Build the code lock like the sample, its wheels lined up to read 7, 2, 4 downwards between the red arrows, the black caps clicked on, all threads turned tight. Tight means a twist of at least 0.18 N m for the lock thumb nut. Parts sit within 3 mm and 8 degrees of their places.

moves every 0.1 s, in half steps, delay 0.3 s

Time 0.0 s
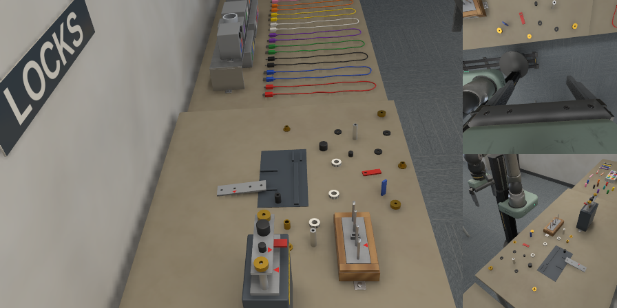C538 R619636501500600500512500599110e641579414

hold
R500494500
R498484499
R490498497
R481526494500502500500
R470560493500510500500
R462586491500520500500
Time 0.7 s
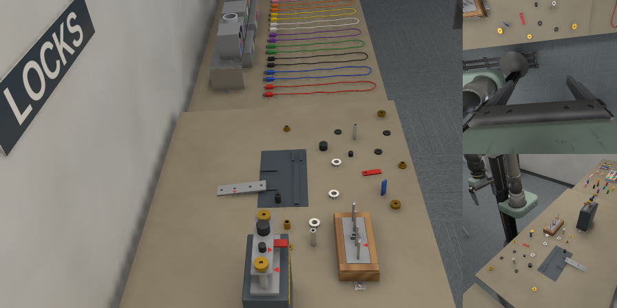C538 R618634501500600500512500599110e641579414

R457604488500528500500
R455610487500534500500
R455610487500538500500
R455612487500540500500
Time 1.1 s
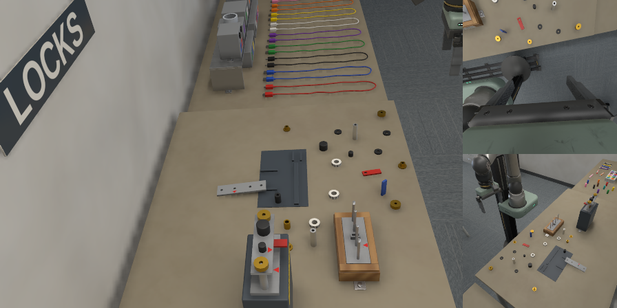C538 R611649499500600500522500597110e640579414

R457612488500540500500
R457610488502538501500
R458606489502532501500
R461598488500522500500
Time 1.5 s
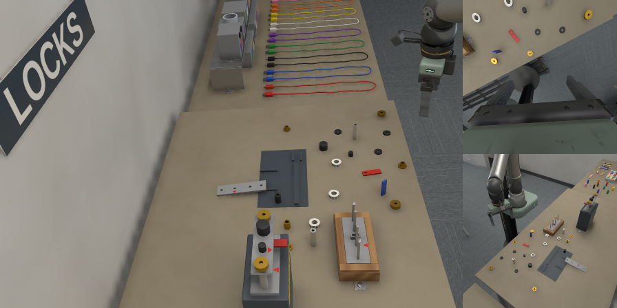C538 R601674496501600500550500587110e634580418

R466578491499514502500
R476548494
R489524496
R496508498500500500500
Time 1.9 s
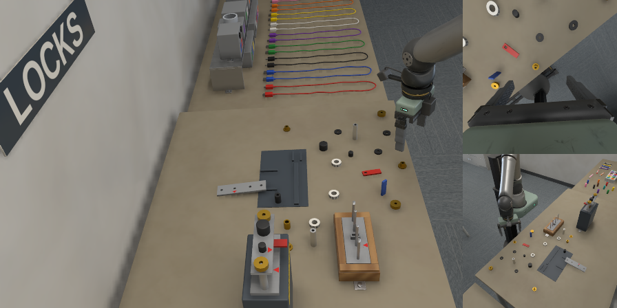C538 R592697494501600500567500574110e623585426

hold
R500500500
R500500500500500500460
R500506500500500500460
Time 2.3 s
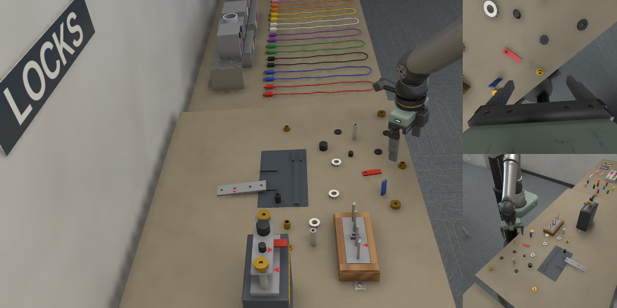C538 R590702493500600500569500573110e620587429

R500514500500500500460
R500524500500500500460
R500530500500500500460
R499534502500500500487
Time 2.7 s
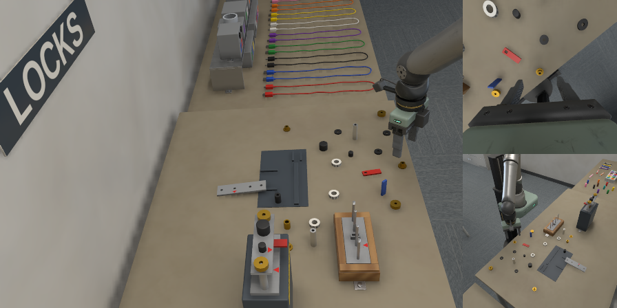C538 R590703493500600500569500573070e619587429

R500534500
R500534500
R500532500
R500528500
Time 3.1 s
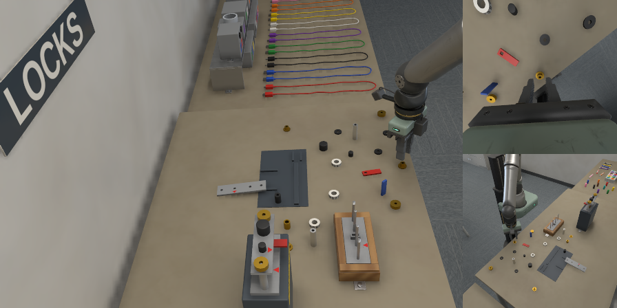C538 R590710493500600500569500573024e617589432

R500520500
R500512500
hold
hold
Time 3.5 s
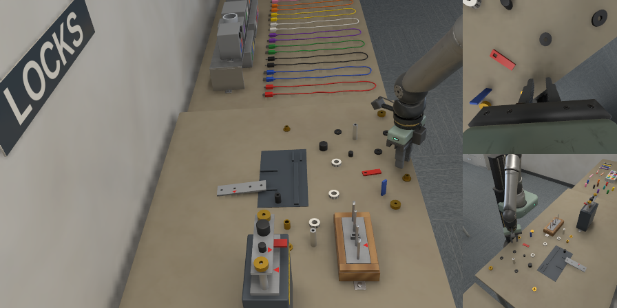C538 R590716493500600500569500573024e614591436

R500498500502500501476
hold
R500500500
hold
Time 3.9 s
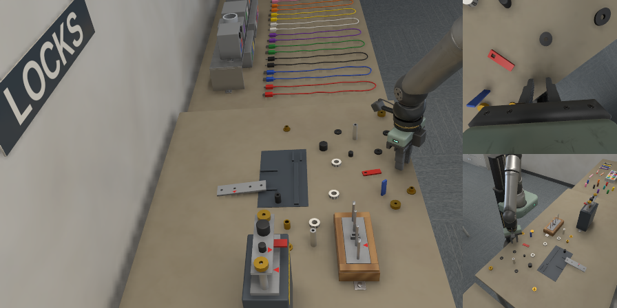C538 R590717493500600500569500573024e613592436

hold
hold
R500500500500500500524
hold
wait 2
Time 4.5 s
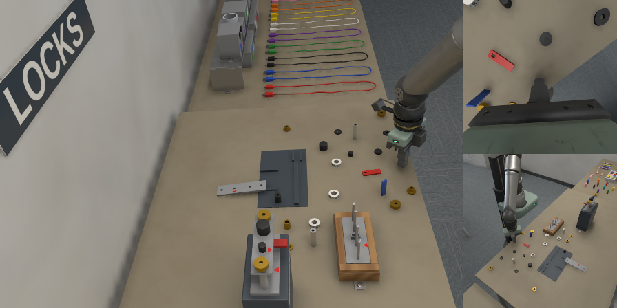C538 R590717493500600500569500573000e614592436

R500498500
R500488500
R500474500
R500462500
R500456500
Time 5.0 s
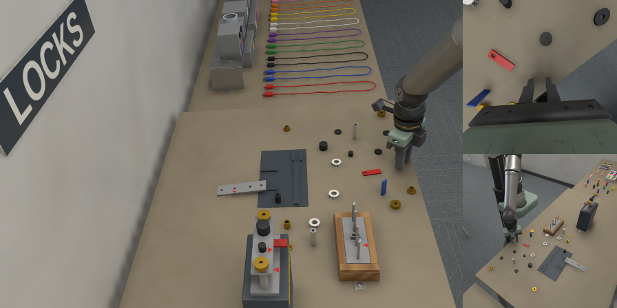C538 R590717493500600500569500573024e614592436

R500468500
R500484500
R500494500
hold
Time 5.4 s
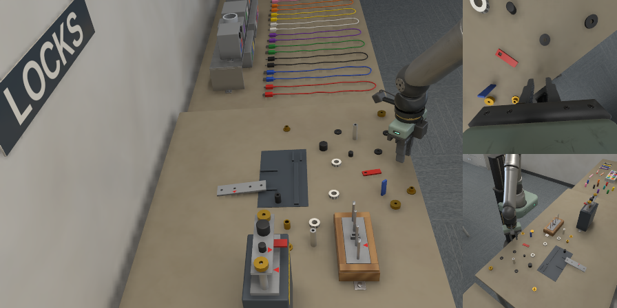C538 R590709493500600500569500573024e617589432

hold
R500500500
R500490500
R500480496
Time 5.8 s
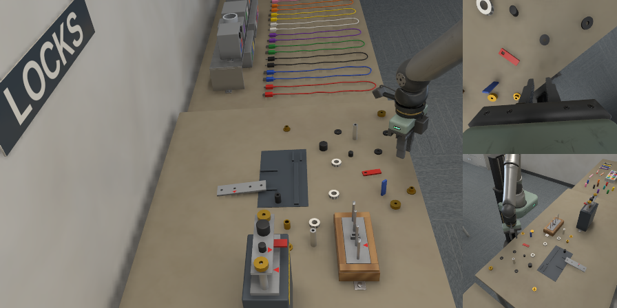C538 R590707493500600500569500573024e618588431

R499476481500504500500
R498480462500510500500
R496490436498520499500
R496502420498528499500
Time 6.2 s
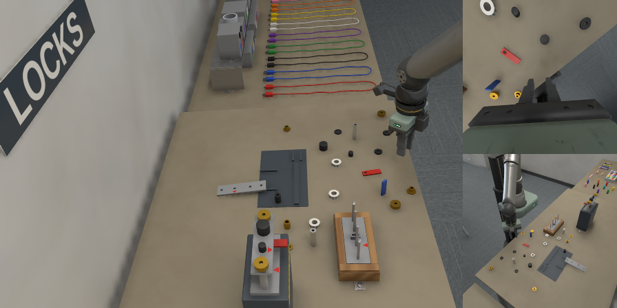C538 R590704492500600500569500572024e619587430

R496514420500528500500
R496520432500524500500
R497520455500514500500
R498516474
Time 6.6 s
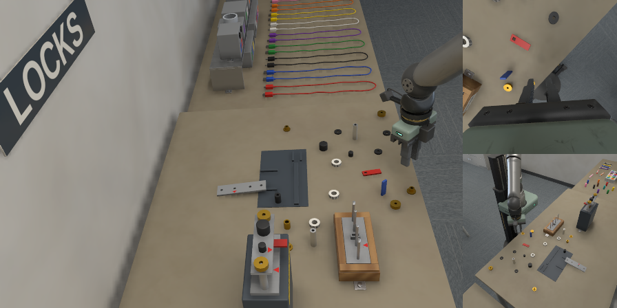C538 R589703478500600500580500560024e623583421

R500510488
hold
hold
hold
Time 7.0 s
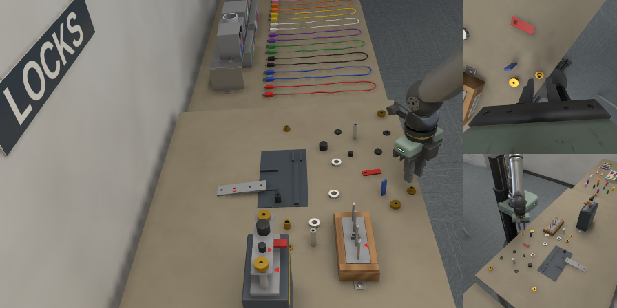C538 R589707469500600500585500553024e624582417

R500510500
R499522502
R499536502
R500544500500502500500
R502534501
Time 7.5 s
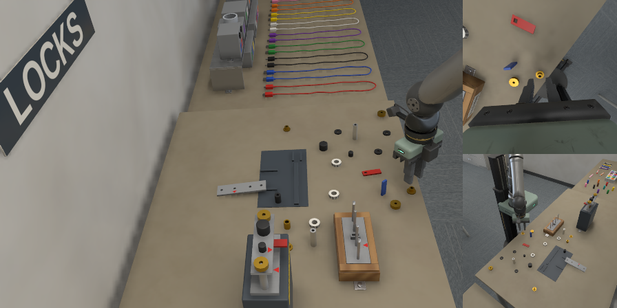C538 R589708469500600500585500553024e623583418

R500518500
R500508500
hold
hold
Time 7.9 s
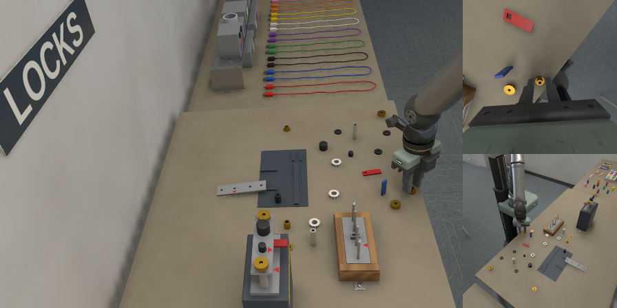C538 R589716469500600500585500552024e617585422

R501500498500500500476
hold
hold
hold
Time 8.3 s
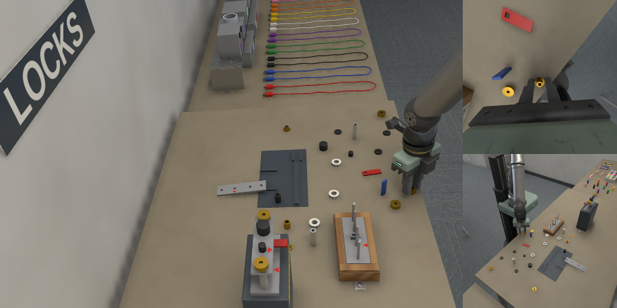C538 R589717469500600500585500552024e617586423

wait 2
R500488500
R496472498
R485450485500502500500
R471434470498506499500
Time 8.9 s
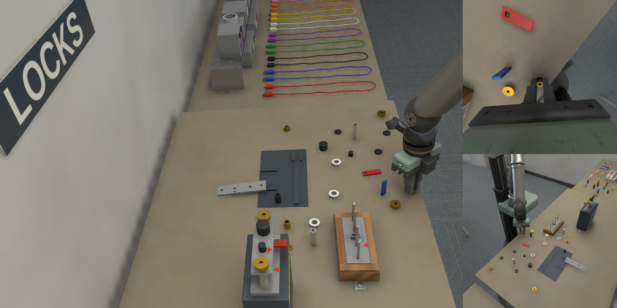C538 R589717469500600500585500552011e617586423

R455432453500516500500
R439438440500522500500
R434446430500526500500
R430454428500530500500
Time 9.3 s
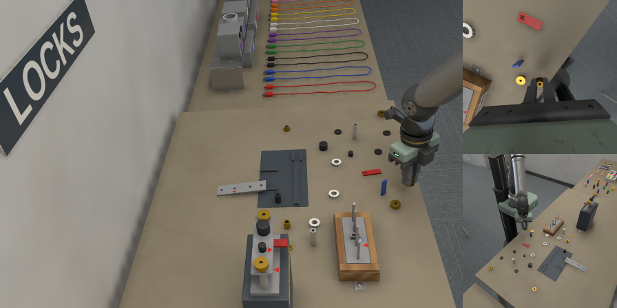C538 R584705464500600500587500549011e623582416

R427460424500532500500
R424466422498532499500
R424470422497532501500
R426478423499528502500
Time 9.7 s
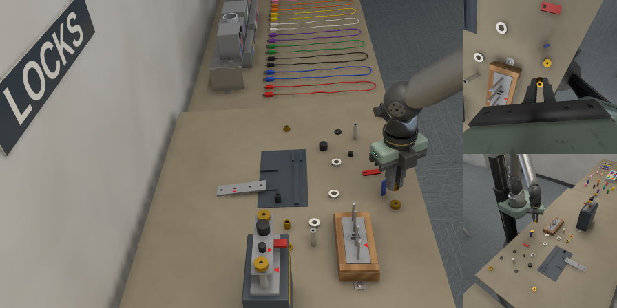C538 R570694449500600501595500530011e628580408

R431488426500520500500
R439498437500514500500
R458506456
R476510473499502502500
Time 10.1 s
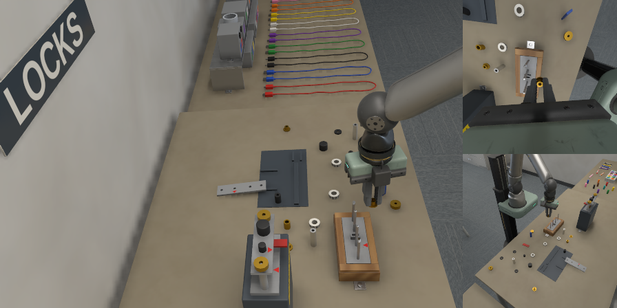C538 R553688431500600500600500508011e625580404

R488508489
hold
hold
hold
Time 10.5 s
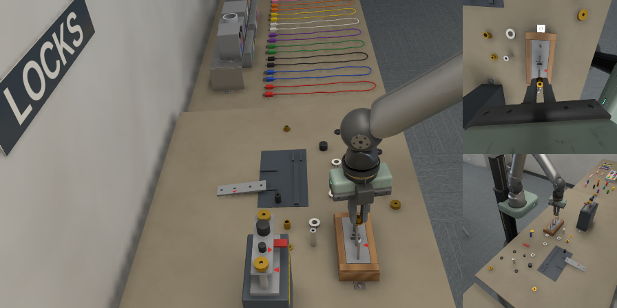C538 R545689422500600500600500503011e619582402

R502508501
R502514501
R500516500
R500516500
R500524500
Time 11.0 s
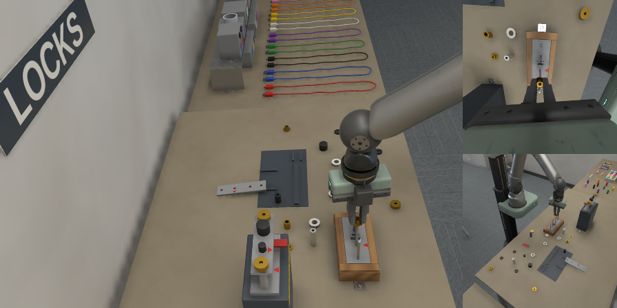C538 R545690423500600500600500503011e618582402

R500534500
R500544500
R502548501
R500546500
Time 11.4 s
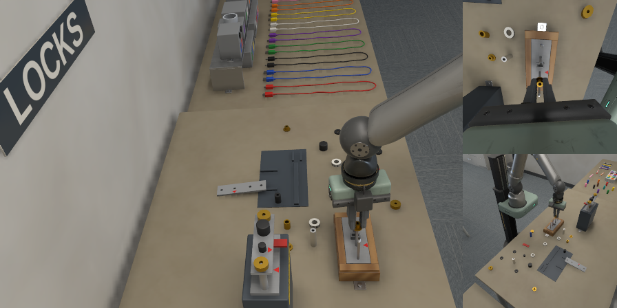C538 R545694423500600500600500503011e616583402

R500540500
R500526500
R500514500500502500510
R500504500500502500507
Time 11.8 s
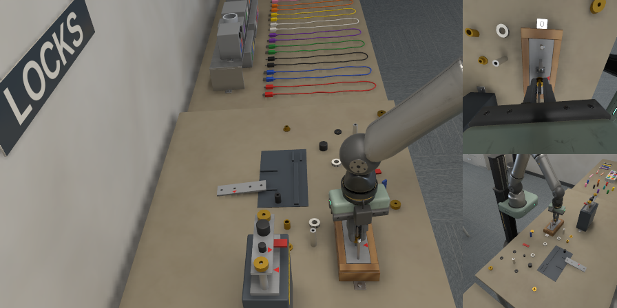C538 R545704423500600500600500503011e610585403

hold
hold
R500500500
hold
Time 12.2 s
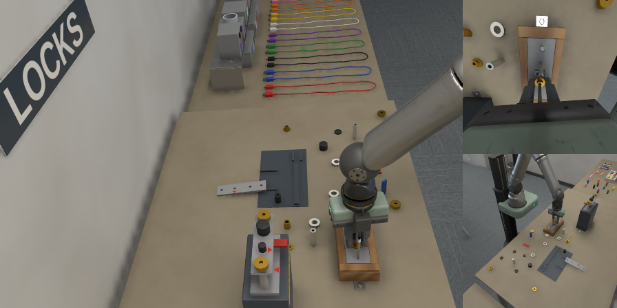C538 R545708423500600500600500503020e607587403

hold
R500486500
R499470502
R501444507
R499424515
R498412538
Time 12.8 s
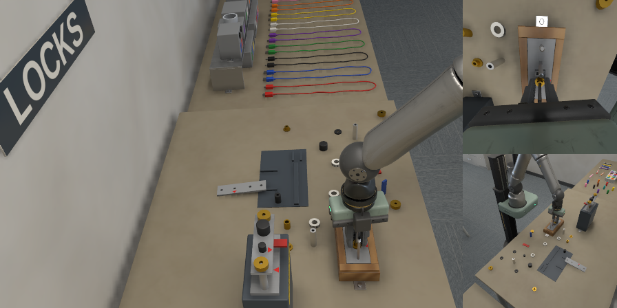C538 R545707423500600500600500503018e608586403

R495418563500500500518
R493446587
R494476604
R493510610
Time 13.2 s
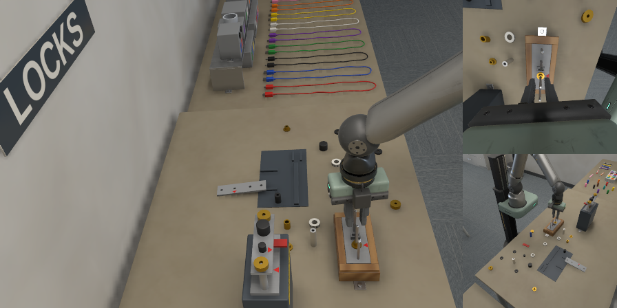C538 R545691427500600500600500503018e616583403

R494534608
R492556598
R493570587
R497576569
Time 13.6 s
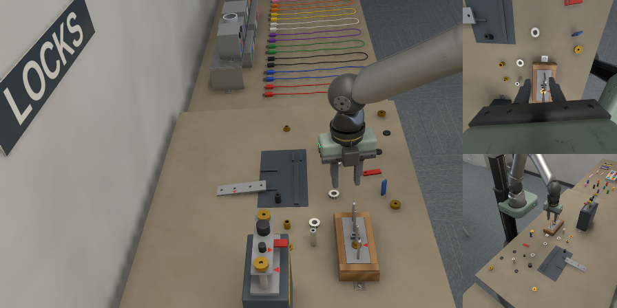C538 R543685448500600500600500503036e613584409

R498574549
R498556529
R497536514
R500516504
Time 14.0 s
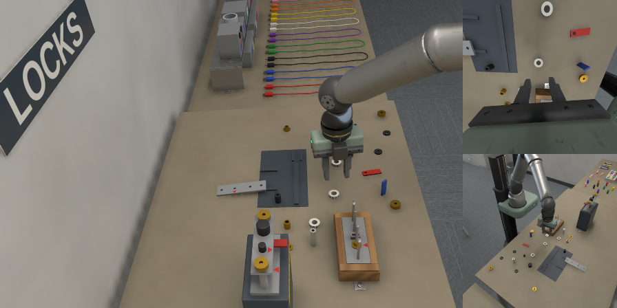C538 R542699468500600500600500503036e600592419

hold
hold
hold
R500510500
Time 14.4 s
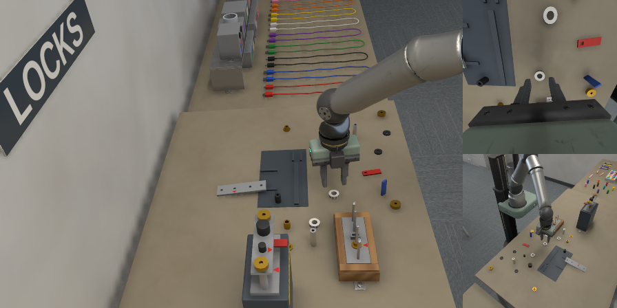C538 R541708472500600500600500503036e596596423

R500524500
R498538499
R498544499
R500536500
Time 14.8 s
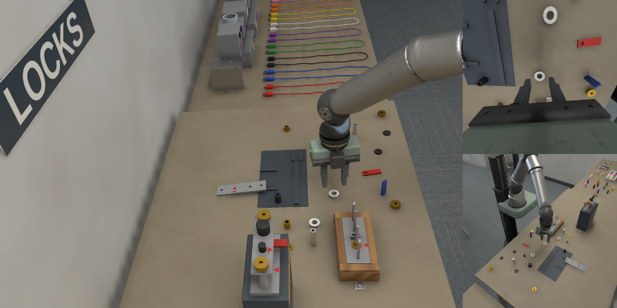C538 R541709472500600500600500503036e596597423

R500520500
R500506500500498500500
R500502500
hold
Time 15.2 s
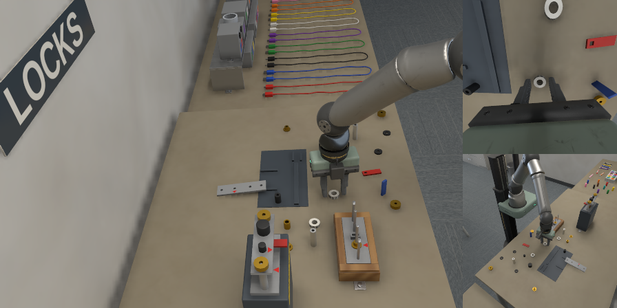C538 R541717472500600500600500503036e592600425

R500500500500500500463
hold
hold
hold
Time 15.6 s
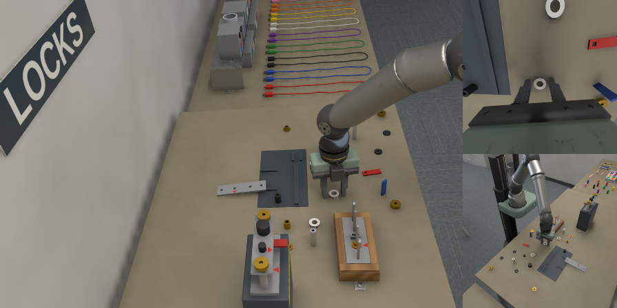C538 R541718472500600500600500503036e592600425

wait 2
R500488500
R501472498
R501446489
R501426478500502500500
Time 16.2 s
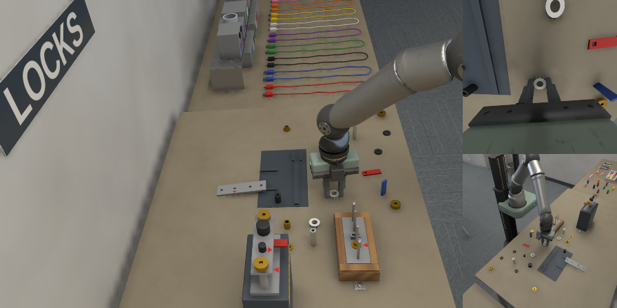C538 R541718472500600500600500503024e592600425

R503416456
R505418437
R504426418500502500500
R505436407498504499500
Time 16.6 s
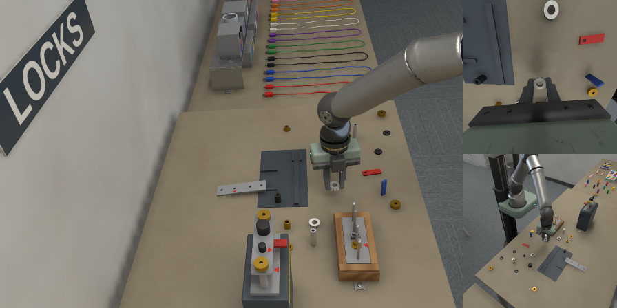C538 R541707469500600500600500503024e597595421

R507448399498504499500
R509462396
R507476395501502498500
R506490401
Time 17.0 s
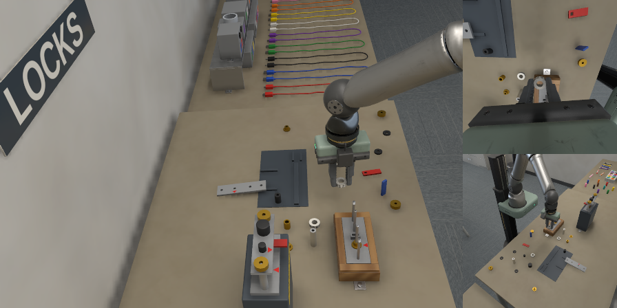C538 R542690452500600500600500501024e609586410

R505512421
R503532449
R502546476
R502552492
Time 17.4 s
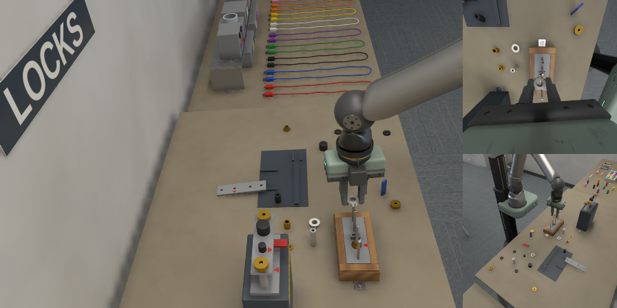C538 R544685429500600501600500500024e619582403

R500554500499502502500
R499552502
R499542502500500500500
R500532500
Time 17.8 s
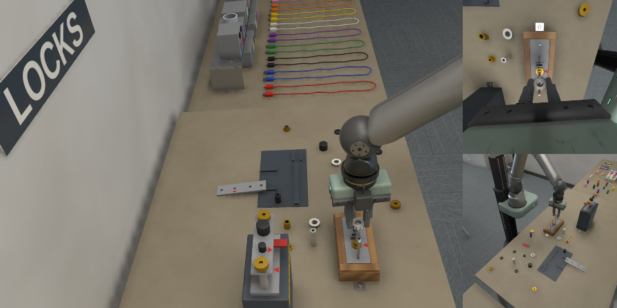C538 R545694422501600500600499499024e616583401

R500518500
R500506500
hold
hold
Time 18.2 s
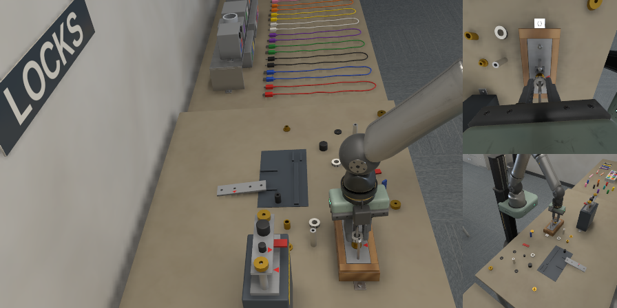C538 R545703422501600500600499499024e610585402

hold
R500502500
R500506500
R500508500
R500506500
R500506500
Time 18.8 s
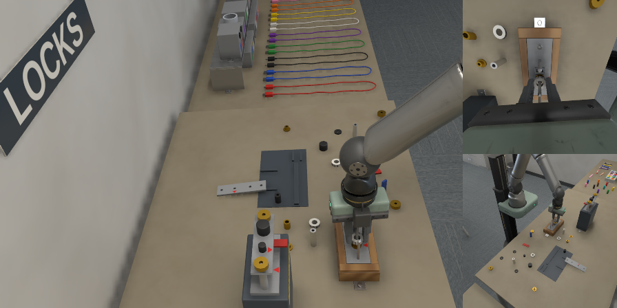C538 R545704422500600500600500499024e609585402

R500508500
R500510500
R500510500
R500506500
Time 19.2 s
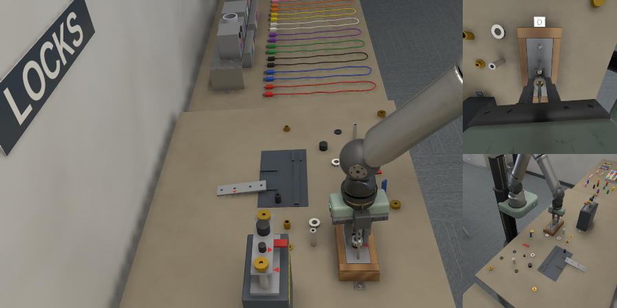C538 R545706422500600500600500499024e608586402

hold
hold
R500500500500500500510
R500500500500500500508
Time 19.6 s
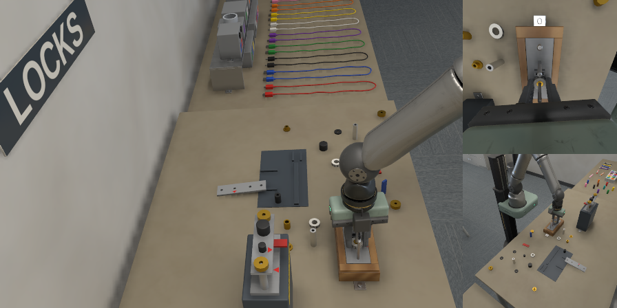C538 R545708422500600500600500499024e607587402

hold
hold
R500494500
R500482500
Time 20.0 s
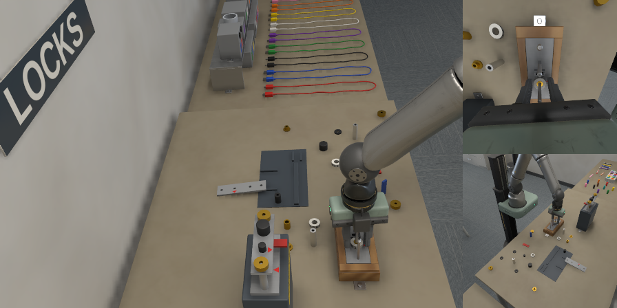C538 R545708422500600500600500499032e607587402

R501460503
R501436503
R508428518
R517434544
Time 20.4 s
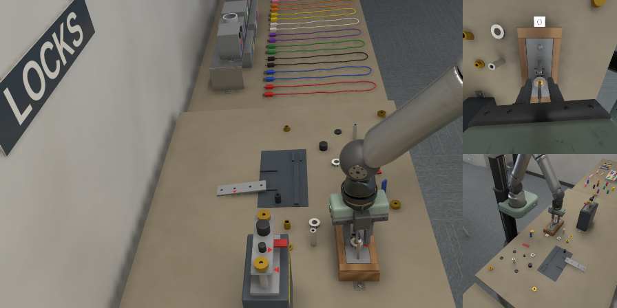C538 R545705422500600500600500499032e608586402

R527450572
R536470593500502500500
R539488603500504500500
R540500606500504500500
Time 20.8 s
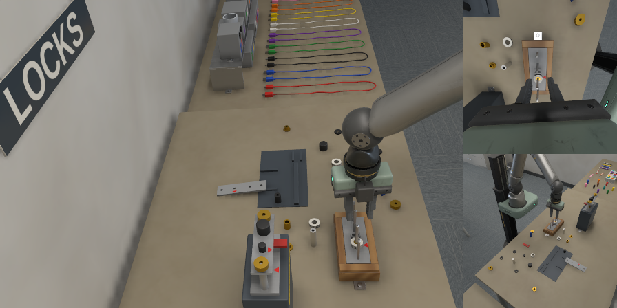C538 R548690429500600500600500499032e618582402

R540508606500504500500
R542514607500504500500
R541520604500504500500
R541524604500504500500
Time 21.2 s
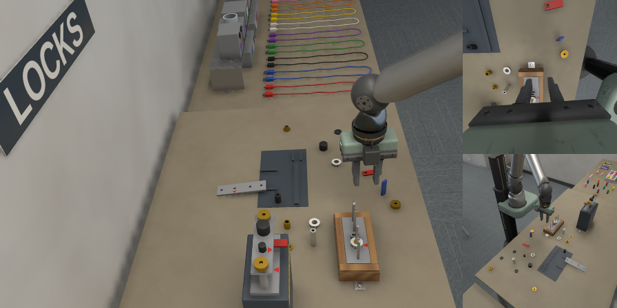C538 R556688452500600500600500496032e620582407

R539528603501504498500
R539530603503504499500
R540534602502504501500
R540538599
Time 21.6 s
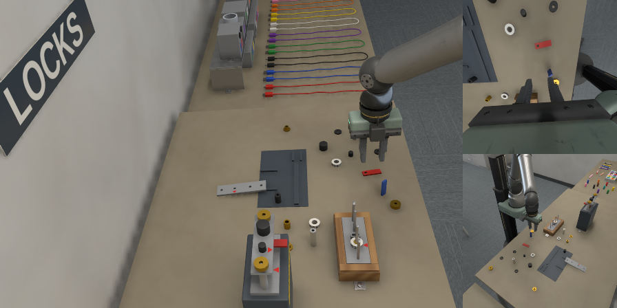C538 R565692475500600499600500493032e615585416

R536542593500502500500
R531542581
R524538561
R516528538
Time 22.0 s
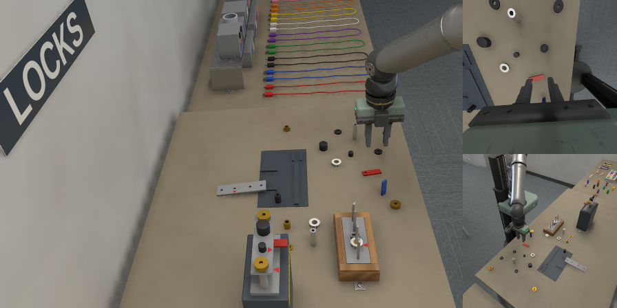C538 R574700498500600499600500491032e609591429

R507516520
hold
hold
hold
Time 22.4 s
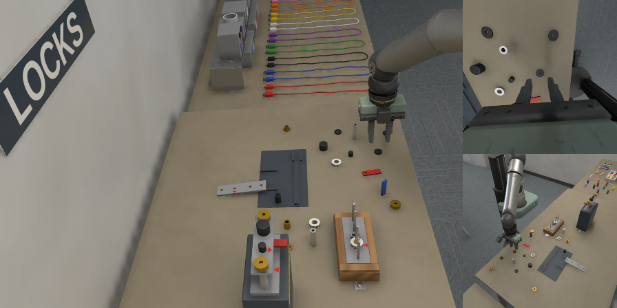C538 R578708510500600499600500491032e605598440

hold
R500510500
R502524501500502500500
R502538501
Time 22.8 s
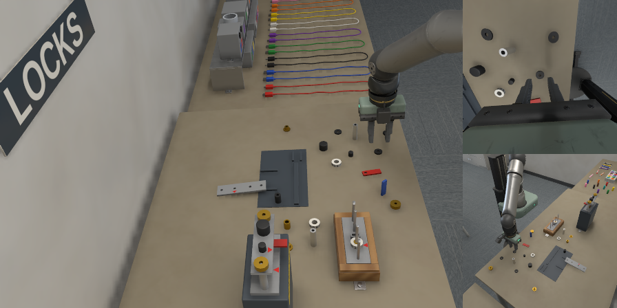C538 R578708510500600500600500491032e605598440

R500544500
R499536497
R498520499
R500508500
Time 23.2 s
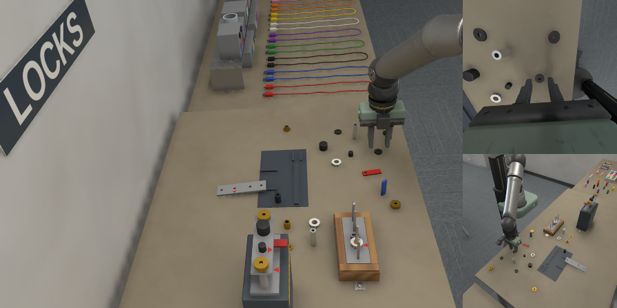C538 R579714510500600500599500490032e604600442

hold
hold
R500500500500500500468
hold
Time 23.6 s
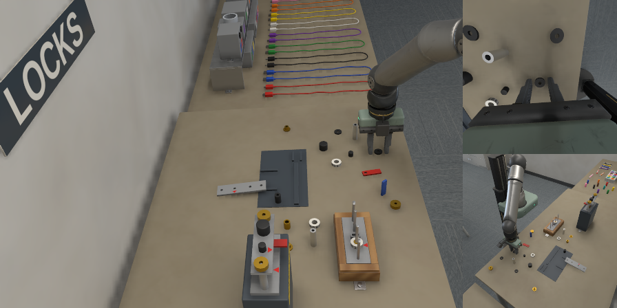C538 R578718510500600500599500490032e602602444

hold
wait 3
R500486500
R499472497
R492454477
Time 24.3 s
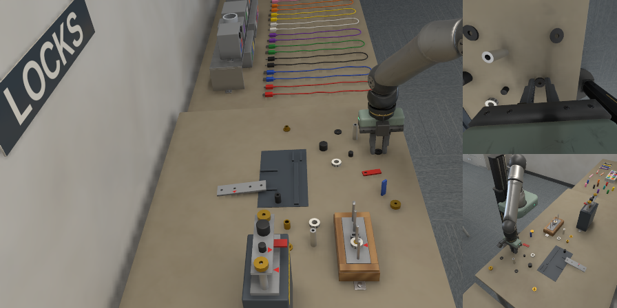C538 R578718510500600500599500490020e602602444

R482442454
R472440430
R466448411
R460454401
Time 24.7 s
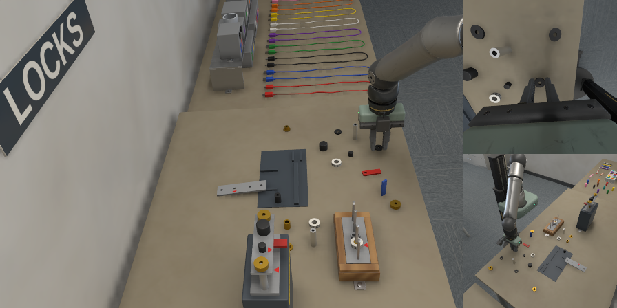C538 R578712508500600500599500490020e604599441

R460460398
R460466398
R459470396
R459472396
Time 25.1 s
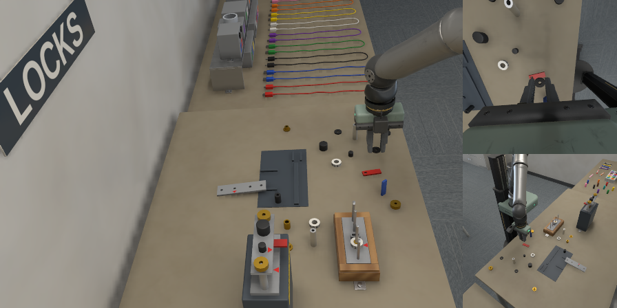C538 R570700490500600500599500490020e609590426

R459474396
R458478393
R458482393
R458486393
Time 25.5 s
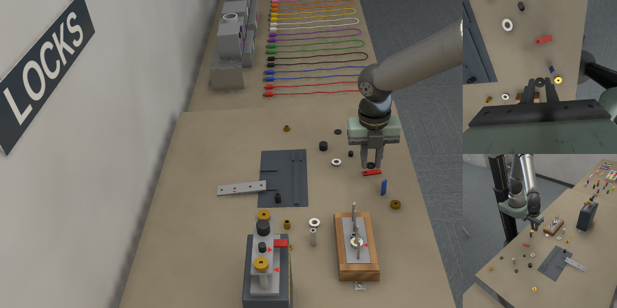C538 R562693467500600500599500490020e615584413

R459490396
R461496404
R464502415
R476508439
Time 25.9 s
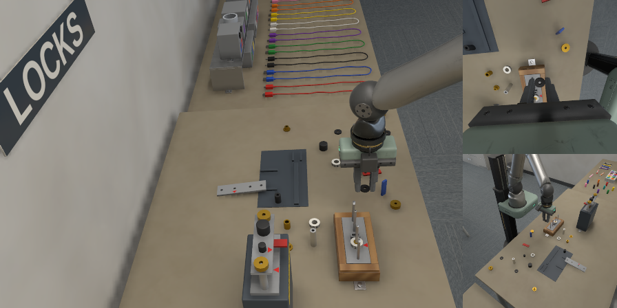C538 R553689443500600500599500490020e619582405

R485510465
R494506485
hold
hold
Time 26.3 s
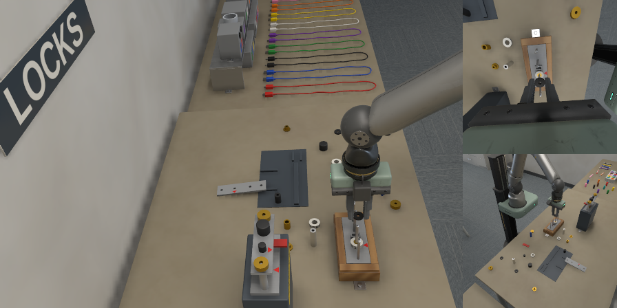C538 R546689424500600500599500490020e618582401

hold
R500508500
R500516500
R500518500
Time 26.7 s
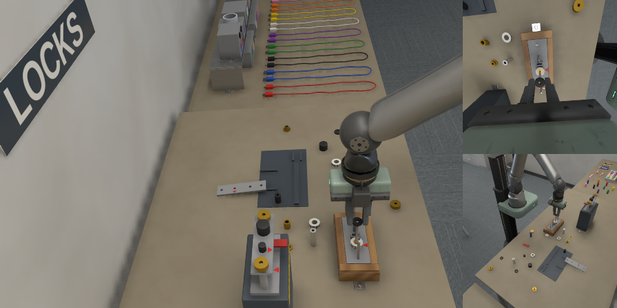C538 R545690422500600500599500490020e618582400

R502518501
R502530501
R500544500
R500550500
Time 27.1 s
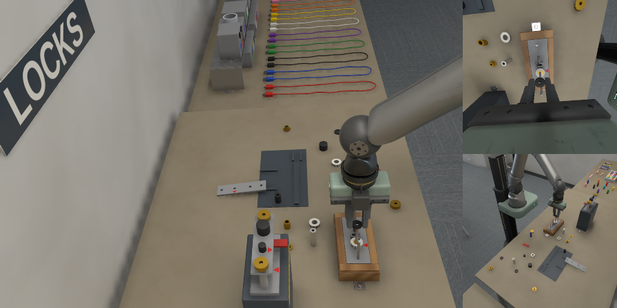C538 R545693422500600500599500490020e616583400

R500544500
R500530500
R500516500500500500510
R500506500500500500508
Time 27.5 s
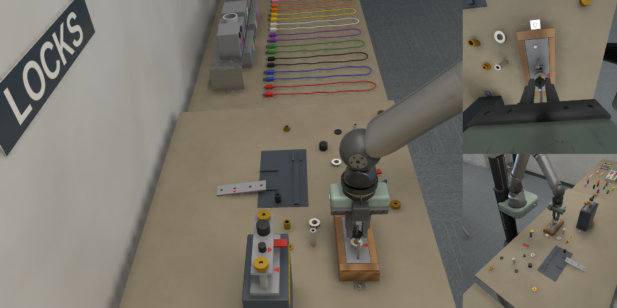C538 R545701423500600500599500490020e611585401

hold
hold
hold
hold
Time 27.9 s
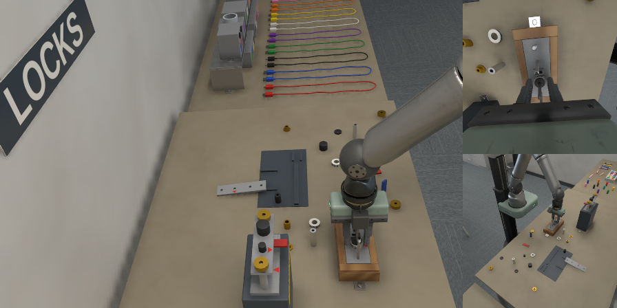C538 R545706422500600500599500490028e608586401

R500486500
R500470500
R497448501500498500500
R489432503500496500500
R467434510500490500500
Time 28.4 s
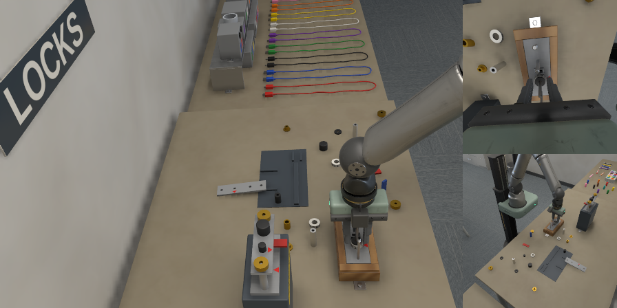C538 R545704423500600500599500490028e609586401

R440448518500480500496
R413476526501468498500
R400502530500460500500
R400532530500458500500e411550529
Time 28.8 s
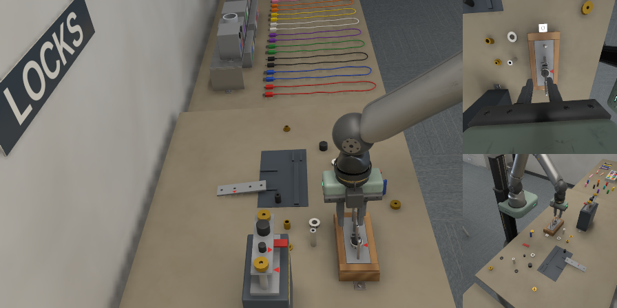C538 R540690424500600500600500496028e614584401

R408552527500458500500
R427568522500464500500
R446574516501474503500
R470558509501486503500
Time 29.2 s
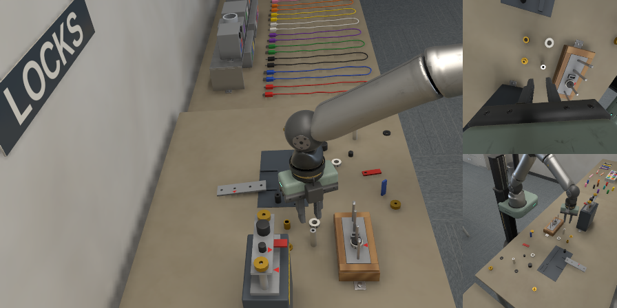C538 R519692430501600500597499525024e598592405

R486538504
R497518501
R499504502
hold
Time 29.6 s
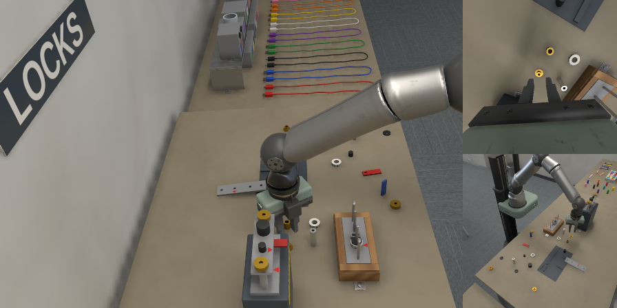C538 R508706433501600500591499541024e584603409

hold
R500510500
R501524498
R501538498
R500544500
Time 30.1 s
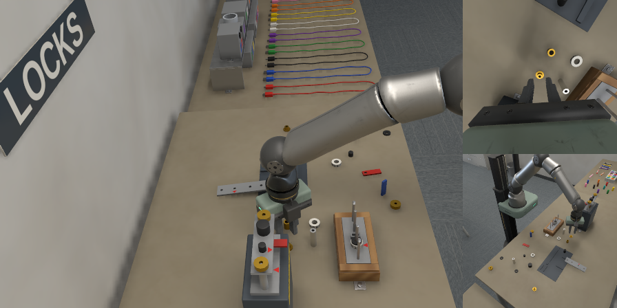C538 R508707433500600500591500541024e583604409

R500534500
R500520500
hold
hold
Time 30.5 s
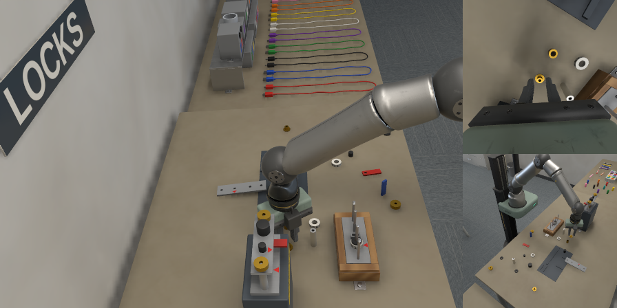C538 R508715433500600500591500541024e580606410

R500498500500500500476
R500500500
hold
hold
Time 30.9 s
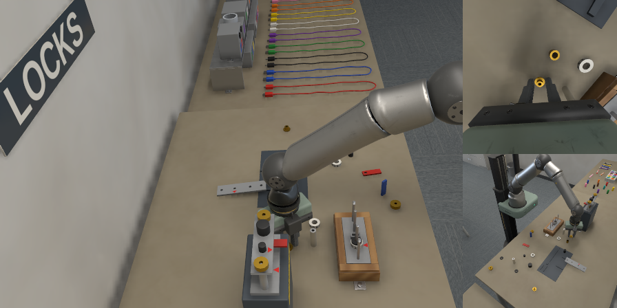C538 R508717433500600500591500541024e579607410

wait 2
R500488500
R503472499
R519454494500504500500
R538442489500510500500
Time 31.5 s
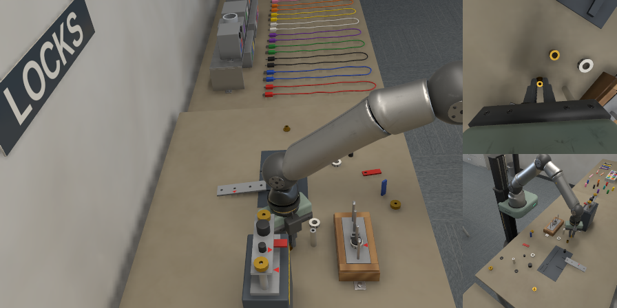C538 R508717433500600500591500541011e579607410

R561430481500520500500
R579428477500530500500
R590432474500536500500
R592440473499536497500
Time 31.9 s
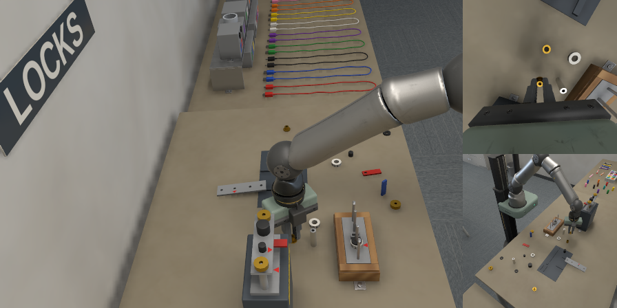C538 R512708432500600500593500538011e585601408

R588452473499528497500
R580466478501520498500
R559484484501514498500
R535500490
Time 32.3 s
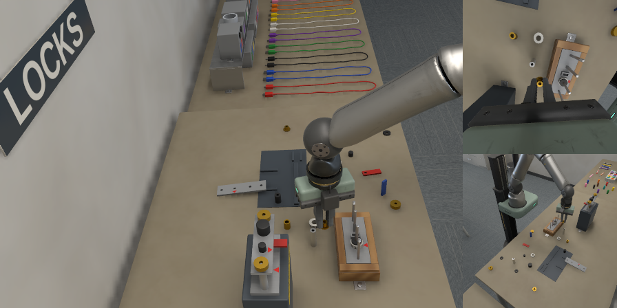C538 R531693426500600500599500514011e605587403

R516504495
hold
hold
hold
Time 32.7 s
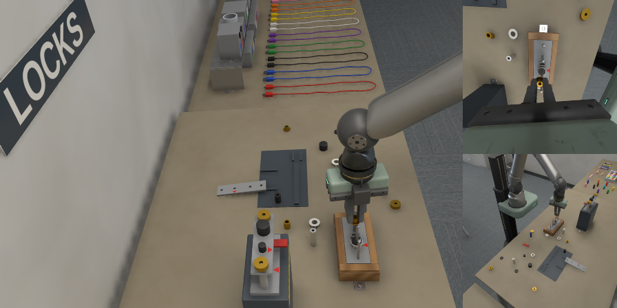C538 R544689423500600500600500503011e618582401

R500510500
R498518499499500502500
R498518499
R500516500
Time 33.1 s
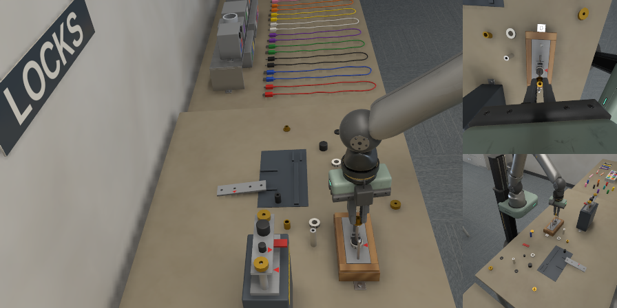C538 R545689422500600500600500503011e618582401

R500528500
R499542502
R500546500
R500542500
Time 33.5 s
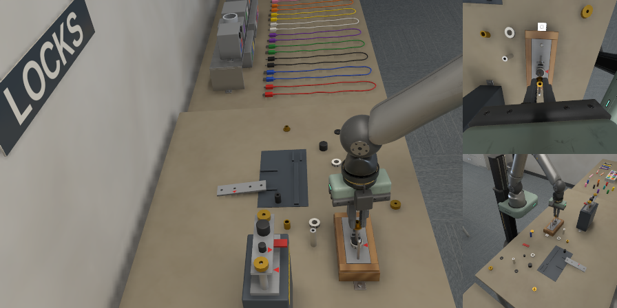C538 R545693422500600500600500503011e616583401

R500528500
R500514500500500500510
R500504500500500500508
hold
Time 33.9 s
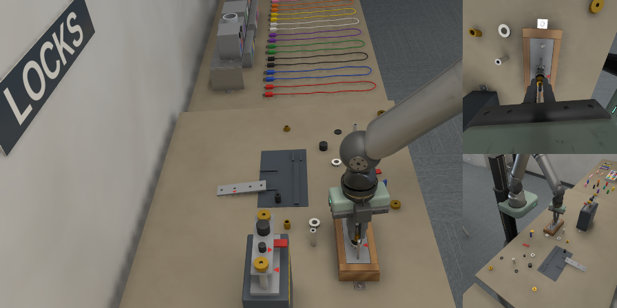C538 R545702422500600500600500503011e611585401

hold
hold
hold
R500486500
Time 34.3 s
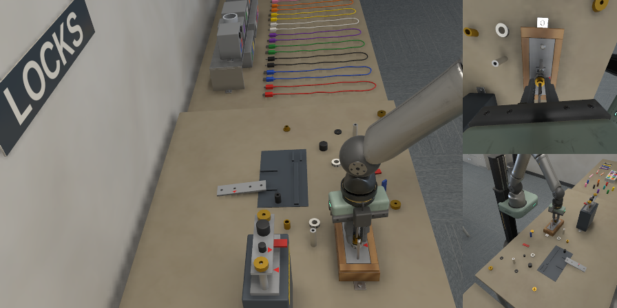C538 R545704422500600500600500503019e609585401

R499468502
R495446509500502500500
R484434521500508500518
R464446549500518500500
R446474573500528500500
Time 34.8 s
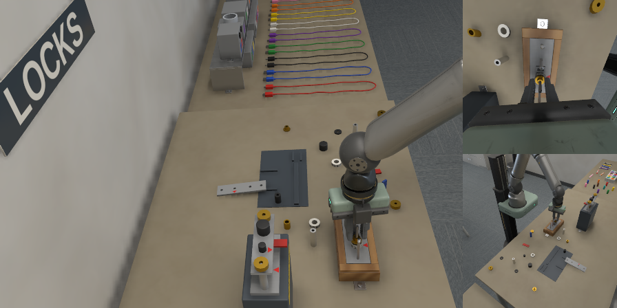C538 R545700423500600500600500503019e612584401

R440514586498534499500
R442544582500536500500
R452568567500532500500
R465576547502524501500
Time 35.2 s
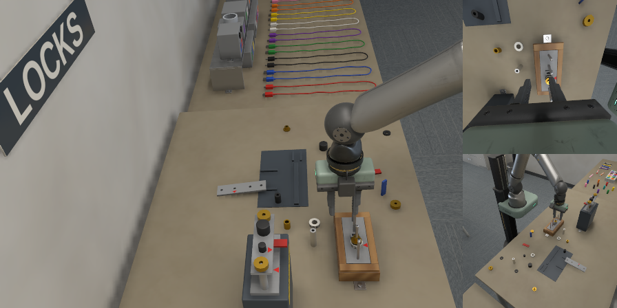C538 R537690433500600500599500490037e610585403

R481562526502514501500
R492540511
R498520504
R500508500500500500500
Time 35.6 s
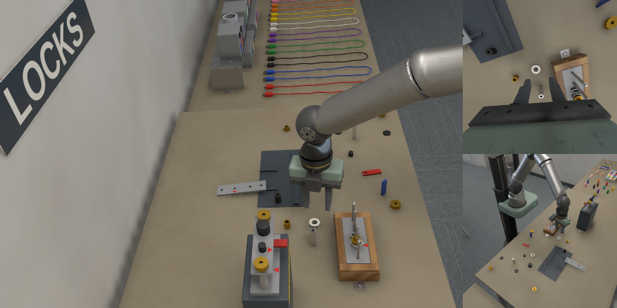C538 R527702447500600500594500467037e593595409

hold
hold
R500510500
R500522500
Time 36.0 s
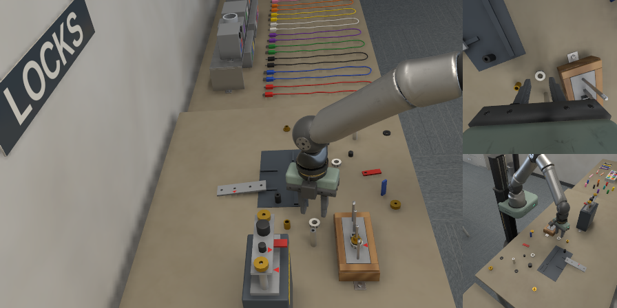C538 R526708449500600500594500465037e589598410

R500536500
R500542500
R500534500
R500520500
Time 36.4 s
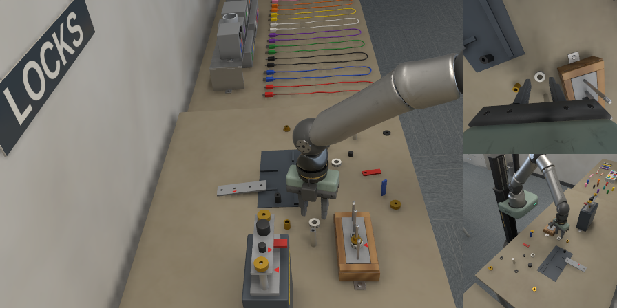C538 R526711449500600500594500465037e588599410

R500508500
hold
hold
R500500500500502500463
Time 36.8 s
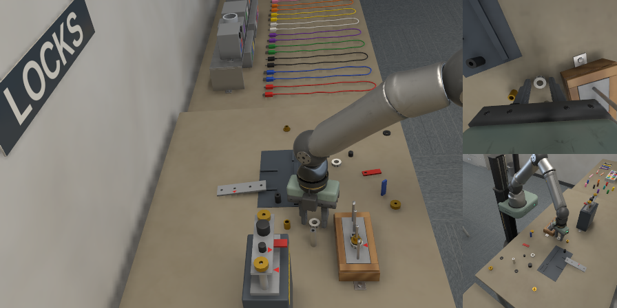C538 R526718449500600500594500465037e585602411

hold
R500500500500500500500
hold
hold
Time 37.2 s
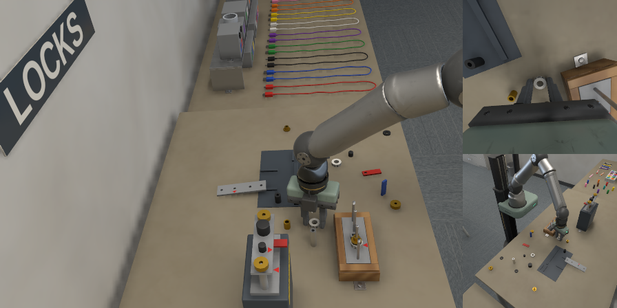C538 R526718449500600500593500464025e585602411

hold
R500486500
R500470500500494500500
R504454497500478500500
R506446494500456500500
R507446490500432500500
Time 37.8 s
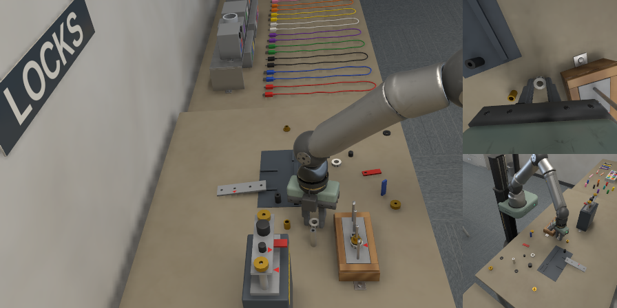C538 R526717449500600500593500464025e585602411

R508452486500412500500
R510460485500402500500
R511464483500398500500
R511466483500396500500
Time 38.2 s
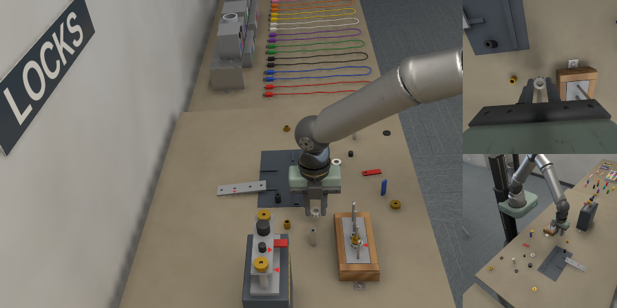C538 R527706447500600500600500496025e592596411

R514468483500396500500
R515472481501398498500
R514474478501398498500
R514476478498396499500
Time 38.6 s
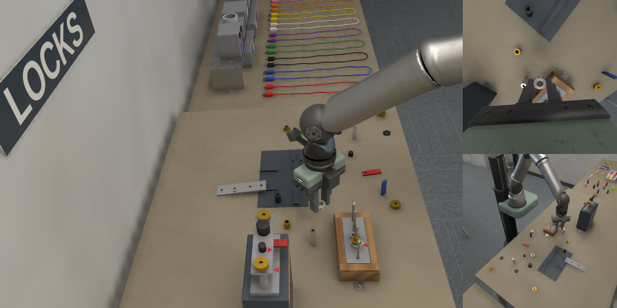C538 R529697444499600500574500567025e600591414

R517476477498396499500
R517478477500398500500
R519478474500398500500
R519480474500396500500
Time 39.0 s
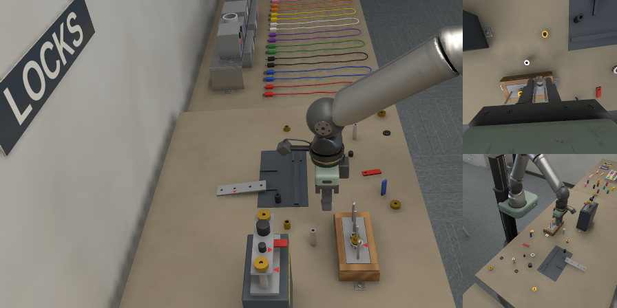C538 R532691439500600500504500600025e607588415

R520484472500396500500
R522486469500398500500
R525488466500400500500
R525494466500414500500
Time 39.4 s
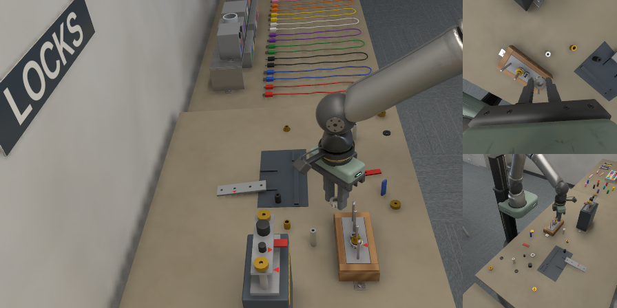C538 R536687434500600500432500573025e614585415

R522504469500432500500
R518522476500454500500
R513540480500472500500
R506550489
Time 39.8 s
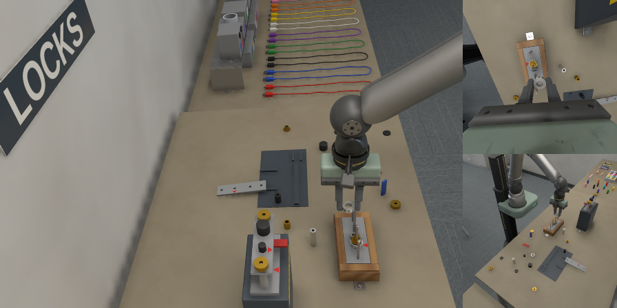C538 R542684427500600500400500509025e620582413

R502554496500496500500
R500548500
R500536500
R500518500
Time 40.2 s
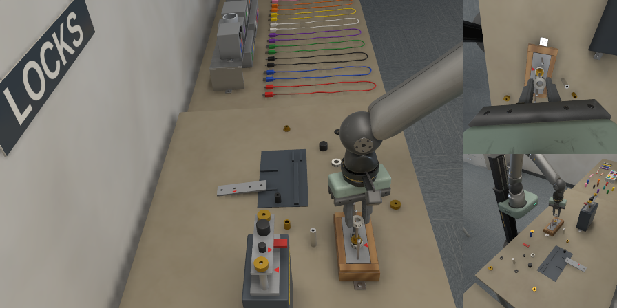C538 R545692422500600500401500485025e619583413

R500506500
hold
hold
hold
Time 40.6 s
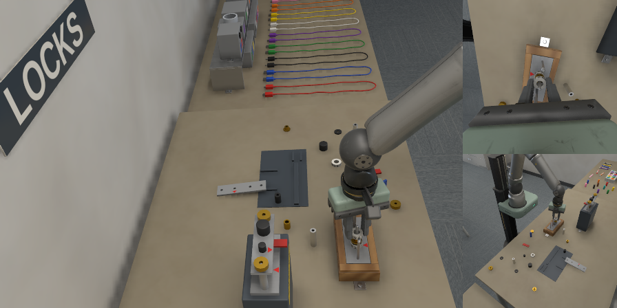C538 R545700422500600500401500484025e615584415

R502502501
R502506501
R501508503
R500508500
R500508500
R500508500
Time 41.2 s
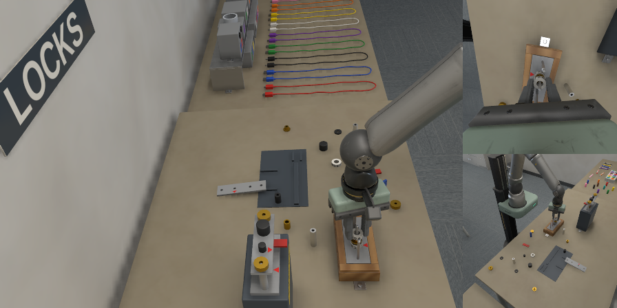C538 R545701423500600500401500484025e615585415

R500500500
hold
hold
hold
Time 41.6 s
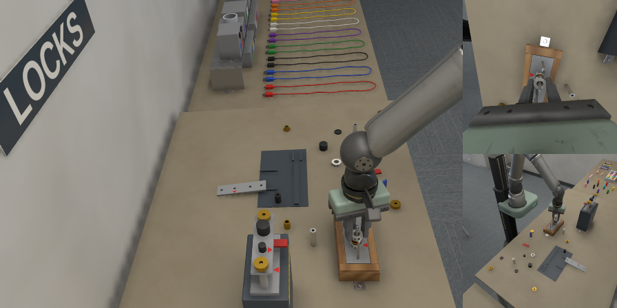C538 R545701423499600500401499484025e614585416

hold
hold
hold
hold
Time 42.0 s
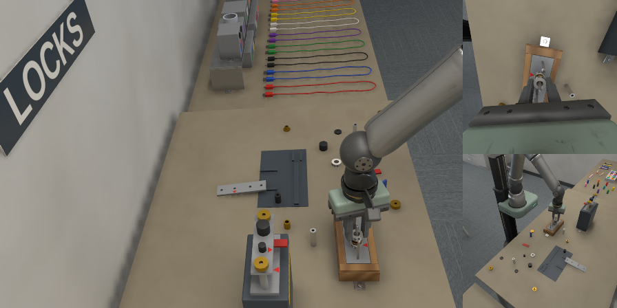C538 R545701423500600500401500484025e614585416

R500502500
R501502498
R501504498
R500506500
R499506502
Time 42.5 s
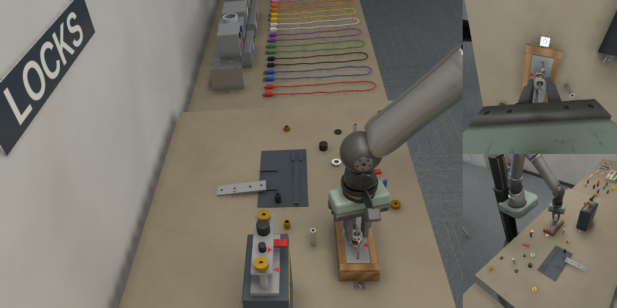C538 R545701423500600500401500484025e614585416

R500506500
R500506500
R500506500
R500506500
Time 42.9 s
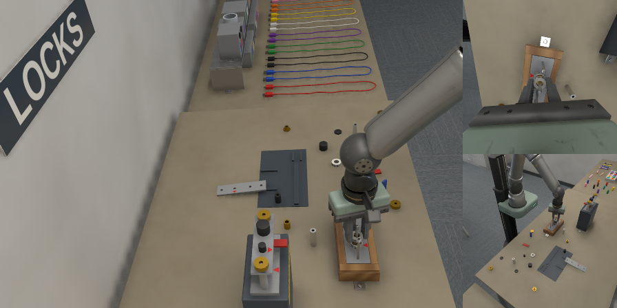C538 R545703423500600500401500484025e614585416

hold
hold
R500502500500500500510
R500502500500500500507
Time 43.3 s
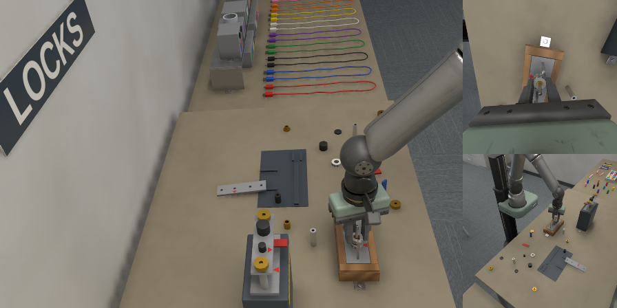C538 R545704423500600500401500484025e613585416

hold
hold
R500494500
R500480500
R500464512
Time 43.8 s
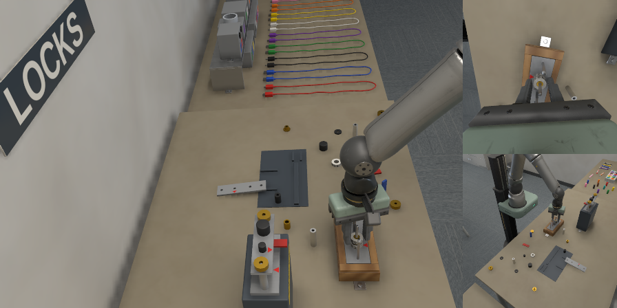C538 R545704423500600500401500484032e613586416

R504448539
R507444570
R508456598500502500500
R510476615500504500500
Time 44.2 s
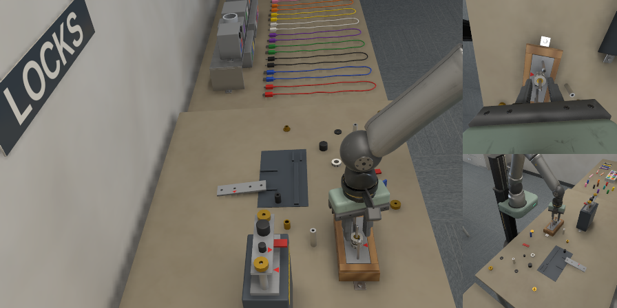C538 R545700423500600500401500484032e615584415

R512490620501504498500
R514498621501504498500
R513504623500506500500
R513508623500506500500
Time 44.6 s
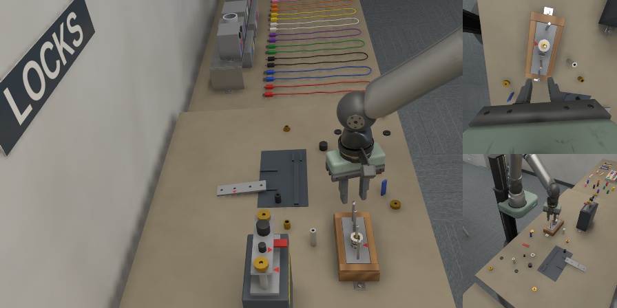C538 R547690443499600500401499485032e620584419

R513512623500506500500
R512516620
R512520620502504501500
R512522620502506501500
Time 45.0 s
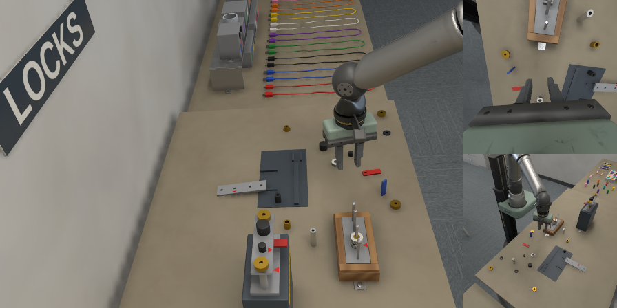C538 R549691471500600500401500489032e617588430

R512524620500506500500
R512528620500506500500
R511534618
R512536611502502501500
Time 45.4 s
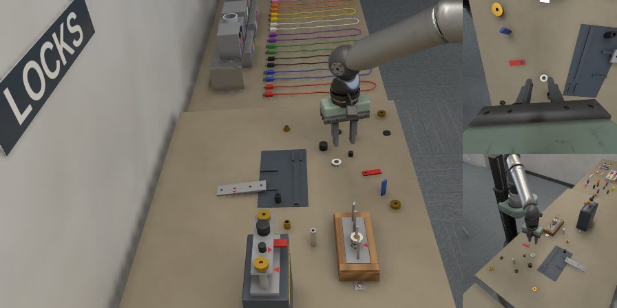C538 R552695497500600500400500493032e613596444

R510538603502502501500
R508536586
R505530557
R504518530
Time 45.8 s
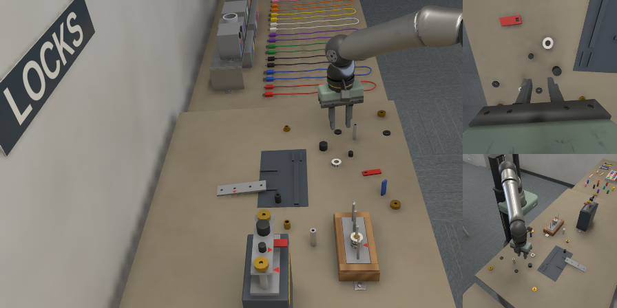C538 R554702524500600499400500496032e610610460

R500506512
hold
R498500499
hold
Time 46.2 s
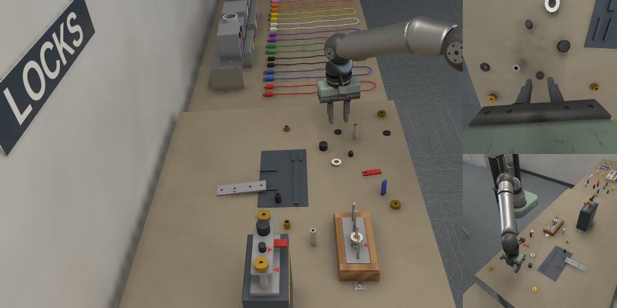C538 R556708537500600500400500497032e608622469

hold
R501510498500502500500
R501522498
R498536499
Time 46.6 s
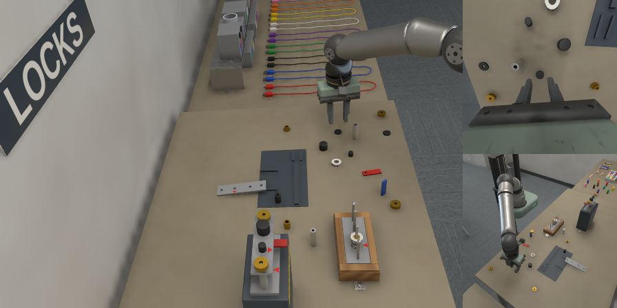C538 R555708538500600500400500497032e608622469

R498544499
R500536500
R500518500
R500508500
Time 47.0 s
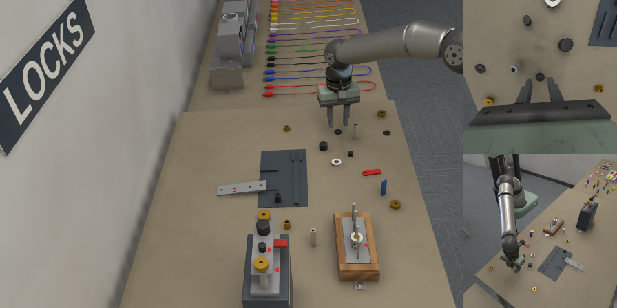C538 R555713537500600500400500497032e607623470

hold
hold
R500500500500500500468
hold
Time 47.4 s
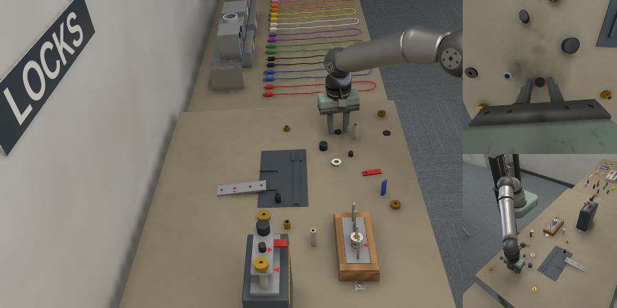C538 R555718537500600500400500497032e607625471

hold
hold
hold
hold
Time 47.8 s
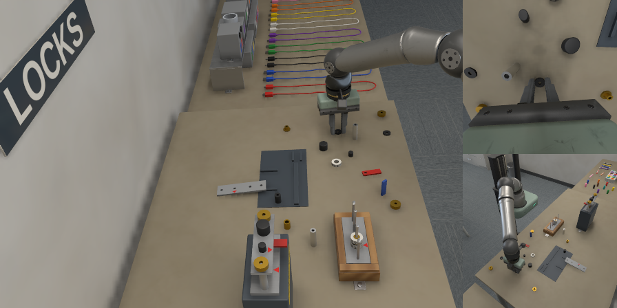C538 R555718537500600500400500497020e607626471

R500486500
R498468495
R497452471
R495444443
R490444413500502500500
R489452394
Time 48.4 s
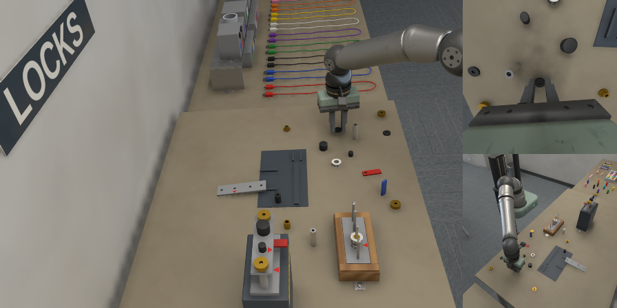C538 R555715537500600500400500497020e607624470

R489458387501504498500
R488462384498504499500
R487468381498504499500
R489472382498506499500
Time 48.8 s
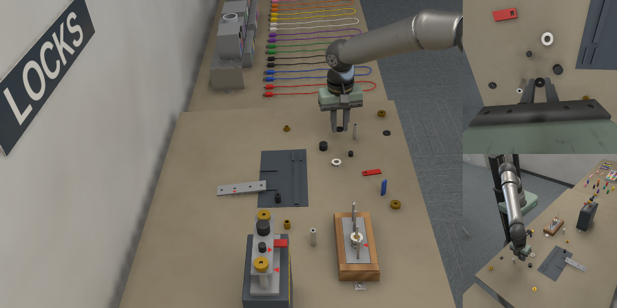C538 R554703519500600500400500498020e610608458

R488474380498506499500
R488476380500506500500
R486478379
R486480379498504499500
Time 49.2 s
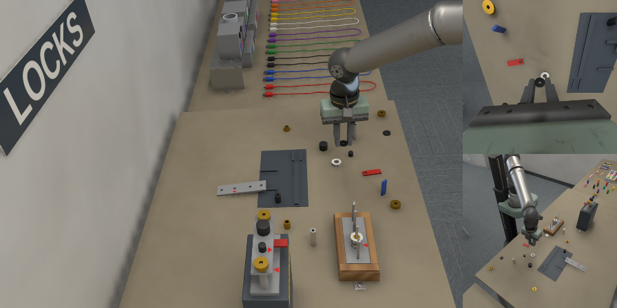C538 R551696493500600500400500502020e613595442

R488482380498506499500
R488484380
R486488379500504500500
R485492380498504499500
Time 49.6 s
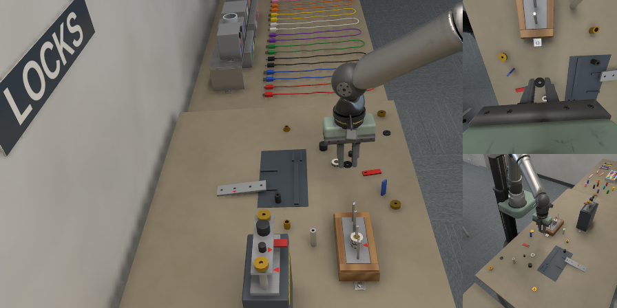C538 R549691466500600501400500506020e617587427

R488498389
R490504401499502502500
R492508427
R494510456
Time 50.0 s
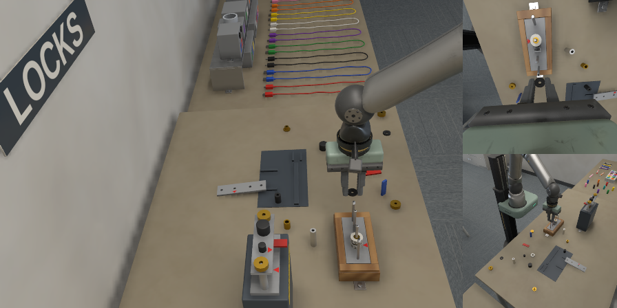C538 R546688439500600501400500510020e620583416

R499508481498500499500
R500502496
hold
hold
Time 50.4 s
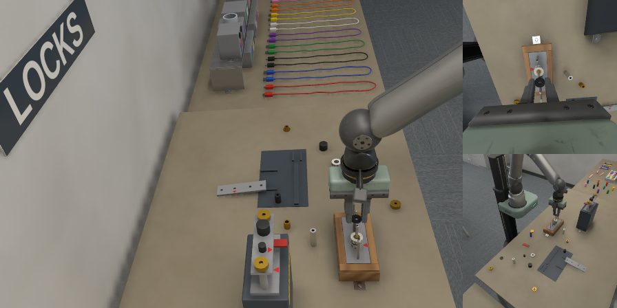C538 R544690423500600500401500511020e620582412

R500508500
R502514501
R502516501
R502514501
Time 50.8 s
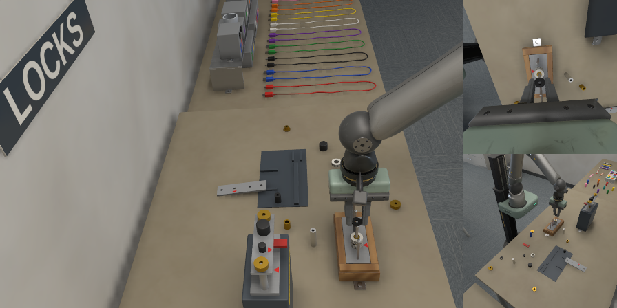C538 R544690422500600500401500511020e620582412

R500520500
R500526500
R500532500
R500534500
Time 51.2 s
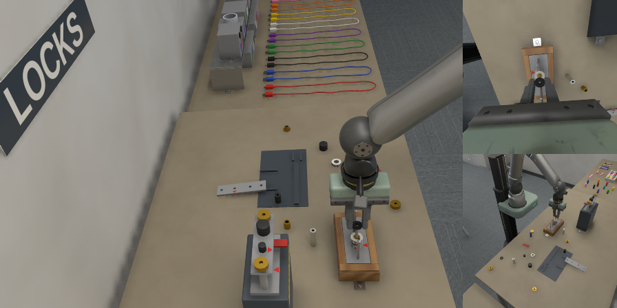C538 R545693422500600500401500511020e618583412

R500524500
R500512500500500500510
R500504500500500500508
hold
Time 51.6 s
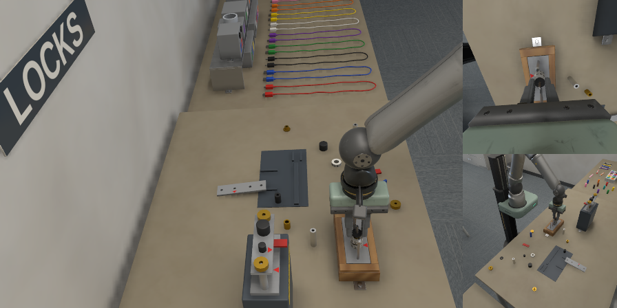C538 R545700422500600500401500511020e615584414

R500500500
hold
hold
hold
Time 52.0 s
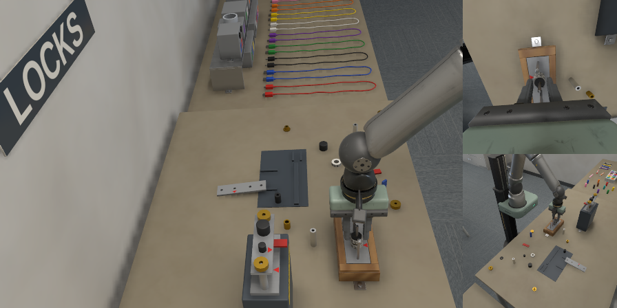C538 R545702422500600500401500511028e614585415

hold
R500486500
R499470502
R500452509
R494440524500498500496
R487444557503496499500
R483458586504496500500
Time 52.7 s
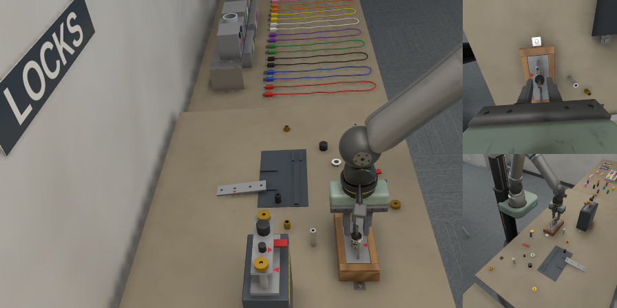C538 R545697423500600500401500510028e615584414

R478474607505494498500
R479486614507492499500
R478498616509490500500
R478502616509488500500
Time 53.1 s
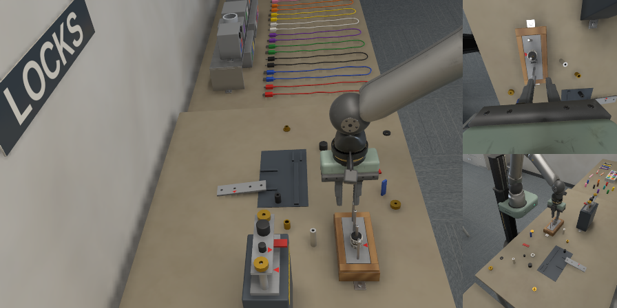C538 R542686437500600502400500508024e619583415

R476506615510488499500
R477510617512488500500
R478514616512486502500
R476516615512486502500
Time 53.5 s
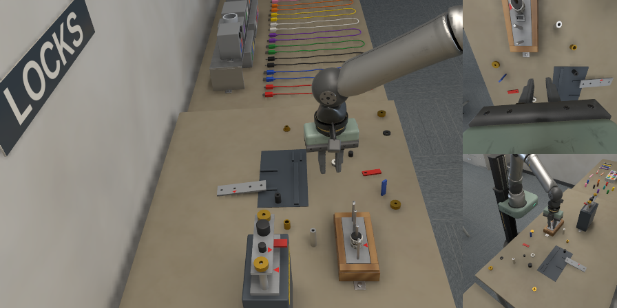C538 R536685463500600508400500499024e612588424

R475518614512486502500
R476520615512488502500
R477522613511488501500
R476524612510488503500
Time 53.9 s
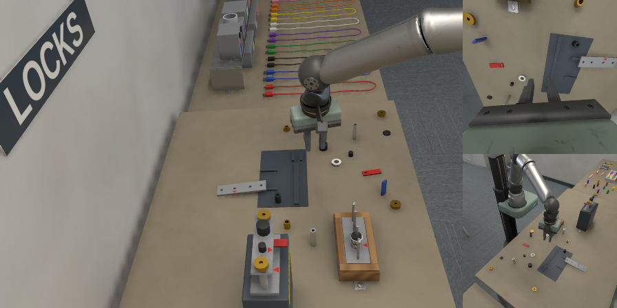C538 R531688488499599516401500489024e605595435

R476528612511488504500
R476528612511488504500
R475532609510490503500
R476534607508492502500
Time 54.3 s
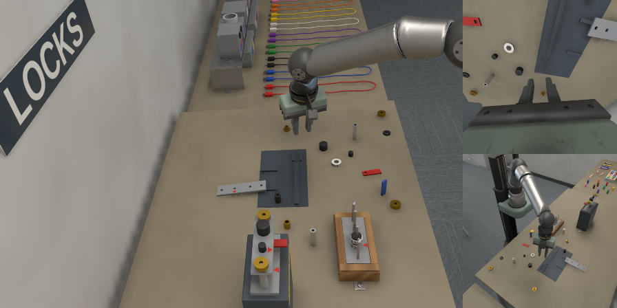C538 R526694514496597524402500480024e599607448

R477536597505494503500
R480536583504496502500
R486530559
R491520534
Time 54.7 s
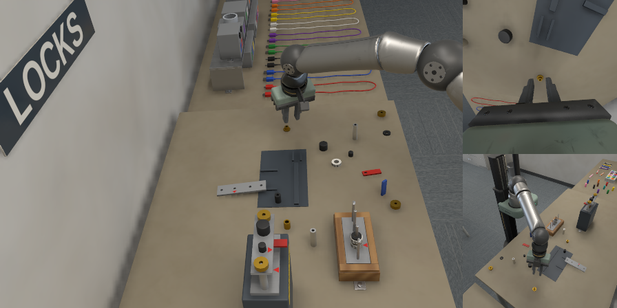C538 R521701538492595529404501473024e593625461

R497508514
hold
hold
hold
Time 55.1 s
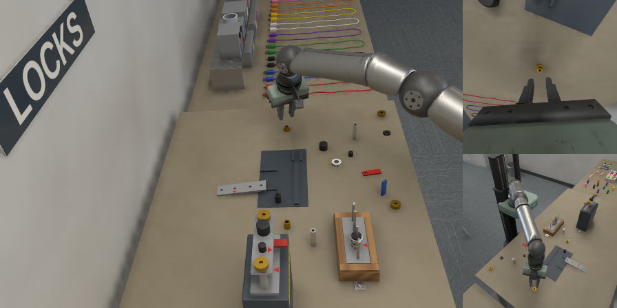C538 R518706549492595530404500472024e588645468

R497510501
R497522501
R498538499
R500544500
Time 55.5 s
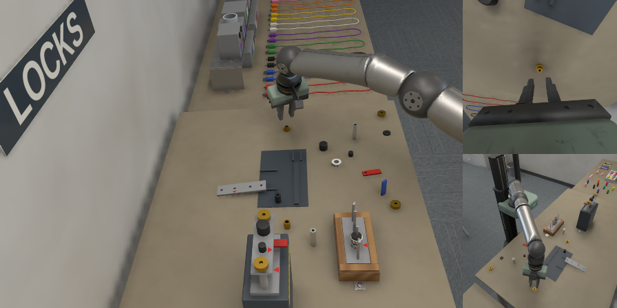C538 R518706549492595530404500472024e588646468

R500536500
R500522500
hold
hold
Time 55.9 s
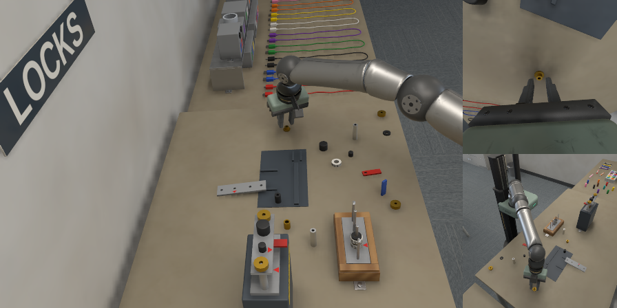C538 R518715549492595530404500472024e587648468

R500500500500500500476
hold
hold
hold
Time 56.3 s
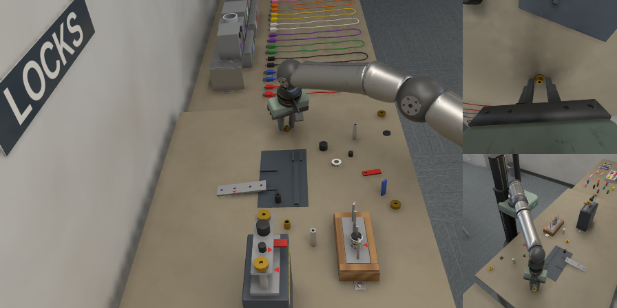C538 R518716549492595530404500472024e587649469

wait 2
R500486500
R500470496
R504454472
R510448444
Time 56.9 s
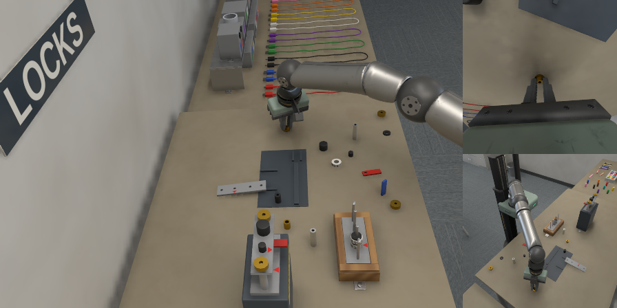C538 R518716549492595530404500472012e587649469

R518446417500502500500
R522454396500504500500
R525460386498506499500
R525466384498508499500
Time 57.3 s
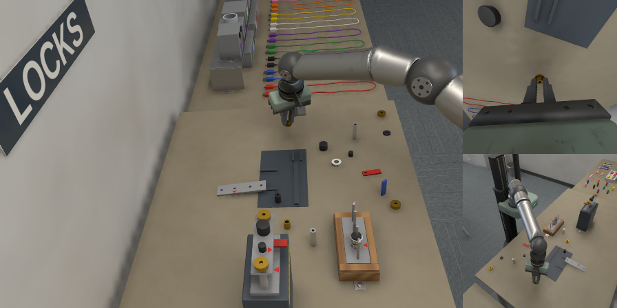C538 R519706540491595530404500472012e590636465

R525472384498510499500
R526474382498510499500
R526476382498508499500
R524478381498508499500
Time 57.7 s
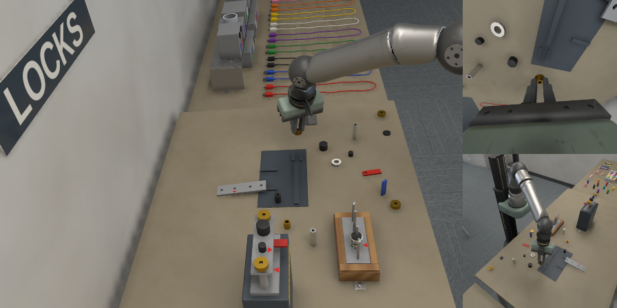C538 R525697516492595531403500477012e597611450

R524480381499510497500
R524480381499510497500
R524482381498510499500
R524486381498510499500
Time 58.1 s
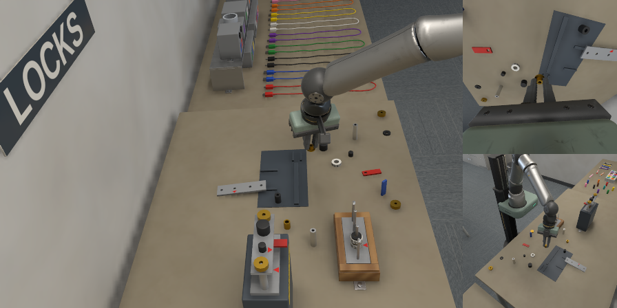C538 R531692490494595531401499484012e603596434

R524488381498510499500
R524488381498508499500
R524492381499506497500
R524496381499506497500
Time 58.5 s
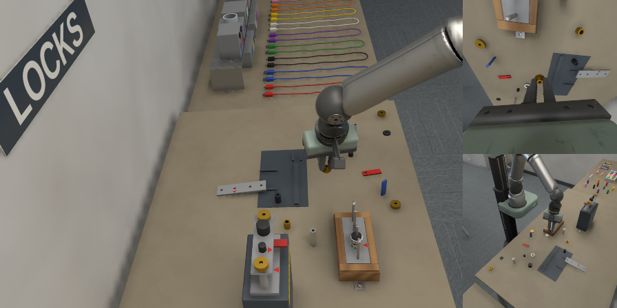C538 R536688463497595531400499491012e610587420

R522500389500506500500
R520504401
R513508430
R507508458
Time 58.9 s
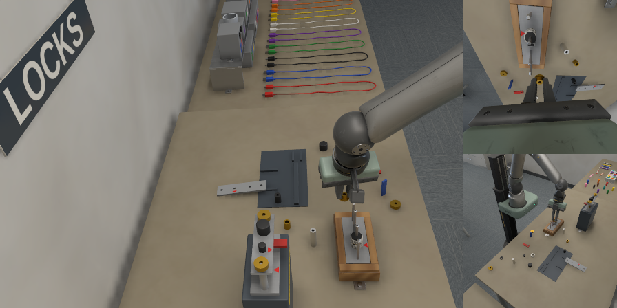C538 R542687437499595531400500496012e618583409

R503506481
hold
hold
hold
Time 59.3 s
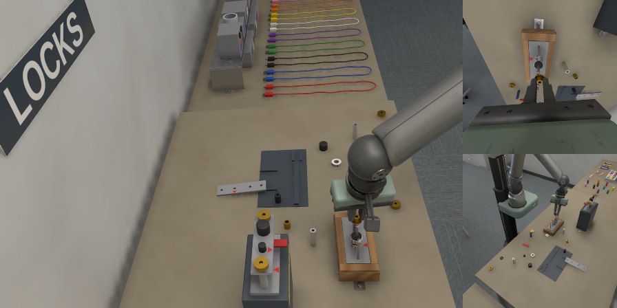C538 R545688424499595532400500497012e620581404

R500508500
R502516501
R500516500
R500514500
R500518500
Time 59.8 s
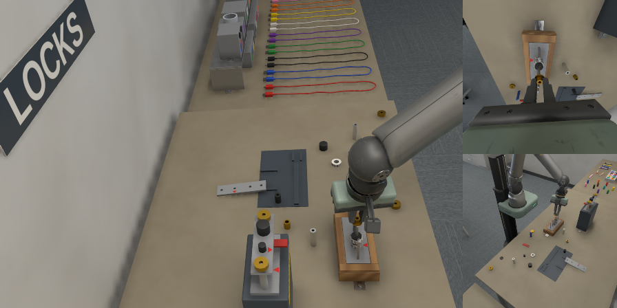C538 R545689424499595531400500497012e620582404

R499524502
R499528502
R500530500
R500522500
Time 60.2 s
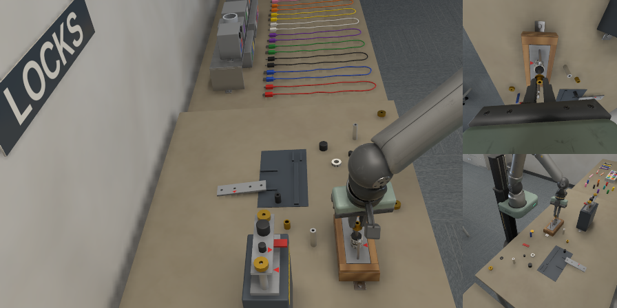C538 R545693424499595531400500497012e618582405

R500512500498500499510
R500504500500500500507
R500500500500500500500
hold
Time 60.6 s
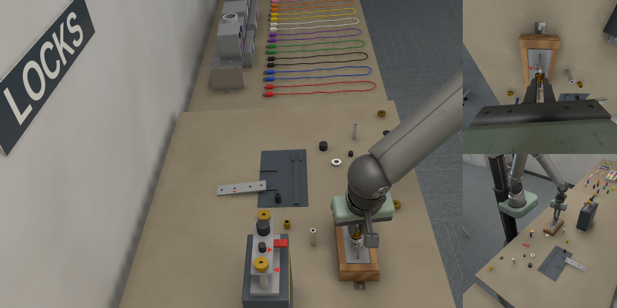C538 R545698424499595531400500497012e614584405

hold
hold
hold
hold
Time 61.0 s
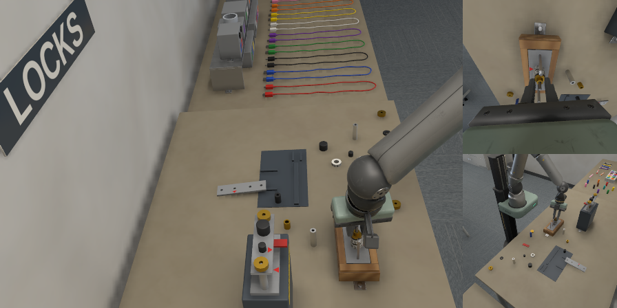C538 R545699424499595531400500497019e614584406

R500486500
R501472507
R503460531498504499500
R503458561496508500518
R504466589493514501500
R507478604490522501500
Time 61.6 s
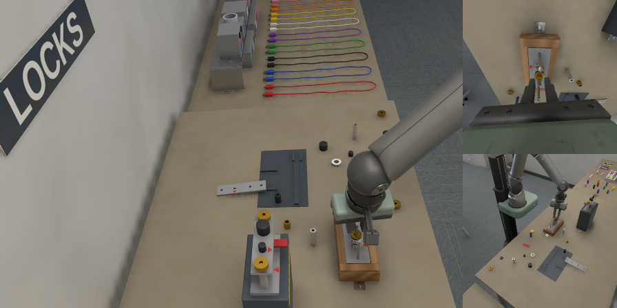C538 R545696424499595531400500497019e616583405

R507490613487528502500
R507500613486530501500
R505508612485532503500
R506514610485534506500
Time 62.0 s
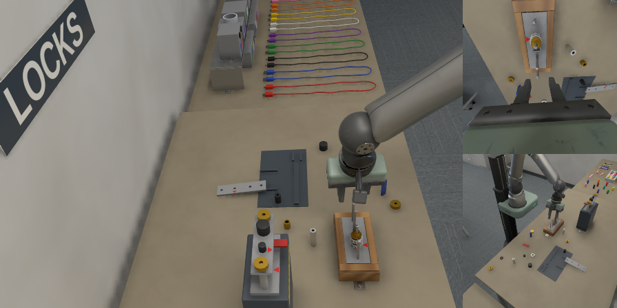C538 R546688442502597526400500508037e619582410

R506520610485534506500
R504528609485532506500
R503536607487530507500
R504544602490528506500
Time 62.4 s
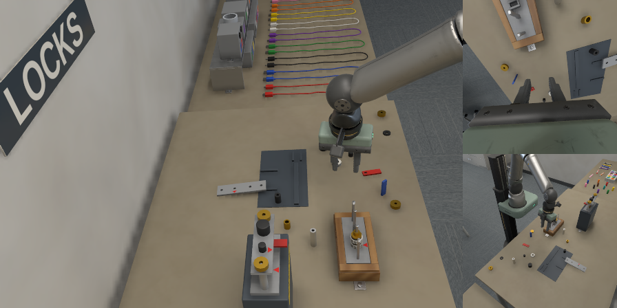C538 R547690467504599513405500532037e613587422

R504554589493520505500
R502558572495512504500
R502546547
R501532523502502501500
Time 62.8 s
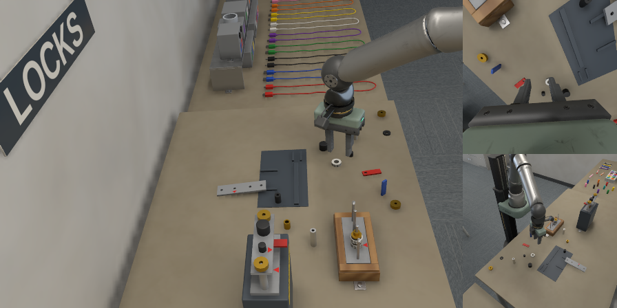C538 R548697491502600502416501554037e607596438

R501514507
hold
R500500500
hold
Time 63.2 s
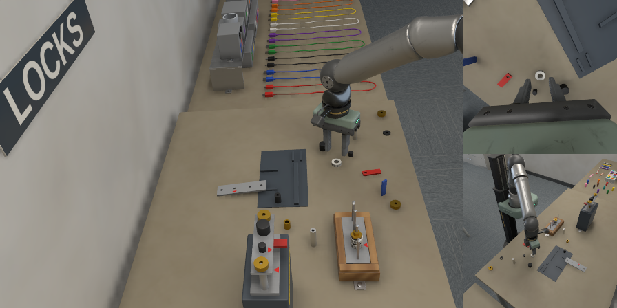C538 R548707502500600500419500558037e603603447

R500502500
R500510500
R500522500
R500536500
R501544498499500502500
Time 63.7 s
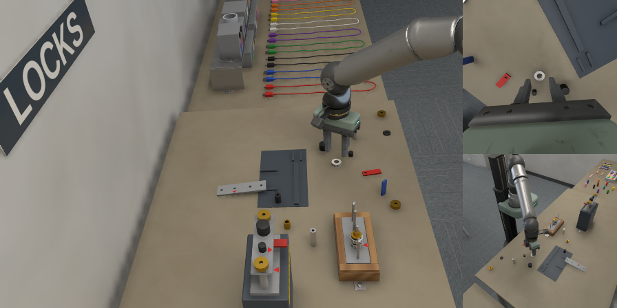C538 R548708502500600500419500558037e603603447

R498536499
R500520500
hold
hold
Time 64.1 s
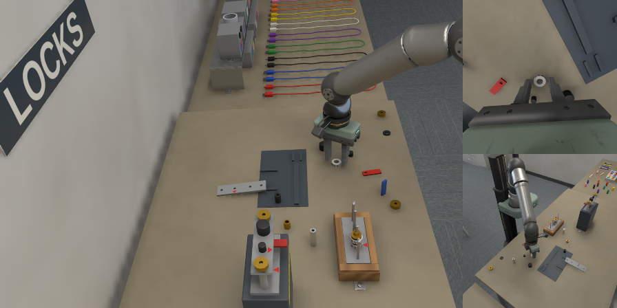C538 R548716502500600500419500558037e601606449

R500500500500500500463
hold
hold
hold
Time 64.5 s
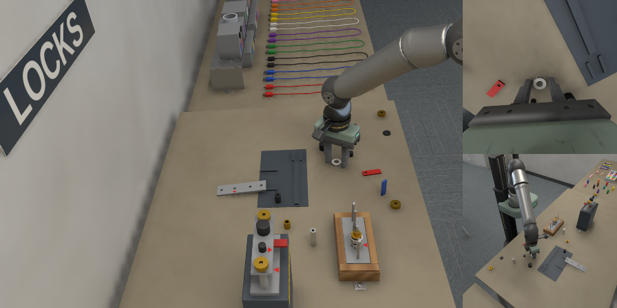C538 R548718502500600500419500558037e601607450

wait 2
R500486500
R500468496
R498450474500496500500
R496438445498492499500
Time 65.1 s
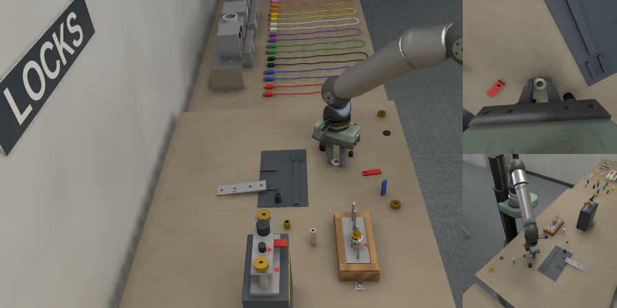C538 R548718502500600500419500558025e601607450

R495436417500482500500
R495444400500472500500
R495452392499466497500
R494458390499462497500
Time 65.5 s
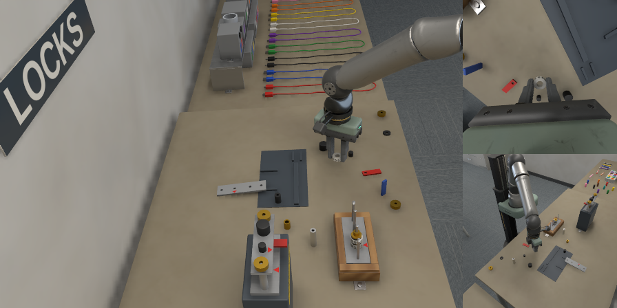C538 R547706494499600500416500555025e604601444

R495462388498460499500
R496464386499458502500
R494470385500458500500
R494474385498460499500
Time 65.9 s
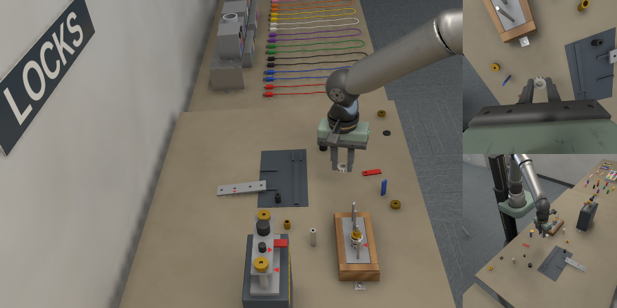C538 R546696470500600500405500530025e611591431

R494478385498466499500
R494482385498470499500
R494490399500480500500
R496500420500490500500
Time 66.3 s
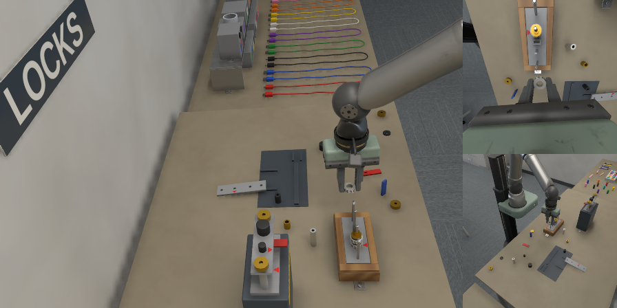C538 R546689444500600500400500499025e618584419

R497518451497496501500
R498534478
R500538496
R500532500
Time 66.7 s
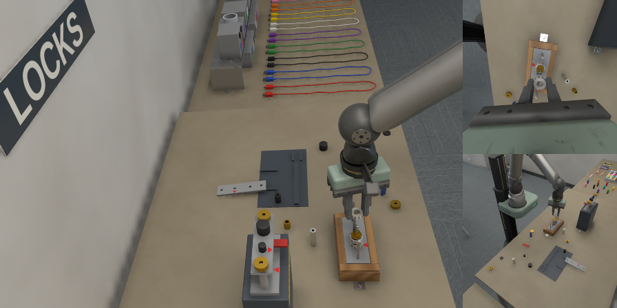C538 R545688424500600500401500486025e621582412

R500520500
R500508500
hold
hold
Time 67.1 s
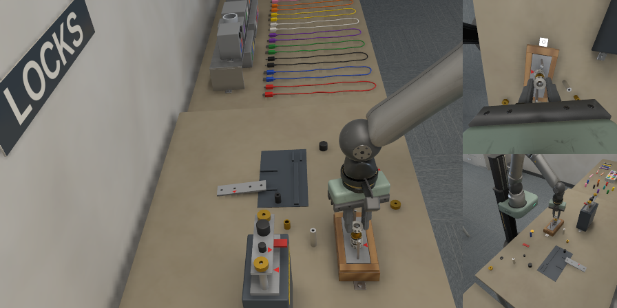C538 R545695423500600499401500486025e618583413

R499502502
R499506502
R499508502501498498500
R500506500
R500506500502500501500
R502508501
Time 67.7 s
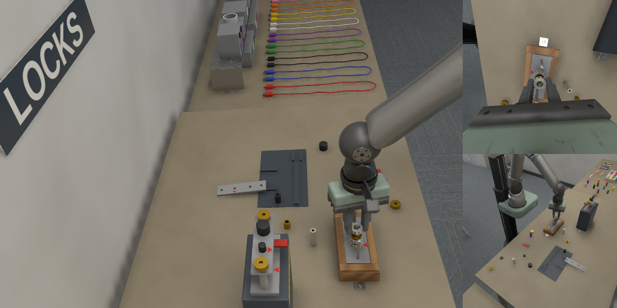C538 R545697423500600499401500486025e617584414

R500512500
R500500500
hold
hold
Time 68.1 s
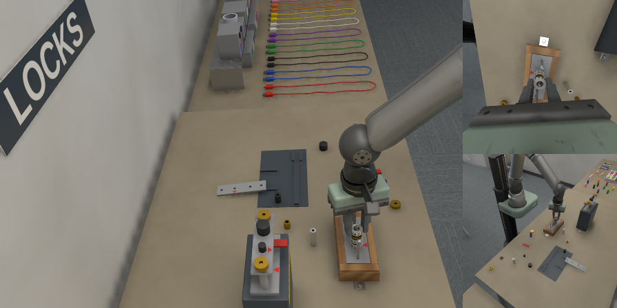C538 R545697423500600500401500485025e616584414

hold
hold
hold
hold
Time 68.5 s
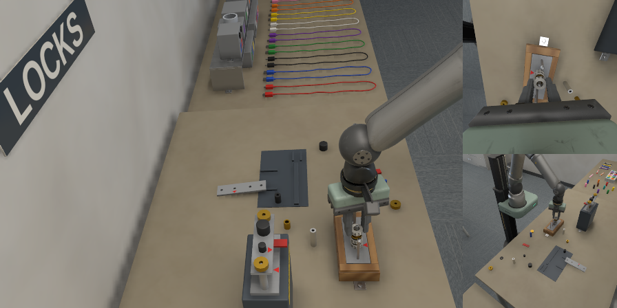C538 R545697423500600500401500486025e616584414

R501502498
R502502496
hold
R501504498
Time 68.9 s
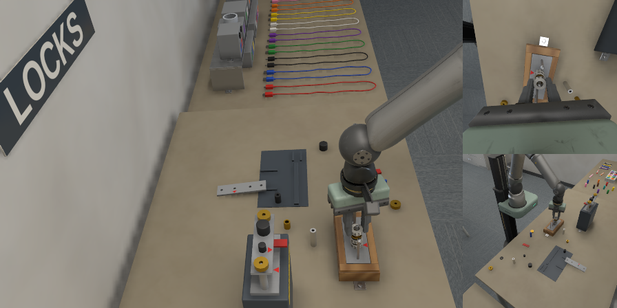C538 R545697423500600500401500486025e616584414

R500506500
R500506500
R500506500
R500506500
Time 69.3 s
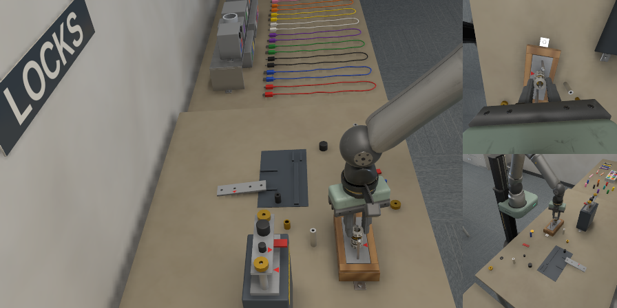C538 R545698422500600500401500486025e616584413

R500506500
R500506500
hold
hold
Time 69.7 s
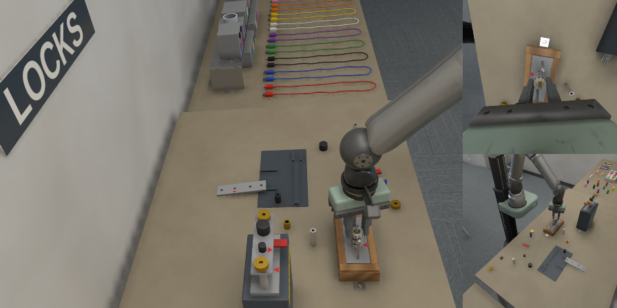C538 R545699422500600500401500486025e615584414

R500500500500500500510
R500500500500500500507
hold
hold
hold
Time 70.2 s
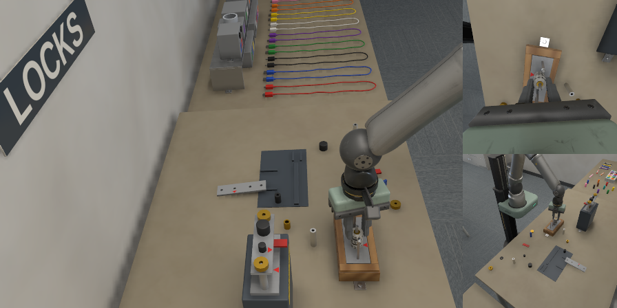C538 R545700422500600500401500486026e615584414

R500490500
R501474503
R507458520
R516448541
R529454568
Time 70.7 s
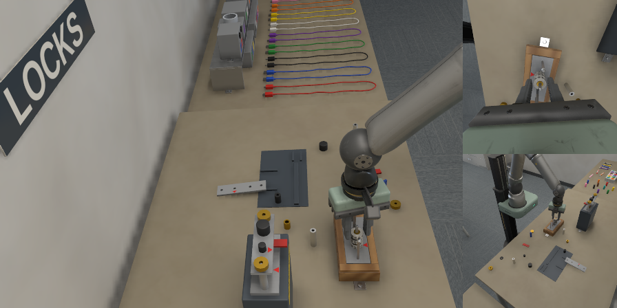C538 R545699422500600500401500486032e615584414

R539468592498502499500
R544482604500504500500
R544494604500504500500
R544502604500504500500
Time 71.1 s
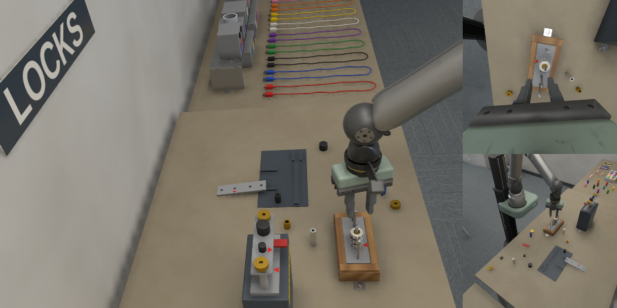C538 R548689431500600500401500486032e623582413

R543508605501504498500
R543512605501504498500
R543514605502504501500
R544518604502504501500
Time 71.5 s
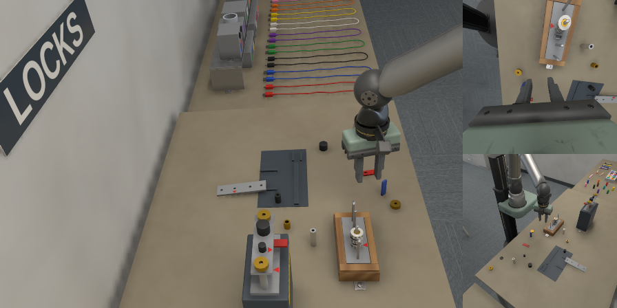C538 R558687454500600499401500489032e626582417

R544520604500504500500
R544524604500504500500
R544524604503504499500
R543526601503504499500
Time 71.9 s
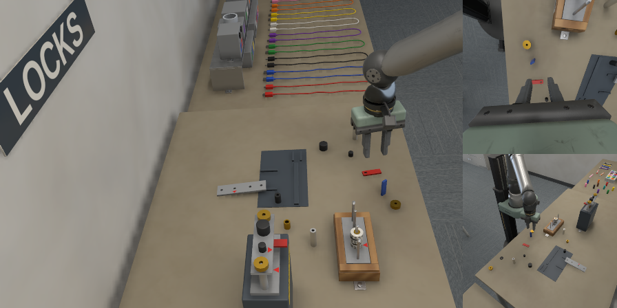C538 R567690477500600500400500492032e625584426

R541530600500504500500
R543534601
R542536598502502501500
R536538588
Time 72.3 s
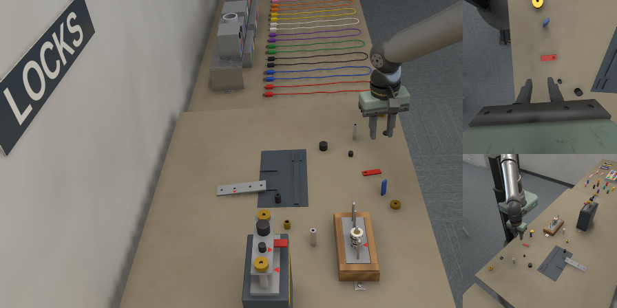C538 R577695500500600500400500494032e623589439

R531536576
R521528553
R513520530
R506510515501502498500
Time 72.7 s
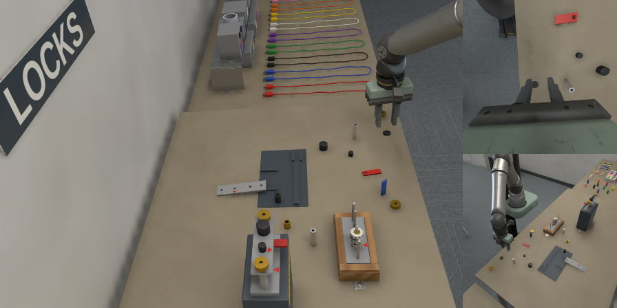C538 R586703522500600500400500496032e623598454

R502504505
R498500499500500500500
hold
hold
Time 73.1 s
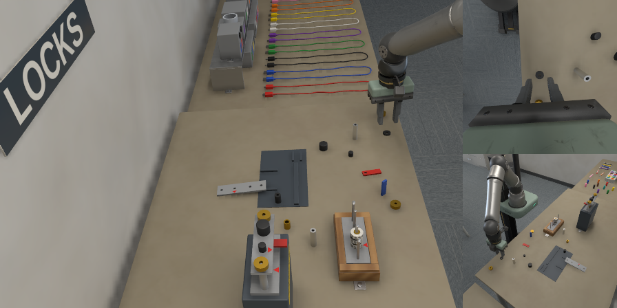C538 R589708530500600500400500497032e623604460

R501510498
R501522498
R501536498
R500544500
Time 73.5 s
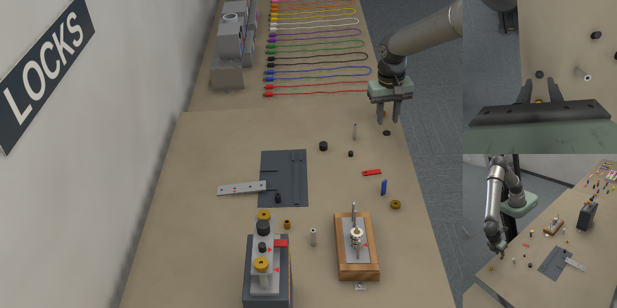C538 R589708530500600500400500497032e623604460

R500536500
R500520500
R500508500
hold
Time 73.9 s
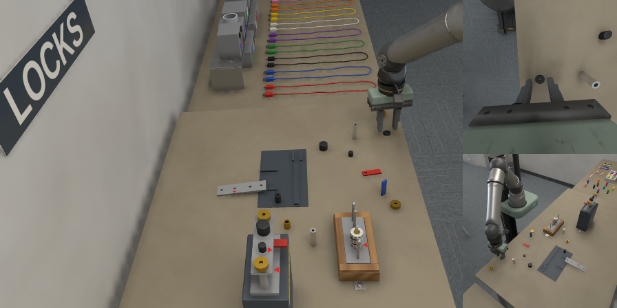C538 R589715530500600500400500497032e622606462

R500500500502500501468
hold
hold
hold
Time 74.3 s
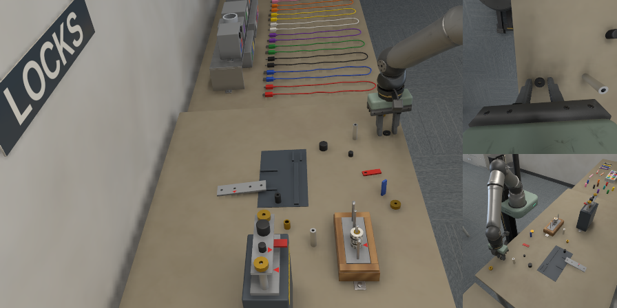C538 R589718530500600500400500497032e622607463

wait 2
R500488500
R497474496
R491458479
R482450458
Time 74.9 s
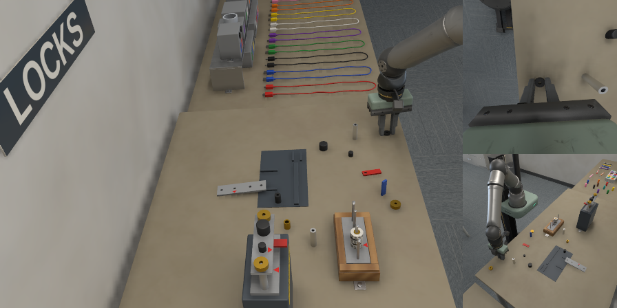C538 R589718530500600500400500497020e622607463

R473448433
R464452415
R459458405
R459464400
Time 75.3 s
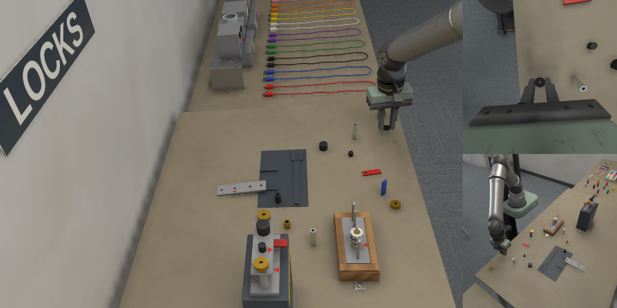C538 R586708523500600501400500497020e623602458

R459468400
R457470399
R455474398
R458476397
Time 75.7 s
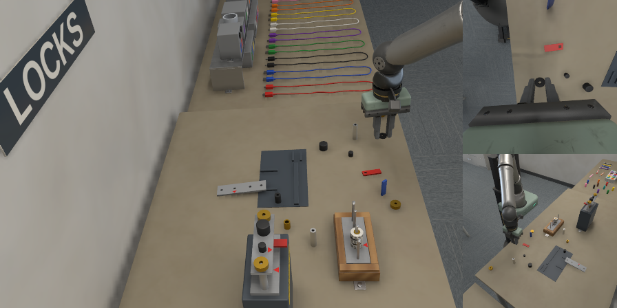C538 R578699502500600501400500497020e623592443

R458478397
R455480398
R455482398
R458484397
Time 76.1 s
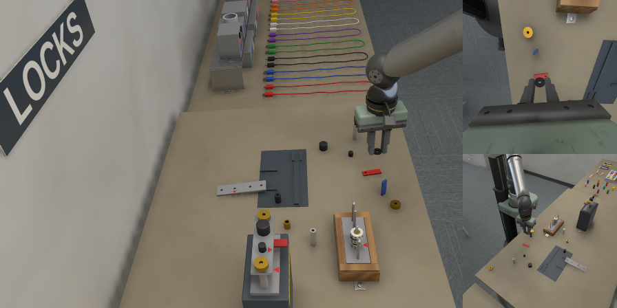C538 R569694479500600501400500497020e624585429

R456486396
R456488396
R456492396
R457496399
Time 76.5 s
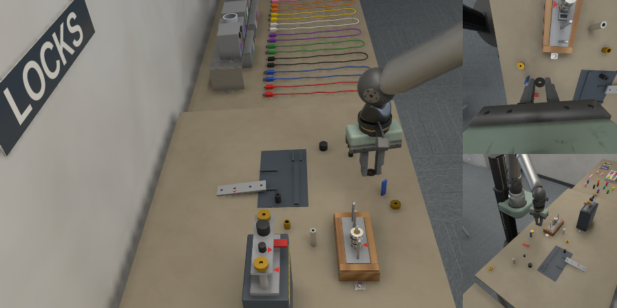C538 R559690456500600501400500497020e625582419

R459500407
R466504420
R476508444
R484508466
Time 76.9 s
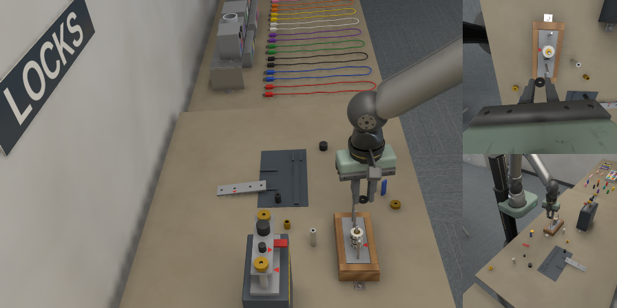C538 R550688434500600501400500497020e624581413

R492506485
hold
hold
hold
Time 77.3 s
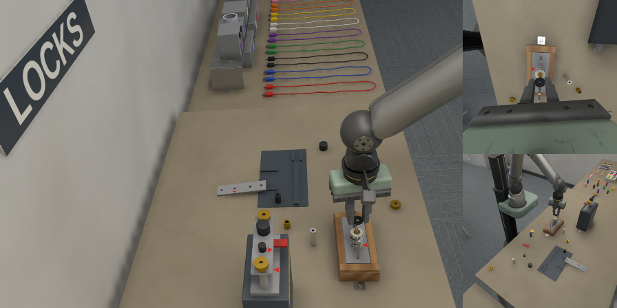C538 R545690423500600501400500497020e620582411

R499508502
R501514503
R502516501
R500516500
R500520500
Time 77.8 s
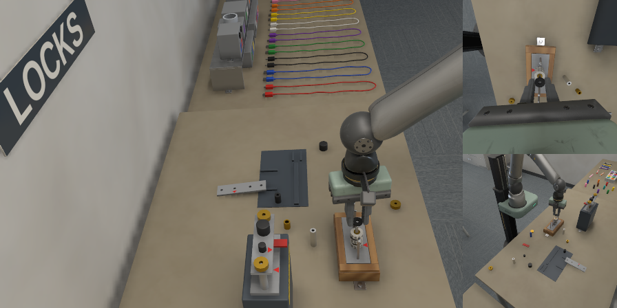C538 R545691422500600501400500497020e620582411

R500524500
R500518500
R500510500500500500510
R500504500500500500507
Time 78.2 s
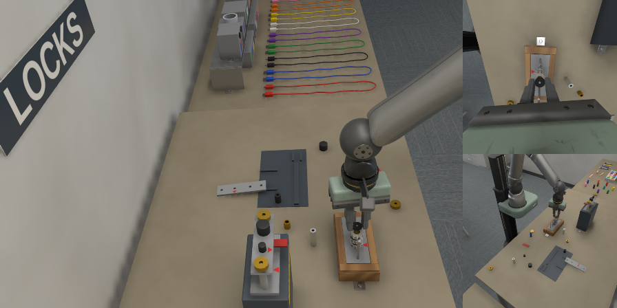C538 R545695423500600500400500497020e618583412

R500502500
hold
hold
hold
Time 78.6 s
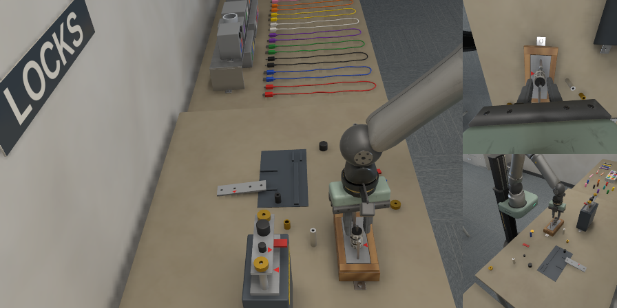C538 R545697423500600501400500497027e616584413

hold
R502486501
R503470506
R513454526500494500500
R528446549500486500497
R543456576500478500500
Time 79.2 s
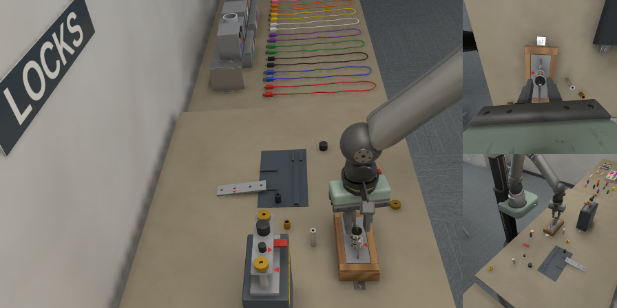C538 R545695423500600501400500497027e617583413

R554476593500470500500
R557496600500464500500
R557510600500460500500
R554526598501460498500
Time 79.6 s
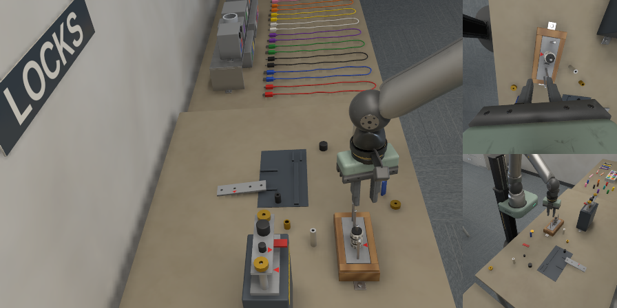C538 R552685436500600501401500484027e625581411

R552542592501464498500
R544556578500470500500
R535562560500480500500
R521552537502490501500
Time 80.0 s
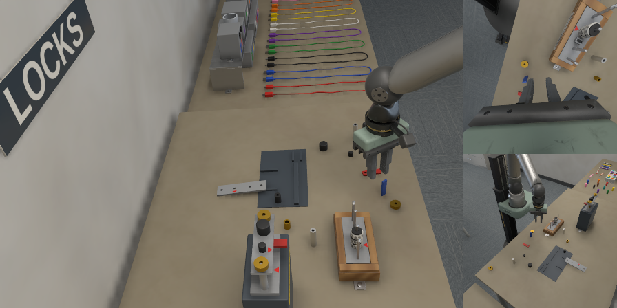C538 R564689458500600500410500456024e629581416

R509536516502496501500
R503518506
hold
hold
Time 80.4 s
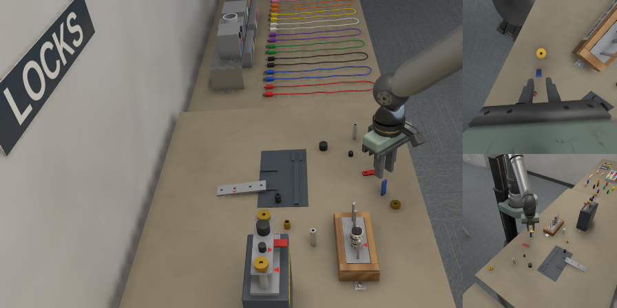C538 R571701469499600500417499445024e625584425

hold
R499508497
R499520497
R498532499
R500536500
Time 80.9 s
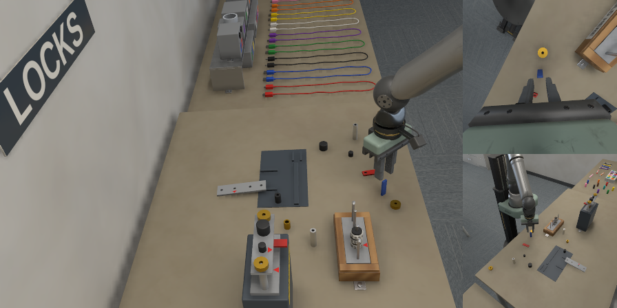C538 R571702470499600500417500445024e624584426

R500528500
R500516500
R500506500
hold
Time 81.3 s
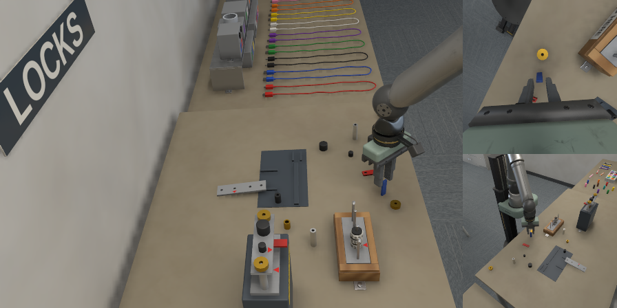C538 R571709469500600500417500445024e622586429

hold
R500500500500500500475
hold
hold
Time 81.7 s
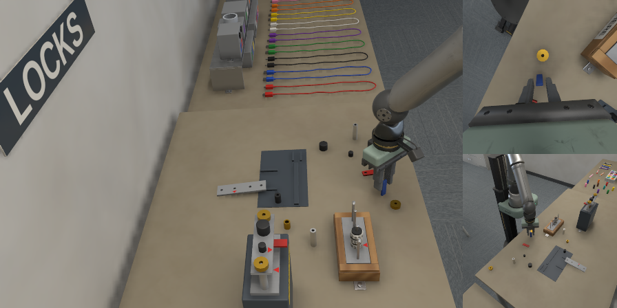C538 R571711469499600500417500445024e621587430

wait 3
R500486500
R497468496500502500500
R488442480500510500500
R474426461498518499500
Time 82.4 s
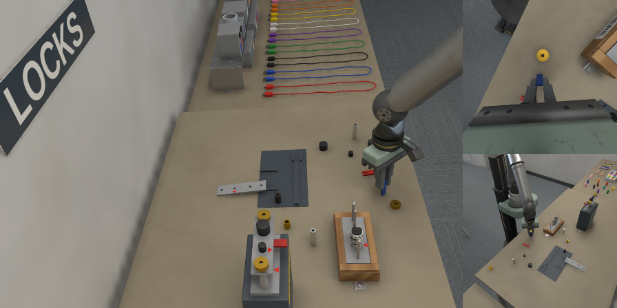C538 R571711469499600500417500445013e621587430

R460422440501532498500
R450430425500544500500
R446438416500550500500
R445446413498552499500
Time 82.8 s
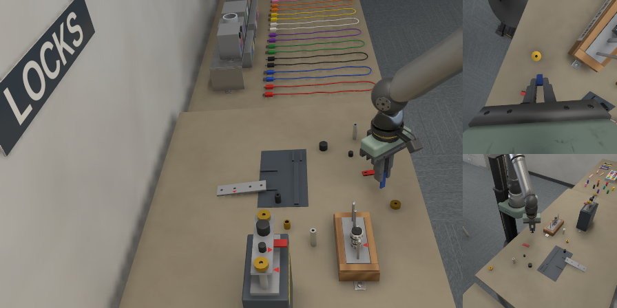C538 R568699465499600500413500451013e625583423

R442456409500550500500
R444466410500544500500
R450482425500530500500
R463502443499516502500
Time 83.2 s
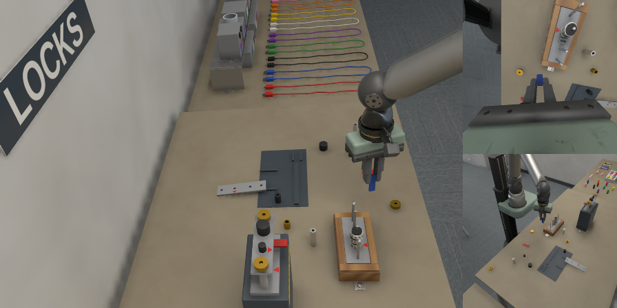C538 R557685447500600501401500485013e627580413

R480526469
R494544490
R500556500
R499558502
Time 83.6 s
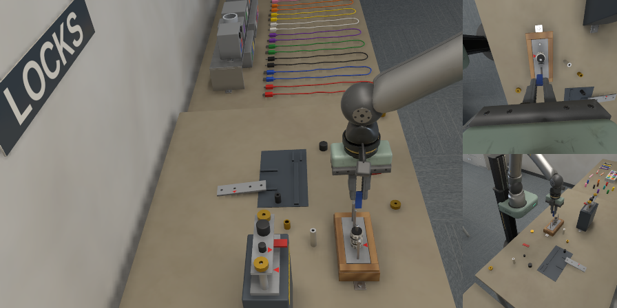C538 R546681430500600501400500509013e624581410

R500548500
R502536501
R502520501
hold
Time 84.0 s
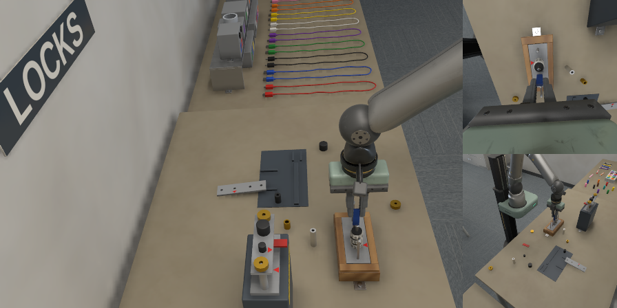C538 R545692429500600501400500509013e619583412

R500500500
hold
hold
R500502500
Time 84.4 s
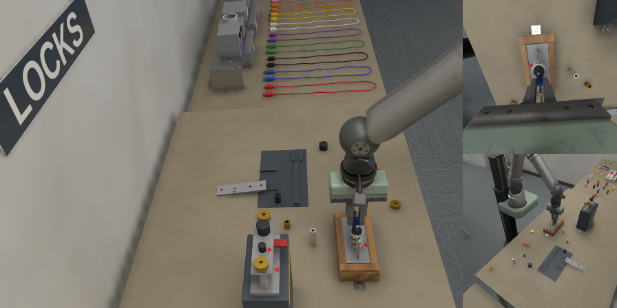C538 R546697429500600501400499509013e616584414

R500506500
R499510502
R499512502501502498500
R500512500
R500512500500500500500
R500510500
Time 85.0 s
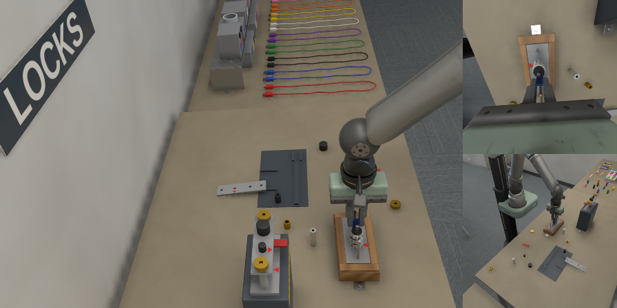C538 R545698429500600501400500509013e616584414

R500506500
hold
hold
R500502500500500500510
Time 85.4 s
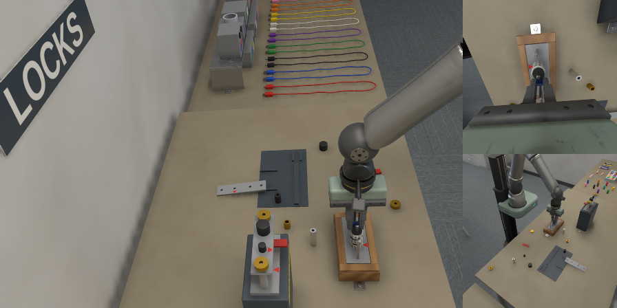C538 R545701429500600501401500510013e614585415

R500502500500500500507
R500500500
hold
R500494500
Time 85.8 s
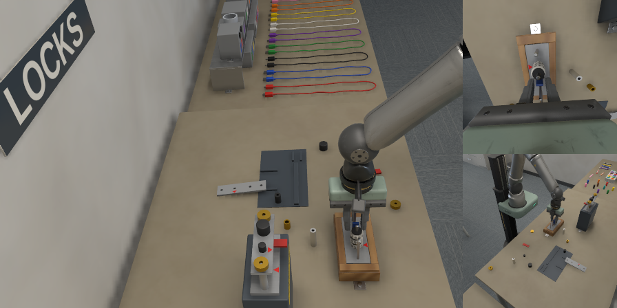C538 R545701429500600501401500510021e614585415

R500482500
R500466500
R497446501
R487440507
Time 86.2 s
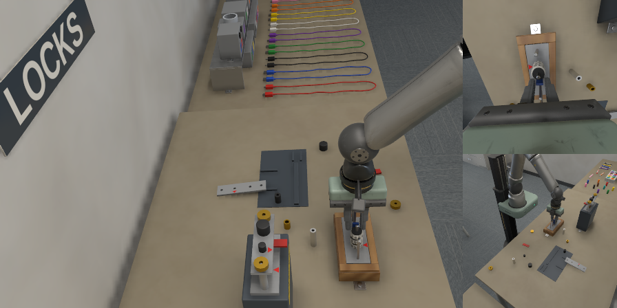C538 R545700429500600501401500510020e614585415

R467456519
R444484531498500499507
R422512542
R411534550
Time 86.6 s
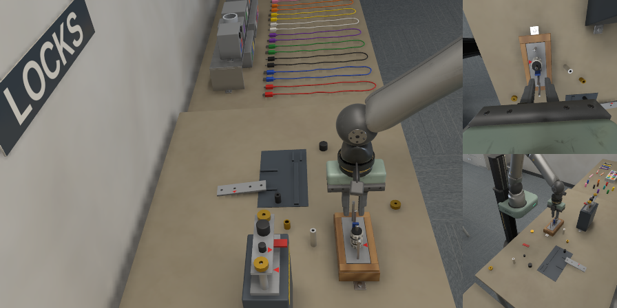C538 R543689430500600501400500510020e619583413

R409552551
R415558547
R423558540
R439552533
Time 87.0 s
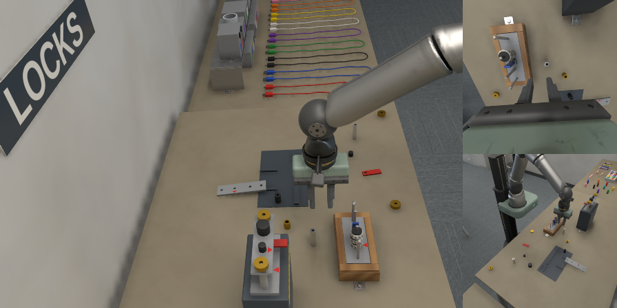C538 R526693440501600500401501510027e606590420

R461540522
R480524512
R493510505
hold
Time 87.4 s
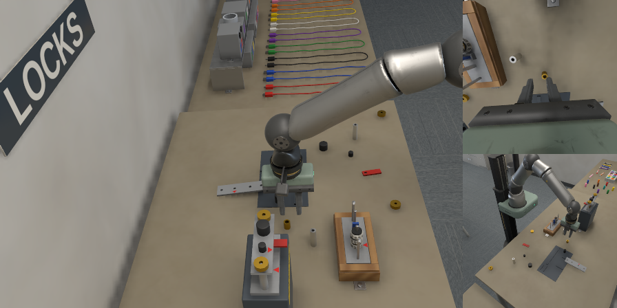C538 R511705448501600500401501510027e589603428

R500500500
hold
hold
R500510500
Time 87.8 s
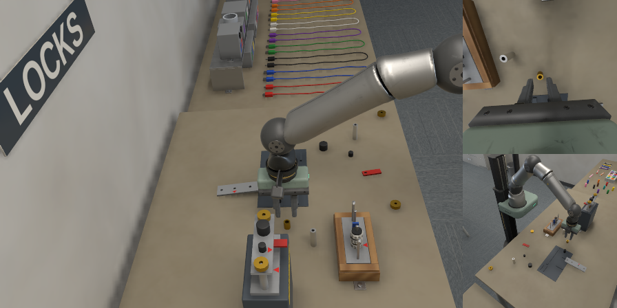C538 R509707449500600500400500510027e587606429

R500522500
R500538500
R500546500
R498534499
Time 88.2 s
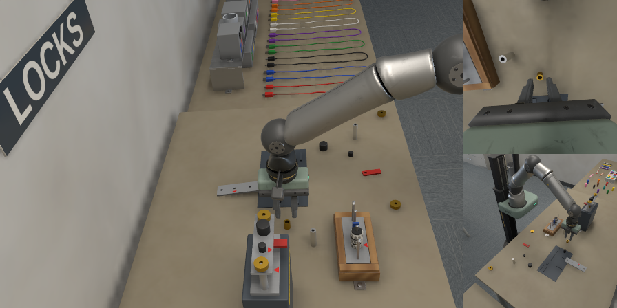C538 R509708449500600500401500510027e586606429

R498518499
R500508500
hold
hold
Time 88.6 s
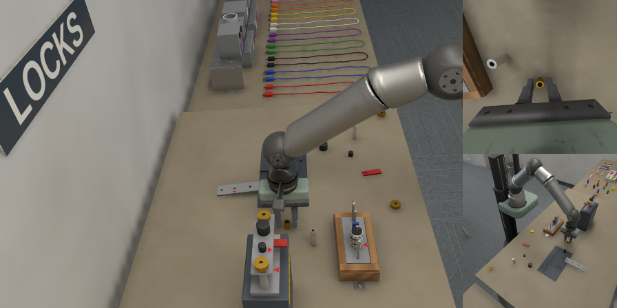C538 R509716449500600500401500510027e584609430

R500498500500500500473
hold
R500500500
hold
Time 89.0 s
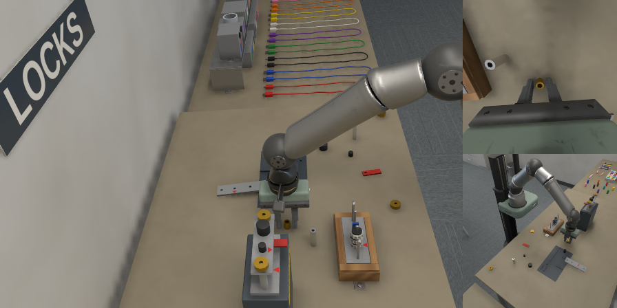C538 R509717449500600500401500510027e583610430

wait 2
R500488500
R504472497
R518452492
R538440484
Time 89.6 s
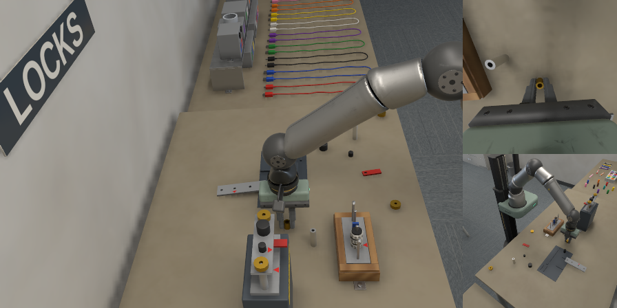C538 R509717449500600500401500510014e583610430

R562430474
R578428465
R587432461
R591438458
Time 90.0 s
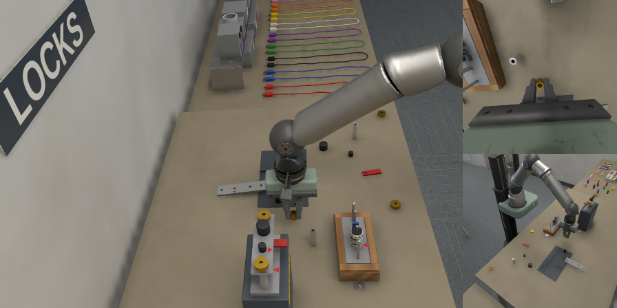C538 R515705446500600500400500510014e589603428

R589450462
R581464464
R559484475
R536498483
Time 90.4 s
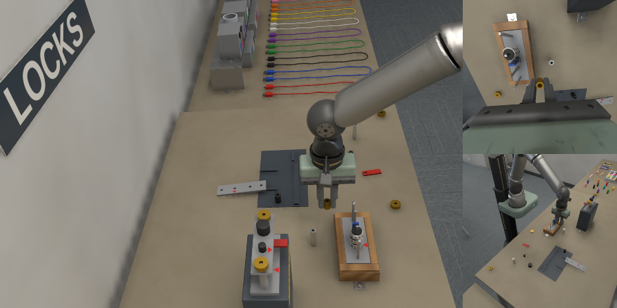C538 R534691438499600500400499510014e608588420

R515504492
hold
hold
hold
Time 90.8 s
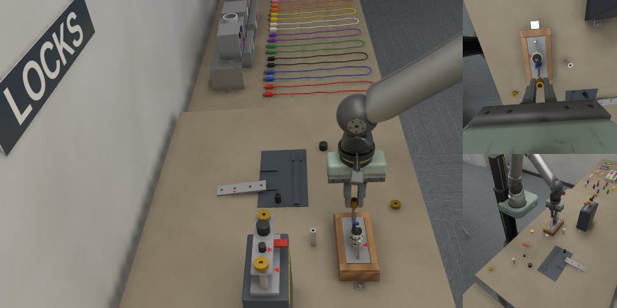C538 R546688433500600500401500510014e620582413

R500508500
R499518502
R499518502
R500516500
R501524498
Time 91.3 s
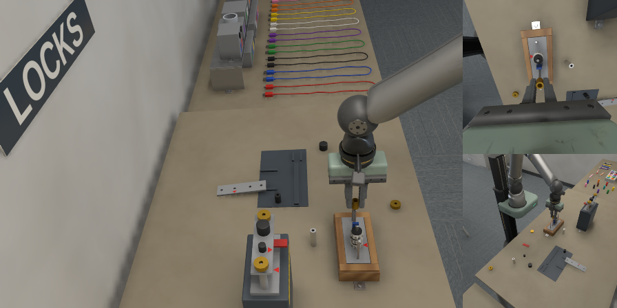C538 R546689433500600500401500510014e620582413

R500536500
R502546501
R500550500
R500546500
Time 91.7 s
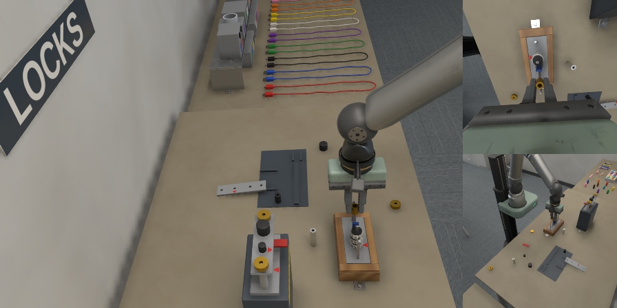C538 R546693433500600500400500510014e618583414

R500540500
R500526500
R500512500500502500510
R500504500500502500507
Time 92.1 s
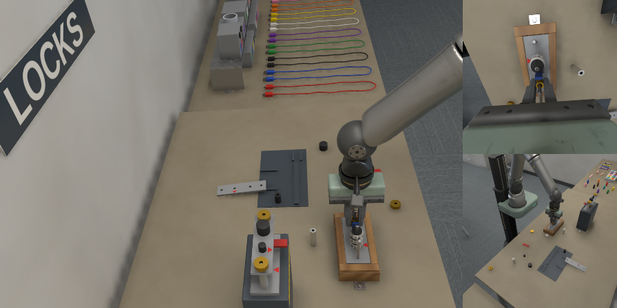C538 R546704433500600500401500510014e612586417

R500502500
hold
hold
hold
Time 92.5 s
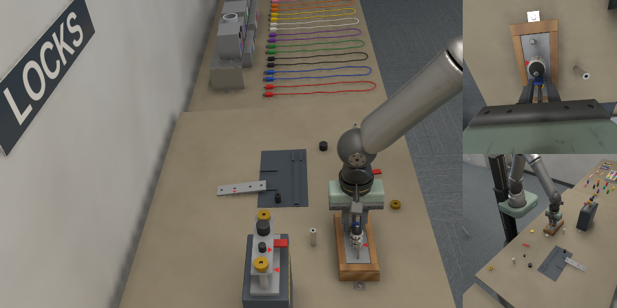C538 R546707433500600500401500511022e610587418

R500488500
R501472503
R507452513500498500500
R513438530500496500537
R523442558500494500500
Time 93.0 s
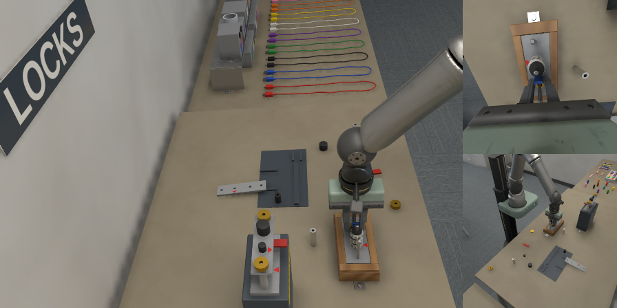C538 R546706433500600500401500511021e611587418

R535460583500494500500
R540482597500492500500
R543498601500490500500
R543514601500490500500
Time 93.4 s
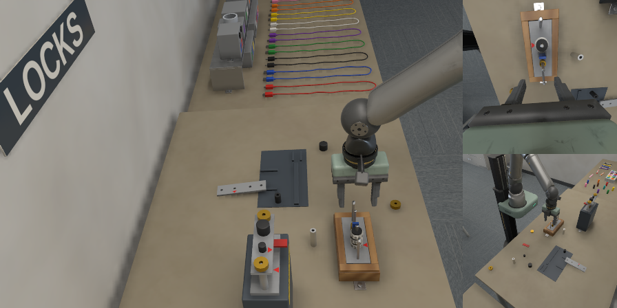C538 R550694443500600500400500507058e618584417

R543524601502490501500
R541532600502490501500
R541540595502492501500
R535546583500494500500
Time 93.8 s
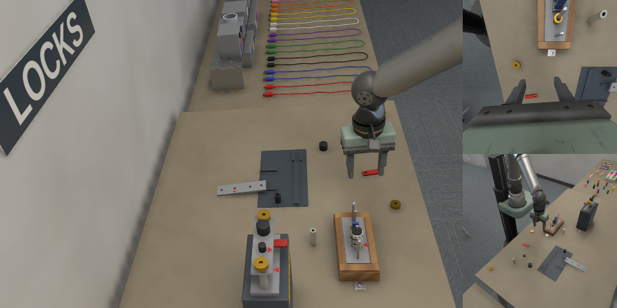C538 R559694465500600500400500500058e621584423

R527546567
R519538545
R510524524502498501500
R504512509
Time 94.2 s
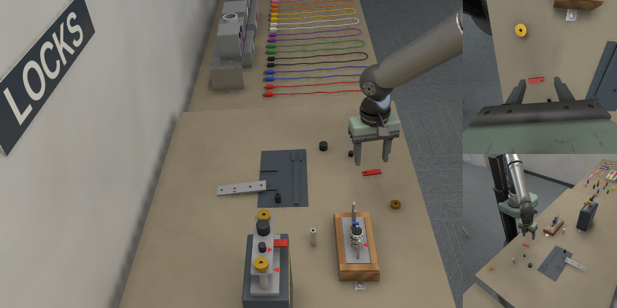C538 R567704484499600500400499494058e620588434

hold
hold
hold
hold
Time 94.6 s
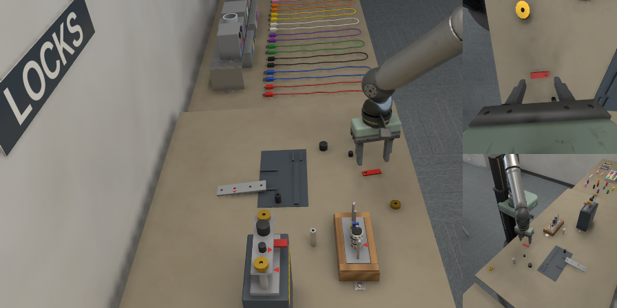C538 R569708489499600500400499494058e619591440

R500510500
R500522500
R498538499
R498544499
R500534500
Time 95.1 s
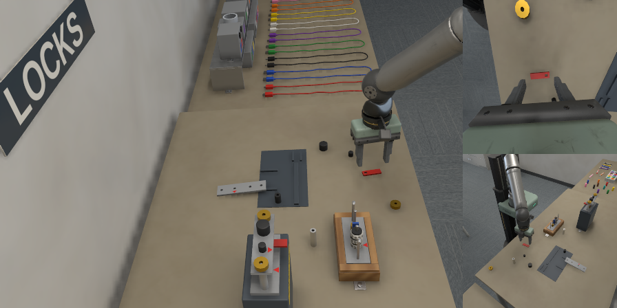C538 R569710489499600501400499494058e618592440

R500518500
R500508500
hold
hold
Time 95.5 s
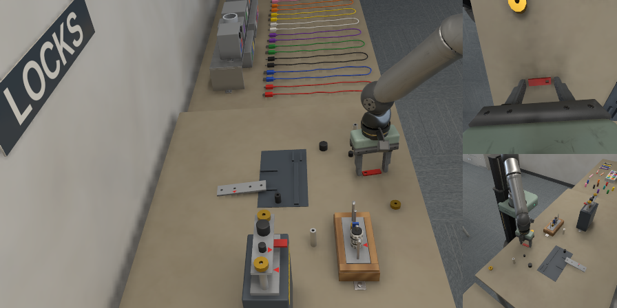C538 R569717489499600500400499494058e615595444

R500500500501500498460
R500500500501500498460
R500500500502500501460
R500500500502500501490
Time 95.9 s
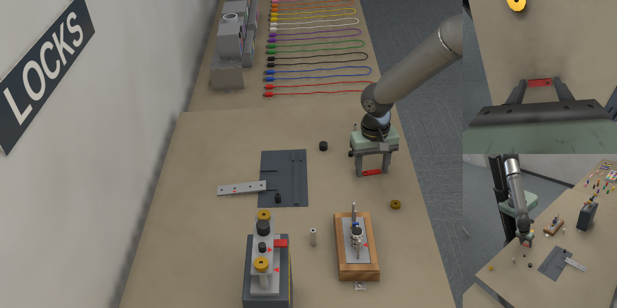C538 R569718489499600500400499494058e615595444

R500500500500500500490
R500500500498500499490
hold
hold
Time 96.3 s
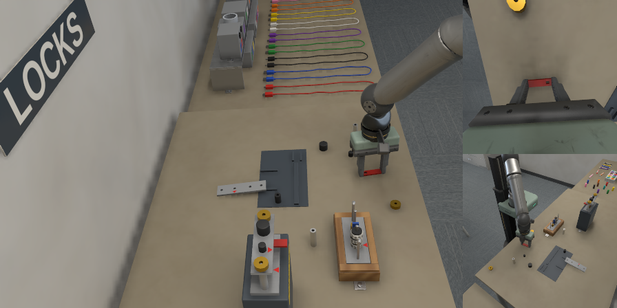C538 R569718489500600502400500494047e615595444

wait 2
R500488500
R499474497
R494454485500502500500
R488438468
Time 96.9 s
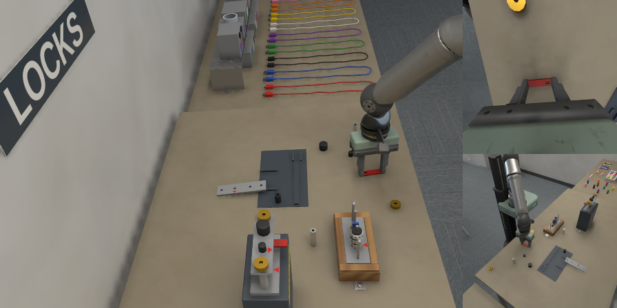C538 R569718489500600501400500494047e615595444

R480432444500504500500
R473436424500508500500
R471442411498510499500
R468450408498510499500
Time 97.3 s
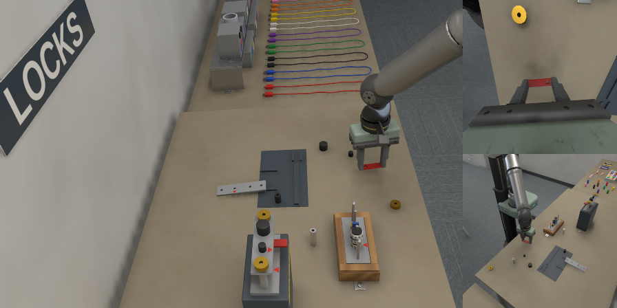C538 R568709486500600501400500495047e618591438

R468458405498510499500
R466462404498508499500
R467468402497508501500
R465476401497508501500
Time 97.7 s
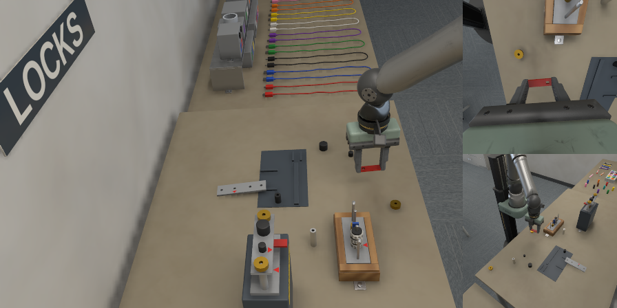C538 R562696467500600501400500501047e622584424

R467486409500506500500
R471498423500504500500
R481506447
R489510469
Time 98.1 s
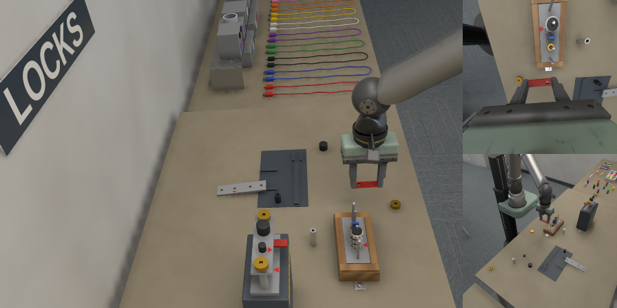C538 R554688446500600500400500508047e624581415

R496506486
hold
R500500500
hold
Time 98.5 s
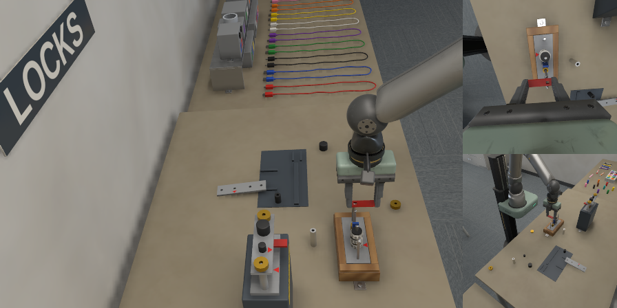C538 R550689433500600500400500510047e623581412

R500502500
R499508502
R501514503
R502516501498500499500
R500514500
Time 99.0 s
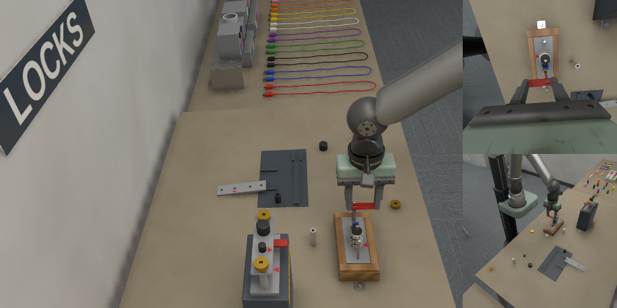C538 R550690432500600500400500510047e623581412

R500518500
R500526500
R500536500
R500542500
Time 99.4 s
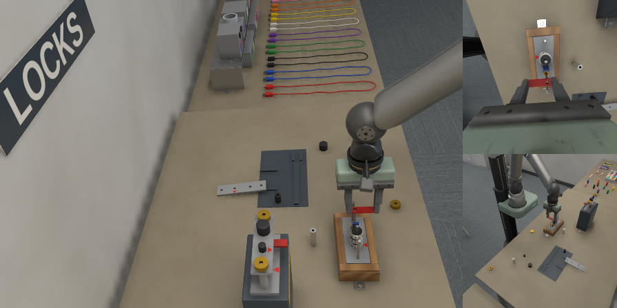C538 R550693433500600499400500510047e621582413

R500534500
R500522500
R500512500
R500508500500500500510
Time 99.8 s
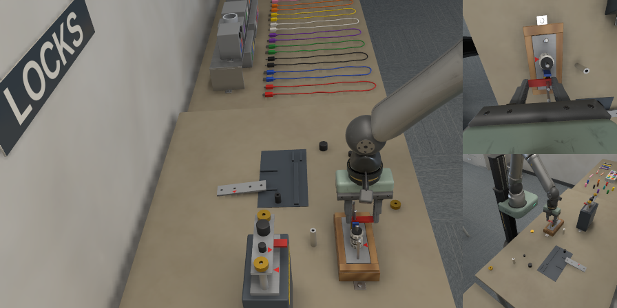C538 R550701433500600499400500510047e617584416

R500504500500500500507
hold
hold
hold
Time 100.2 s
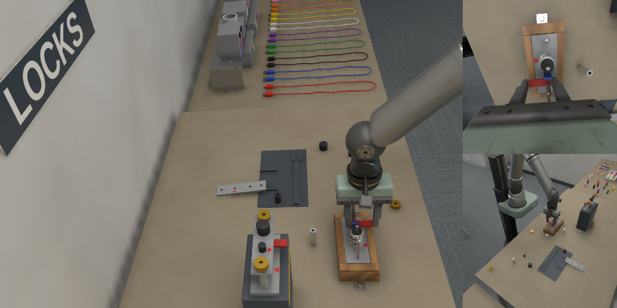C538 R550704433500600499400500510057e615585417

hold
hold
hold
R500486500
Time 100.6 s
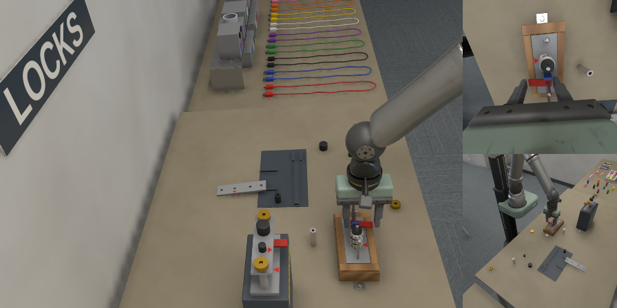C538 R550704433500600499400500510054e615585417

R500470500
R495448504
R484430512
R464434533
R442454553500502500473
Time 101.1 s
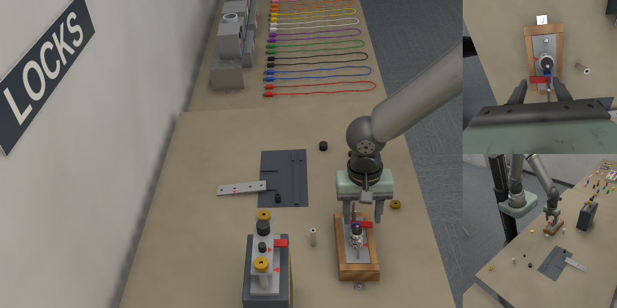C538 R550699433500600499400500510054e617584416

R425482566
R417502573
R415520577
R416532575502500501500
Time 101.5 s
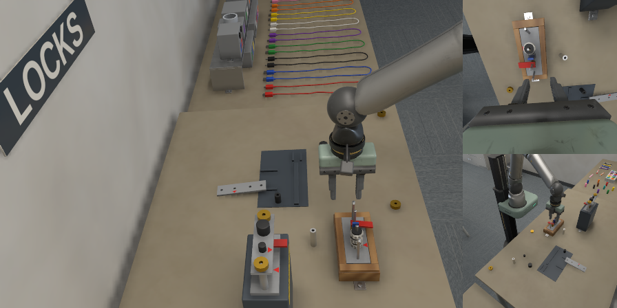C538 R540687441500600499401500511028e617584417

R420542572
R422550569
R431554560
R444554549
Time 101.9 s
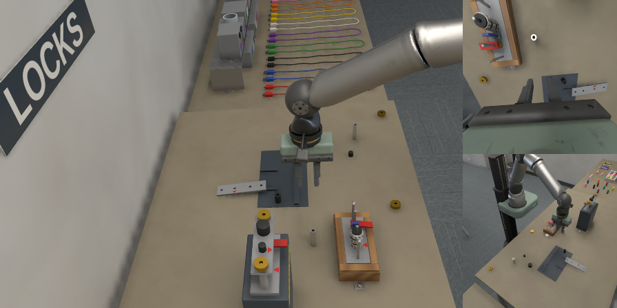C538 R521692457500600499401500511027e601595428

R462544532
R479530518
R492514507
hold
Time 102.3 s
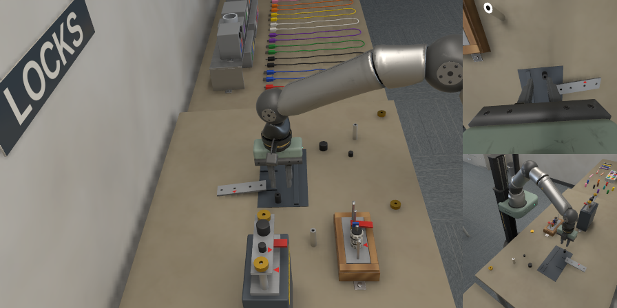C538 R508703470501600499401501511027e587611438

hold
R498510499
R498522499
R501536498
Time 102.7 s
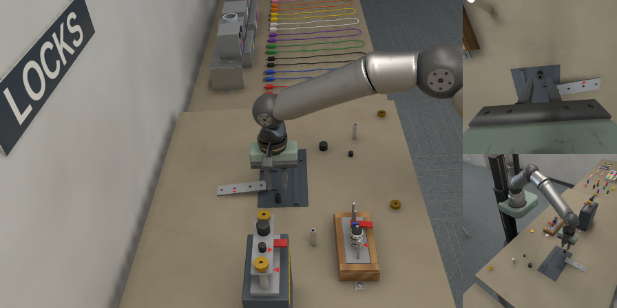C538 R506706471500600500401500511027e584615439

R501544498
R500536500
R500520500
hold
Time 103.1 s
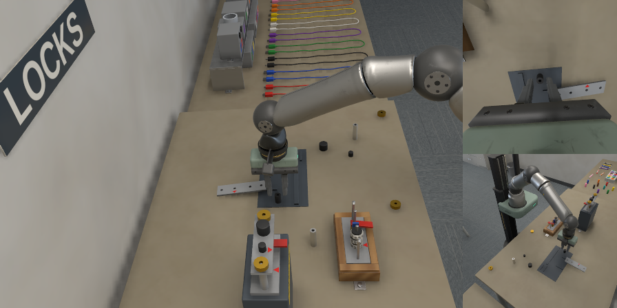C538 R506712471500600500401500511027e583616440

hold
R500500500501500498473
hold
hold
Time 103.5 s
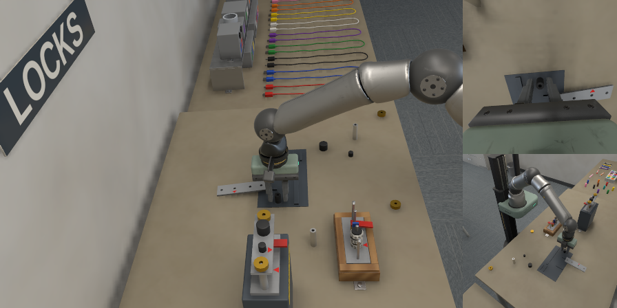C538 R506716471500600500401500511027e582618440

hold
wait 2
R500488500
R502472496
R516458484
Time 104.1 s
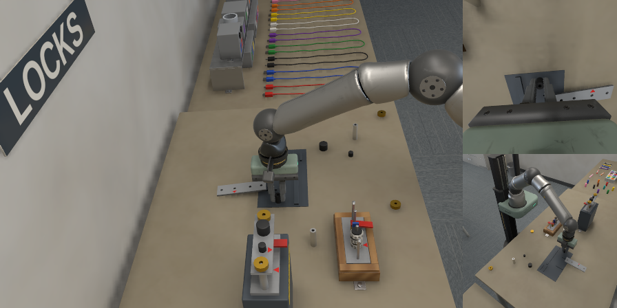C538 R506716471501600500401501511014e581618440

R533450468
R552440451
R567438436
R575442429
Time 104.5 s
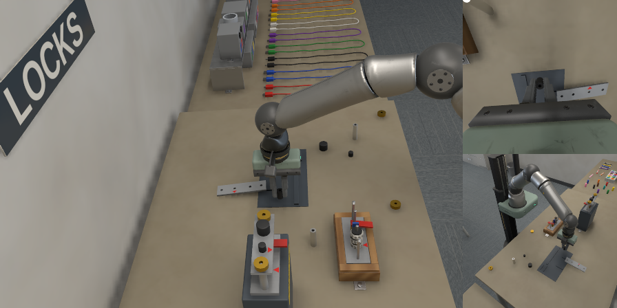C538 R508709468500600500401500511014e584614439

R577446426
R581452423
R581456423
R574466427
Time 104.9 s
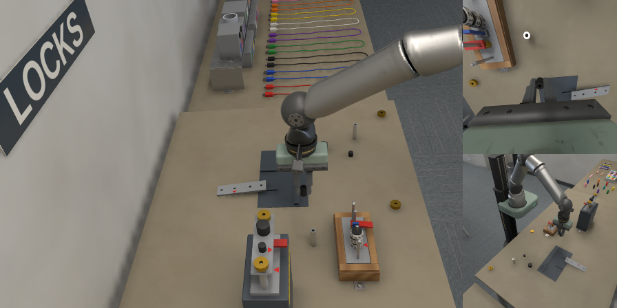C538 R523696455500600501401500511014e597598430

R568478434
R549492452
R530500471
R512504486
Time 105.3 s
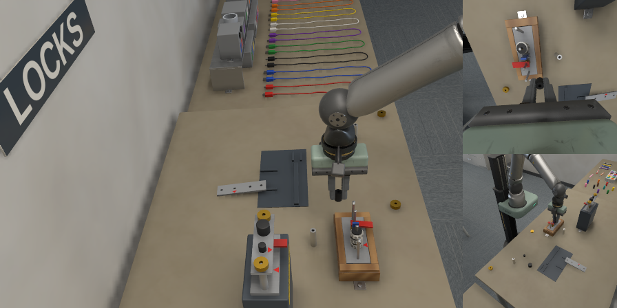C538 R540687438500600501401500511014e614585418

R504502497500500500500
hold
hold
R500508500
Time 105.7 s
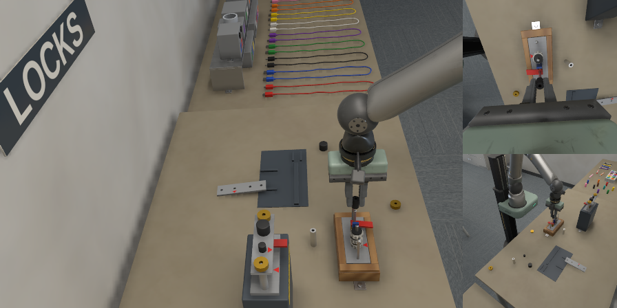C538 R546687433500600500401500511014e621582413

R500516500
R500516500
R500514500
R500522500
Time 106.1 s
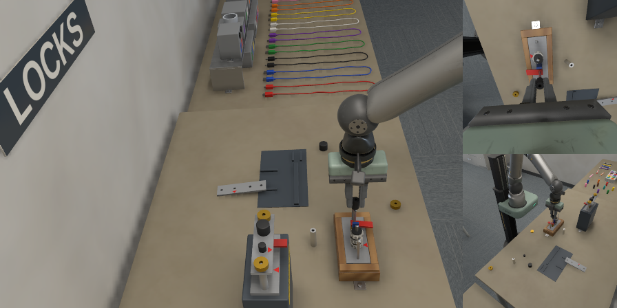C538 R546688433500600500401500511014e621582413

R500534500
R500540500
R500538500
R500526500
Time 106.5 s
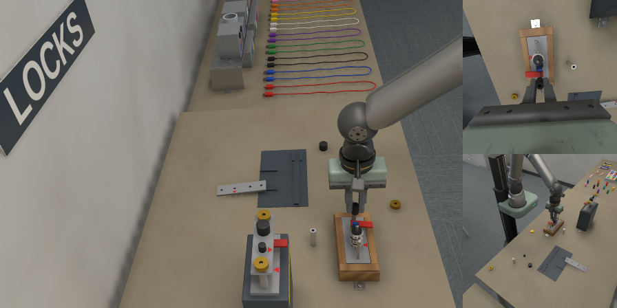C538 R546693433500600500401500511014e619583414

R500514500500498500510
R500504500500498500508
hold
R500500500
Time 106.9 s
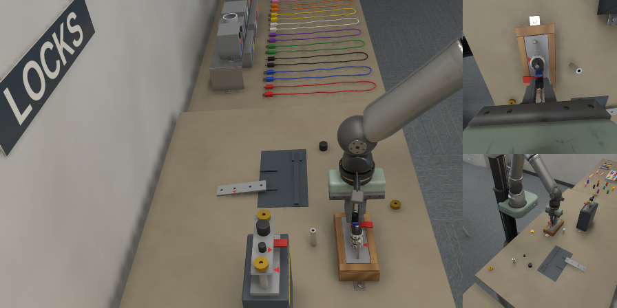C538 R546700433500600500401500510016e615585416

hold
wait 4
R500488500
R498474499
R496456500
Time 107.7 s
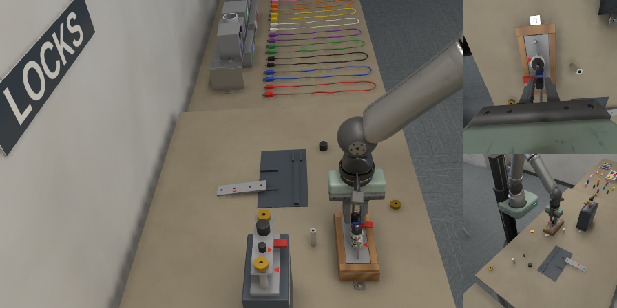C538 R546700433500600500400500510022e614585417

R486444501
R463450501
R441470500500500500503
R426502503
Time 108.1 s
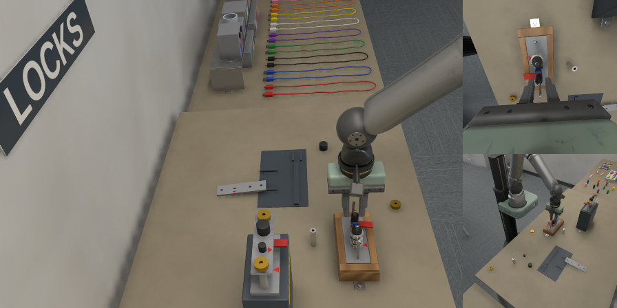C538 R545693433500600500400500510022e617584415

R421530503
R436554501
R457562499
R478550502
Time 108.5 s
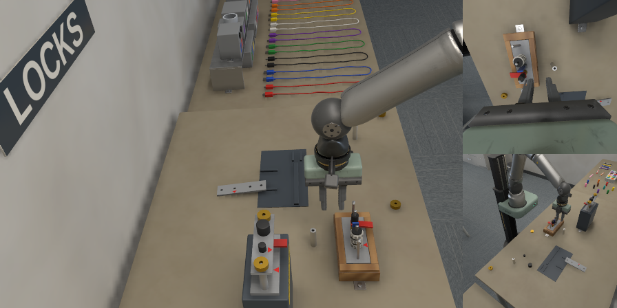C538 R532689433500600500400500510025e611586417

R488532500
hold
R500504500
hold
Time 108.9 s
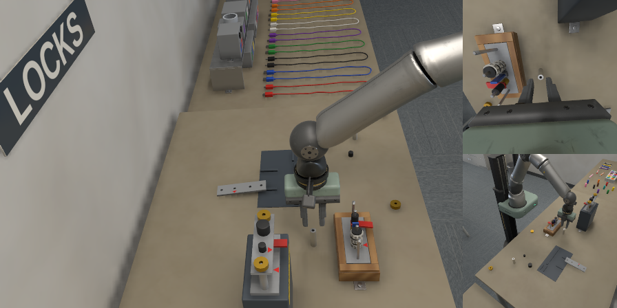C538 R523701433501600500400501510025e599594421

hold
R500508500
R500520500
R500534500
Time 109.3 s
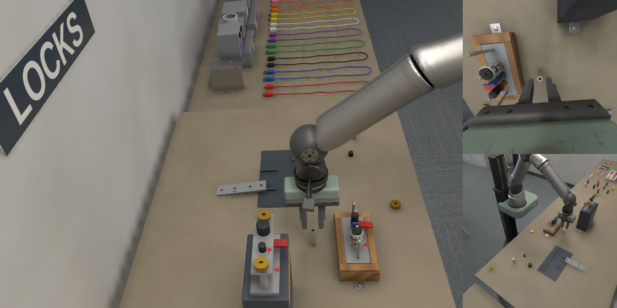C538 R523702433500600500400500510025e598594421

R500540500499502502500
R500532500
R502518501500500500500
R500506500
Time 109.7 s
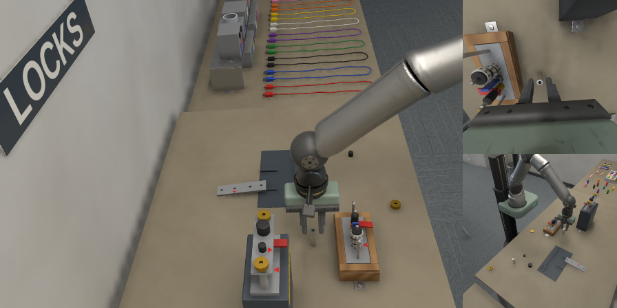C538 R523707433500600500400500510025e596596422

hold
R499500502500500500475
hold
R500500500
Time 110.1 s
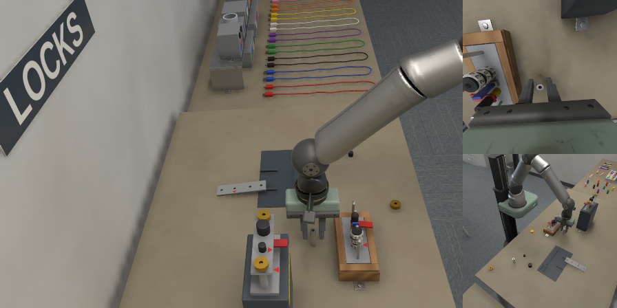C538 R523711433500600500401500510025e594597423

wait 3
R500488500
R504470502
R518444505
R535426510
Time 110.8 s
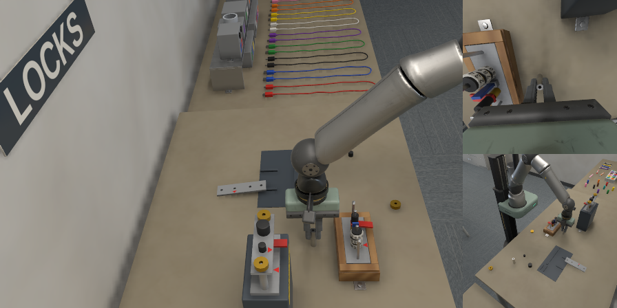C538 R523711433500600500401500510012e594597423

R553416515
R567416518
R574426520
R571442520
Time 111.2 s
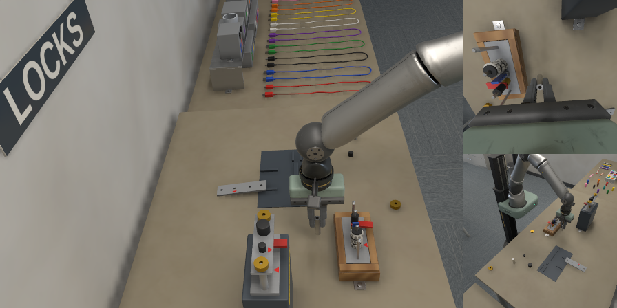C538 R527699435499600500401499510012e602592421

R552470517
R533492511
R516502504
hold
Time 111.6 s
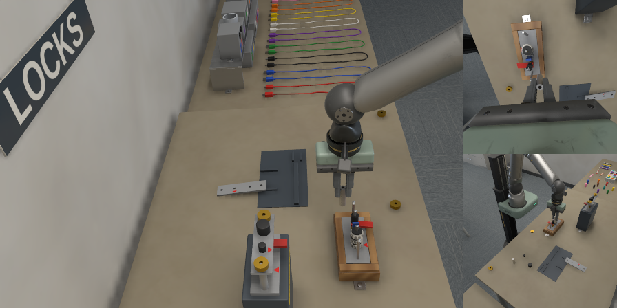C538 R542683439499600500401499510012e619583416

hold
hold
R497508501
R497516501
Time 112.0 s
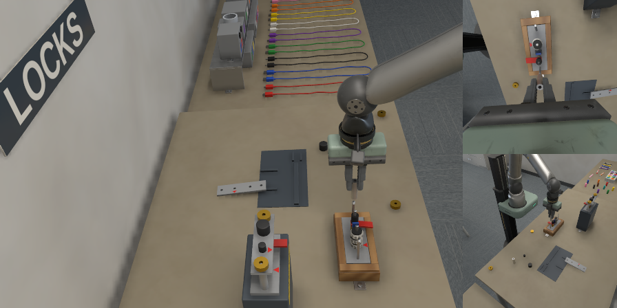C538 R547682440500600500401500510012e623582414

R500518500
R502516501
R500524500
R500534500
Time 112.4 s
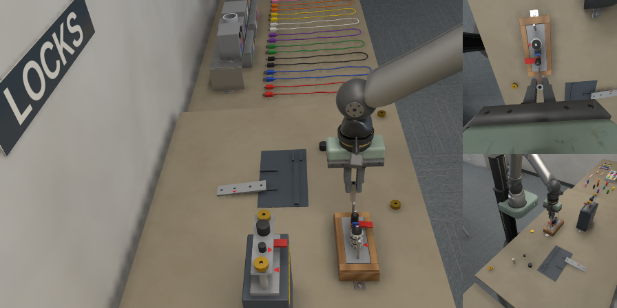C538 R546685441500600500401500510012e622582415

R500544500
R500566500
R500560500
R500538500
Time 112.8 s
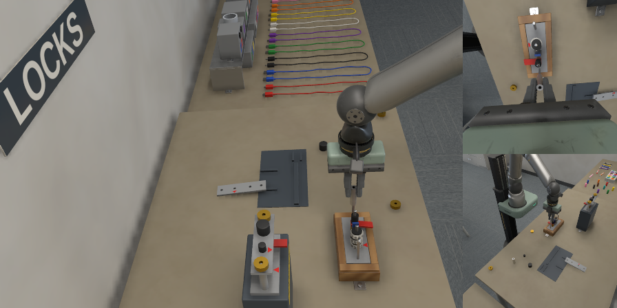C538 R547688441499600500401499510012e620583416

R500524500
R500512500500500500510
R500504500500500500508
hold
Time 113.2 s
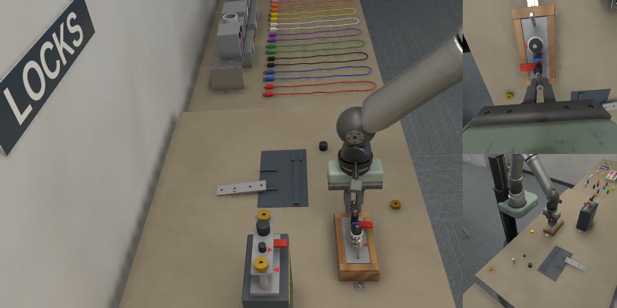C538 R546701440500600500401500510012e615586419

hold
hold
hold
hold
R500486500
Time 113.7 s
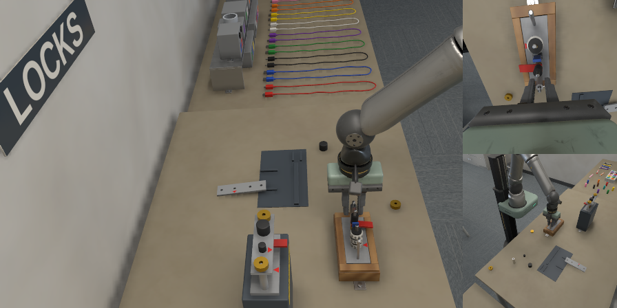C538 R546702441500600500401500510020e614586420

R501472503
R506454519
R509442541500500500505
R516446568
R521460591
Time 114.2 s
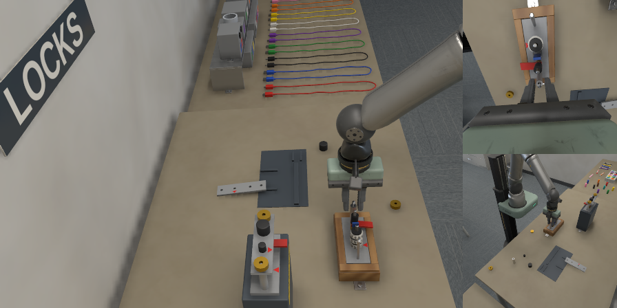C538 R547697441500600500401500510020e615585419

R524476606
R525490609
R526500612
R527506610
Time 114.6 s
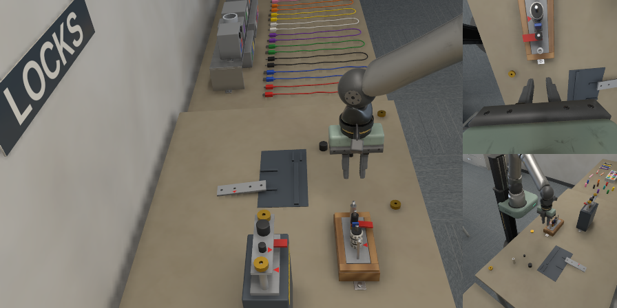C538 R550687458500600500401500510025e620584420

R525512609
R525516609
R525522609
R524526606
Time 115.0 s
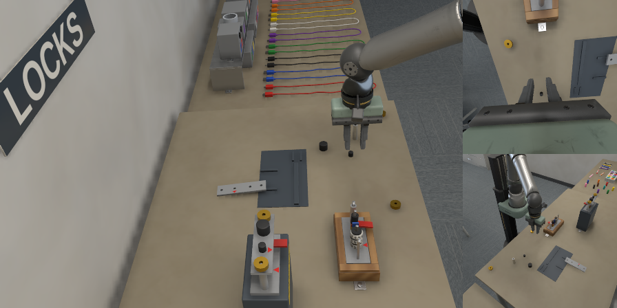C538 R556687482500600500401500510025e619587430

R525530605
R524534602
R520536593
R517538578
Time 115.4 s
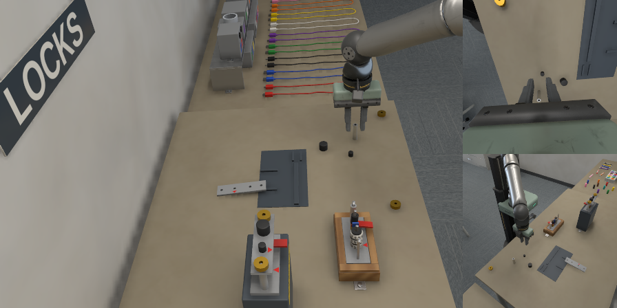C538 R561692506500600500401500510025e616594443

R513532552
R507522529
R503510511
hold
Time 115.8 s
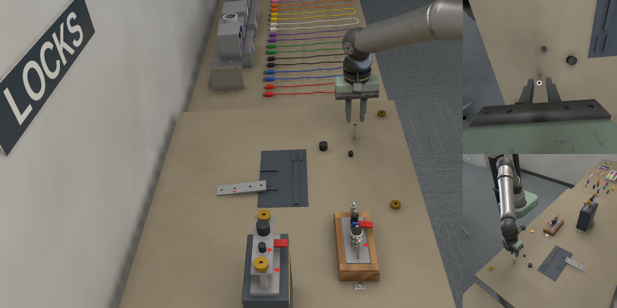C538 R565700525500600500401500510025e614605457

R500498500
hold
R498502499
R500510500
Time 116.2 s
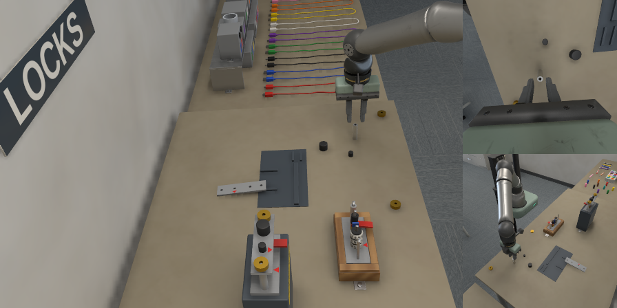C538 R566702528500600500401500510025e614607460

R500520500
R500532500
R498540499
R498532499
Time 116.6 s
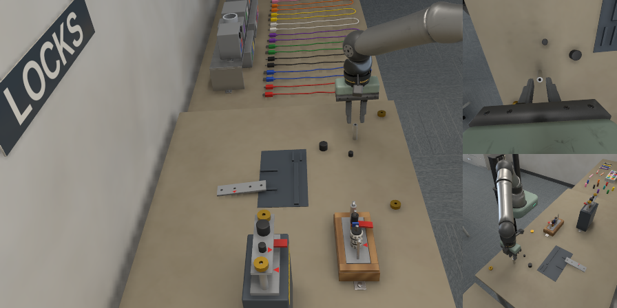C538 R566703528500600500401500510025e614608460

R500518500
hold
R500502500
R500500500500500500475
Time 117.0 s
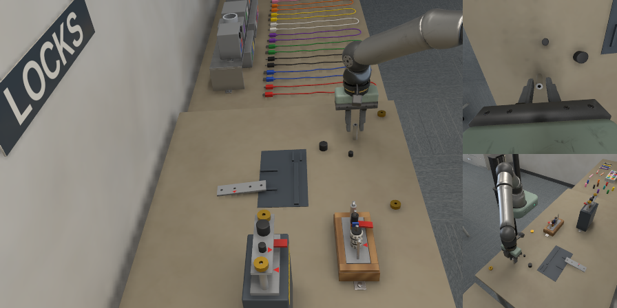C538 R566710528500600500401500510025e613610462

hold
R500502500
hold
hold
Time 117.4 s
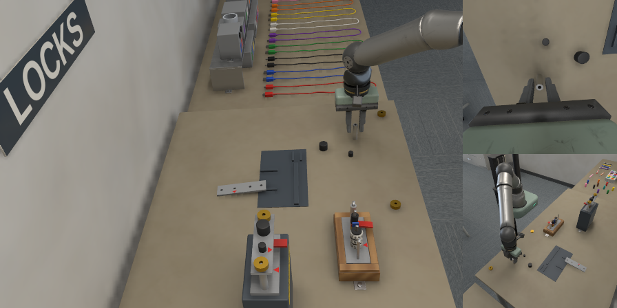C538 R566711528500600500401500510012e612610462

hold
R500488500
R497474496
R495458479
R492448457
R485446428
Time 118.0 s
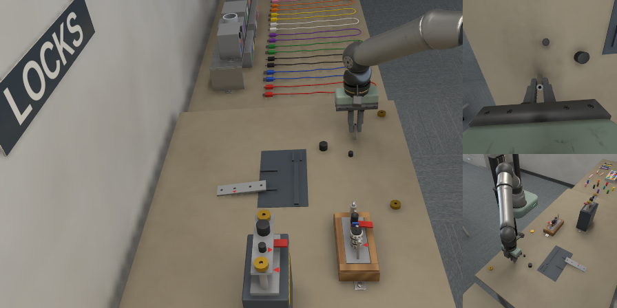C538 R566710528500600500401500510012e613610462

R480452407
R480458398
R479464395
R479468393
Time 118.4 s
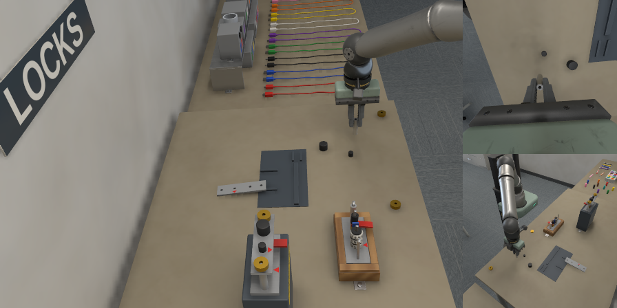C538 R564700518500600500401500510012e614602454

R479470393
R479474393
R477476392
R478478390
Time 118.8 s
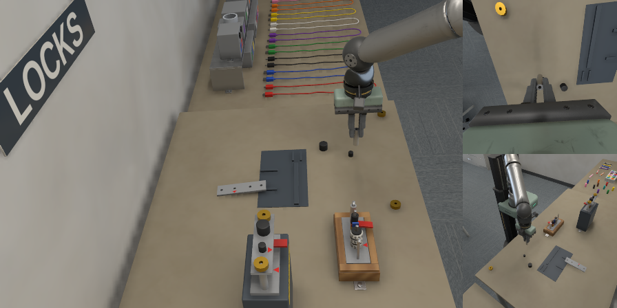C538 R559691495500600500401500510012e617591439

R480480391
R477482392
R478482390
R478484390
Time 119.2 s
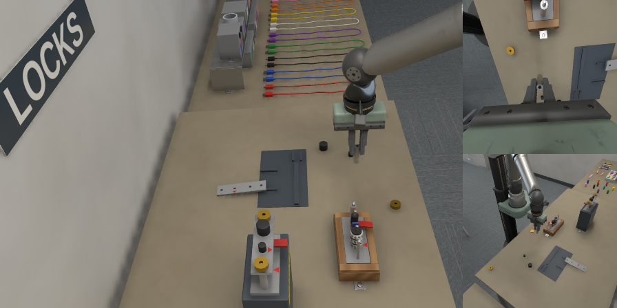C538 R555686471500600500401500510012e621585425

R478488390
R476492389
R478494390
R479500400
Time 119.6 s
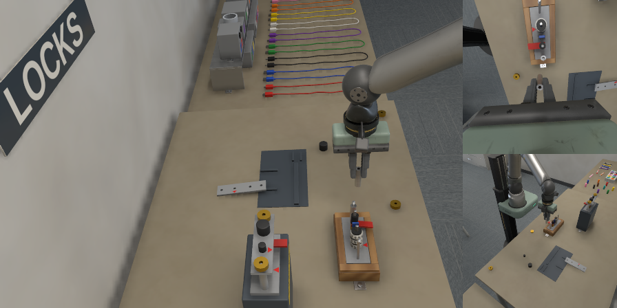C538 R550682447500600501401500510012e624582415

R482506415
R488508439
R494508465
R497506485
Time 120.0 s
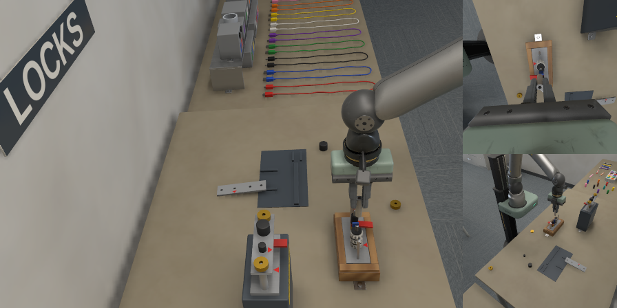C538 R546681423500600501401500510012e625581409

hold
hold
hold
R500508500
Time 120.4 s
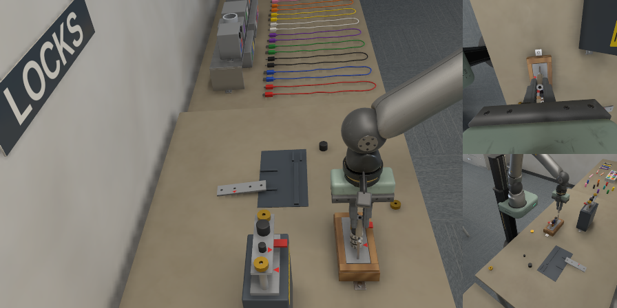C538 R544682414500600500401500510012e623581408

R500516500
R500516500
R500514500
R502524501
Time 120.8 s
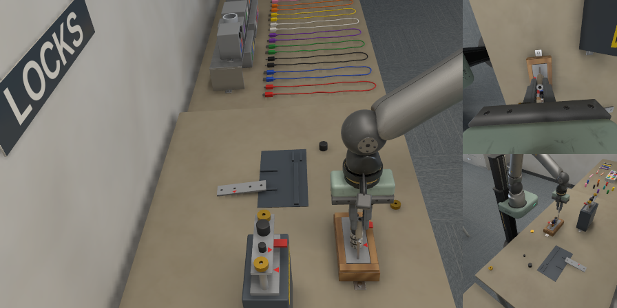C538 R544684413500600500401500510012e623581408

R502536501
R500544500
R500548500
R500546500
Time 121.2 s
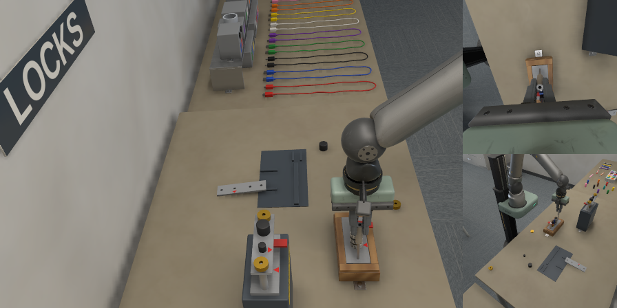C538 R544689414500600500401500510012e621582409

R500538500
R500526500
R500512500500500500510
R500504500500500500508
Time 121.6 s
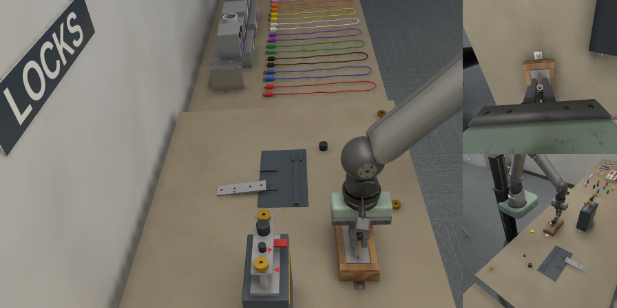C538 R544699414500600500401500510012e616584411

hold
hold
hold
hold
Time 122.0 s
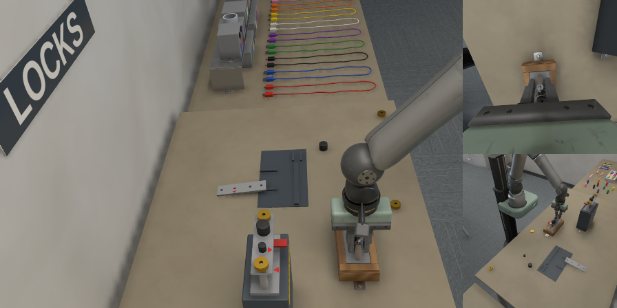C538 R544701414500600500401500510020e613585412

R500486500
R499468502
R497440505500508500500
R491420513500520500500
R479422525500540500500
R467436539500562500527
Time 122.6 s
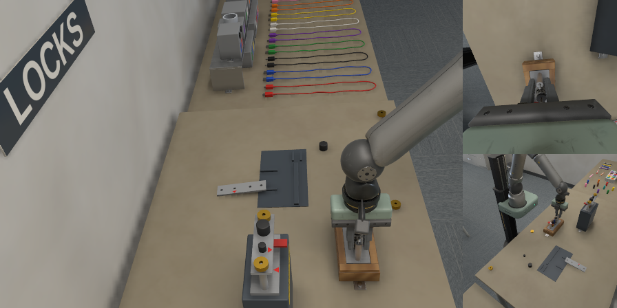C538 R544698414500600500401500510020e615584411

R462452550500578500500
R460468553500590500500
R458482552500596500500
R458488552500598500500
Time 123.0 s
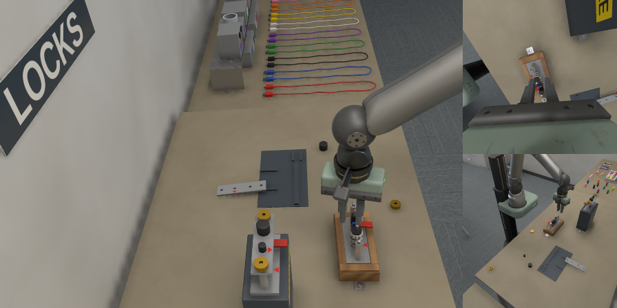C538 R539682419500600500408500539031e620582409

R461494551499598502500
R462500550499598502500
R462504550500600500500
R461506547500600500500
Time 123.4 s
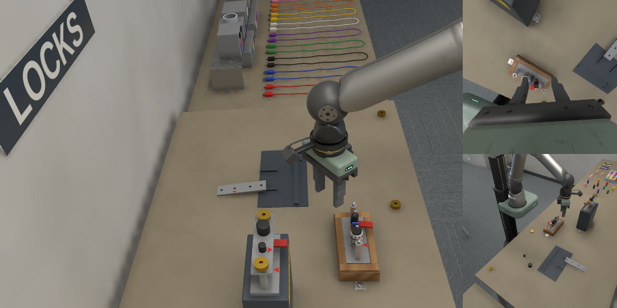C538 R530676431500600500457500590047e613585412

R463508546500600500500
R463510546500600500500
R463512546500600500500
R464514544499600502500
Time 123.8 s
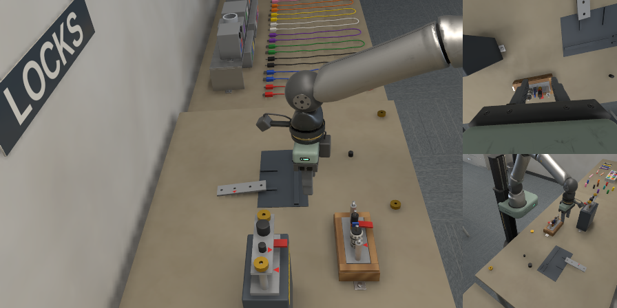C538 R522677442500600500531500595047e603590415

R466516545499600502500
R463518546500602500500
R463520546500600500500
R466522545499600502500
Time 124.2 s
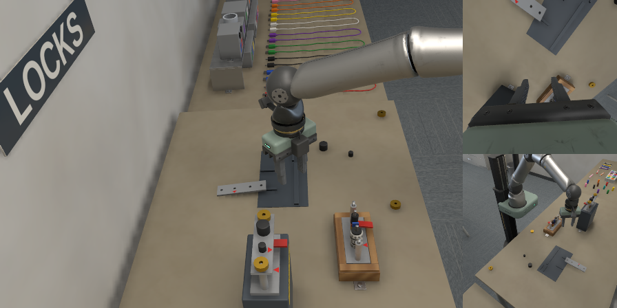C538 R513679452500600500588501547047e593596416

R464524544501600503500
R463526546499598502500
R463530548499598502500
R463534551499598502500
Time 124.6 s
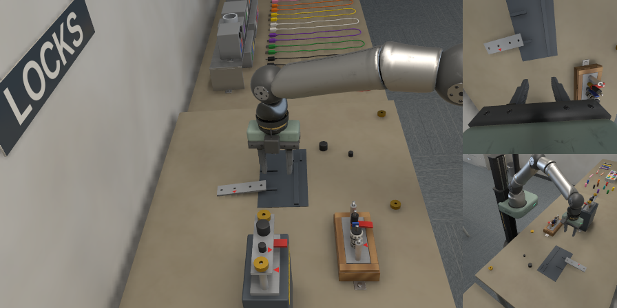C538 R506683462499600499596501472047e583606418

R460542549499594502500
R459548550498586504500
R459556550498568504500
R463558546499548502500
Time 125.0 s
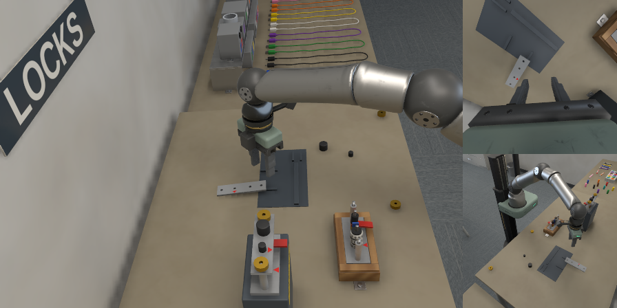C538 R497690472498600500551501414047e573619423

R476550532500528500500
R486534517500512500500
R493514508
hold
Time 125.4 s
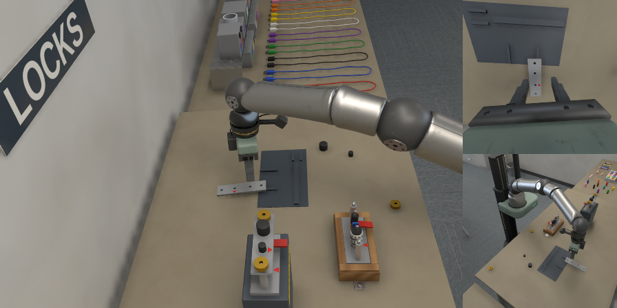C538 R488702483497600500500500400047e565639433

hold
hold
R500512500
R500524500
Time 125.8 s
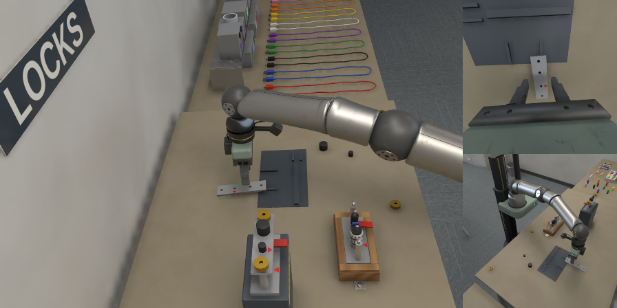C538 R487706485497600500495500400047e564646436

R498538499
R500544500
R500536500
R500520500
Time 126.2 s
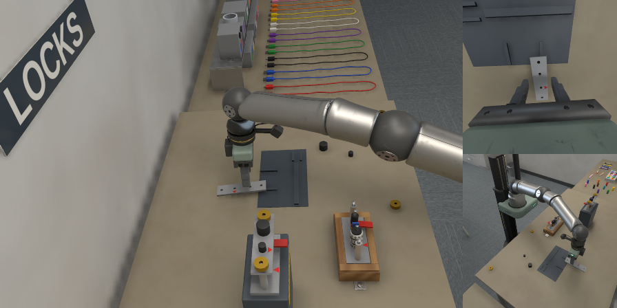C538 R487709485497600500495500400047e564646436

hold
hold
R500500500500500500460
R500500500500500500460
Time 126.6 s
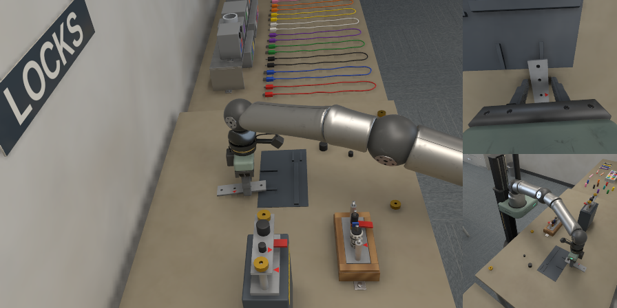C538 R487716485497600500495500400047e563648435

R500500500500500500465
hold
hold
hold
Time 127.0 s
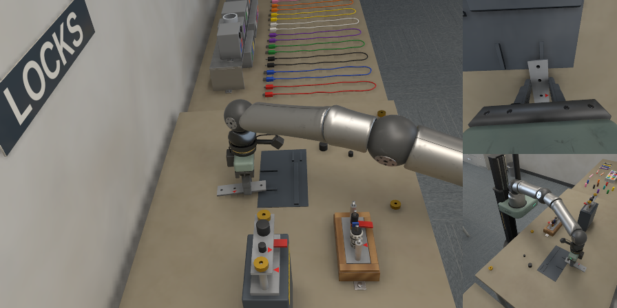C538 R487716485497600500495500400035e563648435

R500486500
R504468497
R521446482500492500500
R539434462499480502500
R558434443501462503500
R570446434501448503500
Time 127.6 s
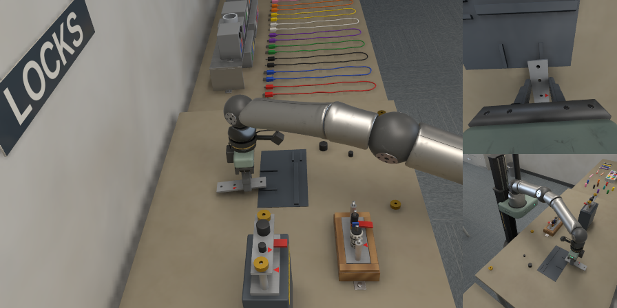C538 R487712485497600500496500400035e564646435

R575454429499436502500
R576460432497430501500
R577468430497428501500
R578470428497426501500
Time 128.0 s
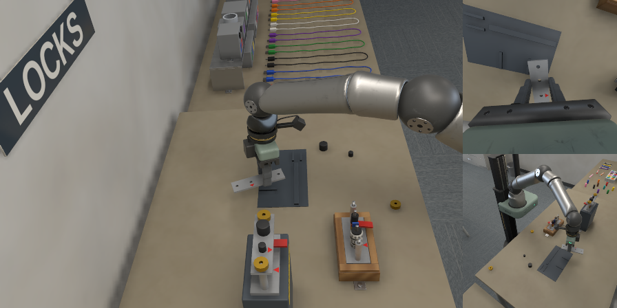C538 R501699472494600499528500404035e572619422

R578474428497426501500
R578478428497428501500
R580480428497430501500
R581484426496436500500
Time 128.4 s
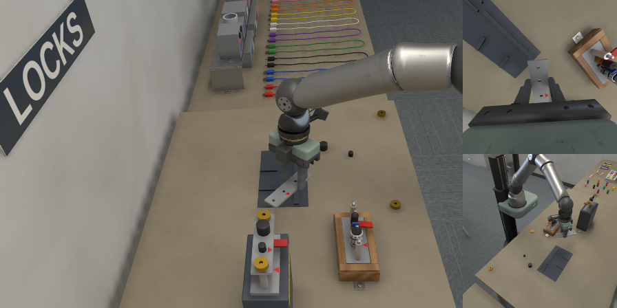C538 R518691457495600495575500433035e588600414

R578492428496452498500
R572500434498466499500
R553506454498482499500
R530510473498494499500
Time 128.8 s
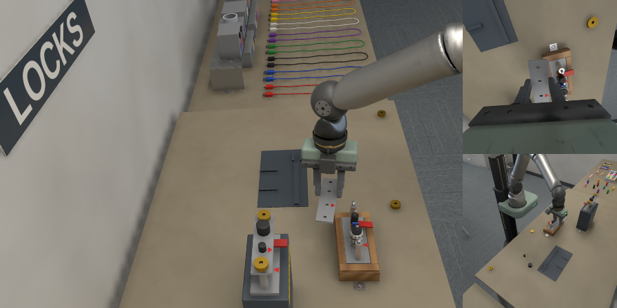C538 R535688441497600491597501478035e606588410

R511508488
R505502496
hold
hold
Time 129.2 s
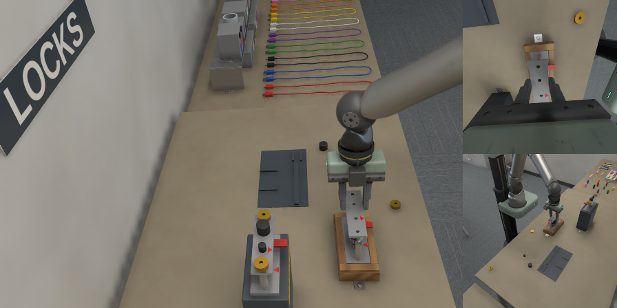C538 R545689432499599490599500490035e616583406

R497508501501498498500
R497514501503498499500
R498516499
R503514499
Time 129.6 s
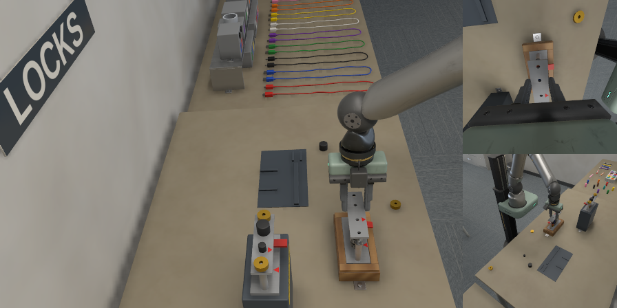C538 R546689431499599490599500490035e617583406

R500516500
R500518500
R500516500
R499510502500500500510
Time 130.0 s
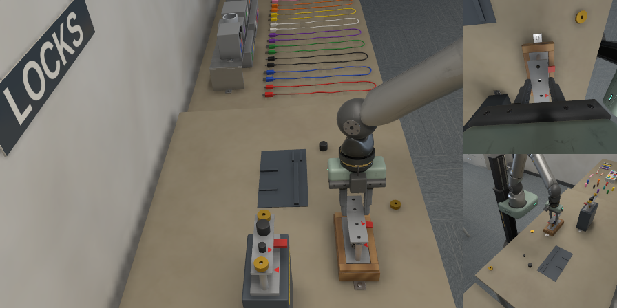C538 R546693431499600491600500490035e615583406

R500504500500500500507
R500502500
hold
hold
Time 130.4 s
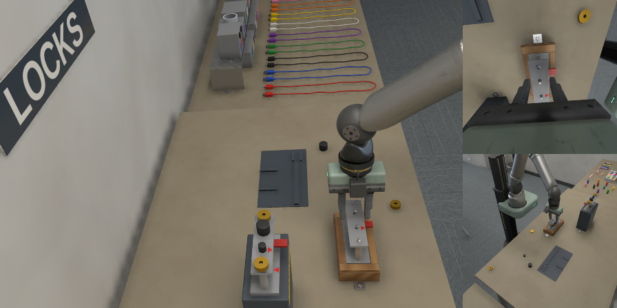C538 R545696431499600491600500490045e613584407

hold
R500486500
R504470502500496500500
R516458513501484503500
R528456524503468504500
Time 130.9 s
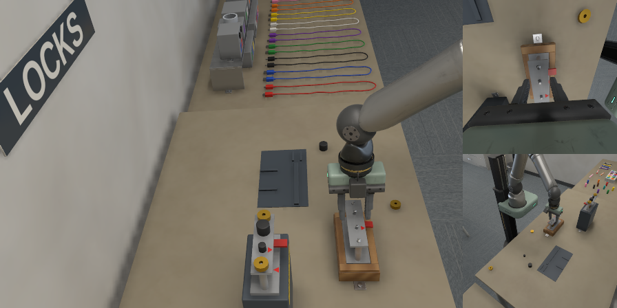C538 R546696431499600491600500490042e613584407

R541468534503446504500
R550486541504428505493
R553502545506416506500
R553512545506408506500
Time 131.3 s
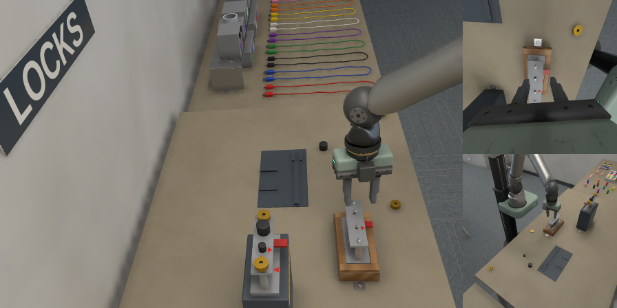C538 R550687435499600492600502509042e619582407

R551522544505404503500
R550530543505402503500
R547540539506402501500
R545546538506406501500
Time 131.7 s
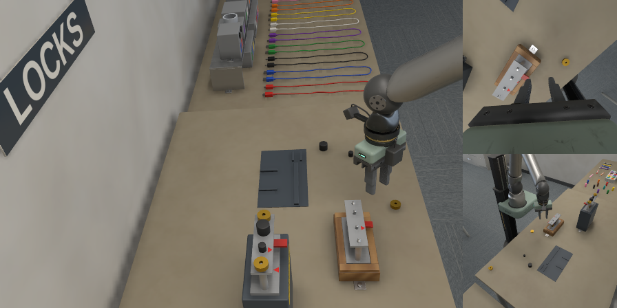C538 R561688445499600495573504568035e626580408

R539556533504418500500
R533562527504434500500
R520554518503458499500
R511536508502482501500
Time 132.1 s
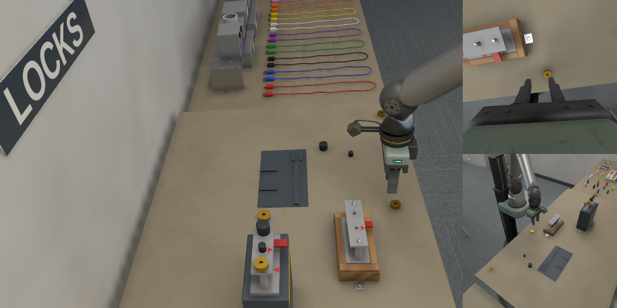C538 R572697454500600498510502599035e627580411

R504518505
R502504501500500500500
R500500500
hold
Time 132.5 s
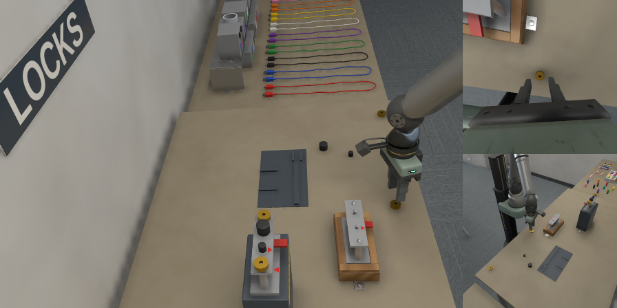C538 R576707457500600500484500599035e622582416

R500502500
R500510500
R500522500
R500536500
R501544498
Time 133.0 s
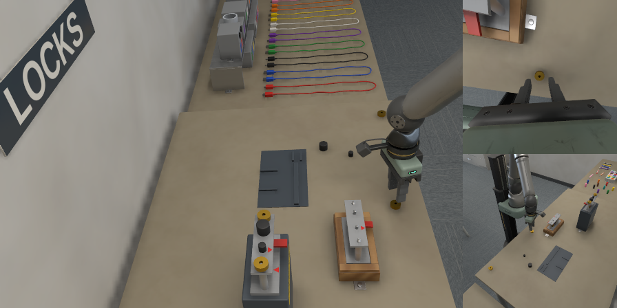C538 R576708457500600500484500599035e622583416

R501536498
R500520500
hold
hold
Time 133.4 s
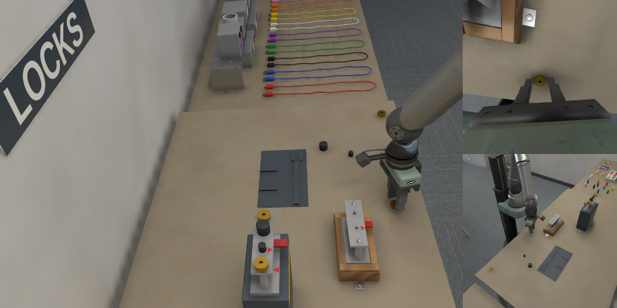C538 R576716457500600500484500599035e617585420

R500500500500500500465
hold
hold
hold
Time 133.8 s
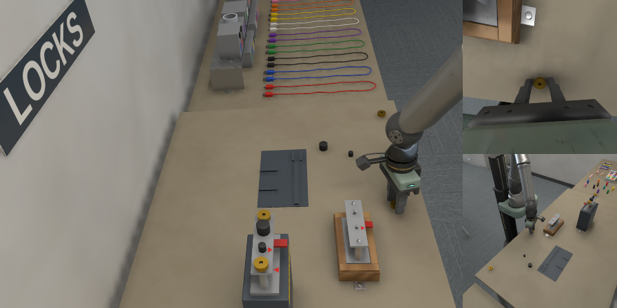C538 R576717457500600500484500599033e615586421

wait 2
R500486500
R498470499500496500500
R495450497500480500500
R489434494500460500500
R484430491500436500500
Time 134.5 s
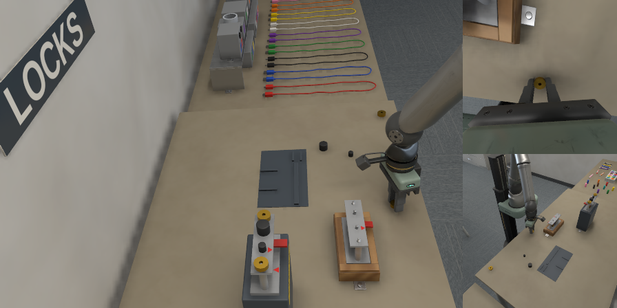C538 R576716457500600500484500599023e616585420

R479436489500416500500
R474444486500406500500
R470452484500404500500
R465458481500404500500
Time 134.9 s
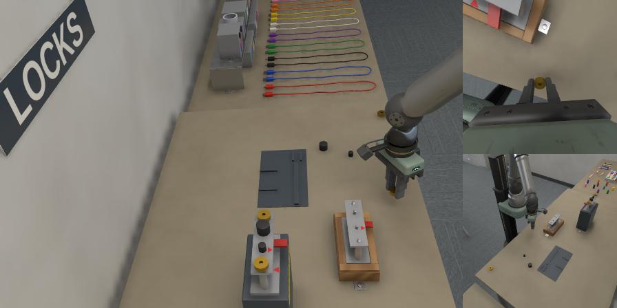C538 R574703456500600500456500590023e624582415

R461460479500402500500
R458464477500402500500
R456470476500402500500
R451478473500404500500
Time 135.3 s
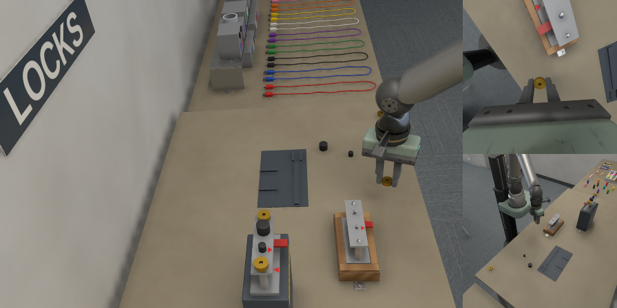C538 R567692452500600500407500537023e628580412

R449486472500412500500
R447500471500428500500
R454512472500446500500
R467520482499466502500
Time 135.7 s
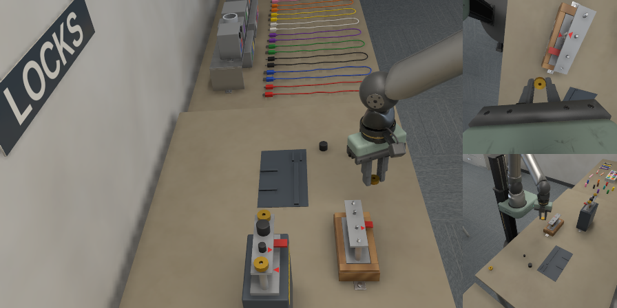C538 R557685447500600500407500464023e627580412

R481524489499484502500
R491516495
hold
hold
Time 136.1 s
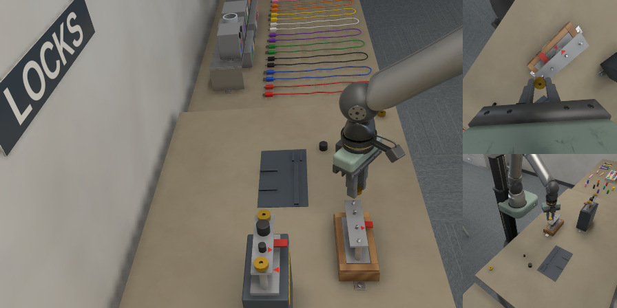C538 R548687441500600500430500428023e621582414

R502508501
R502514501
R502514501
R500512500
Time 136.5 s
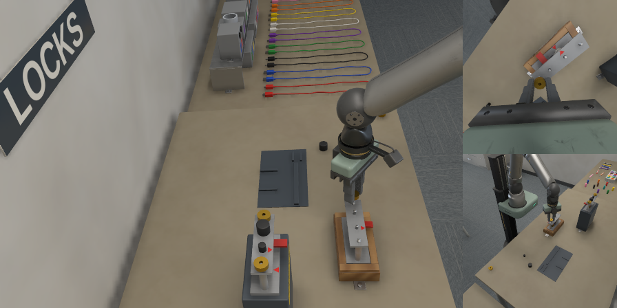C538 R546689440500600500432500427023e619583415

R500510500
R500508500
hold
hold
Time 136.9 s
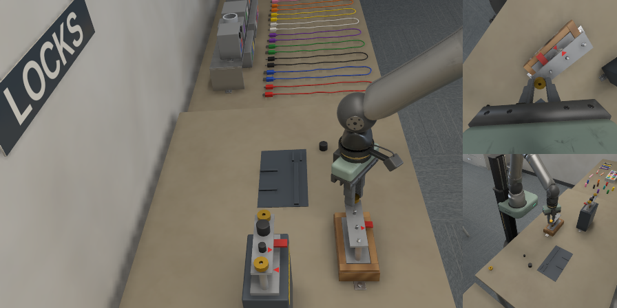C538 R547692441500600500432500427023e618584416

hold
R500500500500524500500
R500500500500552500500
R500500500500580500500
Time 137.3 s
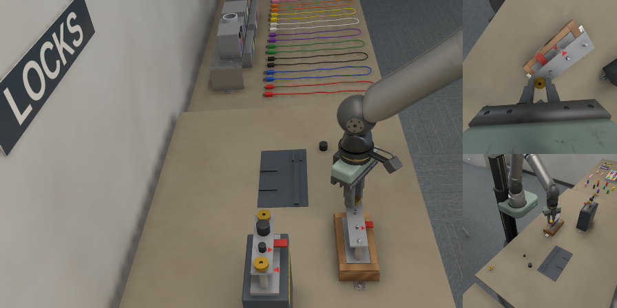C538 R547693441500600500432500427022e618584416

R500500500500600500500
R500500500500608500500
R500500500500612500500
R498500499500612500500
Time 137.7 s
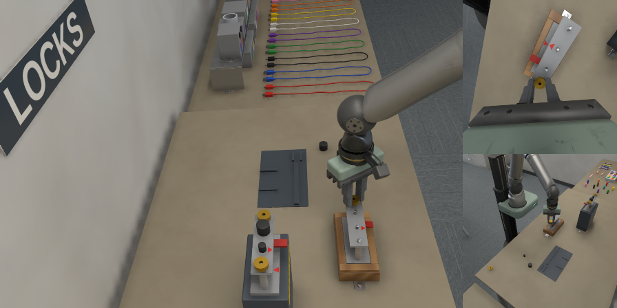C538 R547693441500600500406500466022e617584415

R498500499500612500500
R500500500500612500500
R500500500500612500500
R500500500500612500500
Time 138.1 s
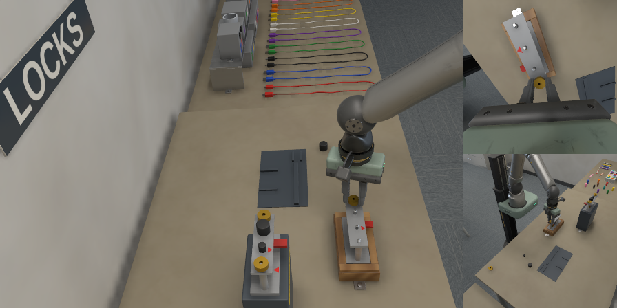C538 R547693441500600500412500548022e616584412

R498500499500612500500
R498500499500612500500
R499500502500612500500
R499500502499612502500
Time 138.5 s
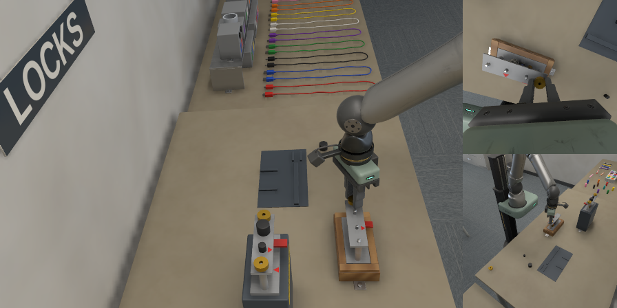C538 R547693440500600500478500598022e615584410

R499500502500612500500
R499500502500612500500
R499500502502612501500
R499500502502612501500
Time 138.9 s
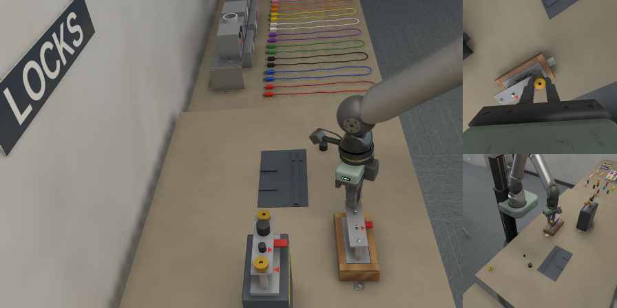C538 R547693440500600500559500581022e614584407

R499500502500612500500
R499500502500612500500
R501500503500612500500
R501500503500612500500
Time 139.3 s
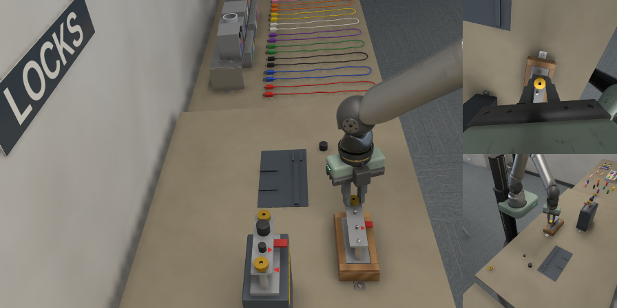C538 R547693440500600500600500508022e613584404

R501500503501612498500
R501500503501612498500
R502500501500608500500
R502500501500588500500
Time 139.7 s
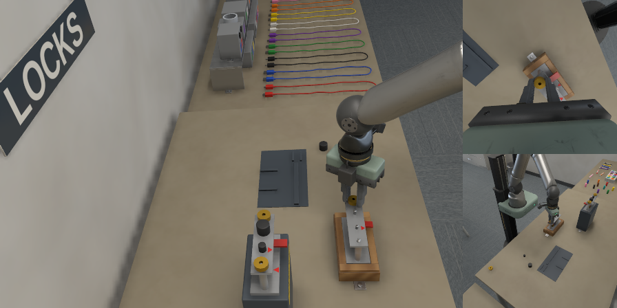C538 R546693440500600499572500430022e611585401

R502500501501560498510
R502500501501510498507
R500500500500462500500
R500500500500424500500
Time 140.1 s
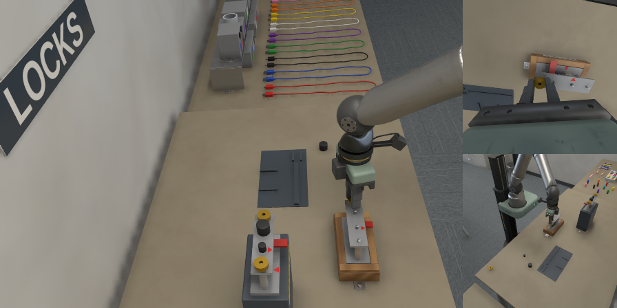C538 R546693440500600500507500400022e609585397

R500500500500400500500
R500500500500390500500
R500500500500388500500
R500500500500388500500
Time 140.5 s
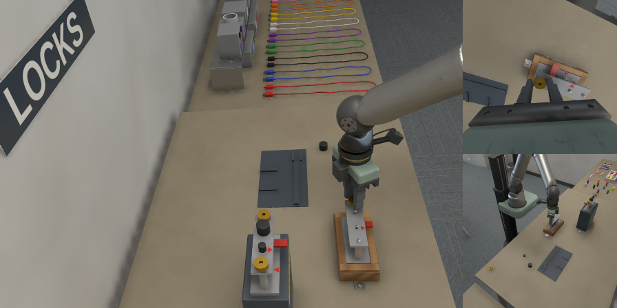C538 R547693441500600500542500409029e610585398

R500500500500388500500
R500500500500388500500
R500500500500388500500
R500500500500388500500
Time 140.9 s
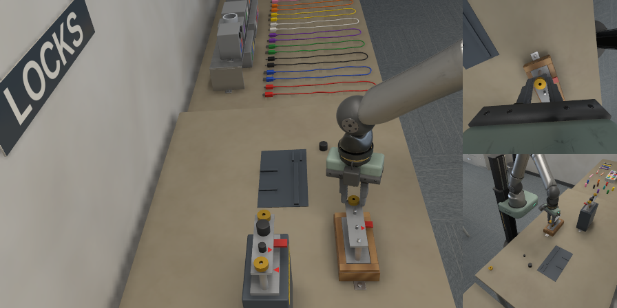C538 R547693441500600500596500472029e612584402

R500500500500390500500
R500500500500388500500
R500500500500388500500
R500500500500388500500
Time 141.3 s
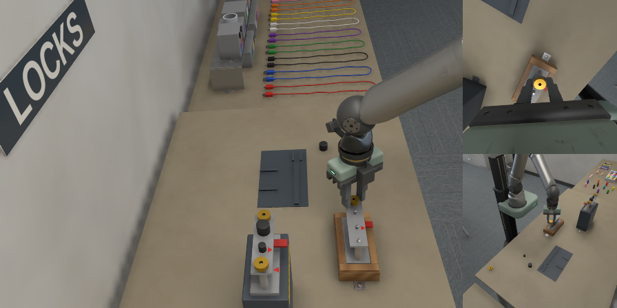C538 R547693440500600500584500554029e613584406

R500500500500390500500
R500500500500388500500
R500500500500388500500
R500500500500388500500
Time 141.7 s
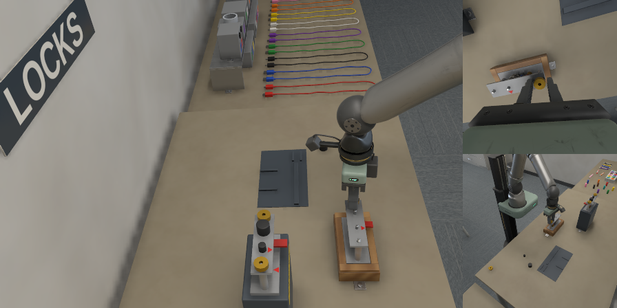C538 R547693441500600500514500599029e615584409

R500500500500388500500
R500500500500388500500
R500500500500388500500
R500500500500388500500
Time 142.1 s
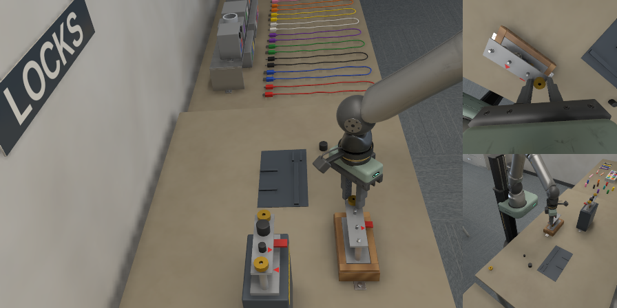C538 R547693441500600500435500576029e616584412

R500500500500390500500
R500500500500390500500
R500500500500392500500
R501500498500412500500
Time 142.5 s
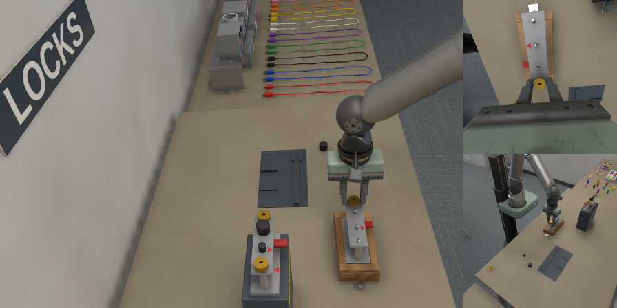C538 R547693441500600500400500501029e617584414

R500500500500436500500
R500500500499466502500
hold
R500500500500500500500
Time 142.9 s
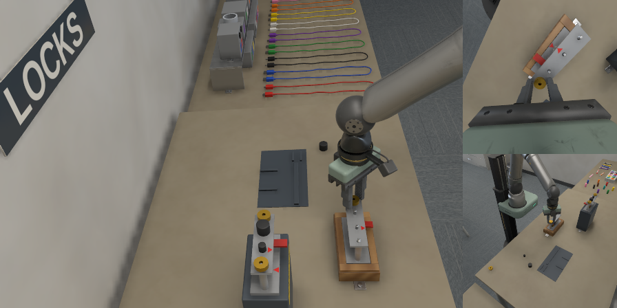C538 R547693440501600500425500434029e617584417

hold
R500500500500504500492
R501500498500524500500
R500500500500550500500
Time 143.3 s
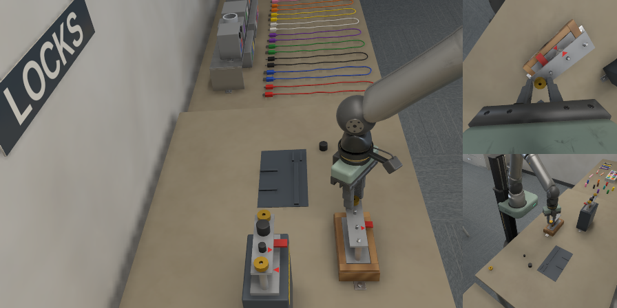C538 R547693441500600500431500427029e618584418

R500500500500578500500
R500500500500600500500
R500500500500610500500
R500500500500612500500
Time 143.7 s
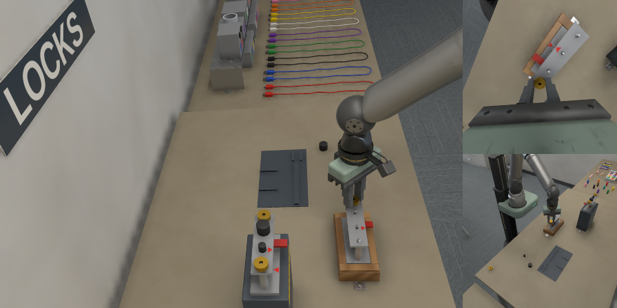C538 R547693441500600500414500448023e618584417

R500500500500612500500
R500500500500612500500
R500500500500612500500e490500481
R500500500500612500500
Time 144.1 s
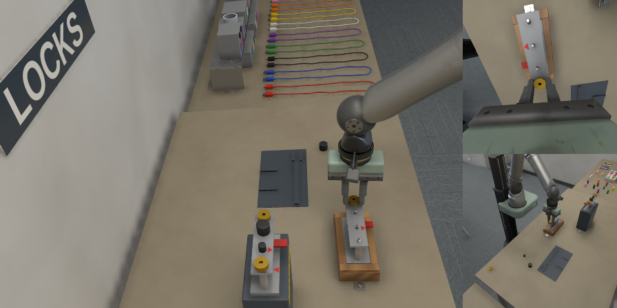C538 R547693441500600500404500528023e617584414

R498500499500612500500
R500500500500612500500
R500500500500610500500
R500500500500612500500
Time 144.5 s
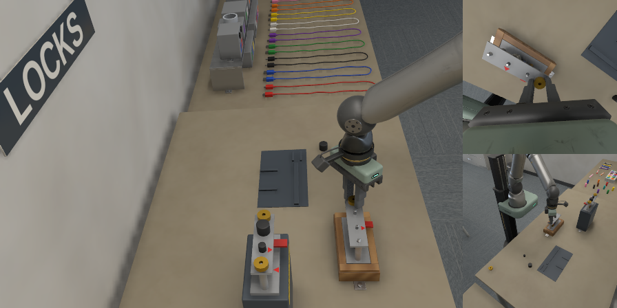C538 R547694440500600500458500591023e615584410

R499500502500612500500
R499500502500612500500
R499500502500612500500
R499500502500612500500
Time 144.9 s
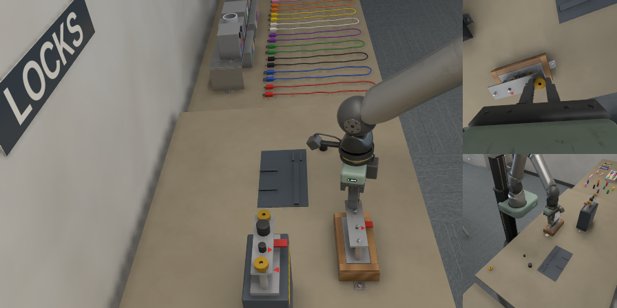C538 R547694440500600500541500591023e614584408

R499500502500612500500
R499500502500612500500
R501500503500612500500
R501500503500612500500
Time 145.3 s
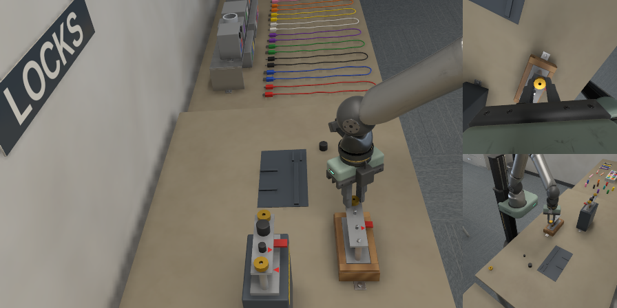C538 R547694440500600500596500529023e613584405

R501500503500612500500
R501500503500612500500
R502500501501612498500
R502500501501608498500
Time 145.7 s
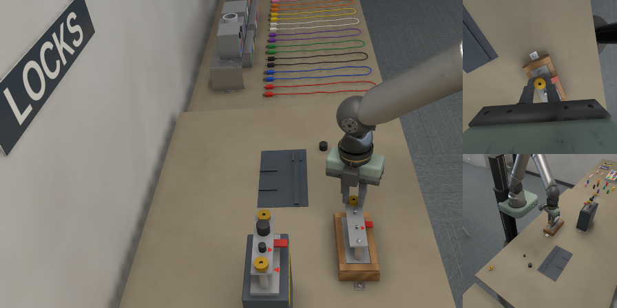C538 R547694440500600499585500447023e611585402

R502500501500588500500
R502500501500558500506
R502500501501510498500
R500500500501462498500
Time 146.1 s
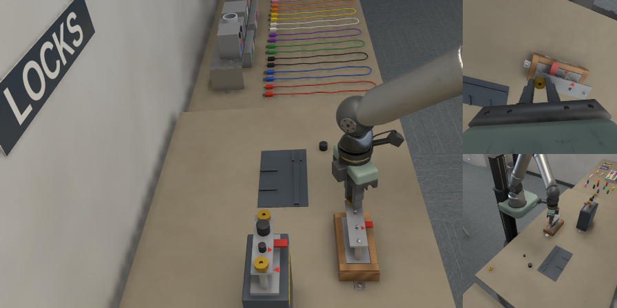C538 R547694440500600500519500402023e609585398

R500500500500424500500
R500500500499400502500
R500500500500390500500
R500500500500388500500
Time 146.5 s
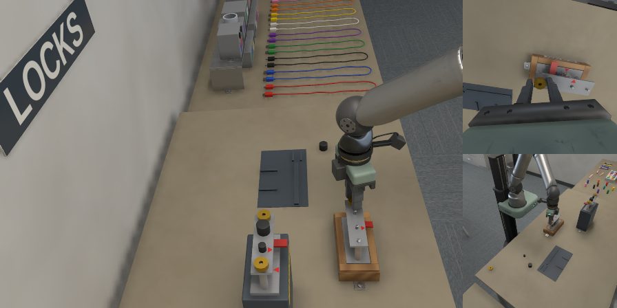C538 R547694440501600500524500403029e608586397

R500500500500388500500
R500500500500388500500
R500500500500388500500
R500500500500388500500
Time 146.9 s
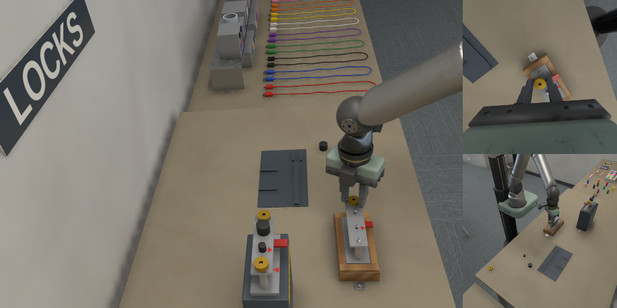C538 R547694441500600500588500452029e611585401

R500500500500388500500
R500500500500388500500
R500500500500388500500
R500500500500388500500
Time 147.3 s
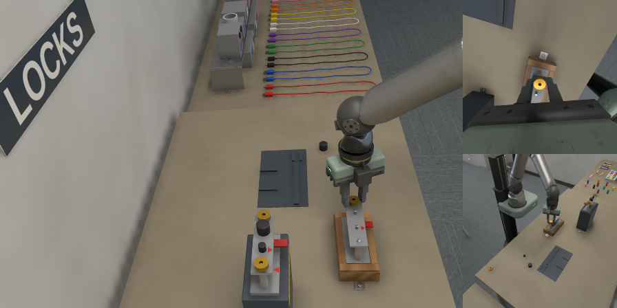C538 R547694441500600500594500535029e613584405

R500500500500390500500
R500500500500390500500
R500500500500388500500
R500500500500388500500
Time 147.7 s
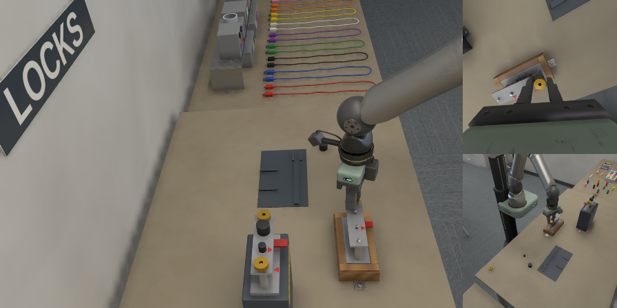C538 R547694440500600500535500594029e614584408

R500500500500388500500
R500500500500388500500
R500500500500388500500
R500500500500388500500
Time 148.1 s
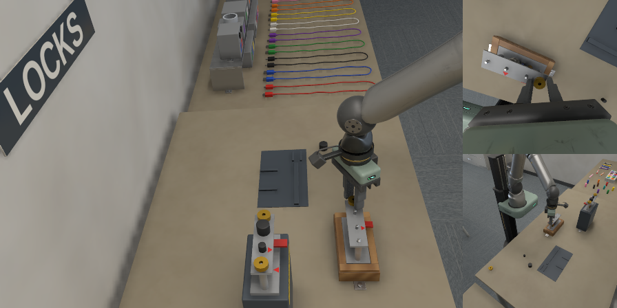C538 R547694440500600500452500588029e615584411

R500500500500388500500
R500500500500388500500
R500500500500390500500
R500500500500392500500
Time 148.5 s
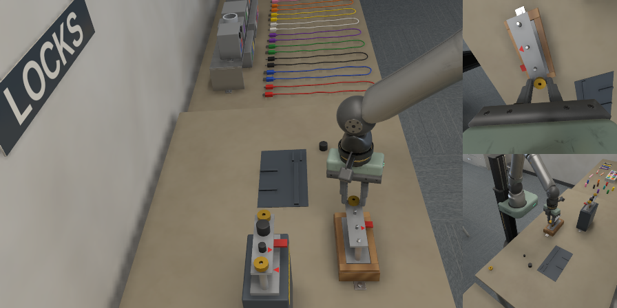C538 R547694441500600500402500522029e616584414

R500500500500412500500
R500500500500438500500
R500500500500466500500
R500500500
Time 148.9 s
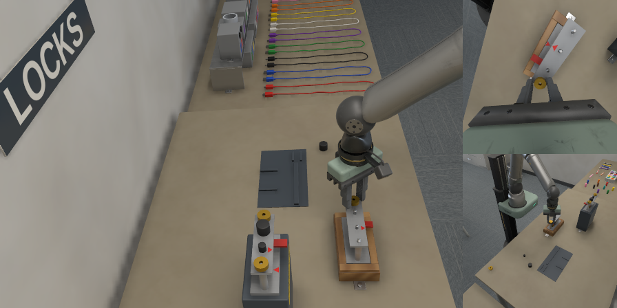C538 R547694441500600500417500444029e617584417

hold
hold
R500500500500524500492
R500500500500552500500
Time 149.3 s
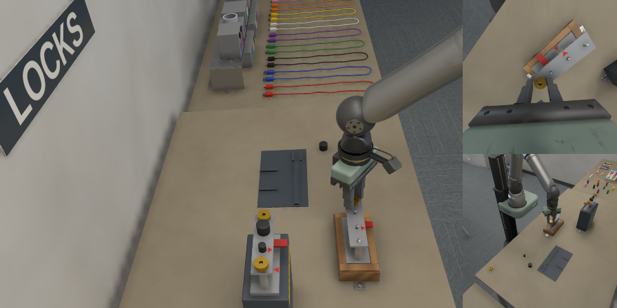C538 R547694441500600500432500427029e618584418

R500500500500580500500
R500500500500600500500
R500500500500610500500
R500500500500612500500
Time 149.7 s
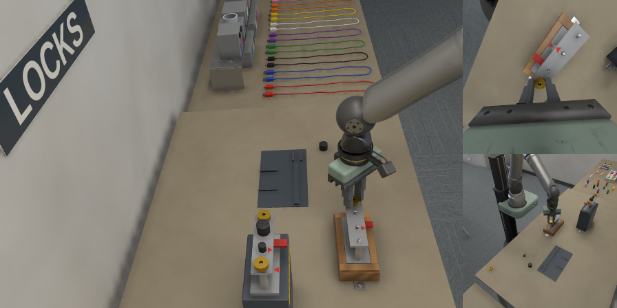C538 R547694441500600500415500448023e617584417

R500500500500612500500
R500500500500612500500
R500500500500612500500
R500500500501612498500
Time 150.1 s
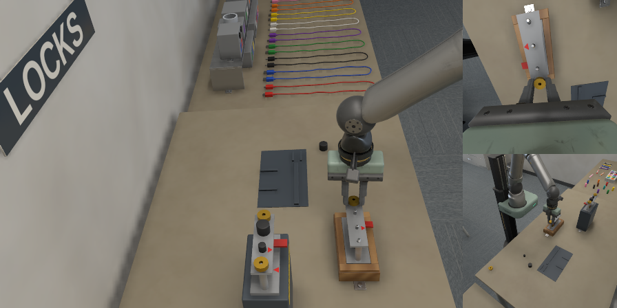C538 R547694441500600500404500528023e616584414

R500500500501612498500
R500500500500612500500
R500500500500612500500
R499500502500612500500
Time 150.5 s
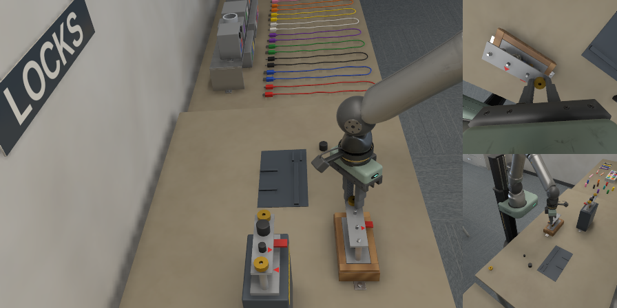C538 R547694440500600500458500591023e615584412

R499500502500610500500e493502480
R499500502500612500500
R500500500500612500500
R499500502502612501500
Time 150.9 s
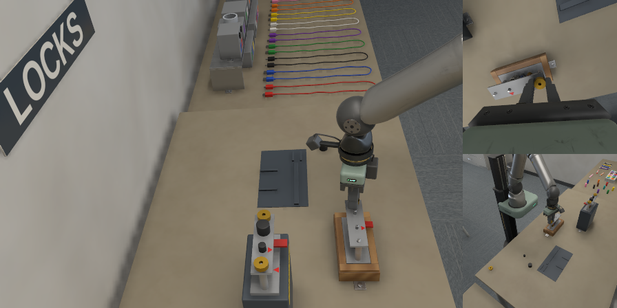C538 R547694440500600500541500591023e614584409

R499500502500612500500
R499500502500612500500
R499500502500612500500
R500500500500612500500
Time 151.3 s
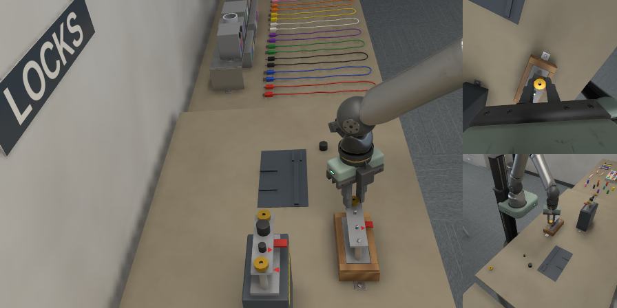C538 R547694440500600500596500529023e613584405

R500500500500612500500
R500500500501612498500
R500500500501612498500
R500500500500608500500
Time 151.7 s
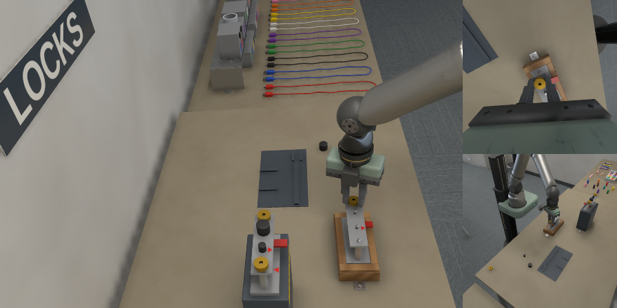C538 R547694440500600500585500447023e611585402

R500500500502588501500
R500500500502558501506
R500500500500510500500
R502500501500462500500
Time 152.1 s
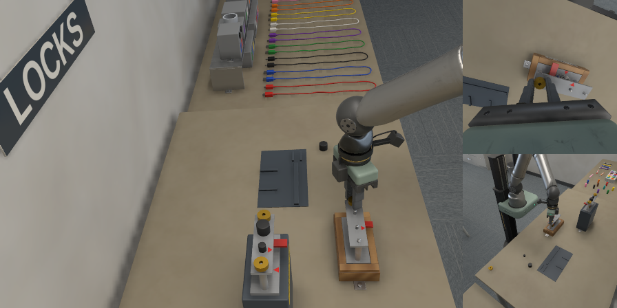C538 R547694440500600500519500402023e609586398

R501500503500424500500
R500500500500400500500
R498500499500390500500
R500500500500388500500
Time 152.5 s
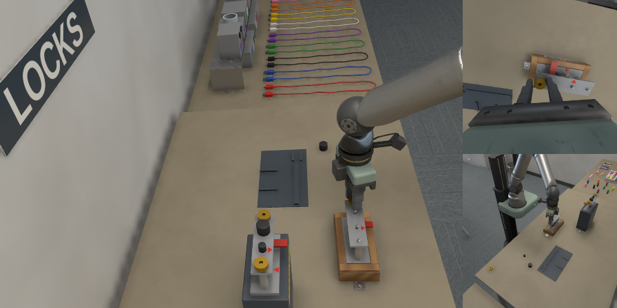C538 R547694440500600500524500403029e609586397

R500500500500388500500
R500500500500388500500
R500500500500388500500
R500500500500388500500
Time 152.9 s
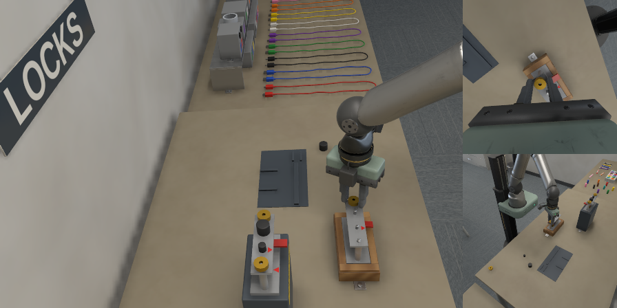C538 R547694441500600500588500452029e611585401

R500500500500388500500
R500500500500388500500
R500500500500390500500
R500500500500390500500
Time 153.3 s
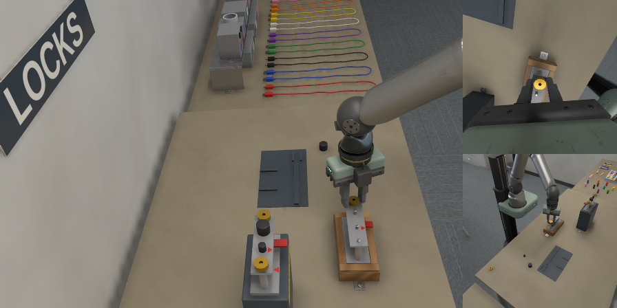C538 R547694441500600500594500535029e613584405

R500500500500388500500
R500500500500388500500
R500500500500388500500
R500500500500388500500
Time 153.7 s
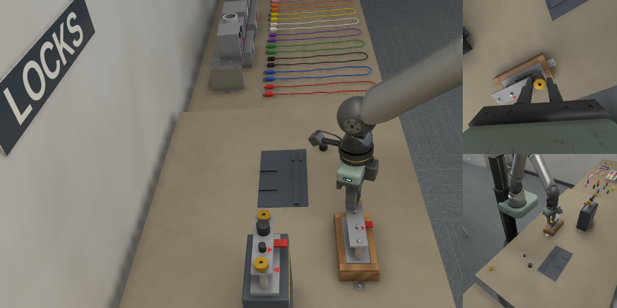C538 R547694440500600500535500594029e614584408

R500500500500388500500
R500500500500388500500
R500500500500388500500
R500500500500390500500
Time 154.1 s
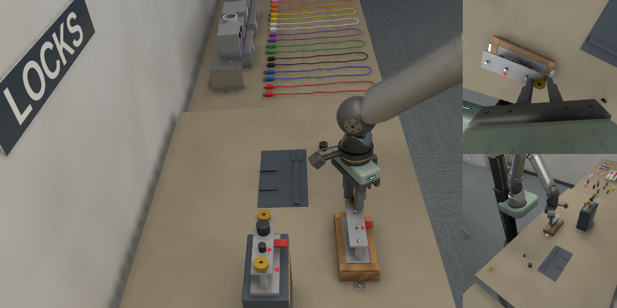C538 R547694441500600500452500588029e615584411

R500500500500388500500
R500500500500388500500
R500500500500388500500
R500500500500392500500
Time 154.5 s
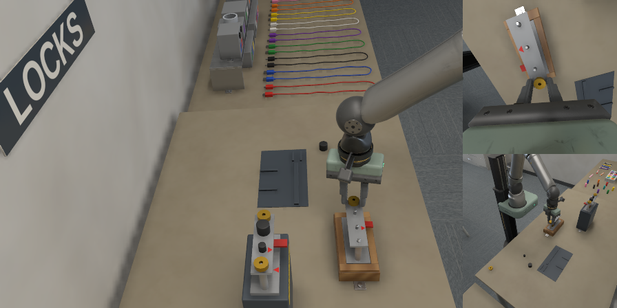C538 R547694441500600500403500522029e616584414

R500500500499412502500
R500500500499438502500
R500500500500466500500
hold
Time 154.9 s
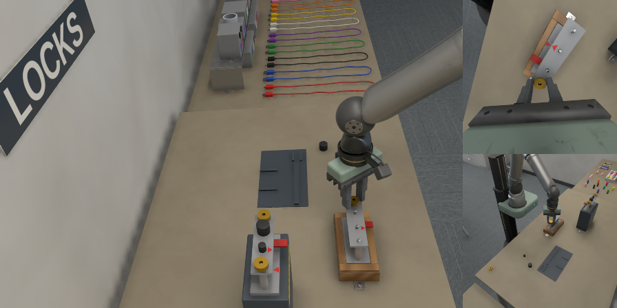C538 R547694441500600500417500444029e617584417

hold
hold
R501500498500524500492
R501500498500552500500
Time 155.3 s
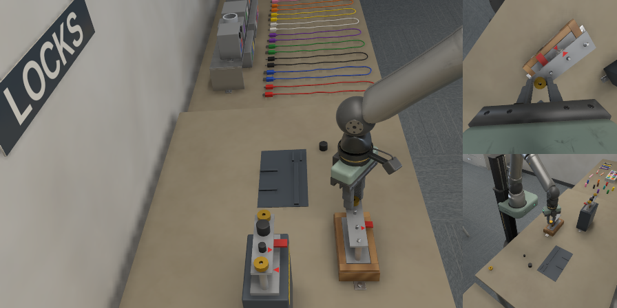C538 R547694441500600500432500427029e618584418

R500500500500580500500
R500500500500600500500
R500500500500610500500
R500500500500612500500
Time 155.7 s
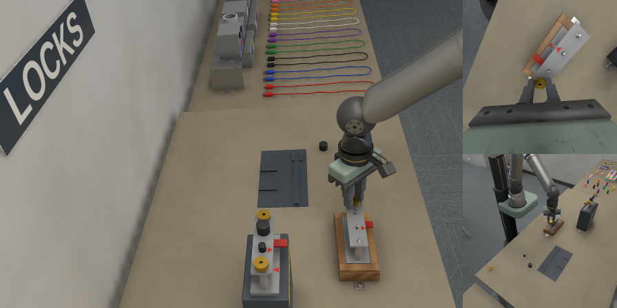C538 R547694440500600500415500448023e617584417

R500500500500612500500
R498500499500612500500
R498500499500612500500
R498500499500612500500
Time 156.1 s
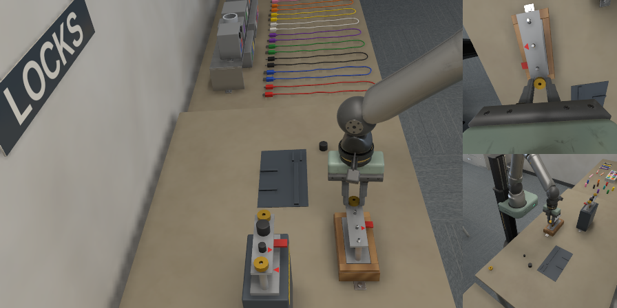C538 R547694441500600500404500528023e617584414

R500500500500612500500
R500500500500612500500
R500500500500612500500
R499500502500612500500
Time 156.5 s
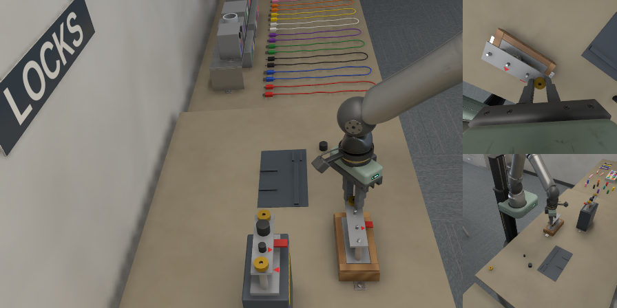C538 R547694440500600500458500591023e615584411

R499500502500612500500
R499500502500612500500e490502481
R500500500500612500500
R500500500500612500500
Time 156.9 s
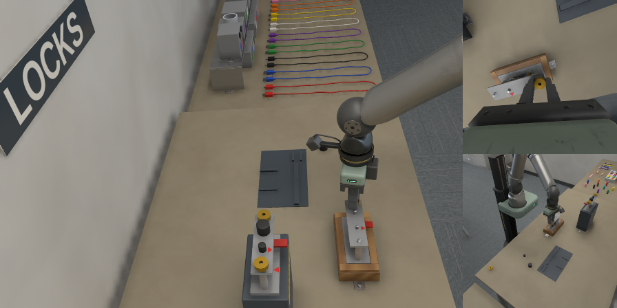C538 R547694440500600500541500591023e614584409

R500500500500612500500
R500500500500612500500
R500500500500612500500
R500500500500612500500
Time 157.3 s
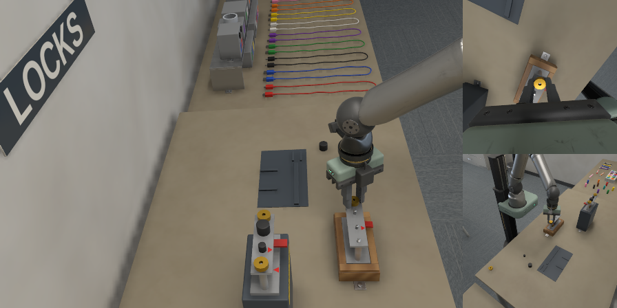C538 R547694440500600500596500529023e612584405

R500500500500612500500
R500500500500612500500
R500500500500612500500
R500500500500606500500
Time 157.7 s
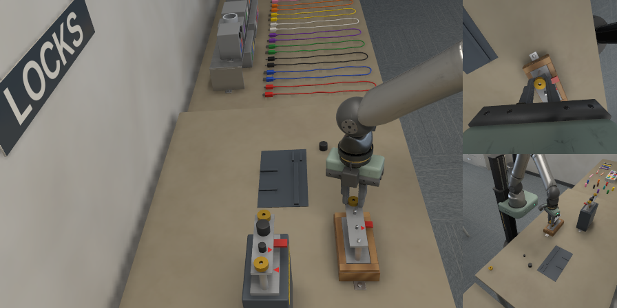C538 R547694440500600500584500447023e611585402

R500500500500588500500
R500500500500560500506
R500500500500510500500
R502500501500462500500
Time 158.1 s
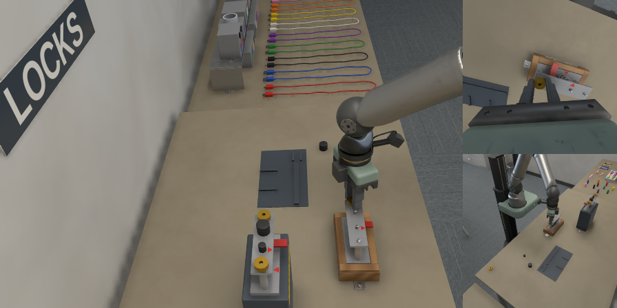C538 R547694440500600500519500402023e609586398

R501500503500426500500
R500500500500402500500
R498500499500392500500
R500500500500390500500
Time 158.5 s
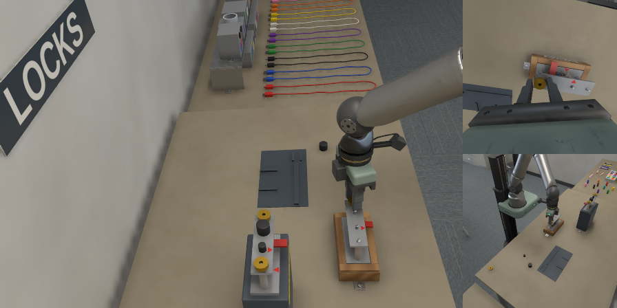C538 R547694441500600500523500403029e609586397

R500500500500390500500
R500500500500392500500
R500500500500392500500
R500500500500390500500
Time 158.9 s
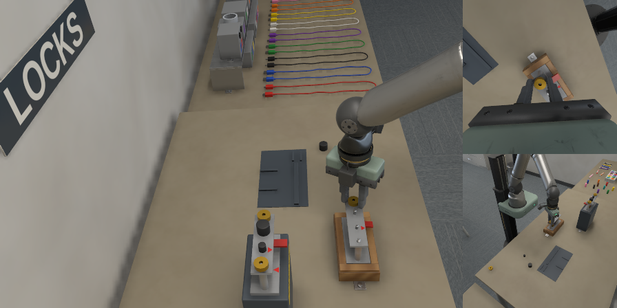C538 R547694441500600500587500450029e610585401

R500500500500390500500
R500500500500392500500
R500500500500392500500
R502500501500392500500
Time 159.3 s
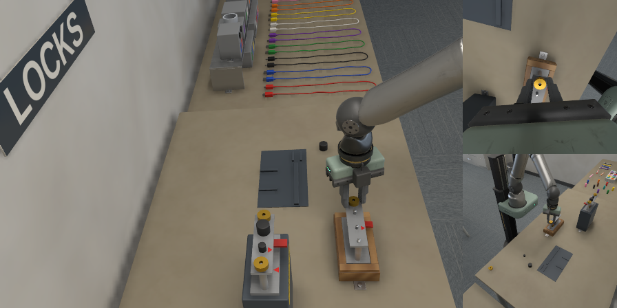C538 R547694441500600500595500531029e612584405

R500500500500390500500
R500500500500390500500
R500500500500392500500
R500500500500392500500
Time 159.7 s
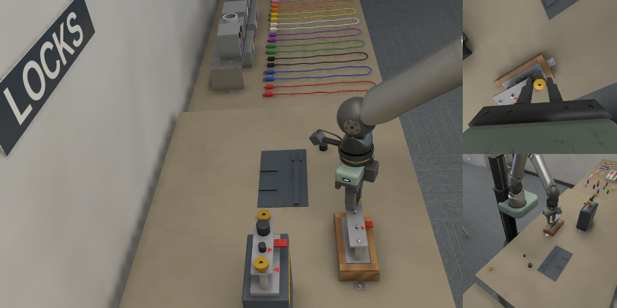C538 R547694441500600500541500591029e614584408

R500500500500390500500
R500498500500392500500
R500498500500392500500
R500500500500390500500
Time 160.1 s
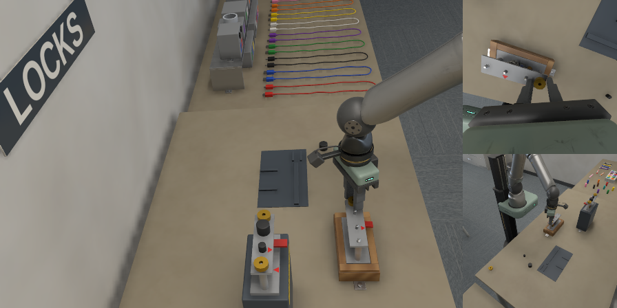C538 R547694440500600500460500592029e615584411

R500502500500390500500
R500500500500394500500
R500500500500414500500
R500500500500440500500
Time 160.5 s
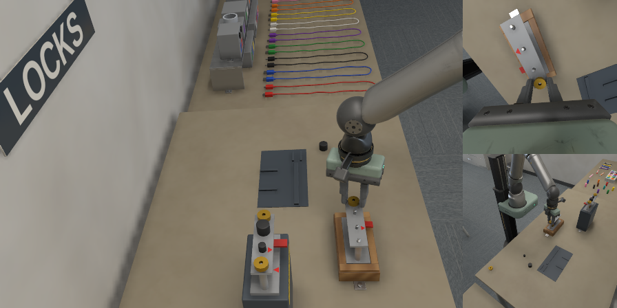C538 R547694440500600500405500532029e616584413

R500500500500468500500
hold
hold
R500500500500520500471
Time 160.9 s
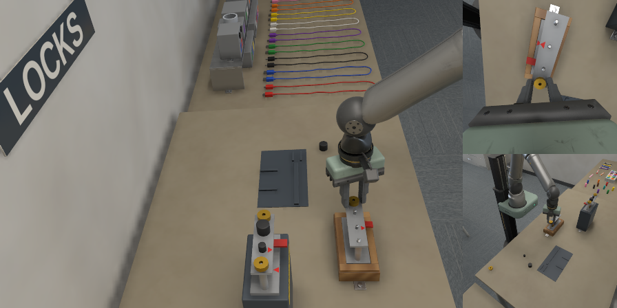C538 R547694441500600500403500475029e617584416

R500500500500542500500
R500500500500566500500
R500500500500584500500
R500500500500590500500
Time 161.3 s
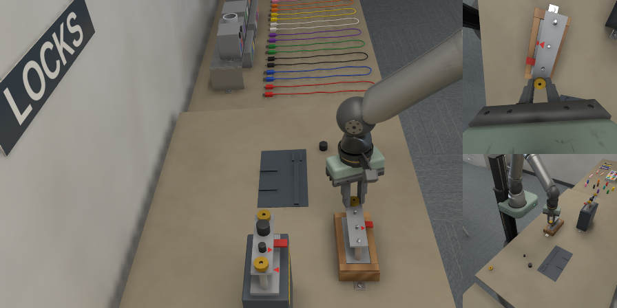C538 R547694440500600500401500484022e617584416

R500500500500592500500
R500500500500592500500
R500500500500592500500
R500500500500592500500
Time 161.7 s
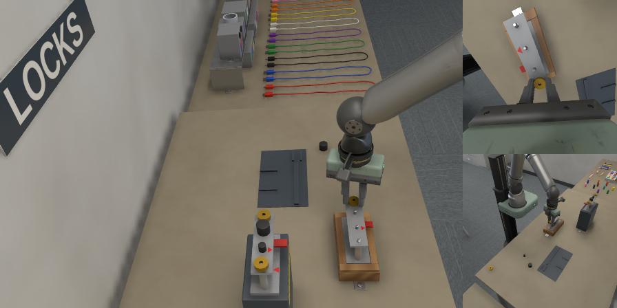C538 R547694440500600500411500545022e616584414

R500500500500592500500
R500500500500592500500
R500500500500594500500
R500500500500594500500
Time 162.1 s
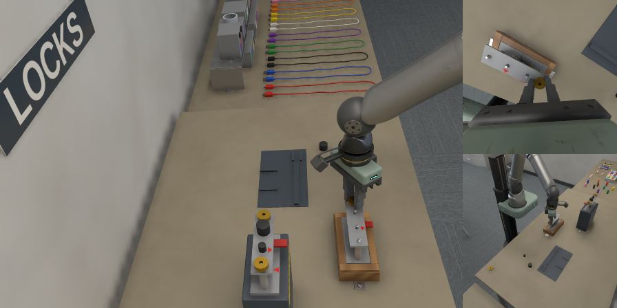C538 R547694440500600500461500592022e615584411

R500500500500592500500
R500500500500592500500
R499500502500590500500
R499500502500578500500
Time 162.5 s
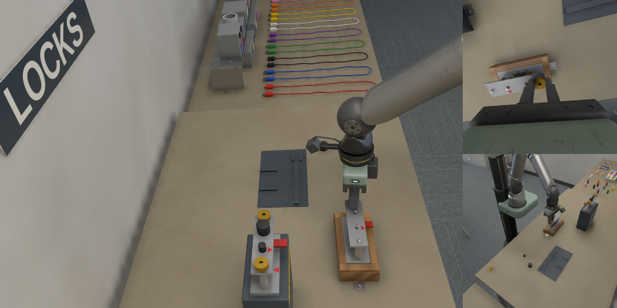C538 R547694440500600500530500595022e614584409

R499500502500566500500
R500500500500560500500e492502486
R499500502500560500500
R499500502500560500500
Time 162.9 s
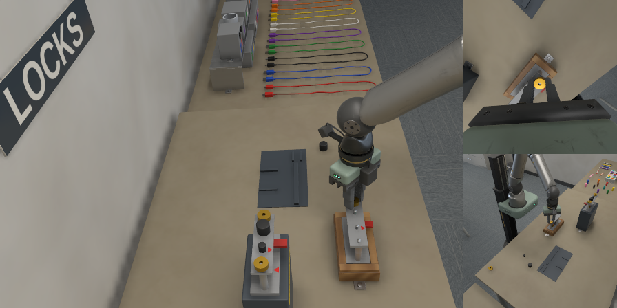C538 R547694440500600500581500559022e613584407

R499500502500558500500
R499500502500558500500
R499500502500560500500
R500500500500560500500
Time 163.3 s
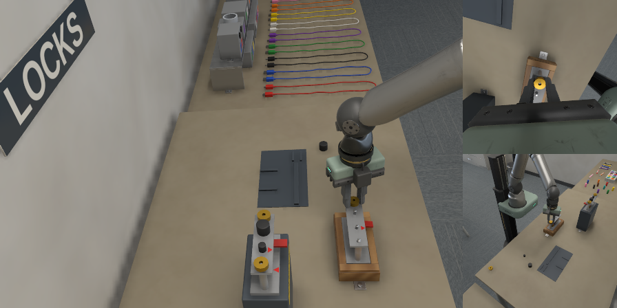C538 R547694440500600500599500517022e612584404

R500500500500558500500
R500500500500544500500
R500500500500500500500
hold
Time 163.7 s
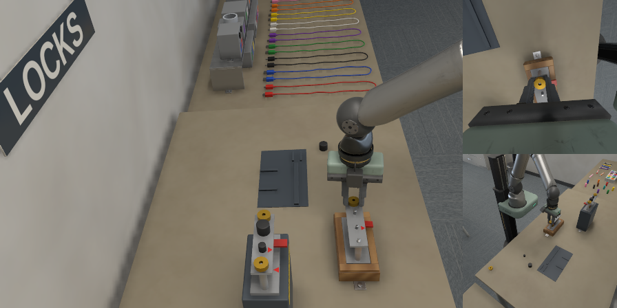C538 R547694440500600500596500473022e611585403

hold
hold
hold
R500500500500502500500
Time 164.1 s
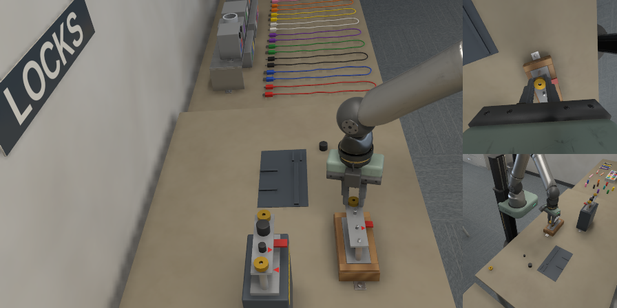C538 R547694440500600500595500467022e611585402

R500500500500526500500
R500500500500556500500
R498500499500570500500
R498500499500568500500
R499500502500542500500
R499500502500516500500
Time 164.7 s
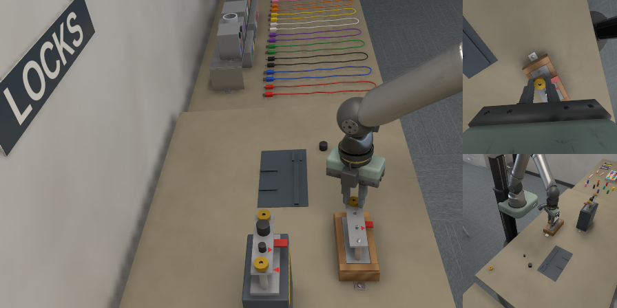C538 R547694440500600500583500444023e611585401

hold
hold
R499500502502502501510
R499500502502500501505
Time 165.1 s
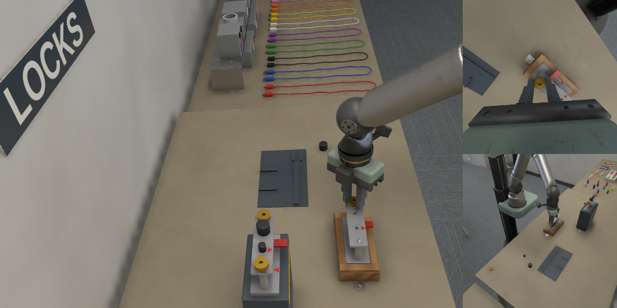C538 R547694440500600500567500425024e610585400

R499500502500500500500
hold
R501498498
R502488501
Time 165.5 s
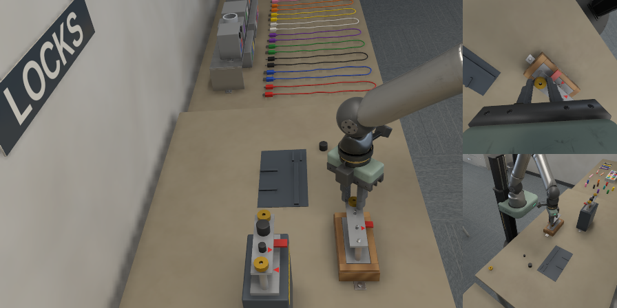C538 R546694440500600500567500425029e610585400

R503478506
R511472526500496500500
R521472550500490500507
R530480578500480500500
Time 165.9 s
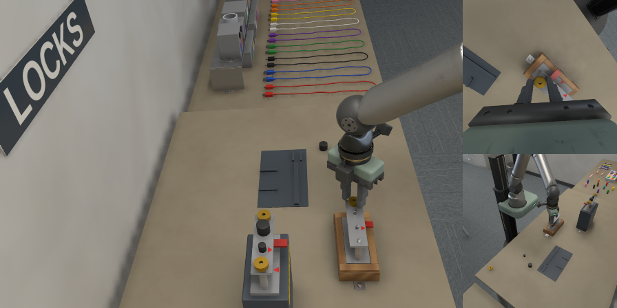C538 R547692441500600500566500425029e610585400

R537492595500468500500
R539502601500454500500
R538506598500444500500
R537508595500438500500
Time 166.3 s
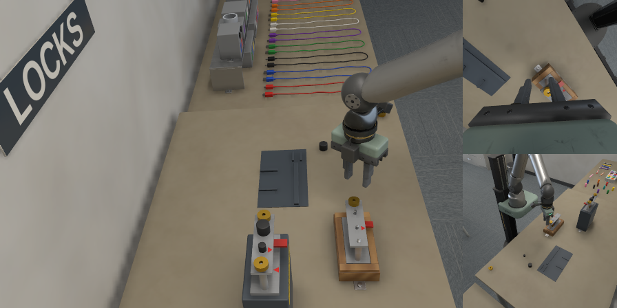C538 R552687454500600500575500434036e613584403

R538512593500436500500
R536514593500434500500
R535516590502432501500
R535516590502430501500
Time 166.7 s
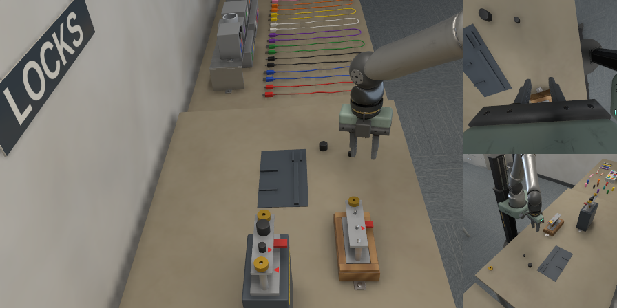C538 R560689476500600500596500471036e610586413

R537516591500430500500
R535518590501430498500
R535518590502430501500
R535520590500432500500
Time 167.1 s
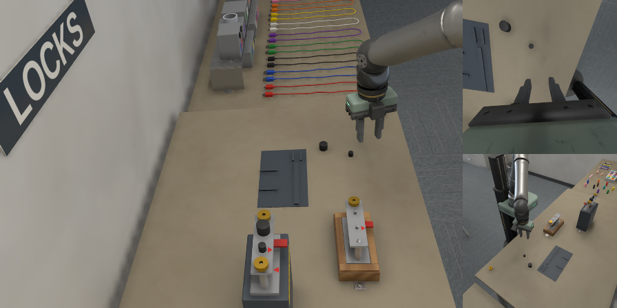C538 R568692496500600500598500522036e608590425

R536522593500432500500
R534522592502434501500
R536522593502438501500
R538526593500444500500
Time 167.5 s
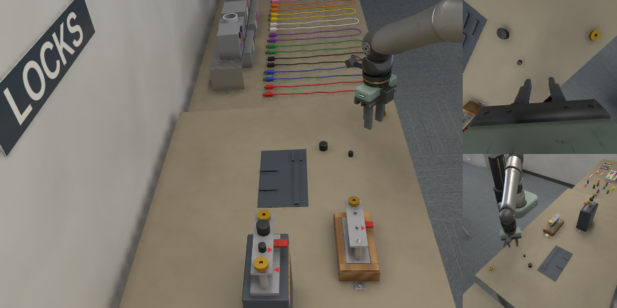C538 R576697516500600499573500568036e608596440

R539528596500452500500
R535528590502466501500
R530526578502480501500
R520520554
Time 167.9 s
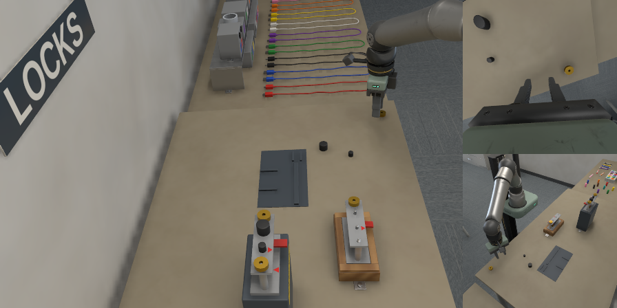C538 R584702537500600499536501593036e611606457

R513514534502498501500
R504506514
hold
R500500500
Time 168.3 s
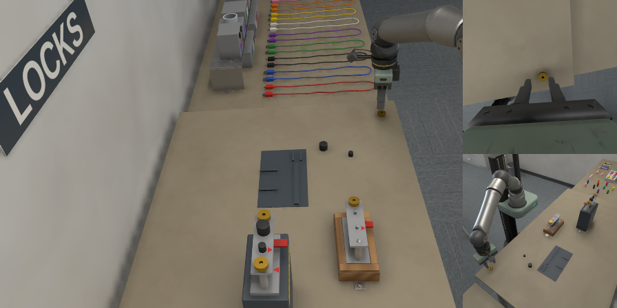C538 R589707552500600499523501597036e614618470

hold
R500502500
R503510499
R504522497499500497500
R505538498
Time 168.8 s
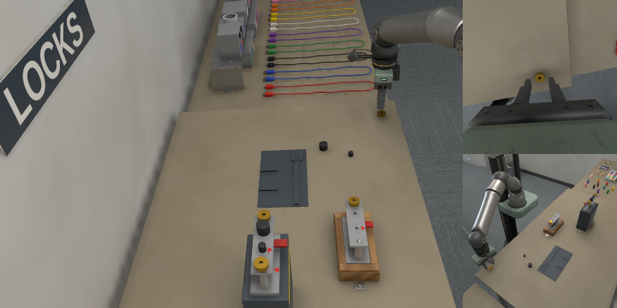C538 R590708553500600500523500597036e615619471

R503546499
R503536499
R500518500
R500508500
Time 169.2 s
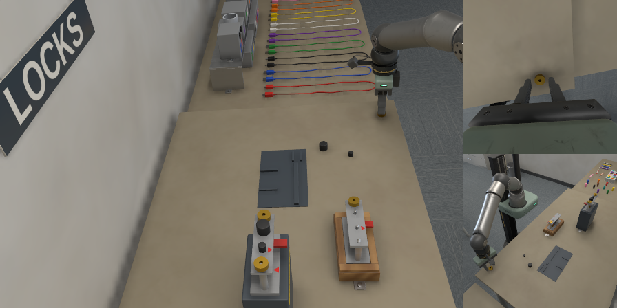C538 R591714553501600500523500597036e614621472

hold
hold
R500500500500500500464
hold
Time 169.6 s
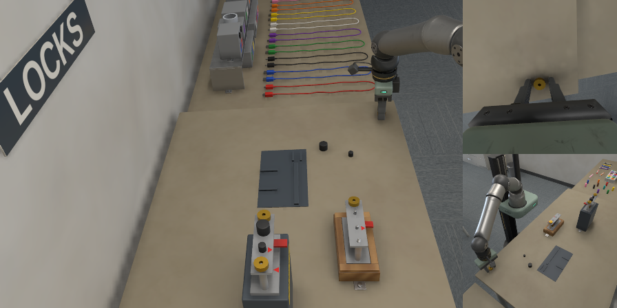C538 R591718553501600500523500597036e614623473

hold
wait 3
R500486500
R500468496
R492446477500496500500
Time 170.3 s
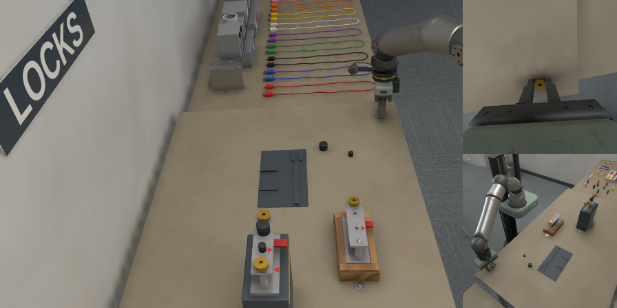C538 R591718553501600500523500597023e614623473

R484432455500488500500
R475432429500476500500
R469442410500464500500
R467454402500454500500
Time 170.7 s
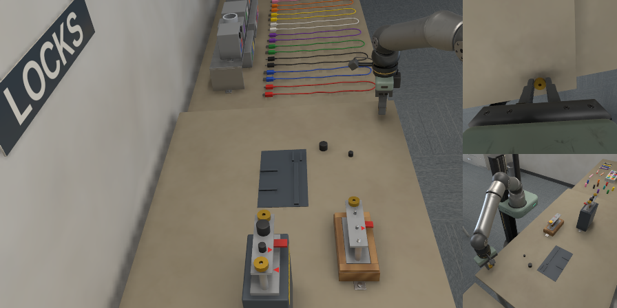C538 R590711551501600500522500598023e614619470

R466462399498444499500
R467468402498436499500
R466472404498432499500
R468476405497430501500
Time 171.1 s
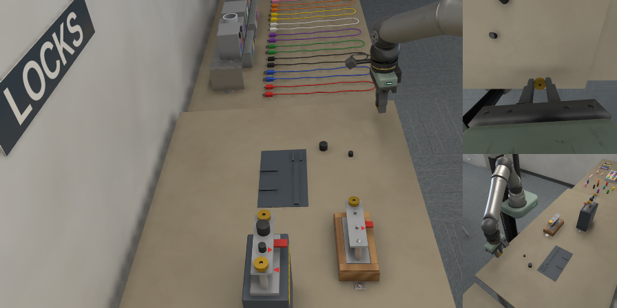C538 R584698532500600501496499600023e616603456

R466478404497428501500
R468480405500428500500
R468484405500426500500
R468486405498426499500
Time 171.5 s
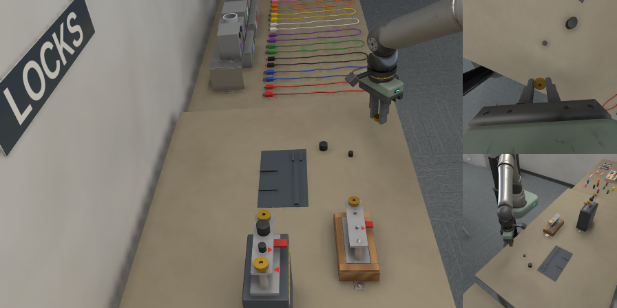C538 R577692511500600500447500585023e620592442

R467486407498426499500
R467486407500424500500
R468488405499426502500
R468492403497426501500
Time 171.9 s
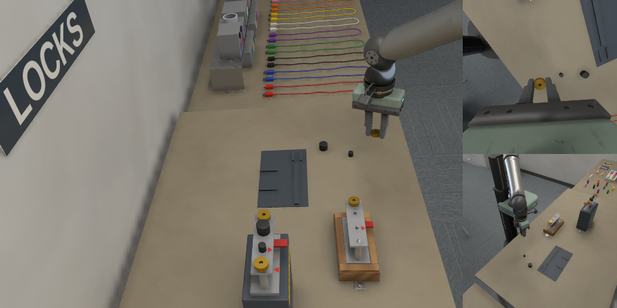C538 R570688489500600500410500543023e624586432

R466494404498426499500
R466494404500428500500
R467494402500430500500
R466496399500434500500
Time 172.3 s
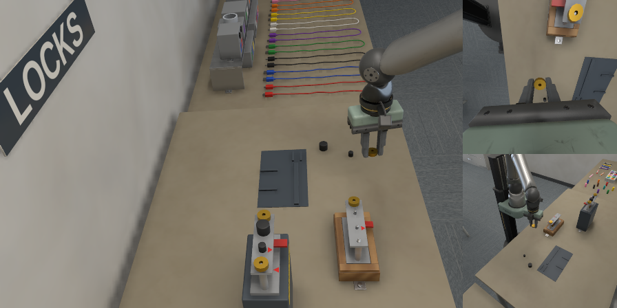C538 R563686468500600500401500487023e627583423

R465500397499438502500
R464504394499444502500
R464508394500454500500
R465514401498468499500
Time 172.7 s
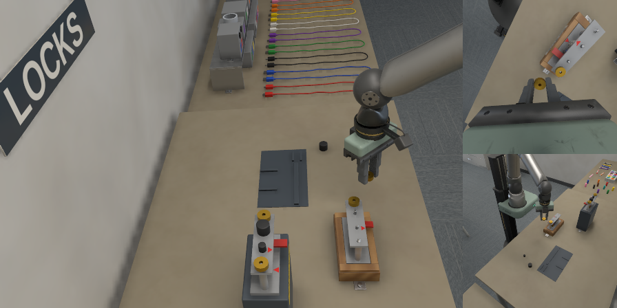C538 R555685446500600501422501437023e628581416

R469518410498482499500
R477518437500492500500
R486514463499496502500
R495508484
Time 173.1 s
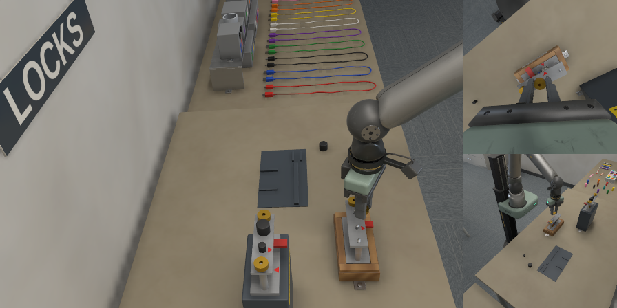C538 R548687423500600500449500414023e625581413

R500502496500500500500
hold
R499500502
R499502502
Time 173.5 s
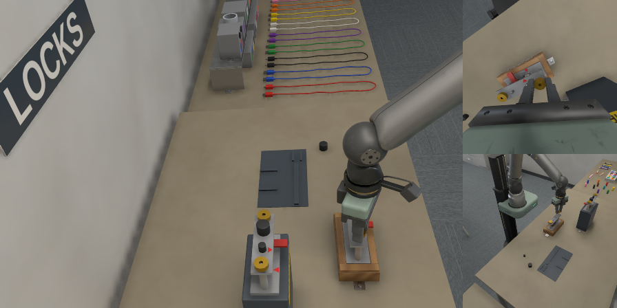C538 R544690413500600500452500412023e621582413

R499508502
R499512502
R499514502
R500512500
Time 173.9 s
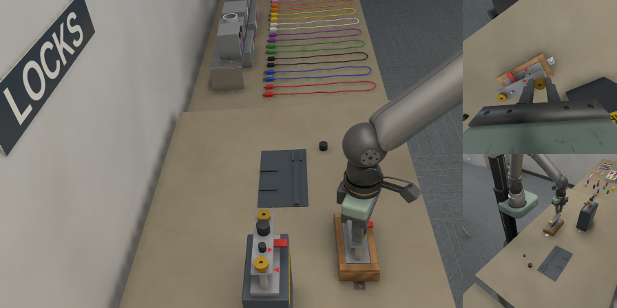C538 R544690413500600500452500412023e621582413

R500510500
R500508500
hold
hold
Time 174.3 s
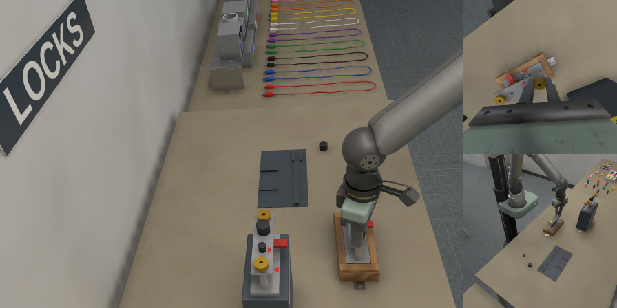C538 R544693414500600500452500412023e619583414

R500502500500524500500
R500502500500552500500
R500502500500580500500
R500502500500602500500
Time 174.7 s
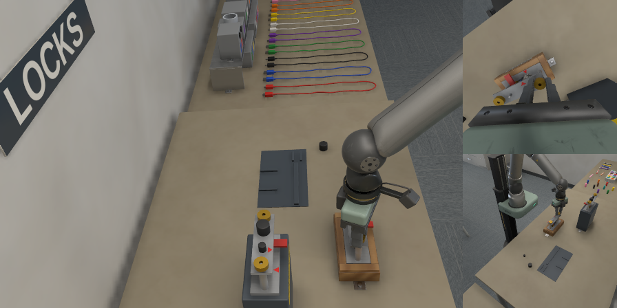C538 R544693413500600500452500412023e619583414

R500502500500610500500
R500502500500612500500
R500502500500614500500
R500502500500614500500
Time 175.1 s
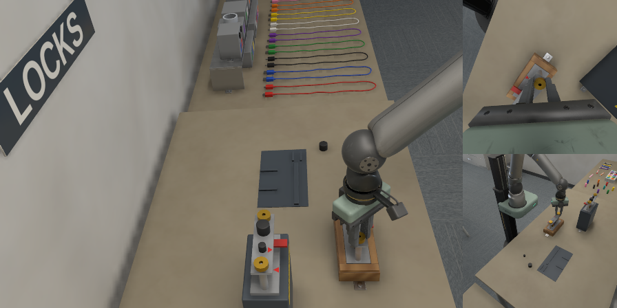C538 R544693413500600500413500451023e618583412

R499502502501614498500
R499502502501614498500
R499502502500612500500
R499502502500612500500
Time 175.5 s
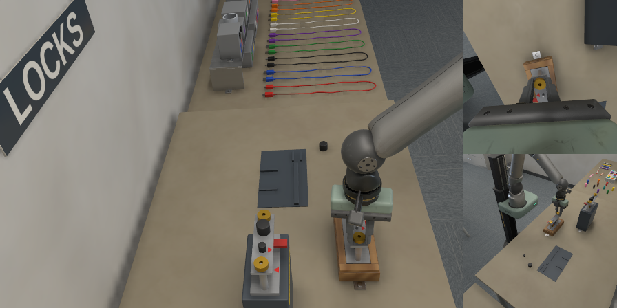C538 R544693413500600500406500534023e618583409

R499502502500614500500
R499502502500614500500
R499502502500612500500
R499502502501612498500
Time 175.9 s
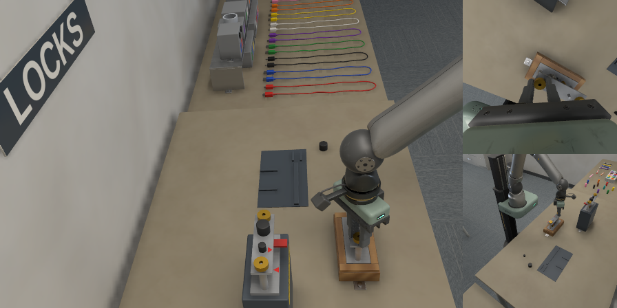C538 R544693413501600500463500593023e617583407

R499502502501614498500
R499502502502612501500
R501502503502612501500
R501502503500612500500
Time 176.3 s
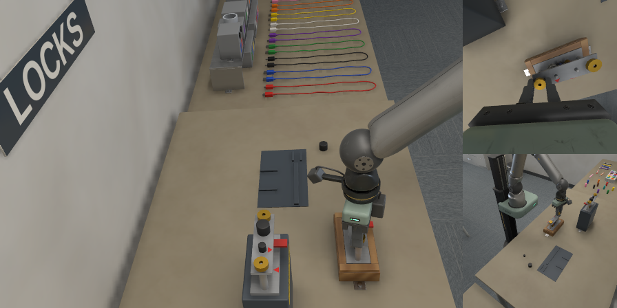C538 R544694414501600499547500589023e616583404

R502502501500612500500
R502502501501612498500
R502502501501612498500
R502502501500612500500
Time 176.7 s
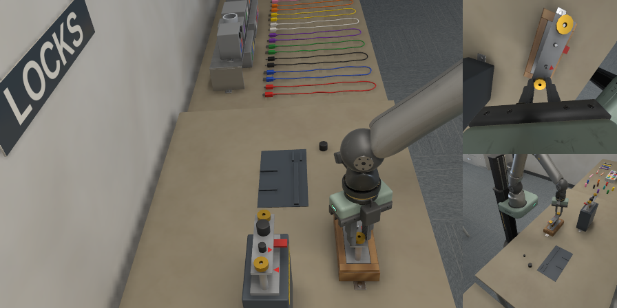C538 R544694414500600499597500523023e617583402

R502502501500612500500
R502502501501608498500
R500502500501590498500
R500502500500560500510
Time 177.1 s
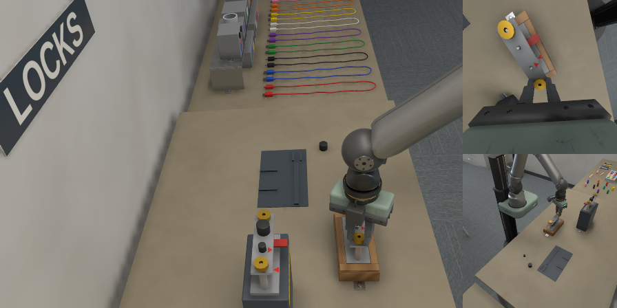C538 R544694414499600499581500441023e617582400

R500502500500510500506
R499500502500462500500
R499500502500424500500
R498500499500398500500
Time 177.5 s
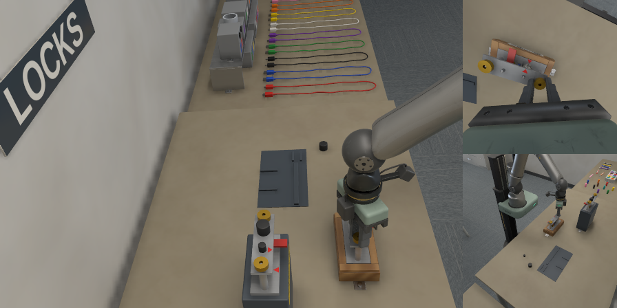C538 R544694414499600499528500404033e616583397

R498500499500390500500
R500500500500390500500
R500500500500388500500
R501500498500388500500
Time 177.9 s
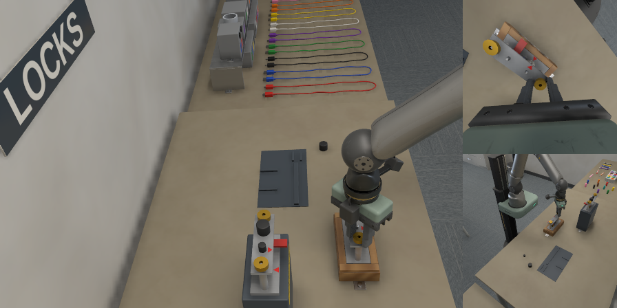C538 R544694414500600499571500430029e616583399

R501500498500388500500
R500500500500388500500
R499500502498388499500
R502500501498388499500
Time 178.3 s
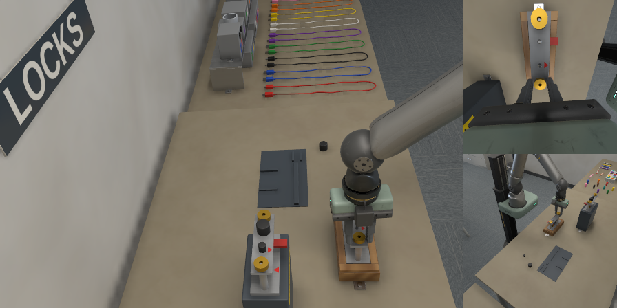C538 R544694414500600499600500507029e616583401

R502500501500388500500
R500500500500390500500
R500500500500390500500
R500500500500388500500
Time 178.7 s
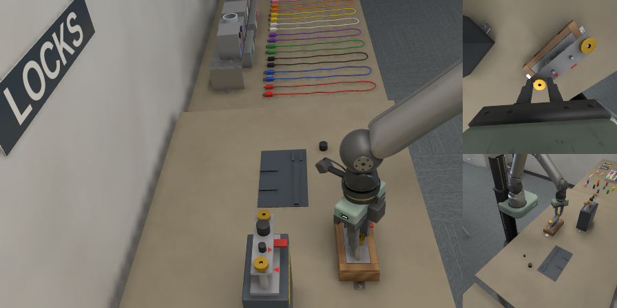C538 R544694414501600499560500580029e616583404

R500500500500388500500
R499500502500388500500
R500500500500388500500
R500500500500388500500
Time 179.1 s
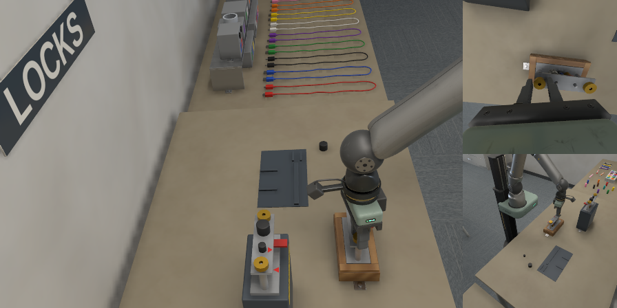C538 R544694414501600500479500598029e617583406

R500500500500388500500
R500500500498388499500
R500500500498388499500
R499500502499388502500
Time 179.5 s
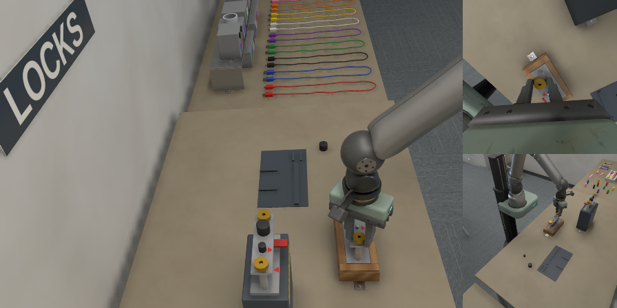C538 R544694414501600501412500548029e617583408

R500500500499390502500
R500500500500394500500e503502520
R500500500500412500500
R500500500500438500500
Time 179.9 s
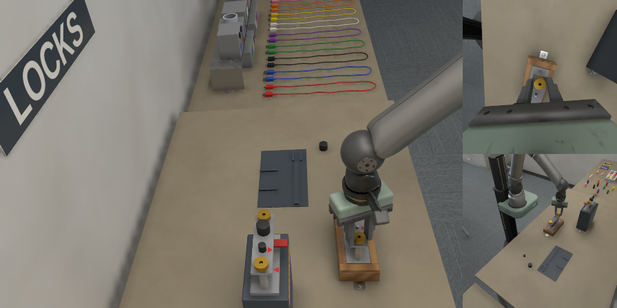C538 R544694414500600500406500465029e618583411

R499500497500466500500
hold
hold
R500500500500524500492
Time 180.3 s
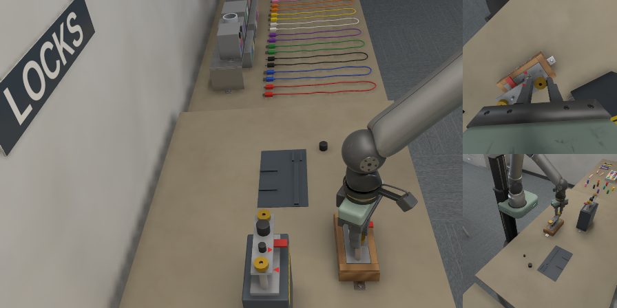C538 R544694414500600500447500415029e618583414

R500500500500552500500
R500500500500580500500
R500500500500600500500
R500500500500610500500
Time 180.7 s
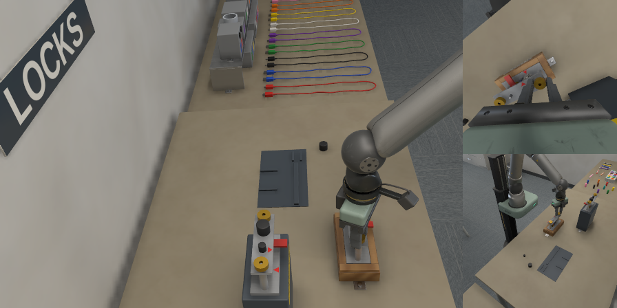C538 R544694414500600500446500416024e618583414

R500500500500612500500
R500500500500612500500
R500500500500612500500
R500500500501612498500
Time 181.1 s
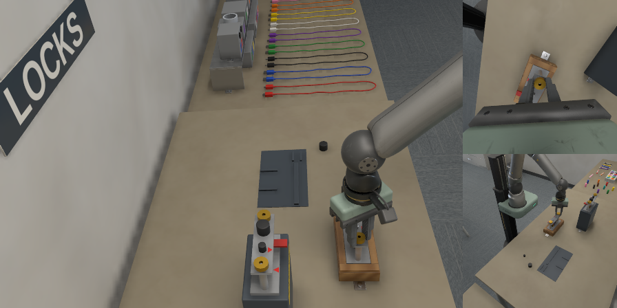C538 R544694414500600500404500472024e618583411

R500500500501612498500
R500500500500612500500
R500500500500612500500
R500500500500612500500
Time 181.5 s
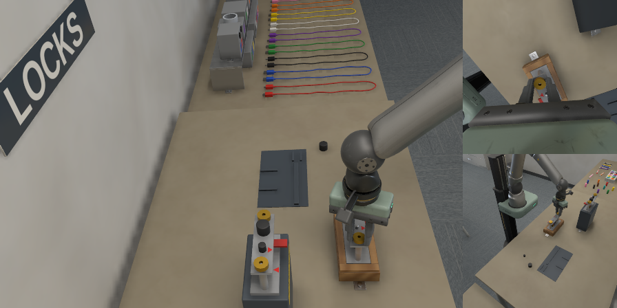C538 R544694414501600500416500554024e617583408

R500500500500612500500
R500500500500612500500
R500500500501612498500
R500500500501612498500
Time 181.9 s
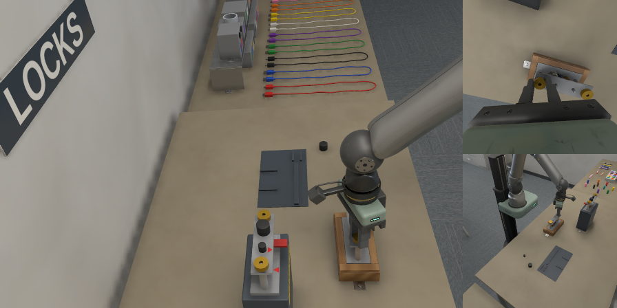C538 R544694414501600500485500599024e617583406

R500500500500612500500
R500500500500612500500
R499500502500610500500
R499500502500610500500
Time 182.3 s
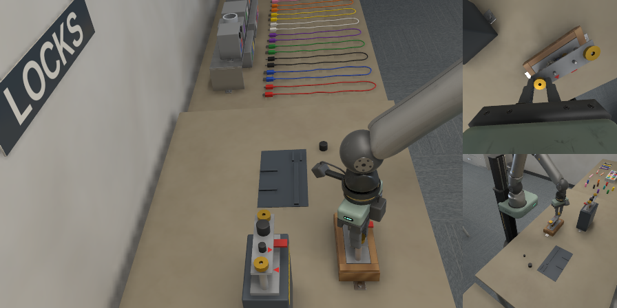C538 R544694413501600499565500576024e616583404

R499500502501612498500
R500500500501612498500
R500500500502612501500
R500500500502612501500
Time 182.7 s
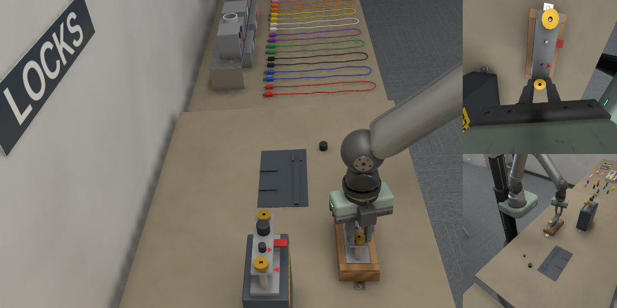C538 R544694413500600499600500502024e616583401

R499500502500608500500
R500500500500588500500
R500500500500560500505
R502500501500510500500
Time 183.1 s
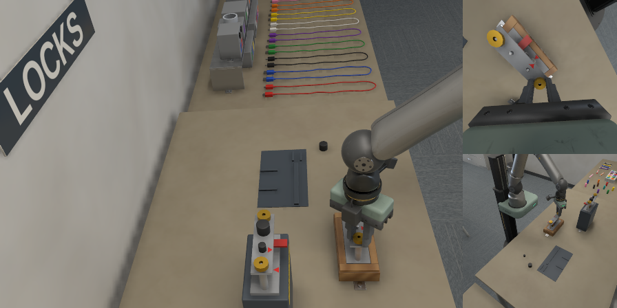C538 R544694413500600499567500425024e616583399

R500500500500462500500
R500500500500424500500
R500500500500400500500
R500500500500390500500
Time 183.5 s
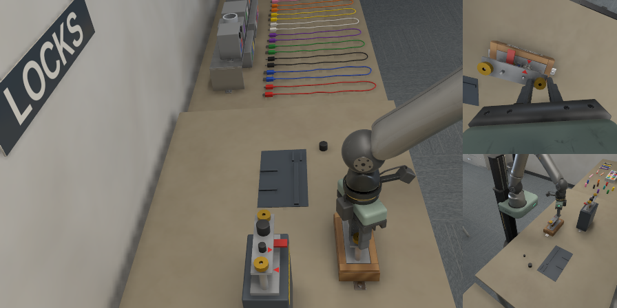C538 R544694414499600499530500405029e616583397

R500500500500388500500
R500500500500388500500
R500500500500388500500
R500500500500388500500
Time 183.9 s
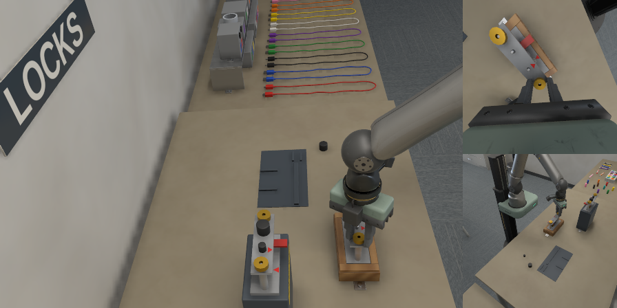C538 R544694414500600499584500446029e616583399

R500500500500388500500
R500500500500388500500
R500500500498388499500
R500500500498388499500
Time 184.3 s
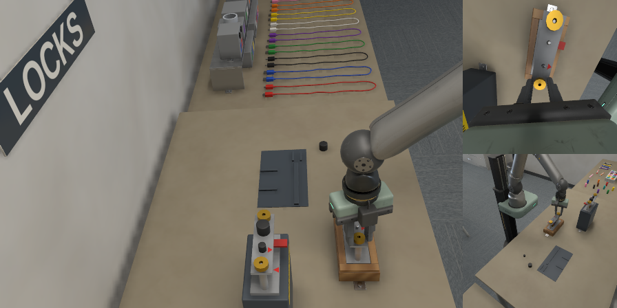C538 R544694414500600500596500529029e616583402

R500500500500388500500
R500500500500388500500
R502500501500388500500
R500500500500390500500
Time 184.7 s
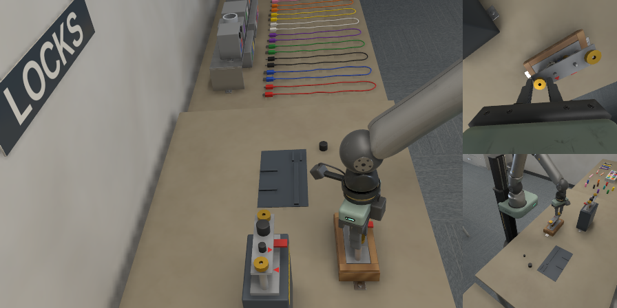C538 R544694414501600499541500591029e616583404

R500500500500388500500
R499502502500388500500
R500500500500388500500
R500500500500388500500
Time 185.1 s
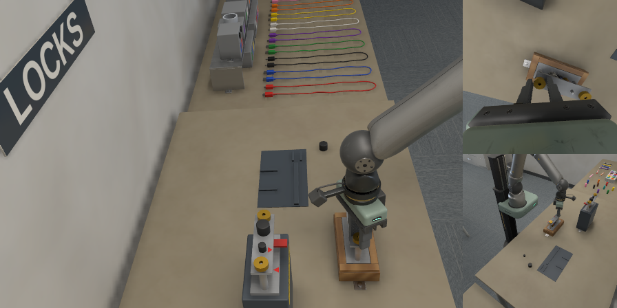C538 R544694414501600500459500591029e617583406

R500500500498390499500
R500500500498388499500
R500500500499388502500e506500519
R500500500499388502500
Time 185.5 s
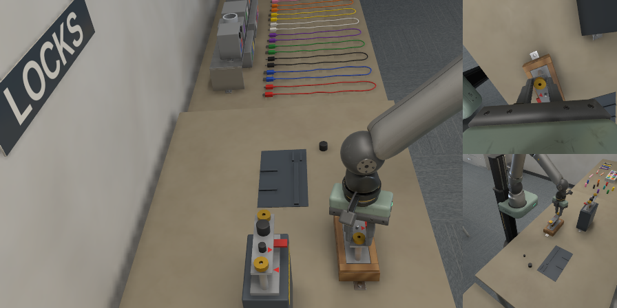C538 R544694414501600501404500528029e617583409

R499500502500392500500
R498500499500412500500
R500500500500436500500
R500500500500466500500
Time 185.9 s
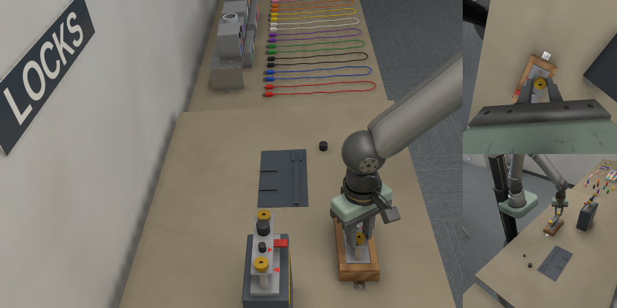C538 R544694414500600500415500447029e618583412

hold
hold
R500500500500524500492
R500500500500552500500
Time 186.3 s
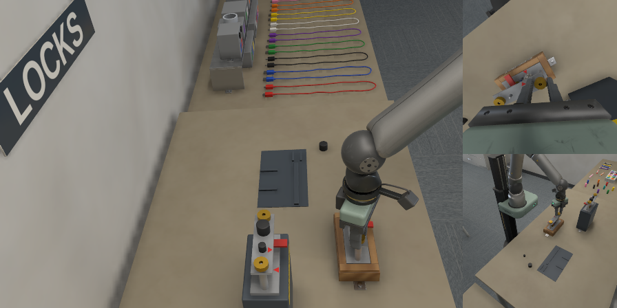C538 R544694414500600501451500413029e618583414

R500500500500580500500
R502500501500600500500
R500500500500610500500
R500500500500612500500
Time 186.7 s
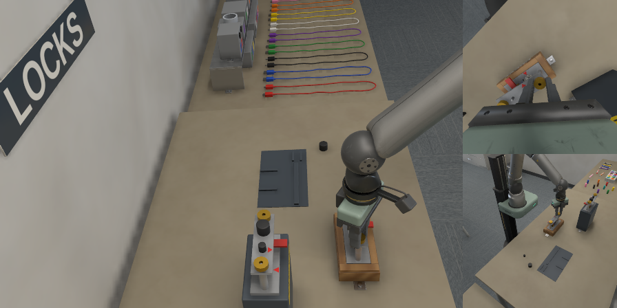C538 R544694414500600500436500423024e618583414

R500500500500612500500
R500500500500612500500
R500500500501612498500
R500500500501612498500
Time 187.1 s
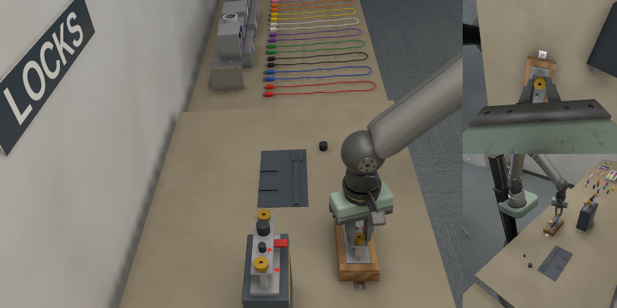C538 R544694414500600500400500493024e617583411

R500500500500612500500
R500500500500612500500
R500500500500612500500
R500500500500612500500
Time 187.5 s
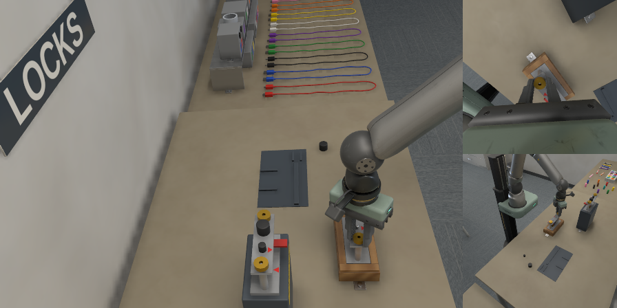C538 R544694414501600500429501570024e617583408

R500500500501612498500
R499500502501612498500
R499500502502612501500
R499500502502612501500
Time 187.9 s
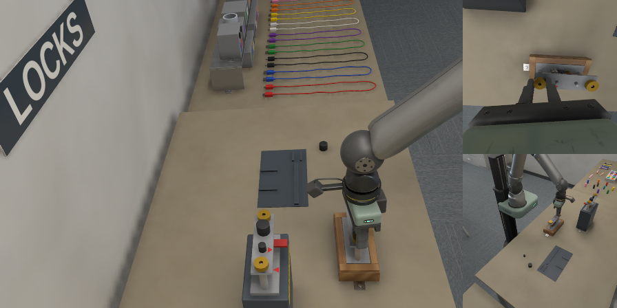C538 R544694413501600499507501600024e617583405

R499500502500612500500
R499500502500610500500
R499500502500610500500
R501500503501612498500
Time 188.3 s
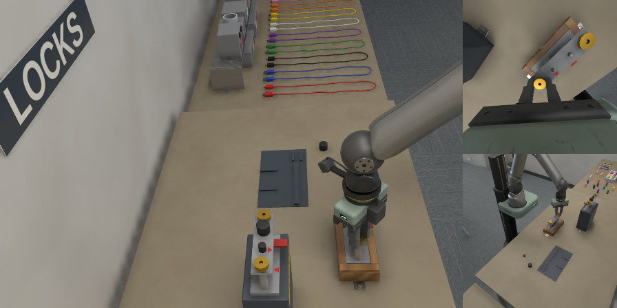C538 R544694413501600499580500560024e616583403

R501500503501612498500
R501500503503612499500
R501500503503612499500
R501500503500610500500
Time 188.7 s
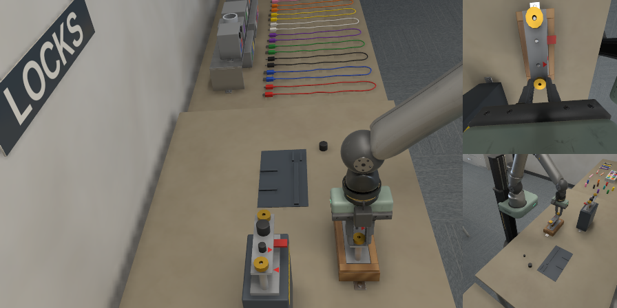C538 R544694413500600499598500480024e616583400

R501500503500588500500
R501500503500558500510
R499500502500510500505
R500500500500462500500
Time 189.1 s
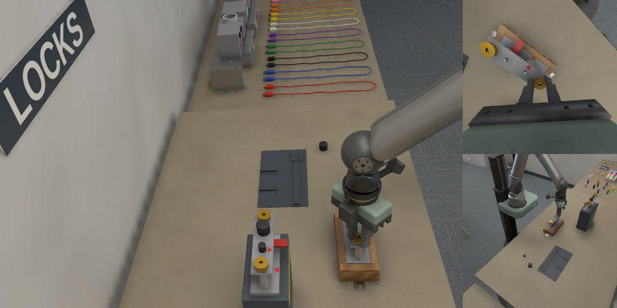C538 R544694413500600499550500413024e616583398

R501500498500424500500
R501500498500400500500
R500500500500390500500
R500500500500388500500
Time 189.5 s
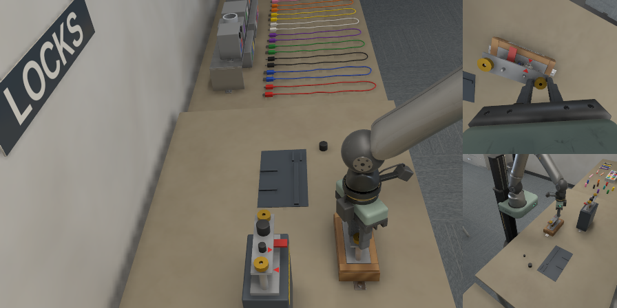C538 R544694414500600499540499408029e616583398

R500500500500388500500
R500500500500388500500
R500500500500388500500
R500500500500388500500
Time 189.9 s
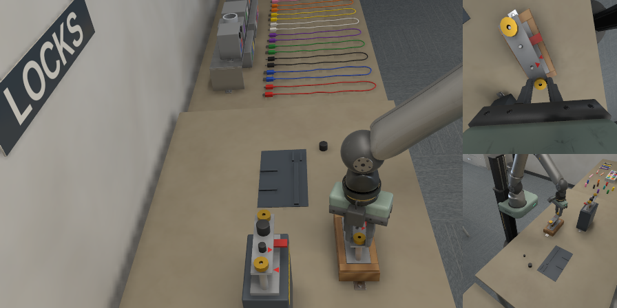C538 R544694414500600499594500466029e616583400

R500500500498388499500
R500500500498388499500
R500500500500390500500
R500500500500390500500
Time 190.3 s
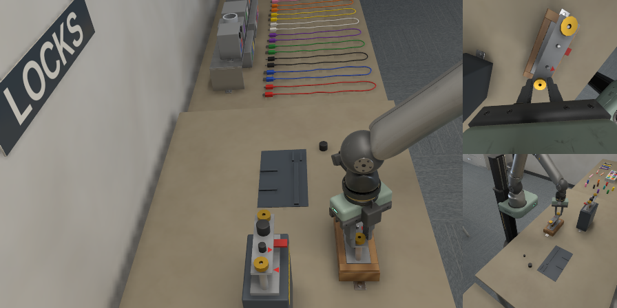C538 R544694414501600500588500548029e616583402

R500500500500388500500
R500500500500388500500
R501500498500388500500
R500500500500388500500
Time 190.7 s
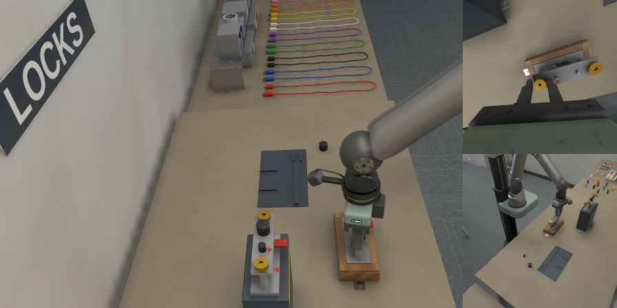C538 R544694414501600500522500598029e616583405

R500500500498388499500
R500500500498388499500
R500500500499390502500
R500500500499390502500
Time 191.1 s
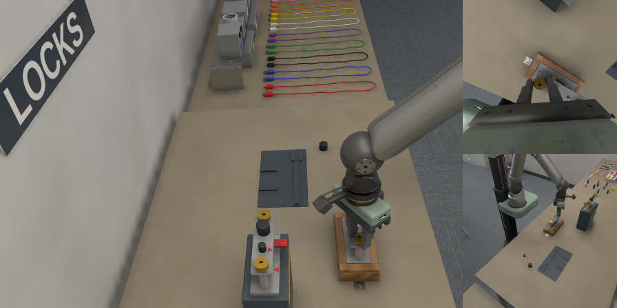C538 R544694414501600501440500580029e617583407

R500500500500388500500e503502520
R500500500500388500500
R499500502500388500500
R500500500500392500500
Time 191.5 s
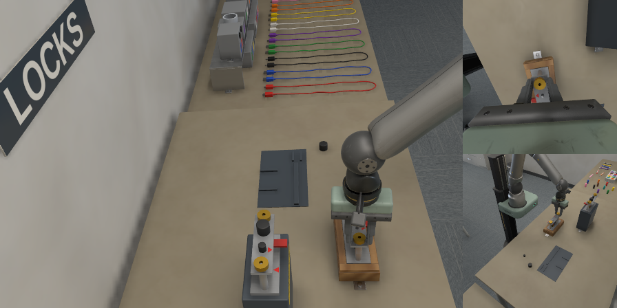C538 R544694414500600500400500508029e617583409

R500500500500412500500
R500500500500438500500
R498500499500466500500
R500500500
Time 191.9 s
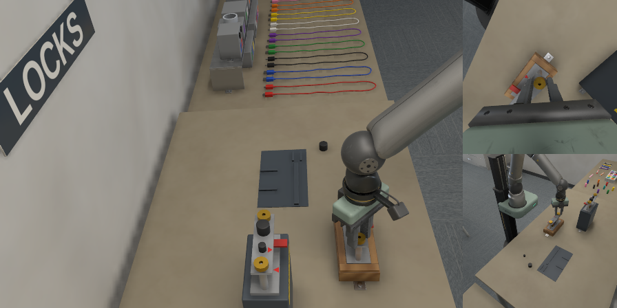C538 R544694414500600501428500431029e618583413

hold
hold
R500500500500524500492
R500500500500552500500
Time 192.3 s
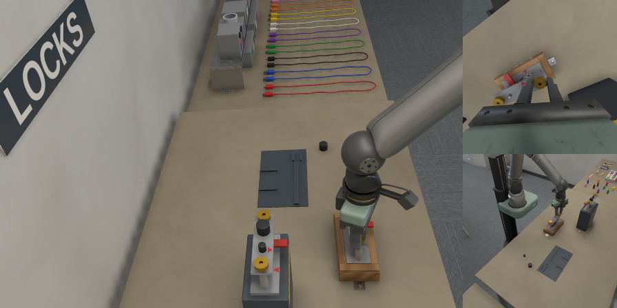C538 R544694414500600501452500412029e618583414

R500500500500580500500
R500500500500600500500
R500500500500610500497
R500500500500612500500
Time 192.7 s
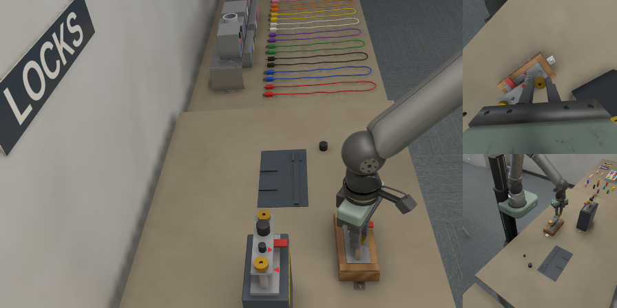C538 R544694414500600501436500423024e618583414

R500500500500612500500
R500500500500612500500
R498500499500612500500
R498500499500610500500
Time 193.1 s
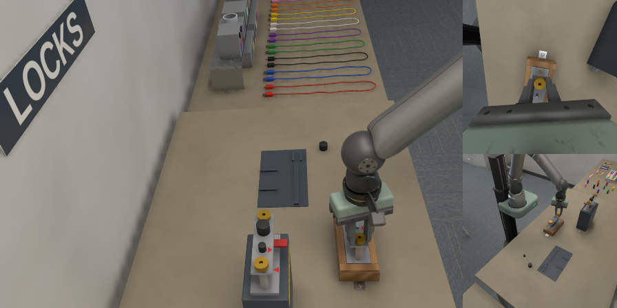C538 R544694414500600500400500493024e617583411

R500500500500612500500
R500500500500612500500
R500500500501612498500
R500500500501612498500
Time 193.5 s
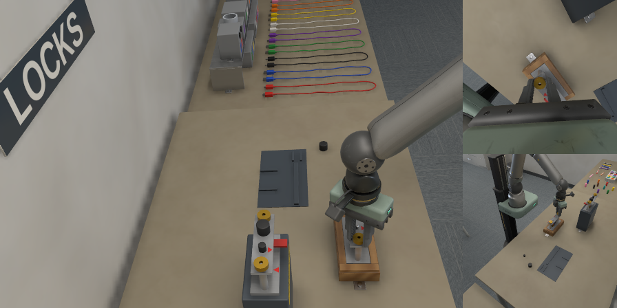C538 R544694414501600500429500570024e617583408

R499500502500612500500
R499500502502612501500
R499500502502612501500
R499500502500612500500
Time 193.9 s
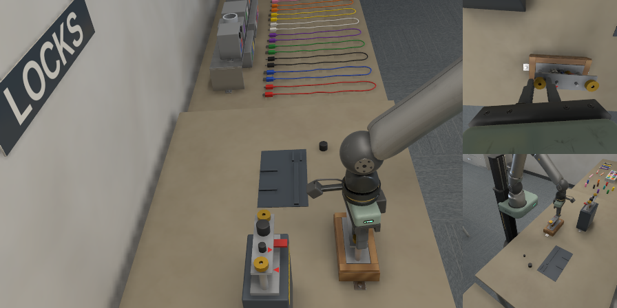C538 R544694413501600500507500600024e616583405

R499500502500612500500
R499500502500612500500
R499500502502612501500
R501500503503612499500
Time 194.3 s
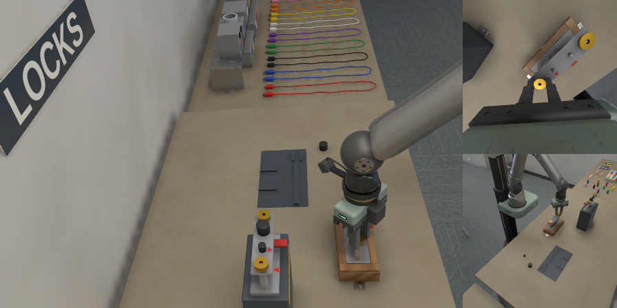C538 R544694413501600499580500560024e616583403

R501500503500612500500
R501500503500612500500
R501500503501610498500
R500500500501608498500
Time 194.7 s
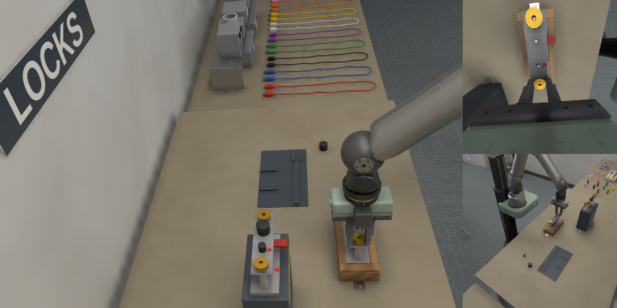C538 R544694413500600499598500480024e616583400

R498500499500588500500
R498500499502558501506
R498500499502510501500
R498500499500464500500
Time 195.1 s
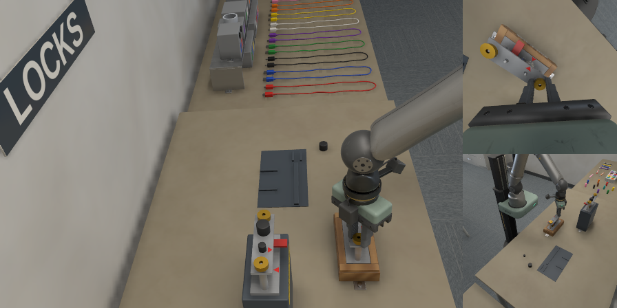C538 R544694414500600499550499413023e616583398

R500500500500426500500
R500500500500402500500
R500500500498392499500
R500500500498390499500
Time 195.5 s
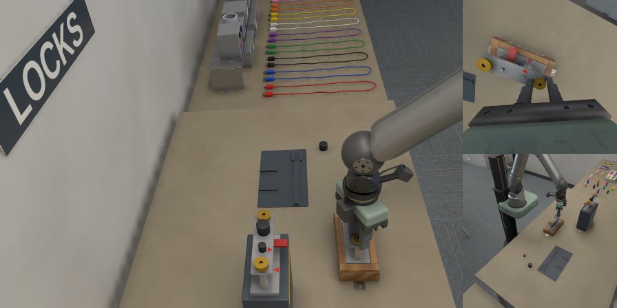C538 R544694414500600500540500408029e616583397

R502502501499390502500
R502500501499392502500
R500500500500392500500
R498500499500390500500
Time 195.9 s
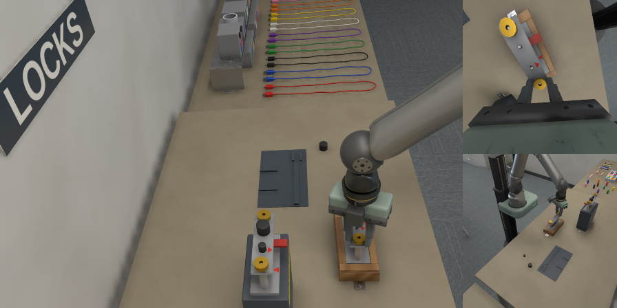C538 R544694414500600499593499463029e616583400

R500500500500392500500
R500500500500392500500
R500500500500390500500
R500500500500390500500
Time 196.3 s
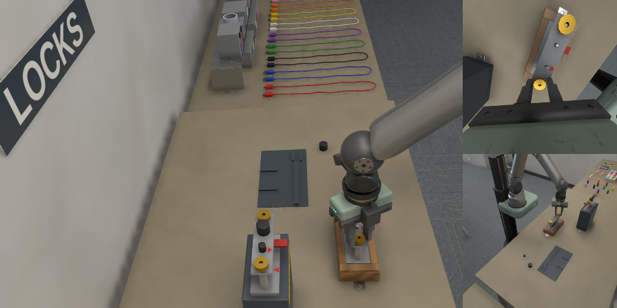C538 R544694414500600499590500544029e616583402

R500500500500392500500
R500500500500392500500
R500500500500390500500
R500500500500390500500
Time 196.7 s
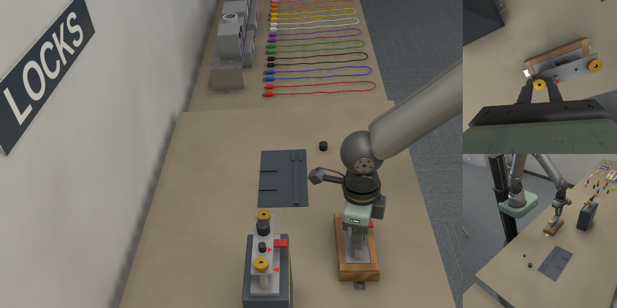C538 R544694414501600500527500596029e616583405

R500500500500392500500
R500500500500392500500
R500500500500390500500
R500500500500390500500
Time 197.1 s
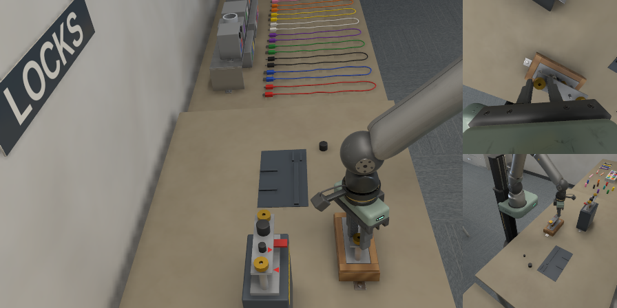C538 R544694414501600500447500585029e617583407

R500500500500392500500
R500500500500396500500
R500500500500414500500
R500500500500438500500
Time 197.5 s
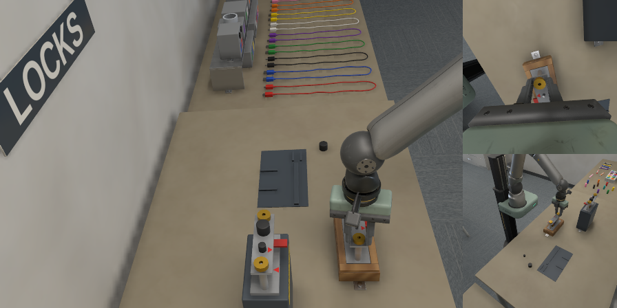C538 R544694414500600500402500518029e617583409

R500500500500466500500
hold
hold
R501500498500520500471
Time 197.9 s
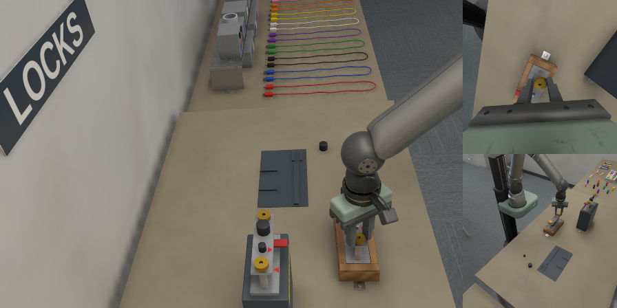C538 R544694414500600501411500455029e617583411

R500500500500542500500
R500500500500566500500
R500500500500584500500
R500500500500590500500
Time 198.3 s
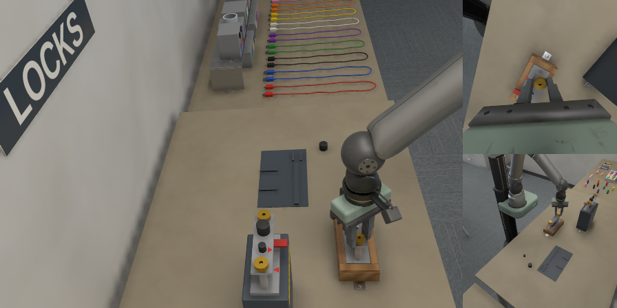C538 R544694414500600501410500456024e617583411

R500500500500592500500
R500500500500592500500
R500500500500592500500
R500500500500592500500
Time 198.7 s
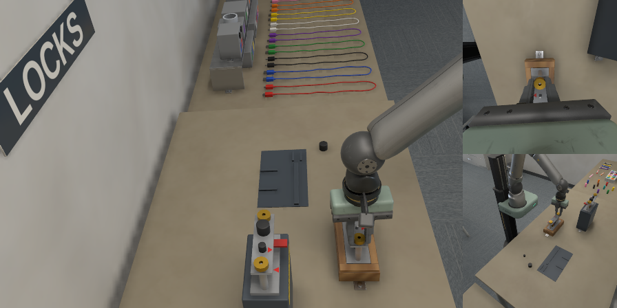C538 R544694414500600500401500512022e617583409

R500500500500592500500
R500500500500594500500
R500500500501594498500
R499500502501592498500
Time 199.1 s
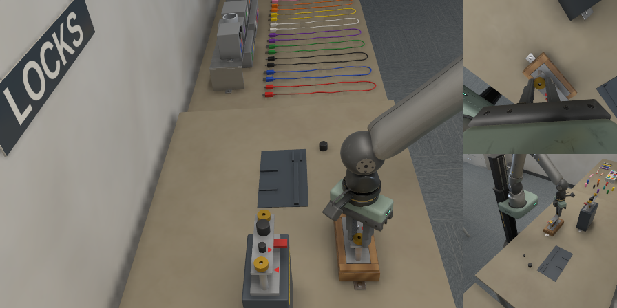C538 R544694414501600500432500574022e617583407

R499500502500592500500
R500500500500592500500
R500500500500590500500
R500500500500578500500
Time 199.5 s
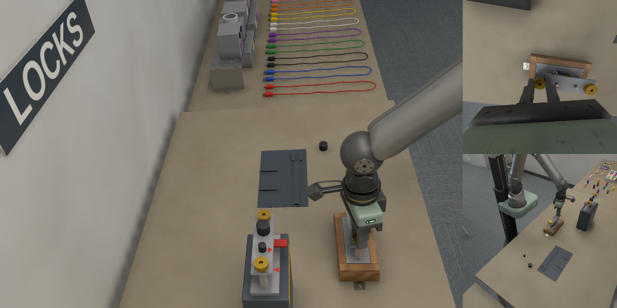C538 R544694414501600500497500600022e616583405

R499500502500566500500
R499500502501560498500
R499500502501560498500
R499500502500560500500
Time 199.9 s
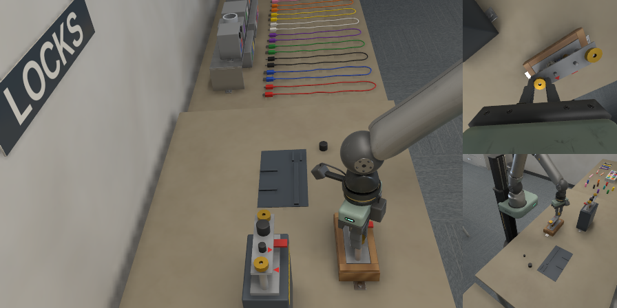C538 R544695413501600499559500581022e616583403

R502500501502558501500
R501500503500558500500
R499500502501560498500
R499500502501560498500
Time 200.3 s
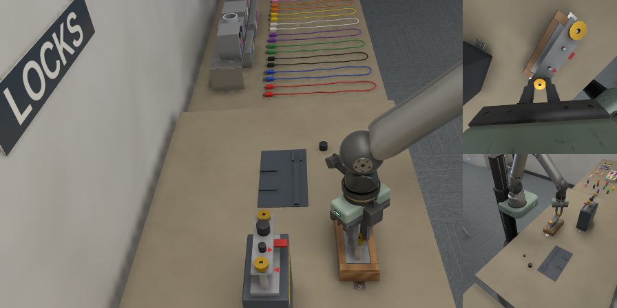C538 R544695413501600499589500546022e616583402

R499500502500558500500
R501500503502558501500
R501500503500560500500e502500501
R501500503501560498500
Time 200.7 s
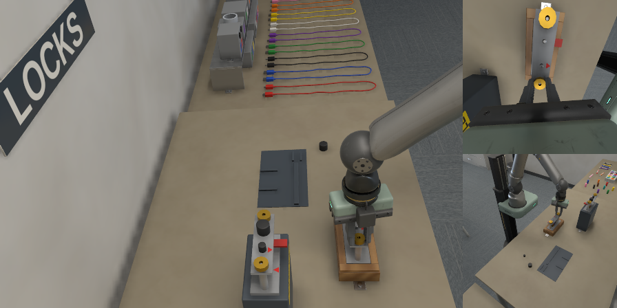C538 R544695413501600499600499503022e616583401

R501500503501556498500
R502500501500542500500
R500500500500500500500
hold
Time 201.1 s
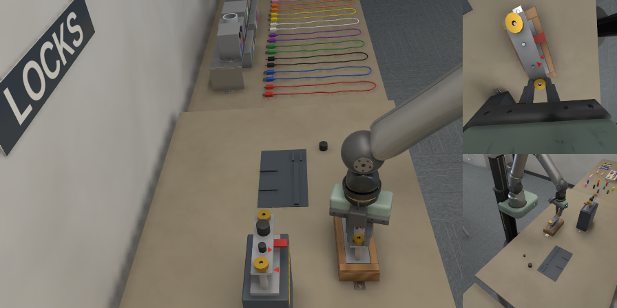C538 R544695413500600499591500459022e616583400

hold
hold
hold
R500500500500502500500
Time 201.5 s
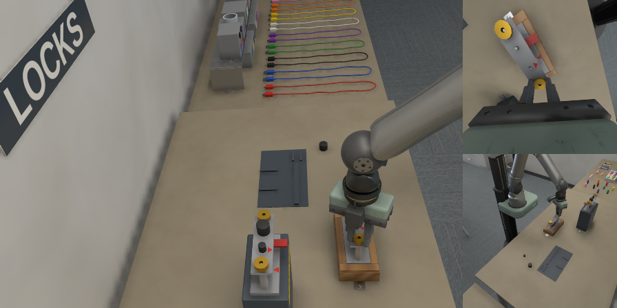C538 R544695413500600499586499449022e616583400

R500500500500526500500
R500500500500554500500
R500500500500570500500
R500500500500568500500
R500500500500542500500
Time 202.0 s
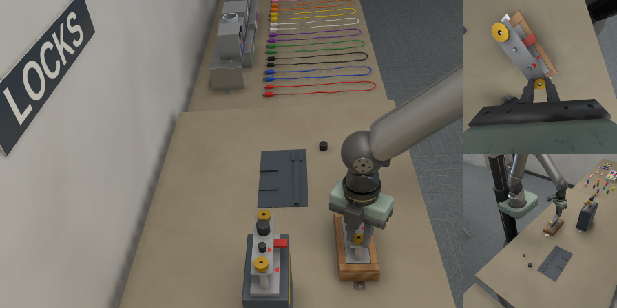C538 R544695413500600499579500439022e616583399

R500500500500516500500
hold
hold
R500500500500502500510
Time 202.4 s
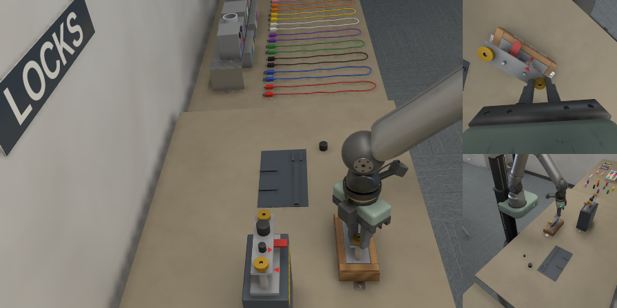C538 R544695413499600499551500414023e616583398

R500500500500502500506
hold
hold
R499492502
R501480503
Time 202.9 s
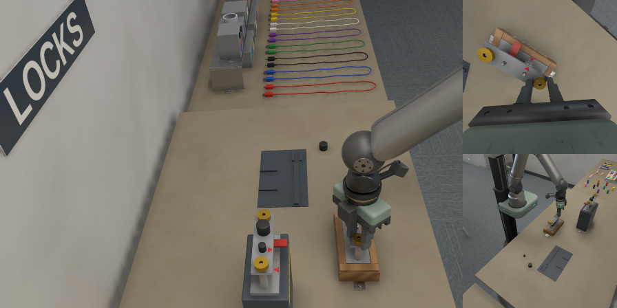C538 R544695413499600499550500414029e616583398

R504468518
R508462548500498500500
R513466580500494500495
R515476602500490500500
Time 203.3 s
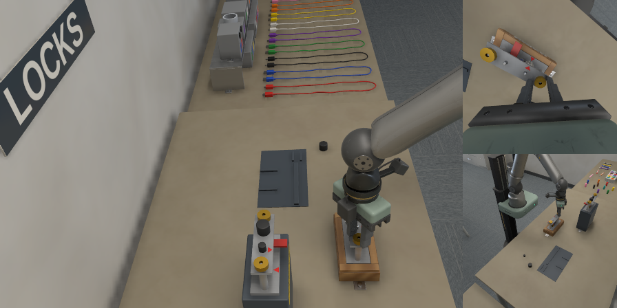C538 R544693414499600499550500413029e617582398

R518488614500488500500
R519498620501484498500
R519504620501482498500
R518510617500480500500
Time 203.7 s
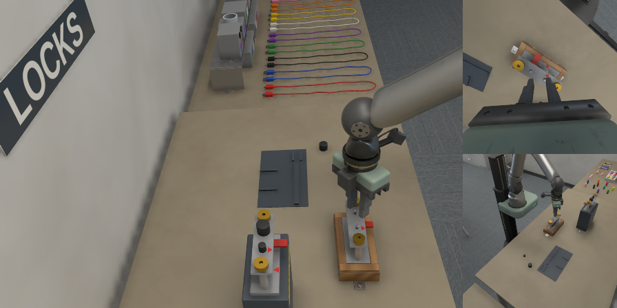C538 R546685430499600499554500416024e620581402

R518514617500480500500
R518518617503480499500
R518524614502482501500
R518530614502482501500
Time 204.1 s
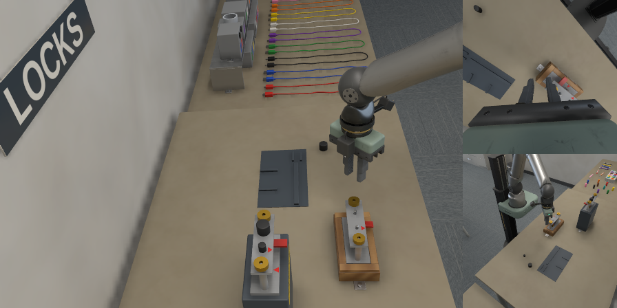C538 R550686456500600499564499424024e614584410

R518536614502482501500
R518542610500484500500
R516548600500488500500
R514556587502492501500
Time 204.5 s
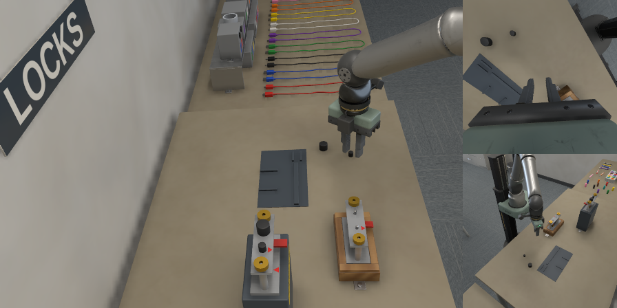C538 R554691482500600499575500434024e606590421

R510552565502494501500
R504538539
R502522517
hold
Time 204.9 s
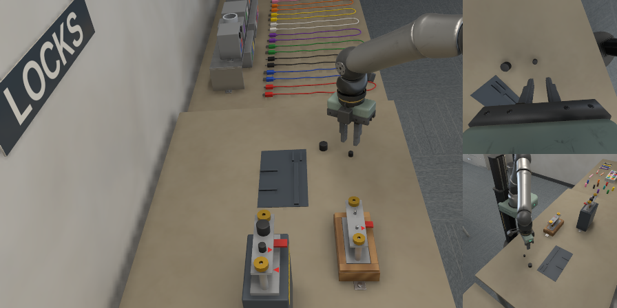C538 R557702504500600499581500441024e599600437

hold
R498500499
hold
hold
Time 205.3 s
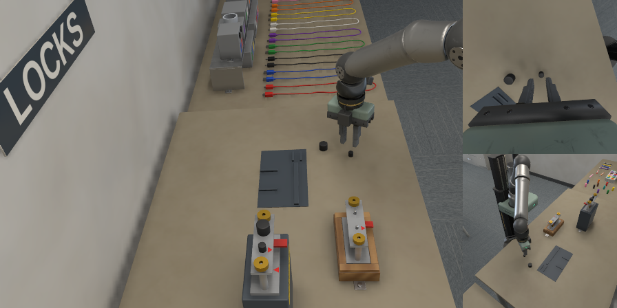C538 R558707509500600499582500442024e597604441

R503510499
R504524500501502498500
R504538500
R505544498
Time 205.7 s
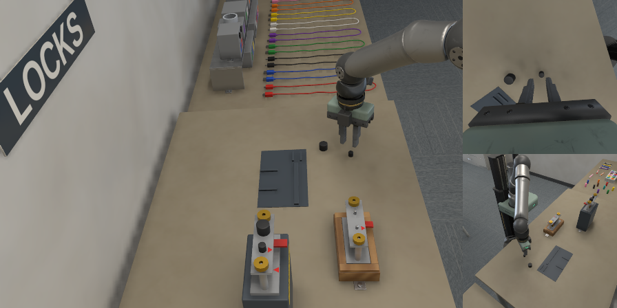C538 R558708509500600500582500442024e597604441

R504534500
R502520501
R500508500
hold
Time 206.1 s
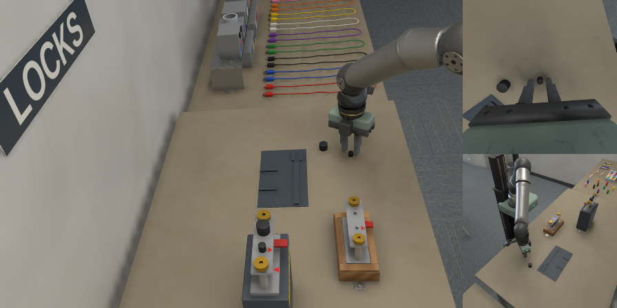C538 R559716509501600500581500442024e595606443

R498500499500500500476
hold
R500500500
hold
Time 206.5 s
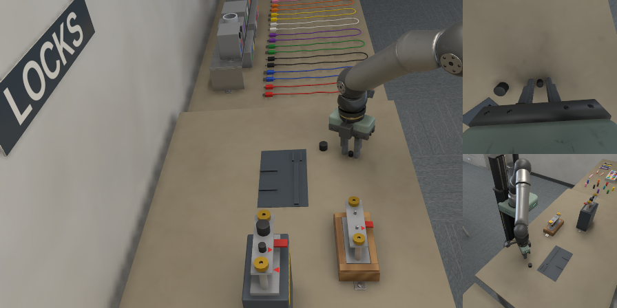C538 R559718509500600500581500441024e595607444

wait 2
R500486500
R499470497
R497446485
R495430468500498500500
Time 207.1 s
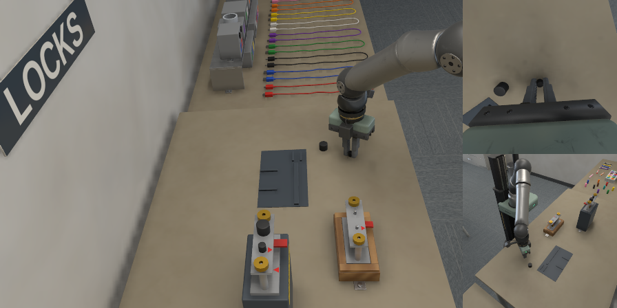C538 R559718509500600500581500441012e595608444

R490424442500494500500
R485430419500490500500
R482440404500486500500
R482450399500484500500
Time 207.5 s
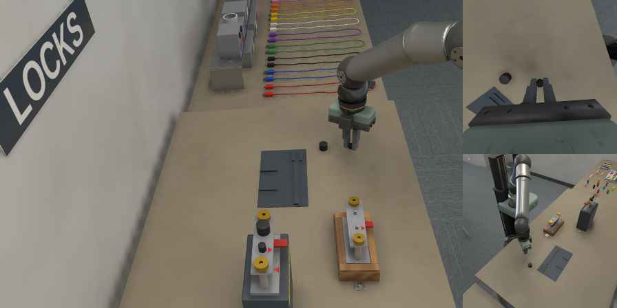C538 R559707506500600500581500442012e598602438

R482460395498482499500
R481466392498482499500
R480472391498482499500
R481476389500482500500
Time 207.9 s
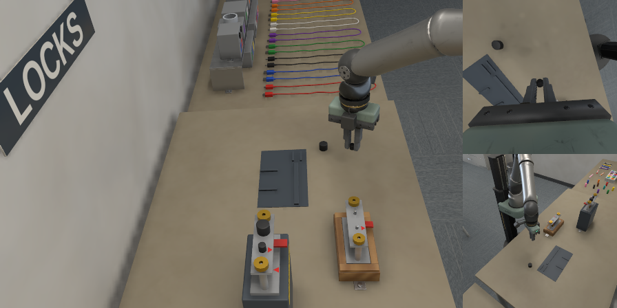C538 R555693486500600501587501450012e606591424

R482482387501482498500
R482488387498484499500
R479496388498486499500
R480502391500488500500
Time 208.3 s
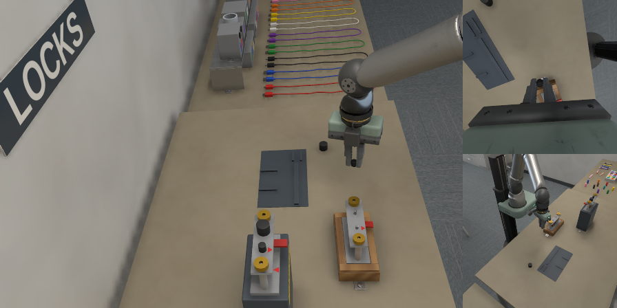C538 R551687462500600501593500463012e614584412

R482512399500490500500
R483518414
R489520441500498500500
R495518468
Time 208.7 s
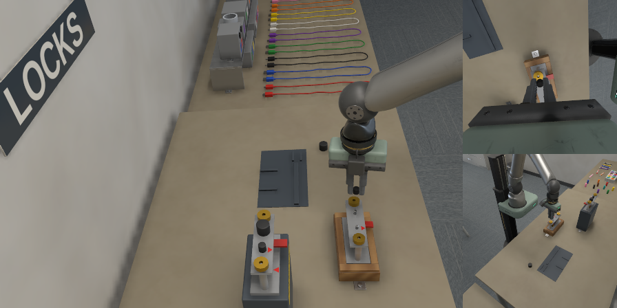C538 R547685437500600501596500473012e619582405

R499510486
hold
hold
hold
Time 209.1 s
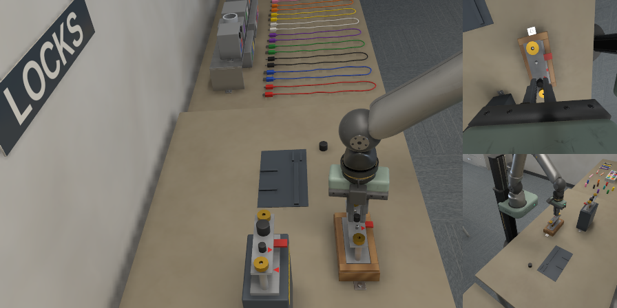C538 R545689423500600501597500476012e618582402

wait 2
R499506502
R500510500497498501500
R502512501
R502510501500500500500
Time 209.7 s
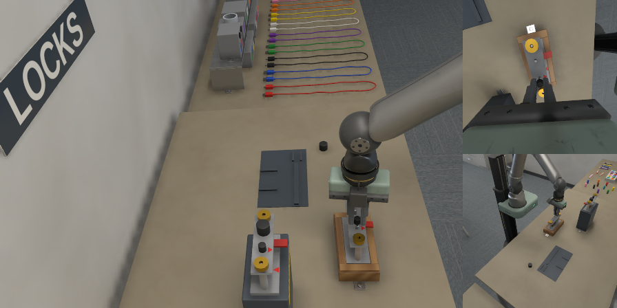C538 R545690422500600501597500476012e618582402

R500512500
R500512500
R500512500
R500514500
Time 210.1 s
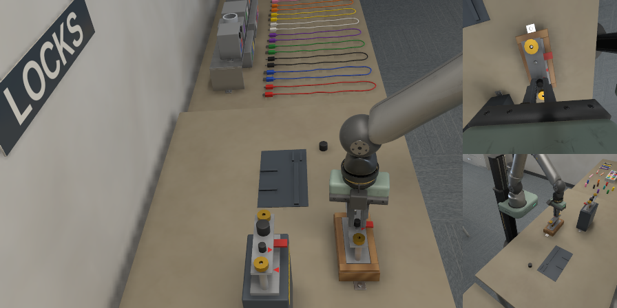C538 R545692423500600500597500477012e617582402

R500512500
R500516500
R500520500
R500524500
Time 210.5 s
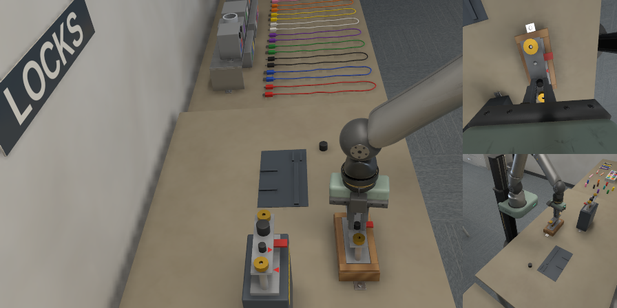C538 R545694423500600500597500477012e616583402

R500530500
R500532500
R497502501
hold
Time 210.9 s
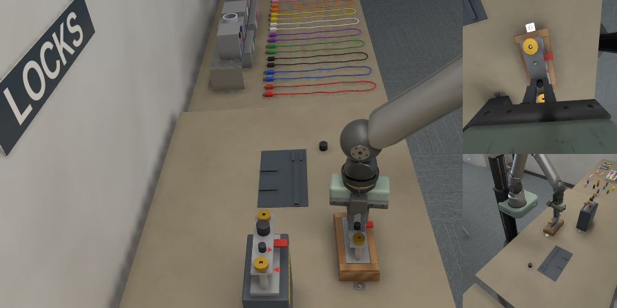C538 R545695422500600500597500477013e615583402

R500502500
hold
hold
hold
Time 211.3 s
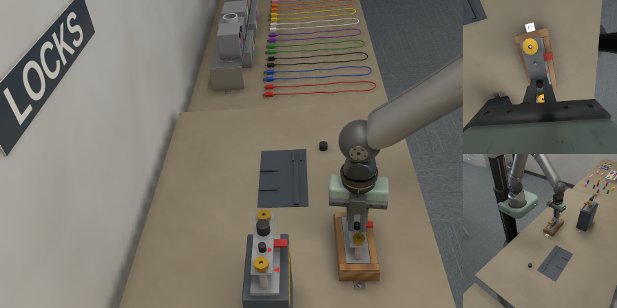C538 R545695423500600500597500477012e615583402

R500502500500500500510
R500502500500500500507
R500500500
R499490502
R500476504
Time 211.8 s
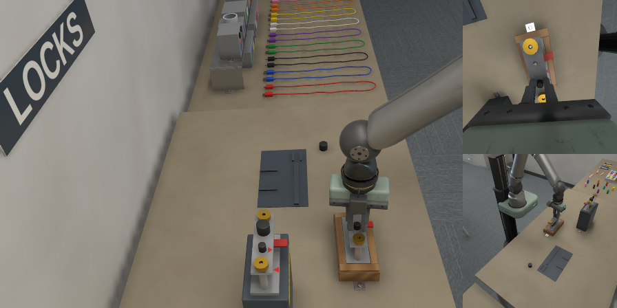C538 R545695423500600500597500477023e615583402

R501464528
R498460558500500500515
R497468589
R497478610
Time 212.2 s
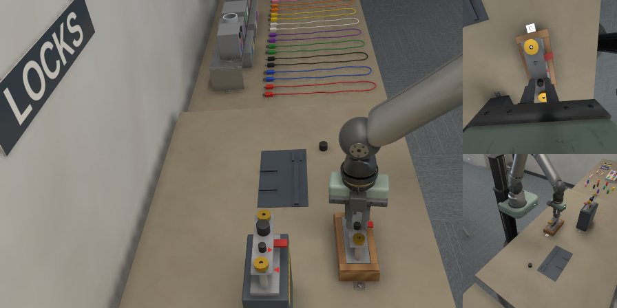C538 R545692423500600500597500477019e617583402

R497490619
R498498622
R498506622
R499510620
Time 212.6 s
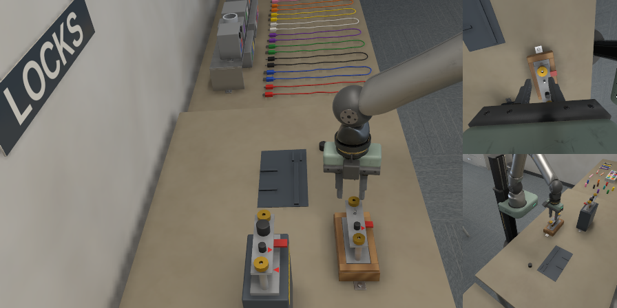C538 R544685441500600500597500477034e616583407

R497514619
R497518619
R497526619
R498530617
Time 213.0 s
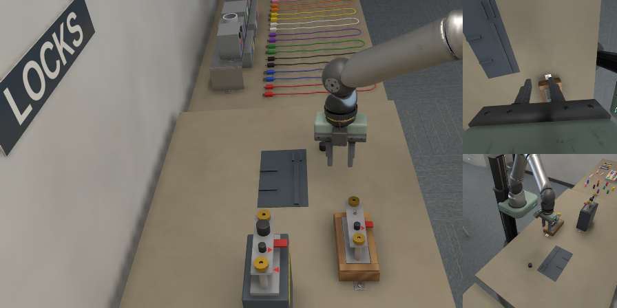C538 R543686468500600500597500477034e607588416

R497536614
R497544610
R497552598
R497556585
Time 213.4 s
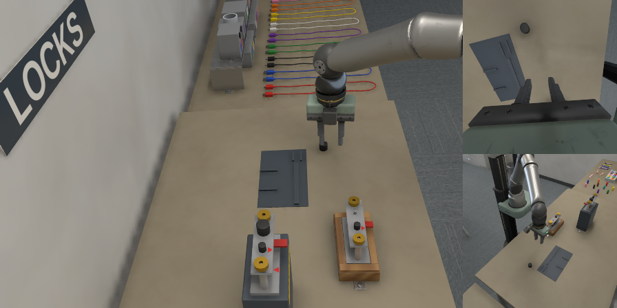C538 R543691494501600500597499477034e597598431

R498548558
R499534531
R499516511
R501506503
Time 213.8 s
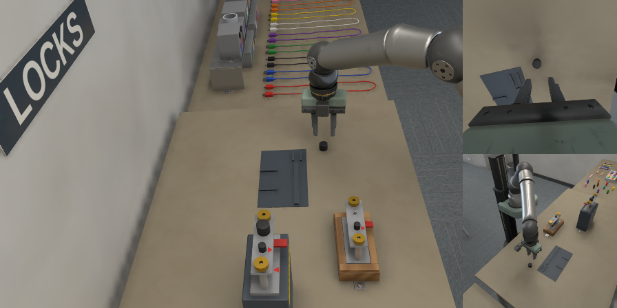C538 R542702516501600500597499477034e591613447

hold
hold
R498510499
R498522499
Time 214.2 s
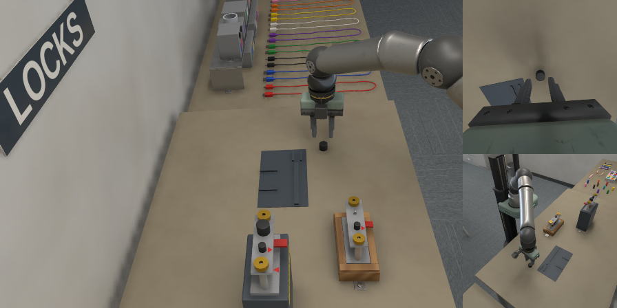C538 R542707520500600500597500477034e590617450

R500536500
R500544500
R500536500
R500520500
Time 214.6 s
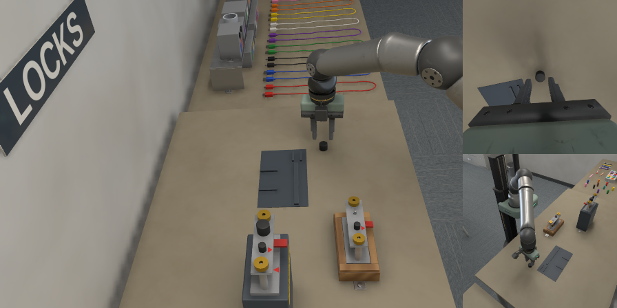C538 R542709520500600500597500477034e589618450

hold
hold
R500500500500500500465
hold
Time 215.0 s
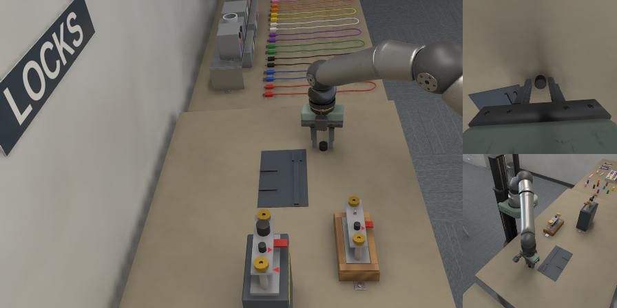C538 R542716520500600500597500477034e588620452

hold
hold
hold
hold
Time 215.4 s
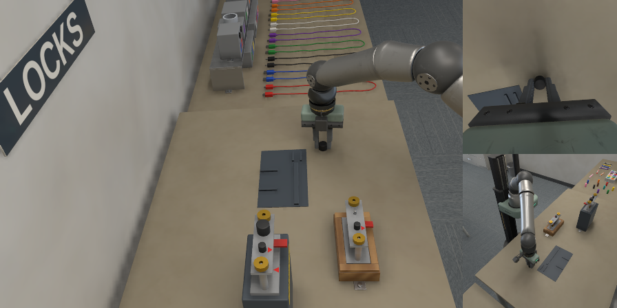C538 R542716520500600500597500477023e588621452

R501486498
R501468494
R502448471
R501436444
R503436415
R504444397
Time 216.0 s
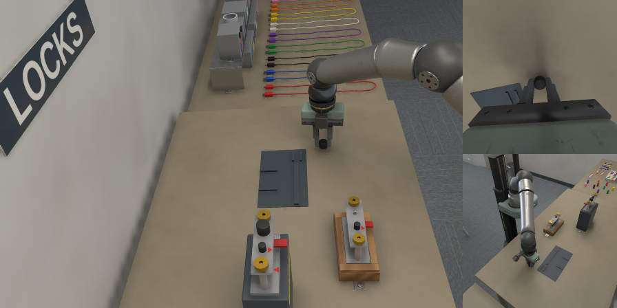C538 R542713520500600500597500477023e589619451

R504450388
R506456385
R505462382
R503466381
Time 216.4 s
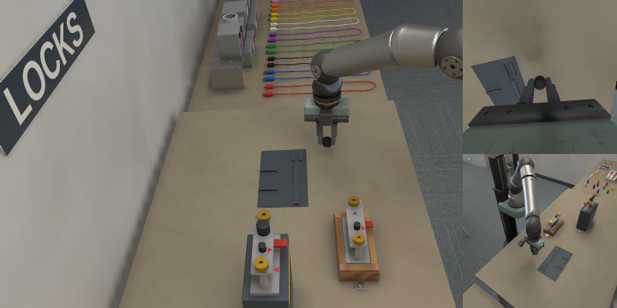C538 R542700502500600501597500477023e593604437

R503472381
R504476379
R504478379
R504484379
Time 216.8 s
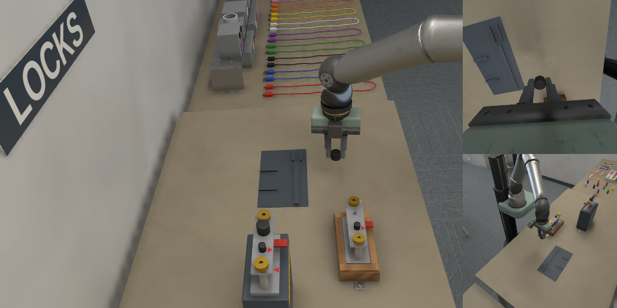C538 R544691477500600501597500477023e602592421

R504492388
R504500400
R502506428
R501508457
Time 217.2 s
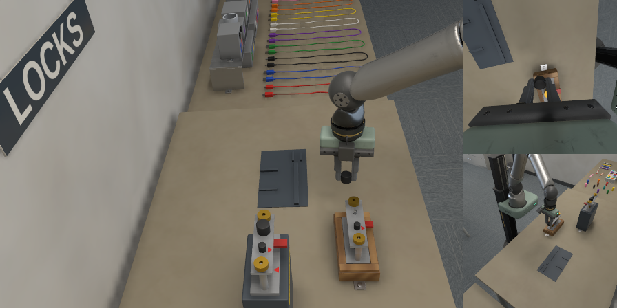C538 R545687450500600501597500477023e613584408

R501506482
R500502496
hold
hold
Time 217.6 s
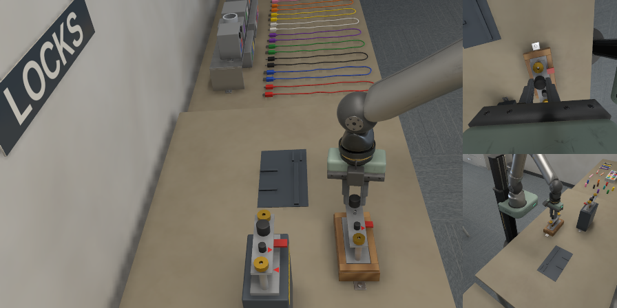C538 R546687433500600500597500477023e618582404

R500502500
R500506500
R500508500
R500510500
R500512500
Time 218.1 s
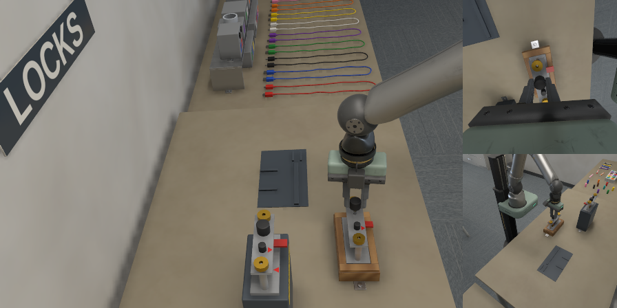C538 R546688433500600500597500477023e618582404

R500512500
R500510500
R500510500
R500514500
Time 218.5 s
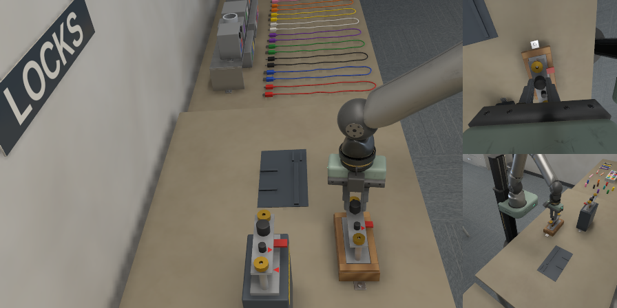C538 R546690433500600500597500477023e616583404

R500518500
R500512500
R500514500
R500518500
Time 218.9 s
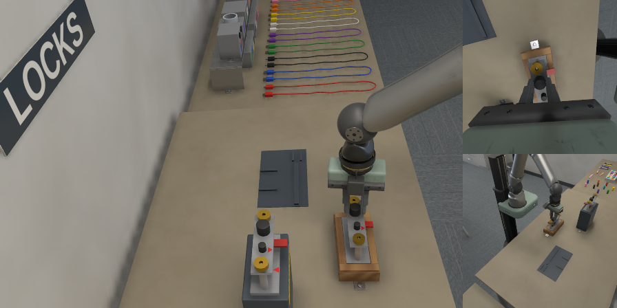C538 R546693433500600500597500477023e615583404

R500524500
R500528500
R500530500
R500530500
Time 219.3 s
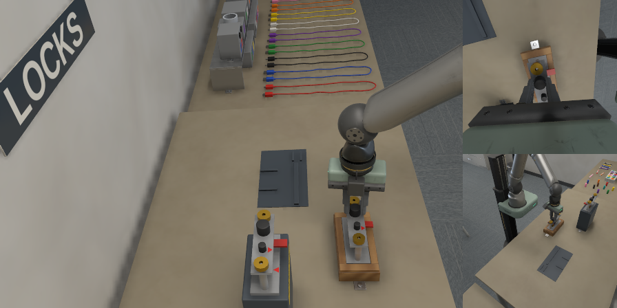C538 R546693433500600500597500477023e615583404

R500530500
R500532500
R497502501
hold
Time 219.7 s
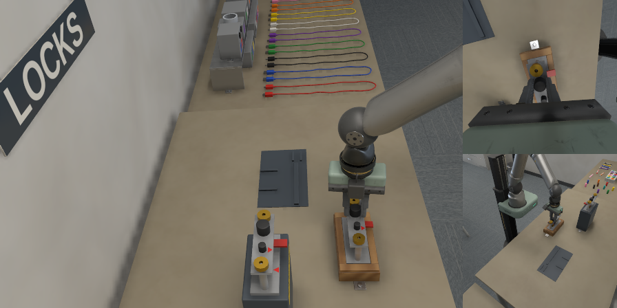C538 R546695433500600500597500477023e614584404

hold
R500502500
hold
hold
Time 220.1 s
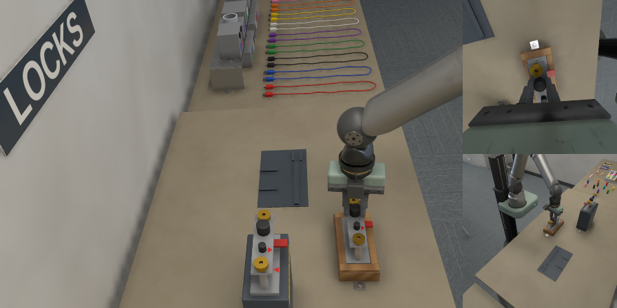C538 R546695433500600500597500477023e614584404

R500502500500500500510
R500502500500500500507
hold
hold
R500498500
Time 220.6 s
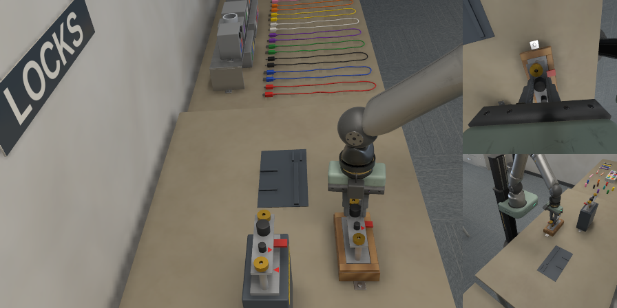C538 R546695433500600500597500477033e614584404

R500486500
R500470500500498500500
R503448499502490501500
R508432498503474499500
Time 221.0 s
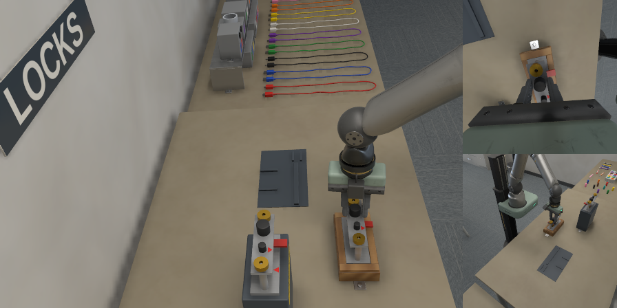C538 R546695433500600500597500477030e614584404

R520430493504448500500
R530438487507426499500
R542452482509414500500
R548468478510408503540
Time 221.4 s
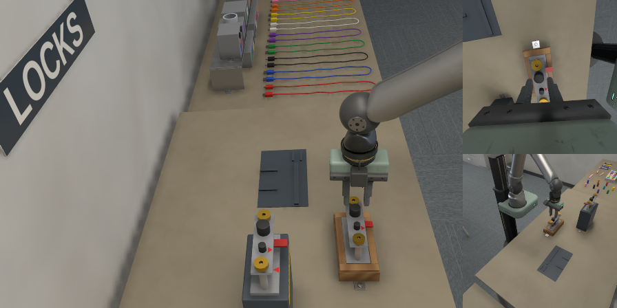C538 R547684433500600501599500487030e620581403

R555484475509406505540
R556496473506408506539
R555510471506410506500
R554520472505414507500
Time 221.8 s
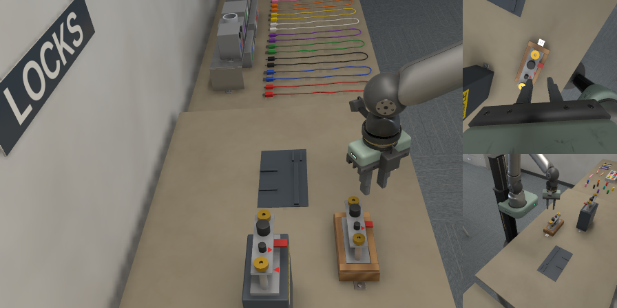C538 R555673429496600507588500548041e637578402

R550532475503426506500
R542538477503444504500
R526534485501470503500
R515526492499488502500
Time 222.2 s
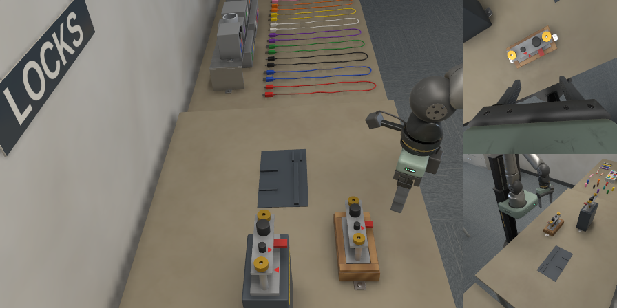C538 R568675423486599505538500593080e655577401

R508514498
hold
R500500500
hold
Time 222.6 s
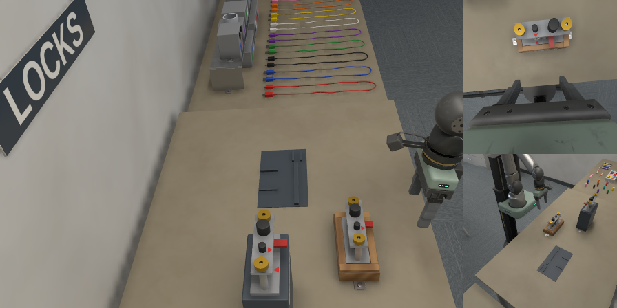C538 R574682420482598502511500599080e661578402

hold
hold
hold
hold
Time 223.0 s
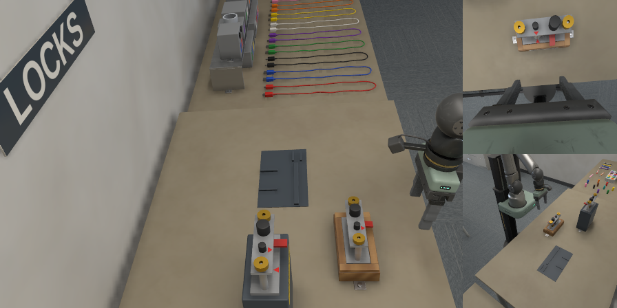C538 R575683419482598502511500599080e661578402

hold
hold
hold
hold
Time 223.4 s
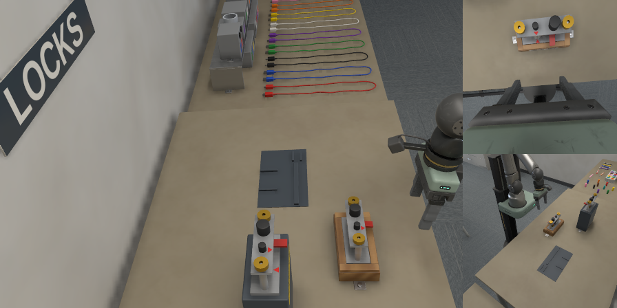C538 R575683419482598502511500599080e661578402

done
